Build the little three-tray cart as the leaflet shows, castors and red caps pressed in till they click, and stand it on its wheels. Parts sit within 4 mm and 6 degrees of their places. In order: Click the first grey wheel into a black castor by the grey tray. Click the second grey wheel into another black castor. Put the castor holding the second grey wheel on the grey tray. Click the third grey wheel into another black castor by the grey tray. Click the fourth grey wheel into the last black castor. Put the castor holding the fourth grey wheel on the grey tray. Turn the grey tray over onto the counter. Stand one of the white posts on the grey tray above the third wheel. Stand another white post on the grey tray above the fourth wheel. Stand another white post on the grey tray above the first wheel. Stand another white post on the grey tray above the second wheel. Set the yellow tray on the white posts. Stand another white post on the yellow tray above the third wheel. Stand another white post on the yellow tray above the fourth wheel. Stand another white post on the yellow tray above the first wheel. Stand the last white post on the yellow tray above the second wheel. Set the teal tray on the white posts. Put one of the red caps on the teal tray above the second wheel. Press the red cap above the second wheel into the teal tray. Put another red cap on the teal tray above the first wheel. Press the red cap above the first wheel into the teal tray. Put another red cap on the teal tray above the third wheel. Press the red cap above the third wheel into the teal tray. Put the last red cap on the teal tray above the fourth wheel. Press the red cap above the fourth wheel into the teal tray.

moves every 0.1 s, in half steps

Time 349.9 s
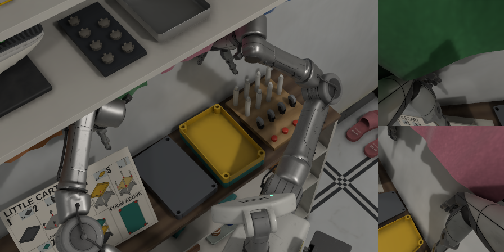C554 R508831554500600500413500549104t509490633i525612635m507613635r489613631e592842535 L413830487500600500587500451104t509510633i525388635m506387635r489387631e421800390

R501498496 L501498496
Ri499500500m500498500
Ri497500500m499479498r500489501
Ri494500500m498453484r499455493
Ri493500499m500442458r499437468
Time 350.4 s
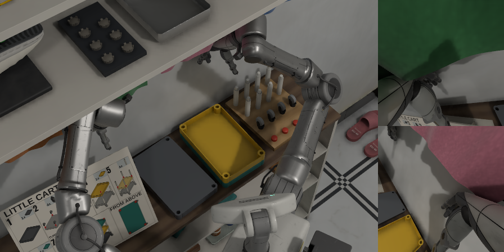C554 R508831554500600500413500549094t509490633i522612635m505589632r488596632e592842535 L413830487500600500587500451104t509510633i525388635m506387635r489387631e421800390

Rm501458454r500446443
Rm502482467r501475449
Rr501495476
Rm500499493r501499493
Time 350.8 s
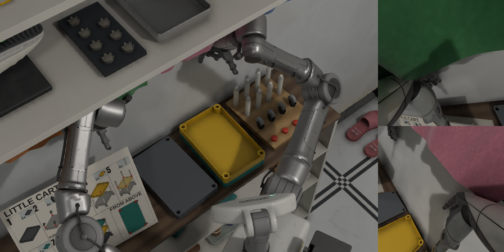C554 R508831554500600500413500549074t509490633i517612634m507547585r489543574e592842535 L413830487500600500587500451104t509510633i525388635m506387635r489387631e421800390

Rm500500495r501501497
hold
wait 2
Lr500511501
Lr499545493
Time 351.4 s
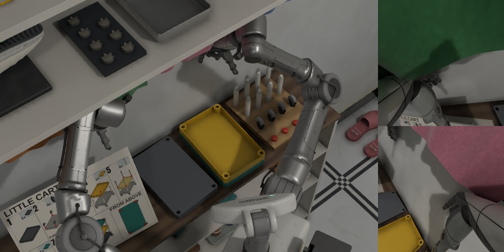C554 R508831554500600500413500549074t509490633i517612634m507547581r490544571e592842535 L413830486500600500587500451104t509510633i525388635m506387635r489389632e421800390

Li501500500r499563468
Lr500554443
Lr501525449
Lr501505472
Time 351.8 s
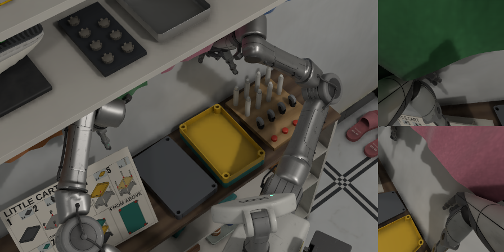C554 R508831554500600500413500549074t509490633i517612634m507547581r490544571e592842535 L413830486500600500587500451104t509510633i526388635m506387635r488457580e421800390

hold
hold
hold
hold
B495501500
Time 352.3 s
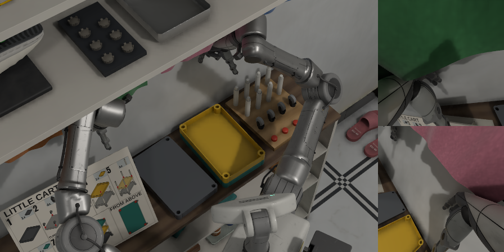C554 R508831554500600500413500549074t509490633i517612634m507547581r490544571e592842535 L413830487500600500587500451104t509510633i526388635m506387635r489457572e421800390

B482505500
B469508500
B464509500
B471508500
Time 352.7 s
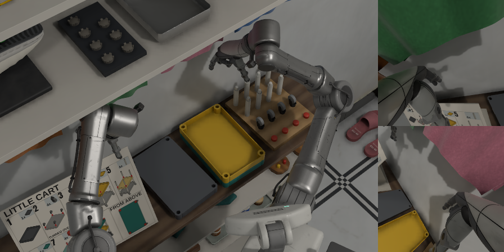C554 R517830546500600500413500549074t509490633i517612634m507547581r490544571e601842527 L422830478500600500587500451104t509510633i526388635m506387635r489457572e429800381

B485504499
B493499493
B491495479
R504500503 B483493463
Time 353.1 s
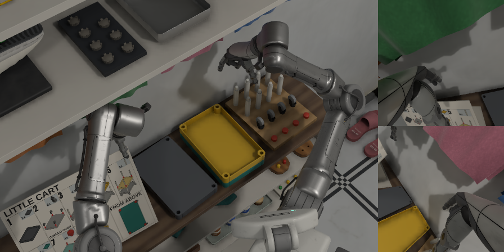C554 R524832545501600499414501552074t509490633i517612634m507547580r490544571e610842523 L427832480501600499586499449104t509510633i526388635m506387635r489457572e435800383

B474491449
B467489439
B464488433
B464488432
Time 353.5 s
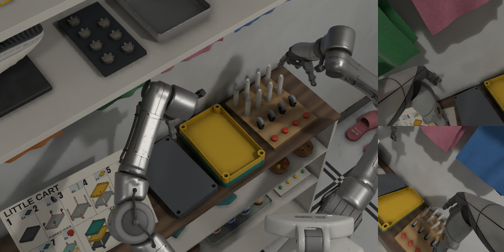C554 R577831542500600500426500568074t509490633i517612634m507547580r490544571e648843507 L469830498500600500574500432104t509510633i526388635m506387635r489457572e451800399

B466489434
B469490440
B474491449
B481493463
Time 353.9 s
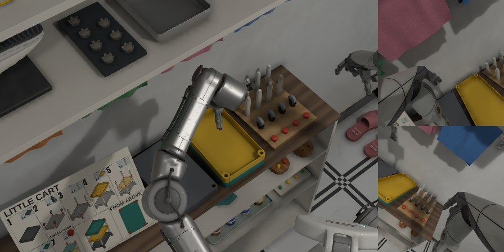C554 R613831533500600500438500578074t509490633i517612634m507547580r490544571e684842484 L500830506500600500562500422104t509510633i526388635m506387635r489457572e470800414

B490496479
hold
hold
hold
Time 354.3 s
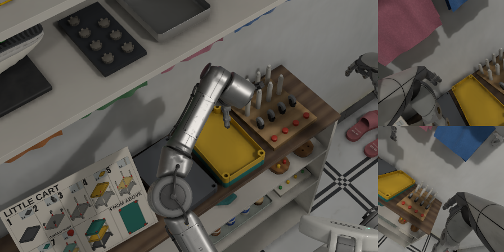C554 R620831531500600500441501581074t509490633i517612634m507547580r490544571e690841479 L506831509500600500559499420104t509510633i526388635m506387635r489457572e474800417

hold
hold
hold
hold
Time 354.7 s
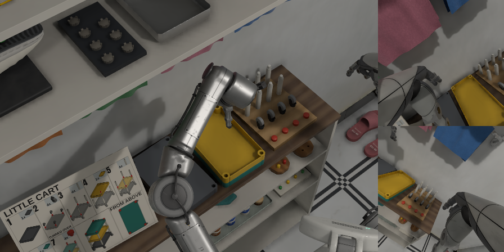C554 R622831531500600500441500581074t509490633i517612634m507547580r490544571e690842479 L507830508500600500559500419104t509510633i526388635m506387635r489457572e474800417

hold
L499498496
hold
hold
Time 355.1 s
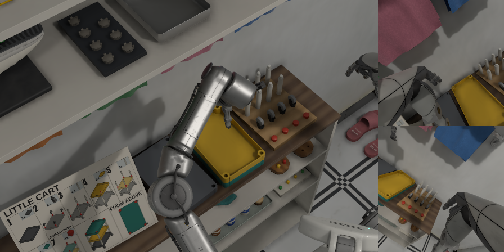C554 R621831531500600500441500581074t509490633i517612634m507547580r490544571e690842479 L507830508500600500559500420104t509510633i526388635m506387635r489457572e474800417

hold
hold
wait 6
Re501502502 L499500496e499498504
R501500496e501502502 Le497494505
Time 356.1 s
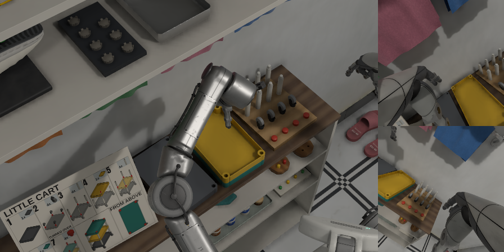C554 R621831531500600500441500581074t509490633i517612634m507547580r490544571e690842479 L507830508500600500559500420104t509510633i526388635m506387635r489457572e474800417

Re502500501 Le495492505
Re502500501 Le495490505
Re502498501 Le493486506
Re502498501 Le493484506
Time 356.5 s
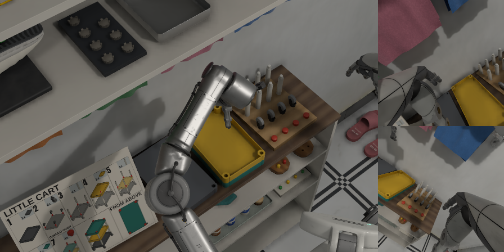C554 R621831531500600500441500581074t509490633i517612634m507547580r490544571e691842479 L507830508500600500559500420104t509510633i526388635m506387635r489457572e472797417

Re502498501 Le492482508
Re502498501 Le492480508
Re504496499 Le492478508
Re503496497 Le492480508
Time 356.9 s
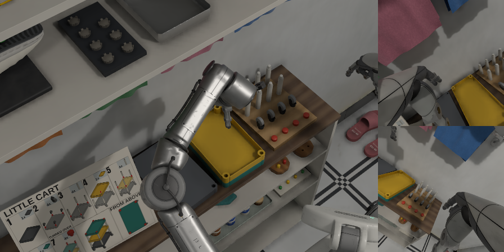C554 R621831531500600500441500581074t509490633i517612634m507547580r490544571e691842480 L507830508500600500559500420104t509510633i526388635m506387635r489457572e470792418

Re503494497 Le494480508
Re503494495 Le494480508
Re503494495 Le494480508
Re503494495 Le494480508
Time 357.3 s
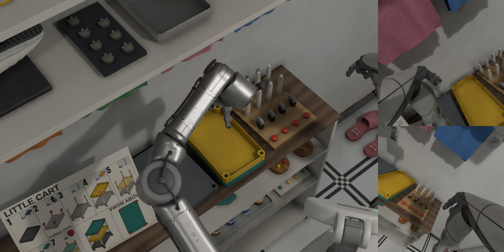C554 R621831531500600500441500580074t509490633i517612634m507547580r490544571e692841478 L507830508500600500559500420104t509510633i526388635m506387635r489457572e468787418

Re502492493 Le496480509
Re502492493 Le496482509
Re500492494 Le496484507
R499496496e501494496 Le498488507
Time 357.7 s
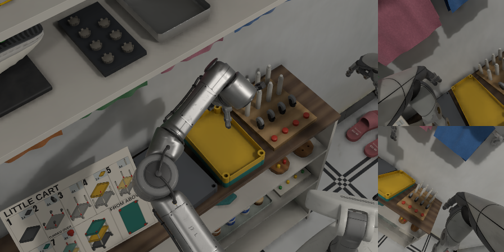C554 R621831531500600500441500581074t509490633i517612634m507547580r490544571e693839477 L507830508500600500559500420104t509510633i526388635m506387635r489457572e466782419

Re501494496 Le500492506
L499496496
Re499496498 Le502496506
hold
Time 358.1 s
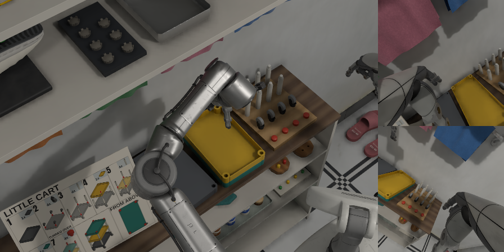C554 R621831531500600500441500581074t509490633i517612634m507547580r490544571e693839476 L507830508500600500559500420104t509510633i526388635m506387635r489457572e466780420

hold
hold
hold
hold
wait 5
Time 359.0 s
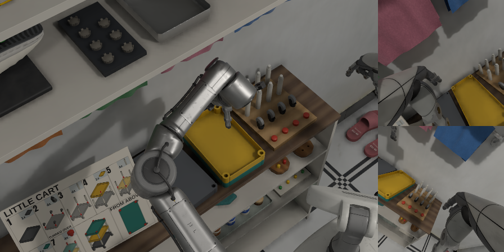C554 R621831531500600500441500580074t509490633i517612634m507547580r490544571e693839476 L507830508500600500559500420104t509510633i526388635m506387635r489457572e465780420

E514496
E541489
E575480
E604472
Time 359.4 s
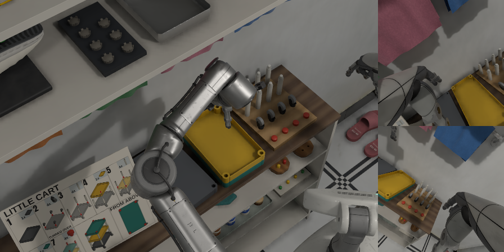C554 R621831531500600500441500581074t509490633i517612634m507547580r490544571e693839476 L507830508500600500559500420104t509510633i526388635m506387635r489457572e465780420

E620468
E619468
E600473
E567482
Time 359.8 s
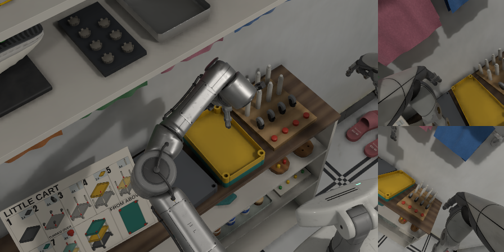C554 R621831531500600500441500580074t509490633i517612634m507547580r490544571e693839476 L507830508500600500559500420104t509510633i526388635m506387635r489457572e465780420

hold
hold
hold
hold
hold
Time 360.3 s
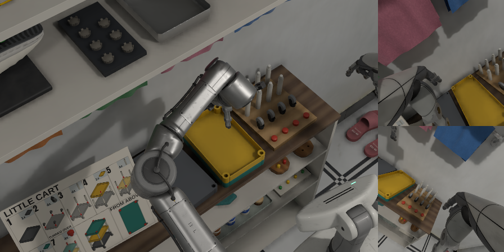C554 R621831531500600500441500581074t509490633i517612634m507547580r490544571e693839476 L507830508500600500559500420104t509510633i526388635m506387635r489457572e466780420

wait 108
L502500496
L504504493497502496500
L510510485495506493500
L518518480491510488500e493514501
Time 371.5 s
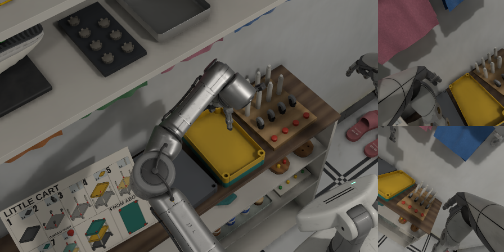C554 R621831531500600500441500581074t509490633i517612634m507547580r490544571e693838476 L508831507503600498558497418104t509510633i526388635m506387635r489457572e465781420

L526526473486514483500e491516500
L535530465483516477500e484522496
L542532457481518472500e480530496
L548532449480522466500e474536493
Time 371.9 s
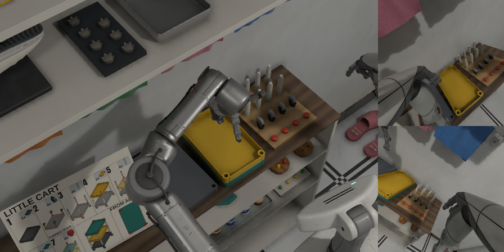C554 R621831531500600500441500580074t509490633i517612634m507547580r490544571e693839476 L518839498520596482543475413104t509510633i526388635m506387635r489457572e461785419

L554526443479524459500e473540492
L559518439478526452500e471544491
L562506436479526447500e470548488
L562492436480524441500e469550485
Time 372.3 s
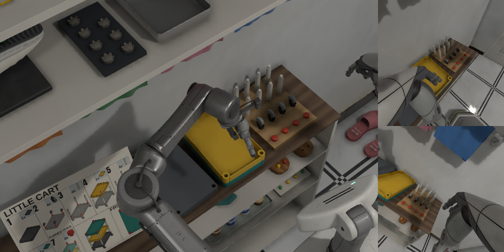C554 R621831531500600500441500580074t509490633i517612634m507547580r490544571e693839476 L530842486543583464518454413104t509510633i526388635m506387635r489457572e455793416

L559478439481522435500e467556482
L549464444484518430500e464564478
L537450454486512426500e464564474
L524436468488502423500e464568469
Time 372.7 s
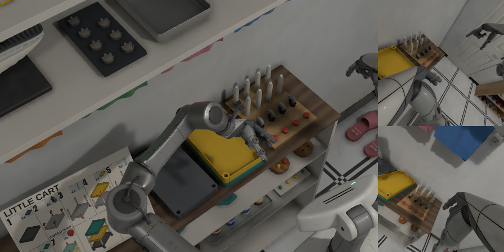C554 R621831531500600500441500580074t509490633i517612634m507547580r490544571e693839476 L543833474570549448479444419104t509510633i526388635m506387635r489457572e447805411

L516422500483482418500e467568468
L512408545469454415500e477564476
L499398581446432416500e482558483
L474388593421424411500e485552482
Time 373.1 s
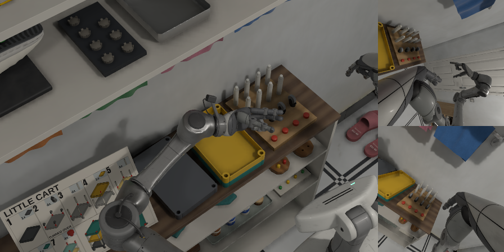C554 R621831531500600500441500581074t509490633i517612634m507547580r490544571e693839476 L545808486595479478470440426104t509510633i526388635m506387635r489457572e442816406

L439390590402428401500e482546474
L410418581391438395500e482546470
L391460570387446393500
L389502558387452393500
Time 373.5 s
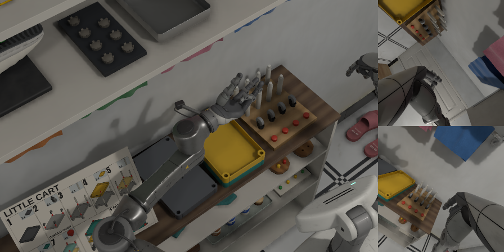C554 R621831530500600500441500580074t509490633i517612634m507547580r490544571e693839476 L524792507550434555441427466104t509510633i526388635m506387635r489457572e438825399

L394544540387458395500
L409578516389462398500
L428602490392464405500
L447616467396464411500e492532473
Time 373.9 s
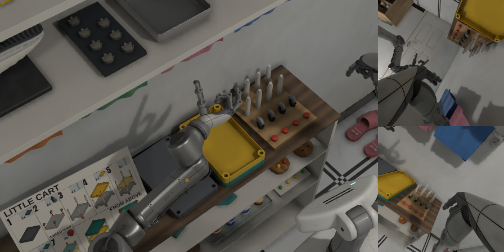C554 R621831531500600500441500580074t509490633i517612634m507547580r490544571e693839476 L504813512494487599405469490104t509510633i526388635m506387635r489457572e435832392

L465620447402466421500e494532474
L482618429406466430500e495526477
R499498497 L494610415412466440500e495520477
L503598406418468450500e495516479
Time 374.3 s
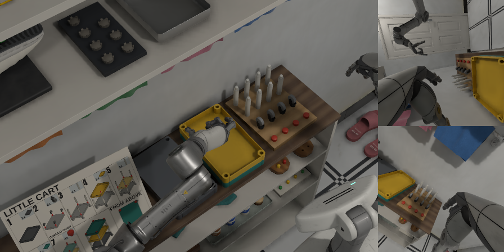C554 R621831531500600500441500581074t509490633i517612634m507547580r490544571e693839476 L500841495482558579404507473104t509510633i526388635m506387635r489457572e434839386

L508586402425470459500e495514479
L508572402433474468500e496512482
L510556407440476476500e495512484
L508544415448478483500e499508490
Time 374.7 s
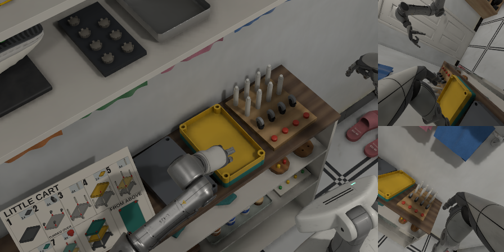C554 R621831531500600500441500580074t509490633i517612634m507547580r490544571e693839476 L502857476486589544412510453104t509510633i526388635m506387635r489457572e433843381

L505534428457482488500e499506490
L505526441466486491500e499504493
L504518455475490496500e499500497
L501510469483492498500e500502500
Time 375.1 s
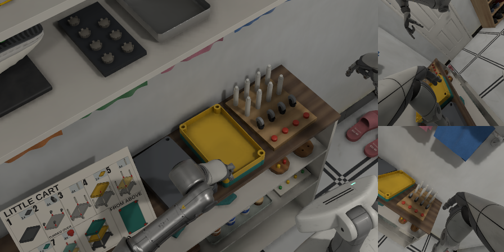C554 R621831531500600500441500580074t509490633i517612634m507547580r490544571e693839476 L503863461489598518419502442104t509510633i526388635m506387635r489457572e432844378

L500502484492496498500
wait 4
L500498496
hold
L500498496
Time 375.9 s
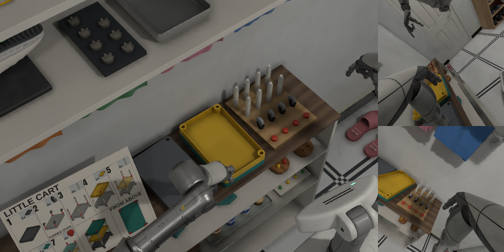C554 R621831531500600500441500580074t509490633i517612634m507547580r490544571e693839476 L503864459490598514420500440104t509510633i526388635m506387635r489457572e432844378

hold
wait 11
R481512501502488501500t501505501i500492502 L473496492t501495501i500503501m500503500
R459528507503474499500t501508501i499488502 L442492485t501492501i500507501m500506500
R440540510504464500500t502510500i500486501 L413490480t502490500i500510500m500509500
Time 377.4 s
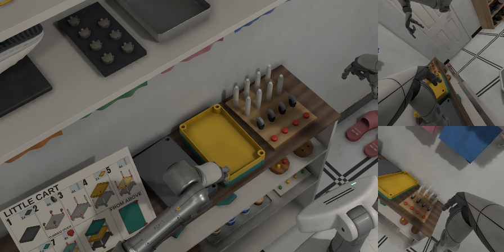C554 R617834532500600500433500575065t509495634i517605636m507547580r490544571e692839477 L497863458490598514420500440098t509505634i526391636m506390635r489457572e430843373

R425550512504456500500t502510500i500488500 L397490476t502490500i500510500m500510500
R422556514504450500500t502510500i500490500 L391490475t502490500i500509499m500511500
R421558516506450501500t502510500i500490500 L391490475t502490500i500509500m500511500
R421558516506450501500t502511500i500490500 L390488476t502490500i500510500m500511500
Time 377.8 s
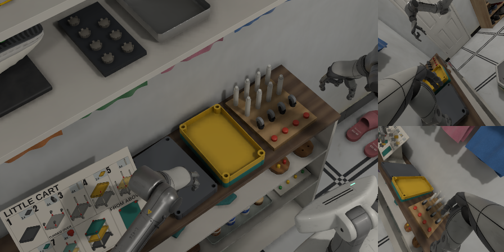C554 R601846536500600503412499547046t511507634i516591636m507547580r490544571e686842483 L474861453490598515420501440072t511493634i526404635m506404635r489457572e426838356

R422556517506450501500t502511500i500489500 L393488476t502489500i500511500m500511500
R421556516505450503500t502511500i500489500e439540542 L393488476t502490500i500511500m500511500
R421558516505450503500t502509500i500489500 L393490476t501491500i500511500m500511500
R420558518506450501500t501508500i500494500 L393492476t500488498i499506499m500506498r500499498
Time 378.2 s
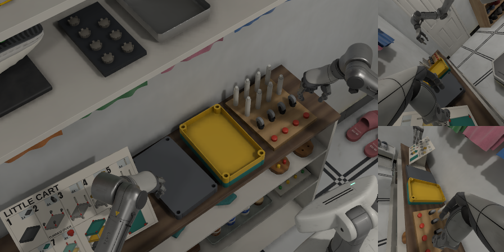C554 R584859540498600507401498511026t514520634i517577636m507547580r490544571e674848492 L450859449490598515420501440046t514480634i526418636m506418635r489457572e426833346

R421556516506450501500t501507500i499495499 L401500478497500501500t500502500i500501500m501500500r501500500
R421556516506450501500t500498500i500497499 L433518484t500502500i500501500m500501500
R422558517506450501500t501511498i502483496m500500498r500500499 L471534491t500498500i500502500
R422558517506450501500t500500501i500500501m500501500r499500500 L493526496t502474494i499512498m500512497r500499498
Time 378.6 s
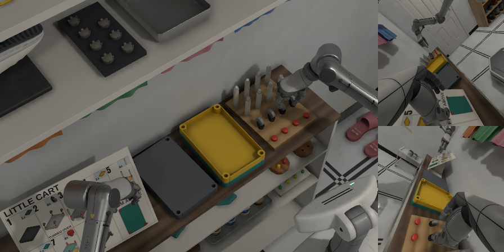C554 R566872545495599509404498473017t514525634i517569634m507547580r490544571e656855500 L435863446491599514420500441041t514478634i525421635m507420635r490457572e426834343

R425556516506452501500t500503500i499502501 Lt500500501i500501500m500500501r499500500
R431558515506454501500t500506499i500499500 Lt499506502i500497501m500498501
R439560512506460501500t500502500i499502500 Lt498513503r500500501
R462552507504476500500m500499500
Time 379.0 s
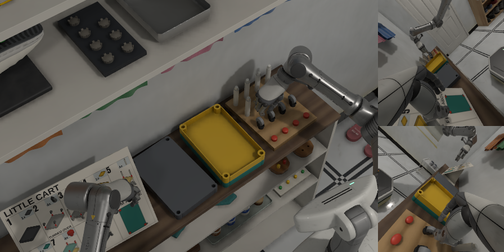C554 R550886548491599510419499442009t516532633i517567635m507548580r489544571e636858506 L435864446490599513420500440038t514476634i525422636m507421635r489457571e426834342

R486540501503490499500
R501522498
Ri500501500
R503498499 L501498498
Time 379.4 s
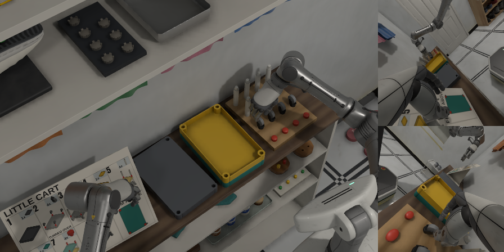C554 R548892549491599511422500438013t515530634i516571635m507547580r489544571e633860505 L435864446490599513420500440039t514477634i525421636m507421635r489456571e426834342

hold
hold
hold
hold
hold
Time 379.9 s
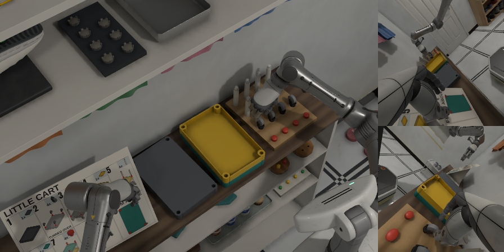C554 R548892549491599511421500438013t515530634i516571635m507547580r489544571e633860505 L435864446490599513420500440039t514477634i525421636m507421635r489456571e426834342

hold
R504496497 L503498499
hold
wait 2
R502514496500502500500
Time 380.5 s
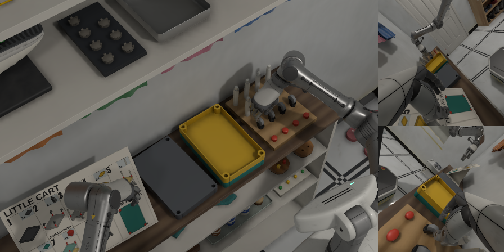C554 R549892549491599511421500438013t515530634i516571635m507547580r489544571e634860505 L435864446490599513420500440039t514477634i525421636m507421635r489456571e426834343

R503532495
R502542496502502501500
R501542498
R503534499
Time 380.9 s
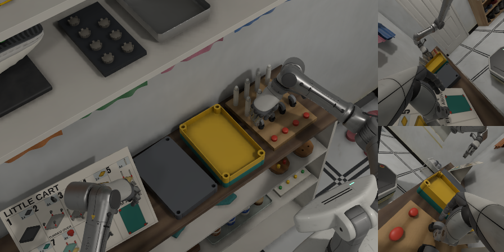C554 R549900549491599511421500439013t515530634i516571635m507547580r489544571e634864503 L435864446490599513420500440039t514477634i525421636m507421635r489456571e426834343

R501522498
R502512496
hold
hold
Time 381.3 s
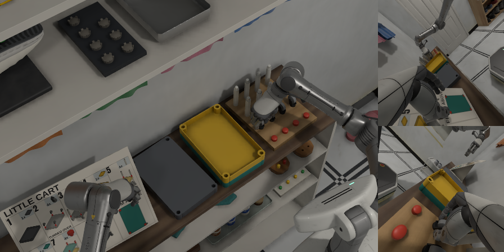C554 R549903548491599511421500439013t515530634i516571635m507547580r489544571e634866503 L435864446490599513420500440039t514477634i525421636m507421635r489456571e426834343

hold
Rt501504500i500497500
Rt501505500i500496500
Rt501505500i500496500
Rt500504500i500495500
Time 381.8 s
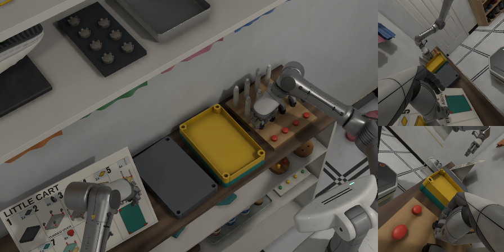C554 R549903548491599511421500439009t516533634i516569635m507547580r489544571e634866503 L435864446490599513420500440039t514477634i525421636m507421635r489456571e426834343

Rt500504499i500495499
Rt501512496i502488496m500500497r500500497
Rt502520493i504481493
Rt502521493i504481493m500500496r500500497
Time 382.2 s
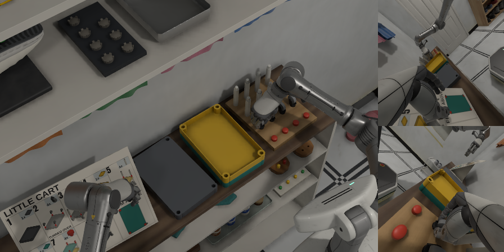C554 R549903548491599511421500439006t516534634i517567635m507547578r489544569e634866503 L435864446490599513420500440039t514477634i525421636m507421635r489456571e426834343

R501492498t502521493i503480493m500500497r500500497
R501480498t502521493m500500497r500500497
R501466498t502521493m500500497r500501497
R500454496500502500500t502521493m500500497r500501497
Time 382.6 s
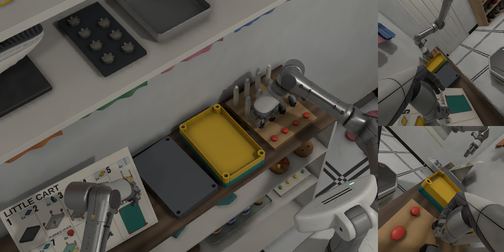C554 R549900549491599512421500439006t516535634i517567635m507547574r489544565e634864503 L435864446490599513420500440039t514477634i525421636m507421635r489456571e426834343

R488444480500512500500t502521493m500500497r500501497
R471436457500528500500t502520493i503480492m500500497r500501497
R457448438500544500500t502520493m500500497r500501497
R448472424500554500500t502520493m500500497
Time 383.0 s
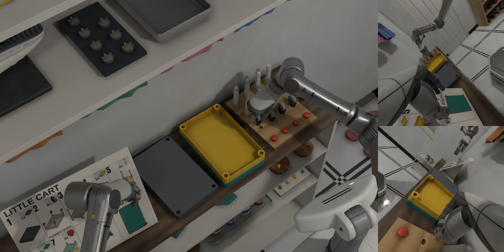C554 R543888541494599513410501456006t516535634i517566635m507547570r489546562e637863503 L435864446490599513420500440039t514477634i525421636m507421635r489456571e426834343

R441494416499556502500t502521493m500501498r500501499e486546479
R440502415499558502500t502521493m500501498e468554476
R440502417499560502500t502521493m500501499e452554476
R441500416500558500500t502521493e436552476
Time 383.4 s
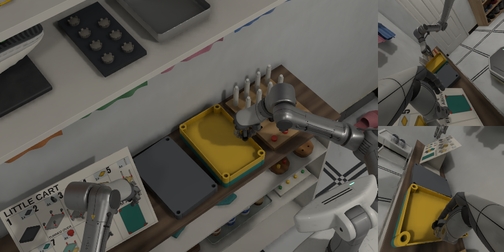C554 R532888525500599514400501493006t516535634i517566635m507548568r489547561e632874498 L435864446490599513420500440039t514477634i525421636m507421635r489456571e426834343

R440500415500558500500t503521493
R439500416502560501500t503521493
R440500417502560501500t503521493
R441500416500558500500t503521493
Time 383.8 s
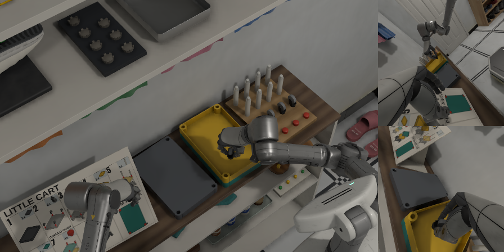C554 R517888505506599513409500542006t516535634i517566635m507548568r489547561e612883492 L435864446490599513420500440039t514477634i525421636m507421635r489456571e426834343

R442502418500558500500t503521493
R443506421501558498500t503521493
R456518435501546498500t503521493
R475532462501526498500t503521493
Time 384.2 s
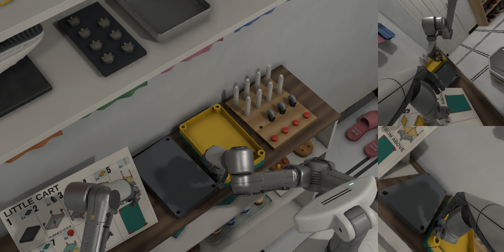C554 R505890488510599510433500574006t516535634i517566635m507548568r489547561e588888482 L435864446490599513420500440039t514477634i525421636m507421635r489456571e426834343

R492534485501512498500t503521493
Rt503521493
hold
hold
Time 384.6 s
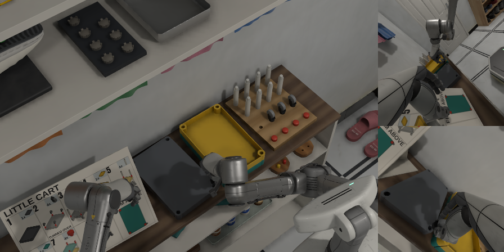C554 R504894486512599509437500578006t516535634i517566635m507548568r489547561e587890479 L435864446490599513420500440039t514477634i525421636m507421635r489456571e426834343

hold
hold
hold
R504500502
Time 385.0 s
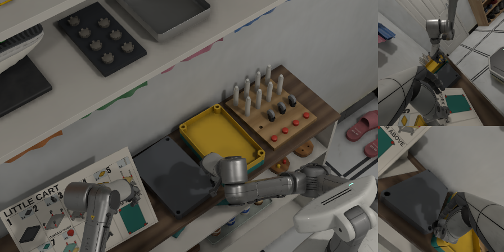C554 R503894486512599509437500578006t516535634i517566635m507548568r489547561e587890479 L435864446490599513420500440039t514477634i525421636m507421635r489456571e426834343

hold
hold
hold
R502508501t505533486i505469486m500500501
R502520501501500503500t507545476i508458475
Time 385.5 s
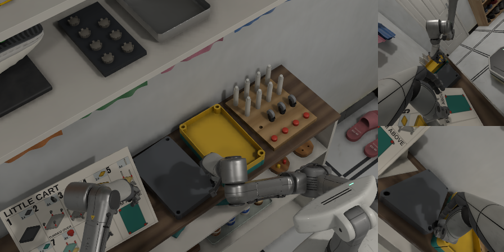C554 R503895487512599509437500578006t516535634i517566635m507548568r489547561e587890479 L435864446490599513420500440039t514477634i525421636m507421635r489456571e426834343

R504522502t507546475i509457474
R504518500502502501500t507546474i509456473
R503516499t507544475m500500499
R501516498t507543476
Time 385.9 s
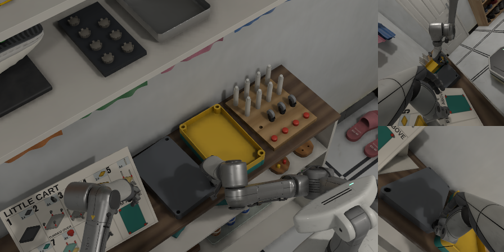C554 R504900487511599510437499578004t517538633i517569635m507548568r489547561e590892478 L435864446490599513420500440039t514477634i525421636m507421635r489456571e426834343

R503518499t506542477i510453472
R503520499t506541477
R503526499t506541477
R502532501t506542476i510453474
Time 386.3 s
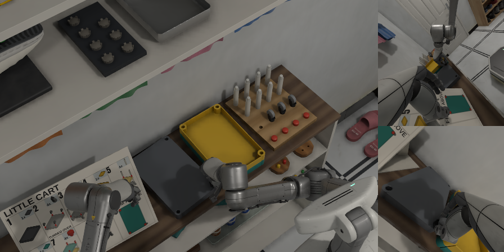C554 R503901487510599511438497578004t517539633i516570635m507548568r489547561e591893477 L435863445490599514420500440039t514477634i525421636m507421635r489456571e426834343

R502532501t506542476
Rt505541477
Rt505541477
R502530501t505541477
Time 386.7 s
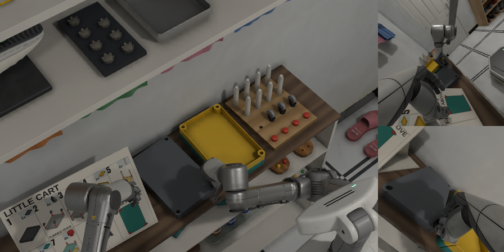C554 R504902487510599511438497578003t517539633i516570635m507548568r489547561e591893477 L435864445490599514420500440039t514477634i525421636m507421635r489456571e426834343

R502528501t504533484i507462483
R502518501t501512496i502486496
R502506501t500499500i500501500
R502502501
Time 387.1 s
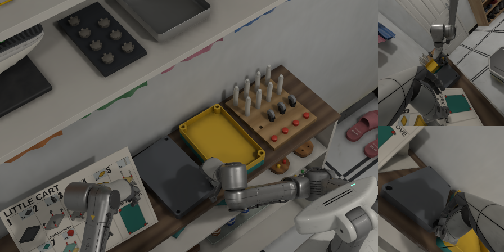C554 R503902487511599511437498578007t516537633i516570635m507548568r489547561e590893477 L435864446490599513420500440039t514477634i525421636m507421635r489456571e426834343

R504498500
Rt500501499i500501500
R505492498t500500499i500501500e498492508
R504474497i500501500
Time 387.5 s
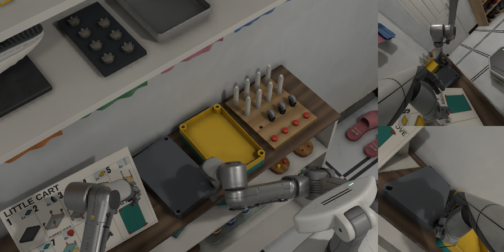C554 R504901487511599510438499578008t516537632i516573635m507548568r489547561e590893478 L435864446490599513420500440039t514477634i525421636m507421635r489456571e426834343

R504456502500498500500
R517446519498486499500t499495502m500499512r501497511
R534448539496474500500t499501501i501494499m500499511r501497510
R554466564496462500500t500508498i502488497m500500506r500499505
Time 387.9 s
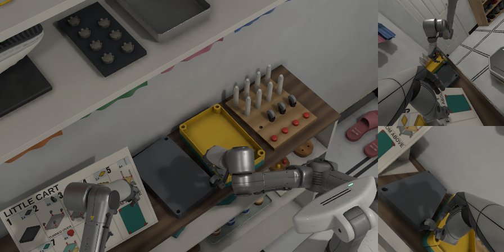C554 R508890493510599510427500569008t516535633i517570635m507547577r490544570e592889483 L435864446490599514420500440039t514477634i525421636m507421635r489456571e426834343

R566484579495452502500t499496501i500499501m499500504r500500503
R571492587493446501500m499500502
R571494587493446501500i499506502
R569494586495446502500m500500501
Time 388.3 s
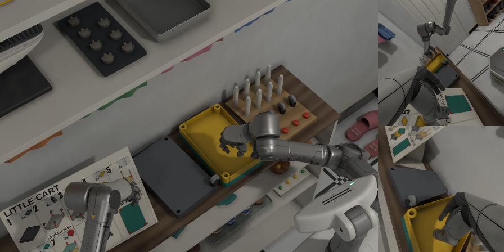C554 R523889511506599509406503535013t515530634i517571636m506547579r490544572e616883493 L435864446490599513420500440039t514477634i525421636m507421635r489456571e426834343

R569494586495446502500
R571494587493446501500
R571492587493446501500
R569492586494448503500
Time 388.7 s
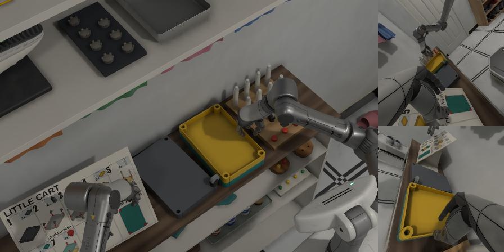C554 R537888530503600506400503494013t515530634i517571636m507547580r490544572e634871499 L435864446490599513420500440039t514477634i525421636m507421635r489456571e426834342

R569492586495448502500
R569492586493446501500
R566494584493446501500
R564498583496446500500
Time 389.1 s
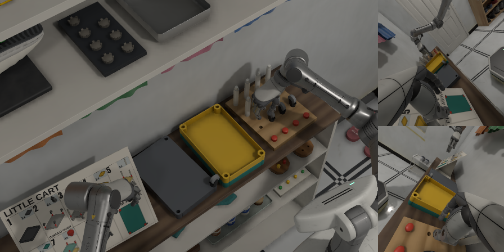C554 R552887549500600501410501456013t515530634i517571636m507547580r490544572e636859505 L435864446490599513420500440039t514477634i525421636m507421635r489456571e426834343

R560504574496450500500
R540520547498468499500
R519534519499486497500
R505524503
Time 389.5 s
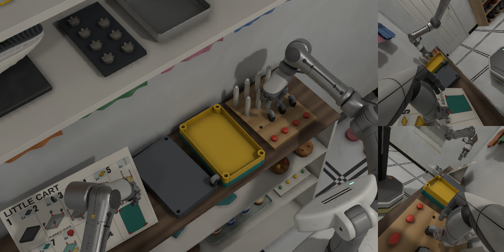C554 R559892558500600499421499438013t515530634i517571636m507547580r490544572e629854509 L435864446490599513420500440039t514477634i525421636m507421635r489456571e426834342

R502508496501498498500
hold
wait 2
R501498498
hold
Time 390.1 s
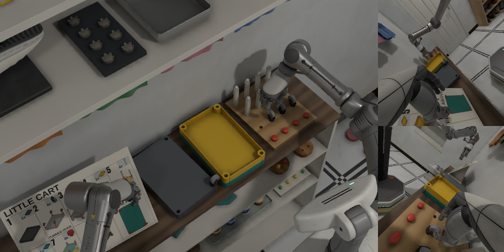C554 R559892558500600499422499438013t515530634i517571636m507547580r490544572e629854509 L435864446490599513420500440039t514477634i525421636m507421635r489456571e426834342

R500498496
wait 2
R501498498
hold
R501500498
R501514498502502501500
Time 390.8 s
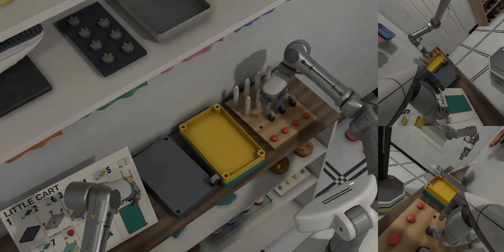C554 R559892557500600499422500438013t515530634i517571636m507547580r490544572e629854509 L435864446490599513420500440039t514477634i525421636m507421635r489456571e426834342

R501528498
R501538498502502501500
R501540498
R504534497
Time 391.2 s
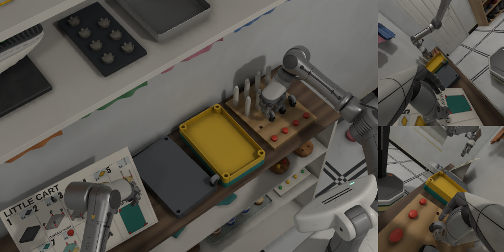C554 R559900557500600500421500439013t515530634i517571636m507547580r490544572e629858507 L435864446490599513420500440039t514477634i525421636m507421635r489456571e426834342

R504524497
R501510498
hold
hold
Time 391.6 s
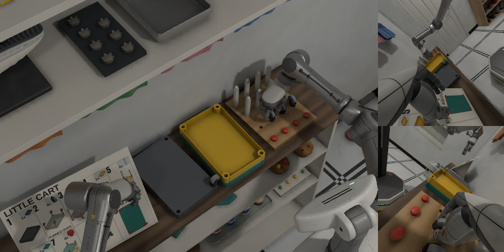C554 R559903557500600500421500439013t515530634i517571636m507547580r490544572e629859507 L435864446490599513420500440039t514477634i525421636m507421635r489456571e426834342

hold
Rt501505500i500496500
Rt501506500i500495500
Rt501506500i500494500
Rt500501499i500498499
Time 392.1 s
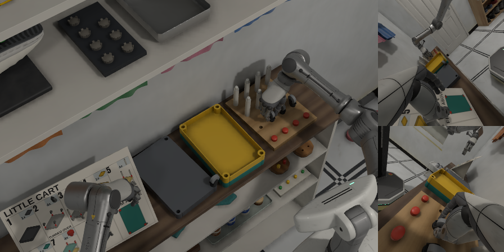C554 R559903557500600500421500439008t516534635i517569636m507547580r490544572e629859507 L435864446490599513420500440039t514477634i525421636m507421635r489456571e426834342

Rt501509497i501491497m500500499r500500498
Rt502517494i503483494m500500497r500500497
Rt502522492i503479492r500500497
Rt502521493m500500496r500500497
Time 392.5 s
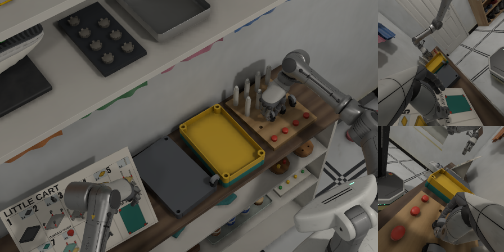C554 R559903557500600500421500439006t516535634i517567635m507547578r490544569e629859507 L435864446490599513420500440039t514477634i525421636m507421635r489456571e426834342

R502492496t502521493m500500497r500500497
R502482496t502520493m500500497r500500497
R501468498t502521493m500500497r500500497
R499458497t502521493m500500497r500500497
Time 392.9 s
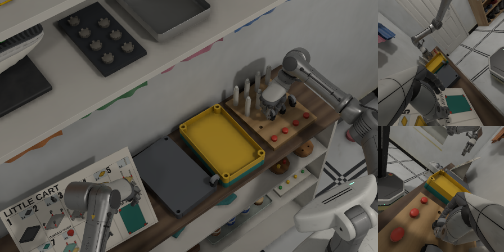C554 R559900557500600500421500439006t516535634i517567635m507547574r490544565e629858507 L435864446490599513420500440039t514477634i525421636m507421635r489456571e426834342

R488446484500506500500t502521493m500500497r500501497
R470436463500516500500t502521493m500500497r500501497
R452444442500526500500t502521493m500500497
R440468426500534500500t501520493m500500497r499501498
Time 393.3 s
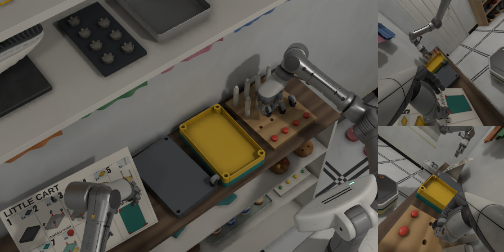C554 R553888551500600501414501448006t516535634i517567635m507547570r490545562e632857507 L435864446490599513420500440039t514477634i525421636m507421635r489456571e426834342

R433490418499536502500t501520493m500501498
R430500416499538502500t501520493r500502499
R429502418499538502500t501521493m500501499
R429500418499538502500t501520493r500501500
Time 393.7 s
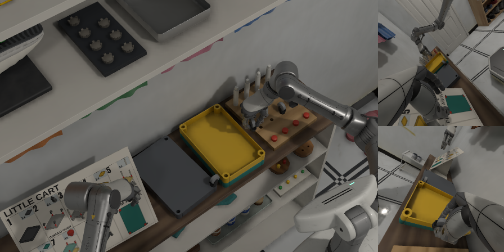C554 R537887533501600501403501474006t516535634i517567635m507548568r489547560e633865503 L435864446490599513420500440039t514477634i525421636m507421635r489456571e426834343

R431500417499538502500t501520493e462544482
R431500417499538502500t501520493
R430500416499538502500t501520493
R429498418500536500500t501520493
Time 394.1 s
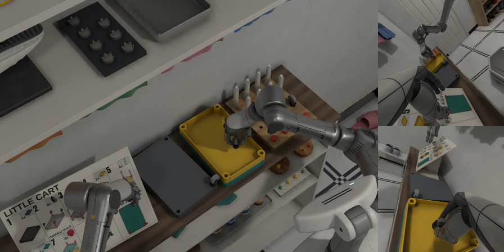C554 R521887515500600500400500503007t516535634i517567635m507548568r489547560e624874499 L435864446490599513420500440039t514477634i525421636m507421635r489456571e426834343

R430500419500536500500t501520493
R430500419501538503500t501520493
R431500417501538503500t501520493
R431498417500538500500t501520493
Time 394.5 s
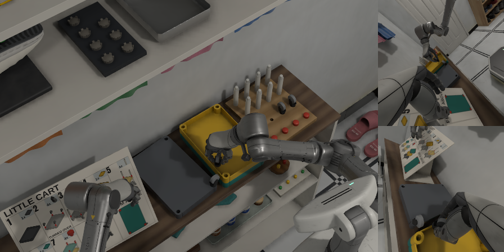C554 R506888498500600500405500531007t516535634i517567635m507548568r489547560e606881494 L435864446490599513420500440039t514477634i525421636m507421635r489456571e426834343

R431498417500538500500t501520493
R430500419500538500500t501520493
R430500419500536500500t501520493
R433498418500536500500t501520493e398494453
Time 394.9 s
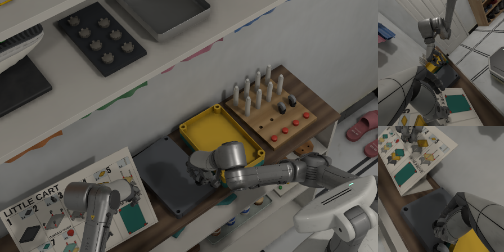C554 R490888480500600500417500556007t516535634i517567635m507548568r489547560e583884484 L435864446490599513420500440039t514477634i525421636m507421635r489456571e426834343

R433500418502536501500t501520493e405468473
R434506421502536501500t501520493e411446488
R448516440500530500500t501520493e434448496
R474530468500516500500t501520493e470468504
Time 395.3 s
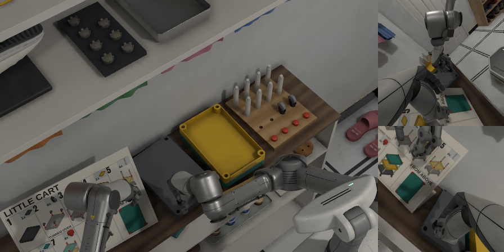C554 R475890464501600501435500576007t516535634i517567635m507548568r489547560e565875480 L435864446490599513420500440039t514477634i525421636m507421635r489456571e426834343

R493530487499506502500t501520493e495486509
R501514498t501520493
Rt501520493
Rt501520493
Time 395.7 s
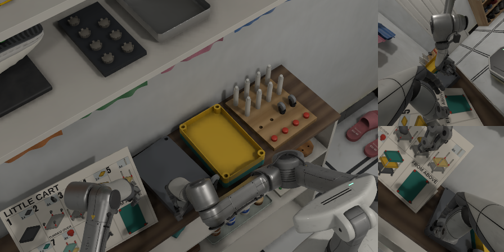C554 R474894462500600501437500578007t516535634i517567635m507548568r489547560e564874481 L435864446490599513420500440039t514477634i525421636m507421635r489456571e426834343

R503498499t500520493
Rt500520493
Rt500520493
Rt500520493
Rt500520493
R504498500t500520493
Rt500520493
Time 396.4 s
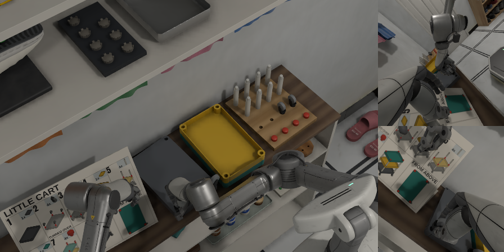C554 R474894462500600500437500578007t516535634i517567635m507548568r489547560e565874481 L435864446490599513420500440039t514477634i525421636m507421635r489456571e426834343

Rt500520493
Rt500520493
Rt500520493
R504500502t501525491i505475490
R503510504503498499500t503539481i508462480m500500501e502494508
R503518504503494499500t505545476i508456474e506488515
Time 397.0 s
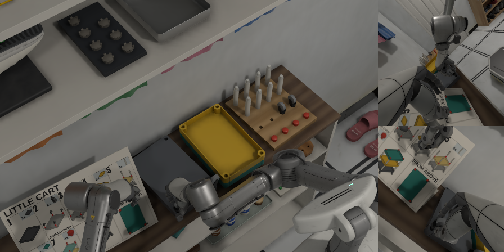C554 R474896463501600502436499577006t516536634i520566635m507548568r489547560e565874482 L435864446490599513420500440039t514477634i525421636m507421635r489456571e426834343

R503520504t505545475i504456473e507488515
R502518501t505545475m500500499e505488512
R503516499t505544475e501490510
R503516499t504543476i509454472e501490510
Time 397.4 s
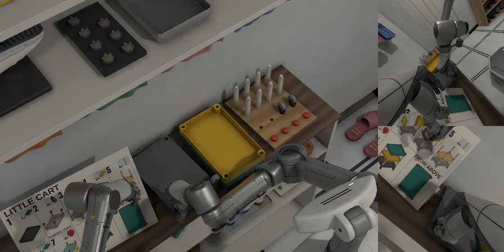C554 R474900463501600502435499576004t517538633i517568635m507548568r489547560e567871485 L435864446490599513420500440039t514477634i525421636m507421635r489456571e426834343

R503518499t504542477e502490508
R503518499t504542477e501490507
R504524500t504542477
R504530500t506543476i510454474
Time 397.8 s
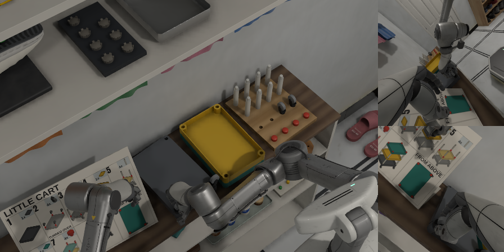C554 R474902463499600502435498576004t517539633i517569635m507548567r489547560e567869487 L435864445490599514420500440039t514477634i525421636m507421635r489456571e426834343

R502530501t506542476
R502528501499500497500t506542476
Rt506542476i510454474
Rt506542476
R504526502t506542476
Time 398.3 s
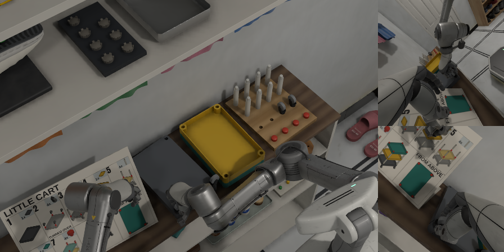C554 R474902463499600503435497576004t517539633i516569634m507548567r489547560e567869486 L435864445490599514420500440039t514477634i525421636m507421635r489456571e426834343

R504512502t506542476
R504500502t506542476
R508496493t506542476
R516494484500502500500t506542476
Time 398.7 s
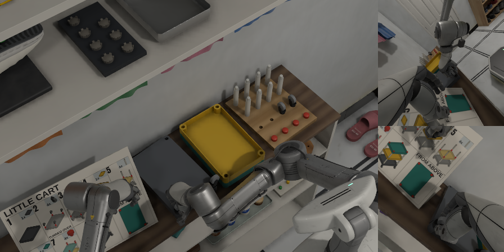C554 R475901462500600502435499576004t517539633i516570634m507548567r489547560e567869486 L434864446490599513420500440039t514477634i525421636m507421635r489456571e426834343

R520494479500504500500t506541476i510453474
R518494480500506500500t506542476
R514496483498506499500t506542476e492494498
R512498486498508499500t506541476e491486504
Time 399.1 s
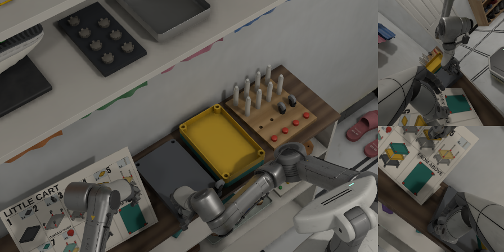C554 R478901459500600502438499578004t517539633i516570635m507548567r489547560e567870485 L435864446490599513420500440039t514477634i525421636m507421635r489456571e426834343

R512498486500508500500t506541477e489484503
R512498486500506500500t506541477e490488501
R515498485499506497500t506541477e491490500
R515498485499506497500t506541476e491488500
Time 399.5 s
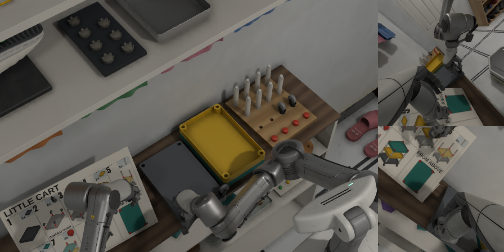C554 R480901456501600502441499581004t517539633i517570635m507548567r489547560e565868486 L435864446490599513420500440039t514477634i525421636m507421635r489456571e426834343

R513498484t506541476e492488502
R513502484500502500500t506541476e495490504
R510502490t506541477e496494503
R505498496498502499500t506541477
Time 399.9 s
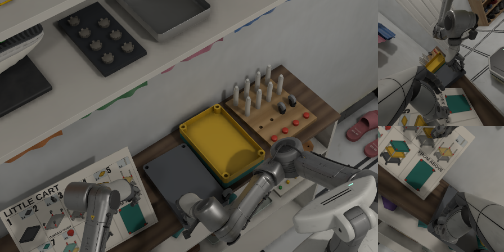C554 R482901453501600502443498582004t517539633i516570635m507548567r489547560e564866487 L435864446490599513420500440039t514477634i525421636m507421635r489456571e426834343

Rt506541477
Rt506541476
Rt506541476
Rt506541476
Rt502523491i504474491
R503498499500500500500t500500501i500499500
Rt500499500i500501500
hold
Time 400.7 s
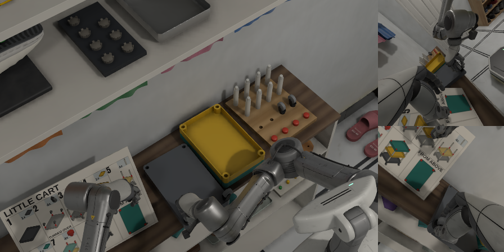C554 R482901453501600502443499582007t516536634i516571635m507548567r489547560e564866487 L435864446490599513420500440039t514477634i525421636m507421635r489456571e426834343

Rt500501499i500501500
Rt500500499
R504486500i500501500
R504464500t500500499e492476510
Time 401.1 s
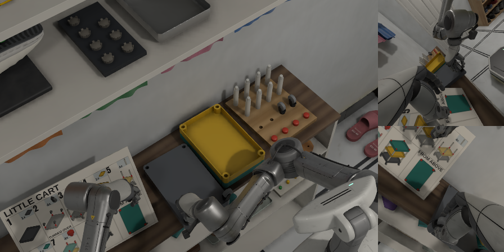C554 R482901453501600502443499582008t516536633i516572635m507548567r489547560e564866487 L435864446490599513420500440039t514477634i525421636m507421635r489456571e426834343

R513450514500494500500e505460528
R530448537500484500500e537458550
R549460561499474502500t499497501m500499504r500498503e574466565
R564478578500468500500t499494501m500498507r500497507e607472575
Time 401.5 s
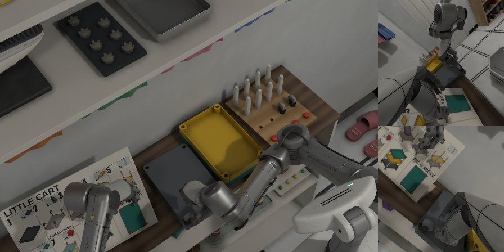C554 R488891460500600502435499576009t516536632i516573635m507548568r489546561e571858496 L435864446490599514420500440039t514477634i525421636m507421635r489456571e426834343

R571492587498466499500t499494501m500499509r500497507e626474569
R570496588498464499500t499496501i500499500m500500507r500499506e636470560
R568494587500464500500m500500505r500500504
R570494588500464500500r500500503
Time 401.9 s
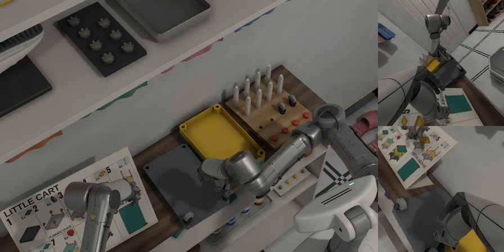C554 R502890479501600502417499555014t515529634i516573635m507547578r489544569e600851509 L435864446490599513420500440039t514477634i525421636m507421635r489456571e426834343

R570494588498464499500m500500502
R571496587497464501500
R570496588499464502500e615440506
R570494588500464500500m499501501
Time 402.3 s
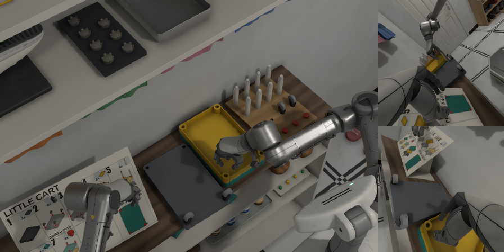C554 R517889499500600502405500530014t515529634i516572635m507546579r489543571e628840513 L435864446490599513420500440039t514477634i525421636m507421635r489456571e426834342

R568494587498464499500
R568494587498464499500r500500501
R568494587500462500500
R568496587500464500500
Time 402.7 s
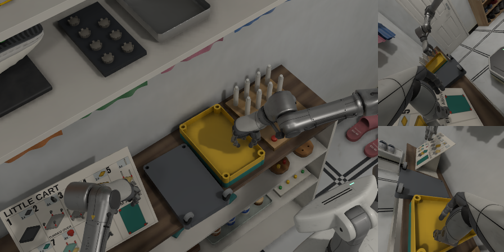C554 R532888518500600501400500503014t515529634i516572635m506547580r489543571e645826511 L435864446490599513420500440039t514477634i525421636m507421635r489456571e426834343

R570494588500464500500
R569494586498464499500
R568494585498462499500
R568496585501462498500
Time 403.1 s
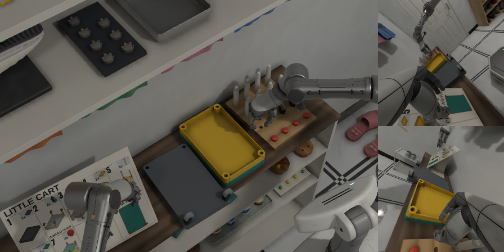C554 R547887538499600501403499476014t515529634i516572635m506547580r489543572e650821509 L435864446490599513420500440039t514477634i525421636m507421635r489456571e426834343

R568496585501462498500
R568496585499462497500
R567498582499462497500
R567502582499462497500
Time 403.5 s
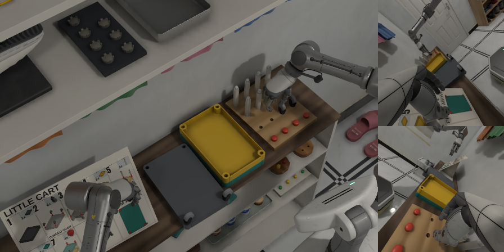C554 R562886557498600501413499451014t515529634i516572635m506547580r489543572e644824511 L435864446490599513420500440039t514477634i525421636m507421635r489456571e426834343

R552516563499470497500e429516518
R530534532500482496500
R513534509
hold
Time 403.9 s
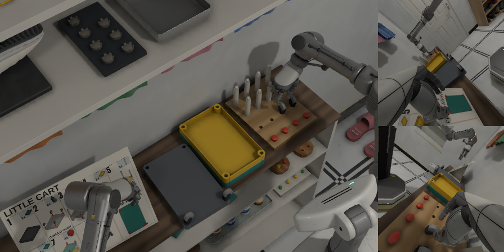C554 R570892566499600500421499438014t515529634i516572635m506547580r489543572e635828513 L435864446490599513420500440039t514477634i525421636m507421635r489456571e426834342

R500502496
hold
hold
hold
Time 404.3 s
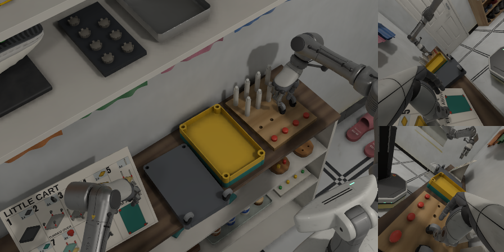C554 R570892566500600500421500438014t515529634i516572635m506547580r489543572e635828513 L435864446490599513420500440039t514477634i525421636m507421635r489456571e426834342

hold
hold
R498498495
hold
R500498496
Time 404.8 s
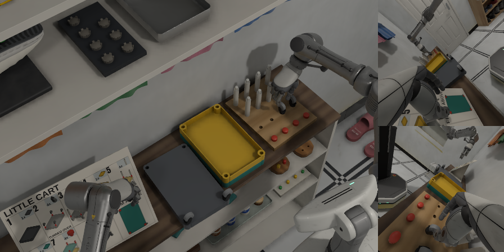C554 R569892566500600500421500438014t515529634i516572635m506547580r489543572e635828513 L435864446490599513420500440039t514477634i525421636m507421635r489456571e426834342

hold
hold
R502514496
R502530496
R502540496499502502500
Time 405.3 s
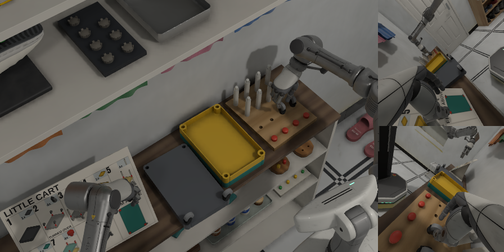C554 R570896566500600500421500438014t515529634i516572635m506547580r489543572e635830513 L435864446490599513420500440039t514477634i525421636m507421635r489456571e426834342

R504540497
R502532496500500500500
R501522498
R501510498
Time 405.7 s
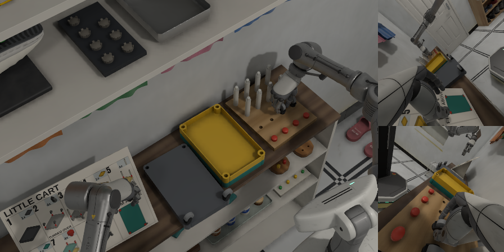C554 R570903566500600500421499439014t515529634i516572635m506547580r489543572e633834513 L435864446490599513420500440039t514477634i525421636m507421635r489456571e426834342

hold
R500498496
hold
Rt500501500
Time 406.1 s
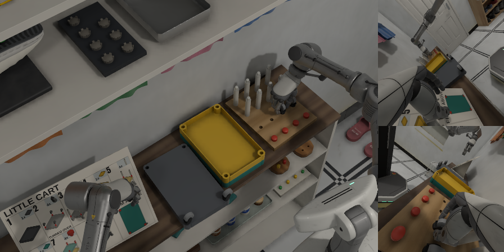C554 R570904566500600500421500439014t515529634i516572635m506547580r489543572e633834513 L435864446490599513420500440039t514477634i525421636m507421635r489456571e426834342

R501498498t501504500i500496500
hold
Rt501504500
Rt500503500i500496500
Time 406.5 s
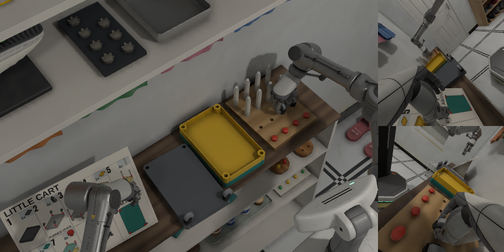C554 R570904566500600500421500439009t516533634i517569635m506547580r489543572e633834513 L435864446490599513420500440039t514477634i525421636m507421635r489456571e426834342

Rt500499500i500496500
Rt500501500i500499500
Rt501509498i501493498m500500499r500500498
Rt501518495i502486495m500500496r500500497
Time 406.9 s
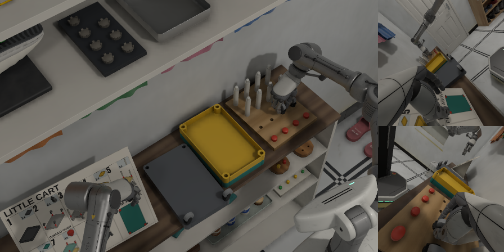C554 R570904566500600500421500439009t516532634i517568636m506547580r489543572e633834513 L435864446490599513420500440039t514477634i525421636m507421635r489456571e426834342

Rt502521493i503481493r500500497
R502496496t502520493m500500497r500500497
R502486496t502521493i503480493m500500497r500500497
R501476498t502520493m500500497r500500497
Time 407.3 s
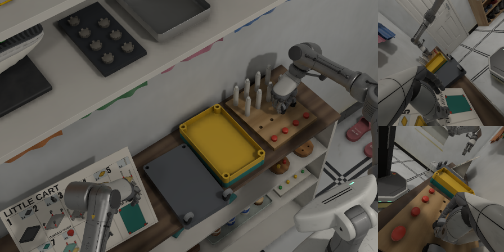C554 R570903566500600500421500439006t516535634i517567635m507548576r489543567e634834513 L435864446490599513420500440039t514477634i525421636m507421635r489456571e426834342

R499464497t502520493m500500497r500501497
R494456494500504500500t502521493m500500497r500501497
R475442487500514500500t502520493m500500497r500501497e508468502
R453434477500524500500t502520493m500500497r500501497
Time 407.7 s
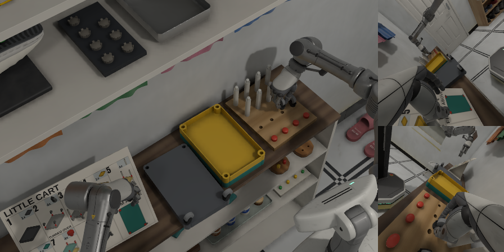C554 R567894565500600500418500443006t516535634i517567635m507548572r489545563e636829513 L435864446490599513420500440039t514477634i525421636m507421635r489456571e426834342

R430452466500536500500t502520493m500500497
R413478459500546500500t502520493m500501497r500501498
R405494457499550502500t502520493r500501499e500492500
R404498459501550503500t502520493r500501499e489490503
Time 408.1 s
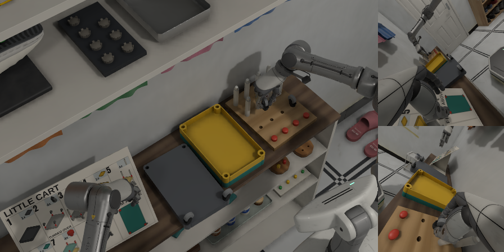C554 R549887557501600500404500471007t516535634i517567635m507549568r489546561e639824513 L435864446490599513420500440039t514477634i525421636m507421635r489456571e426834342

R405500457501550503500t502520493e478486506
R403500456501550503500t502520493e468490508 Le500508509
R404500454501550503500t501520493e458498509 Le501502507
R404498454501550503500t501520493e447508510
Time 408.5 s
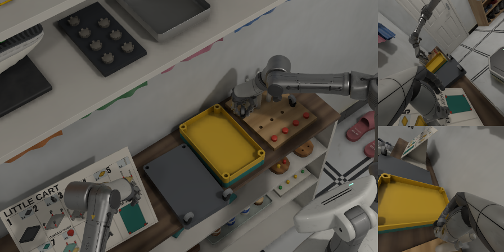C554 R529887549501600499400501508007t516535634i517567635m507549568r489546560e633821514 L435864446490599513420500440039t514477634i525421636m507421635r489456571e426834343

R402500454501550503500t501520493
R403500456504550502500t501520493
R402498458504552502500t501520493
R403500456502552501500t501520493
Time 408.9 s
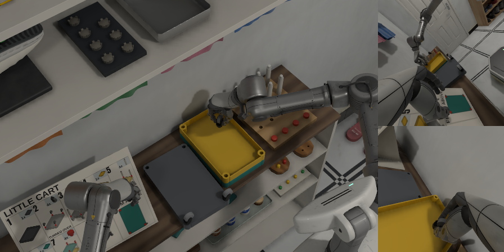C554 R508888540500600499410500544007t516535634i517567635m507549568r489546560e618827516 L435864446490599513420500440039t514477634i525421636m507421635r489456571e426835343

R402500458502550501500t501520493
R402502458504550502500t501520493
R407506458502550501500t501520493
R416512461502546501500t501520493
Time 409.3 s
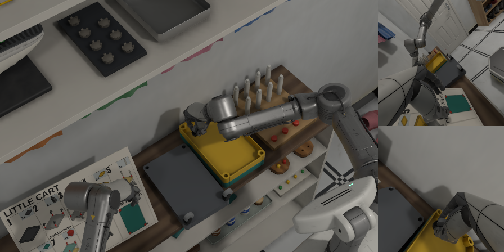C554 R489888532499600500429500571007t516535634i517567635m507549568r489546560e595834513 L435864446490599513420500440039t514477634i525421636m507421635r489456571e426835343

R444524474502530501500t501520493e416524470
R475534487503514499500t501520493e454518480
R497524496t501520493e481514489
R504508500t501520493
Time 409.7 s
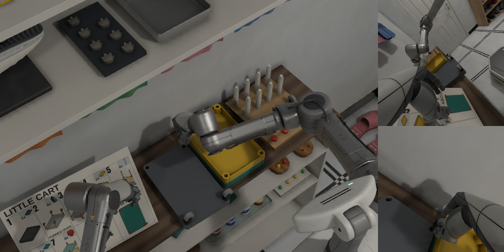C554 R479894527500600500444500583007t516535634i517567635m507549568r489546560e584838509 L435864446490599513420500440039t514477634i525421636m507421635r489456571e426834343

Rt501520493
Rt501520493
Rt501520493
Rt501520493
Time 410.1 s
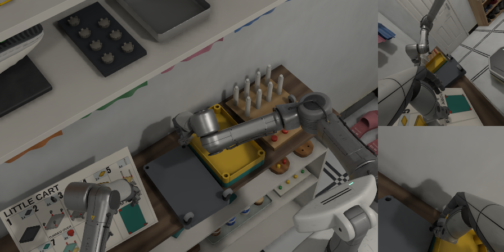C554 R478894527500600501444499583007t516535634i517567635m507549568r489546560e584838509 L435864446490599513420500440039t514477634i525421636m507421635r489456571e426834342

Rt501520493
Rt501520493
R504498502t501520493
R505498503t501520493
Rt501520493
Rt501520493
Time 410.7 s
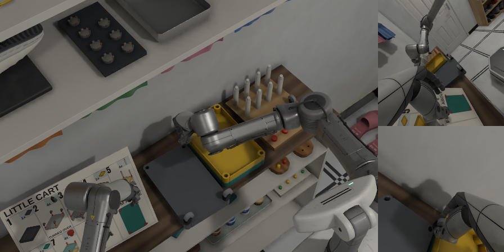C554 R479894528500600501444499583007t516535634i517567635m507549568r489546560e584838509 L435864446490599513420500440039t514477634i525421636m507421635r489456571e426834343

Rt501520493
Rt501520493
R501502498t503531487i506470486m500500501r500500501
R499514497501500503500t505544476i509457475
R502522496501498503500t505545475i509457474
R504522497t505545475i509456473m500500499r500500499
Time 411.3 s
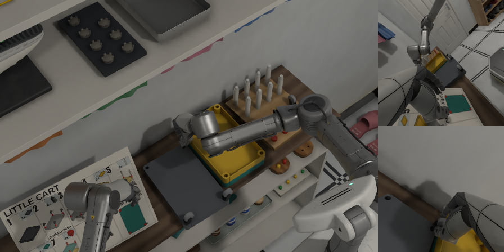C554 R478897528499600501444499583005t516537633i517567635m507549569r489546561e584840508 L435864446490599513420500440039t514477634i525421636m507421635r489456571e426834343

R503518499t505544476i509455473
R503516499t505543476i509454472
R503516499t504542477
R503518499t504542477
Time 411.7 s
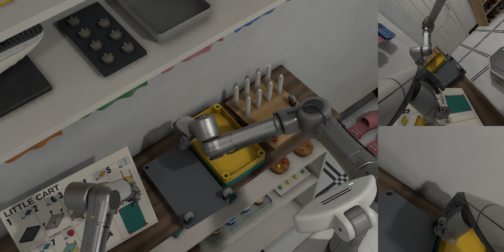C554 R478901528499600501443499582004t517538633i517568635m507549567r489546560e584842508 L435864446490599513420500440039t514477634i525421636m507421635r489456571e426834343

R504520500t504542477
R504528500t504542477
R504532502t504541477
Rt506542476i509454474
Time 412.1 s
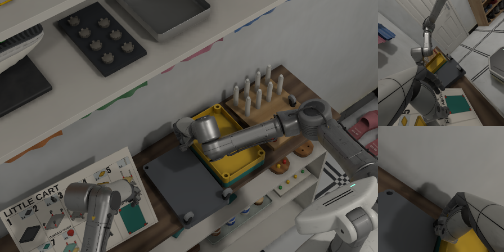C554 R478902527498600502443497582004t517539633i517569634m507549567r489546560e584844507 L435863445490599514420500440039t514477634i525421636m507421635r489456571e426834343

Rt506542476
Rt506542476
Rt506542476
R504522502t503525489i505472489
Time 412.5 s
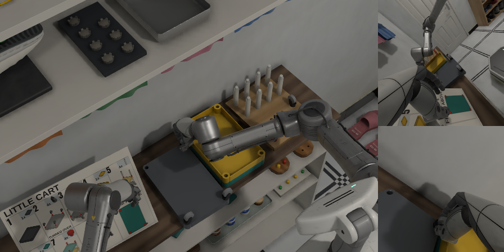C554 R478902527498600502443497582004t517538633i517569634m507549567r489546560e584844507 L435864445490599514420500440039t514477634i525421636m507421635r489456571e426835343

R504512502t500502499i500497499
R504504502t500499500i500501500
R504500500
R505496498i500501500
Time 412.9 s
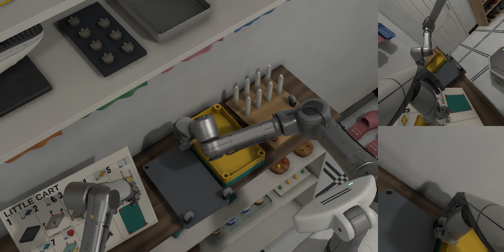C554 R478902528499600501443499582009t516535633i516570634m507549567r489546560e584844507 L435864446490599513420500440039t514477634i525421636m507421635r489456571e426835343

Rt500501499i500501500
R504486497i500502500
R503466499i501501500e495478504
R511448504500496500500e508466511
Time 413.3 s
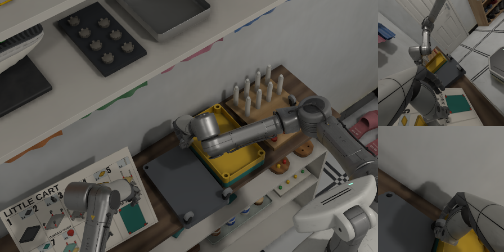C554 R478897528499600501443498582009t516535632i517572635m507549567r489546560e584841508 L435864446490599513420500440039t514477634i525421636m507421635r489456571e426834343

R532438513500488500500t499494502i500500501m500498513r500497511e535462519
R557440524497476501500t499500501i500497500m500498512e570460527
R581456535497464501500t500509498i501489497m500500507r500499506e598462529
R596468541497456501500t499497500i499500500m500501503r500500503
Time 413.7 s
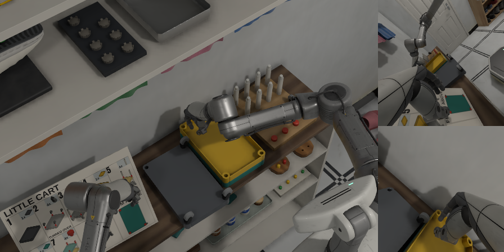C554 R492887534498600500427498569002t517538633i518566634m507547578r489544569e598833513 L435864446490599513420500440039t514477634i525421636m507421635r489456571e426834343

R601474544496454500500t499494501i499503501
R601476544496454500500
R599480545498454499500
R599486545498454499500
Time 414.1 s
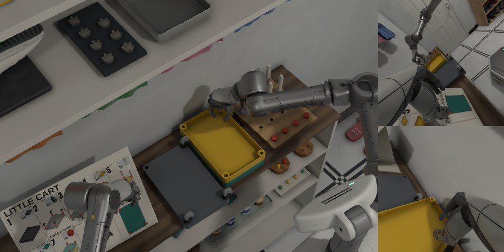C554 R510883542499600499410500544013t515530634i516571635m507547580r489543571e622825515 L435864446490599513420500440039t514477634i525421636m507421635r489456571e426834342

R600492546496454500500
R602496547496454500500
R602502547496456498500
R599504547496456498500
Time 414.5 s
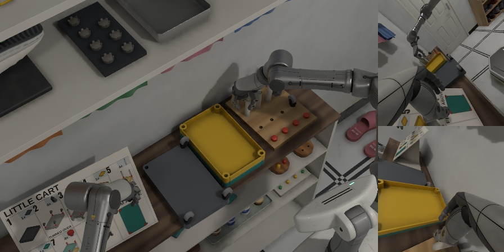C554 R532882552500600497401501511014t515529634i516571635m507547580r489543571e635820514 L435864446490599513420500440039t514477634i525421636m507421635r489456571e426834343

R598506546496454500500
R600506546497454501500e505514498
R600508543497454501500e489512503
R599506545496454498500
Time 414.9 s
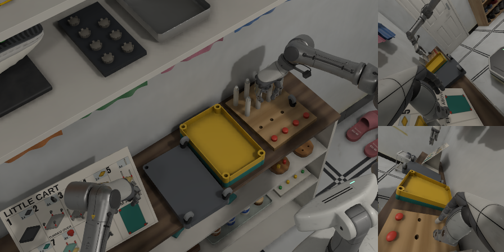C554 R556884563501600495404500473014t515529634i516571635m507547580r489543571e639822513 L435864446490599513420500440039t514477634i525421636m507421635r489456571e426834342

R599510545496454498500
R597510544496454498500
R595516543497456496500
R578524533499464497500
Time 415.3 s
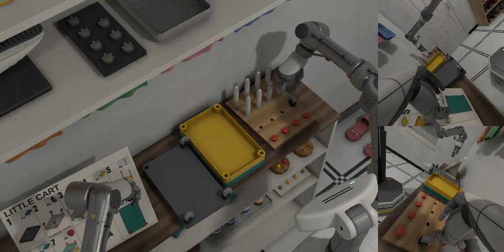C554 R577886573503600494417499444014t515529634i516571635m507547580r489543571e630825514 L435864446490599513420500440039t514477634i525421636m507421635r489456571e426834342

R544536515499480497500
R518534501499492497500
hold
R503502495501498498500
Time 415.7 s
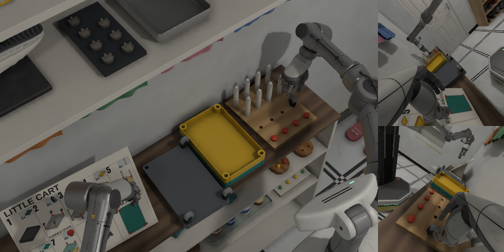C554 R580892575504600494421499439014t515529634i516571635m507547580r489543571e623829515 L435864446490599513420500440039t514477634i525421636m507421635r489456571e426834342

hold
hold
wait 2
R500498496
R499498493
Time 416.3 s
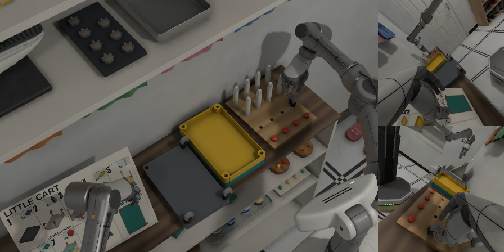C554 R580892575504600494421500438014t515529634i516571635m507547580r489543571e622829515 L435864446490599513420500440039t514477634i525421636m507421635r489456571e426834342

R499498490
hold
hold
R502500496
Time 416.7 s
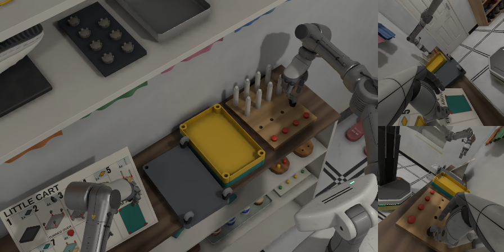C554 R580892574504600494421500438014t515529634i516571635m507547580r489543571e624829515 L435864446490599513420500440039t514477634i525421636m507421635r489456571e426834342

R500512496500502500500
R500528496
R503538495
R503540495
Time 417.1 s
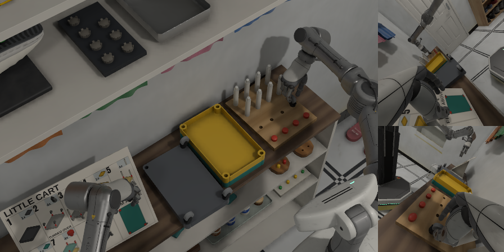C554 R580898574504600494421500439014t515529634i516571635m507547580r489543571e622832515 L435864446490599513420500440039t514477634i525421636m507421635r489456571e426834342

R500532496
R500522496
R501510494
hold
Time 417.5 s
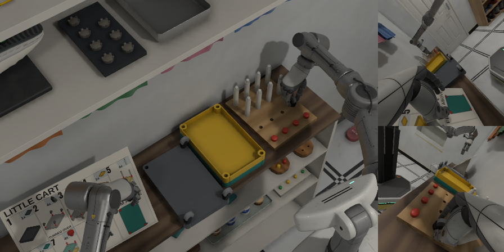C554 R580903574504600494421500439014t515529634i516571635m507547580r489543571e619835514 L435864446490599513420500440039t514477634i525421636m507421635r489456571e426834342

hold
Rt501503500i500499500
Rt501506500i500495500
hold
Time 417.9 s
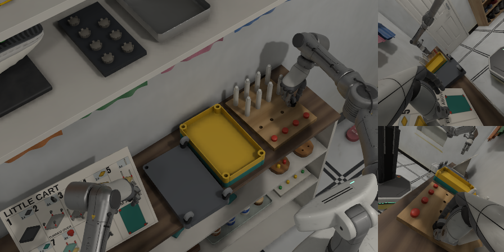C554 R580903574504600494421500439012t515531634i517571635m507547580r489543571e619835514 L435864446490599513420500440039t514477634i525421636m507421635r489456571e426834342

Rt501505500i500495500
Rt500503499i500497499
Rt501511497i502489497m500500498r500500498
Rt502519493i503481493m500500496r500500497
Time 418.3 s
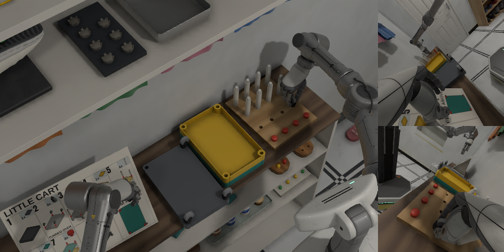C554 R580903574504600494421500439008t516534635i516568636m507547580r489543571e619835514 L435864446490599513420500440039t514477634i525421636m507421635r489456571e426834342

Rt502521492i504479492r500500497
R502494496t502521492m500500497r500500497
R502486496t502521493m500500497r500500497
R501476494t502521493m500500497r500500497
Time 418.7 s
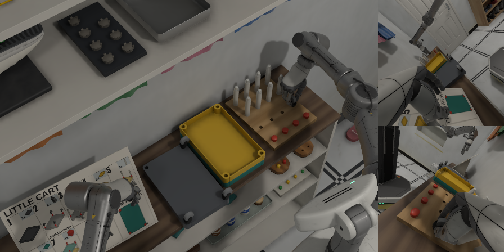C554 R580903574504600494421500439006t516535634i518567635m507547575r489543567e619834514 L435864446490599513420500440039t514477634i525421636m507421635r489456571e426834342

R499464490500502500500t502520493i502479492m500500497r500501497e520480502
R492456486500506500500t502521493m500500497r500501497e528476504
R465452472500514500500t502521493m500500497r500501497e548476496
R437456452500524500500t502521493m500500497r500501497e557478495
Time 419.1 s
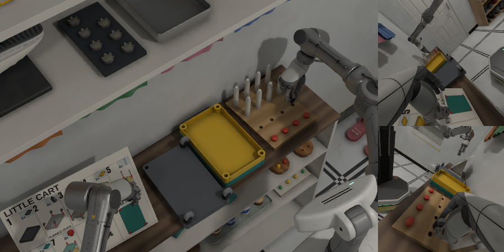C554 R578896573505600494419500442006t516535634i517567635m507547572r489544563e629829514 L435864446490599513420500440039t514477634i525421636m507421635r489456571e426835343

R423464440499530502500t502521493m500500497e555480491
R419468435500534504500t502521493m500501498r500501498
R417470434501534503500t502521493m500501498r500502499
R416474436499534502500t502521493
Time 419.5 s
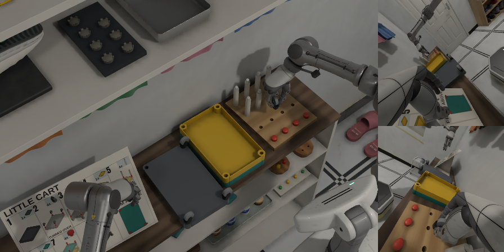C554 R559887559503600494407501464006t516535634i517567635m507548568r489546560e640824512 L435864446490599513420500440039t514477634i525421636m507421635r489456571e426835343

R414478437499534502500t502521493e505482498
R413484439501534503500t502521493e494480503
R412494440501534503500t502521493
R410506444499534502500t502521493
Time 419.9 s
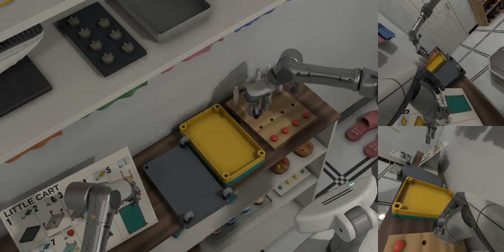C554 R540885546502600493401501489007t516535634i517567635m507548567r489547560e640820513 L435864446490599513420500440039t514477634i525421636m507421635r489456571e426835343

R406510447501534503500t502521493
R407514449501534503500t502521493
R404510450501534503500t502521493
R402506454501534503500t502521493
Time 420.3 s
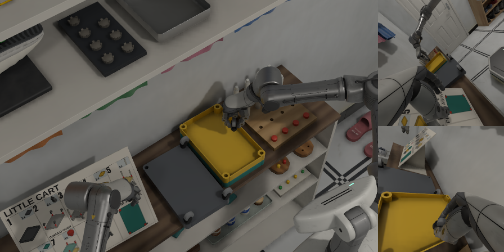C554 R523887536500600492401501511007t516535634i517567635m507548567r489547560e630822515 L435864446490599513420500440039t514477634i525421636m507421635r489456571e426835343

R400504457501534503500t502521493
R399500459501534503500t502521493
R399498459504534502500t502521493
R399498459504534502500t502521493
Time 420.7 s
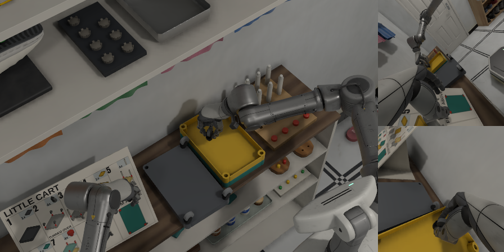C554 R498888526497600492408501538007t516535634i517567635m507548567r489547560e612828515 L435864446490599513420500440039t514477634i525421636m507421635r489456571e426835343

R399498459502534501500t502521493e392526484
R401498460502534501500t502521493e387524477
R401498460502534501500t502521493e385522469
R401500460502534501500t502521493e382518461
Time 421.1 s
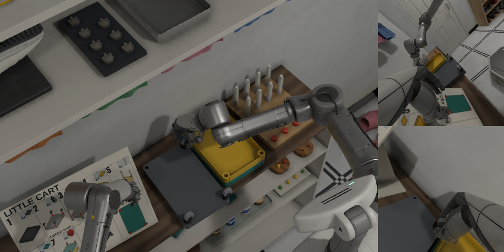C554 R477888518496600493420501560007t516535634i517567635m507548567r489547560e589833511 L435864446490599513420500440039t514477634i525421636m507421635r489456571e426834342

R401498460502534501500t502521493e378514452
R401498460504534502500t502521493e381512442
R403502461504532502500t502521493e383512431
R411506463502530501500t502521493e389512424
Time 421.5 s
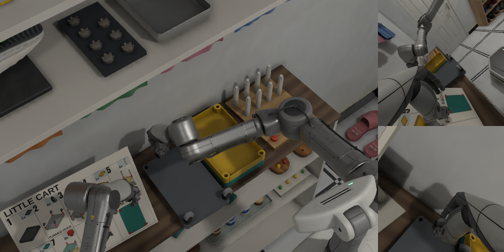C554 R458889511494600494435501576007t516535634i517567635m507548567r489547560e564835500 L435864446490599513420500440039t514477634i525421636m507421635r489456571e426834343

R443522476502522501500t502521493e423516440
R474532488t502521493
R496522498502504501500t502521493
R503506499t502521493
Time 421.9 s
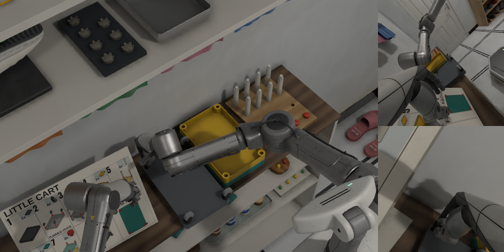C554 R446894506494600495445501583007t516535634i517567635m507548567r489547560e554838492 L435864446490599513420500440039t514477634i525421636m507421635r489456571e426834343

Rt502521493
R503498499502500501500t502521493
R503498499t502521493
Rt502521493
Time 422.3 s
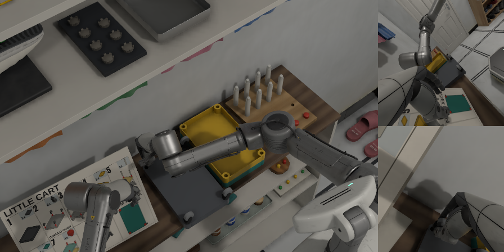C554 R446894506494600496445500584007t516535634i517567635m507548567r489547560e554838492 L435864446490599513420500440039t514477634i525421636m507421635r489456571e426834343

Rt501521493
Rt501521493
R504496502t501521493
R505496503t501521493
R505498503t501521493
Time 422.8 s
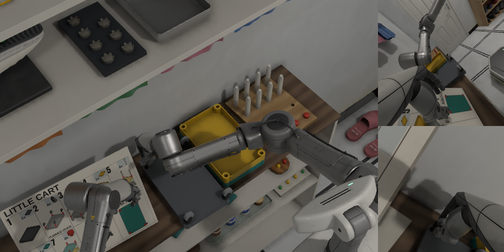C554 R447894507494600496445500584007t516535634i517567635m507548567r489547560e554838492 L435864446490599513420500440039t514477634i525421636m507421635r489456571e426834343

Rt501521493
Rt501521493
Rt501521493
R503500499t502528489i505472488m500500501r500499501
R499510497499496502500t505542478i509459477
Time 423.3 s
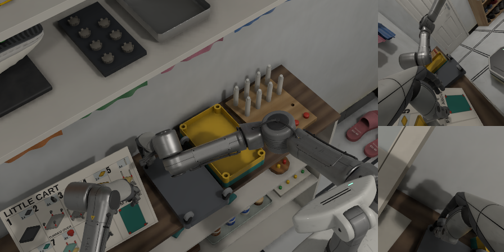C554 R447895507494600496445500584006t516535634i518566635m507548568r489546561e555838492 L435864446490599513420500440039t514477634i525421636m507421635r489456571e426834343

R497518496501494503500t506546475i509456473
R499518497t506546475
R503518499t505544476r500501499
R503518499t505543476i509454472m500500499
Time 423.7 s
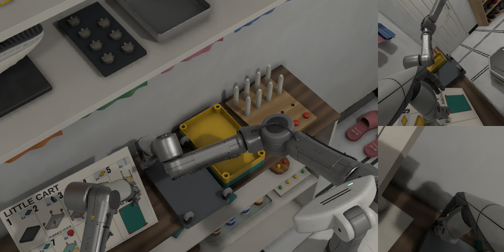C554 R446899507493600496443499582005t517538633i517568635m507548568r489547561e555841491 L435864446490599513420500440039t514477634i525421636m507421635r489456571e426834343

R503516499t505542477i510453472
R503516499t505542477
R504518500t505542477
R504526500t505542477
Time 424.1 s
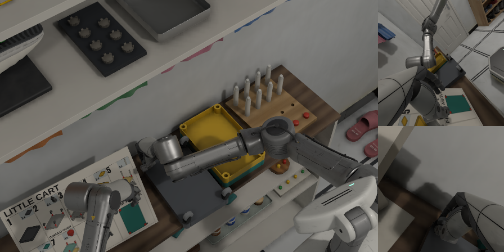C554 R446901507492600497443498582004t517538633i516568635m507548567r489547560e554843490 L435863445490599514420500440039t514477634i525421636m507421635r489456571e426834343

R504530500t505541477
R504530502t506543476i510454474
Rt506542476
Rt506542476
Rt506542476
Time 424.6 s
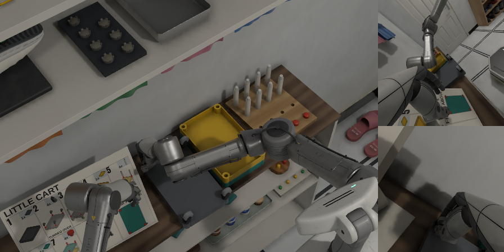C554 R446902506492600497443497582004t517538633i516569635m507548567r489547560e554844490 L435864445490599514420500440039t514477634i525421636m507421635r489456571e426835343

R504524502t506542476
R504510502t506542476
R500492500t506542476e494488499
R495476493496500503500t506542476e495482502
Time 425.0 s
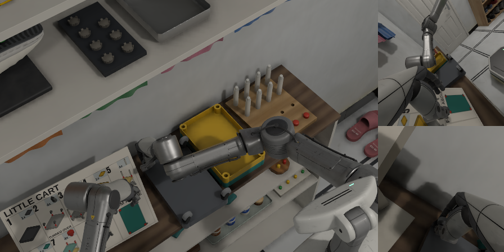C554 R446901507493600497443498582004t517538633i516569635m507548567r489547560e554843490 L435864446490599513420500440039t514477634i525421636m507421635r489456571e426835343

R493456487492500511500t506542476
R508428490485500519500t506542476
R523412499481500526500t506542476 L510492499503500499500
R532410508480498528500t506542476e561486547 L519486508508502490500
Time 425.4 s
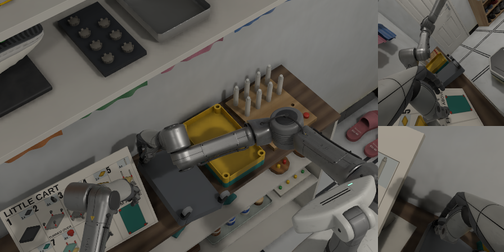C554 R446886505477596486443498582004t517538633i517569635m507548567r489547560e561840497 L436863446491599515420502441039t514477634i525421636m507421635r489456571e426834342

R532414513480498528500t506543476e561488542 L525478516515504481500
R534416514478498527500t506543476e564494537 L530472523521504470500
R535418515477498529500t506543475e564500533 L537468525524504465500
R539418517477498530500t506544474e566504529 L542466527526506464500
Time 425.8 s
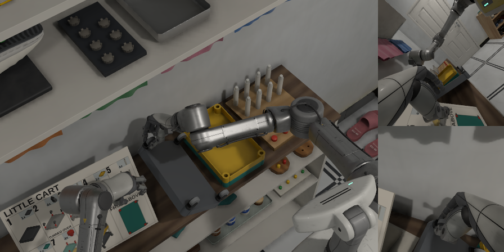C554 R452868507456586472443497582005t516537633i517568634m507548567r489547560e576839505 L443857452514594530421529446039t514477634i525421636m507421635r489456571e427839343

R543422517474498531500t506544474i509455475e566510525 L544466528527506463500
R547426519474498531500t506544474e566514520 L543466530527506463500
R547430519473498533500t506544474e565520515 L543468530527506463500
R545436518473498533500t507544474e560524510 L543468530526506462500
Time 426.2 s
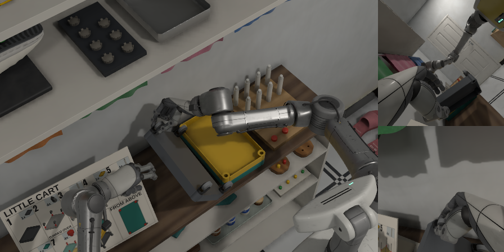C554 R461852511437565458442497582005t516537633i518568635m507548567r489547560e592843510 L453849459540579546432560458039t514477634i525421636m507421635r489456571e429850347

R542442519473498533500t507544474e556526506 L543468530526506462500
R541448516474498536500t507544474e552532501 L543470530526504464500
R540454515474498536500t507544474 L545472531526504464500
R540462515473498533500t507544474 L545470529527506463500
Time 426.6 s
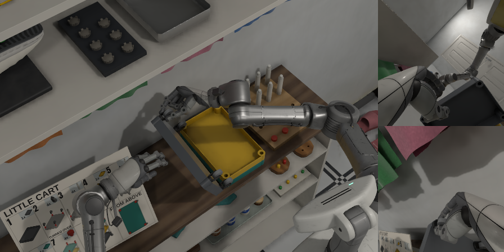C554 R467841514425541448442497581005t516537633i518568635m507548567r489547560e604850510 L462842465559558556447580472039t514477634i525421636m507421635r489456571e435864354

R540470515473498533500t507544474 L545470531527506463500
R538476514472498535500t507544474 L546470532527506463500e548564558
R536482513472498535500t507544474 L548472533525506463500
R534488512473498533500t507544474 L551472537525506463500
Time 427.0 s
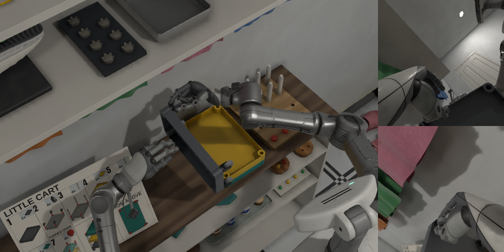C554 R476834517419506441441497581005t517538633i518568635m507548567r489547560e612861507 L473834474575524562475596493039t514477634i525421636m507421635r489456571e445878364

R533494511474500531500t507544474 L555478537524504468500e575566575
R527498508477500526500t507544474 L552486535516502479500e568550567
R520500504483498518500t507543475 L540494527508502490500e543526546
Rt507543475 L521496512e517508523
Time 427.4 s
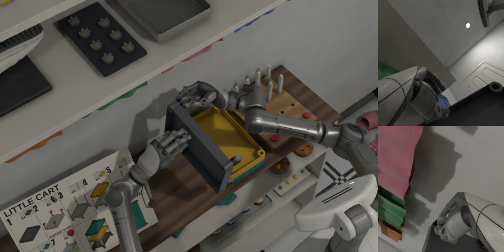C554 R481833520421484441441498581004t517538633i518569635m507548567r489547560e616870502 L483831481578507562488599503039t514477634i525421636m507421635r489456571e458888377

R502498496497500501500t507543475 Le504500509
Rt507543475
Rt507543475
Rt507543475
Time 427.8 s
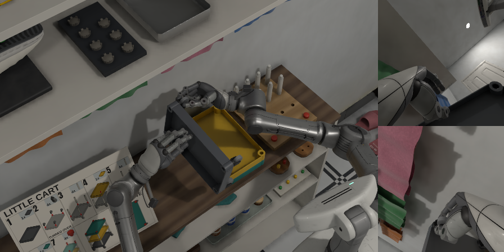C554 R481833519420484442441498581004t517539633i518569635m507548567r489547560e616870502 L482831481578507562488599504039t514477634i525421636m507421635r489456571e458888377

Rt507543475
R501496498496500498500t508543475i509454474
Rt508543475
R500496496t508543475
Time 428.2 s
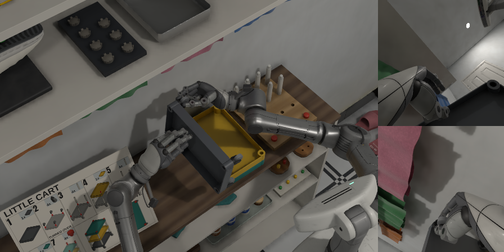C554 R481833520420484442441499581004t517538633i517569635m507548567r489547560e616870502 L482831481578507562488599503039t514477634i525421636m507421635r489456571e458888377

Rt508543475
Rt508543475
Rt508543475
Rt508543475
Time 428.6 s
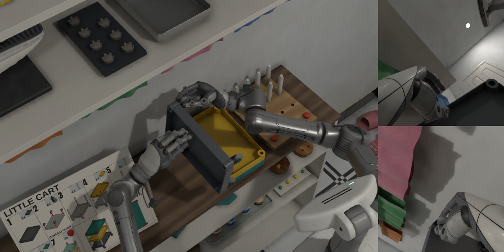C554 R481833519420484442441499581004t517538633i517569635m507548567r489547560e616870502 L482831481578507562488599503039t514477634i525421636m507421635r489456571e458888377

Rt508543475
Rt508543475
Rt508543475
Rt508543475
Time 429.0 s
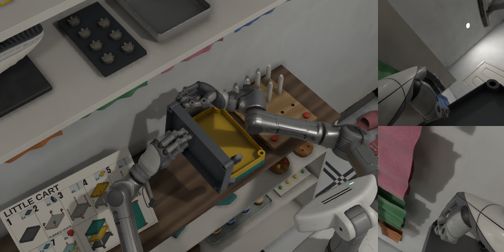C554 R481833519420484442441499581004t517538633i517569635m507548567r489547560e616870502 L482831481578507562488599503039t514477634i525421636m507421635r489456571e458888377

Rt508543475
Rt508543475
Rt508543475
hold
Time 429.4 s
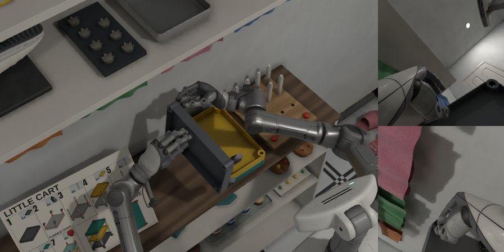C554 R481833519420484442441499581004t517538633i517569635m507548567r489547560e616870502 L482831481578507562488599503039t514477634i525421636m507421635r489456571e458888377

hold
hold
hold
hold
L514506508503498499500t501496500i500504500m500503500
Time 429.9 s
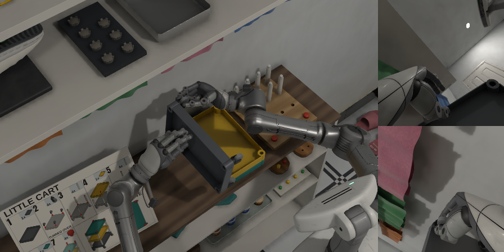C554 R481833519420484442441499581004t517538633i517569635m507548567r489547560e616870502 L483831481578507562488599504039t514477634i525421636m507421635r489456571e458888377

L525514516505496498500t501494500i500506500m500505500
L534516521504496500500t501494500i500506500m500505500
L535512524504498500500t501495500i500506500m500505500
L530504521t501495500i500506500m500505500
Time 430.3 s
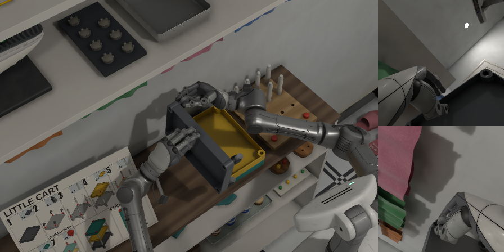C554 R481833519420484442441499581004t517538633i517569635m507548567r489547560e616870502 L489834486577505564488599507027t515471634i525428636m507427635r489456571e464891381

L523500517i500506500m500505500
L514500508t501496500i500507500m500505500
Lt501496500i500507500m500505500
L502498496t501495500i500507500m500505500
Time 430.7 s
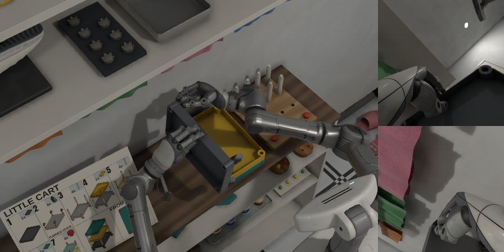C554 R481833519420484442441499581004t517538633i517569635m507548567r489547560e616870502 L492834488577504564489599507013t516465634i525437636m507434635r489456571e465892383

Lt501495500i500507499m500505500
Lt501496500i500502499m500505500
Lt501496500m500505500
Lt501496500m500505500
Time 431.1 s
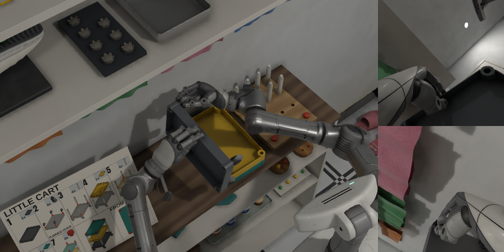C554 R481833519420484442441499581004t517538633i517569635m507548567r489547560e616870502 L492834488577504564489599507004t517459634i526440635m507440636r489456571e465892383

Lt501496500m500503500
Lt501496500m500500499
Lt500494498i500503499m500505498
Lt502482492i498509496m499512494r500500497
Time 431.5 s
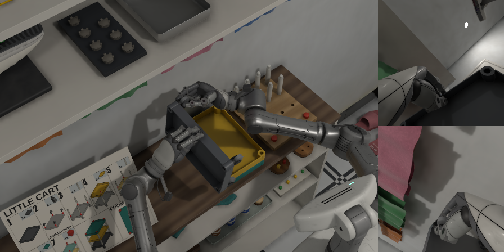C554 R481833519420484442441499581004t517538633i517569635m507548567r489547560e616870502 L492834488577504564488599507000t517456634i526440635m507440636r489456571e465892383

Lt503470485i497516493m499518490
Lt504467483i496516493m498519490r500500497
Lt504468483r500500497
Lt503468483r500500497
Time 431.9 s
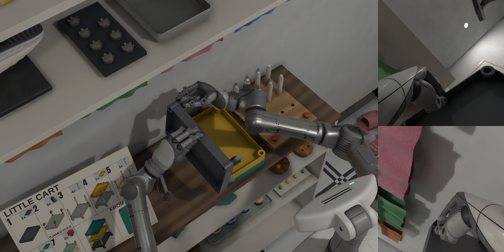C554 R481833519420484442441499581004t517538633i517569635m507548567r489547560e616870502 L492834488577504564488599507000t518455634i523442634m508442635r489456567e465892383

Lt503468483m498517490r500500497
R502498496500500500500t507534483i507464483 Lt503469483r500500497
Rt502512496i501487496 Lt503469483r500499497
R503498499t500499500i500501500 Lt503469483i499515493r500499497
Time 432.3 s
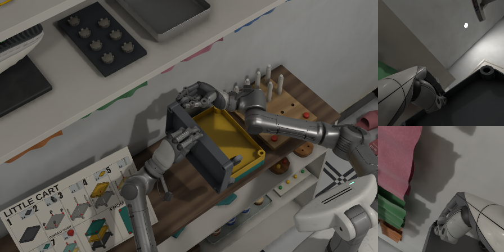C554 R481833520420484442441498581006t516537633i517569635m507548567r489547560e616870502 L492834488577504564488599507000t518455633i523442634m506442635r489456563e465892383

Lt503469484m499518490
Lt502469484r500499498
Rt500500499i500501500 Lt502468484i498514494
R504496497501500498500t500499499i500503500 Lt502468484r500499499
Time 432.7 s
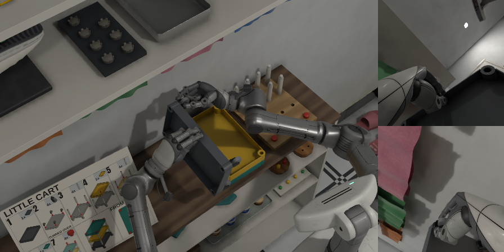C554 R481833520420484442441499581009t516535633i517571635m507548567r489547560e616870502 L492835488577504564488599507000t518455633i525442634m508442635r489455561e465892383

R509496500507500492500t500499499 Lt502468484r499499499
R515496506512500482500t500499500 L502496496t502468484
R519494511518500476500t499496501m500499506r500498505 Lt502468483m498516490
R521492511521500475500t499496501i500499500r500497507 Lt502468483m498515491
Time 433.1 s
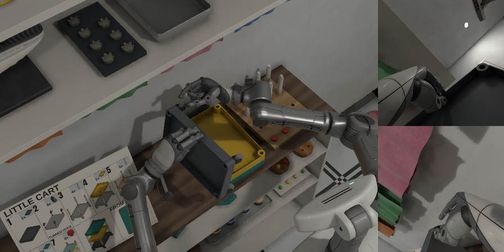C554 R484833522419500441441499581012t516532633i517574635m507548570r489546563e621861507 L492834488577505564488599507000t518455633i525442635m506443635r488454560e465892383

R521492511519500474500m499501508r500497507 Lt502468484
R523494512519500474500i500498500m499500507r500499506 L501498498499500502500t502468484
R529496518520500477500 L500498500492498510500t502469484
R535500524521496482500m500499504r500500503 L499500502486498517500t502469484e456466489
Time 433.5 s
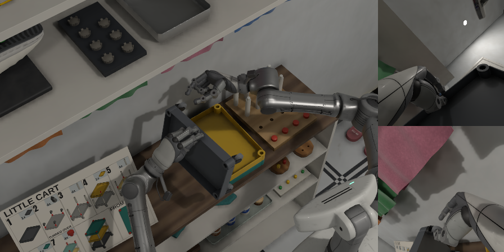C554 R490834526421523443441498581013t515530634i517572635m506547578r489544570e628845512 L492835489576511564484599503000t518455633i525442635m506443635r488454560e463891383

R537508529528490490500t500499501i499499500 L498504504481498522500t502468484
R534514537537484495500e512452507 L497508505479498522500t502469484
R531518540545478497500e494510499 L497510510477498526500t502469484
R529520534549474497500 L498516512476498528500t502469484
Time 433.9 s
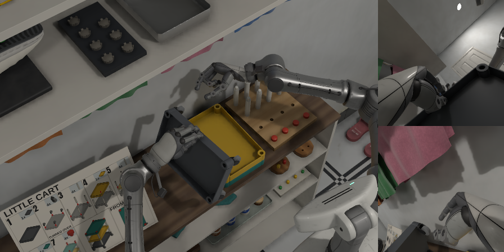C554 R497839535430542442431478569014t515529634i516572635m507547580r489544571e632836513 L491839491571535561466593487000t518455633i525442635m506443635r488454560e452880380

R527524533552474497500 L497518514475498530500t501468484
R526522532552474497500 L499522515475498530500t501468484
R527522530552474497500 L499524515475498530500t501468484
R526524532552474497500 L498528517472498530500t501468483e466428516
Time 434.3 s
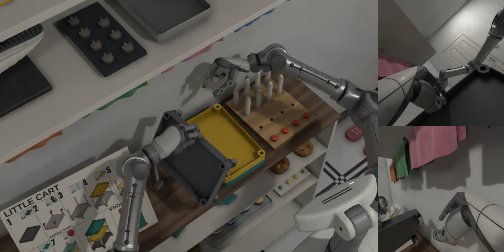C554 R504845543442565451419459542014t515529635i516572635m507547580r489544571e627842512 L490846495560560552447579469000t518456634i525442635m505444635r488454560e443867381

R526524532552474496500 L498530517472496530500t501468483e471428520
R526524532552474496500 L497532519475496530500t501467483m500514492e481436526
R527524530552474496500 L498536520475498530500t501467483
R528524531552474496500 L498538520474498531500t501467483
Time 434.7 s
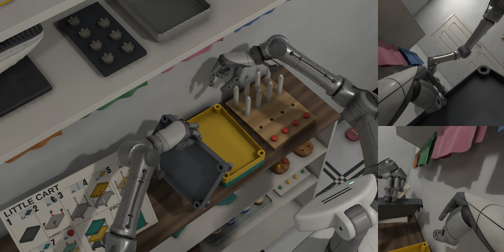C554 R509851550450580466414451512014t515529635i516572635m507547580r489544571e623842513 L489854499546579541434561456000t517456634i525442635m504444634r488454560e438853386

R527526530552474497500 L500540521474498531500t501467483i497515493
R527524530551474498500 L499540522474498531500t501467483
R528524531552474497500 L498544524475498530500t501467483
R528526531550474496500 L498546524475496530500t501466483i496513494
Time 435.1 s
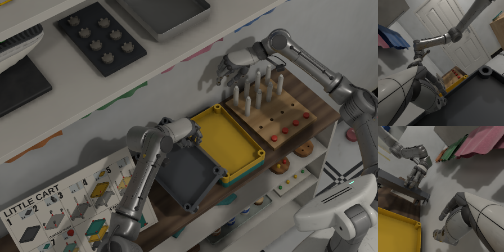C554 R515857559456589490414455476014t515529635i516572635m507547580r489544571e620841513 L488865504526593524424535446000t517457634i527443634m503444634r488454560e440843396

R528528529550474496500 L498548524474496531500t501466483
R528528529552474497500 L499550522474498531500t500466483
R529528530552476497500 L500544521478498527500t500466482i496514493
R529528530551476498500 L500534516483498523500t500466482
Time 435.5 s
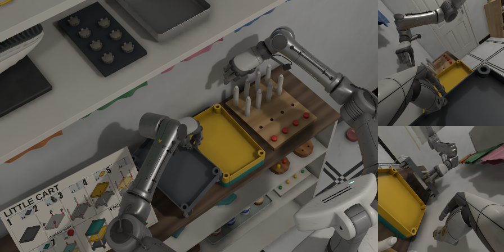C554 R522865568457588520422475442014t515529635i516572635m507547580r489544571e620841513 L486878509504600504420505440000t517457634i524442634m503444634r488454560e446837407

R529532527549474497500e504502500 L500520509490500515500t500466482
R529538527550474496500 L500506500t500466482i499515493
R521542520540482497500 L500496496499500502500t499466483i499516493e503488506
R509542509522490498500 Lt499466483e503490506
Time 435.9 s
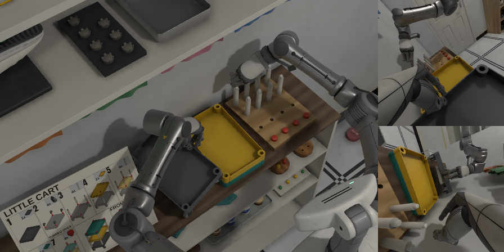C554 R527874575454580540432498426014t515529635i516572635m507547580r489544571e624844513 L486880510499600501420500440000t517457634i524442634m503444634r488454560e448835411

R504532502510496499500 Lt499466482
L499498497t499466482
R500500496500500500500 Lt499466482
Lt498466482m502513493
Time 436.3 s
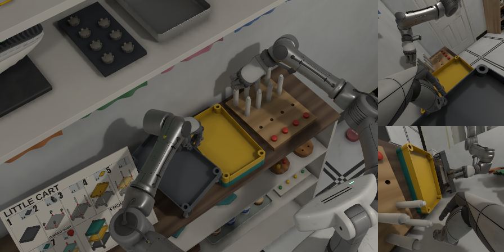C554 R528877576454579541433500425014t515529635i516572635m507547580r489544571e624846512 L486880510499600501420500440000t517457634i524442634m503444634r488454560e448835411

Lt498466482
Lt498466482
Lt498466482
Lt497466482
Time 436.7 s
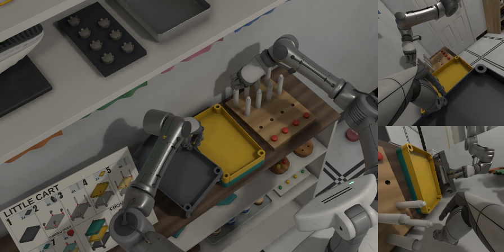C554 R528877576454579541433500426014t515529635i516572635m507547580r489544571e624846512 L486880510499600501420500440000t517457634i524442634m502445634r488454560e448835411

Lt497466482
R497496494 L500496496t497466482m503513493
R498496492 Lt497466482
L498496495t496466482m502512493
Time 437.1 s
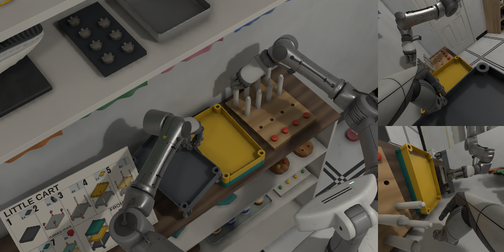C554 R527877575454579541433500425014t515529635i516572635m507547580r489544571e624846512 L486880510499600501420500440000t517457634i524443634m506444635r488454560e448835411

Lt496466482m500511494
Lt496465482
Lt496465482m501512494
R501508498 L502498496499502502500t496466482m499511494
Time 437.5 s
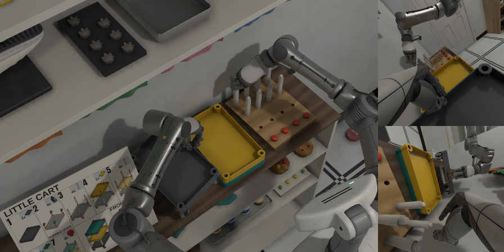C554 R527877575454579541433500426014t515529635i516572635m507547580r489544571e624846512 L486880510499600501420500440000t517457634i524443634m508443635r488454560e448835410

R503524499502500501500 L502498496499504502500t496466482i498514494
R503538499 L502500496499506502500t496466482
R503542499 L501500498500508500500t496466482
R502536496 L501500498500508500500t496466482
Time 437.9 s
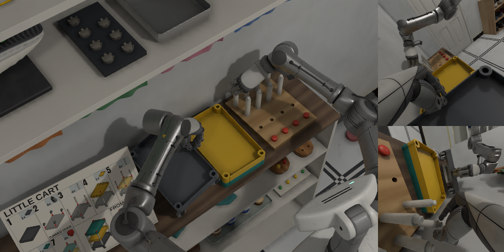C554 R528886576454579541433500425014t515529635i516572635m507547580r489544571e624849511 L486880510500600501417500444000t517457634i524443634m507443635r488454560e448835411

R500528496 L502500496499506502500t496466482
R500514496 L502500496499506502500t495466482
R500502496 L502500496499508502500t495466482
L502504496501508503500t495466482
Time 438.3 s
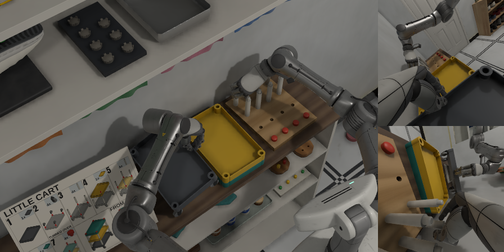C554 R528889576454579541433500425014t515529635i516572635m507547580r489544571e623852510 L487881510499600501415500448000t517457634i525443634m507443635r488454560e450836413

L502508496501506503500t495466482
L500516496t495466482
L500522496t495466482
L501526498t495466482
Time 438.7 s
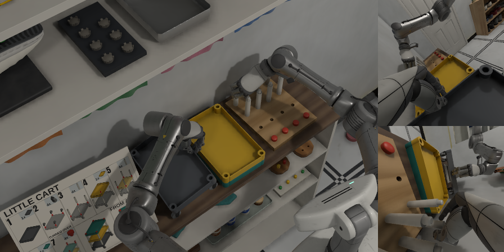C554 R528889576454579541433500425014t515529635i516572635m507547580r489544571e623852510 L487886510499600501413499450000t517457634i525443634m507443635r488454560e450838413

L501528498500500500500t495466482
L500528496t495466482
L498528495t495467482
L497526496t495467482
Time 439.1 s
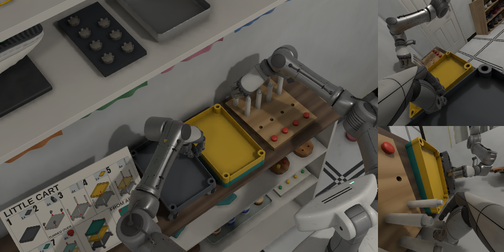C554 R528889576454579541433500426014t515529635i516572635m507547580r489544571e623852510 L487893510499600501413500450000t518456633i525442635m507443635r488454560e451842413

L499522497t495467482
L502518496t494468483
L502516496t494468483i497515493
L500510496t494468483
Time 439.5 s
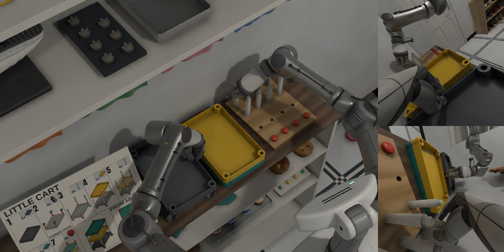C554 R528889576454579541433500425014t515529635i516572635m507547580r489544571e623852510 L487897510499600501413500450000t518455633i524442635m507443635r488454560e452844413

Lt494468483
Lt494468483
Lt494468483
Rt500502500 Lt497472486i498514494m499511495
Rt501505500i500496500 Lt496486495i500506498m500505498
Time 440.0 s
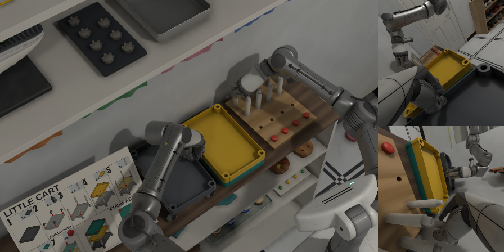C554 R528889576454579541433500425013t515530635i516572635m507547580r489544571e623852510 L487897510499600501413500450000t518455633i524442635m507443635r488454560e452845413

Rt501506500i500495500 L499500497t500501500i500499500m500500499
R499490497t501505500 L499498497m500499500
R499480497t501505500i501495500 Li499499500
R500468496t500503500i500497500 Lt500500499m500499500
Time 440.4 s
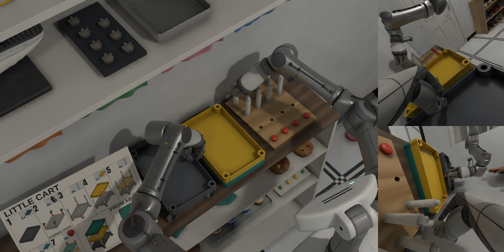C554 R528887576454579541433500426006t516535635i516568636m507547580r489544571e623851510 L487897510499600501413499450001t517458633i524440635m507441635r488454560e452845413

R498462495t501505498i501495498 Lt500501500i500498500m500498500
R484452484t501510496i502490496m500500497r500500497 L500482496t499506500i500494500m500493500r500501502
R462440470500498500500t501514495i502486495e479472509 L500462496t498511501i501489500m500490500r500501505
R440448456500496500500t501514496m500500496r500500497 L492442486t498509501i501492501r501503507
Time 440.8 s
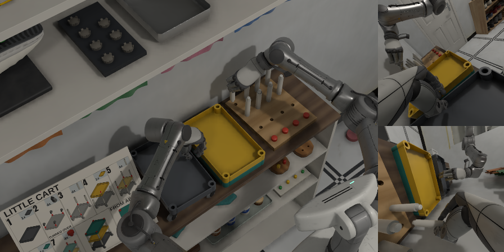C554 R522876572453578541434500425004t516537634i517566635m507547577r489544568e623847512 L487892510498600501413499450017t516465634i524432635m507433635r488455563e452843413

R423466444500496500500t501513496m500500497r500500497 L481434472502500501500r501502507e475464484
R415482438500496500500t501513496m500500497r500500497 L463440450504498502500i501500500r501501506
R414484437t501513496m500500497r500500497 L446452432504496502500r500500504
R414484437500496500500t501513496m500500497r500501497 L439462419504496502500
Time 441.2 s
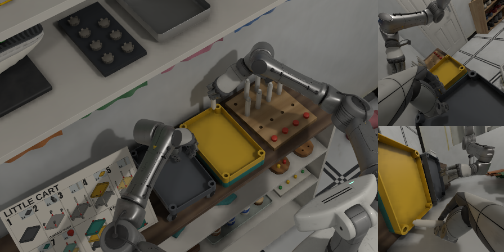C554 R504872559453579539436500423004t516537634i517566635m507547574r489544565e614846512 L478880499497600504414499448022t515468634i525431635m507430635r489457571e442837403

R415484438t501513496m500500497r500501497 L438464418504496502500
R415484438502496501500t501513496m500500497r500501497 L436466417504496502500
R415484438t501513496m500500497 L438466418504496502500e461478417
R415484438501496503500t501513496m500500497r500501498 L438466418504496502500
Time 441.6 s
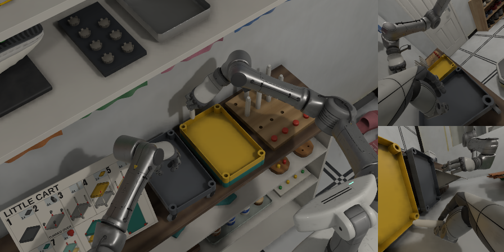C554 R485869546452579538438500422004t516537634i517566635m507547570r489545562e600846511 L464873482494600508416499446022t515468634i525431635m507430635r489457571e432833383

R417484439499496502500t501513496m500501498 L438464418504496502500
R417486439500496500500t501513496m500501498r500502499e426484485 L438466418503496504500
R417484439t501513496 L438466418503496504500
R417484439502496501500t501513496 L438464418504496502500
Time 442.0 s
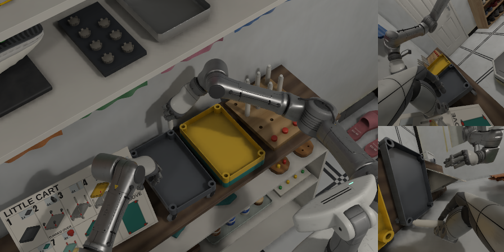C554 R468867535451579537440500420005t516537634i517566635m507548568r489547560e585843508 L451867466492599511418499443022t515468634i525431635m507430635r489457571e426828363

R417484439t501513496 L438464418504496502500
R419484440499496502500t501513496 L439468419502496501500
R419484440t501513496 L440474422502496501500e500472425
R421488441502496501500t501513496 L456494442501496503500
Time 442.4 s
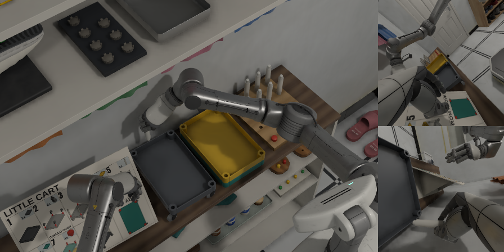C554 R446864520450579535442500418005t516537634i517566635m507548568r489547560e568839501 L436860448490599514420500440022t515469634i525431635m507430635r489457571e425822344

R422494442t501513496 L479520468501498503500
R445510459t501513496 L495526488
R475528479t501513496
R496524495t501513496 L505500503
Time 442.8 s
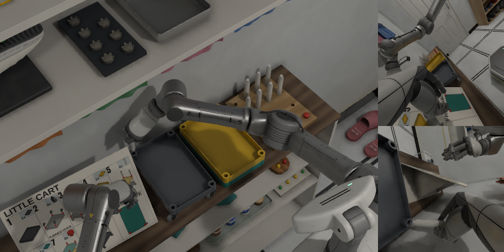C554 R436867513450579535443500418005t516537634i517566635m507548568r489547560e557838494 L434864445489598514420500440022t515468634i525431635m507430635r489457571e425822339

R503508499499498502500t501513496
R505500498t501513496
Rt501513496
Rt501513496
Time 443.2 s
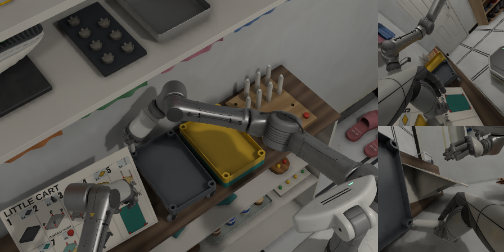C554 R436868513449579534444500417005t516537634i517566635m507548568r489547560e556839493 L434864445489598514420500440022t515468634i525431635m507430635r489457571e425822340

Rt501513496
Rt501513496
Rt501513496
Rt501513496
R508496502t501513496 L506498501
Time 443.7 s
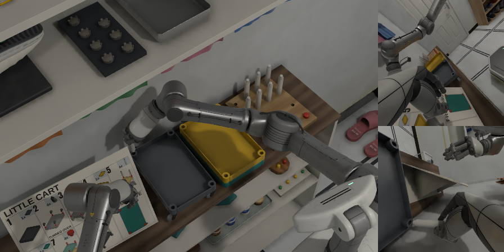C554 R436868513449579534444500417005t516537634i517566635m507548568r489547560e556839493 L434864445489598514420500440022t515468634i525431635m507430635r489457571e425822340

Rt501513496
R506498501t501513496 L505498503
R505498498t501513496
Rt501513496 L503498499
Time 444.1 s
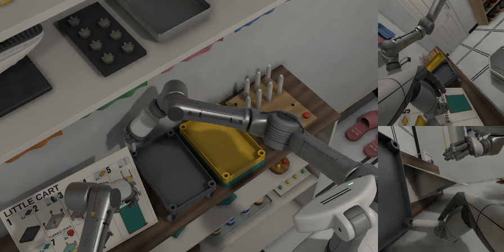C554 R436868514449579534444500417005t516537634i517566635m507548568r489547560e557839494 L435864446489598514420500440022t515468634i525431635m507430635r489457571e425823340

Rt501513496
R504506497501500503500t501513496
R503518499t501513496
R503522499501500503500t501513496
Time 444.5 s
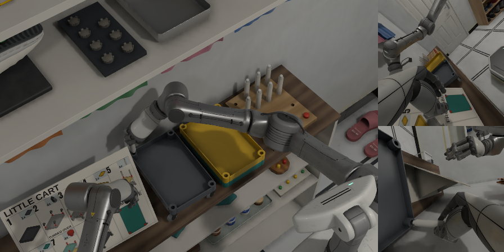C554 R436870513448578535444499417005t516537634i517566635m507548568r489547560e557841494 L435864446489598514420500440022t515468634i525431635m507430635r489457571e425823340

R503520499t501513496
R503518499t501513496
R505516498t501513496
R505512498t501513496
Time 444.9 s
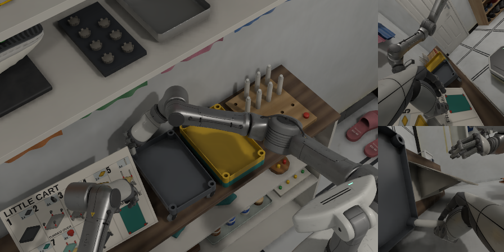C554 R436875514448578535444499417005t516537634i517566635m507548568r489547560e558843493 L435864446489598514420500440022t515468634i525431635m507430635r489457571e425823340

Rt501513496
Rt501513496
Rt501513496
Rt501513496i502488496
Rt500506498i501494498
R503496499t500499500i500500501
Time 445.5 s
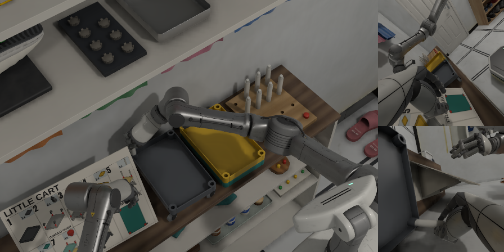C554 R436875514447578535444499417005t516536634i517567635m507548568r489547560e558844493 L435864446489598514420500440022t515468634i525431635m507430635r489457571e425823340

Ri500501500
hold
Rt500499500i500501499
Ri500501500
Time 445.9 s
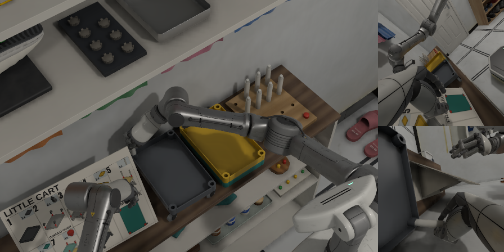C554 R436875514448578535444499417007t516535634i517568635m507548568r489547560e558843493 L435864446489598514420500440022t515468634i525431635m507430635r489457571e425823340

R504484497t500497500i500503500
R505462498
R512442502t500496500m500499505r500498504
R521434507500502500500m500499506r500497507e511464517
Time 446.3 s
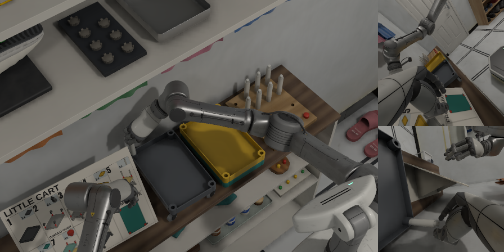C554 R437868514447578535444499417012t515532634i517571635m507548568r489547561e558840494 L435864446489598514420500440022t515468634i525431635m507430635r489457571e425823340

R548450521m500500506r500497507
R580480537500502500500t500499500m500500503r500499506
R599502547498504499500m500500502r500500504
R605508550m500500502r500500503
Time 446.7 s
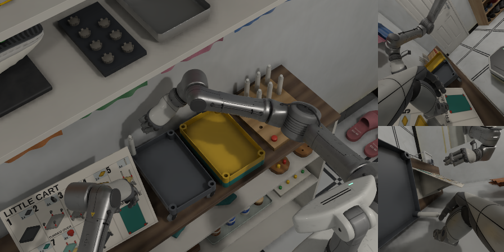C554 R454863522449578536442500419013t515530634i517572635m507547575r489544570e572841503 L435864446489598514420500440022t515468634i525431635m507430635r489457571e425823340

R604510548498504499500m500500502
R602510547m500500502
R604510548500504500500m500500502
R603510549m500500502
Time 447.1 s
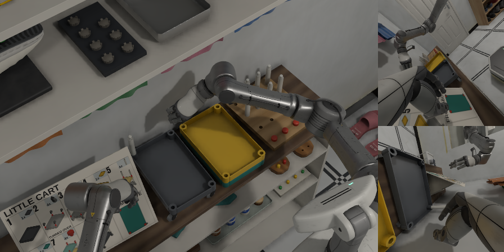C554 R476865532450577538439500421013t515530634i517572635m507547577r489544571e592846509 L435864446489598514420500440022t515468634i525431635m507430635r489457571e425823340

R605510550498504499500m500500502
R605510550499504497500m499500502
R603510549499504497500m499500502e579496509
R603510549
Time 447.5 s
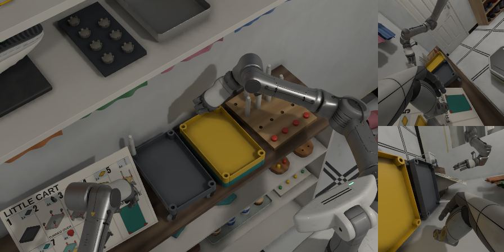C554 R498867543451578539437500422013t515530634i517572635m506547579r489544571e611847512 L435864446489598514420500440022t515468634i525431635m507430635r489457571e425823340

R603508549500504500500
R601510548m500500501
R601510548499504497500
R601508548499504497500
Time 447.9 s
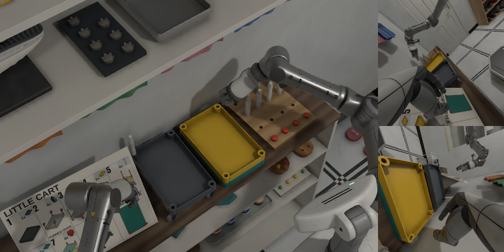C554 R520869554453578541435500424013t515530634i517572635m506547580r489544571e629847511 L435864446489598514420500440022t515468634i525431635m507430635r489457571e425823340

R599510547
R597516544500504500500
R573524533
R541536518
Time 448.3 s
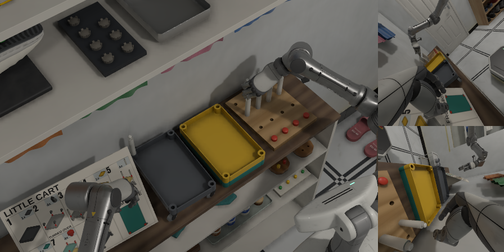C554 R538873562453578541434500425013t515530634i517572635m506547580r489544571e641847508 L435864446489598514420499440022t515468634i525431635m507430635r489457571e425823340

R513532505
R503516499
hold
hold
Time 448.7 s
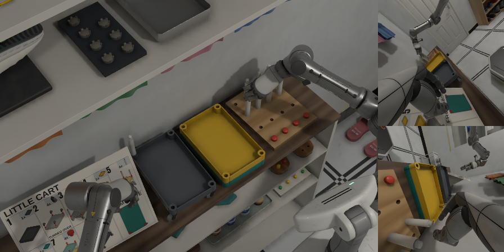C554 R538877563454578541433500425013t515530634i517572635m506547580r489544571e642849507 L435864446489598514420499440022t515468634i525431635m507430635r489457571e425823340

hold
hold
R498498499
R496498498
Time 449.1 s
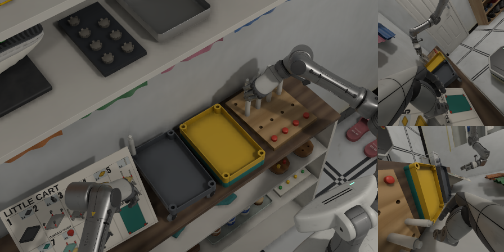C554 R538877563454578541433500425013t515530634i517572635m506547580r489544571e642849508 L435864446489598514420499440022t515468634i525431635m507430635r489457571e425823340

R497498496
hold
hold
hold
R501514498499500497500
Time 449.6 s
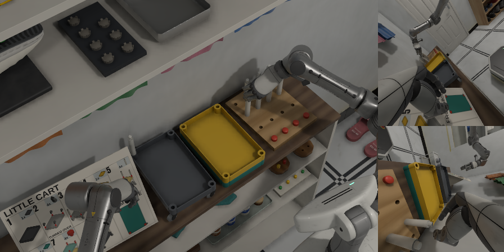C554 R538877563454578541433500425013t515530634i517572635m506547580r489544571e642849508 L435864446489598514420499440022t515468634i525431635m507430635r489457571e425823340

R499530497
R499540497e493516496
R501542498e496516495
R504536497
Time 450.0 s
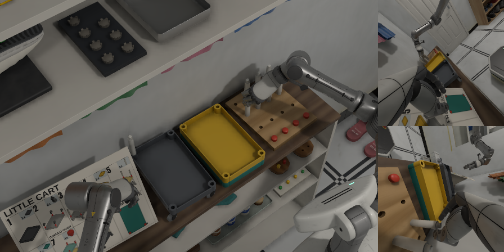C554 R537885563455579541433500425013t515530634i517572635m506547580r489544571e641852507 L435864446489598514420499440022t515468634i525431635m507430635r489457571e425823340

R503524499
R501510498
hold
hold
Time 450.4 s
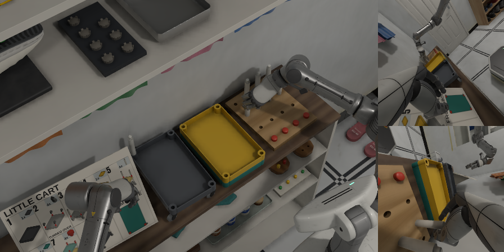C554 R538889563455579541433501425013t515530634i517572635m506547580r489544571e641854506 L435864446489598514420499440022t515468634i525431635m507430635r489457571e425823340

hold
Rt500501500
Rt501504500i500496500
hold
Rt501504500
Rt501503500i500496500
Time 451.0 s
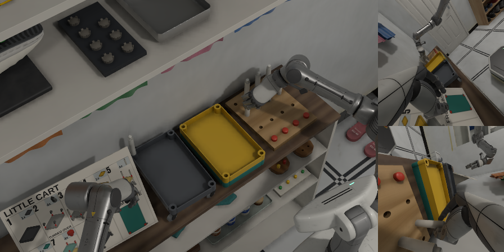C554 R538889563455579541433501425008t516534634i517568635m506547580r489544571e641854506 L435864446489598514420499440022t515468634i525431635m507430635r489457571e425823340

Rt501503500i500496500
Rt500501500i500498500
Rt500504499i500496499m500500499
Rt501510497i501491497m500500497r500500497
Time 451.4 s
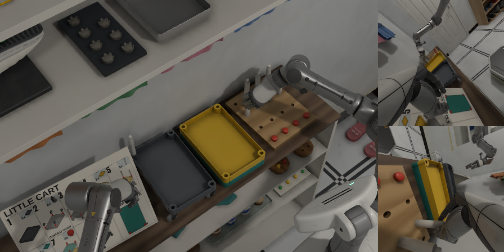C554 R538889563455579541433501425006t516535634i517567636m506547580r489544571e641854506 L435864446489598514420499440022t515468634i525431635m507430635r489457571e425823340

Rt501514495i502487495m500500496
R501496498t501513496r500500497
R501488498t501513496i502487496m500500497r500500497
R501476498t501513496m500500497r500500497
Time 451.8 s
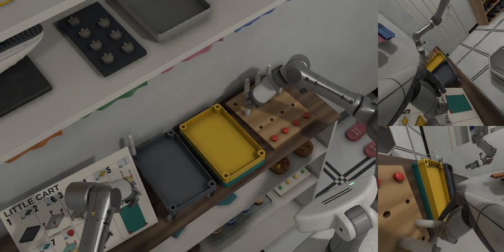C554 R538889563455579541433501425004t516536634i517566635m507547576r489544568e641853506 L435864446489598514420499440022t515468634i525431635m507430635r489457571e425823340

R501468498t501513496m500500497r500500497
R496462495t501513496m500500497r500501497
R477448488t501513496m500500497r500501497
R457438479500498500500t501513496m500500497r500501497
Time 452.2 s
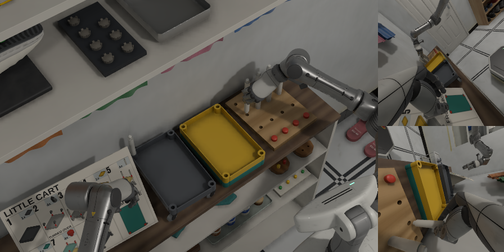C554 R535880562455579541433500425004t516536634i517565635m507547572r489545563e640850508 L435864446489598514420499440022t515468634i525431635m507430635r489457571e425823340

R430450469500496500500t501513496m500500497
R414468462500494500500t501513496m500500497r500501498
R406476460t501513496m500501498
R406480460500496500500t501513496m500501498r500502499e424490511
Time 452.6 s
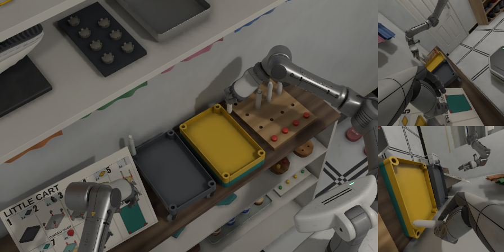C554 R518872555454579539436501423004t516536634i517565635m507548569r489546561e627848511 L435864446489598514420499440022t515468634i525431635m507430635r489457571e425823340

R407480458500494500500t501513496
R408478459502494501500t500513496
R408478459501494503500t500513496
R408478459t500513496
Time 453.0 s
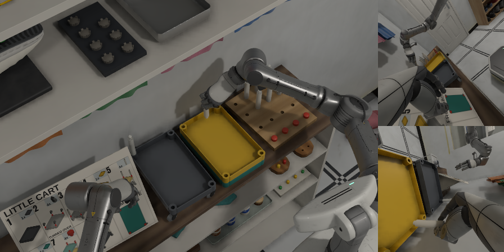C554 R497868546452579537439501420005t516536634i517565635m507548568r489547560e610846512 L435864446489598514420499440022t515468634i525431635m507430635r489457571e425823340

R408480459500496500500t500513496
R408480459500494500500t500513496
R410484460502494501500t500513496
R418492462502496501500t500513496
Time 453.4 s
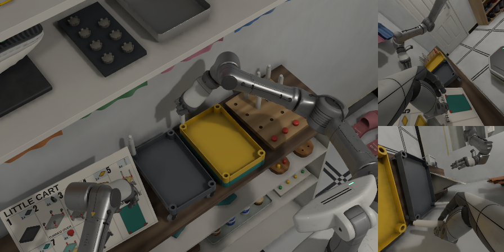C554 R476864538451580535443501418005t516536634i517565635m507548568r489547560e591842510 L435864446489598514420499440022t515468634i525431635m507430635r489457571e425823340

R447510476t500513496
R479526489t500513496
R499522497t500513496
Rt500513496
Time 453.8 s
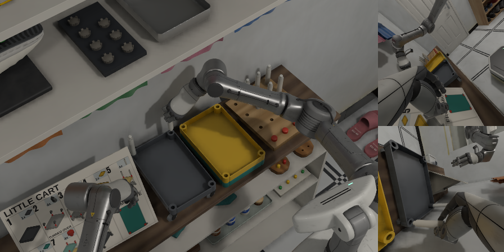C554 R468868534451580535443501418005t516536634i517565635m507548568r489547560e584844507 L435864446489598514420500440022t515468634i525431635m507430635r489457571e425823340

Rt500513496
Rt500513496
Rt500513496
R503498499t500513496
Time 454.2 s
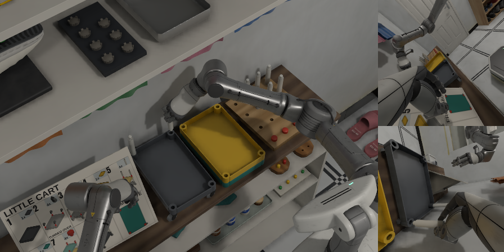C554 R468868534450579535443501418005t516536634i517565635m507548568r489547560e584844507 L435864446489598514420500440022t515468634i525431635m507430635r489457571e425823340

Rt500513496
Rt500513496
R504496500t500513496
R506496501t500513496
Rt500513496
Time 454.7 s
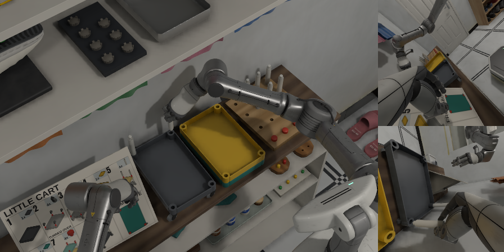C554 R468868535450579535443501418005t516536634i517565635m507548568r489547560e584844508 L435864446489598514420500440022t515468634i525431635m507430635r489457571e425823340

Rt500513496
R504498497t500513496
Rt500513496
R503506499499500502500t500513496
R503518499498500504500t500513496
R503524499t500513496
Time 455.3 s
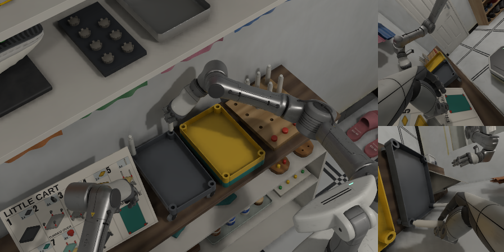C554 R468870535449579535443500418005t516536634i517565635m507548568r489547560e585845507 L435864446489598514420500440022t515468634i525431635m507430635r489457571e425823340

R503522499499500502500t500513496
R503518499t499513496
R504516497t499513496
R504512497t499513496
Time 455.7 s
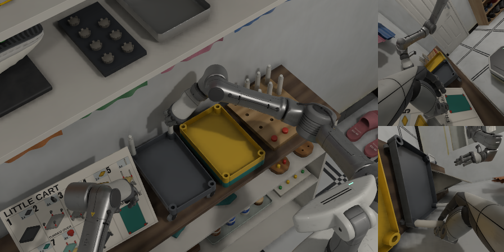C554 R468874535449579534443499418005t516536634i517565635m507548568r489547560e585848506 L435864446489598514420500440022t515468634i525431635m507430635r489457571e425823340

Rt499513496
Rt499513496
Rt499513496
Rt499513496
Rt500507498i501493498
R503498499t500501500i500499500
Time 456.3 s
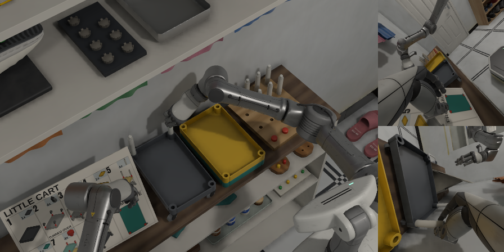C554 R468875534449579534443499418005t516536634i517566635m507548568r489547560e585848506 L435864446489598514420500440022t515468634i525431635m507430635r489457571e425823340

Rt500499500i500501500
hold
Rt500499500i500501500
Rt500499500i500501500
R503486499t500497500i500503500
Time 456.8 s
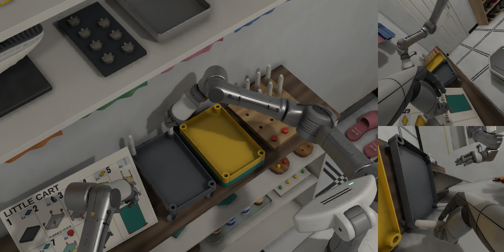C554 R468875534449579534443499418009t516534634i517568635m507548568r489547560e585848506 L435864446489598514420500440022t515468634i525431635m507430635r489457571e425823340

R503464499e493476505
R510444503m500499503r500498503e497466510
R519434506498500499500t500498500i500502500m500499505r500497507e503462511
R543448517497500496500m500497506r500497507
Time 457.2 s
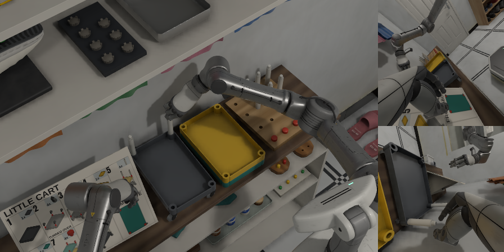C554 R469865535449579534443499418012t515531634i517571635m507547570r489545563e586842508 L435864446489598514420500440022t515468634i525431635m507430635r489457571e425823340

R575478534495502493500m500500507r500499506
R597502544493504492500r500499504
R604508548493504492500m500501505r500500503
R604510548491504491500r500500502
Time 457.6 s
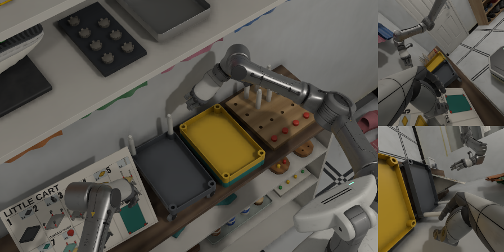C554 R491864545455584532441499419013t515530634i517572635m507547578r489543570e599841512 L435864446489598514420500440022t515468634i525431635m507430635r489457571e425823340

R600510546491504491500
R600510546492504489500m500500502
R602510547492506489500e551486507
R602510547494506490500
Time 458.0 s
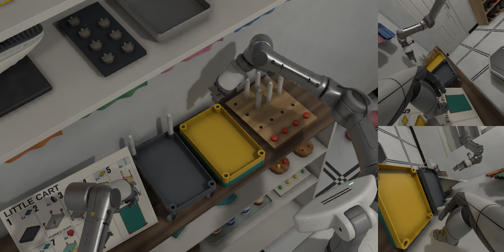C554 R510866554461588529438499421013t515530634i517572635m507547580r489544571e613840514 L435864446489598514420500440022t515468634i525431635m507430635r489457571e425823340

R602510547494504490500
R600510546492504489500
R599510547492504489500
R599512545494504490500
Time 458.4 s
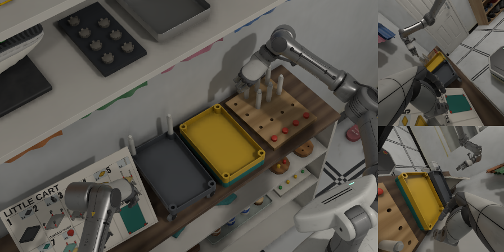C554 R535869565469592525435499424013t515530634i517572635m507547580r489544571e623838514 L435864446489598514420500440022t515468634i525431635m507430635r489457571e425823340

R597516544494504490500
R575524534495504493500e511492501
R541536518e503504499
R518532505499502497500e496508500
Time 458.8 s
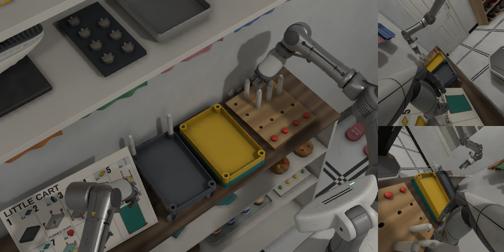C554 R548876571473594523434499425013t515530634i517572635m507547580r489544571e628837513 L435864446489598514420499440022t515468634i525431635m507430635r489457571e425823340

R504516497
hold
hold
R501496498
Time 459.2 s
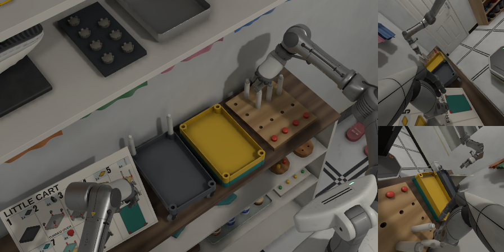C554 R548877571474594523433500425013t515530634i517572635m507547580r489544571e629838513 L435864446489598514420499440022t515468634i525431635m507430635r489457571e425823340

hold
hold
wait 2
R500498496
hold
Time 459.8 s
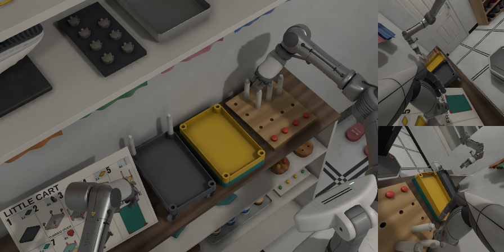C554 R548877571474594523433500425013t515530634i517572635m507547580r489544571e628838513 L435864446489598514420499440022t515468634i525431635m507430635r489457571e425823340

hold
hold
R499514497
R499532497
R501542498
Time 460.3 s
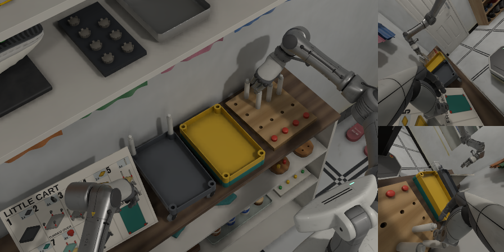C554 R548880571474594523433500425013t515530634i517572635m507547580r489544571e628839513 L435864446489598514420499440022t515468634i525431635m507430635r489457571e425823340

R501542498
R502536496
R502524496
R502510496
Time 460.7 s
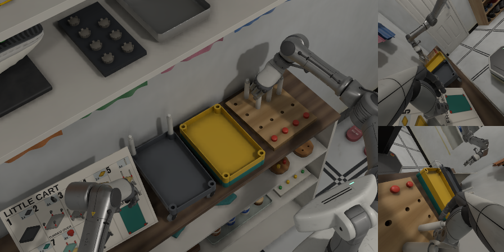C554 R548888571474594523433500425013t515530634i517572635m507547580r489544571e628843512 L435864446489598514420499440022t515468634i525431635m507430635r489457571e425823340

hold
R501498498
hold
Rt500501500i499499500
Rt501504500i500495500
hold
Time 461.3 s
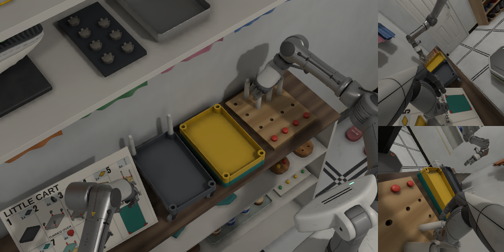C554 R548889571474594523433500425011t515531634i516571636m507547580r489544571e627844512 L435864446489598514420499440022t515468634i525431635m507430635r489457571e425823340

Ri500495500
Rt500503500i500495500
Ri500495500
Rt500501500i501497499
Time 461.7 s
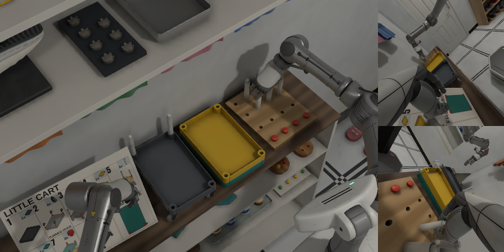C554 R548889571474594523433500425007t516534634i517566636m507547580r489544571e627844512 L435864446489598514420499440022t515468634i525431635m507430635r489457571e425823340

Rt500506498i501493497m500500498r500500499
Rt501512496i502488495m500500496r500500497
Rt501514496i502487496
R502496496t501514496m500500496r500500497
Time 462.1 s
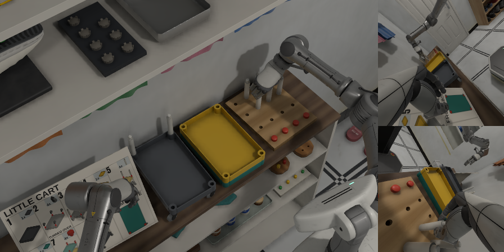C554 R548889571474594523433500425005t516534634i517564635m507547577r489544568e627844512 L435864446489598514420499440022t515468634i525431635m507430635r489457571e425823340

R502486496t501513496m500500497r500500497
R501476498t501513496m500500497r500500497
R501468498t501513496m500500497r500501497
R496464491t501513496m500500497r500501497
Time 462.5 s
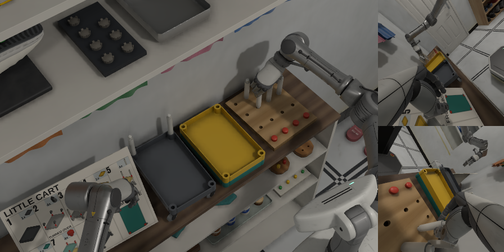C554 R548885571474594523433500425005t516535634i517564635m507547573r489544565e628842512 L435864446489598514420499440022t515468634i525431635m507430635r489457571e425823340

R480460466t501513496m500500497r500501497
R461458442t501513496m500500497r500501497
R450466425t501513496m500500497e507498499
R446476416t501513496m500501498r500501498e502500501
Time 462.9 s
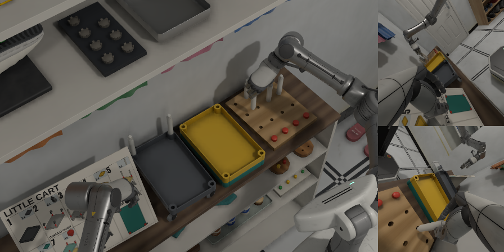C554 R540877561475594523433500425005t516535634i517564635m507547570r489545561e631841512 L435864446489598514420499440022t515468634i525431635m507430635r489457571e425823340

R442480414t501513496m500501498r500501499
R442482414t501513496
R442482414t501512496
R442482414t501512496
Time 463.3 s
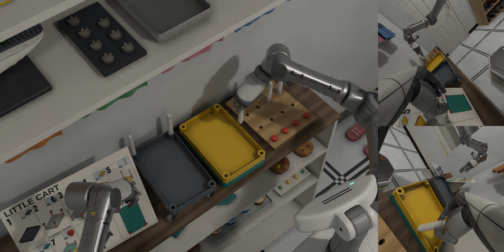C554 R529874544475594523433501426005t516535634i517564635m507548568r489546560e630842512 L435864446489598514420499440022t515468634i525431635m507430635r489457571e425823340

R442480414t501512496
R440480413t501513496
R442480414t501513497
R442480414t501512497e455500503
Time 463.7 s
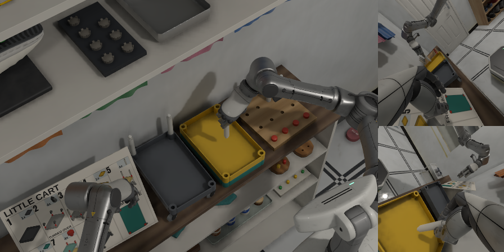C554 R514869524475594523433500425005t516535634i517564635m507548568r489546560e623843513 L435864446489598514420499440022t515468634i525431635m507430635r489457571e425823340

R444480415t501512496
R444480415t501513496
R442480414
R442480414
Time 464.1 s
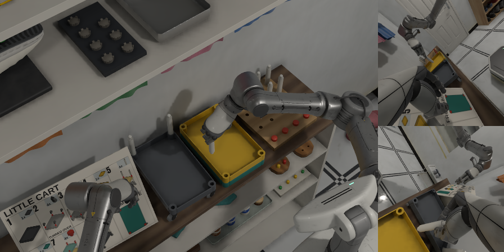C554 R502866508475594523433500426005t516535634i517564635m507548568r489546560e611843513 L435864446489598514420499440022t515468634i525431635m507430635r489457571e425823340

R445484413
R445486413
R445488413
R445490413
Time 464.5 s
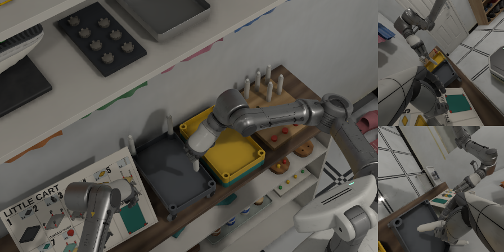C554 R488862486475594523433500425005t516535634i517565635m507548568r489546560e596843511 L435864446489598514420499440022t515468634i525431635m507430635r489457571e425823340

R445494413
R446496411
R447502414
R454508422
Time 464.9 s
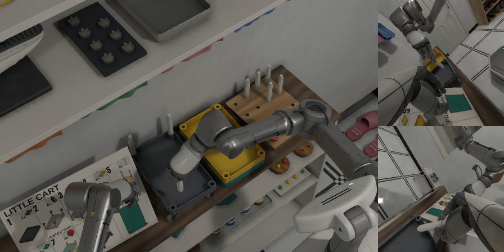C554 R475862467475594523433500426005t516535634i517565635m507548568r489546560e579843506 L435864446489598514420499440022t515468634i525431635m507430635r489457571e425823340

R471522448
R490532476
R501524494
hold
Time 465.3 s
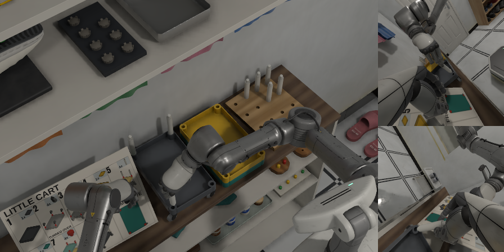C554 R470867460475594523433500425005t516535634i517565635m507548568r489546560e574847502 L435864446489598514420500440022t515468634i525431635m507430635r489457571e425823340

hold
hold
hold
hold
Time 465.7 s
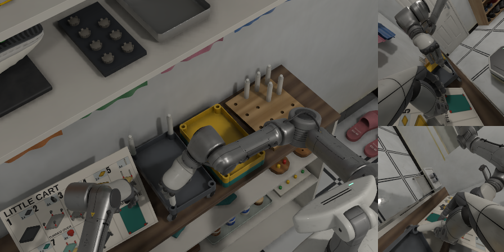C554 R470868460474594523433500425005t516535634i517565635m507548568r489546560e574847502 L435864446489598514420500440022t515468634i525431635m507430635r489457571e425823340

R504498502500502500500
R505498503
hold
hold
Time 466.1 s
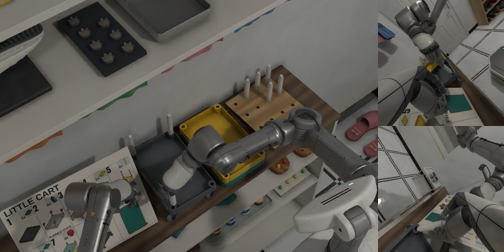C554 R471868461475594523433500426005t516535634i517565635m507548568r489546560e574847502 L435864446489598514420500440022t515468634i525431635m507430635r489457571e425823340

hold
R502512501498500504500
R502524501495500504500
R502524501
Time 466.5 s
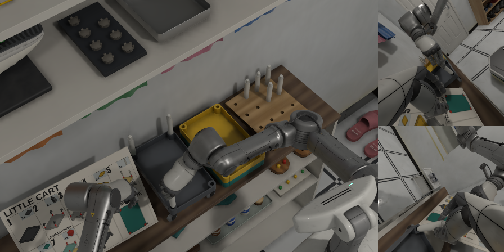C554 R470871461473594521433498426005t516535634i517565635m507548568r489546560e576850502 L435864446489598514420500440022t515468634i525431635m507430635r489457571e425823340

R502520501499500502500
R503518499
R504516497
R503508499
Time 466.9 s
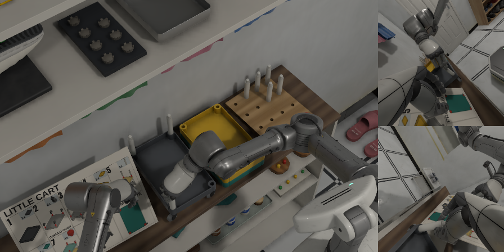C554 R470875461473594521433497426005t516535634i517565635m507548568r489546560e577853501 L435864446489598514420500440022t515468634i525431635m507430635r489457571e425823340

R503502499
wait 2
R503498499t501509498i501490497
Rt500503499i500497499
Rt500499500i500501500
hold
Ri500501500
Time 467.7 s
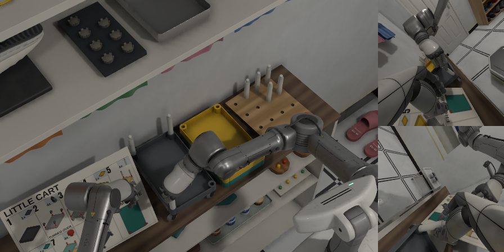C554 R470875461473594521433497426008t516533634i517566636m507548568r489546560e577853501 L435864446489598514420500440022t515468634i525431635m507430635r489457571e425823340

R503494499t500499500i500501500
R503476499t500497500i500503500
R504456502t500496500i500503500
R508442507i500504500m500500502r500499502
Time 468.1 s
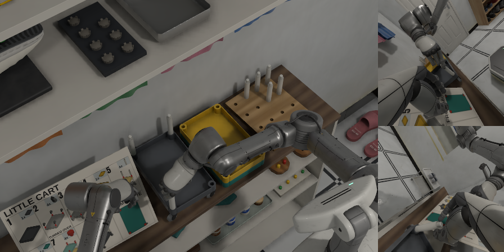C554 R470869461472594521433497426012t515530634i517569636m507548568r489546560e576850502 L435864446489598514420500440022t515468634i525431635m507430635r489457571e425823340

R514438517500502500500t500499500m500499505r500499505
R529458548500506500500i499502500m500499506r500497507
R544484579500510500500m499500505r500498507
R552500592500510500500m499500504r500499505
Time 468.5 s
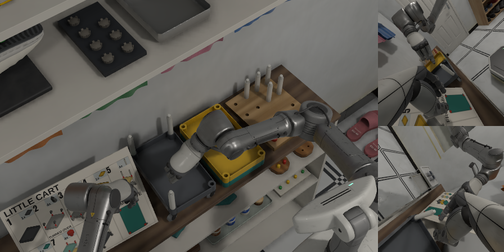C554 R475862471473594522430497429014t515530634i516572636m507547574r489543567e582845506 L435864446489598514420500440022t515468634i525431635m507430635r489457571e425823340

R554504593500510500500r500500504
R553506591501512498500m500500502
R551506590501512498500m500500502
R550506591501512498500m500500502
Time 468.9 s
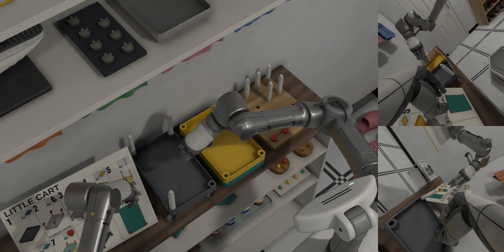C554 R487864491476594525424497435014t515530634i516572636m507547576r489543571e598845511 L435864446489598514420500440022t515468634i525431635m507430635r489457571e425823340

R550506591501512498500m500500502
R552504592500512500500m500500502
R553504591500510500500m500500502
R553506591501510498500m500500502
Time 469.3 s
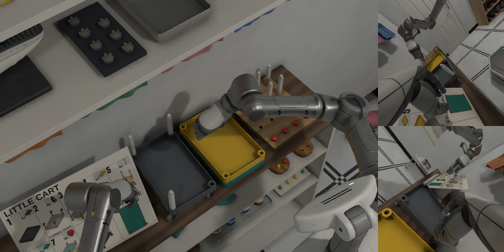C554 R498865511478594526419497441013t515530634i516572636m507546579r489543571e611843513 L435864446489598514420500440022t515468634i525431635m507430635r489457571e425823340

R552506592503512499500
R550504591503512499500
R551504590501512498500
R551504590500512500500
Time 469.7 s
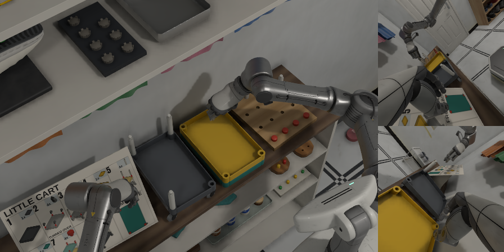C554 R510867534481594529414498449013t515530634i516572636m507546580r489543571e620842513 L435864446489598514420500440022t515468634i525431635m507430635r489457571e425823340

R552506592500512500500
R551506590501510498500
R551504590501510498500
R551504590503512499500
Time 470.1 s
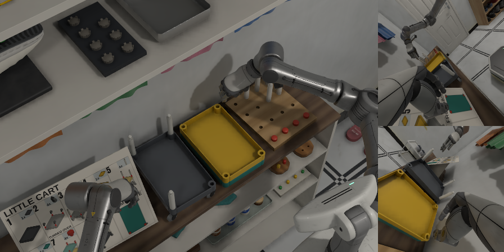C554 R520868552484594529411499455013t515530634i516572636m507546580r489543571e626840513 L435864446489598514420499440022t515468634i525431635m507430635r489457571e425823340

R550504591503512499500
R550504589503512499500
R550506589501512498500
R551512587501512498500
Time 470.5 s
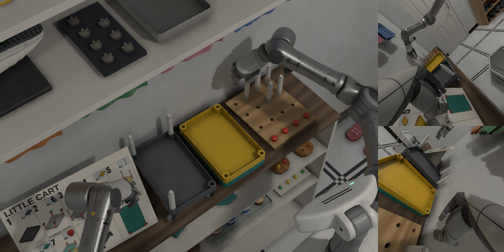C554 R533870575487594531407499464013t515530634i516572636m507546580r489543571e626838513 L435864446489598514420499440022t515468634i525431635m507430635r489457571e425823340

R544518579503510499500
R530526550503506499500
R514532521
R503524504
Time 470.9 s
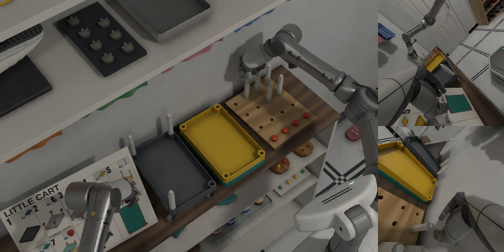C554 R538877584489594532405500468013t515530634i516572636m507546580r489543571e623839514 L435864446489598514420499440022t515468634i525431635m507430635r489457571e425823340

hold
hold
R502496496
R502498496500502500500
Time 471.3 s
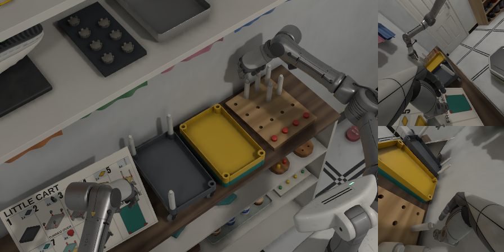C554 R538877584489594533405500468013t515530634i516572636m507546580r489543571e623839513 L435864446489598514420499440022t515468634i525431635m507430635r489457571e425823340

hold
R501498498
R501500498
R502514496
R502530496
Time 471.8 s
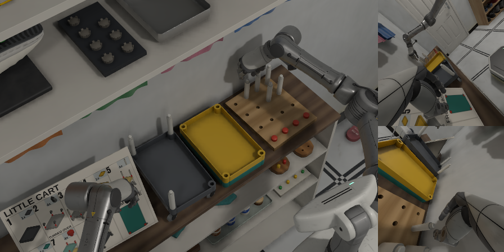C554 R538878584489594533405500469013t515530634i516572636m507546580r489543571e623840513 L435864446489598514420499440022t515468634i525431635m507430635r489457571e425823340

R502540496
R503542499
R503534499e493512496
R502524496e494506499
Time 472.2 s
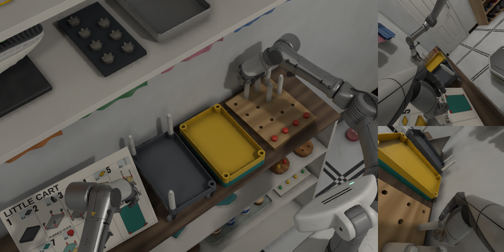C554 R538887584489594532405500469013t515530634i516572636m507546580r489543571e623844512 L435864446489598514420499440022t515468634i525431635m507430635r489457571e425823340

R502512496
hold
hold
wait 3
R500496496
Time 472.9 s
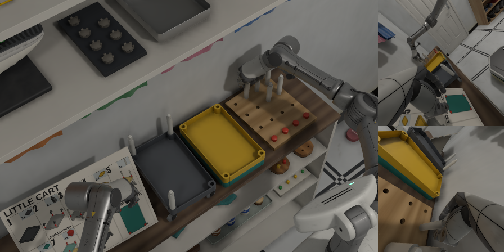C554 R538889584489594533405500469013t515530634i516572636m507546580r489543571e623844512 L435864446489598514420499440022t515468634i525431635m507430635r489457571e425823340

hold
hold
hold
Rt500502501i500495500
Rt501504501i501494500
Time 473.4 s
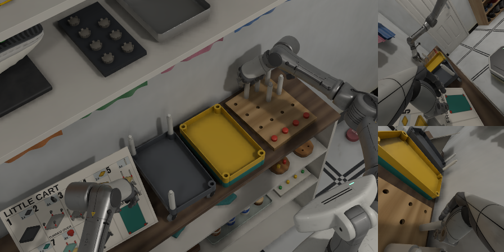C554 R538889584489594533405500469012t515531634i516570636m507546580r489543571e623844512 L435864446489598514420499440022t515468634i525431635m507430635r489457571e425823340

Ri501493500
Rt501506500i501493500
Rt501506500i500494500
Rt500505499i500496499
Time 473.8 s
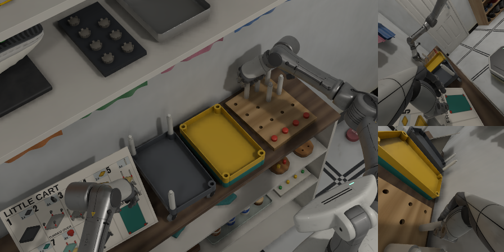C554 R538889584489594533405500469006t516534635i517565637m507547580r489543571e623844512 L435864446489598514420499440022t515468634i525431635m507430635r489457571e425823340

Rt501510496i501491496m500500498r500500498
Rt501515495i502485494m500500496r500500497
R502492496t501515495r500500497
R502480496t501515496i502485495m500500497r500500497
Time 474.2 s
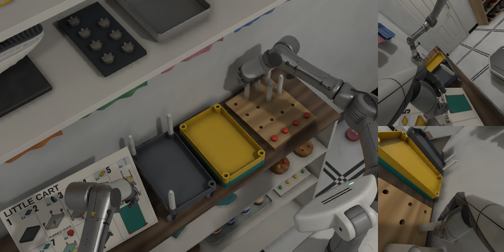C554 R538888584489594533405500469004t516535634i517564636m507547576r489544568e623844512 L435864446489598514420499440022t515468634i525431635m507430635r489457571e425823340

R500468496t501515495m500500497r500500497
R501462494t501515495m500500497r500500497
R494460474500496500500t501515495m500500497r500501497
R481460439499490502500t501515496i503485495m500500497r500501497
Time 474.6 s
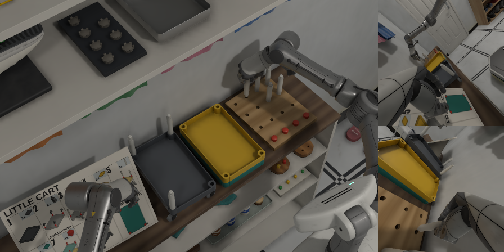C554 R536880580488594533406500467004t516535634i517564636m507547573r489544564e625841513 L435864446489598514420499440022t515468634i525431635m507430635r489457571e425823340

R473466412500484500500t501514496m500500497r500501497
R471474400500482500500t501514496m500500497r500501497
R469480394498480499500t501515496m500500497
R467482393497480501500t501515496m500501498r500501498
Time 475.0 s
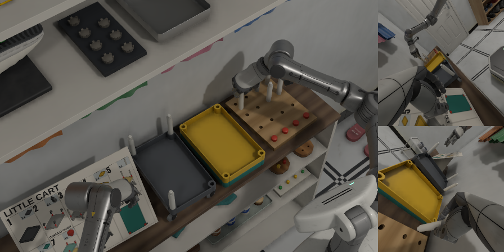C554 R530875561485594531410500456005t516535634i518564636m507547570r489545561e631842512 L435864446489598514420499440022t515468634i525431635m507430635r489457571e425823340

R466482395497480501500t501515496m500501498r500501499e500500500
R466480395500480500500t501515495m500501499
R466480395500480500500t501515495r500501500
R467482393497480501500t501514495
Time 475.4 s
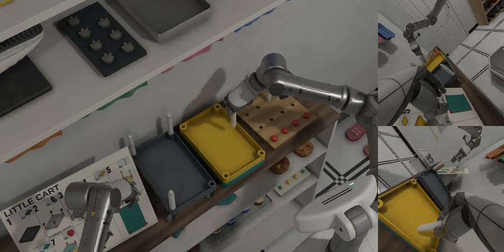C554 R521871536480594529419501442005t516536634i518565636m507548568r489547560e631842512 L435864446489598514420499440022t515468634i525431635m507430635r489457571e425823340

R466482395497480501500t501514496
R468482396498480499500t501514496
R468482396498480499500t501514496
R466480395497480501500t501515496
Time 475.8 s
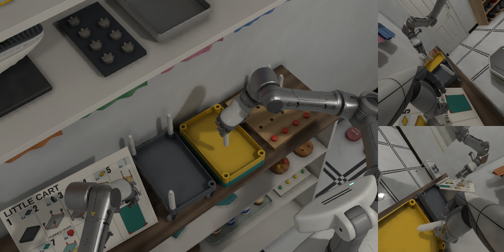C554 R514867513476594525428501431005t516535634i518564636m507548568r489547560e626843512 L435864446489598514420499440022t515468634i525431635m507430635r489457571e425823340

R466480395499480502500t501515496
R468480396500480500500t501515496
R468482396500480500500t501515495
R469486399497482501500t501514495
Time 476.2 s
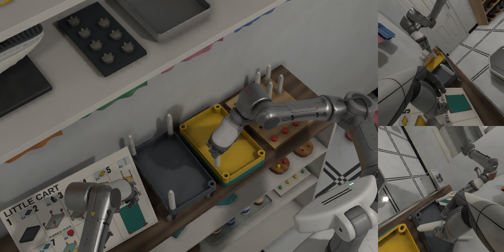C554 R506863490473594522439501421005t516536634i518565636m507548568r489547560e615843513 L435864446489598514420499440022t515468634i525431635m507430635r489457571e425823340

R476500419497484501500t501514495
R487522452t501514496
R497528480499496502500t501514496
R503516495t501514496
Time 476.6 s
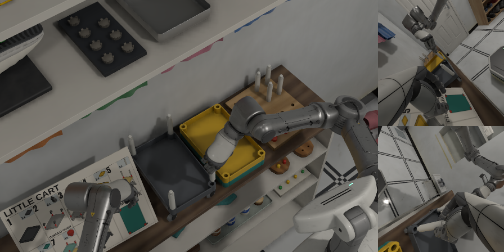C554 R502867481471594520444500417005t516535634i518564636m507548568r489547560e609846512 L435864446489598514420500440022t515468634i525431635m507430635r489457571e425823340

Rt502515496
hold
hold
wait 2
R504500502
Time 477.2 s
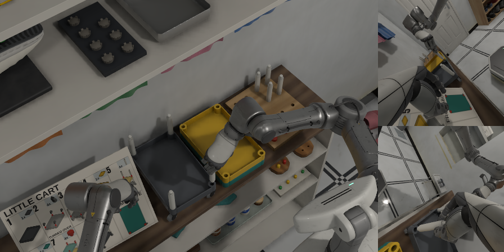C554 R502867481471594519444500417005t516535634i518565636m507548568r489547560e609847512 L435864446489598514420500440022t515468634i525431635m507430635r489457571e425823340

hold
R504498502
hold
R503498499
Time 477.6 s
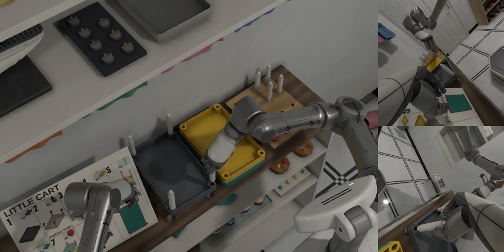C554 R503868482471594519444500417005t516535634i518565636m507548568r489547560e610847512 L435864446489598514420500440022t515468634i525431635m507430635r489457571e425823340

R503500499
R503512499499500502500
R502522501498500504500
R502524501
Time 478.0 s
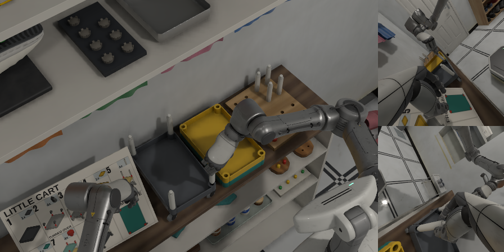C554 R502871482470594518444498417005t516535634i518565636m507548568r489547560e610849511 L435864446489598514420500440022t515468634i525431635m507430635r489457571e425823340

R503520499499500502500
R503518499
R503516499
R503510499
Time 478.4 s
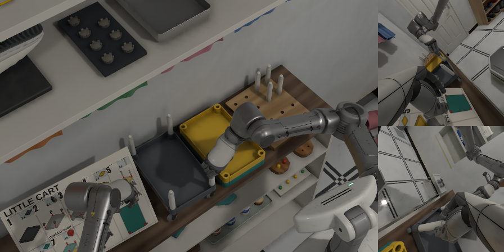C554 R502875482470594518444498417005t516535634i518564636m507548568r489547560e611852510 L435864446489598514420500440022t515468634i525431635m507430635r489457571e425823340

hold
hold
Rt501507498i500492498
R503498499t500501500i500499500
Rt500499500i500501500
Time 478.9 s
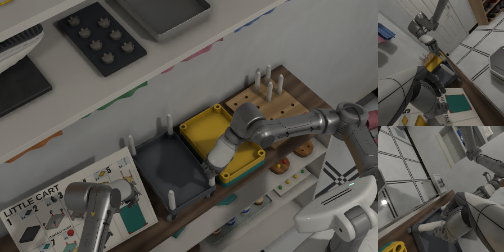C554 R502875482470594518444498417006t516535635i517565636m507548568r489547560e611852510 L435864446489598514420499440022t515468634i525431635m507430635r489457571e425823340

hold
Rt500499500i500501500
R503494499t500499500 L506498501
R503478499t499496500i500504500 L522504519498500504500
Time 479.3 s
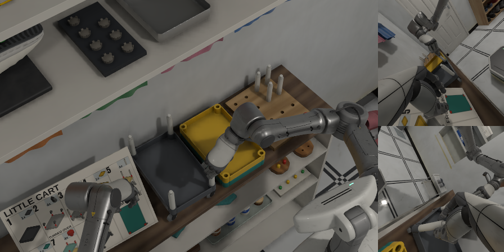C554 R502874482470594518444498417009t516533635i517567636m507548568r489547560e611852510 L435864446489598514420499440022t515469634i525431635m507430635r489457571e425823340

R505460498i500503499 L542512539498500508500
R520458497500502500500t500498499m500500502r500499503 L563518560497502510500
R538464493498504499500t500501500i499501500m500499506r500499505 L577520572498502512500
R568478492498508499500t500501500i499500500m500500506r500499506 L583522577497502514500e506518594
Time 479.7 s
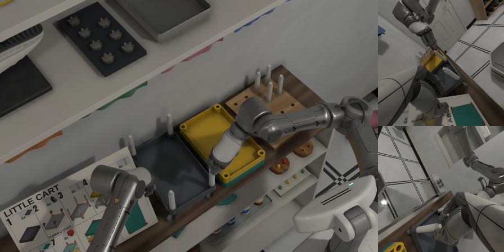C554 R508866481470594518442498419012t515531634i517570636m507548572r489546564e614847512 L449869460481598511420491441022t515468634i525431635m507430635r489457571e425827354

R592494493498510499500t500501500m500499504r500499506 L583522577497502514500
R597504514499512497500m500500502r500499505 L583522577497502514500
R584512542499516497500m500500502r500498504 L581524576499502515500
R553516570499516497500m500500502 L579524577500502513500
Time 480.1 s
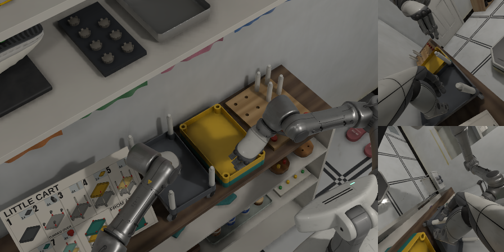C554 R525867485473594521435498424011t515531634i517570635m507547575r489544570e634845510 L463873474472596509420482443022t515468634i525431635m507430635r489457571e429830376

R525518591499514497500m500500502 L579524577498502512500
R505518599499512497500m499500502r500500501 L579526577498502512500
R498518599499510497500m499500502 L580526575497502514500
R495518597501510498500m500500502 L578524574497502514500
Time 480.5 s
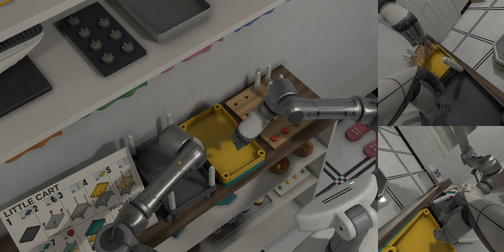C554 R528872506477595522428498430011t515531634i517570635m507547577r489544571e640844509 L480879492463593506421473444022t515468634i525431635m507430635r489457571e439833399

R495516597501512498500m500500502 L578524574500502513500
R493516596501512498500m500500502 L577528572500502513500
R492516598503510499500m500500502 L571534566498502512500
R492520598503510499500 L546540541e554510552
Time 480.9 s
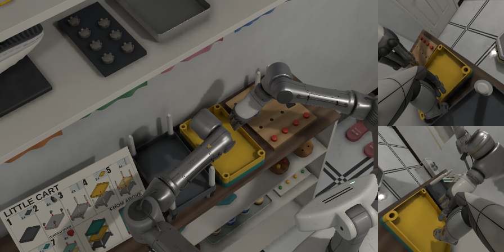C554 R527877531479595523422499437011t515531634i517570635m507547580r489544571e637844510 L498887509454589504424463447022t515468634i525431635m507430635r489457571e455835419

R492524594502512496500 L518540517503500504500
R493542576502510496500 L502526501
R493560555503506499500
R496560532
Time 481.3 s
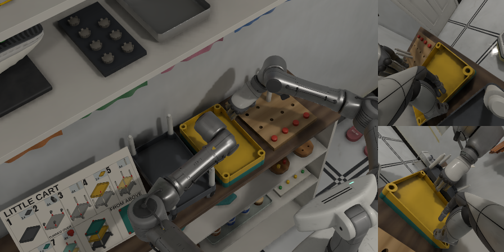C554 R526886546482595524419500441011t515531634i517570635m507547580r489544571e630847511 L499892510453588505425462446022t515468634i525431635m507430635r489457571e458837421

R500546509503502499500
R501524498
hold
R497498496
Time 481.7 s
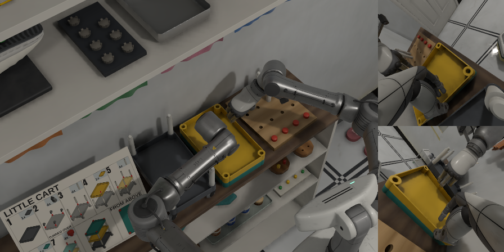C554 R526892548483595525418500442011t515531634i517570635m507547580r489544571e630850510 L499891510453588505425463446022t515468634i525431635m507430635r489457571e458837421

hold
hold
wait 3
R498496495 L497498496
R497496494 L496498495
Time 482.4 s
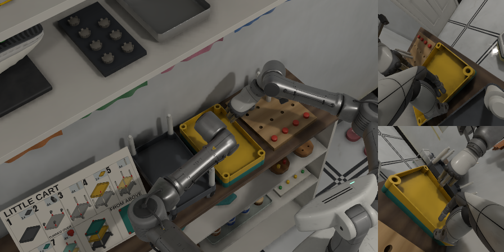C554 R526892548483595525418500442011t515531634i517570635m507547580r489544571e629850510 L499891510453588505425463446022t515468634i525431635m507430635r489457571e458837421

hold
hold
L500498496
hold
R500504496 L499504497
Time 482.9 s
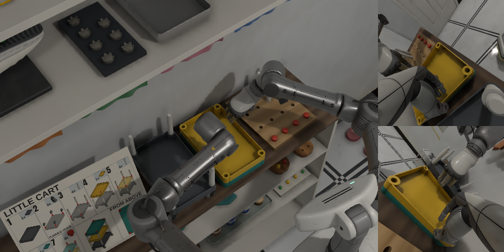C554 R526892547483595525418500442011t515531634i517570635m507547580r489544571e629851510 L499892510453588505425463446022t515468634i525431635m507430635r489457571e458837421

R502524496501502503500 L499524497498502499500
R501538498 L502542496
R500538500 L502540496
R501528498 L499528497
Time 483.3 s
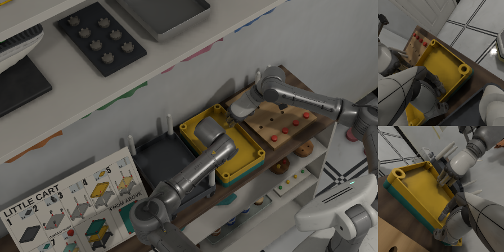C554 R526900548482595525418500443011t515531634i517570635m507547580r489544571e629854508 L499899510453588504424462447022t515468634i525431635m507430635r489457571e459841420

R500512496 L499512497
hold
L498502495
Li501497501
Rt501502500i500498500 Lt500497500i501499501m500502500
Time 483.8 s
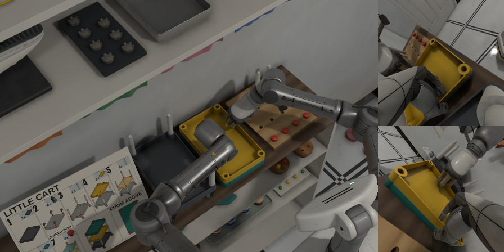C554 R526901547482595525418500443011t515531634i517570635m507547580r489544571e630855508 L499900510453588505424463447020t515468634i525433634m507430635r489457571e459842420

R499498497t501505500i500495500 Lt501495500i501502501m500505500
Lt501495500
Rt500504500i500495500 Lt501495500i500503501m500505500
Rt501504500i501495500 Lt501495500i500503501m500505500
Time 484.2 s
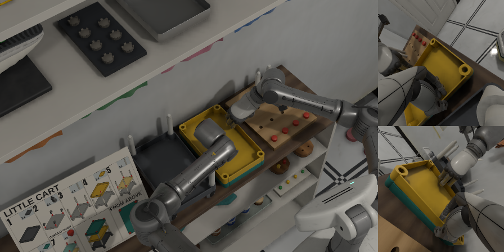C554 R526901547482595525418500443004t516536634i517565636m507547580r489544571e629855508 L499900510453588504424463447011t516463634i526437635m507435635r489457571e459842420

Rt501504500i501495500 Lt500500499i500504500m500505500
Rt501504500i501495500 Lt500501500i500505500m500505500
Rt500504500i500495500 Li500505500m500505500
Rt501504500i500500499 Lt500499500i500501500
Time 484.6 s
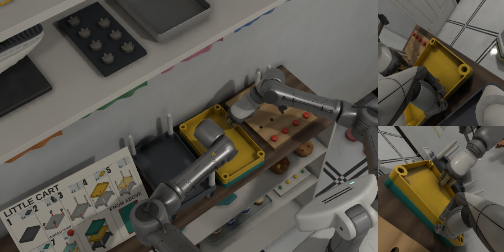C554 R526901547482595525418500443000t517542634i517561636m507547580r489544571e629855508 L499901510453588504424463447005t516464635i526442636m507442636r489457571e459842420

Rt501504500i500500499 L499498497t501488496i499504497m499504497r500500499
R501492498t501504500 L499492497t502478492i498509496m499508495r500500497
R499474497t500504498i501491498r500500499 L499474497t503474489i497512494m499510493
R500452496t501514494i503480493m500500497r500500497 L499452497t502476490i497512495r500500497
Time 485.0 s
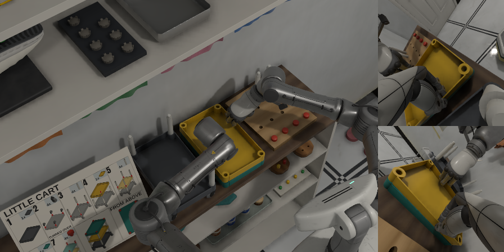C554 R526898548482595525418500443000t517544634i517560636m507547580r489544571e630854508 L499897510454588505424463447000t517459633i525443635m507444634r489457568e459841420

R500428496t502523489i505472488 L500430496t502476490i497513494m499511494r500500497
R501412494t503527487i505473487m500500496r500500497e496454516 L499412493t502477490i497513495r500500497
R501400489t503526488m500500497r500500497 L502400488t502477490r500500497
R503392481t503526488m500500497r500500497 L502396480t502476490r500499497
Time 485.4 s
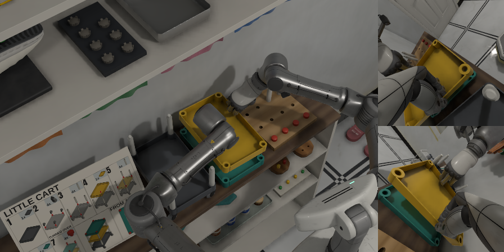C554 R526882547482595526418500443000t518545634i518558635m507547576r489544567e631845511 L499881509454588505424463447000t517459633i525443635m508444634r489456565e457831421

R503392470t503525488m500500497r500500497 L500396470499500502500t502477490r500499497
R499398461t503526488m500500497r500501497 L497400460t502476490r500499497
R483408447498502499500t503525488m500500497r500501497 L480410448t502476490r500499498e470444475
R462422440t503525488m500500497r500501497 L459424441497502501500t502476490
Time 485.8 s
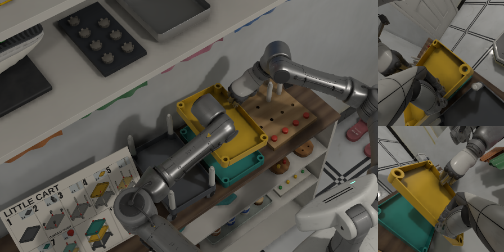C554 R524858537482595525417499444000t518545634i518558635m507547572r489545563e631836513 L497858500453588506424463447000t517459633i525443635m508444634r489455561e451819417

R435446439t503525488m500500497 L431448442t501476490r500498499
R414466444500502500500t503525488m500500497r500501498 L410470444498502499500t501477490
R403484447t503525488m500501498 L400488450t501476490
R402494451t503525488m500501498r500502499 L399496452t501476490
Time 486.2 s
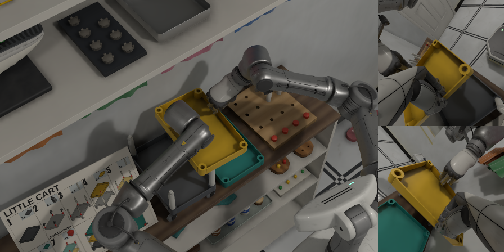C554 R508852527483595525417499444000t518545634i518558635m507548569r489546561e616833515 L480852490454588506423463448000t517459633i525443635m508444634r489453560e440816403

R402498454t503525488 L401500453499500502500t501476490
R409502455502502501500t503525488 L406504455t501477490
R419516460t503525488 L416518461t501477490
R438528468t503525488 L435528469496500503500t501476490
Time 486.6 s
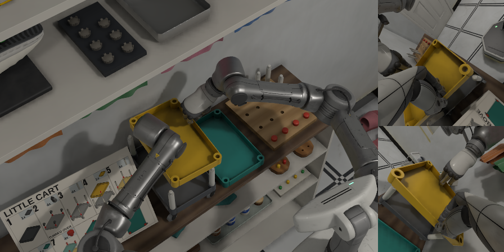C554 R486855517483595526416500445000t518545633i518558635m507548567r489547560e598834513 L458855480454588506422463449000t517459633i525443635m508444634r489453560e432817388

R466536484t503525488 L466534484t501476490
R493532496t503525488 L491530495t501476490
Rt503525488 L504516500t501476489
R507504499t503525488 Lt501476489
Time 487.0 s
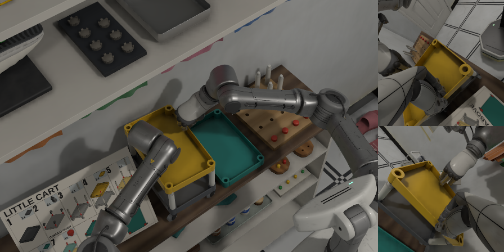C554 R483860516483595526416499445000t518545633i518558635m507548567r489547560e594838512 L455860479453588505423462449000t517459633i525443635m508444634r489453560e431821385

Rt503525488 Lt501476490
Rt503525488 Lt501476490
Rt503525488 Lt501476490m498511495
Rt503525488 Lt501476490
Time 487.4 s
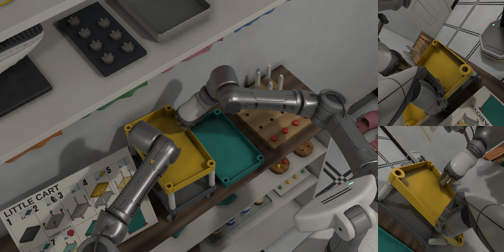C554 R483860516482595526416499445000t518545633i518558635m507548567r489547560e595838512 L455860479453588505423462449000t517459633i525443635m508444634r489453560e431821385

R502496501501500498500t503525488 L501498498500500500500t501476490
R501492503500498496500t503525488 L503498499500498496500t501476489
R499490502499496493500t503525488i505473486 L502496501499498493500t500476489
R499490502500498491500t503525488 L500496500499498493500t500476489
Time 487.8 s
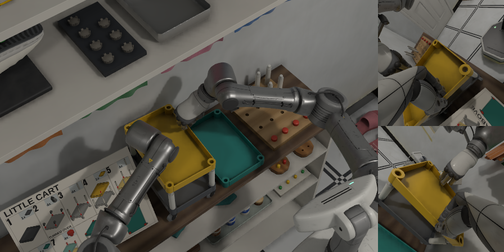C554 R483860517486596525417502444000t518545634i518558635m507548567r489547560e593836512 L455860480457590505422465448000t517459633i525443635m507444634r489453560e431821385

R499490502499498493500t503525488 L500498500498498495500t500476489
Rt503525488i505473487 Lt500476490
Rt503525488 L504498497t500476490
R504496500t503525488 Lt500476490
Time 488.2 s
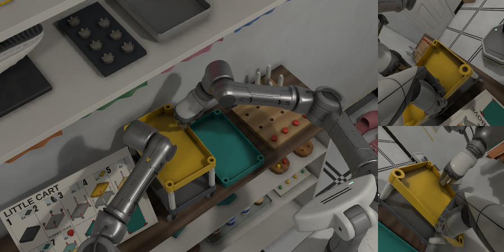C554 R483859517488596525418504443000t518545634i518558636m507548567r489547560e591834512 L455860480459591504421467448000t517459633i525443635m507444634r489453560e431821385

Rt503525488 Lt500476490
Rt503525488i505473486 Lt500476490
Rt503525488 L501498498t500476490
R503500499t503525488 L501502498t500476490m499510495
R503512499501500498500t503525488 L502512496500498500500t500476490
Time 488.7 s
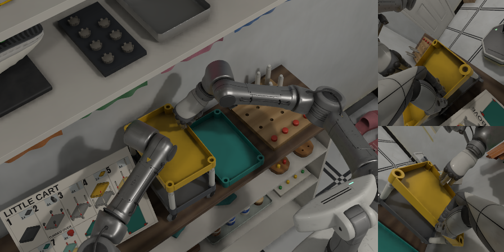C554 R483859517488596525418504443000t518545633i518557635m507548567r489547560e591834512 L455861480459591505421467448000t517459633i525443635m508444634r489453560e431821385

R503520499t503525488 L502520496t500476490
R503520499t503525488e498506499 L500522496t500476489
R503518499t503525488 L502520496t499476489
R503516499t503525488 L501518498t499476489
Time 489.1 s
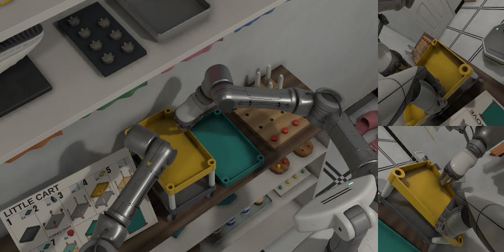C554 R483864517488596525418505443000t518545633i518558635m507548567r489547560e591836511 L455865480459591504421467447000t517459633i525443635m508444635r489453560e431824384

R504514497t503525488 L501514498t499476489
R504508497t503525488 L502508496t499476489i497512494
Rt503525488 Lt499476489
Rt503525488 Lt499476490
Rt504525488 Lt499476490
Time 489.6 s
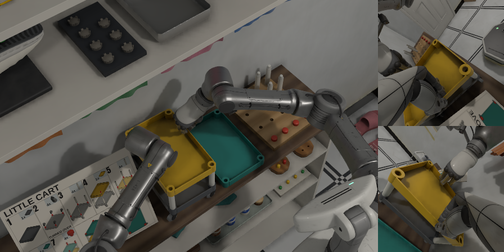C554 R483866517488596525418505443000t518545633i518557635m507548567r489547560e592837511 L455867480459591505422467447000t517459633i524444634m508444634r489453560e431825384

Rt502517493i503482492 L501500498500500500500t499484494i499508497m498507496
R503498499t501504499i501496499 L501498498t500496499i500502500m499502500
R503496499t500499500i500501500 Lt500501500i500499500m500499500
hold
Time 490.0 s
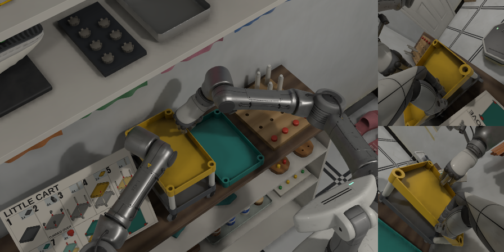C554 R483865517488596525418505443000t517543634i518560636m507548567r489547560e592837511 L455867480459591505421467447002t517461634i525442635m508443635r489453560e431825384

Rt500499500 Li500499499m501498499
Ri500500499 Lt500501500m501498500
R501492498t500497499i500503499 L502492496t499503500i500496500m501496500
R501472498t499492500i499508499m500499505r500498504 L502472496t499508500i500491501m500490501r500502504e502482505
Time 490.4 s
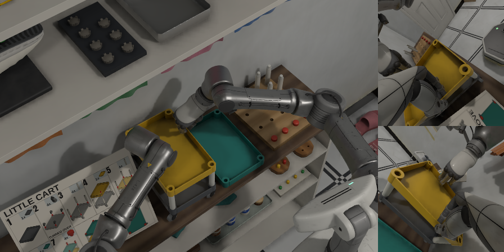C554 R483864517488596525418505443000t517541633i518561635m507548568r489547560e591837511 L455866479459591504421467447007t516463634i525439635m509440634r489453560e431825384

R508454502t498489500i498512499m500499504r500497507 L499454493501500498500i500489500m499489500r500501505e499470502
R523450517503498504500t498490501i498509501m500499508r500497507 L489444478503500495500i501493500m498492500r500501506
R539460537506496506500i499505501r500499506 L476452457504498489500t500501500i501497500m499497500r500501506
R557482558509494509500m500500503r500500504 L459472432505496482500t500500501m499499501r500501505
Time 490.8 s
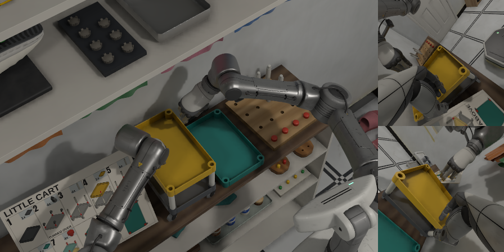C554 R488855523485595528419504442013t515530634i516573636m507547576r489544569e595832513 L451856473464593507420473446022t515469634i526430635m507430635r489455568e429819378

R570508572509494512500m500500502r500500503 L448496412508496477500r500502504
R573518579511492513500m500499503 L443504408509496475500r500501502
R573520579512492511500 L443508408507494474500
R574520577512492511500m499500502 L444514410507494474500
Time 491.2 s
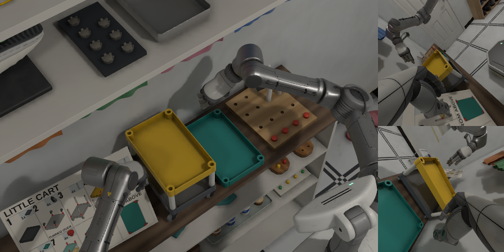C554 R503859540474590534422502437013t515530634i516573636m507546578r489544571e611836514 L440857454482598512419492442022t515468635i526430635m507430635r489457571e425822353

R576518578512494511500m499501502 L452520421507496479500
R575518580509494512500e557506497 L472532451502498488500
R575520580509492512500i500499500e549508495 L490536481
R574520581512492511500 L499522497499500497500
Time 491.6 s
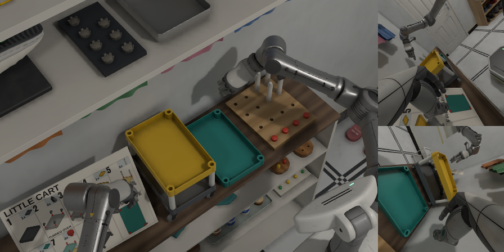C554 R517862556465585539425500434014t515530634i516573636m506546580r489544571e625839513 L434863445489598514419500441022t515468635i526430635m507430635r489457571e425824340

R575520580512494511500
R574518577512494511500
R574518577512492511500
R572518576512492511500
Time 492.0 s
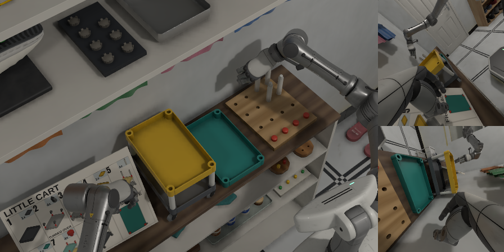C554 R533867574455578544429499429014t515530634i516572636m506546580r489544571e632842512 L435864445490599514419500441022t515468635i526430635m507430635r489457571e425824340

R571518575512494511500
R569524574510494510500
R560530565509494509500
R536538538506498506500
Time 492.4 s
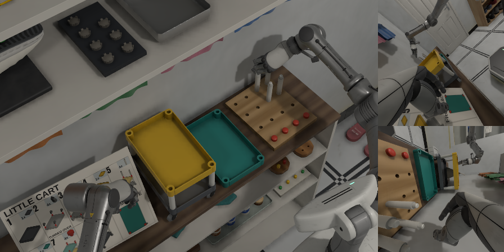C554 R548873591446570547433498425014t515530634i516572636m506546580r489544571e631843512 L435864445490599514419500441022t515468635i526430635m507430635r489457571e425824340

R516536513504500500500
R504520500
hold
hold
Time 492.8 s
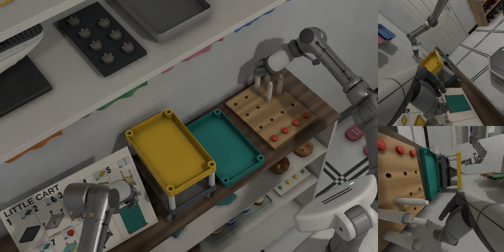C554 R549877592446569548433500425014t515530634i516572636m506546580r489544571e630845511 L435864445490599514419500441022t515468635i526430635m507430635r489457571e425824340

hold
hold
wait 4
R501514498e490500501
R501532498e487508500
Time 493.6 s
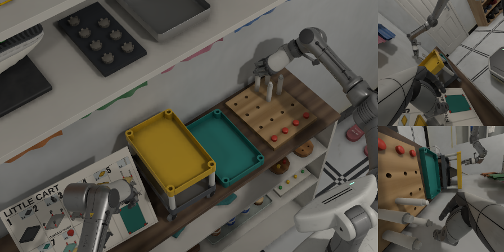C554 R549878592446570548433500425014t515530634i516572636m506546580r489544571e630845511 L435864445490599514419500441022t515468635i526430635m507430635r489457571e425824340

R501540498e485514499
R501542498e483514498
R502536496
R502524496 L501500498
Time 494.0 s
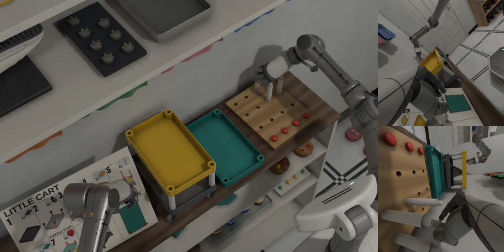C554 R549887592446569548433500425014t515530634i516572636m506546580r489544571e629848511 L435864445490599514419500441022t515468635i526430635m507430635r489457571e425824340

R502510496502500501500 L501500498
hold
hold
hold
Rt500502500i500497500
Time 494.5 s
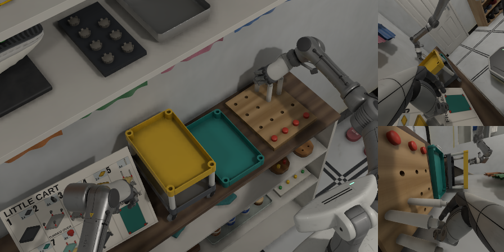C554 R549889592446569548433500425014t515530634i516572636m506546580r489544571e629849510 L435864445490599514419500441022t515468635i526430635m507430635r489457571e425824340

Rt501505500i501494500
hold
Rt501505500i501494500
Rt501504500i500494500
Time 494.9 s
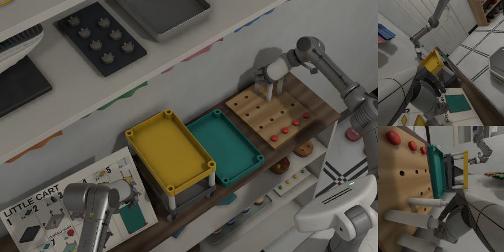C554 R549889592446569548433500425007t516534634i517567636m506547580r489544571e629849510 L434864445490599514419500441022t515468635i526430635m507430635r489457571e425824340

Rt500502499i500497499
Rt501507498i501492497m500500499r500500499
Rt501513496i502488495m500500496r500500497
Rt501515495i502486495
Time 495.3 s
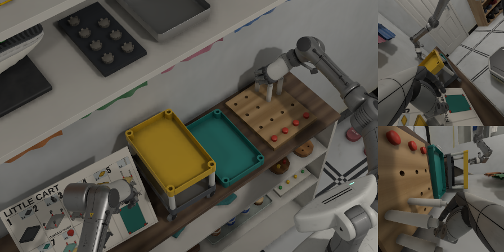C554 R549889592446569548433500425005t516535634i517564635m506547578r489544569e629849510 L434864445490599514419500441022t515468635i526430635m507430635r489457571e425824340

R500486496t501515495r500500497
R500474496t501515496m500500497r500500497
R500464496t501514496m500500497r500500497
R493458492t501514496m500500497r500501497
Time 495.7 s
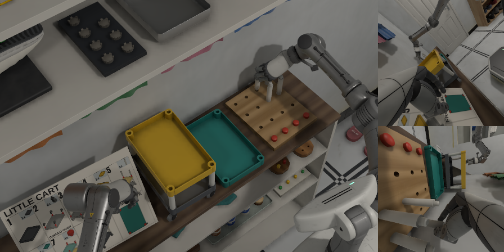C554 R549883592446569548433500426005t516535634i517564635m507547574r489544565e630848511 L435864445490599514419500441022t515468635i526430635m507430635r489457571e425824340

R470448472500502500500t501515496m500500497r500501497
R446444452500504500500t501515496m500500497r500501497
R431446439499504502500t501515496m500500497r500501497
R422450435499506502500t501514495m500500497e496494503
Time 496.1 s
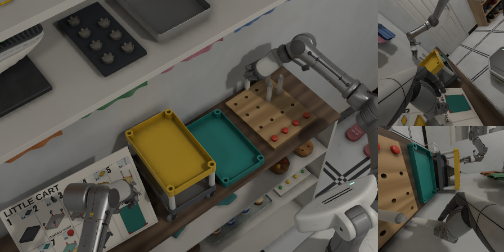C554 R536872582448569550431500428005t516535634i517565635m507547571r489545562e633847510 L435864445490599514419500441022t515468635i526430635m507430635r489457571e425824340

R418454433500506500500t501514495m500501497r500501498 L501498498
R421454432502506501500t501514495r500501499
R423454433501506503500t501514496
R423452433499504502500t501514496
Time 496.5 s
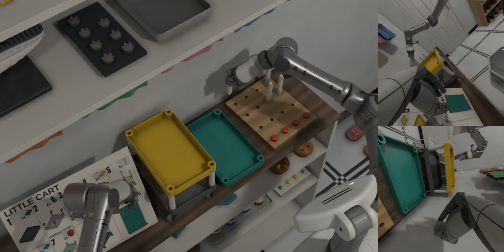C554 R521864570450569553428500431005t516535634i517565635m507548568r489546560e631845511 L434864445490599514419500441022t515468635i526430635m507430635r489457571e425824340

R420452434499504502500t501514496
R422454435500506500500t501514496
R422454435502506501500t501514496
R422454435501506503500t501514496
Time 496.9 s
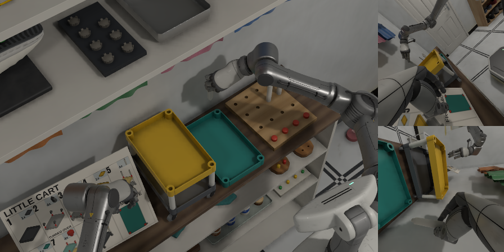C554 R503854556453569555425500434005t516535634i517564635m507548568r489546560e621843513 L434864445490599514419500441022t515468635i526430635m507430635r489457571e425824340

R423454433499506502500t500514496
R423454433500506500500t500514496
R422454435502506501500t500515496
R422456435502506501500t500515496
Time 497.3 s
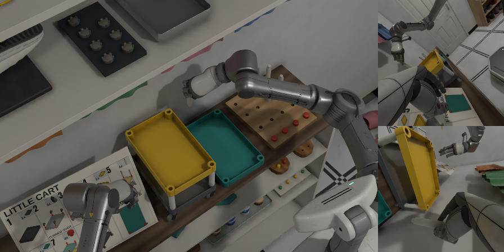C554 R485845542455569557422500438005t516535634i517564635m507548568r489546560e606840513 L434864445490599514419500441022t515468635i526430635m507430635r489457571e425824340

R421458436499506502500t500514496
R418462437499506502500t500514495
R415468438502506501500t500514495
R412476440502506501500t500514495
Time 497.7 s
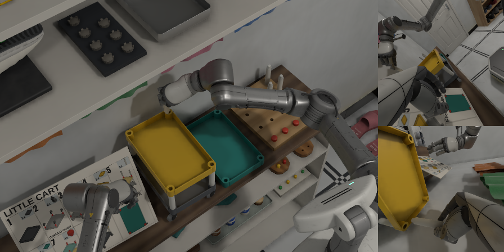C554 R464836527458569559418500442005t516535634i517564635m507548568r489546560e587835510 L434864445490599514419500441022t515468635i526430635m507430635r489457571e425824340

R407484445502506501500t500514496
R405490448501506503500t500514496
R405494448501506503500t500514496
R411500454t500515496
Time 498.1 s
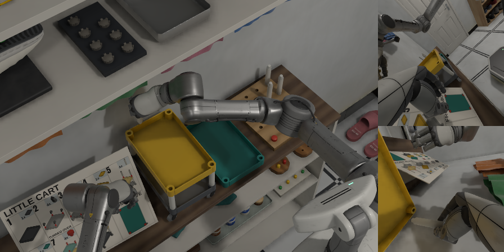C554 R445834517461569561416500446005t516535634i517564635m507548568r489546560e566831501 L434864445490599514419500441022t515468635i526430635m507430635r489457571e425824340

R438512468502504501500t500515496
R468524483t500514496
R491518495t500514495
Rt500514495
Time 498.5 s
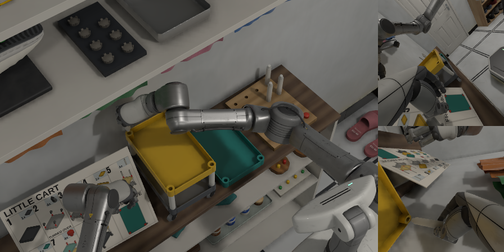C554 R435838513462569562415500447005t516535634i517565635m507548568r489546560e557831496 L434864445490599514419500441022t515468635i526430635m507430635r489457571e425824340

Rt500514495
Rt500514496
Rt500514496
Rt500514496
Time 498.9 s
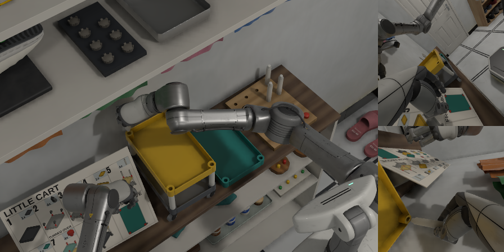C554 R435838513461568562415500447005t516535634i517564635m507548568r489546560e557832496 L434864445490599514419500441022t515468635i526430635m507430635r489457571e425824340

Rt500515496
Rt500515496
Rt500514496
R508498502t500514495
Rt500514495
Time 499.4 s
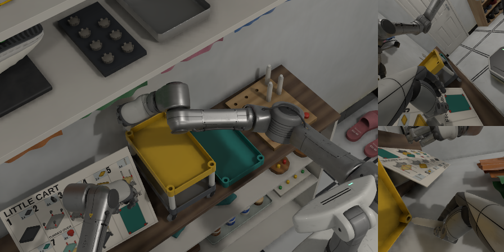C554 R436838513461568562415500447005t516535634i517565635m507548568r489546560e558832496 L434864445490599514419500441022t515468635i526430635m507430635r489457571e425824340

Rt500514495
Rt499514496
Rt499514496
R504500497t499514496
R501508498498500499500t499515496
R498520499t499515496
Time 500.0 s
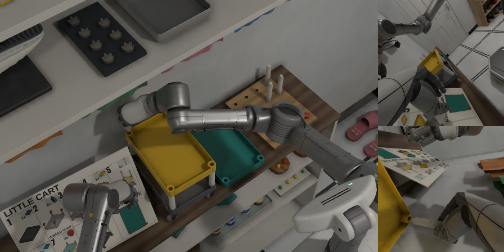C554 R436839513462569562415500447005t516535634i517564635m507548568r489546560e558832496 L434864445490599514419500441022t515468635i526430635m507430635r489457571e425824340

R500522500497500501500t499515496
R503520499t499514495
R505516498t499514495
R505516498t499514495
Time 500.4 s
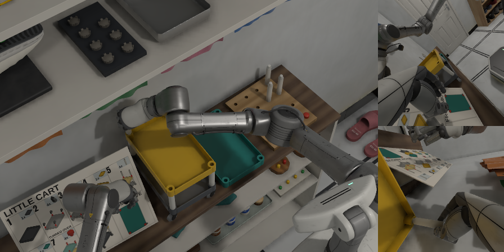C554 R435844513461569561415499447005t516535634i517564635m507548568r489546560e558835495 L434864445490599514419500441022t515468635i526430635m507430635r489457571e425824340

R503510499t499514496
Rt499514496
Rt499514496
Rt499515496
Rt499512497i502489497
Rt500504499i501496499
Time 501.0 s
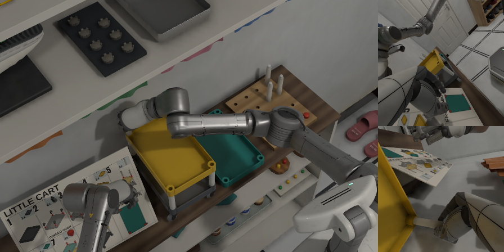C554 R435845513461569561415499447005t516535634i517565635m507548568r489546560e558836495 L434864445490599514419500441022t515468635i526430635m507430635r489457571e425824340

R504498500t500499500i500500499
Ri500500499
Rt500499500i500501500
hold
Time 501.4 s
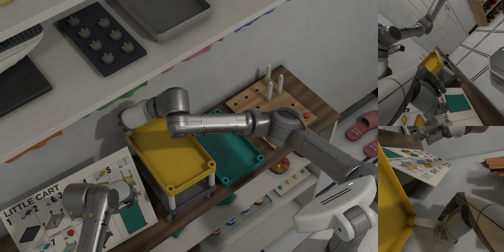C554 R435845513462569561415499447008t516533634i517567635m507548568r489546560e558836495 L434864445490599514419500441022t515468635i526430635m507430635r489457571e425824340

R504494500t499497499i499502500
R504478497t499496500i499503500
R505458498m500500501
R518444496t500499500i500503500m500498504r500498505
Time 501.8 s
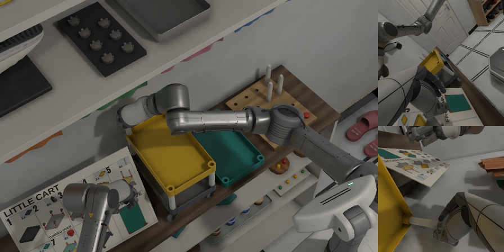C554 R436840513462569561415499447013t515530634i516570635m507548569r489546560e558834496 L434864445490599514419500441022t515468635i526430635m507430635r489457571e425824340

R534442496500498500500m500499508r500499506
R565462506500496500500m500500505r500499506
R593486521500494500500m500500503r500499506
R602508538500492500500m500500502e588518548
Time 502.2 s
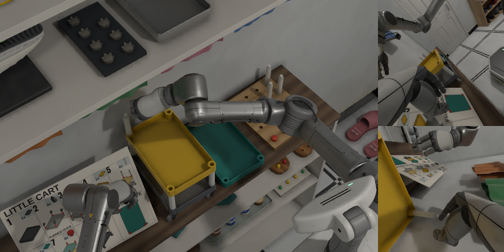C554 R451834515459569560417499444013t515530634i517572635m507547575r489544569e568832502 L434864445490599514419501441022t515468635i526430635m507430635r489457571e425824340

R601520548498494499500r500499504
R597528553498494499500m500500502
R592530553498494499500m500500502
R592532553499494497500m500500502
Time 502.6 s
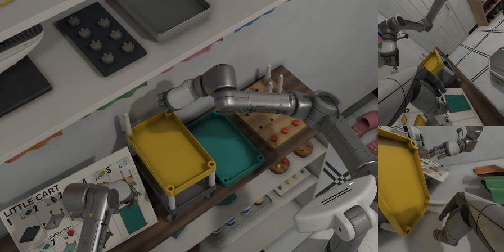C554 R468839525457569558419499441013t515530634i517572635m507546577r489543571e589838510 L434864445490599514419500441022t515468635i526430635m507430635r489457571e425824340

R594532554501494498500m500500502
R596532554500494500500m500500503
R595530556498494499500
R593532555498494499500m500501502
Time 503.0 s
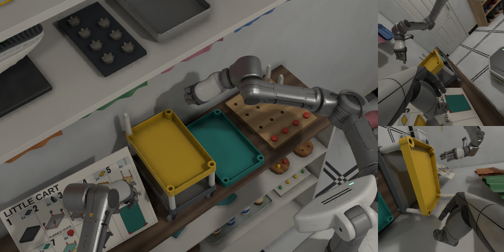C554 R488846537454569556422499437013t515530634i517572635m507546580r489543571e609841513 L434864445490599514419500441022t515468635i526430635m507430635r489457571e425824340

R593532555498494499500
R593530555500494500500
R591530554500494500500
R592530553501494498500
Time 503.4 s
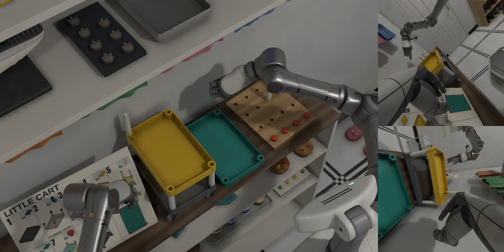C554 R510854550451569553426499433013t515530634i517572635m507547581r489543571e628842512 L434864445490599514419500441022t515468635i526430635m507430635r489457571e425824340

R591530554499494497500
R591530554498496499500
R591530554500496500500
R592530553501494498500
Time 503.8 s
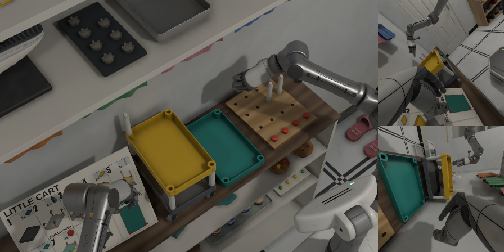C554 R530861562449569551429499430013t515530634i517572635m507547581r489543571e642843509 L434864445490599514419500441022t515468635i526430635m507430635r489457571e425824340

R590530552499494497500
R590530552498494499500
R590532552500494500500
R588534552501496498500
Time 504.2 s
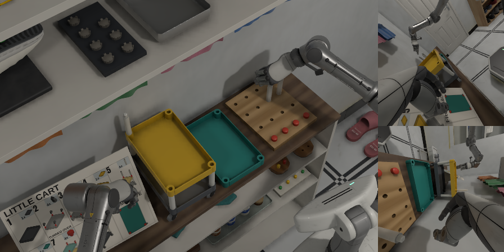C554 R550868573447569549432499427013t515530634i517572635m507547581r489543571e649844506 L435864445490599514419500441022t515468635i526430635m507430635r489457571e425824340

R581538549501496498500
R554542530e498510499
R524542511e496510500
R506526501501500498500
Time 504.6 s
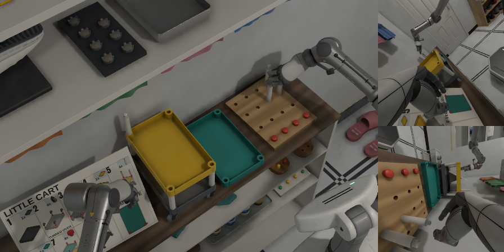C554 R560876579446569548433499426013t515530634i517572635m507547581r489543571e651846505 L435864446490599514419500441022t515468635i526430635m507430635r489457571e425824340

R501508498
hold
hold
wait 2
R498498495
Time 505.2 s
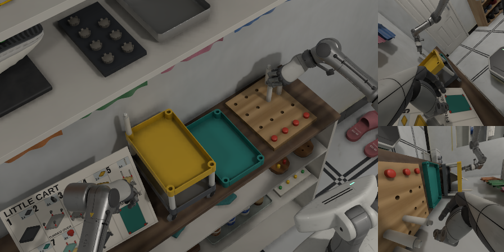C554 R560877580446569548433500425013t515530634i517572635m507547581r489544571e651847505 L435864446490599514419500441022t515468635i526430635m507430635r489457571e425824340

R497498494
hold
hold
R501514498
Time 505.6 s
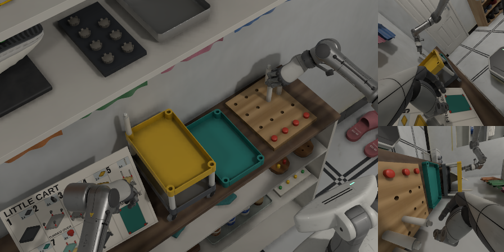C554 R559877579446569548433500425013t515530634i517572635m507547581r489543571e651847505 L435864446490599514419500441022t515468635i526430635m507430635r489457571e425824340

R498530499
R498540499
R499542497
R502536496
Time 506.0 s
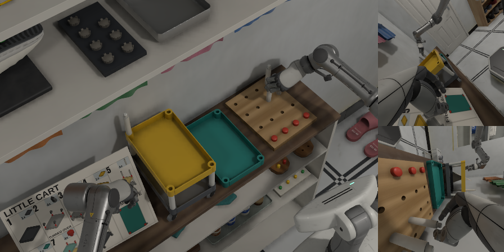C554 R559886579446570548433500425013t515530634i517572635m507547581r489544571e650851504 L435864446490599514419500441022t515468635i526430635m507430635r489457571e425824340

R502524496500500500500
hold
R499500497
R501498498
hold
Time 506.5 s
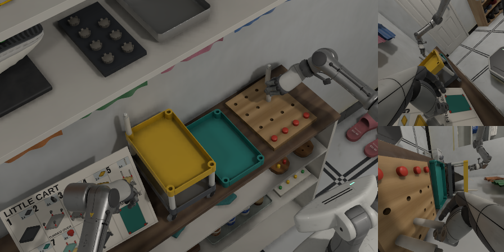C554 R559889579446570548433500425013t515530634i517572635m507547581r489543571e649853504 L435864445490599514419500441022t515468635i526430635m507430635r489457571e425824340

Ri500499500
Rt501503500i500496500
hold
Ri500496500
Rt500503500i500495500
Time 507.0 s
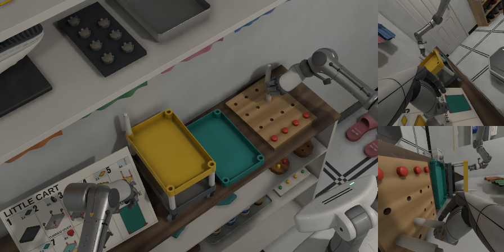C554 R559889579446570548433500425009t516533634i517568635m507547581r489543571e649853504 L435864446490599514419500441022t515468635i526430635m507430635r489457571e425824340

hold
Rt500500501
Rt500503499i501495498m500500499r500500499
Rt501509497i502491497m500500496r500500497
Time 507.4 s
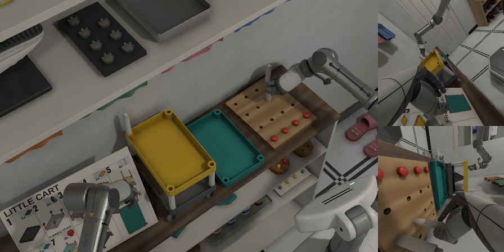C554 R559889579446570548433500425007t516533634i517565636m507547581r489543571e649853504 L435864446490599514419500441022t515468635i526430635m507430635r489457571e425824340

Rt501514495i502488495
R501496498t501514496m500500496r500500497
R501486498t501513496i502488496m500500497r500500497
R499474497t501513496m500500497r500500497
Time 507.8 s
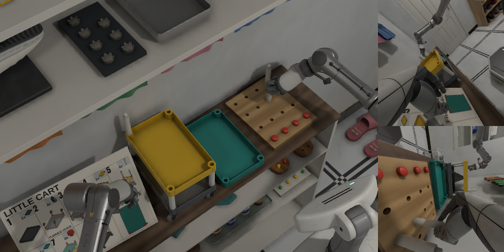C554 R559888579446570548433500425005t516535633i517564635m507547576r489544567e649852504 L435864446490599514419500441022t515468635i526430635m507430635r489457571e425824340

R498464495t501513496m500500497r500500497
R493458492t501512497m500500497r500501497
R466448479500502500500t501512497i501487496m500500497r500501497e492478510
R436442467500506500500t501512497m500500497r500501497e487478511
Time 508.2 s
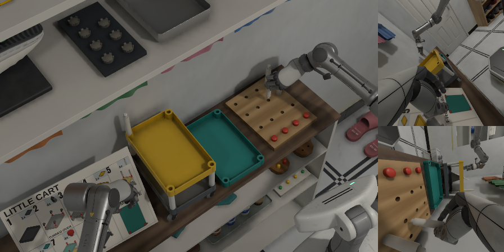C554 R556880577447570548433500426005t516535634i517564635m507548572r489544563e650849505 L435864446490599514419500441022t515468635i526430635m507430635r489457571e425824340

R418444458500508500500t501513496m500500497r500501497
R410450451500508500500t501513496m500500497
R409452450499508502500t501513496m500501498r500501499
R410452451501508503500t501513496r500501499
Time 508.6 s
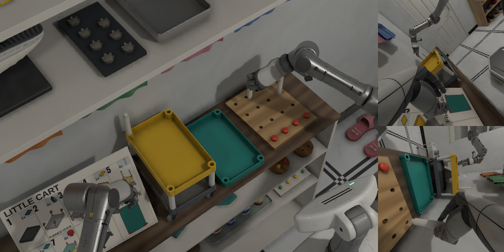C554 R536869568450570551428500430005t516535634i517564635m507548568r489545561e644846508 L434864445490599514419500441022t515468635i526430635m507430635r489457571e425824340

R412452452502508501500t501513496m500501499
R410452451500508500500t501513496
R410452451499508502500t501513496
R409454450501508503500t501513496
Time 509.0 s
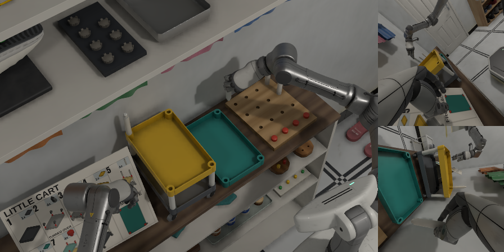C554 R519860560453570554424500434006t516535634i517564635m507549568r489546560e633844511 L435864445490599514419500441022t515468635i526430635m507430635r489457571e425824340

R410454451502508501500t501513496
R410452451502508501500t501513496
R412452452499508502500t501513496
R412452452499508502500t501513496
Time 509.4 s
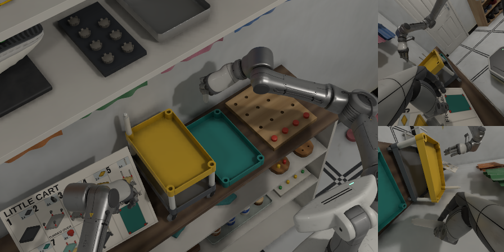C554 R497849549457570557420500440006t516535634i517564635m507549568r489546560e616841513 L434864445490599514419500441022t515468635i526430635m507430635r489457571e425824340

R412452452502508501500t501513496
R412454452502508501500t501513496
R414454453502508501500t501513496
R419458456502506501500t501513496
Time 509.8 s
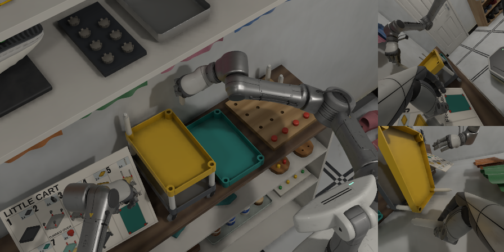C554 R477839539461570560416500445006t516535634i517564635m507549568r489546560e596836512 L434864445490599514419500441022t515468635i526430635m507430635r489457571e425824340

R440480467499504502500t501513496
R469504481499504502500t501513496
R490510492t501513496
Rt501513496
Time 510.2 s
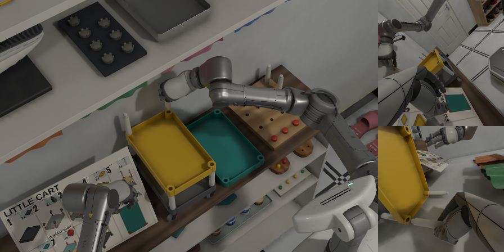C554 R467838534462570561415500448006t516535634i517564635m507549568r489546560e587835510 L434864445490599514419500441022t515468635i526430635m507430635r489457571e425824340

Rt501513496
Rt501513496
Rt501513496
Rt501513496
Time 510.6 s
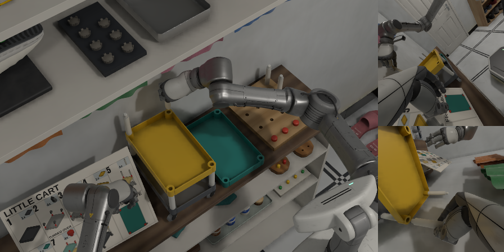C554 R467838534462570561415499447006t516535634i517564635m507549568r489546560e587835510 L434864445490599514419500441022t515468635i526430635m507430635r489457571e425824340

Rt501513496
Rt501513496
R506498501t501513496
R508498502t501513496
Rt501513496
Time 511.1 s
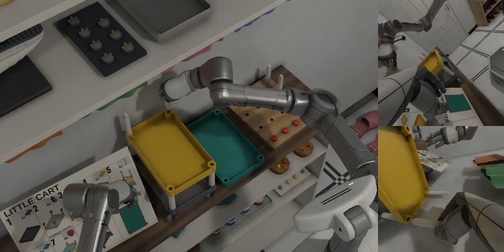C554 R468838534462570561415499447006t516535634i517564635m507549568r489546560e587835510 L434864445490599514419500441022t515468635i526430635m507430635r489457571e425824340

Rt501513496
Rt501513496
Rt501513496
R501504498t501513496
R501516498499500502500t501513496
R502524496t501513496
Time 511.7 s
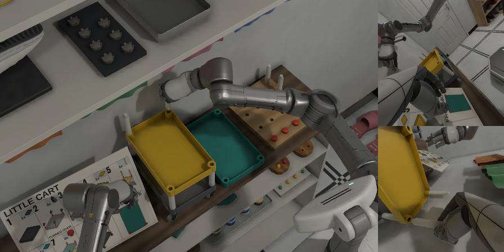C554 R468840534462570560415499447006t516535634i517564635m507549568r489546560e587836510 L434864445490599514419500441022t515468635i526430635m507430635r489457571e425824340

R502522496t501513496
R503520499t501513496
R504518500t501513496
R504514500t501513496
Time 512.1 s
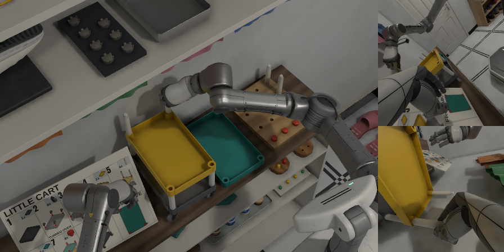C554 R467844534462570560415499447006t516535634i517564635m507549568r489546560e588840510 L434864445490599514419500441022t515468635i526430635m507430635r489457571e425824340

Rt501513496
Rt501513496
Rt501513496
Rt501513496
Rt500507498i501493498
R503498499t500501500i500499500
Rt500499500i500501500
hold
Rt500499500i500501500
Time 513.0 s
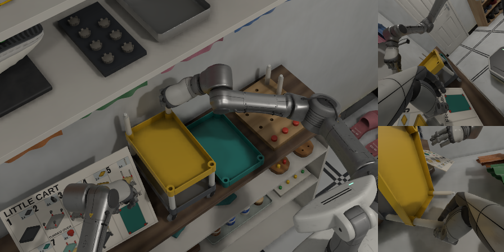C554 R467846534462570560415499447009t516533634i517566636m507549568r489546560e588840510 L434864445490599514419500441022t515468635i526430635m507430635r489457571e425824340

hold
R503488499t499497500i499504500
R503466499
R511450501i500504500m500500502r500499502
R522444501m500499505r500499506
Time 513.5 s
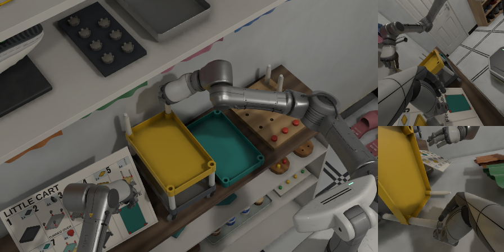C554 R467841534462570560415499447013t515530634i516570636m507549568r489546560e588837510 L434864445490599514419500441022t515468635i526430635m507430635r489457571e425824340

R544456511496500498500m500497506r500499507
R575484525491500495500m500499505r500499506
R594506540489498494500r500499505
R599518552490498492500m499500502r500499504
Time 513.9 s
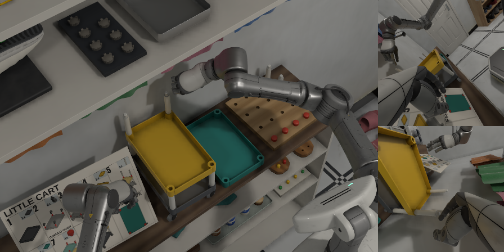C554 R482836539463574557415499447013t515530634i517571636m507547574r489544568e599834513 L434864445490599514419500441022t515468635i526430635m507430635r489457571e425824340

R595522556490500492500m499500502r500499503
R591524559490500492500m500500502e567494507
R588522560490500492500m500500502
R588522560489500494500m500500502
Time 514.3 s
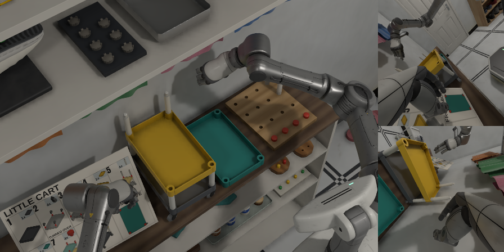C554 R499840550466578552415499447013t515530634i517571636m507547576r489543571e614833515 L434864445490599514419500441022t515468635i526430635m507430635r489457571e425825340

R591524559489498494500m500500502
R591526559490500492500m500500502
R589526558490500492500m500500502
R587526557490500492500m500500502
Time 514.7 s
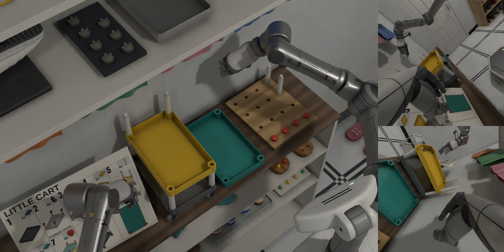C554 R521847564470584545416499446013t515530634i517571636m507546579r489543571e626833514 L434864445490599514419500441022t515468635i526430635m507430635r489457571e425824340

R589530553490500492500
R589534551490500492500
R590538547490500492500
R589540542490500492500
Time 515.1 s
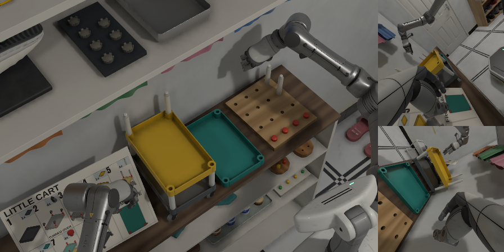C554 R541855576474588539416499446013t515530634i517571636m507546580r489543571e633833513 L434864445490599514419500441022t515468635i526430635m507430635r489457571e425824340

R588542539491500491500
R588546539491498491500e505496498
R587550536490498492500e500496500
R584552534490500492500
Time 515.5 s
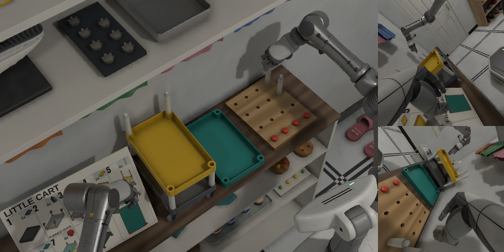C554 R560866584478592532417499445013t515530634i517571636m507546580r489543571e636833513 L435864445490599514419500441022t515468635i526430635m507430635r489457571e425824340

R565552527494500494500
R536548513497500496500
R514536503
R504518497
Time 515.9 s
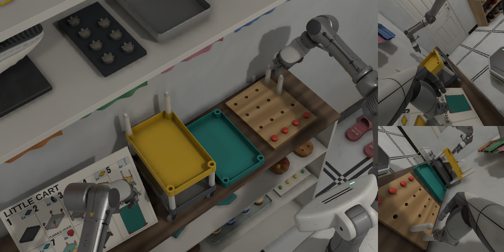C554 R570876588480594529417499445013t515530634i517571636m507546580r489543571e635835512 L435864446490599514419500441022t515468635i526430635m507430635r489457571e425824340

hold
hold
R499496497
hold
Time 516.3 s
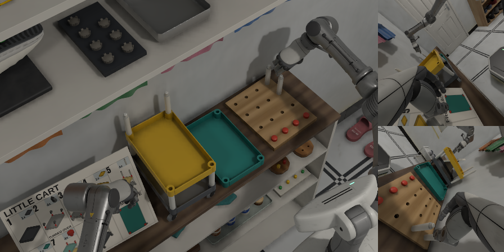C554 R570877588481594529417500445013t515530634i517571636m507546580r489543571e635836512 L435864445490599514419500441022t515468635i526430635m507430635r489457571e425824340

R499504497
R499520497499502497500
R499534497
R500542496
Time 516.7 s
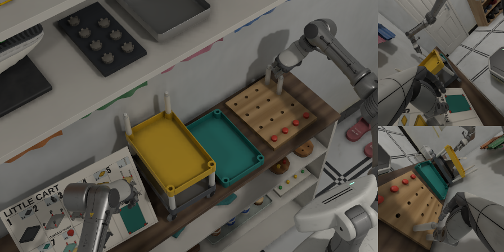C554 R569881588482594529416501445013t515530634i517571636m507546580r489543571e634838512 L435864445490599514419500441022t515468635i526430635m507430635r489457571e425824340

R500540496
R502530496
R501516498
R502506496
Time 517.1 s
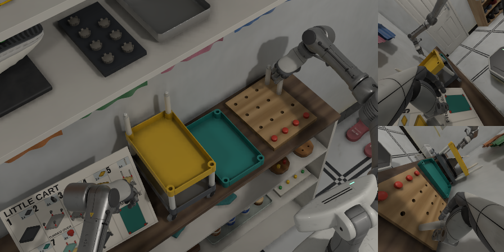C554 R569888588482594529416501446013t515530634i517571636m507546580r489543571e634841512 L435864446490599514419500441022t515468635i526430635m507430635r489457571e425824340

hold
hold
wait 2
R499498497
R498498495
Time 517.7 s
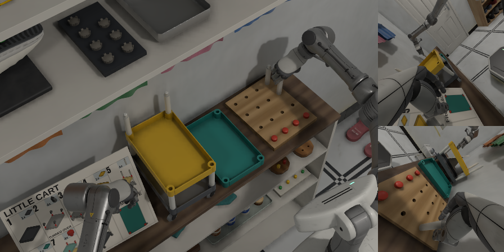C554 R569889588482594529416501446013t515530634i517571636m507546580r489543571e634841512 L435864446490599514419500441022t515468635i526430635m507430635r489457571e425824340

R497496494
hold
hold
hold
Rt500501501i500497500
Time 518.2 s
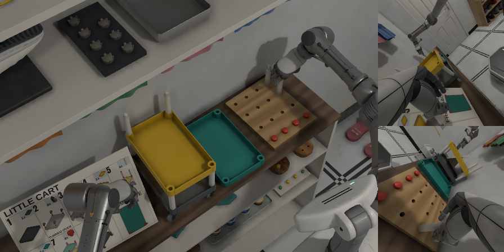C554 R569888588482594529416501446013t515530634i517571636m507546580r489543571e634841511 L435864446490599514419500441022t515468635i526430635m507430635r489457571e425824340

Rt501504501i500494500
hold
R502498496t501506500i500494500
Rt501506500i500494500
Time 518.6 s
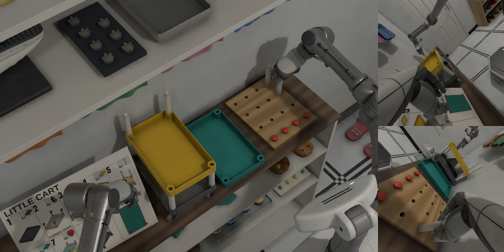C554 R569888588482594529416501445007t516533635i517566636m507547580r489543571e634841511 L435864446490599514419500441022t515468635i526430635m507430635r489457571e425824340

Rt501505498i501495498
Rt501510496i502490496m500500498r500500498
Rt501516494i502486494m500500496r500500497
R501496498t501516495i502486495r500500497
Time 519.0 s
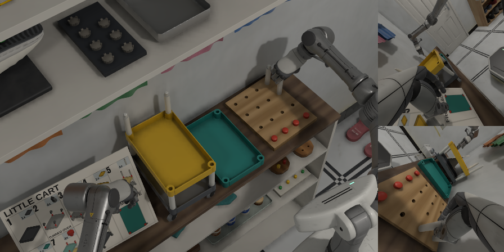C554 R569889588482594529416501446005t516535634i517564635m507547577r489543569e634841511 L435864446490599514419500441022t515468635i526430635m507430635r489457571e425824340

R501484498t501515496m500500497r500500497
R500472496t501515496m500500497r500500497
R499462493t501515496m500500497r500500497
R490456485t501515496m500500497r500501497
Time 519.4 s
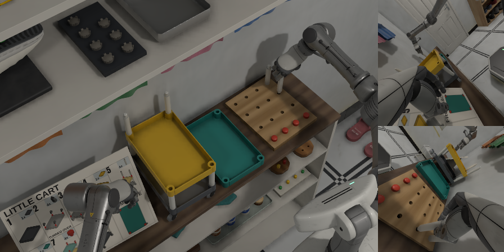C554 R569884587482594529416501446005t516535634i517564635m507547574r489543566e635839512 L435864446490599514419500441022t515468635i526430635m507430635r489457571e425824340

R469450460t501515495m500500497r500501497e516484500
R450448436t501515495m500500497r500501497
R440452422t501515495m500500497r500501497
R436458417t501515496m500500497
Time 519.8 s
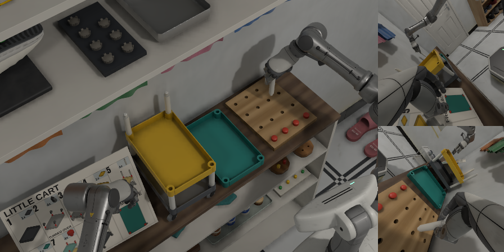C554 R559873576483594529416501446005t516535634i517564635m507547571r489545562e641837511 L435864445490599514419500441022t515468635i526430635m507430635r489457571e425824340

R434462416t501515496m500501498r500501499
R434462416t501515496m500501498r500502499
R433462418t501515495m500501499e488492505
R433460418t501515495
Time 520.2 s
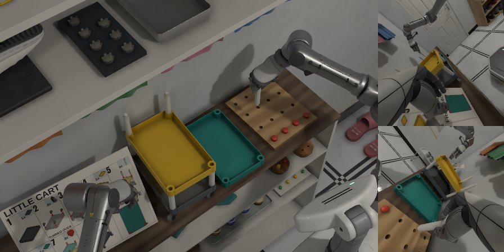C554 R542865556483594529416502446005t516535634i517564635m507548568r489547560e641836511 L435864446490599514419500441022t515468635i526430635m507430635r489457571e425824340

R436460417t501515495
R434460416499502502500t501515495
R434462416t501515496
R434460416t501515496
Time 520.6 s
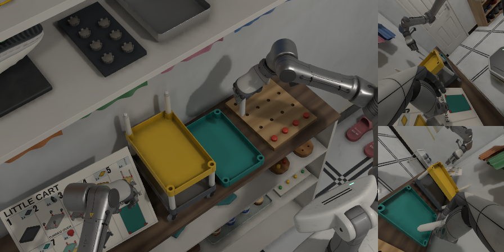C554 R528856538483594529415501447006t516535634i517564635m507548568r489547560e636835513 L434864445490599514419500441022t515468635i526430635m507430635r489457571e425825340

R436460417t501515496
R436462417t501515495
R435462419t501515495
R435462419t501515495
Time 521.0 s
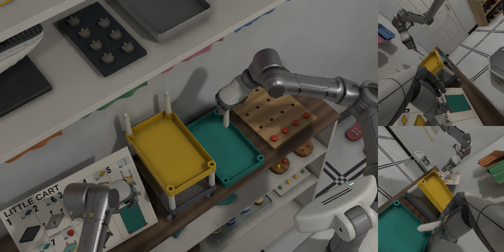C554 R513848521483594529415501447005t516535634i517564635m507548568r489547560e624832515 L434864445490599514419500441022t515468635i526430635m507430635r489457571e425825340

R438460418t501515495
R438460418t501515496
R436460417t501515496
R436462417t501515496
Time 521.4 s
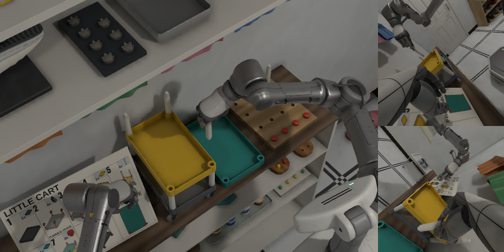C554 R498840503483594529415501447005t516535634i517564635m507548568r489547560e607828515 L434864445490599514419500441022t515468635i526430635m507430635r489457571e425825340

R438464418499502502500t501515495
R439466416t501515495
R440470413t501515495
R442476409500500500500t500515495
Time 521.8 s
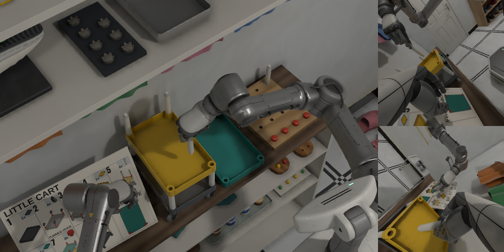C554 R486834487483594529415501448005t516535634i517564635m507548568r489547560e589823512 L434864445490599514419500441022t515468635i526430635m507430635r489457571e425825340

R445482409t500515495
R446488407t500515496
R449496406499500502500t500515496
R459508416t500515496
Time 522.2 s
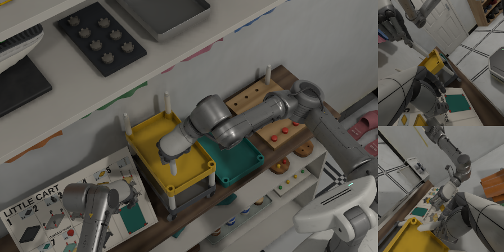C554 R471832464484594529415501448005t516535634i517564635m507548568r489547560e571819505 L434864445490599514419500441022t515468635i526430635m507430635r489457571e425825340

R477526446t500515495
R492532477t500515495
R501522494t500515495
Rt500515495
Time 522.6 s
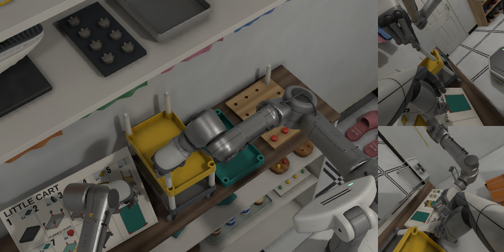C554 R469837459483594529415501448005t516535634i517564635m507548568r489547560e566822503 L434864446490599514419500441022t515468635i526430635m507430635r489457571e425825340

Rt500515495
Rt500515496
Rt500515496
Rt500515496
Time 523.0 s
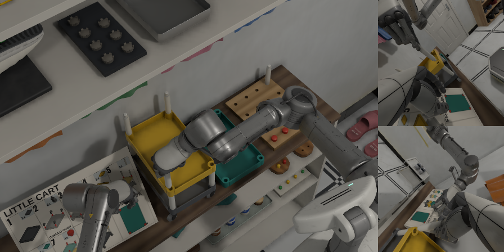C554 R469837459483594529415501448006t516535634i517564635m507548568r489547560e566822503 L434864445490599514419500441022t515468635i526430635m507430635r489457571e425825340

Rt500515495
Rt500515495
R505498503t500515495
Rt500515495
R505498503t500515495
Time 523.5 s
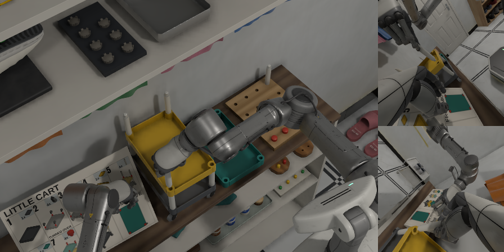C554 R469837460483594529415501448005t516535634i517564635m507548568r489547560e567822503 L434864445490599514419500441022t515468635i526430635m507430635r489457571e425825340

Rt500515495
Rt500515496
Rt500515496
R505504498t500515496
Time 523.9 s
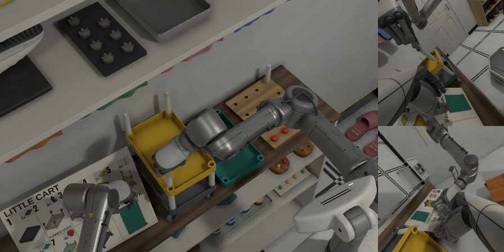C554 R469837460483594529415501448006t516535634i517564635m507548568r489547560e567822503 L434864445490599514419500441022t515468635i526430635m507430635r489457571e425825340

R508514502499500502500t500515495
R507520504498500504500t500515495
R506518501t500515495
R505516498t500515495
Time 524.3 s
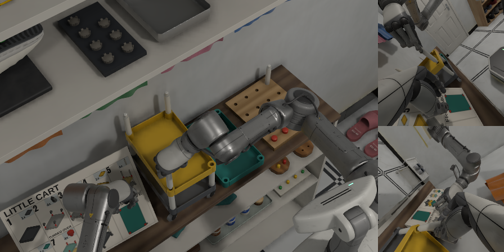C554 R470841461482594528415499448005t516535634i517564635m507548568r489547560e569826504 L434864445490599514419500441022t515468635i526430635m507430635r489457571e425825340

R503514499t500515495
R503512499t500515495
R503512499t500515496
R504510500t500515496
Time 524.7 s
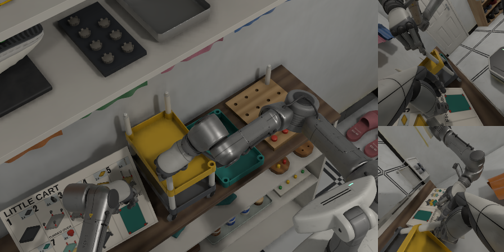C554 R470844461482594528415499448005t516535634i517564635m507548568r489547560e569828504 L434864445490599514419500441022t515468635i526430635m507430635r489457571e425825340

Rt500515496
Rt500515495
R503500499t500515495
Rt500515495
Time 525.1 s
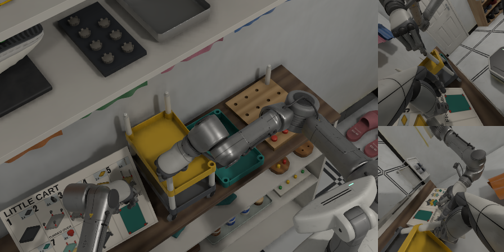C554 R470845461482594528415499448005t516535634i517564635m507548568r489547560e569829504 L434864445490599514419500441022t515468635i526430635m507430635r489457571e425825340

Rt500508498i501493498
R503498499t500500501i500499500
Rt500499500i500501500
hold
Rt500500499i500501499
Rt500499500i500501500
R504486500t499495500i499505500m500500501
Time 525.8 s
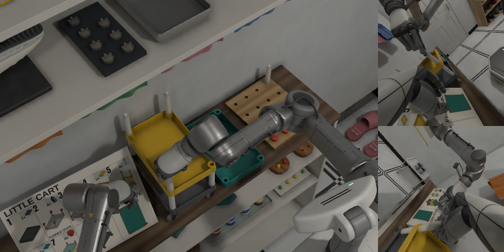C554 R470845461482594528415499448009t516533634i517566635m507548568r489547560e569829504 L434864445490599514419500441022t515468635i526430635m507430635r489457571e425825340

R504464500t499496500i499505500m500501504r500498505
R507446504t500498500m500499505
R511438513m499499508r500499506
R526454535502500501500m499499505r500499506
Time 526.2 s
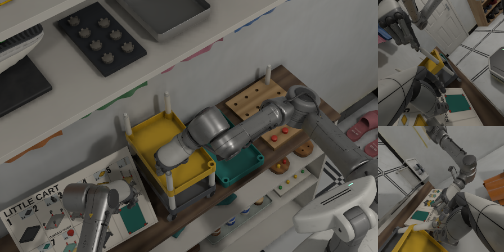C554 R470837461482594528415499448015t515529634i516571635m507548572r489545565e569822504 L434864445490599514419500441022t515468635i526430635m507430635r489457571e425825340

R547488564m499501504r500499505
R559514584501500503500m500500502r500499504
R561524593503500504500m500500502r500499502
R560524590504500502500m500500502
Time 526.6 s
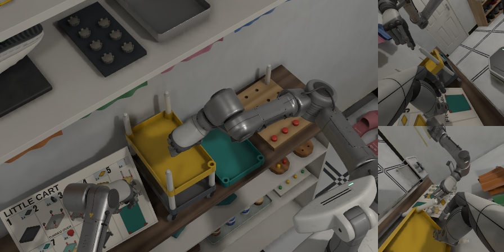C554 R482836479480593530415498448014t515529634i516572635m507547577r489544571e585825511 L434864446490599514419500441022t515468635i526430635m507430635r489457571e425825340

R558524586504500500500m500500502
R558522586m500500502
R560524587503500499500m500500502
R560524590504498502500
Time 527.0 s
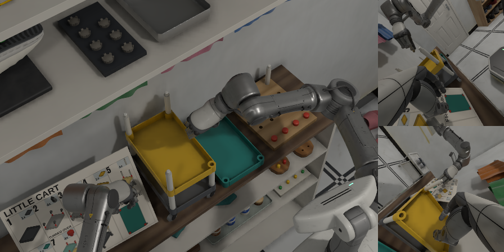C554 R494842498479593532415499447014t515529634i516572635m507547580r489543571e602830514 L434864445490599514419501441022t515468635i526430635m507430635r489457571e425825340

R560524590504498502500
R560524590504500502500
R559524589
R560522587504500502500
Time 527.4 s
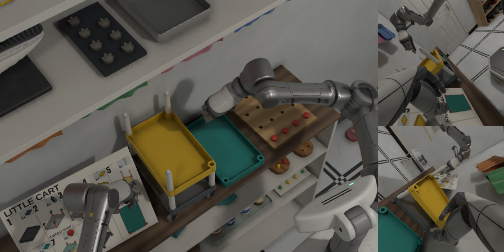C554 R506847518477591533416499446014t515529634i516572635m507547580r489543571e619833515 L434864445490599514419500441022t515468635i526430635m507430635r489457571e425825340

R560524587
R559524589504500500500e549502495
R559524589504500500500e541496495
R560522587504500502500
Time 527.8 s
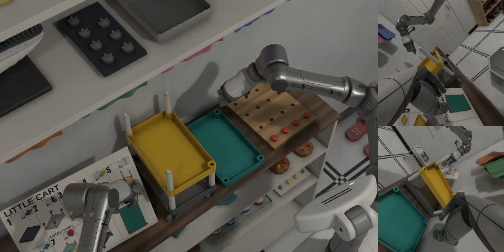C554 R519853538476590536416499446014t515529634i516572635m507547580r489543571e631833514 L434864445490599514419500441022t515468635i526430635m507430635r489457571e425824340

R558524586504500502500
R560524587
R558524586504500500500
R559522589
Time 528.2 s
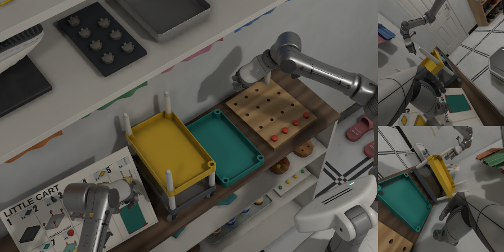C554 R532858557475589537416499445014t515529634i516572635m507547580r489543571e637834512 L434864445490599514419500441022t515468635i526430635m507430635r489457571e425824340

R559524589504500502500
R558524586504500502500
R558524586504500500500
R558522586504502500500
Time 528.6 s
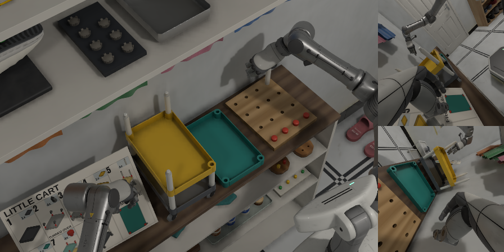C554 R544864577473588539417499445014t515529634i516572635m507547580r489543571e636835512 L435864445490599514419500441022t515468635i526430635m507430635r489457571e425824340

R558522586504502500500
R556524585504500500500
R552528583504500500500
R541536563
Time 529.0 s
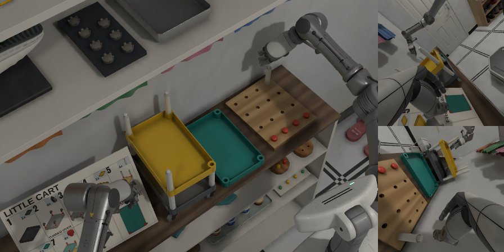C554 R557870596472587541417499445014t515529634i516572635m507547580r489543571e627833514 L435864446490599514419500441022t515468635i526430635m507430635r489457571e425824340

R522540530503500499500
R508532507
R503514499
hold
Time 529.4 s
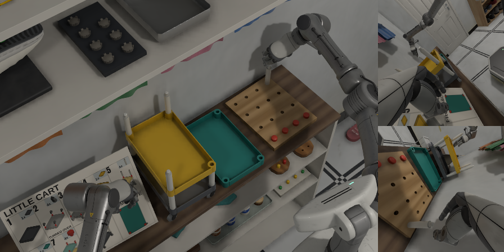C554 R560877601472587541417499445014t515529634i516572635m507547580r489543571e621834515 L434864446490599514419500441022t515468635i526430635m507430635r489457571e425824340

hold
hold
hold
hold
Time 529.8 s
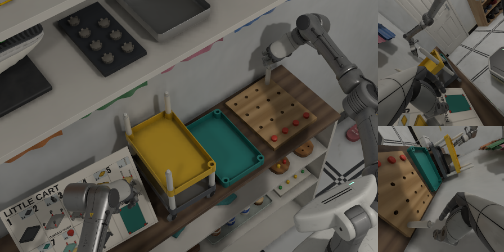C554 R560877601472587541417500445014t515529634i516572635m507547580r489543571e621834515 L434864446490599514419500441022t515468635i526430635m507430635r489457571e425824340

R499496493
R499496490
hold
hold
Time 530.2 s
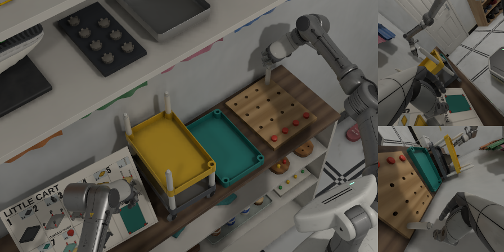C554 R559877600472587542417500445014t515529634i516572635m507547580r489543571e622834514 L435864445490599514419500441022t515468635i526430635m507430635r489457571e425824340

R502500496
R500514496500502500500
R500530496
R502542496
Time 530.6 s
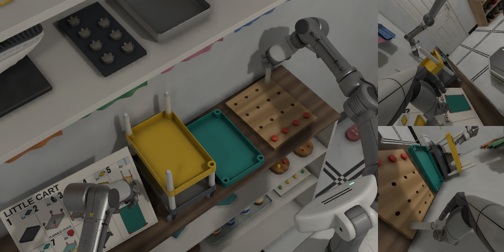C554 R559882600473587542416500446014t515529634i516572635m507547580r489543571e622836514 L435864445490599514419500441022t515468635i526430635m507430635r489457571e425824340

R502542496
R500534496e485506499
R501524494
R503510495
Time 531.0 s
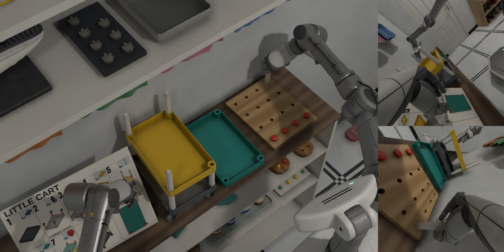C554 R559889600473587542416500446014t515529634i516572635m507547580r489543571e621839514 L435864446490599514419500441022t515468635i526430635m507430635r489457571e425824340

hold
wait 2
Rt500504500i500498500
Rt501506500i500496500
hold
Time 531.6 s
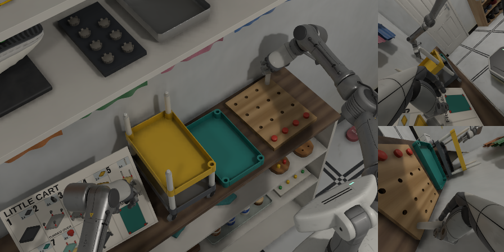C554 R559889600473587542416500446009t516534634i516570635m507547580r489543571e621839514 L435864445490599514419500441022t515468635i526430635m507430635r489457571e425824340

Rt501505500i501496500
Rt501504500i501496500
Rt500500499i500498500
Rt500505498i500496498m500500499
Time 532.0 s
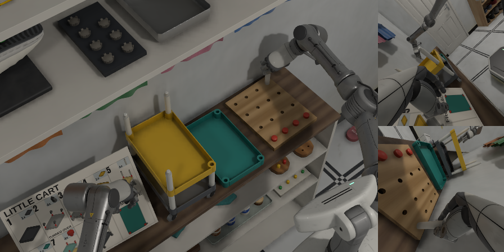C554 R559889600473587542416500446006t516535635i517568636m507547580r489543571e621839514 L435864445490599514419500441022t515468635i526430635m507430635r489457571e425824340

Rt501511497i501491497m500500497r500500497
Rt501515496i502487496m500500496
Rt501514496r500500497
R500492496t501513496m500500497r500500497
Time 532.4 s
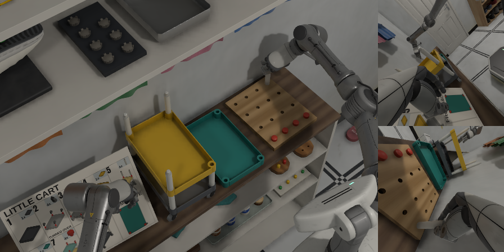C554 R559889600473587542416500446004t516537634i517567635m507547577r489543568e621839514 L435864446490599514419500441022t515468635i526430635m507430635r489457571e425824340

R500482496t501513496m500500497r500500497
R501470494t501513496m500500497r500500497
R501464494t501513496m500500497r500501497
R495456479500498500500t501513496m500500497r500501497
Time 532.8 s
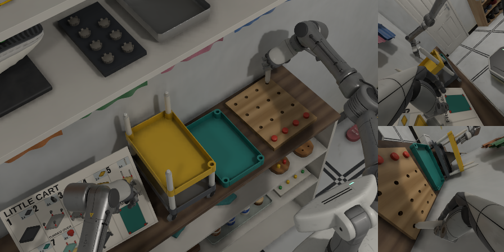C554 R559883600473587542416500445004t516537634i517567635m507548573r489544564e622837514 L435864446490599514419500441022t515468635i526430635m507430635r489457571e425824340

R481448451500496500500t501514496m500500497r500501497
R470450426500494500500t501514495m500500497
R463454414499492502500t501513495m500500497r500501498
R459460407499490502500t501513496m500501497e542500491
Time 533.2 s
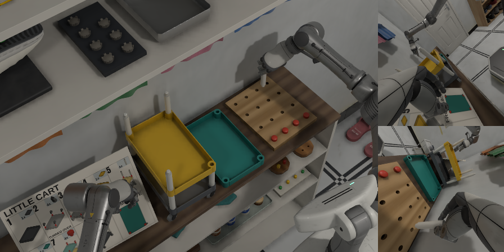C554 R553874587472587541418501442004t516537634i517567635m507548569r489545561e635838512 L435864445490599514419500441022t515468635i526430635m507430635r489457571e425824340

R458462406499490502500t501513496r500502499
R458462406499490502500t501513496
R459464407499490502500t501513496
R460462407499490502500t501513496
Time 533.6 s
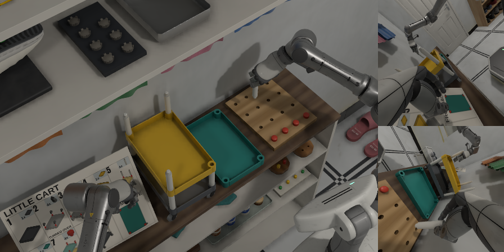C554 R542865564468586539423501436004t516537634i517567635m507549568r489547560e642838510 L435864445490599514419500441022t515468635i526430635m507430635r489457571e425824340

R459460407497490501500t501513496
R459460407497490501500t501513496e495486504
R457462408499490502500t501513496
R457462408499490502500t501513496
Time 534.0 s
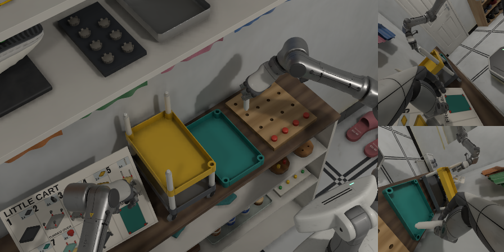C554 R533857544466586537428500431004t516537634i517567635m507549568r489547560e643835511 L435864445490599514419500441022t515468635i526430635m507430635r489457571e425825340

R459462409499490502500t501513496
R459462407499492502500t501513496
R459462407500492500500t501513496i502487496
R459462407498490499500t501513496
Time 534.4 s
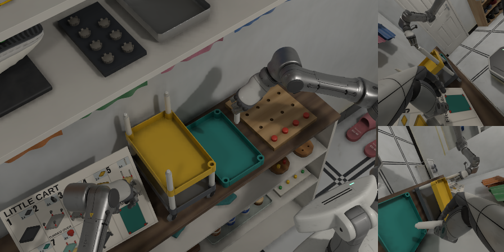C554 R523849524464586535432501427004t516537634i517567635m507549568r489547560e639833512 L434864445490599514419500441022t515468635i526430635m507430635r489457571e425825340

R459462409497490501500t501513496
R459462409499490502500t501513496
R461462408499490502500t501513496
R461462408500490500500t501513496
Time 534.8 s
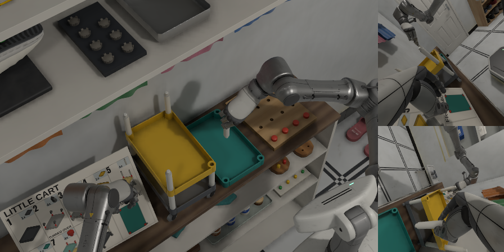C554 R514841505461587532437500422004t516537634i517567635m507549568r489547560e629830514 L434864445490599514419500441022t515468635i526430635m507430635r489457571e425825340

R460462410500492500500t501513496
R460464410499492502500t501513496
R462468411499490502500t501513496
R471486427498492499500t501513496
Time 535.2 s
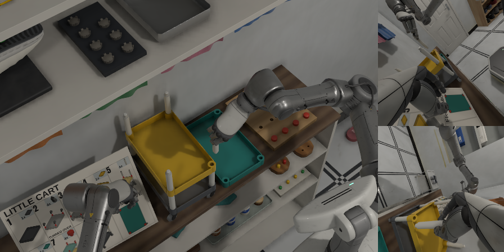C554 R505834485459587529442500418004t516537634i517567635m507549568r489547560e614827516 L434864445490599514419500441022t515468635i526430635m507430635r489457571e425825340

R485514457t501513496
R495526484499498502500t501513496
R502514496t501513496
Rt501513496
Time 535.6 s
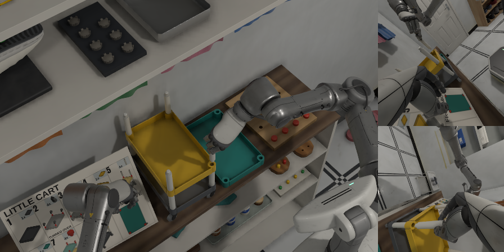C554 R503838482459587528443500418004t516537634i517567635m507549568r489547560e611829515 L434864445490599514419500441022t515468635i526430635m507430635r489457571e425825340

Rt501513496
Rt501513496
Rt501513496
Rt501513496
Rt501513496
R504500500t501513496
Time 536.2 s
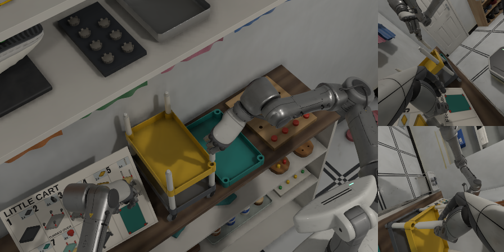C554 R503838482459587528443500418004t516537634i517567635m507549568r489547560e611829515 L434864445490599514419500441022t515468635i526430635m507430635r489457571e425825340

R505500503t501513496
Rt501513496
Rt501513496
Rt501513496
Rt501513496
R503500499t501513496
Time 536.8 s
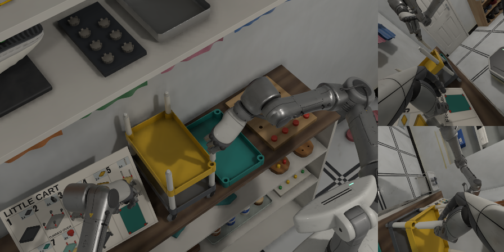C554 R503838482459587528443500418004t516537634i517567635m507549568r489547560e611829515 L434864445490599514419500441022t515468635i526430635m507430635r489457571e425825340

R503508499497500501500t501513496
R503518499494500503500t501513496
R502522501495500504500t501513496
R503520499t501513496
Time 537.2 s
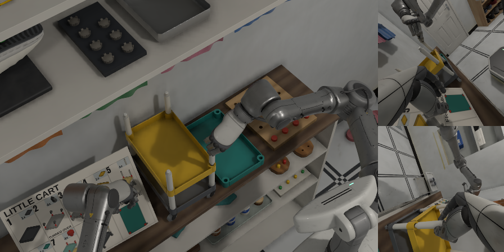C554 R503842482457587526443496418004t516537634i517567635m507549568r489547560e613832515 L434864445490599514419500441022t515468635i526430635m507430635r489457571e425825340

R503520499t501513496
R503518499t501513496
R504512497t501513496
Rt501513496
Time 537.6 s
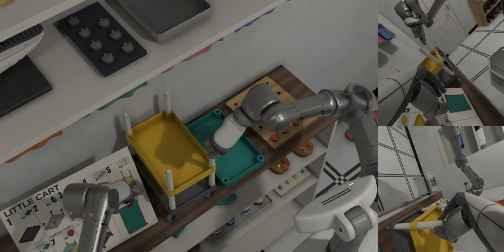C554 R503845482457587526443496418004t516537634i517567635m507549568r489547560e614835515 L434864445490599514419500441022t515468635i526430635m507430635r489457571e425825340

Rt501513496
Rt501513496
Rt501511497i502489497 L503496499
R502500501t500505499i500495499 L503476499
R502498501t500499500i500501500 L503450499
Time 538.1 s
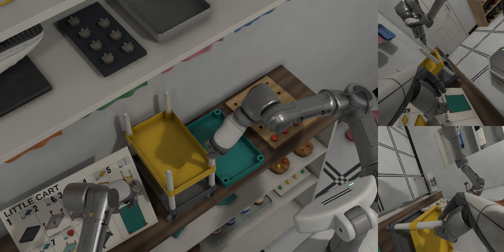C554 R503845482457587526443496418005t516537634i517567635m507549568r489547560e614835515 L434862445490599514419500441022t515468635i526430635m507430635r489457571e425824340

L504422500e497466514
Ri500501500 L504404502499498502500e499458518
Rt500499500 L516402516499492502500e499460527
Ri500501500 L533416536501486503500
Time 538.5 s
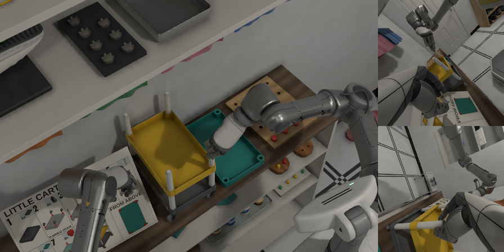C554 R503845482457587526443496418007t516535634i517569635m507549567r489547560e614835515 L435846446489599514420500440022t515468635i526430635m507430635r489457571e425815343

R504480500 L550444559501476503500
R504460500 L564476574501470503500
R504440505t500498500m500499503r500499503 L570492581503466504500
R506434510498502499500t500497500m500499505r500499506 L571498582503464504500
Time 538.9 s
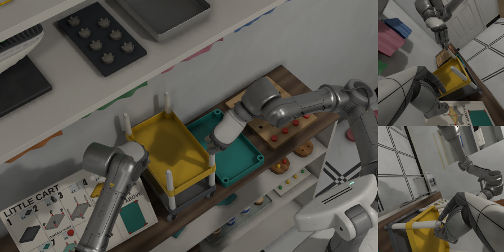C554 R503838483457587526443496418009t516534634i517569635m507548568r489547561e613830515 L447837462484598510436498423022t515468635i526430635m507430635r489457571e425813357

R513470534497506496500m500499509r500499506 L571498582503466504500
R520520563497510496500r500499506 L570498584503466504500
R526556578496510495500r500498505 L572500585502466505500e523496599
R526568578496510495500m499500502r500498504 L574500586502466505500e533492607
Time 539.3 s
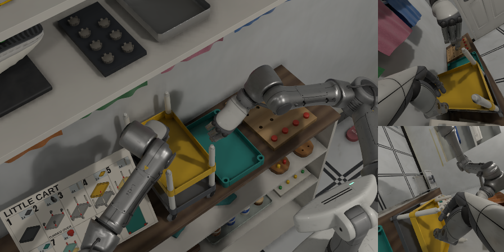C554 R507840494461589526438496421011t515532634i517570635m507547577r489545569e618830515 L462836479480598506458496409022t515468635i526430635m507430635r489457571e429812377

R525570575497512494500m499500502 L571500582503464504500e541494609
R523570574498512495500m500500502 L572502580504464505500e548494608
R523570574498512495500m500500502 L575514571503462506500
R522570573497512494500m500500502 L582528558502460505500
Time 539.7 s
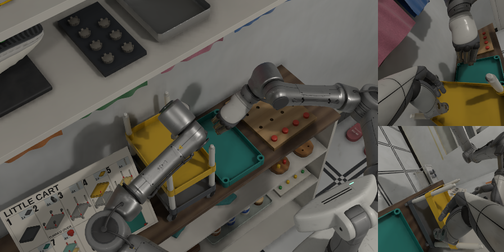C554 R511854509467591526433497426010t515532634i517570635m507547578r489543571e626837514 L475837495476597501480496402022t515468635i526430635m507430635r489457571e439809399

R522572573497512494500 L585544540502458505500
R522572573498512495500 L584558521502458505500
R522570572498512495500 L580568500502462505500
R522568572498512495500 L575572484503464504500
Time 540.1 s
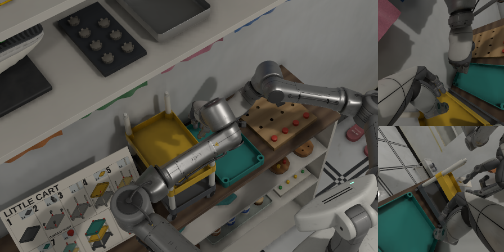C554 R517872528474593526426498433010t515532634i517570635m507547580r489543571e629843512 L495849502473596492515496401022t515468635i526430635m507430635r489457571e451814417

R521568571498512495500 L572574478503464504500
R519570570498512495500e488516498 L570576477500466504500e554528552
R519572570498510495500 L570578477500468504500e556498547
R517572564497510496500 L566578479501468503500e557476545
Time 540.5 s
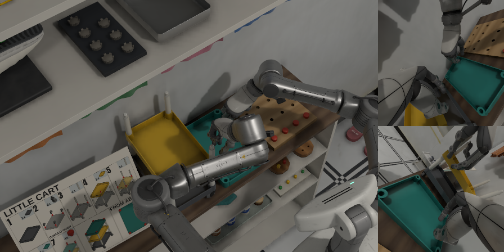C554 R522888545480595525420499440010t515532634i517570635m507547580r489543571e629847511 L511866498473595486540498408022t515468635i526430635m507430635r489457571e463819427

R512564541499508497500 L556582481501472503500e557482542
R505550516 L545588484499476502500e555494537
R501528503 L530594487500484500500e545518529
L519594490500490500500e532542517
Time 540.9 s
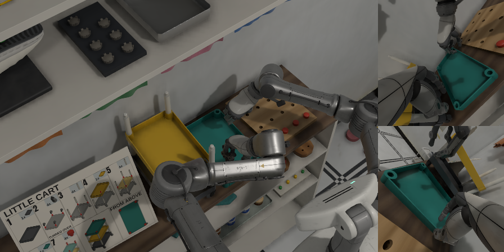C554 R524899551482595525418499442010t515532634i517570635m507547580r489543571e627851510 L520883495474595482555499417022t515468635i526430635m507430635r489457571e474818435

L508578493
L502556496
L499528497
L500510496
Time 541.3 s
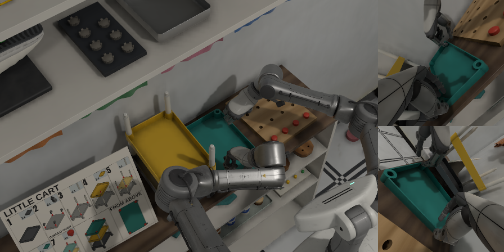C554 R524900551482595525418500442010t515532634i517570635m507547580r489543571e627852510 L522899494475595481558499418022t515468635i526430635m507430635r489457571e477826436

hold
hold
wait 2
R498498495
R497496494 L497496496
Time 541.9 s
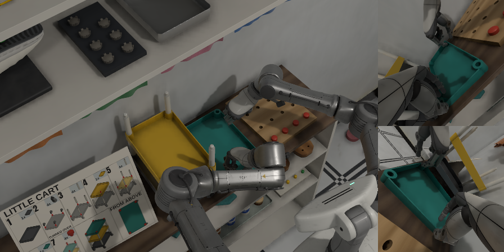C554 R524900551482595525418500442010t515532634i517570635m507547580r489543571e627852510 L522900494475595481558499418022t515468635i526430635m507430635r489457571e477826436

R497496494
hold
hold
hold
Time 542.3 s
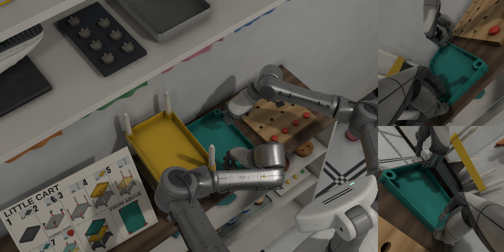C554 R524900550482595525418500442010t515532634i517570635m507547580r489543571e627852510 L522899494475595481558499418022t515468635i526430635m507430635r489457571e477826436

R499518497 L497520496502500501500
R497540496499502497500 L496540495
R497542496 L497542496503500499500
R499530497 L498530499
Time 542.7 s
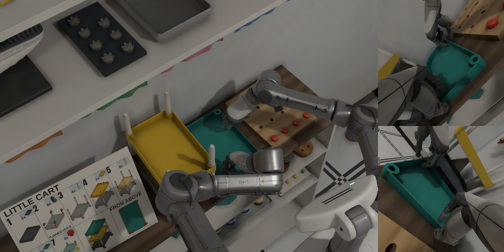C554 R523907550483595525418500443010t515532634i517570635m507547580r489543571e625855509 L521907494474595482558500418022t515468635i526430635m507430635r489457571e477830435

R501516498 L500518496
hold
R500496496 L500498496
L499498497
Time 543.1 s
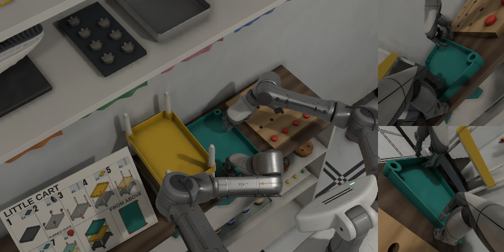C554 R524908550483595525418500443010t515532634i517570635m507547580r489543571e625856509 L521908494475595483557500418022t515468635i526430635m507430635r489457571e477832435

Rt500501500i499499500 Lt500497500m500502500
Rt501504500i500496500 Lt501494500i500504501m500505500
Lt501494500m500505500
Rt501504500i501495500 Lt501494500i500505500m500506500
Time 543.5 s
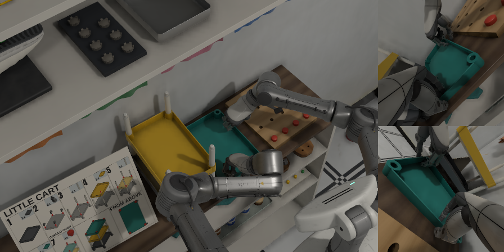C554 R524908550483595525418500443006t516535634i517567635m507547580r489543571e625856509 L521908494475595483557500418014t516464635i526433636m507434636r489457571e477832435

Rt500504500i500495500 Lt501495500i500506500m500506500
Ri500495500 Lt501495500i500507500m500506500
Rt500503500i500495500 Li500506500m500506500
Rt501504500i501495500 Lt500500499i500507499m500507499
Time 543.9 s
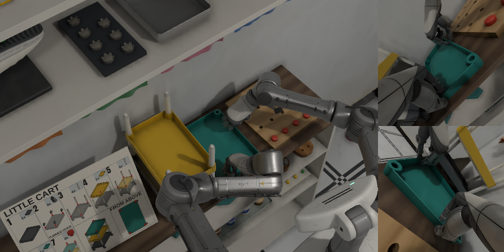C554 R524908550483595525418500443000t517539634i517561636m507547580r489543571e625856509 L521908494475595483557500418002t517459635i526440636m507440636r489457571e477832435

Ri501495500 Lt501489496i499506497m500505497
Rt501504500 Lt504468485i496515493m499514491r500500498
Rt501504500i500500499 Lt507451470i494522488m498521486r500500497
Rt501510497i502489496 Lt508449465i494525486m496523484r500500497
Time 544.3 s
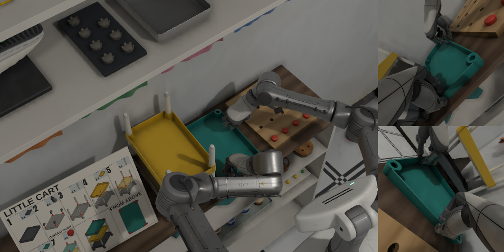C554 R524908550483595525418500443000t517542635i518559636m507547580r489543571e625856509 L521908494475595483557500418000t518456634i525443635m508443635r489457569e477832435

Rt504530485i506468483m500500497r500501497 Lt508450465i494526486m496524484r500500497
Rt507546470i511453467r500500497 Lt508451465r500500497
Rt508549465i512451461m500500496r500500497 L499498497500500500500t508451466r500500497
Rt508549465m500500497r500500497 Lt508451466r500499497
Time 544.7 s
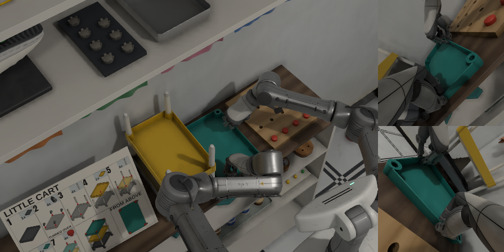C554 R524908551483595525418500443000t518545633i518557635m507547576r489544568e625856509 L521908494475595483557500418000t518456634i525443635m506443635r489456565e477832435

R500494496t507548466m500500497r500500497 L499496497t508451466r500499497
R500484496t507546467i513450460m500500497r500500497 L501482498t508450465r500499497
R500468496501500503500t507546468m500500497r500501497 L500468500501500503500t508450465e504476505
R500450496501500507500t507546468m500500497r500501497 L501452498501500507500t507450465r500499498
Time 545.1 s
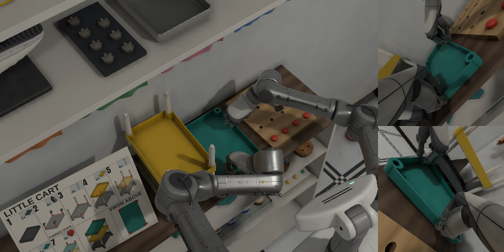C554 R524904551481595525418499443000t518546633i518558635m507547573r489544564e626855509 L521904494473595483557501418000t518456634i525444635m506443635r489455562e477829435

R501440494500500512500t507546468m500500497r500501497 L501442498500500512500t507450465
R503444495500500512500t507546468m500500497 L503446499500498512500t507451465r500498499
R500456496500500509500t507546468m500500497r500501498 L503458499500498509500t507451465
R500474496t507546468m500501498 L500474500t507450465i494525486
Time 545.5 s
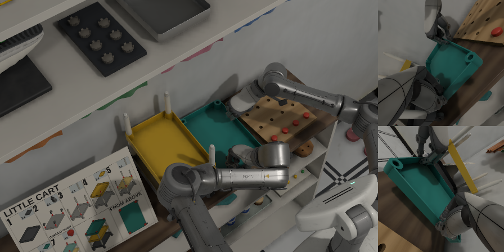C554 R524894551474593525418493443000t518546633i518558635m507547569r489545561e629852509 L522894494467593483557505418000t518456633i525444635m506443635r489453560e479823437

Rt507546468m500501498r500502499 Lt507451466
Rt507546468m500501499 Lt507451466
Rt507546468 Lt507451465
Rt507546468 L501496498t507450465
Rt507546468 Lt507451465
R500492496t507546468 L501492498t507451466e505490503
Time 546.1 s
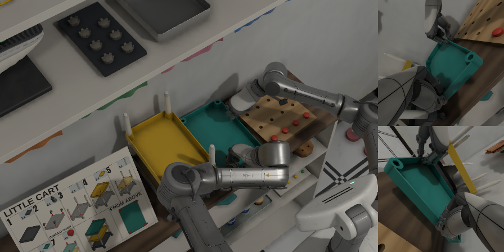C554 R524894551474593525418493443000t518546633i518558635m507549568r489547560e630852509 L521894494467593483557505418000t518456633i525444635m506443635r489453560e479822437

R503470499t506546468 L504472502t507451466e512454507
R506442501t506546468 L506444506t507451466e519432508
R510414503t506546468 L511416506t506451466e520414504
R513398505t506546468 L514398508t506451466e521406500
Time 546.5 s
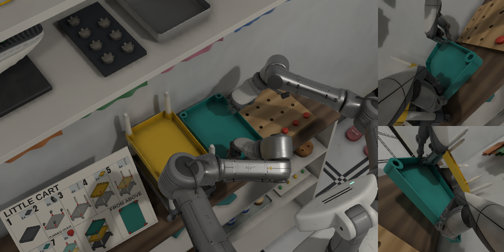C554 R525884552474593525418493443000t518546633i518558635m507549568r489547560e631847511 L523884495467593483557505418000t518456633i525444635m506443635r489453560e481809438

R515388506501502498500t506546468 L513388509t506451466e518416496
R515390506501502498500t506546468 L515388510t506451466e517428493
R512392507t506546468 L513390509t506451466e527412488
R512390507t506546468 L512390511500500500500t506451466e529412484
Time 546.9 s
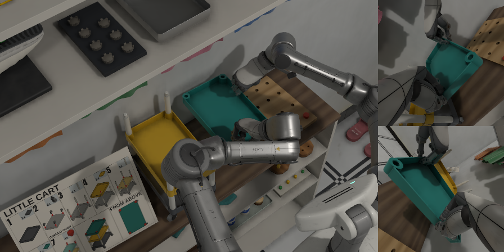C554 R528861554475593526418494443000t518546633i518558635m507549568r489547560e631835513 L526861497467593483557505418000t518456633i525444635m506443635r489453560e485790436

R512388507t506546468 L513388509t506451466e522432485
R508390502t506546468i512449460 L509388505t506451466e519438483
R493394492t506546468 L491392495500500500500t506451466e513420468
R474402477501500498500t506545468 L472400480t506451466e494424456
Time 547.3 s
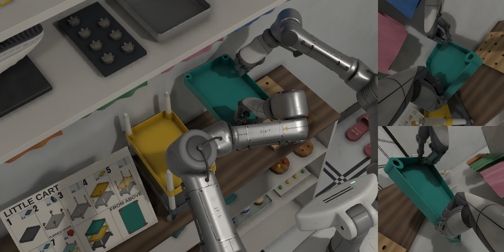C554 R530838556475593525418493443000t518546633i518558635m507549568r489547560e628823515 L527838499467593483556505418000t518456634i525444635m506443635r489453560e488773430

R447424455t506545469 L447424460499500497500t506451466e459450450
R425452441499502497500t506545469 L425452445t506451466e434470446
R411476433t506545469 L413476439t506451466
R410492431t506545469 L412490436t506451466
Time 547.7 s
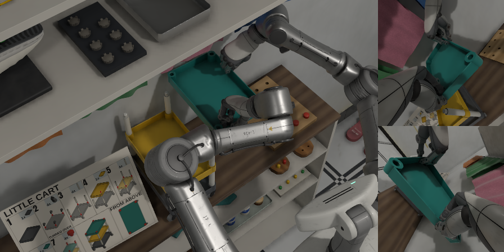C554 R515827545477594525417495444000t518546633i518558635m507549568r489547560e617817516 L513827488469593483556504417000t518456634i525444635m506443635r489453560e475765417

R413496430t506545469 L415496435t506451466
R415496431502500501500t506545469e431494497 L416496433t505451466
R414496428t506545469e430492494 L414496432t505451466e428504424
R412496427500500500500t506545469 L412496432t505451466e432504420
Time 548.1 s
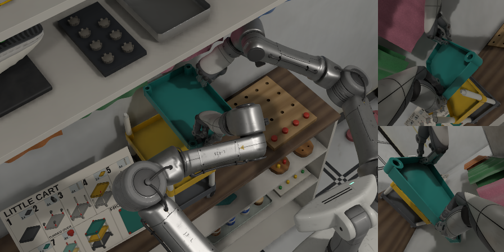C554 R497827532477594525417495444000t518546633i518558635m507549568r489547560e604816515 L494826475469593483556504417000t518456633i525444635m506443635r489453560e458765401

R417498432t506545469 L416498436t505451466e438508421
R426502439t506545468 L426502444498500499500t505451466e448516428
R451508460502500501500t505545468 L453510465t505451466e465516456
R479518480t505545469 L479518484t505451466
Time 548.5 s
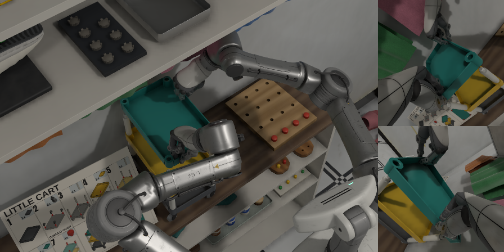C554 R481827520478594526417496444000t518546633i518558635m507549568r489547560e591815513 L478827463470594483556504417000t518456634i525444635m506443635r489453560e447767386

R498514492t505545469 L497514496t505451466
R504506497t505545469 Lt505451466
R502500496t505545469i512449459 Lt505451466
Rt505545469 Lt505451466
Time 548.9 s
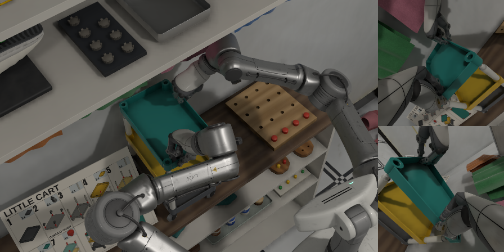C554 R481830520478594526417495444000t518546633i518558635m507549568r489547560e591816513 L478830463469594483556503417000t518456633i525444635m506443635r489453560e446768386

Rt505545469 Lt505451466
Rt505545469 Lt505451466
R500500496t505545469 L502500501t505451466
R502512496t505545469 L502510501t504451466
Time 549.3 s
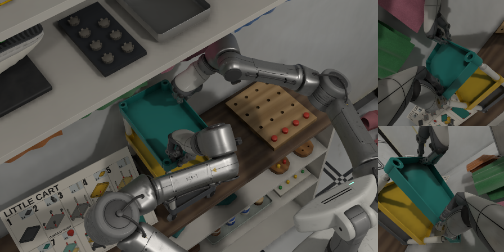C554 R481830520478594526417496444000t518546633i518558635m507549568r489547560e591817513 L478830463469594483556503417000t518456634i525444635m506443635r489453560e446768386

R502524496t505545469 L502522501t504451466
R500524496t505545469 L500524500t504451466
R500518496t505545469 L500518500t504451466
R500516496t505545469 L503514499t504451466
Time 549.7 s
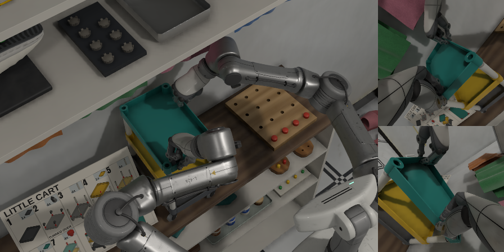C554 R481835520477594526417495444000t518546633i518558635m507549568r489547560e592820513 L478834463469594483556503417000t518456634i525444635m506443635r489453560e445771387

R500514496499500497500t505545469 L504514497500500500500t504451466
R500512496t505545469i512448459 L503512499499500497500t504451466
R500508496500500496500t505545469 L500508500500500496500t504451466
Rt505545469 Lt504451466
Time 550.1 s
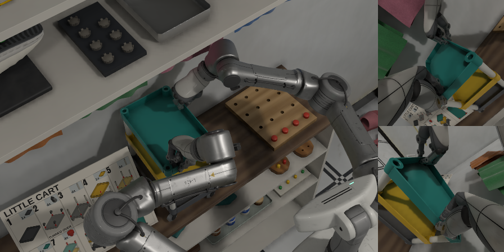C554 R481837520479595525417497444000t518546633i518558635m507549568r489547560e591821513 L478837463471594483556502417000t518456634i525444635m506443635r489453560e444773387

Rt505545469 Lt504451466
Rt505545469 Lt504451466
R500500496t505545469 Lt504451466
Rt503536479i509457472 Lt501461477i495519490m499518489
R500498496t501513495i503484494 Lt500485495i498507498m500507497
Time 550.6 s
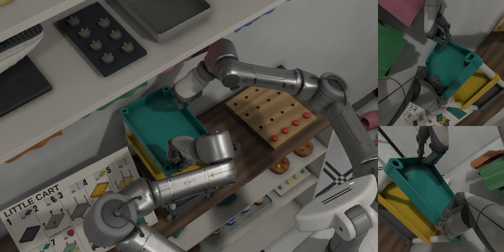C554 R481837520480595525417497444000t518545633i518558635m507549568r489547560e591820513 L478837463471594483556502417000t518456634i526444635m506443635r489453560e444773387

Rt500499500i500501500 L501496498t500501500i500499500m501500500
R500498496 Lm500499500
Rt500501499i499502500 Lt500500499i500499499
Rt500501499 L503498499t500499499m499499499
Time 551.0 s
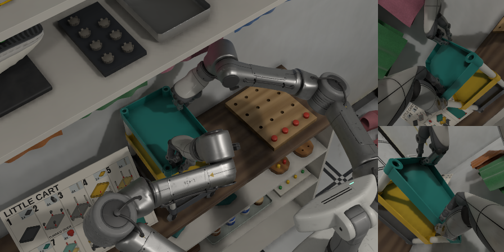C554 R481837520480595525417497444000t517543633i518560636m507549568r489547560e591820513 L478837463471594483556502417001t517459634i526442635m506441635r489453560e444773387

R501494498t500499499i499503499 L503494499t500501499i500497500m500497499
R502478496t499493500i498507500m500499503r500498503 L501478498t499505500i500493501m500492500r500501503
R504458497t498488501i498511500m500498505r500497507 L500458496501500498500t498510500i500490501m500490501r500501506
R516446500t498486501i499512500m500499508r500497507 L494446490504502489500t498511501i500489501m500489501r500501506
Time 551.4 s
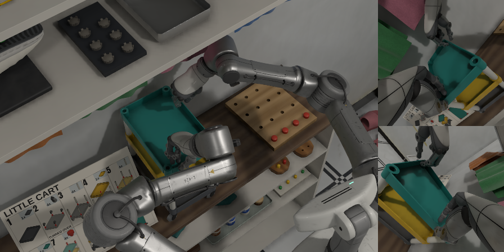C554 R481832520480595525417497444007t516534633i517568635m507547572r489544565e590818513 L478831463473595483556502417017t516466634i526434636m506432635r489454565e445771386

R532450504498500499500t498491501i499507500m500500505r500499506 L485446482511504476500t498511500i500489500m500490500r500501506
R553492508m500500503r500500504 L473464474516506463500r500502505e460518403
R571538512497502496500m500500502r500500503 L466486470519508453500r500502504e451538385
R578564515496502495500m500500502 L463498471521510450500t500501500e455550382
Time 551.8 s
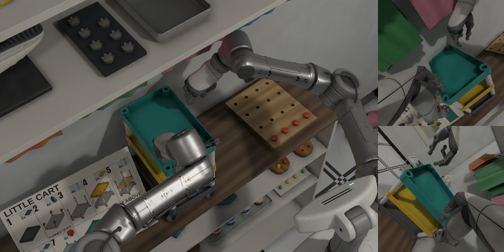C554 R494833522482595524417498445017t515527634i516574635m507547577r489544570e599818515 L473825458501600496551496414034t515474634i526425636m506424635r489456571e437773366

R578566515496500495500m500500502 L464502474523510449500e466552383
R578568515m500500502r500500501 L465504476523508449500
R579568514496500495500m500500502 L465506476523508449500
R581566515m500500502 L466510479522508448500
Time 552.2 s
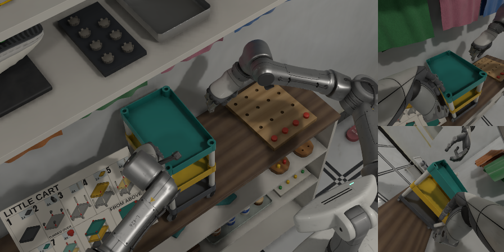C554 R511848525484596522417498445017t515527634i516574635m507547579r489544571e617827516 L466826454538592511543493410034t514474634i526424636m506424635r489457571e432784342

R578566515496500495500e572526494 L466512484522510448500
R578566515496500495500 L467516489522510451500
R578566515496500495500 L469518494522508451500
R576566514 L470524502521508450500
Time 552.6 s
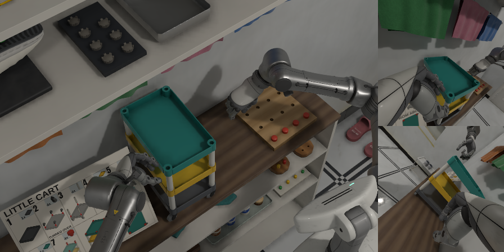C554 R527863528486597519417499445017t515527634i516574635m507546580r489544571e634832513 L461829453570569520533494406034t514474634i526424636m506424635r489457571e431792330

R576566514496500495500 L471530507522508448500
R576566514 L479542514523508449500
R578566515496500495500 L486558517521508452500e476616532
R578566515 L499576515517508461500e483638527
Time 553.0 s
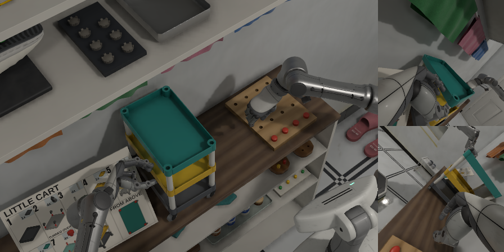C554 R544877532488598517417499445017t515527634i516574635m507546580r489544571e648837508 L457838457590536523526498403034t514474634i526424636m506424635r489457571e427810332

R576566514497500496500 L511588513513506473500e494642524
R571568511496500495500 L519572508506504485500e501608519
R562566511 L520546504e504566509
R543558505 L516522500e503534506
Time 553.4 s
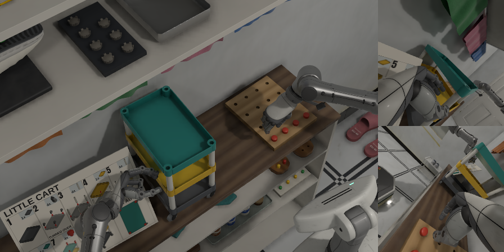C554 R558892534490598514417500445017t515527634i516574635m507546580r489544571e659840503 L460852458594526522523499403034t514474634i526424636m506424635r489457571e426833335

R520544502 Le501512507
R503524499 L501500498
R499508497
hold
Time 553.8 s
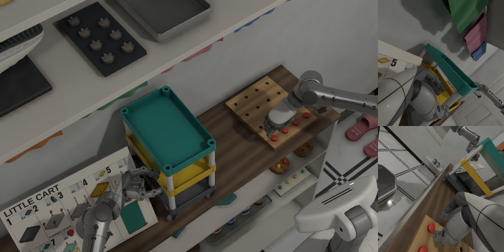C554 R559897535490598514417500445017t515527634i516574635m507546580r489544571e660842502 L460852459594526522523499403034t514474634i526424636m506424635r489457571e427834335

hold
hold
hold
L503498499
R502498501
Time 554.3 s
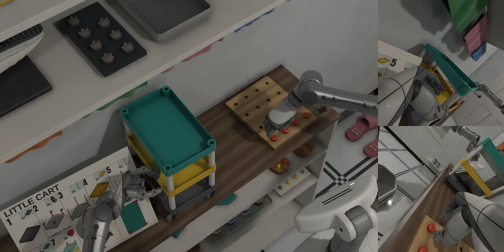C554 R560897535491598515417500445017t515527634i516574635m507546580r489544571e660842502 L460852459594526522523499403034t514474634i526424636m506424635r489457571e427834335

hold
hold
hold
R501518498500502500500 L512500502
R503538499 L524502506503500499500e501518510
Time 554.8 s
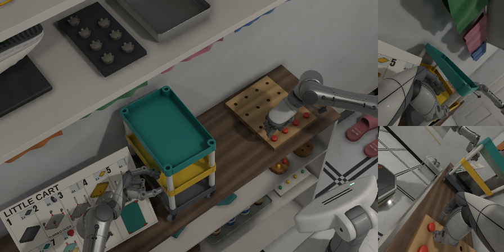C554 R560899535491598515416500445017t515527634i516574635m507546580r489544571e660843502 L461852459594526522523499403034t514474634i526424636m506424635r489457571e427834335

R503542499 L528504506e502524508
R501532498 L527506505e502518505
R501516498 L528506504
L523504504
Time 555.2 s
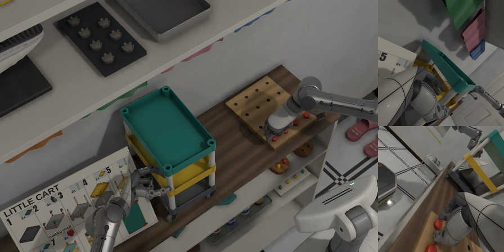C554 R560905535490598514416500445017t515527634i516573635m507546580r489544571e659846501 L467853461594525523523500403034t514474634i526424636m506424635r489457571e427837337

R501504498 L513502500
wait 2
Rt500501500
Ri500501501
Rt500504500i500497500 Lt500497500i500504500m500503500
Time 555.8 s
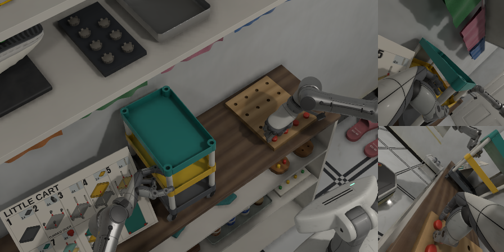C554 R560905535490598515416500445017t515527634i516573635m507546580r489544571e659846501 L469854461594525523523500403034t514474634i526424636m506424635r489457571e427837337

Rt501505500i500495500 Lt501496500i500505500m500504500
Rt501505500i501495500 Lt501496500i500506500m500504500
Rt501506500i501494500 Lt501496500i500506500m500504500
Rt501505500i501494500 Li500506500m500504501
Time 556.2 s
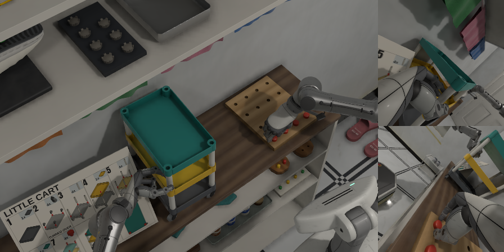C554 R559905535490598515416500445011t515531634i516571636m507546580r489544571e659846501 L469854461594525523523500403025t515470634i526430636m506428635r489457571e427837337

Rt501502500i501493500 Lt500497501i500506500m500504501
Rt500500499i501492499 Lt500497501i500506500m501505500
Ri501490499 Lt501496500i500501499m501506499
Rt501505499i501492498 Lt501494500m500506500
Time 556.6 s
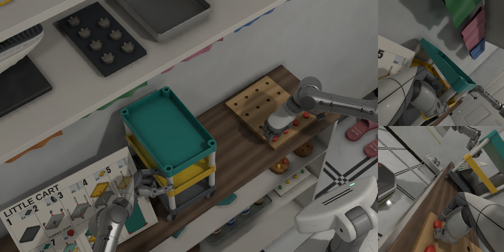C554 R559905535490598514416499445009t516532634i516569637m507547580r489544571e659846501 L469854461594525523523500403017t516467635i526436636m507434636r489457571e427837337

Rt501511498i502488497m500500498r500500498 Lt501496499i499504499m500501499
Rt502517496i503484494m500500496r500500497 Lt501491498i499508499m499503498r500500499
Rt502517495i503482494r500500497 Lt501486495i498510497m499506496r500500497
R504500500t501516495m500500497r500500497 Lt501484495i498510497m499507497
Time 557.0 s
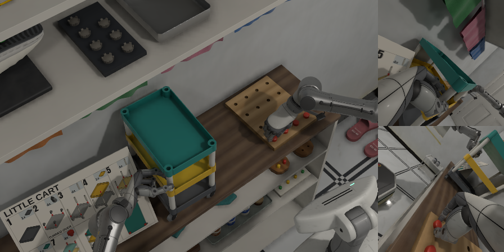C554 R559905535490598514416499445007t516534634i516568636m507547577r489544569e659846501 L469854461594525523523500403014t516466635i526436636m507435635r489457571e427837337

R505490498t501515495m500500497r500500497 L503500499t501485495r500500497
R504472497t501515496i503482494m500500497r500500497 L503500499t501485495r500500497
R498456495t501515495m500500497r500500497 Lt501485496r500500497
R485442485t501515495m500500497r500501497 Lt501485496r500500497
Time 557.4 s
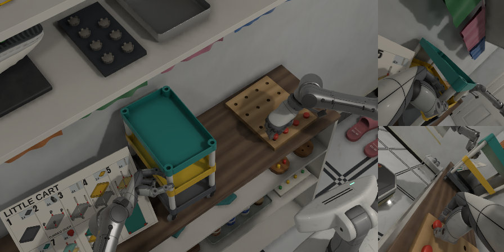C554 R560900535491598515416500445007t516534634i516567636m507547573r489544565e660844502 L469854461594525523523500403013t516466634i525437636m506435635r489457566e427837337

R465426467t501516496m500500497r500501497 L501500498t501485496r500499497
R452418454t502516496m500500497r500501497 Lt501485496r500499497
R446420445498502499500t502516496m500501497e468470521 Lt501485496r500499497
R443422446t501514496i502486496r500501498e463476521 Lt501485496r500499498
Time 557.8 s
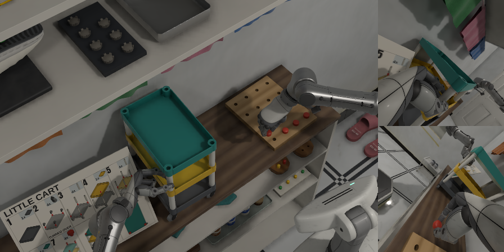C554 R550884526491599515416500446008t516533635i517567636m507547569r489545561e656838505 L469854461594525523523500403013t516465635i525437636m506435635r489456562e427837337

R445420447t501512496i502487496e456480522 Lt500485495
R446422445t501511497i502488497m500501499r500501499 Lt500485495r500498499
R444422444t501509498i502491498r500501500 Lt500485495
R444422444t501509498i501491498m500500501r500500501 Lt500485496
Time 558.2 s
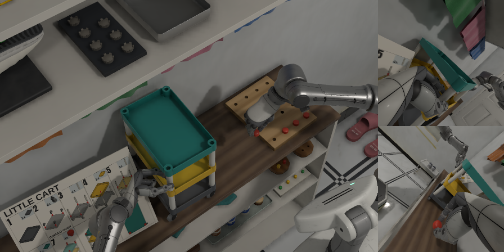C554 R539869516491599514416501446008t516533634i517567636m507549568r489546560e646833510 L469854461594525523523500403013t516465634i525437636m506435635r489454561e427837337

R444422444t501509498r500500502 Lt500485496
R445422447499502502500t501509498m499499502 Lt500485496
R445422447 Lt500485496
R446422445 Lt500485496
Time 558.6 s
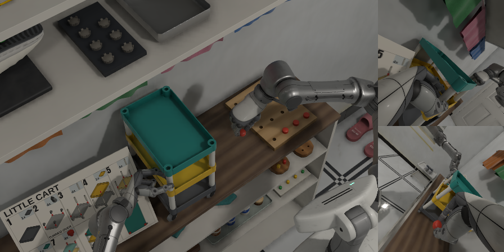C554 R525850503491599514415500447008t516533635i516567636m507548570r489546562e632827514 L469854461594525523523500403013t516465635i525436636m506435635r489453560e427837337

R446422445 Lt500485495
R446420445 Lt499485495m500506498
R446420445 Lt499485495
R446424445 Lt499485496
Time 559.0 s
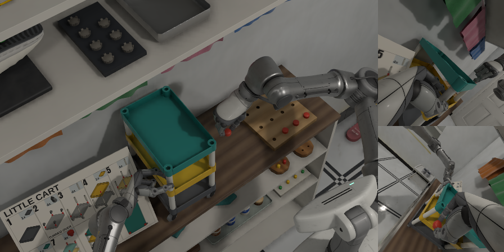C554 R513833491491599514415500447008t516533635i516567636m507548570r489546562e615817516 L469854461594525523523500403013t516465634i525436636m507435635r489453560e427837337

R447426446500502500500 Lt499485496
R458450456 Lt499485496
R472492471501500503500 Lt499485495
R489516487t501509498 Lt499485495
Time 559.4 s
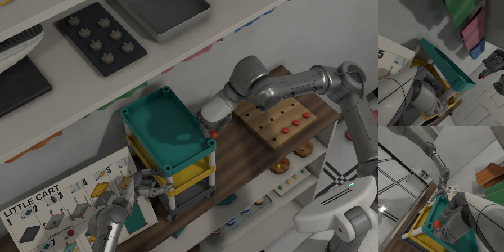C554 R503823482492599515415501448008t516533635i516567636m507548570r489546562e602811515 L468854461594525523523500403013t516465635i526436636m507435635r489453560e427837337

Rt501509498 Lt499485495
Lt499486495
Rr500499501 Lt499485496
Lt498485496
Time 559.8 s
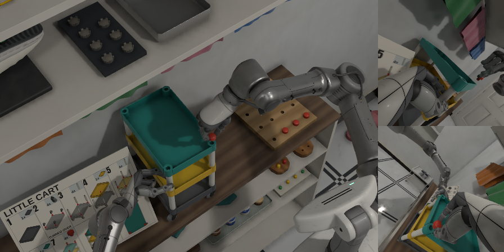C554 R502825482491599515415500448008t516533635i516567636m507548570r489546563e602812515 L469854461594525523523500403013t516465634i526436636m507435635r489453560e427837337

L503500499t498486496
Lt498485495
Lt498485495
Lt498486495
R504500500 Lt498486496
Lt498486496
Lt498486496
Lt498485496i499509497
Lt498485496
R503500499 Lt498485496
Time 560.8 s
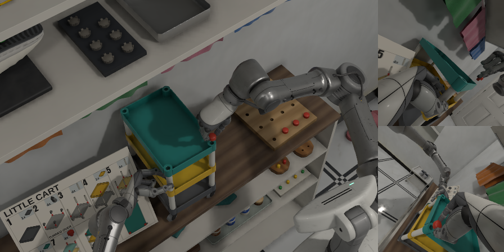C554 R502825482491599515415500448008t516533635i516567636m507548570r489545563e602812515 L469854461594525523523500403013t516466634i526437636m507435635r489453560e427837337

R500508500 Lt498485496
R500518500 Lt498486496
R502520501 Lt498486495
R502516501 Lt497486495
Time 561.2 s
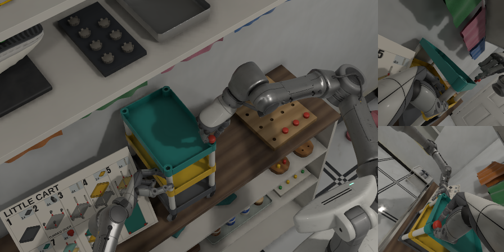C554 R502828482491599515415500448008t516533635i516567636m507548570r489545563e602814515 L469854461594525523523500403013t516466634i526437636m507435635r489453560e427837337

R503514499 Lt497485496
R504514497 Lt497485496
R503508499 Lt497486496
Lt497486495
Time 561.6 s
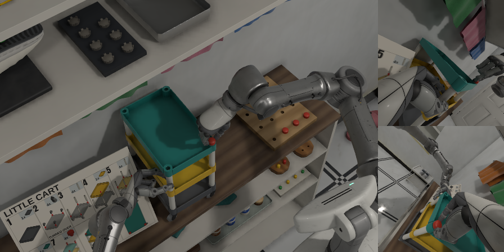C554 R502831482491599515415500448008t516533635i516567636m507548570r489545563e603816515 L469854461594525523523500403013t516466634i526437636m507435635r489453560e427837337

Rt501511497i501490497r500500499 Lt497486495
Rt501512496i502488496m500501499r500501498 Lt497486496
Rt501510497i501490497r500501499 Lt497486496
Rt500503499i500497499m501500500r500500501 Lt497486496
R503498499t500499500i500501500m500499501 Lt497486496
Lt497486496
Rt500499500i500501500 Lt497486496
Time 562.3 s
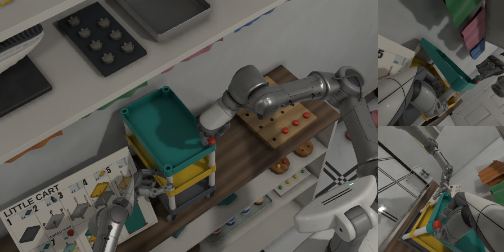C554 R502831482491599515415500448010t515532634i516568636m507548570r489546563e603816515 L469854461594525523523500403013t516466634i526437636m507435635r489453560e427837337

R503498499t500499500i500501500 Lt497486496
R503496499t499497500i499503500 Lt497486496
R503482499t499494500i499507500m500500502r500499502 Lt497486496
R504468500t499495500r500498505 Lt497486496
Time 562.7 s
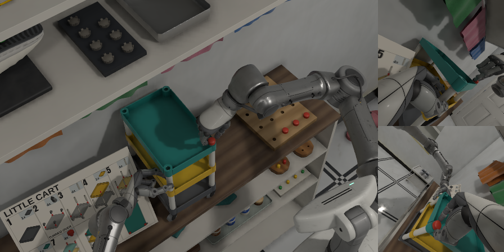C554 R502830482491599515415500448015t515528635i516572636m507547570r489545563e602815515 L469854461594525523523500403013t516466634i526437636m507435635r489453560e427837337

R511472501t500499500i500503499m500499507r500499506 Lt497486496i498509497
R518484505r500499505 Lt497486496
R527494513i500499500m500501504r500500503 Lt497486496
R534502516i500499500m500500502r500500502 Lt497486496
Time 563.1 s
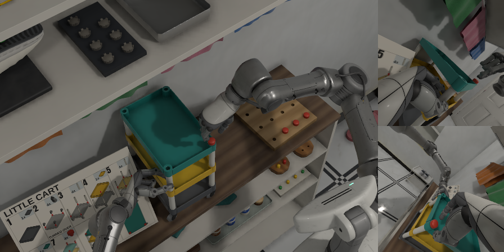C554 R505826484491598515415500448018t515527634i516575636m507547577r489544570e605813515 L469854461594525523523500403013t516466634i526437636m507435635r489453560e427837337

R526508512m500500502 Lt497486496
R511514506m500500502 Lt497486496
R503518499498500499500m500500502 Lt497486496
R501520498m500501502 Lt497486496
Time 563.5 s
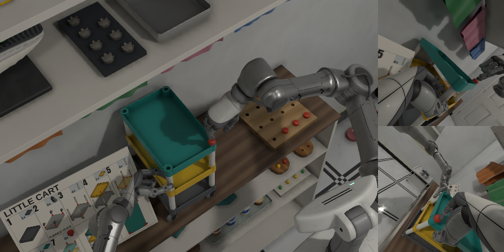C554 R508828485490599514415499448017t515527634i516573635m507547579r489544571e609815516 L469854461594525523523500403013t516466634i526437636m507435635r489453560e427837337

R503528499 Lt497486496
R502534501 Lt497486496
R502534501e500510500 Lt496486496
Ri500503502 Lt496486496
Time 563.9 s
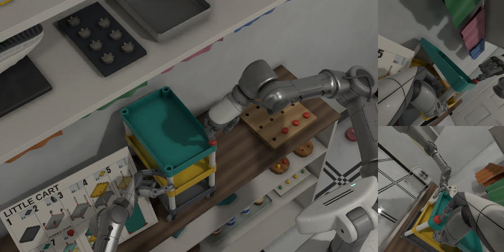C554 R508829485488598513415497448016t515527634i516571634m507547580r489544571e610816516 L469854460594525523523500403013t516466634i526437636m507435635r489453560e427837337

Ri500504502 Lt496486496
Ri500505503 Lt496486496
Ri500506503 Lt496486496
R505530503 Lt496486496
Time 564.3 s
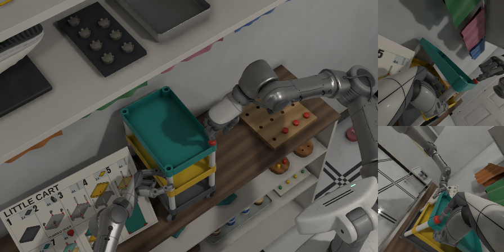C554 R507828485488598513415496448016t515527635i516571635m507547580r489544571e610816516 L469854461594525523523500403013t516466634i526437636m507435635r489453560e427837337

R503512504i500507503 Lt496486496
R504494505i500507502 Lt496486496
R516488516503500495500i501506501 Lt496486496
R533490527505500498500 Lt496486496
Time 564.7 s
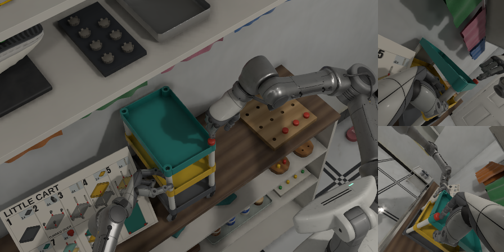C554 R510827488490599514415499448019t515527635i517578637m507547580r489544571e610814516 L468854461594525523523500403013t516466634i526437636m507436635r489453560e427837337

R551514539506500501500i500498499 Lt496485496
R562548550504500502500i499496499 Lt496485496
R563564555504498502500 Lt496486496
R563566555504498502500 Lt496486495
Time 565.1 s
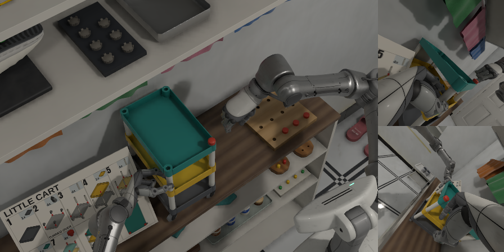C554 R522837498488598517415499447018t515527634i516575636m507547580r489544571e626819515 L469854461594525523523500403013t516466634i526437636m507436635r489453560e427837337

R562566554505500503500 Lt496486495
R563566552506500501500 Lt496486496i498510497
R563566552504500500500 Lt496486496
R562566554504500502500 Lt496486496
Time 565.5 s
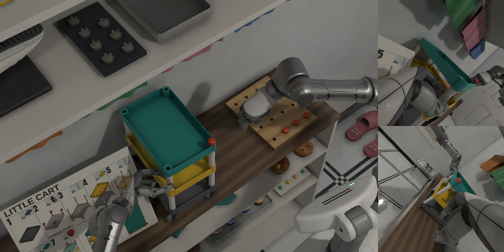C554 R535852511487597520415499447018t515527634i516574636m507547580r489544571e643827511 L469854461594525523523500403013t516466634i526437636m507436635r489453560e427837337

R562566554505498503500 Lt496485496
R563566552 Lt496485496
R562566554504500502500e557510474 Lt496485496
R560566553505500503500 Lt496485495
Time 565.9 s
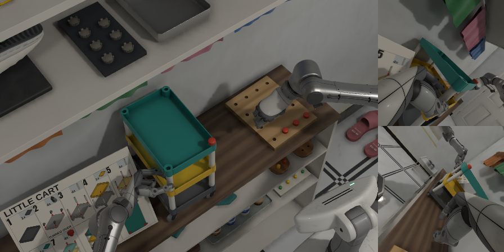C554 R549867523484596523416499446018t515527634i516574636m507547580r489544571e658830505 L469854461594525523523500403013t516466634i526437636m507436635r489453560e427837337

R561566551506500501500 Lt496485495
R560566553506500501500 Lt496485495
R562566554505500503500 Lt496486496
R561566551504500502500 Lt496486496
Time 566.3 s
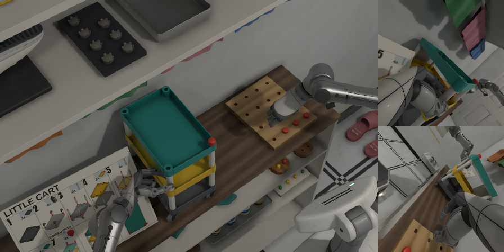C554 R562881535482595526416499446018t515527634i516574636m507547580r489544571e668833500 L469854461594525523523500403013t516466634i526437636m507436635r489453560e427837337

R557568550504500500500 Lt496486496
R549568543504498500500 Lt496485496m500505498
R531560526 Lt496485496
R515546510502500501500 Lt496485496
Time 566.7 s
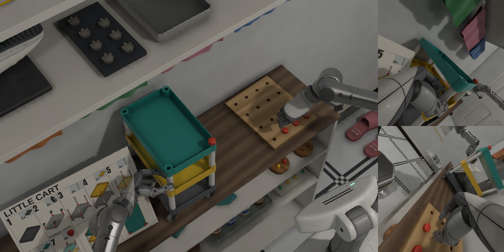C554 R570894543481594528417499445018t515527634i516574636m507547580r489544571e671838497 L469854461594526523523500403013t516466634i526437636m507436635r489453560e427837337

R503524499 Lt496485495i498509496
Lt496485495
R499498497 Lt496485496
Lt496486496
Lt496486496
R501498498 Lt496486496
Lt496486496
Lt496486496
R499498497 Lt496486496
Lt496486496
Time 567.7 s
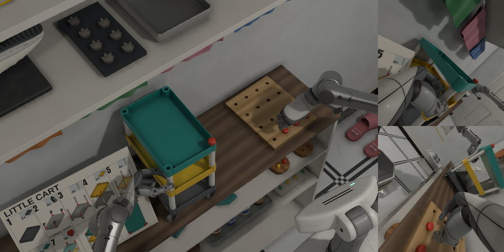C554 R570897543481594528416500445018t515527634i516574636m507547580r489544571e671840496 L469854461594526523523500403013t516466634i526437635m507436635r489453560e427837337

Lt496486496
Lt496486496
Lt496486496
Lt496486496
R501508498 Lt496486496
R503528499 Lt496486496
R503538499 Lt496486496
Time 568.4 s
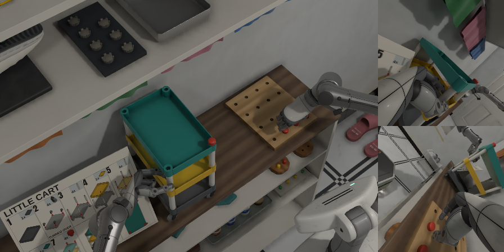C554 R570899543481594528416500445018t515527634i516574636m507547580r489544571e671841496 L469854461594526523523500403013t516466634i526437635m507436635r489453560e427837337

R501534498 Lt496486496
R501524498 Lt496486496
Lt496486496
R501504498501500498500 Lt496486496
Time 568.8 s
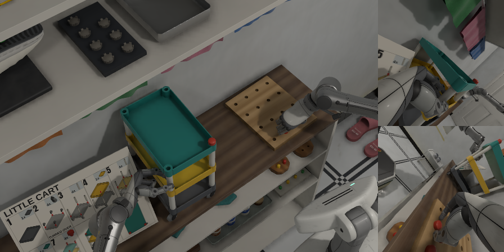C554 R571905543481594528417499445017t515527634i516574636m507547580r489544571e670844496 L469854461594526523523500403013t516466634i526437635m507436635r489453560e427837337

R501504498 Lt496486496
Lt496486496
Rt501504500i501495500 Lt496486496
Rt501506500i501494500 Lt496486496
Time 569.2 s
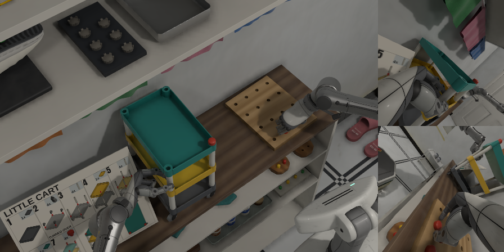C554 R570905543481594528417500445017t515527634i516574636m507547580r489544571e670844496 L469854461594526523523500403013t516466634i526437635m507436635r489453560e427837337

Ri501493500 Lt496486496
Rt501505500i501492500 Lt496486496
Rt500500499i501491499 Lt496486496
Ri501490499 Lt496486496
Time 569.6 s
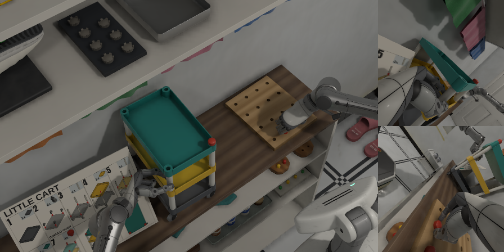C554 R570905543481594528417499445010t516532635i516570637m507547580r489544571e670844496 L469854461594525523523500403013t516466634i526437635m507436635r489453560e427837337

Ri502489499 Lt496486496
Rt500499500 Lt496486496
Rt500505499i501491497 Lt496486496
Rt501511497i502487495m500500497r500500497 Lt496486496
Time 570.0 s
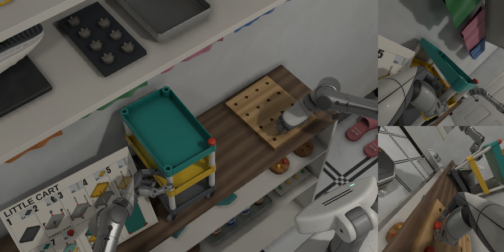C554 R570905543481594528417499445010t515530634i516566637m507547580r489544571e670844496 L469854461594525523523500403013t516466634i526437635m507436635r489453560e427837337

Rt502517496i503484494 Lt496486496
Rt502515496m500500496r500500497 Lt496486496
R504498500t501514496m500500497r500500497 Lt496486496
R504488500t501514496m500500497r500500497 Lt496486496
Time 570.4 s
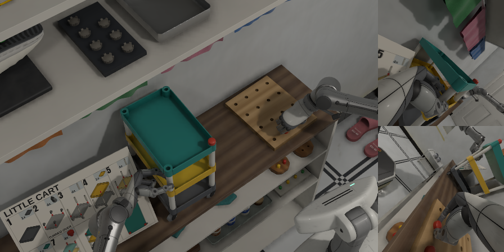C554 R570905543481594528417500445008t516533634i517566636m507548577r489544568e670844496 L469854461594525523523500403013t516466634i526437635m507436635r489453560e427837337

R501472498t501514496m500500497r500500497 Lt496486496
R498454495t501509498i502488497m500500497r500501497 Lt496485496
R483440481t501506499i501492498m500500497r500501497e498470508 Lt496485496
R459428466m500500497e488470514 Lt496485496
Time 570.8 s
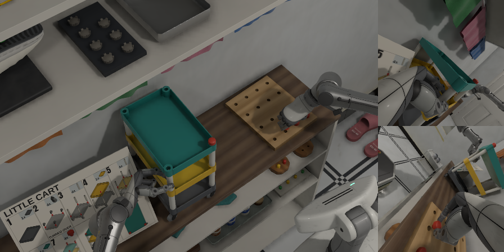C554 R569896541481594528416500445009t515532634i517565636m507548572r489545563e671839496 L469854461594526523523500403013t516466634i526437635m507436635r489453560e427837337

R445422454m500500497r500501499 Lt495485495
R439422449t501508498 Lt495486495
R437424448500502500500 Lt495486495
R436424447 Lt495486496
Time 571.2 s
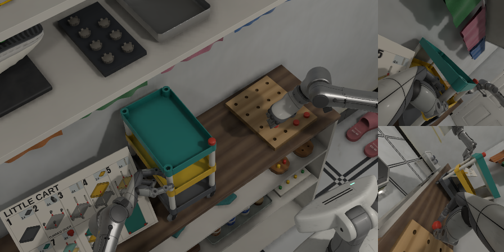C554 R556880531482594529416501446009t515531634i517565636m507548570r489546562e666834501 L469854461594525523523500403013t516466634i526437635m507436635r489453560e427837337

R437424445m500500501 Lt496486496
R437424445 Lt496486496
R438426446 Lt496485496
R437424448 Lt496485496
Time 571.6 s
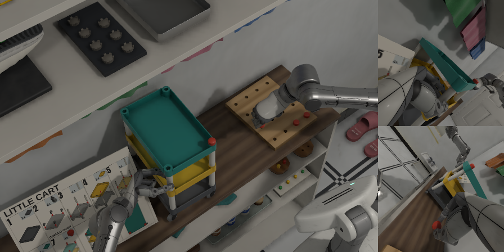C554 R544865521482594529416501446009t515531634i517565636m507548570r489546562e655832507 L469854461594525523523500403013t516466634i526437635m507436635r489453560e427837337

R437426448499500502500 Lt496485496
R437426448 Lt496485496
R438424446 Lt496486495m500505497
R438424446 Lt495486495
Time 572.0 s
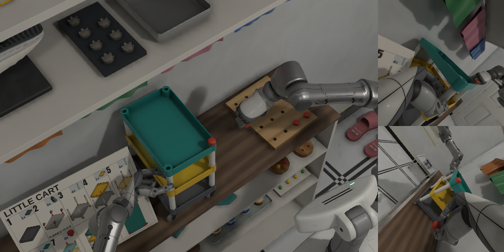C554 R528847509482594529416501446009t515531634i517565636m507548571r489546562e639827512 L469854461594525523523500403013t516466634i526437635m507436635r489453560e427837337

R437424448 Lt495486496
R437424448499502502500 Lt496486496
R437428445 Lt496486496
R436432442 Lt496485496
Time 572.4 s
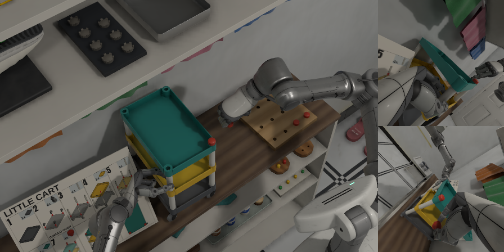C554 R516833499482594529415500447009t515531634i517565636m507548571r489546562e620819516 L469854461594525523523500403013t516466634i526437635m507436635r489453560e427837337

R432440440t503508498i501493498 Lt496485496
R427450437t503508498i500493498 Lt496486496
R423462433t503509498 Lt495486496
R422474430t503510498i501491497m500500499 Lt495486496
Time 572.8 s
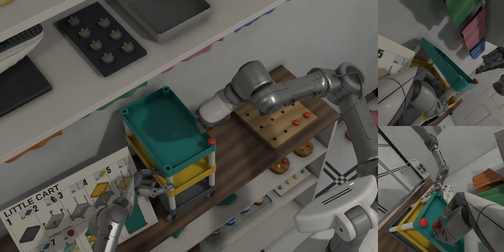C554 R497820484482594529415500447009t515532634i517566636m507548571r489546562e599811514 L469854461594525523523500403013t516466634i526437635m507436635r489453560e427837337

R421486427t503511497i501489496m500500498r500501499 Lt495486496
R419494426t503512497i502487496m500501498 Lt495486496m499505498
R421500427501502503500t503514496i502486496 Lt495486496
R423506428t503515495i502485495r500500499 Lt495486496
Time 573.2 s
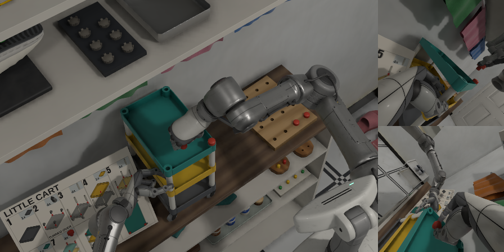C554 R479819468483594529415501448009t516532634i517566636m507549569r489547561e577807508 L469854461594525523523500403013t516466634i526437635m507436635r489453560e427837337

R439516444m500500499 Lt495486496m500505498
R467532468t504515496 Lt495486496
R490532490t503514496 Lt495486496
Rt504512497i502488496 Lt495486496
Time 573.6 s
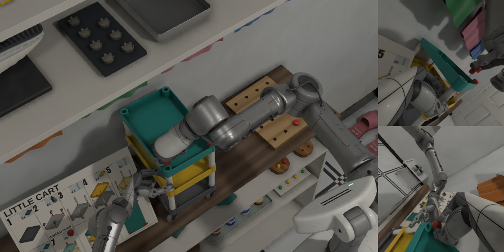C554 R470824460482594529415500448009t516532634i517565636m507549568r489547560e568809503 L468854461594525523523500403013t516466634i526437635m507436635r489453560e427837337

Rt503508498i501493498 Lt495486496
Rt503507498i501494498m500500501 Lt495485495
R503500499t503507498i501493498r500499501 Lt495485495
Rt503507499m500499502 Lt495486496
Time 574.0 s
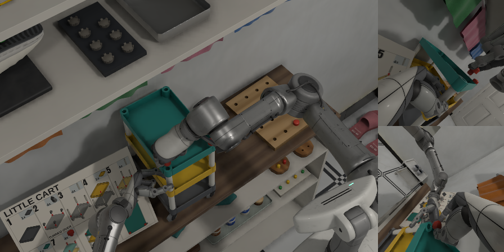C554 R470825460482594529415500448009t516532634i517566636m507549568r489546560e568809503 L469854461594525523523500403013t516466634i526437635m507436635r489453560e427837337

Rt503507499r500499502 Lt495486496
Rt503507499 Lt495486496
Rt503507498 Lt495486496
R504498500t503507498 Lt495485496
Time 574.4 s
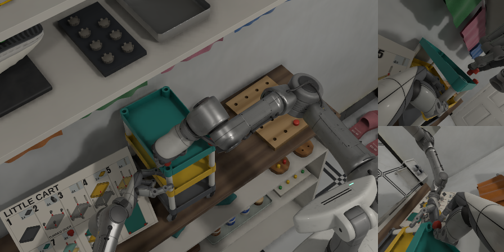C554 R470825460482594529415500448009t515532634i517566636m507548570r489545562e568809503 L469854461594525523523500403013t516466634i526437635m507436635r489453560e427837337

R506498501t503507498 Lt495485496
Rt503507498 Lt495486496
Rt503507499 Lt495486495
Rt503507499 Lt495486495
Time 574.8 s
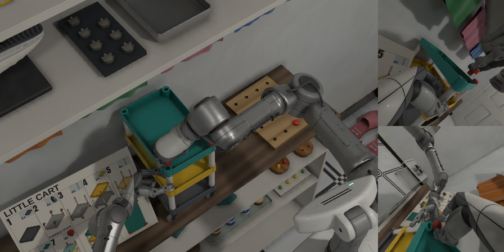C554 R470825460482594529415500448009t516532634i517566636m507548570r489545562e569810504 L469854461594525523523500403013t516466634i526437635m507436635r489453560e427837337

R503500499t503507499 Lt495486495
R501508498499500502500t503508498 Lt495486496
R501518498498500504500t503508498 Lt495486496
R501522498t503507498 Lt495486496
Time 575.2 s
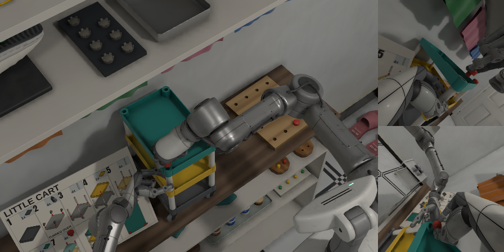C554 R470826460481594529415499448009t516532634i517566636m507548570r489545562e569812504 L469854461594525523523500403013t516466634i526437635m507436635r489453560e427837337

R503520499t503507498e504510502 Lt495485496
R503516499t503507498 Lt495485496
R504512500t503507499 Lt495485496
R504508500t503507499 Lt495486496
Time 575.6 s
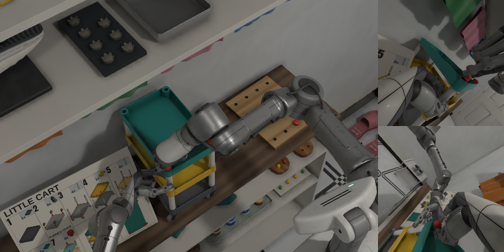C554 R470831460481594528415498448009t516532634i517566636m507548570r489545562e570813504 L468854461594525523523500403013t516466634i526437635m507436635r489453560e427837337

Rt503507499 Lt495486495
Rt503507498 Lt495486496
Rt503509498i501491498 Lt495486496
Rt502506499i501494499 Lt495486496
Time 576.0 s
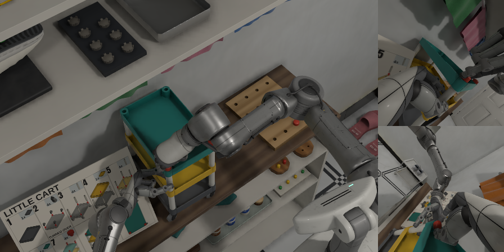C554 R470831460480594528415498448009t516532634i517566636m507548570r489545562e570814504 L469854461594525523523500403013t516466634i526437635m507436635r489453560e427837337

R503498499t500502500i500498500 Lt495486496
Rt500499500i500500499 Lt495485496
R503498499i500501500 Lt495485496
Rt500499500 Lt495486496
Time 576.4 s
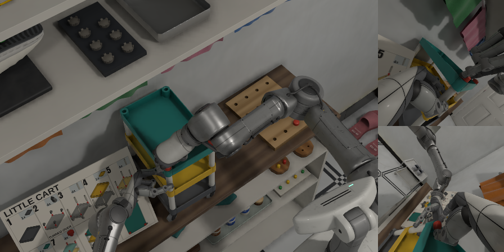C554 R470831460481594528415498448011t515530634i516567636m507548570r489545562e570814504 L468854461594525523523500403013t516466634i526437635m507436635r489453560e427837337

Rt500499500i500501500 Lt495486495
R503494499t500497500i500503500 Lt495486495
R503482499t499495500i499506499m500500502r500499503 Lt495486496
R504470500m500498504r500499505 Lt495486496
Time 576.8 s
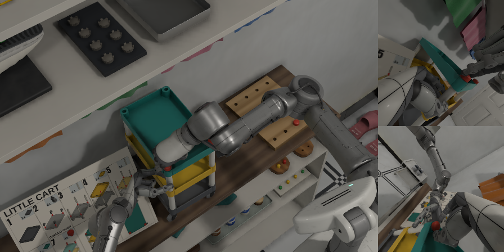C554 R470830460481594528415498448015t515528634i516570636m507548570r489545563e569813504 L469854461594525523523500403013t516466634i526437635m507436635r489453560e427837337

R510472503t500499500m499499508r500499506 Lt495485496
R519482508t500501500i500501500r500499505 Lt495485496
R529494514t500502500r500499504 Lt495485496
R534502516m500500502 Lt495486496
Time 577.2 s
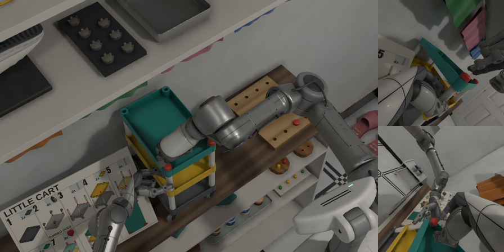C554 R474826462480594528415498448017t515527634i516574636m507546578r489543571e572811505 L468854461594525523523500403013t516466634i526437635m507436635r489453560e427837337

R526508512m500500502 Lt495486496
R511512504m500501502 Lt495485495
R503518499 Lt495485495
R501522498 Lt495485496
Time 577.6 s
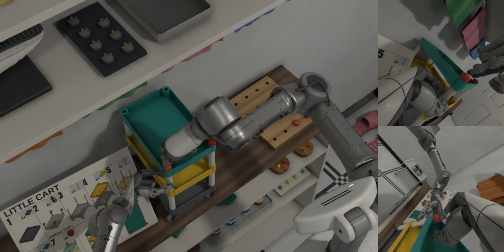C554 R476828463480594528415497448017t515528634i516574635m507547579r489543571e575813507 L469854461594525523523500403013t516466634i526437635m507436635r489453560e427837337

R503530499 Lt495486496
R504536502499500497500 Lt495486496
R503536504 Lt495486496
Ri501501501 Lt495486496
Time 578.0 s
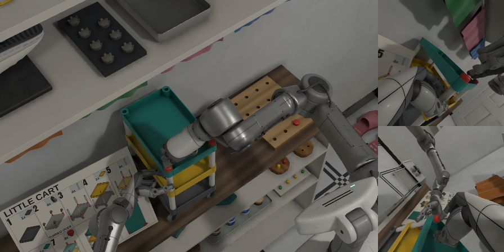C554 R476829463477593528415494448017t515528634i516573635m507547580r489543571e576815508 L469854461594526523523500403013t516466634i526437635m507436635r489453560e427838337

Lt495486496
Lt495486496
R501530503 Lt495486496
R501512503i501501502 Lt495486496
R503490506 Lt495486496m500504499
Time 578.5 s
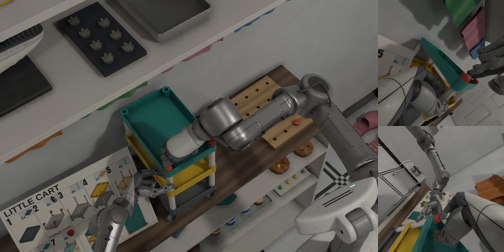C554 R476828463478594527415495448017t515527634i516573635m507547580r489543571e576815507 L469854461594525523523500403013t516466634i526437635m507436635r489453560e427838337

R512468520507506495500 Lt495485496
R525452538516512500500 Lt495485495
R539464562523518504500i500499499 Lt495485495
R548488583528522506500i499499499 Lt495485495
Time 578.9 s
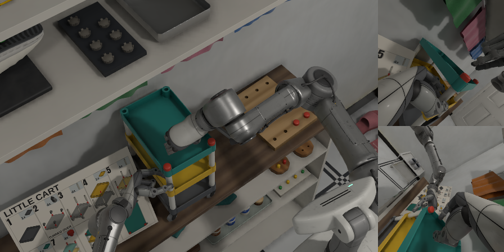C554 R480822472481590538411500455017t515527634i517574636m507547580r489543571e580808509 L468854461594525523523500403013t516466634i526437635m508435635r489453560e427837337

R553504591531524506500 Lt495486496m499505498
R556512590531524506500 Lt495486496
R560520583528522506500 Lt495486496
R566530575525520504500 Lt495485495
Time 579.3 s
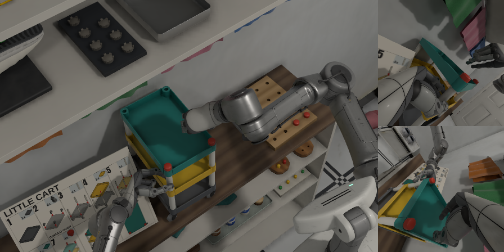C554 R492824492485579560404504471017t515527634i516573636m507547580r489543571e594809513 L469854461594525523523500403013t516466634i526437635m507436635r489453560e427837337

R573540567519516503500 Lt495485495
R576548562514512503500 Lt495485495
R578556554512510502500 Lt495486496
R579560548511508501500 Lt495486496
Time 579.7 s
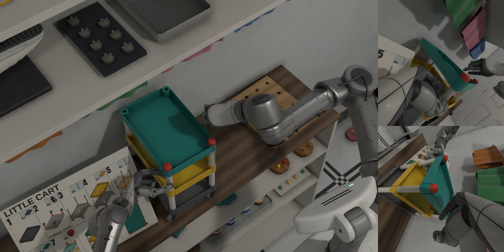C554 R506832505489571569402504481017t515527634i516573636m507547580r489543571e613817516 L469854461594525523523500403013t516466634i526437635m507435635r489453560e427837337

R578562545509508500500e592538498 Lt495486496e500502504
R578562545506508501500e593534492 Lt495485496
R576562544506506501500 Lt495485496
R578562545508506502500 Lt495485495
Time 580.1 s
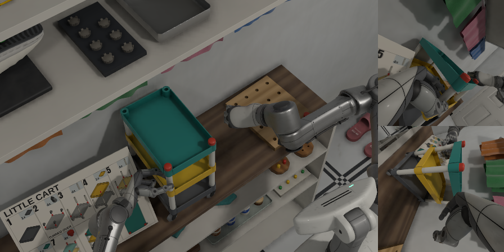C554 R525847516492566575401503487017t515527634i516573636m507547580r489543571e634825514 L469854461594526523523500403013t516466634i526437635m507436635r489453560e427838337

R578560545508506502500 Lt495486495
R578562545509506500500 Lt495485495
R577562547509508500500 Lt495486496
R575562546508508502500 Lt495486496
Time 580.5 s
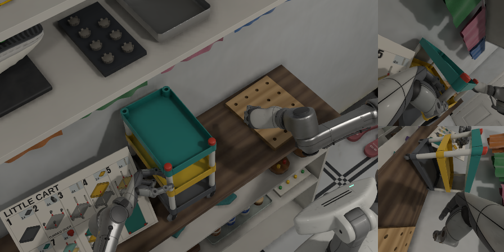C554 R540859525494562578400503490017t515528634i516573636m507547580r489543571e655831507 L469854461594526523523500403013t516466634i526437635m507436635r489453560e427838337

R578562545508506502500 Lt495486496
R578562545508506502500e573500458 Lt495485496
R578560545508506502500e561502458 Lt495485496
R576560544509506500500e556508460 Lt495485496
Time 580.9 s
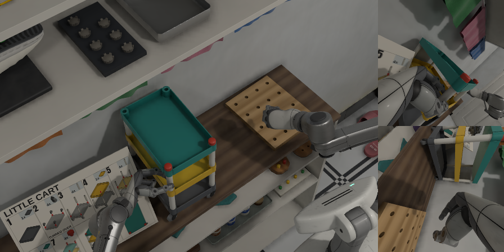C554 R559874537498557582400502496017t515528634i516573636m507547580r489543571e671832497 L469854461594526523523500403013t516466634i526437635m507436635r489453560e427837337

R576562544509508500500e547510464 Lt495485495
R575562546508508502500e542516464 Lt495486495
R572564544508506502500e537522466 Lt495486495
R566566538506504501500e529532468 Lt495486496
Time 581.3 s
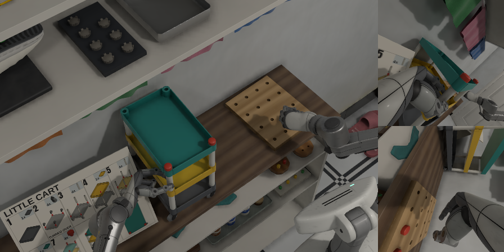C554 R575888547501552586400501501017t515528634i516573636m507547580r489543571e681835489 L469854461594526523523500403013t516466634i526437635m507436635r489453560e427837337

R542560523504504500500e516538479 Lt495485496
R519548508 Lt495485496
R504526500 Lt495485496
Lt495485495
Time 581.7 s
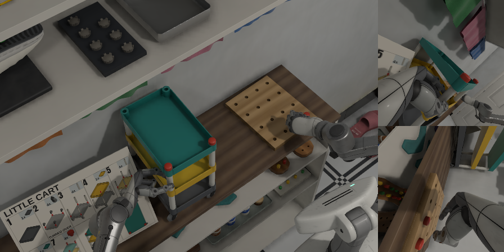C554 R581898550503550587400501503017t515528634i516573636m507547580r489543571e684842485 L469854461594526523523500403013t516466634i526437635m507436635r489453560e427837337

Lt495485495
Lt495485495
Lt495486496
Lt495486496
Lt495486496
Lt495485496
R499498497 Lt495485496
R497498496 Lt495485495
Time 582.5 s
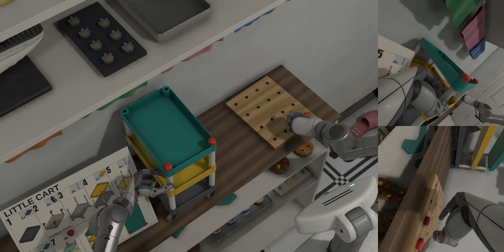C554 R581898550503550587400501503017t515528634i516573636m507547580r489543571e684842486 L469854461594526523523500403013t516466634i526437635m507436635r489453560e427837337

Lt495485495
Lt495485495
R501498498 Lt495486496
Lt495486496
R503508499 Lt495486496
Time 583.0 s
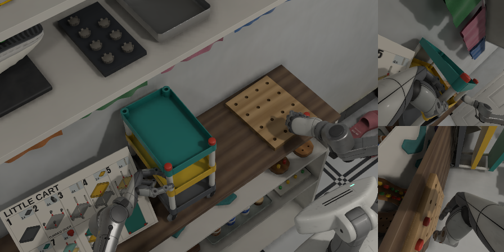C554 R581898550503550587400501503017t515528634i516573636m507547580r489543571e683842486 L469854461594526523523500403013t516466634i526437635m507436635r489453560e427837337

R504528500499498502500 Lt495485495
R504538502 Lt495485495
R503534499 Lt495485496
R501522498 Lt495486496
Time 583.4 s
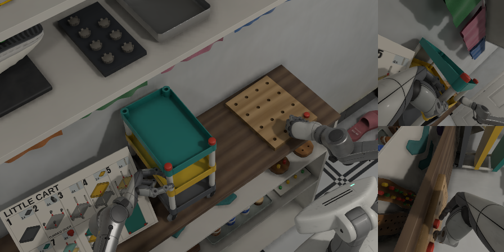C554 R581906551502550586400500502017t515528634i516573636m507547580r489543571e683848484 L469854461594526523523500403013t516466634i526437635m507436635r489453560e427837337

R501510498 Lt495486496
Lt495485495
Lt495485495
Lt495485495
Rt500503500i500496500 Lt495486496
Rt501505500i501494500 Lt495486496
Lt495486496
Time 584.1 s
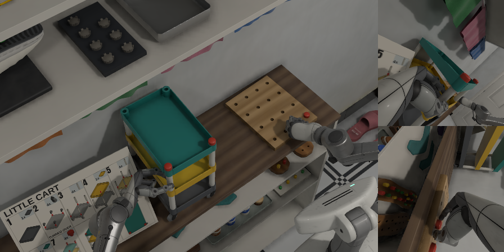C554 R581906551502550586400500502013t515530634i516572636m507547580r489543571e683849484 L469854461594526523523500403013t516466634i526437635m507436635r489453560e427837337

Rt501504500i501493500 Lt495485496
Rt501504500i501493500 Lt495485496
Rt500501500i500495499 Lt495485496
Rt500505499i501493498 Lt495485495
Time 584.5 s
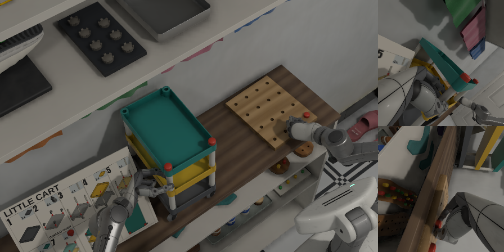C554 R581906551502550586400500502009t516532635i516568637m507547580r489543571e683849484 L469854461594526523523500403013t516466634i526437635m507436635r489453560e427837337

Rt501510497i502488496m500500497r500500497 Lt495485495
Rt501514496i502487496 Lt495485495
Rt501515495i502486495m500500496r500500497 Lt495486496
R501494498t501514496m500500497r500500497 Lt495486496
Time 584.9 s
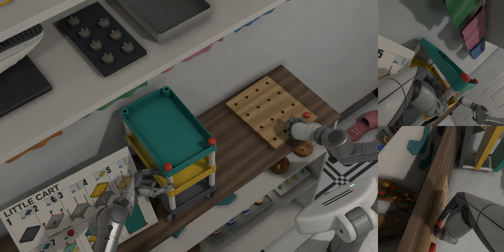C554 R581906551502550586400500502008t516534634i516567636m507547577r489543568e683849484 L469854461594526523523500403013t516466634i526437635m507436635r489453560e427837337

R501482498t501512497i502487496m500500497r500500497 Lt495486496
R499468497t501511497i502489496m500500497r500500497 Lt495485495
R498456499t500506498i501493498m500500497r500501497 Lt495485495
R490438497500498500500t500506498i501494498m500500497r500501497 Lt495485495
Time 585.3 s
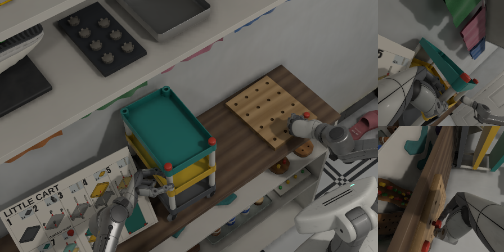C554 R581901550502550586400500502008t516533634i517566635m507548573r489543564e684844485 L469854461594526523523500403013t516466634i526437635m507436635r489453560e427837337

R477416496500496500500t500506498m500500497r500501498 Lt495486496m500505498
R458408493502492501500i501495499r500502499 Lt495486496
R442412489502488501500 Lt495485496
R432416488500486500500e467458535 Lt495485495
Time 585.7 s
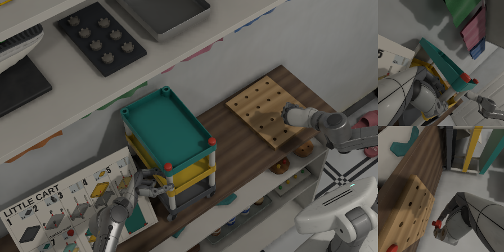C554 R572883549496550587400500496009t516533634i517567636m507548570r489546562e681833490 L469854461594526523523500403013t516466634i526437635m507436635r489453560e427837337

R429418488500484500500 Lt495485495
R429420488500484500500 Lt495485495
R427422488500484500500t500507499i500493498 Lt495485496
R427420488500484500500t501508498i501491497m500500499r500500499 Lt495485496
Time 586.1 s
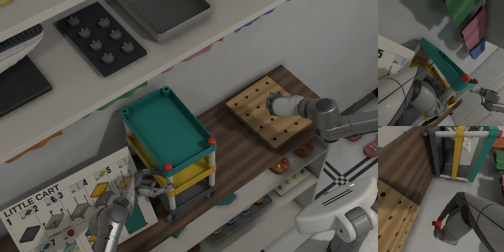C554 R556866547487550586401500485009t516533634i517567636m507548570r489546562e673826497 L469854461594526523523500403013t516466634i526437635m507436635r489453560e427837337

R427420488499486502500t501507499i501493498 Lt495486496
R427420488499486502500t500509498i501492498 Lt495485495
R427422488500484500500t501510497i501491497m500501499 Lt495485495
R427422488500484500500t501509498i501492498r500500499 Lt495485495
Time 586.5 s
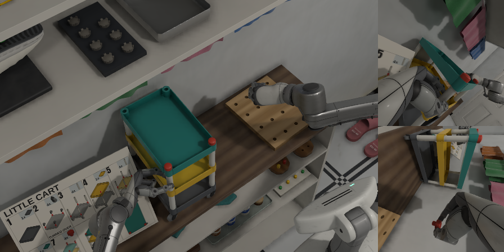C554 R539849545477551583403500474008t516533634i517567635m507548569r489546561e662819504 L469854461594526523523500403013t516466634i526437635m507436635r489453560e427837337

R426422485500484500500t501510497i502490497m500501499 Lt495485496
R423430483500484500500t501511497i502489497m500500499 Lt495486496
R419438481501484503500t501513496i502487496r500501499e429472525 Lt495485496
R412448477501484503500t501514496i502486496 Lt495485495i498509497
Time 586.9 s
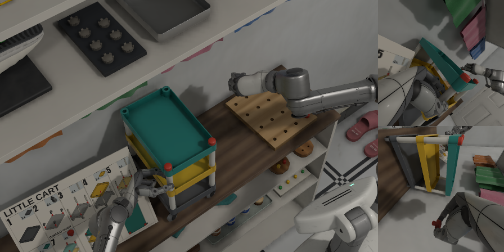C554 R521834542468550580407500463008t516533634i517567635m507549568r489546560e648812510 L469854461594526523523500403013t516466634i526437635m507436635r489453560e427837337

R408458473500484500500t501514496 Lt495485495
R404472468500484500500t501514496 Lt495485495
R404482463500484500500t501514496 Lt495486496
R404490463499484502500t501514496 Lt495486496
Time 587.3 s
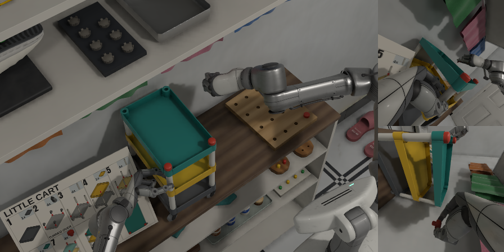C554 R500827536459551576412500452008t516533634i517567636m507549568r489547560e629810514 L469854461594525523523500403013t516466634i526437636m507436635r489453560e427837337

R402494462501484503500t501514496 Lt495486496
R404496463502484501500 Lt495485496
R405496462500484500500 Lt495485496
R405494462499486502500 Lt495485495
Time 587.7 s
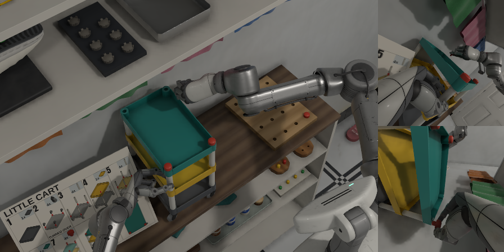C554 R477827528450551570419500442008t516533634i517567636m507549568r489547560e609810515 L469854461594525523523500403013t516466634i526437636m507436635r489453560e427837337

R402496462501486503500 Lt495485495
R404496463502484501500e408486481 Lt495486495
R404494463500484500500 Lt495486496
R406494464499486502500 Lt495486496
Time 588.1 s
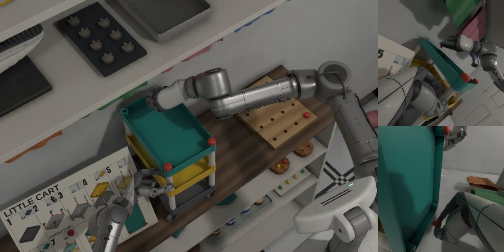C554 R455826520443551564426500433008t516533634i517567636m507549568r489547560e589806511 L469854461594525523523500403013t516466634i526437636m507436635r489453560e427837337

R407496465501486503500 Lt495486496
R422498471501488503500 Lt495486496
R447504480499490502500 Lt495486496
R472504489 Lt495486496
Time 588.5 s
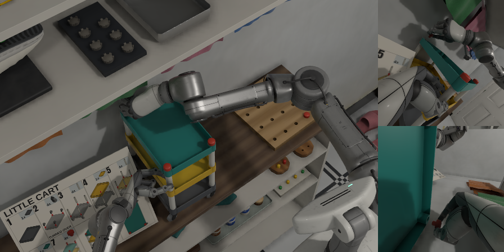C554 R438826513437551559432500427008t516533634i517567636m507549568r489547560e573804505 L468854461594525523523500403013t516466634i526437636m507436635r489453560e427837337

R493502496 Lt495485496
Rt502509498i501491497 Lt495485496
Rt501506499i500494498r500500501 Lt495485496
Rm500500501r500499501 Lt495486495
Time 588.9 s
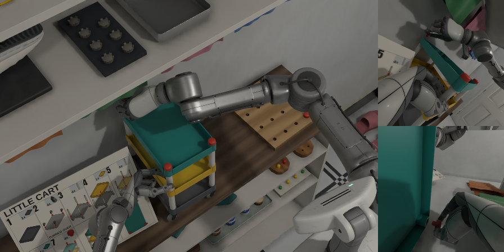C554 R436826513436551558433499426009t516533634i517567636m507549568r489547560e571805504 L469854461594525523523500403013t516466635i526437636m507436635r489453560e427837337

Rm500500502r500499502 Lt495486495
Lt495486495
Lt495486496
R504498500 Lt495486496
R506498501 Lt495486496
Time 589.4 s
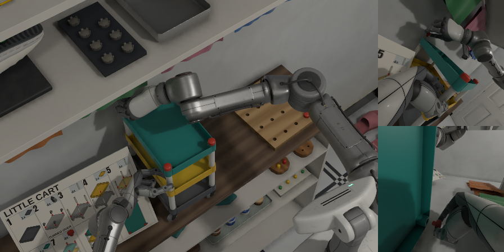C554 R435826513436551558433499426009t516533634i516567635m507548570r489546562e572805504 L469854461594525523523500403013t516466634i526437636m507436635r489453560e427837337

Lt495485496
R507500499 Lt495485496
Lt495486496
Lt495486495
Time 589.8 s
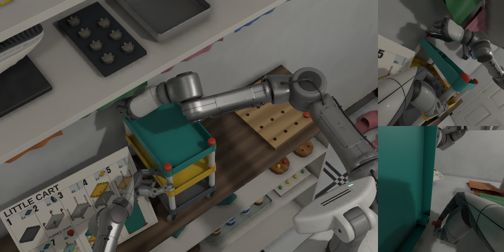C554 R436827513436551558433499426009t516533634i516567635m507548570r489546562e572805505 L469854461594525523523500403013t516466634i526437636m507436635r489453560e427837337

Lt495486495
R501508498 Lt495486496
R500518500499500502500 Lt495486496
R500520500 Lt495486496
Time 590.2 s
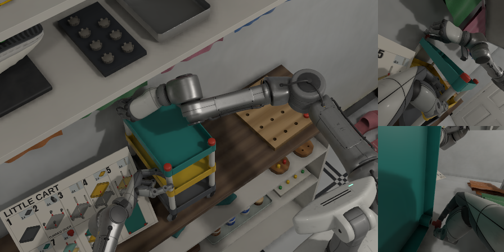C554 R436829513436551558433499426009t516533634i516567635m507548570r489546562e572807505 L468854461594525523523500403013t516466634i526437636m507436635r489453560e427837337

R503518499 Lt495486496
R504514497 Lt495485496
R504514497 Lt495485496
R503510499 Lt495486496
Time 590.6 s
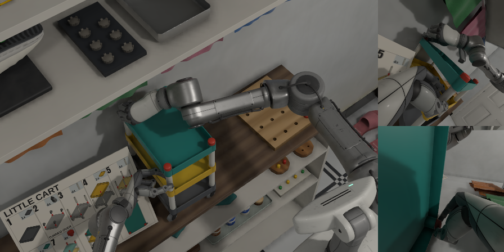C554 R435833513436550558433498426009t516533634i516567635m507548570r489546562e572810505 L468854461594525523523500403013t516466634i526437636m507436635r489453560e427837337

R504502500 Lt495486496
Rt501508498i501493498 Lt495486496
Rt501510497i501491497 Lt495486496
Rt501508498i501492498m500500499r500500499 Lt495486496
R503500499t500503499i500497499r500500499 Lt495486495
Rt500499500i500501500m500500501r500500501 Lt495486495
Rt500499500m500500501r500500501 Lt495486496
R503498499t500499500i500501500 Lt495486496
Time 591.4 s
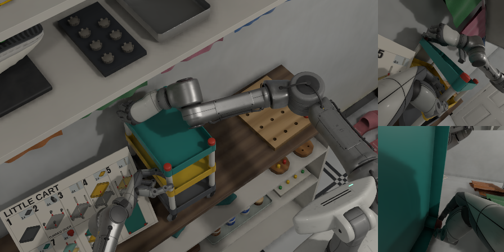C554 R436833513436550558433498426010t516532634i516569635m507548570r489546562e572810505 L469854461594525523523500403013t516466634i526437636m507436635r489453560e427837337

Rt500499500i500501500 Lt495486496
R503496499t500497500i500503500 Lt495486496
R504484497t499494500i500505500m500500502r500499502 Lt495486496
R505470498t500496500i500504500m500501504r500498505 Lt495486496
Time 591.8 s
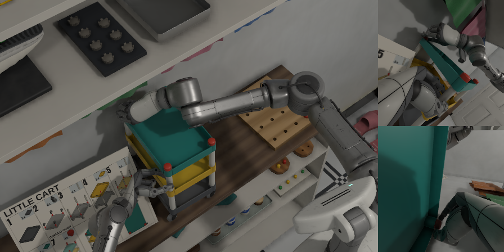C554 R435832513436551558433498426013t515530634i517571635m507548570r489546562e572809505 L469854461594525523523500403013t516466634i526437636m507436635r489453560e427837337

R510470503m500499507r500499506 Lt495486496
R519482508r500499506 Lt495486496
R528494515t500501500m499500503 Lt495486496
R534500521m499500502r500499503 Lt495486496
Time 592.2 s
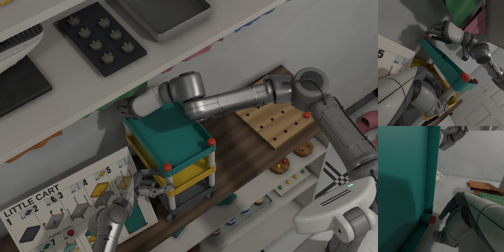C554 R438828514436550558433498426018t515527634i517574636m507547577r489544569e575806506 L468854461594525523523500403013t516466634i526437636m507436635r489453560e427837337

R525506513m500500502 Lt495486496
R510512503m500499503 Lt495486496
R504520497m500500502 Lt495485496
R504526497 Lt495486496
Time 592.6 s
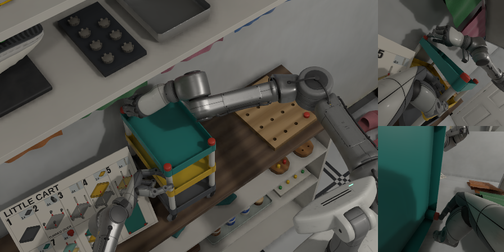C554 R441829516435550558433498426017t515528634i516574635m507547580r489543571e577808508 L468854461594525523523500403013t516466634i526437636m507436635r489453560e427837337

R504534500m500500501 Lt495486496
R502544501i501498500 Lt495486496
R499546502500500496500 Lt495486496
Lt495486496
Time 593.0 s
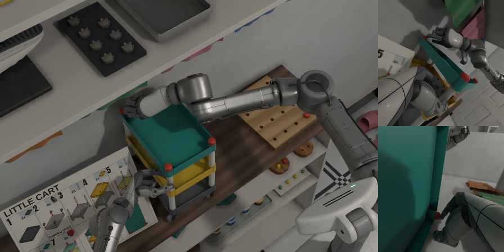C554 R442830516433547558433496426018t515528634i515577636m507547580r489543571e578812508 L469854461594526523523500403013t516465634i526437636m507435635r489453560e427837337

R499542502i502495500 Lt495486496
Lt495486496
Ri502494499 Lt495486496
R500538500i502493499 Lt495486496
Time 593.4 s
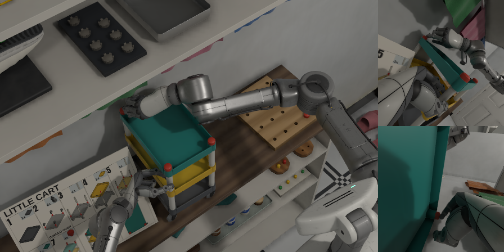C554 R442830516433547558433495426018t515528634i515577636m507547580r489543571e578813508 L469854461594526523523500403013t516465634i526437636m507435635r489453560e427838337

R500522500i503493499 Lt495486496
R502502501i503492499e490456492 Lt495486496
R518486510501502489500e508452498 Lt495486495
R542476519504506493500 Lt495486495
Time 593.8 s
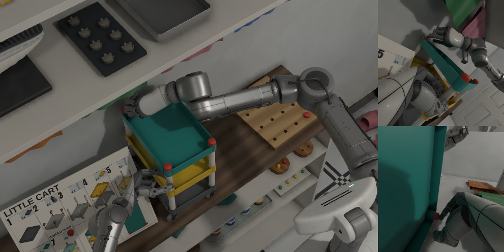C554 R442829517435549558432497427016t515528634i517572635m507547580r489543571e579808508 L468854461594525523523500403013t516466634i526437636m507435635r489453560e427837337

R572480530504510497500 Lt495486495
R592488541503512499500i499502500 Lt495486496
R599498545501514498500i498504501 Lt495486496
R599500545500514500500i498504501 Lt495486496
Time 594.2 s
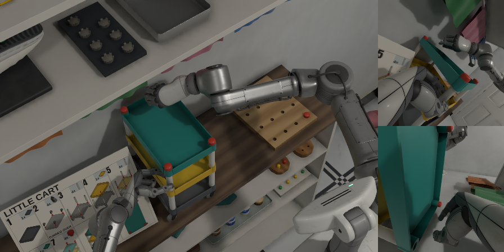C554 R460826526441549564426499433015t515528634i517571635m507547580r489543571e595808513 L469854461594526523523500403013t516466634i526437636m507436635r489453560e427837337

R596500546502514501500 Lt495486496
R598500546503514499500 Lt495486496
R598500546503516499500i500501500 Lt495486496
R598500546502516501500 Lt495486496
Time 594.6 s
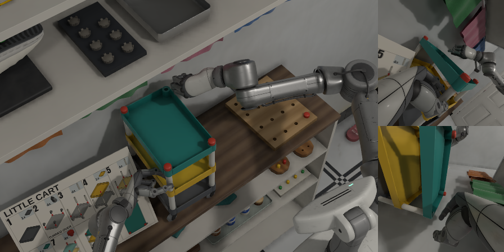C554 R481827536448548571419500441016t515528634i516573636m507547580r489543571e614810515 L469854461594525523523500403013t516466634i526437636m507436635r489453560e427837337

R598500546502514501500 Lt495486496
R598502546501514498500 Lt495486496
R597506544501516498500 Lt495486496
R597514539502516501500 Lt495486496
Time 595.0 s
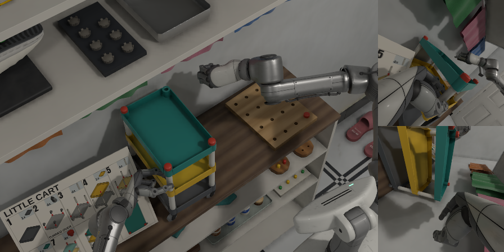C554 R500827545455547576414500449016t515528634i516573636m507547581r489543571e633811514 L469854461594525523523500403013t516466634i526437636m507436635r489453560e427837337

R595526534502516501500e575514484 Lt495486496
R594536528502516501500e570516481 Lt495486496
R590548519503516499500 Lt495486496
R586558513503514499500 Lt495486496
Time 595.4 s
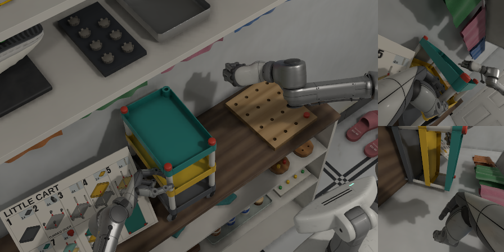C554 R521833552464546582408500460016t515528634i516573636m507547581r489543571e650814509 L469854461594525523523500403013t516466634i526437636m507436635r489453560e427837337

R583562511502514501500 Lt495486496
R582566508502516501500 Lt495486496
R581568506503516499500 Lt495486496
R579570505503514499500 Lt495486496
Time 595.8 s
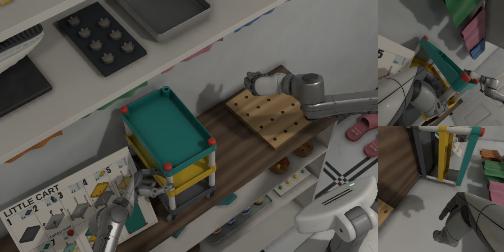C554 R539847554473544586405500470016t515528634i516573636m507547581r489543571e664822503 L469854461594526523523500403013t516466634i526437636m507436635r489453560e427837337

R579568505502514501500 Lt495486496
R581568506502514501500 Lt495486496
R580568507503516499500 Lt495486496
R579570506503516499500 Lt495486496
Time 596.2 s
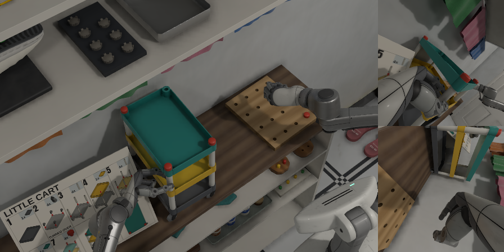C554 R559864556484543589402501482016t515528634i516573636m507547581r489543571e675830495 L469854461594526523523500403013t516466634i526437636m507436635r489453560e427837337

R579570506502514501500 Lt495486496
R581568506502514501500 Lt495486496
R581568506503516499500 Lt495486496
R581568506503516499500e531542460 Lt495486496
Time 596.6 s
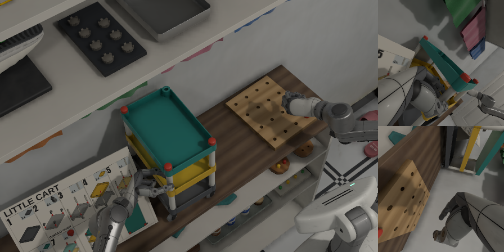C554 R575878558492542590400500491016t515528634i516573636m507547581r489543571e685838485 L469854461594526523523500403013t516466634i526437636m507436635r489453560e427837337

R575570504502514501500e530546457 Lt495486496
R568572505502512501500 Lt495486496
R545564504503510499500 Lt495486496
R521550500 Lt495486496
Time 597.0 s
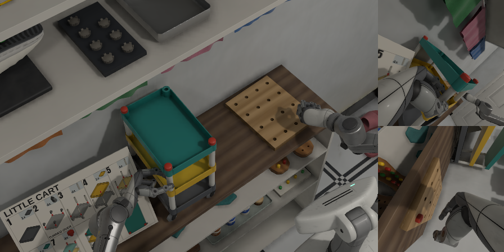C554 R591895559501541591400500501016t515528634i516573636m507547581r489543571e690849476 L469854461594526523523500403013t516466634i526437636m507436635r489453560e427837337

R505528498 Lt495486496
Lt495486496
Lt495486496
Lt495486496
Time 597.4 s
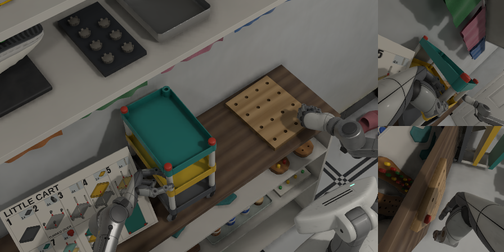C554 R592899559502540592400500502016t515528634i516573636m507547581r489543571e690853474 L469854461594526523523500403013t516466634i526437636m507436635r489453560e427837337

Lt495486496
Lt495486496
Lt495486496
Lt495486496
R499498497 Lt495486496
R497496496 Lt495486496
Lt495486496
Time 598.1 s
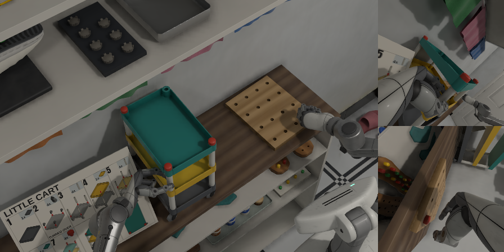C554 R592898559502540592400500502016t515528634i516573636m507547581r489543571e690853475 L469854461594526523523500403013t516466634i526437636m507436635r489453560e427837337

Lt495486496
Lt495486496
Lt495486496
R501506498 Lt495486496
R501526498497500501500 Lt495486496
R501538498 Lt495486496
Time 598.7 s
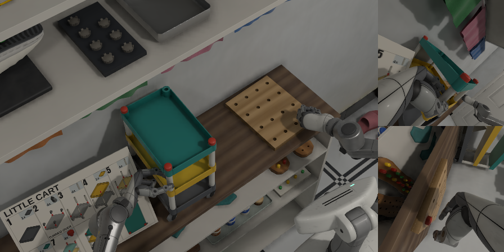C554 R592901559502541591400500502016t515528634i516573636m507547581r489543571e689855474 L469854461594526523523500403013t516466634i526437636m507436635r489453560e427837337

R501536498 Lt495486496
R501526498 Lt495486496
R501512498 Lt495486496
Lt495486496
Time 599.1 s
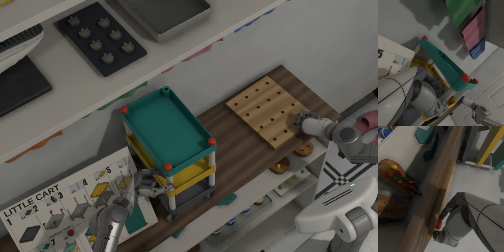C554 R592907559502541591400500502016t515528634i516573636m507547581r489543571e688861472 L469854461594526523523500403013t516466634i526437636m507436635r489453560e427837337

Lt495486496
Lt495486496
Rt500502500i500497500 Lt495486496
Rt501504500i500495500 Lt495486496
Ri501494500 Lt495486496
Rt501504500i501493499 Lt495486496
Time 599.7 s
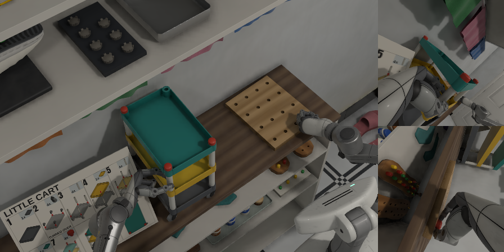C554 R592907559502541591400500502011t515531634i516570636m507547580r489543571e688861472 L469854461594526523523500403013t516466634i526437636m507436635r489453560e427837337

Rt501504500i501493499 Lt495486496
Lt495486496
Lt495486496
Rt500508497i501491497m500500497r500501498 Lt495486496
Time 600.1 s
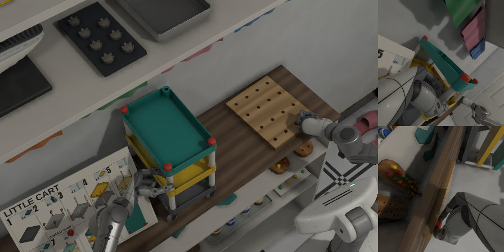C554 R592907559502541591400500502009t515532634i516568636m507547580r489543571e688861472 L469854461594526523523500403013t516466634i526437636m507436635r489453560e427837337

Rt501514496i502486496r500500497 Lt495486496
Rt501514496m500500496r500500497 Lt495486496
R500496500t501514496i502486496m500500497r500500497 Lt495486496
R500486500t501514496m500500497r500500497 Lt495486496
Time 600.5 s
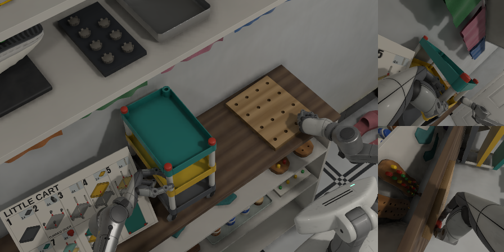C554 R592906559502541591400500502008t516533634i517566635m507547576r489544567e688861472 L469854461594526523523500403013t516466634i526437636m507436635r489453560e427837337

R501470498t501510497i502490497m500500497r500500497 Lt495486496
R499456497t500506498i501494498m500500497r500500497 Lt495486495
R489442496t500506498m500500497r500501497 Lt495486495
R470424493500496500500t500507499m500500497 Lt495486496
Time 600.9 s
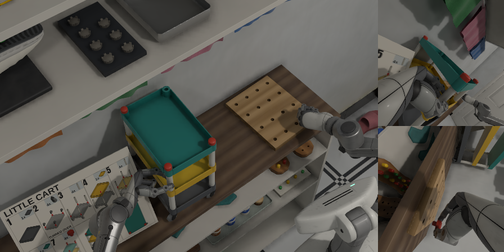C554 R590896559501541591400500502009t516532634i517566635m507547572r489544563e689853475 L469854461594526523523500403013t516466634i526437636m507436635r489453560e427837337

R450416487500494500500t501507499i501495499 Lt495486496
R430424482500490500500 Lt495486496
R416436479500488500500 Lt495486496
R410444478500488500500i501493498r500501499e451478553 Lt495486496
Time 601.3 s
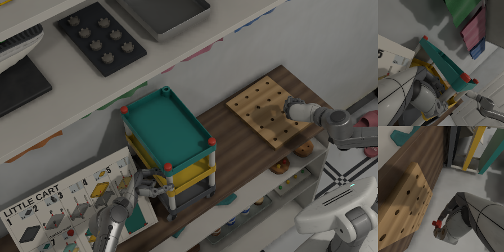C554 R576882556496541591400500495008t516533634i517567636m507547571r489545563e684842485 L469854461594526523523500403013t516466634i526437636m507436635r489453560e427837337

R408446477500486500500t501508498i501491497m500501499 Lt495486496
R407446479500486500500t501510497i501489497m500501498r500501498 Lt495486496
R407446479500486500500t501509498i501491498m500501498 Lt495486496
R408446477499486502500t501510497i501491497m500500498r500501499 Lt495486496
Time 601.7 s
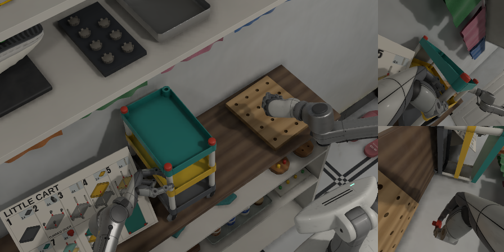C554 R552869551486541590401500484009t516533634i517567636m507549569r489546561e671839496 L469854461594526523523500403013t516466634i526437636m507436635r489453560e427837337

R408448477499486502500t501511497i501489497 Lt495486496
R408448477500486500500t501507498i501493498m500500499 Lt495486496
R408446477500488500500t501507498m500500501 Lt495486496
R407446479500488500500t501507498r500500501 Lt495486496
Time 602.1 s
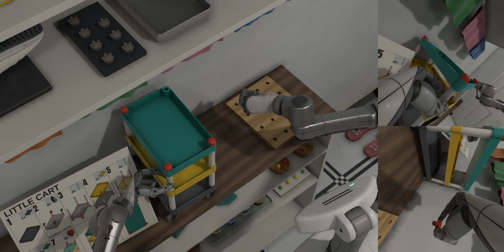C554 R531859547478541588403500475009t516533634i517567636m507548568r489547561e656838505 L469854461594526523523500403013t516466634i526437636m507436635r489453560e427837337

R407446479500486500500t501507498r500499501 Lt495486496
R410448478499486502500t501509498i501492497 Lt495486496
R410446478499486502500t501510498i501490497r500500499e419476527 Lt495486496
R410448478500486500500t501512497i501489497m500500499e417472523 Lt495486496
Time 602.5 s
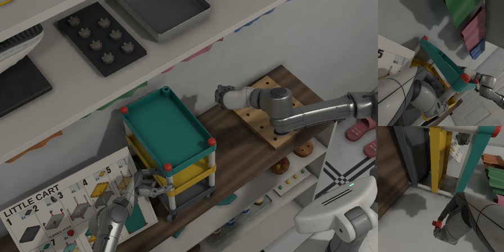C554 R510847543469542585406500466009t516533634i517567635m507548569r489546561e638834512 L469854461594526523523500403013t516466634i526437636m507436635r489453560e427837337

R408446477500486500500t502513496i502488496e414468519 Lt495486496
R410446478499488502500t501514496i502486496e417470514 Lt495486496
R410446478499488502500t501514496 Lt495486496
R409446480502486501500t501514496 Lt495486496
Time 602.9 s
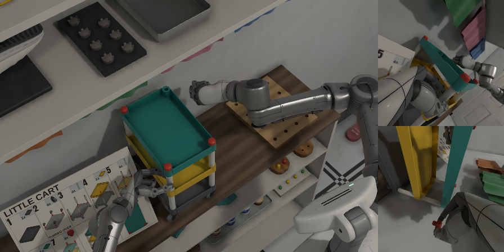C554 R492838539462542583409500458008t516533634i517567636m507548568r489546561e620827516 L469854461594525523523500403013t516466634i526437636m507436635r489453560e427837337

R409448480502486501500t501514496 Lt495486496
R413450480499486502500 Lt495486496
R424456481499488502500 Lt495486496
R446476486500492500500 Lt495486496
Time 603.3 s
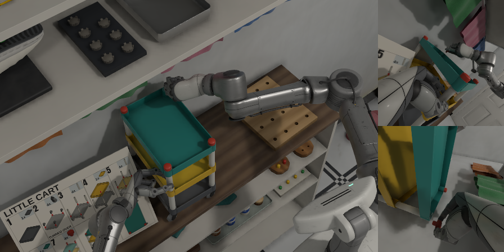C554 R472827534454542579414500450008t516533634i517567636m507548568r489546561e602819515 L469854461594525523523500403013t516466634i526437636m507436635r489453560e427837337

R470494493500494500500 Lt495486496
R489500499t501512497i502488496 Lt495486495
Rt501507498i501492497 Lt495486495
Rt501506499i501494498 Lt495486496
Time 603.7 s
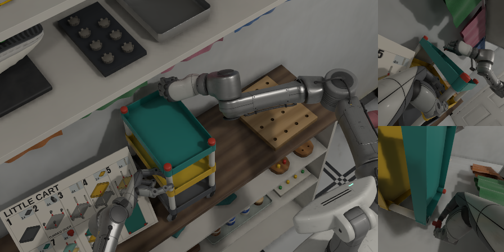C554 R468827534452542577415501447008t516533634i517566635m507548568r489546561e598818514 L469854461594525523523500403013t516466634i526437636m507436635r489453560e427837337

Rm500500501r500500501 Lt495486496
Rm500500502 Lt496486496
Lt496486496
Lt496486496
Lt496486496
R504498500 Lt496486496
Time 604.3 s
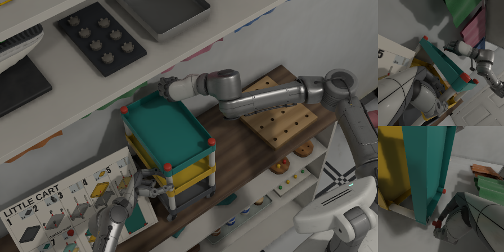C554 R468827534452542577415500447009t516533634i517567635m507548570r489546561e598818514 L469854461594525523523500403013t516466634i526437636m507436635r489453560e427837337

Lt496486496
R504498500 Lt496486496m499506497
Lt496486496
Lt496486496
R504500497 Lt496486496
R504506497 Lt496486496
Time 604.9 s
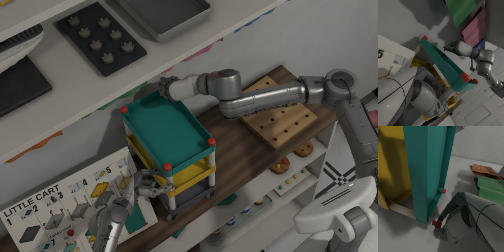C554 R468827534452542577415500447009t516533634i517567635m507548570r489546561e599818514 L469854461594525523523500403013t516466634i526437636m507436635r489453560e427837337

R502516496 Lt496486496m500505498
R500518496 Lt496486496
R501516498 Lt496486496
R503516499 Lt496486496
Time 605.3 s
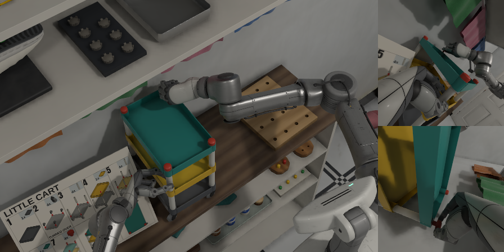C554 R468831533452542577415500447009t516533634i517567635m507548570r489546561e599821514 L469854461594525523523500403013t516466634i526437636m507436635r489453560e427837337

R503514499 Lt496486496
R503508499 Lt496486496
Lt496486496
Lt496486496
Lt496486496
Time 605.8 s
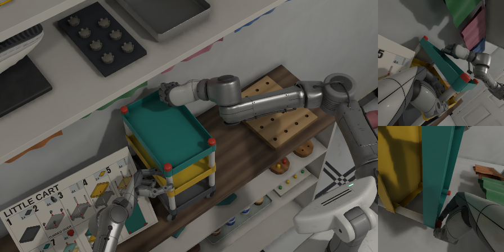C554 R468833533452542577415500447009t516533634i517567635m507548570r489546561e599823514 L469854461594525523523500403013t516466634i526437636m507436635r489453560e427837337

Rt501506498i501495499r500499501 Lt496486496
Rt500502499i500498499 Lt496486496
R503498499t500499500i500501500r500501500 Lt496486496
Rr500501499 Lt496486496
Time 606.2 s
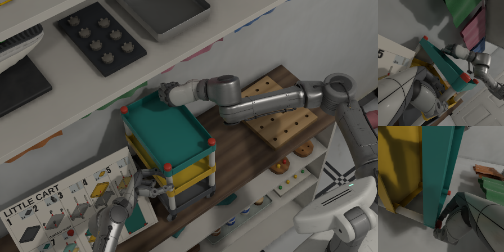C554 R468833533452542577415500447011t515531634i517568635m507548570r489546562e599823514 L469854461594525523523500403013t516466634i526437636m507436635r489453560e427837337

Rt500499500 Lt496486496
Rt500499500i500501500 Lt496486496
Rt500498500i500503500 Lt496486496
R503484499t500496500i500504500 Lt496486496
R503468499i500504500m500500502r500499503 Lt496486496
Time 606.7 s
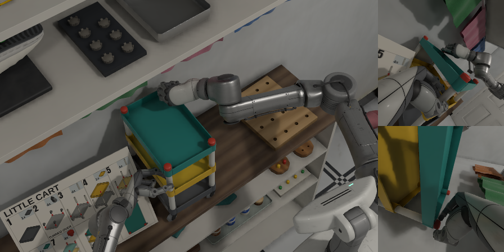C554 R468831534452542577415500447016t515528634i517572635m507548570r489546561e599822514 L469854461594525523523500403013t516466634i526437636m507436635r489453560e427837337

R509468500t500498500m500499505r500499505 Lt496486496
R517480502m499500506r500499506 Lt496486496
R527492508m499500504r500499505 Lt496486496
R536500513m500500502r500498505 Lt496486496
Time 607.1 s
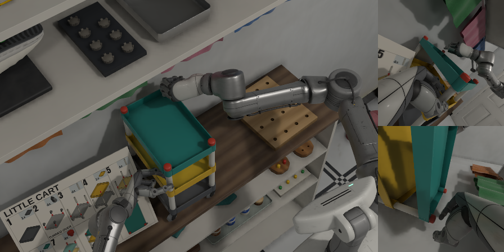C554 R471827535452542577415500447018t515527634i517574635m507548576r489545568e601819515 L469854461594525523523500403013t516466634i526437636m507436635r489453560e427837337

R529508509m500500502 Lt496486496
R514512503m500500502 Lt496486496
R503518499m500500502 Lt496486496
R500524500m500500502 Lt496486496
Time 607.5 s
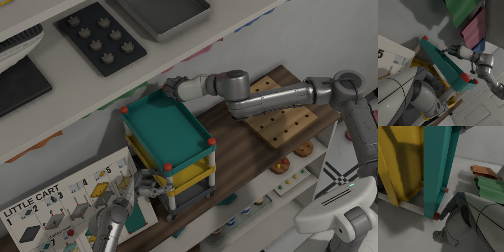C554 R474829535452541577415500447017t515527634i516573635m507547578r489543571e605821515 L469854461594525523523500403013t516466634i526437636m507436635r489453560e427837337

R502532501m500500502 Lt496486496
R502542501m500500502 Lt496486496
R501542503 Lt496486496
Lt496486496
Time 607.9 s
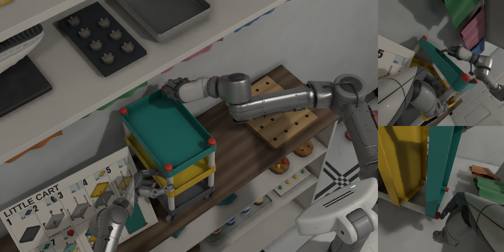C554 R474830535451539578415497447019t515527634i515577636m507547580r489543571e605825515 L469854460594526523523500403013t516466634i526437636m507436635r489453560e427837337

R498540504i502495500 Lt496486496
Lt496486496
R499540502i502494499 Lt496486496
R499538502t500499500 Lt496488497i498507498m499504499
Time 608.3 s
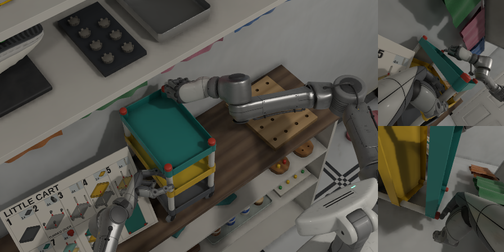C554 R474830535450538578415497448019t515527634i515577636m507547580r489543571e605826515 L469854460594526523523500403013t516466634i526437636m507436635r489453560e427838337

R499522502t499496500i502498499 Lt498495499i499503499m500502499
R499502502t499494500i503501500 L501498503t500500499i500499500m500499500
R507476499i503502500 Lt500500499
R522450494i503503500e515436501 Lt500500499i500499500m500499500
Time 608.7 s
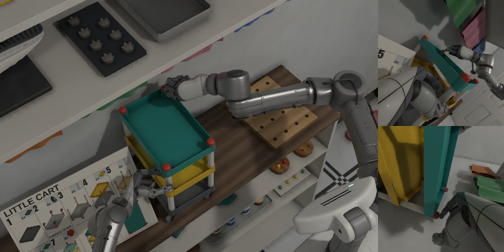C554 R474828536452541577415499447025t514522634i518578635m507547580r489543571e605821515 L468854461594525523523500403016t516468634i526436636m507435635r489453560e427837337

R554444480 Lt500500501i500498500m500499500
R586462467i499502500 Lt500502500i500497500m500497500
R601480466i498501500 L494492494t499505500i500493500m500494500r500501502
R600488468 L474490493t499508500i500489500m500491501r500502505
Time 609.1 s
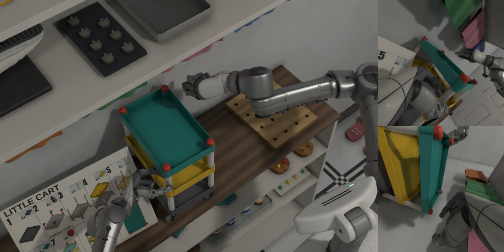C554 R490821530452541577415500447027t514521634i517580635m507547580r489543571e620813515 L468853460594525523523500403021t515470634i526433636m507432635r489454561e427837336

R578492474 L456488485t498510500i500487500m500489501r500501506
R554494480 L450486475i500490500m500491500r500501506
R530496487 L468490451t499503500r500501505e509516462
L495498422r500502504e517516432
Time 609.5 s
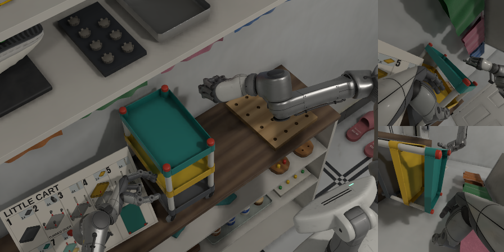C554 R502819526452541577415500447027t514521634i516580635m507547580r489543571e632811514 L459851454594526523524500403043t514479634i526420636m507420635r489456568e428838331

L513504409r500501503e524518419
L521504411500500500500e529524422
L520504429e526524439
L515502451e520522459
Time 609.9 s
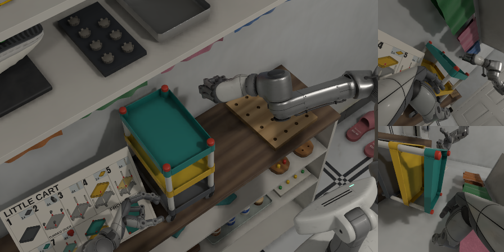C554 R502819525452542577415500447027t514521634i516580635m507547580r489543571e632811514 L462852435594526524525500403043t514479634i526419636m507420635r489457571e433841313

L509502475e511520483
L505500491
hold
hold
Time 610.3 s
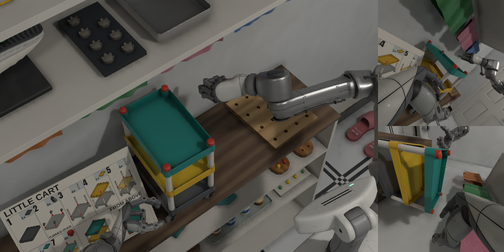C554 R502819526452542577415500447027t514521634i516580635m507547580r489543571e632811514 L462852433594526523524500403043t514479634i526419636m507420635r489457571e435843310

hold
hold
hold
hold
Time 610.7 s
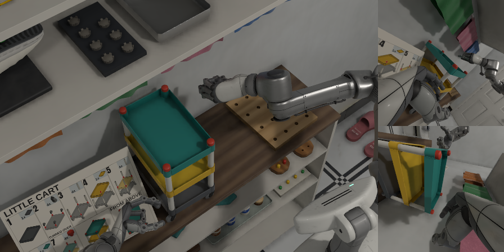C554 R502819526452542577415500447027t514521634i516580635m507547580r489543571e632811514 L462852433594526523524500403043t514479634i526419636m507420635r489457571e435843310

hold
hold
hold
hold
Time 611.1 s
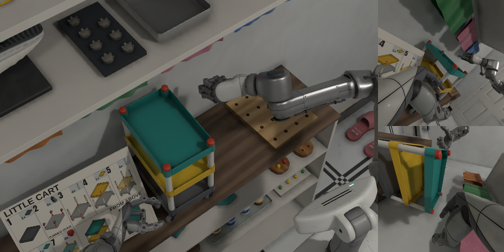C554 R502819526452542577415500447027t514521634i516580635m507547580r489543571e632811514 L462852433594526523524500403043t514479634i526419636m507420635r489457571e435843310

done
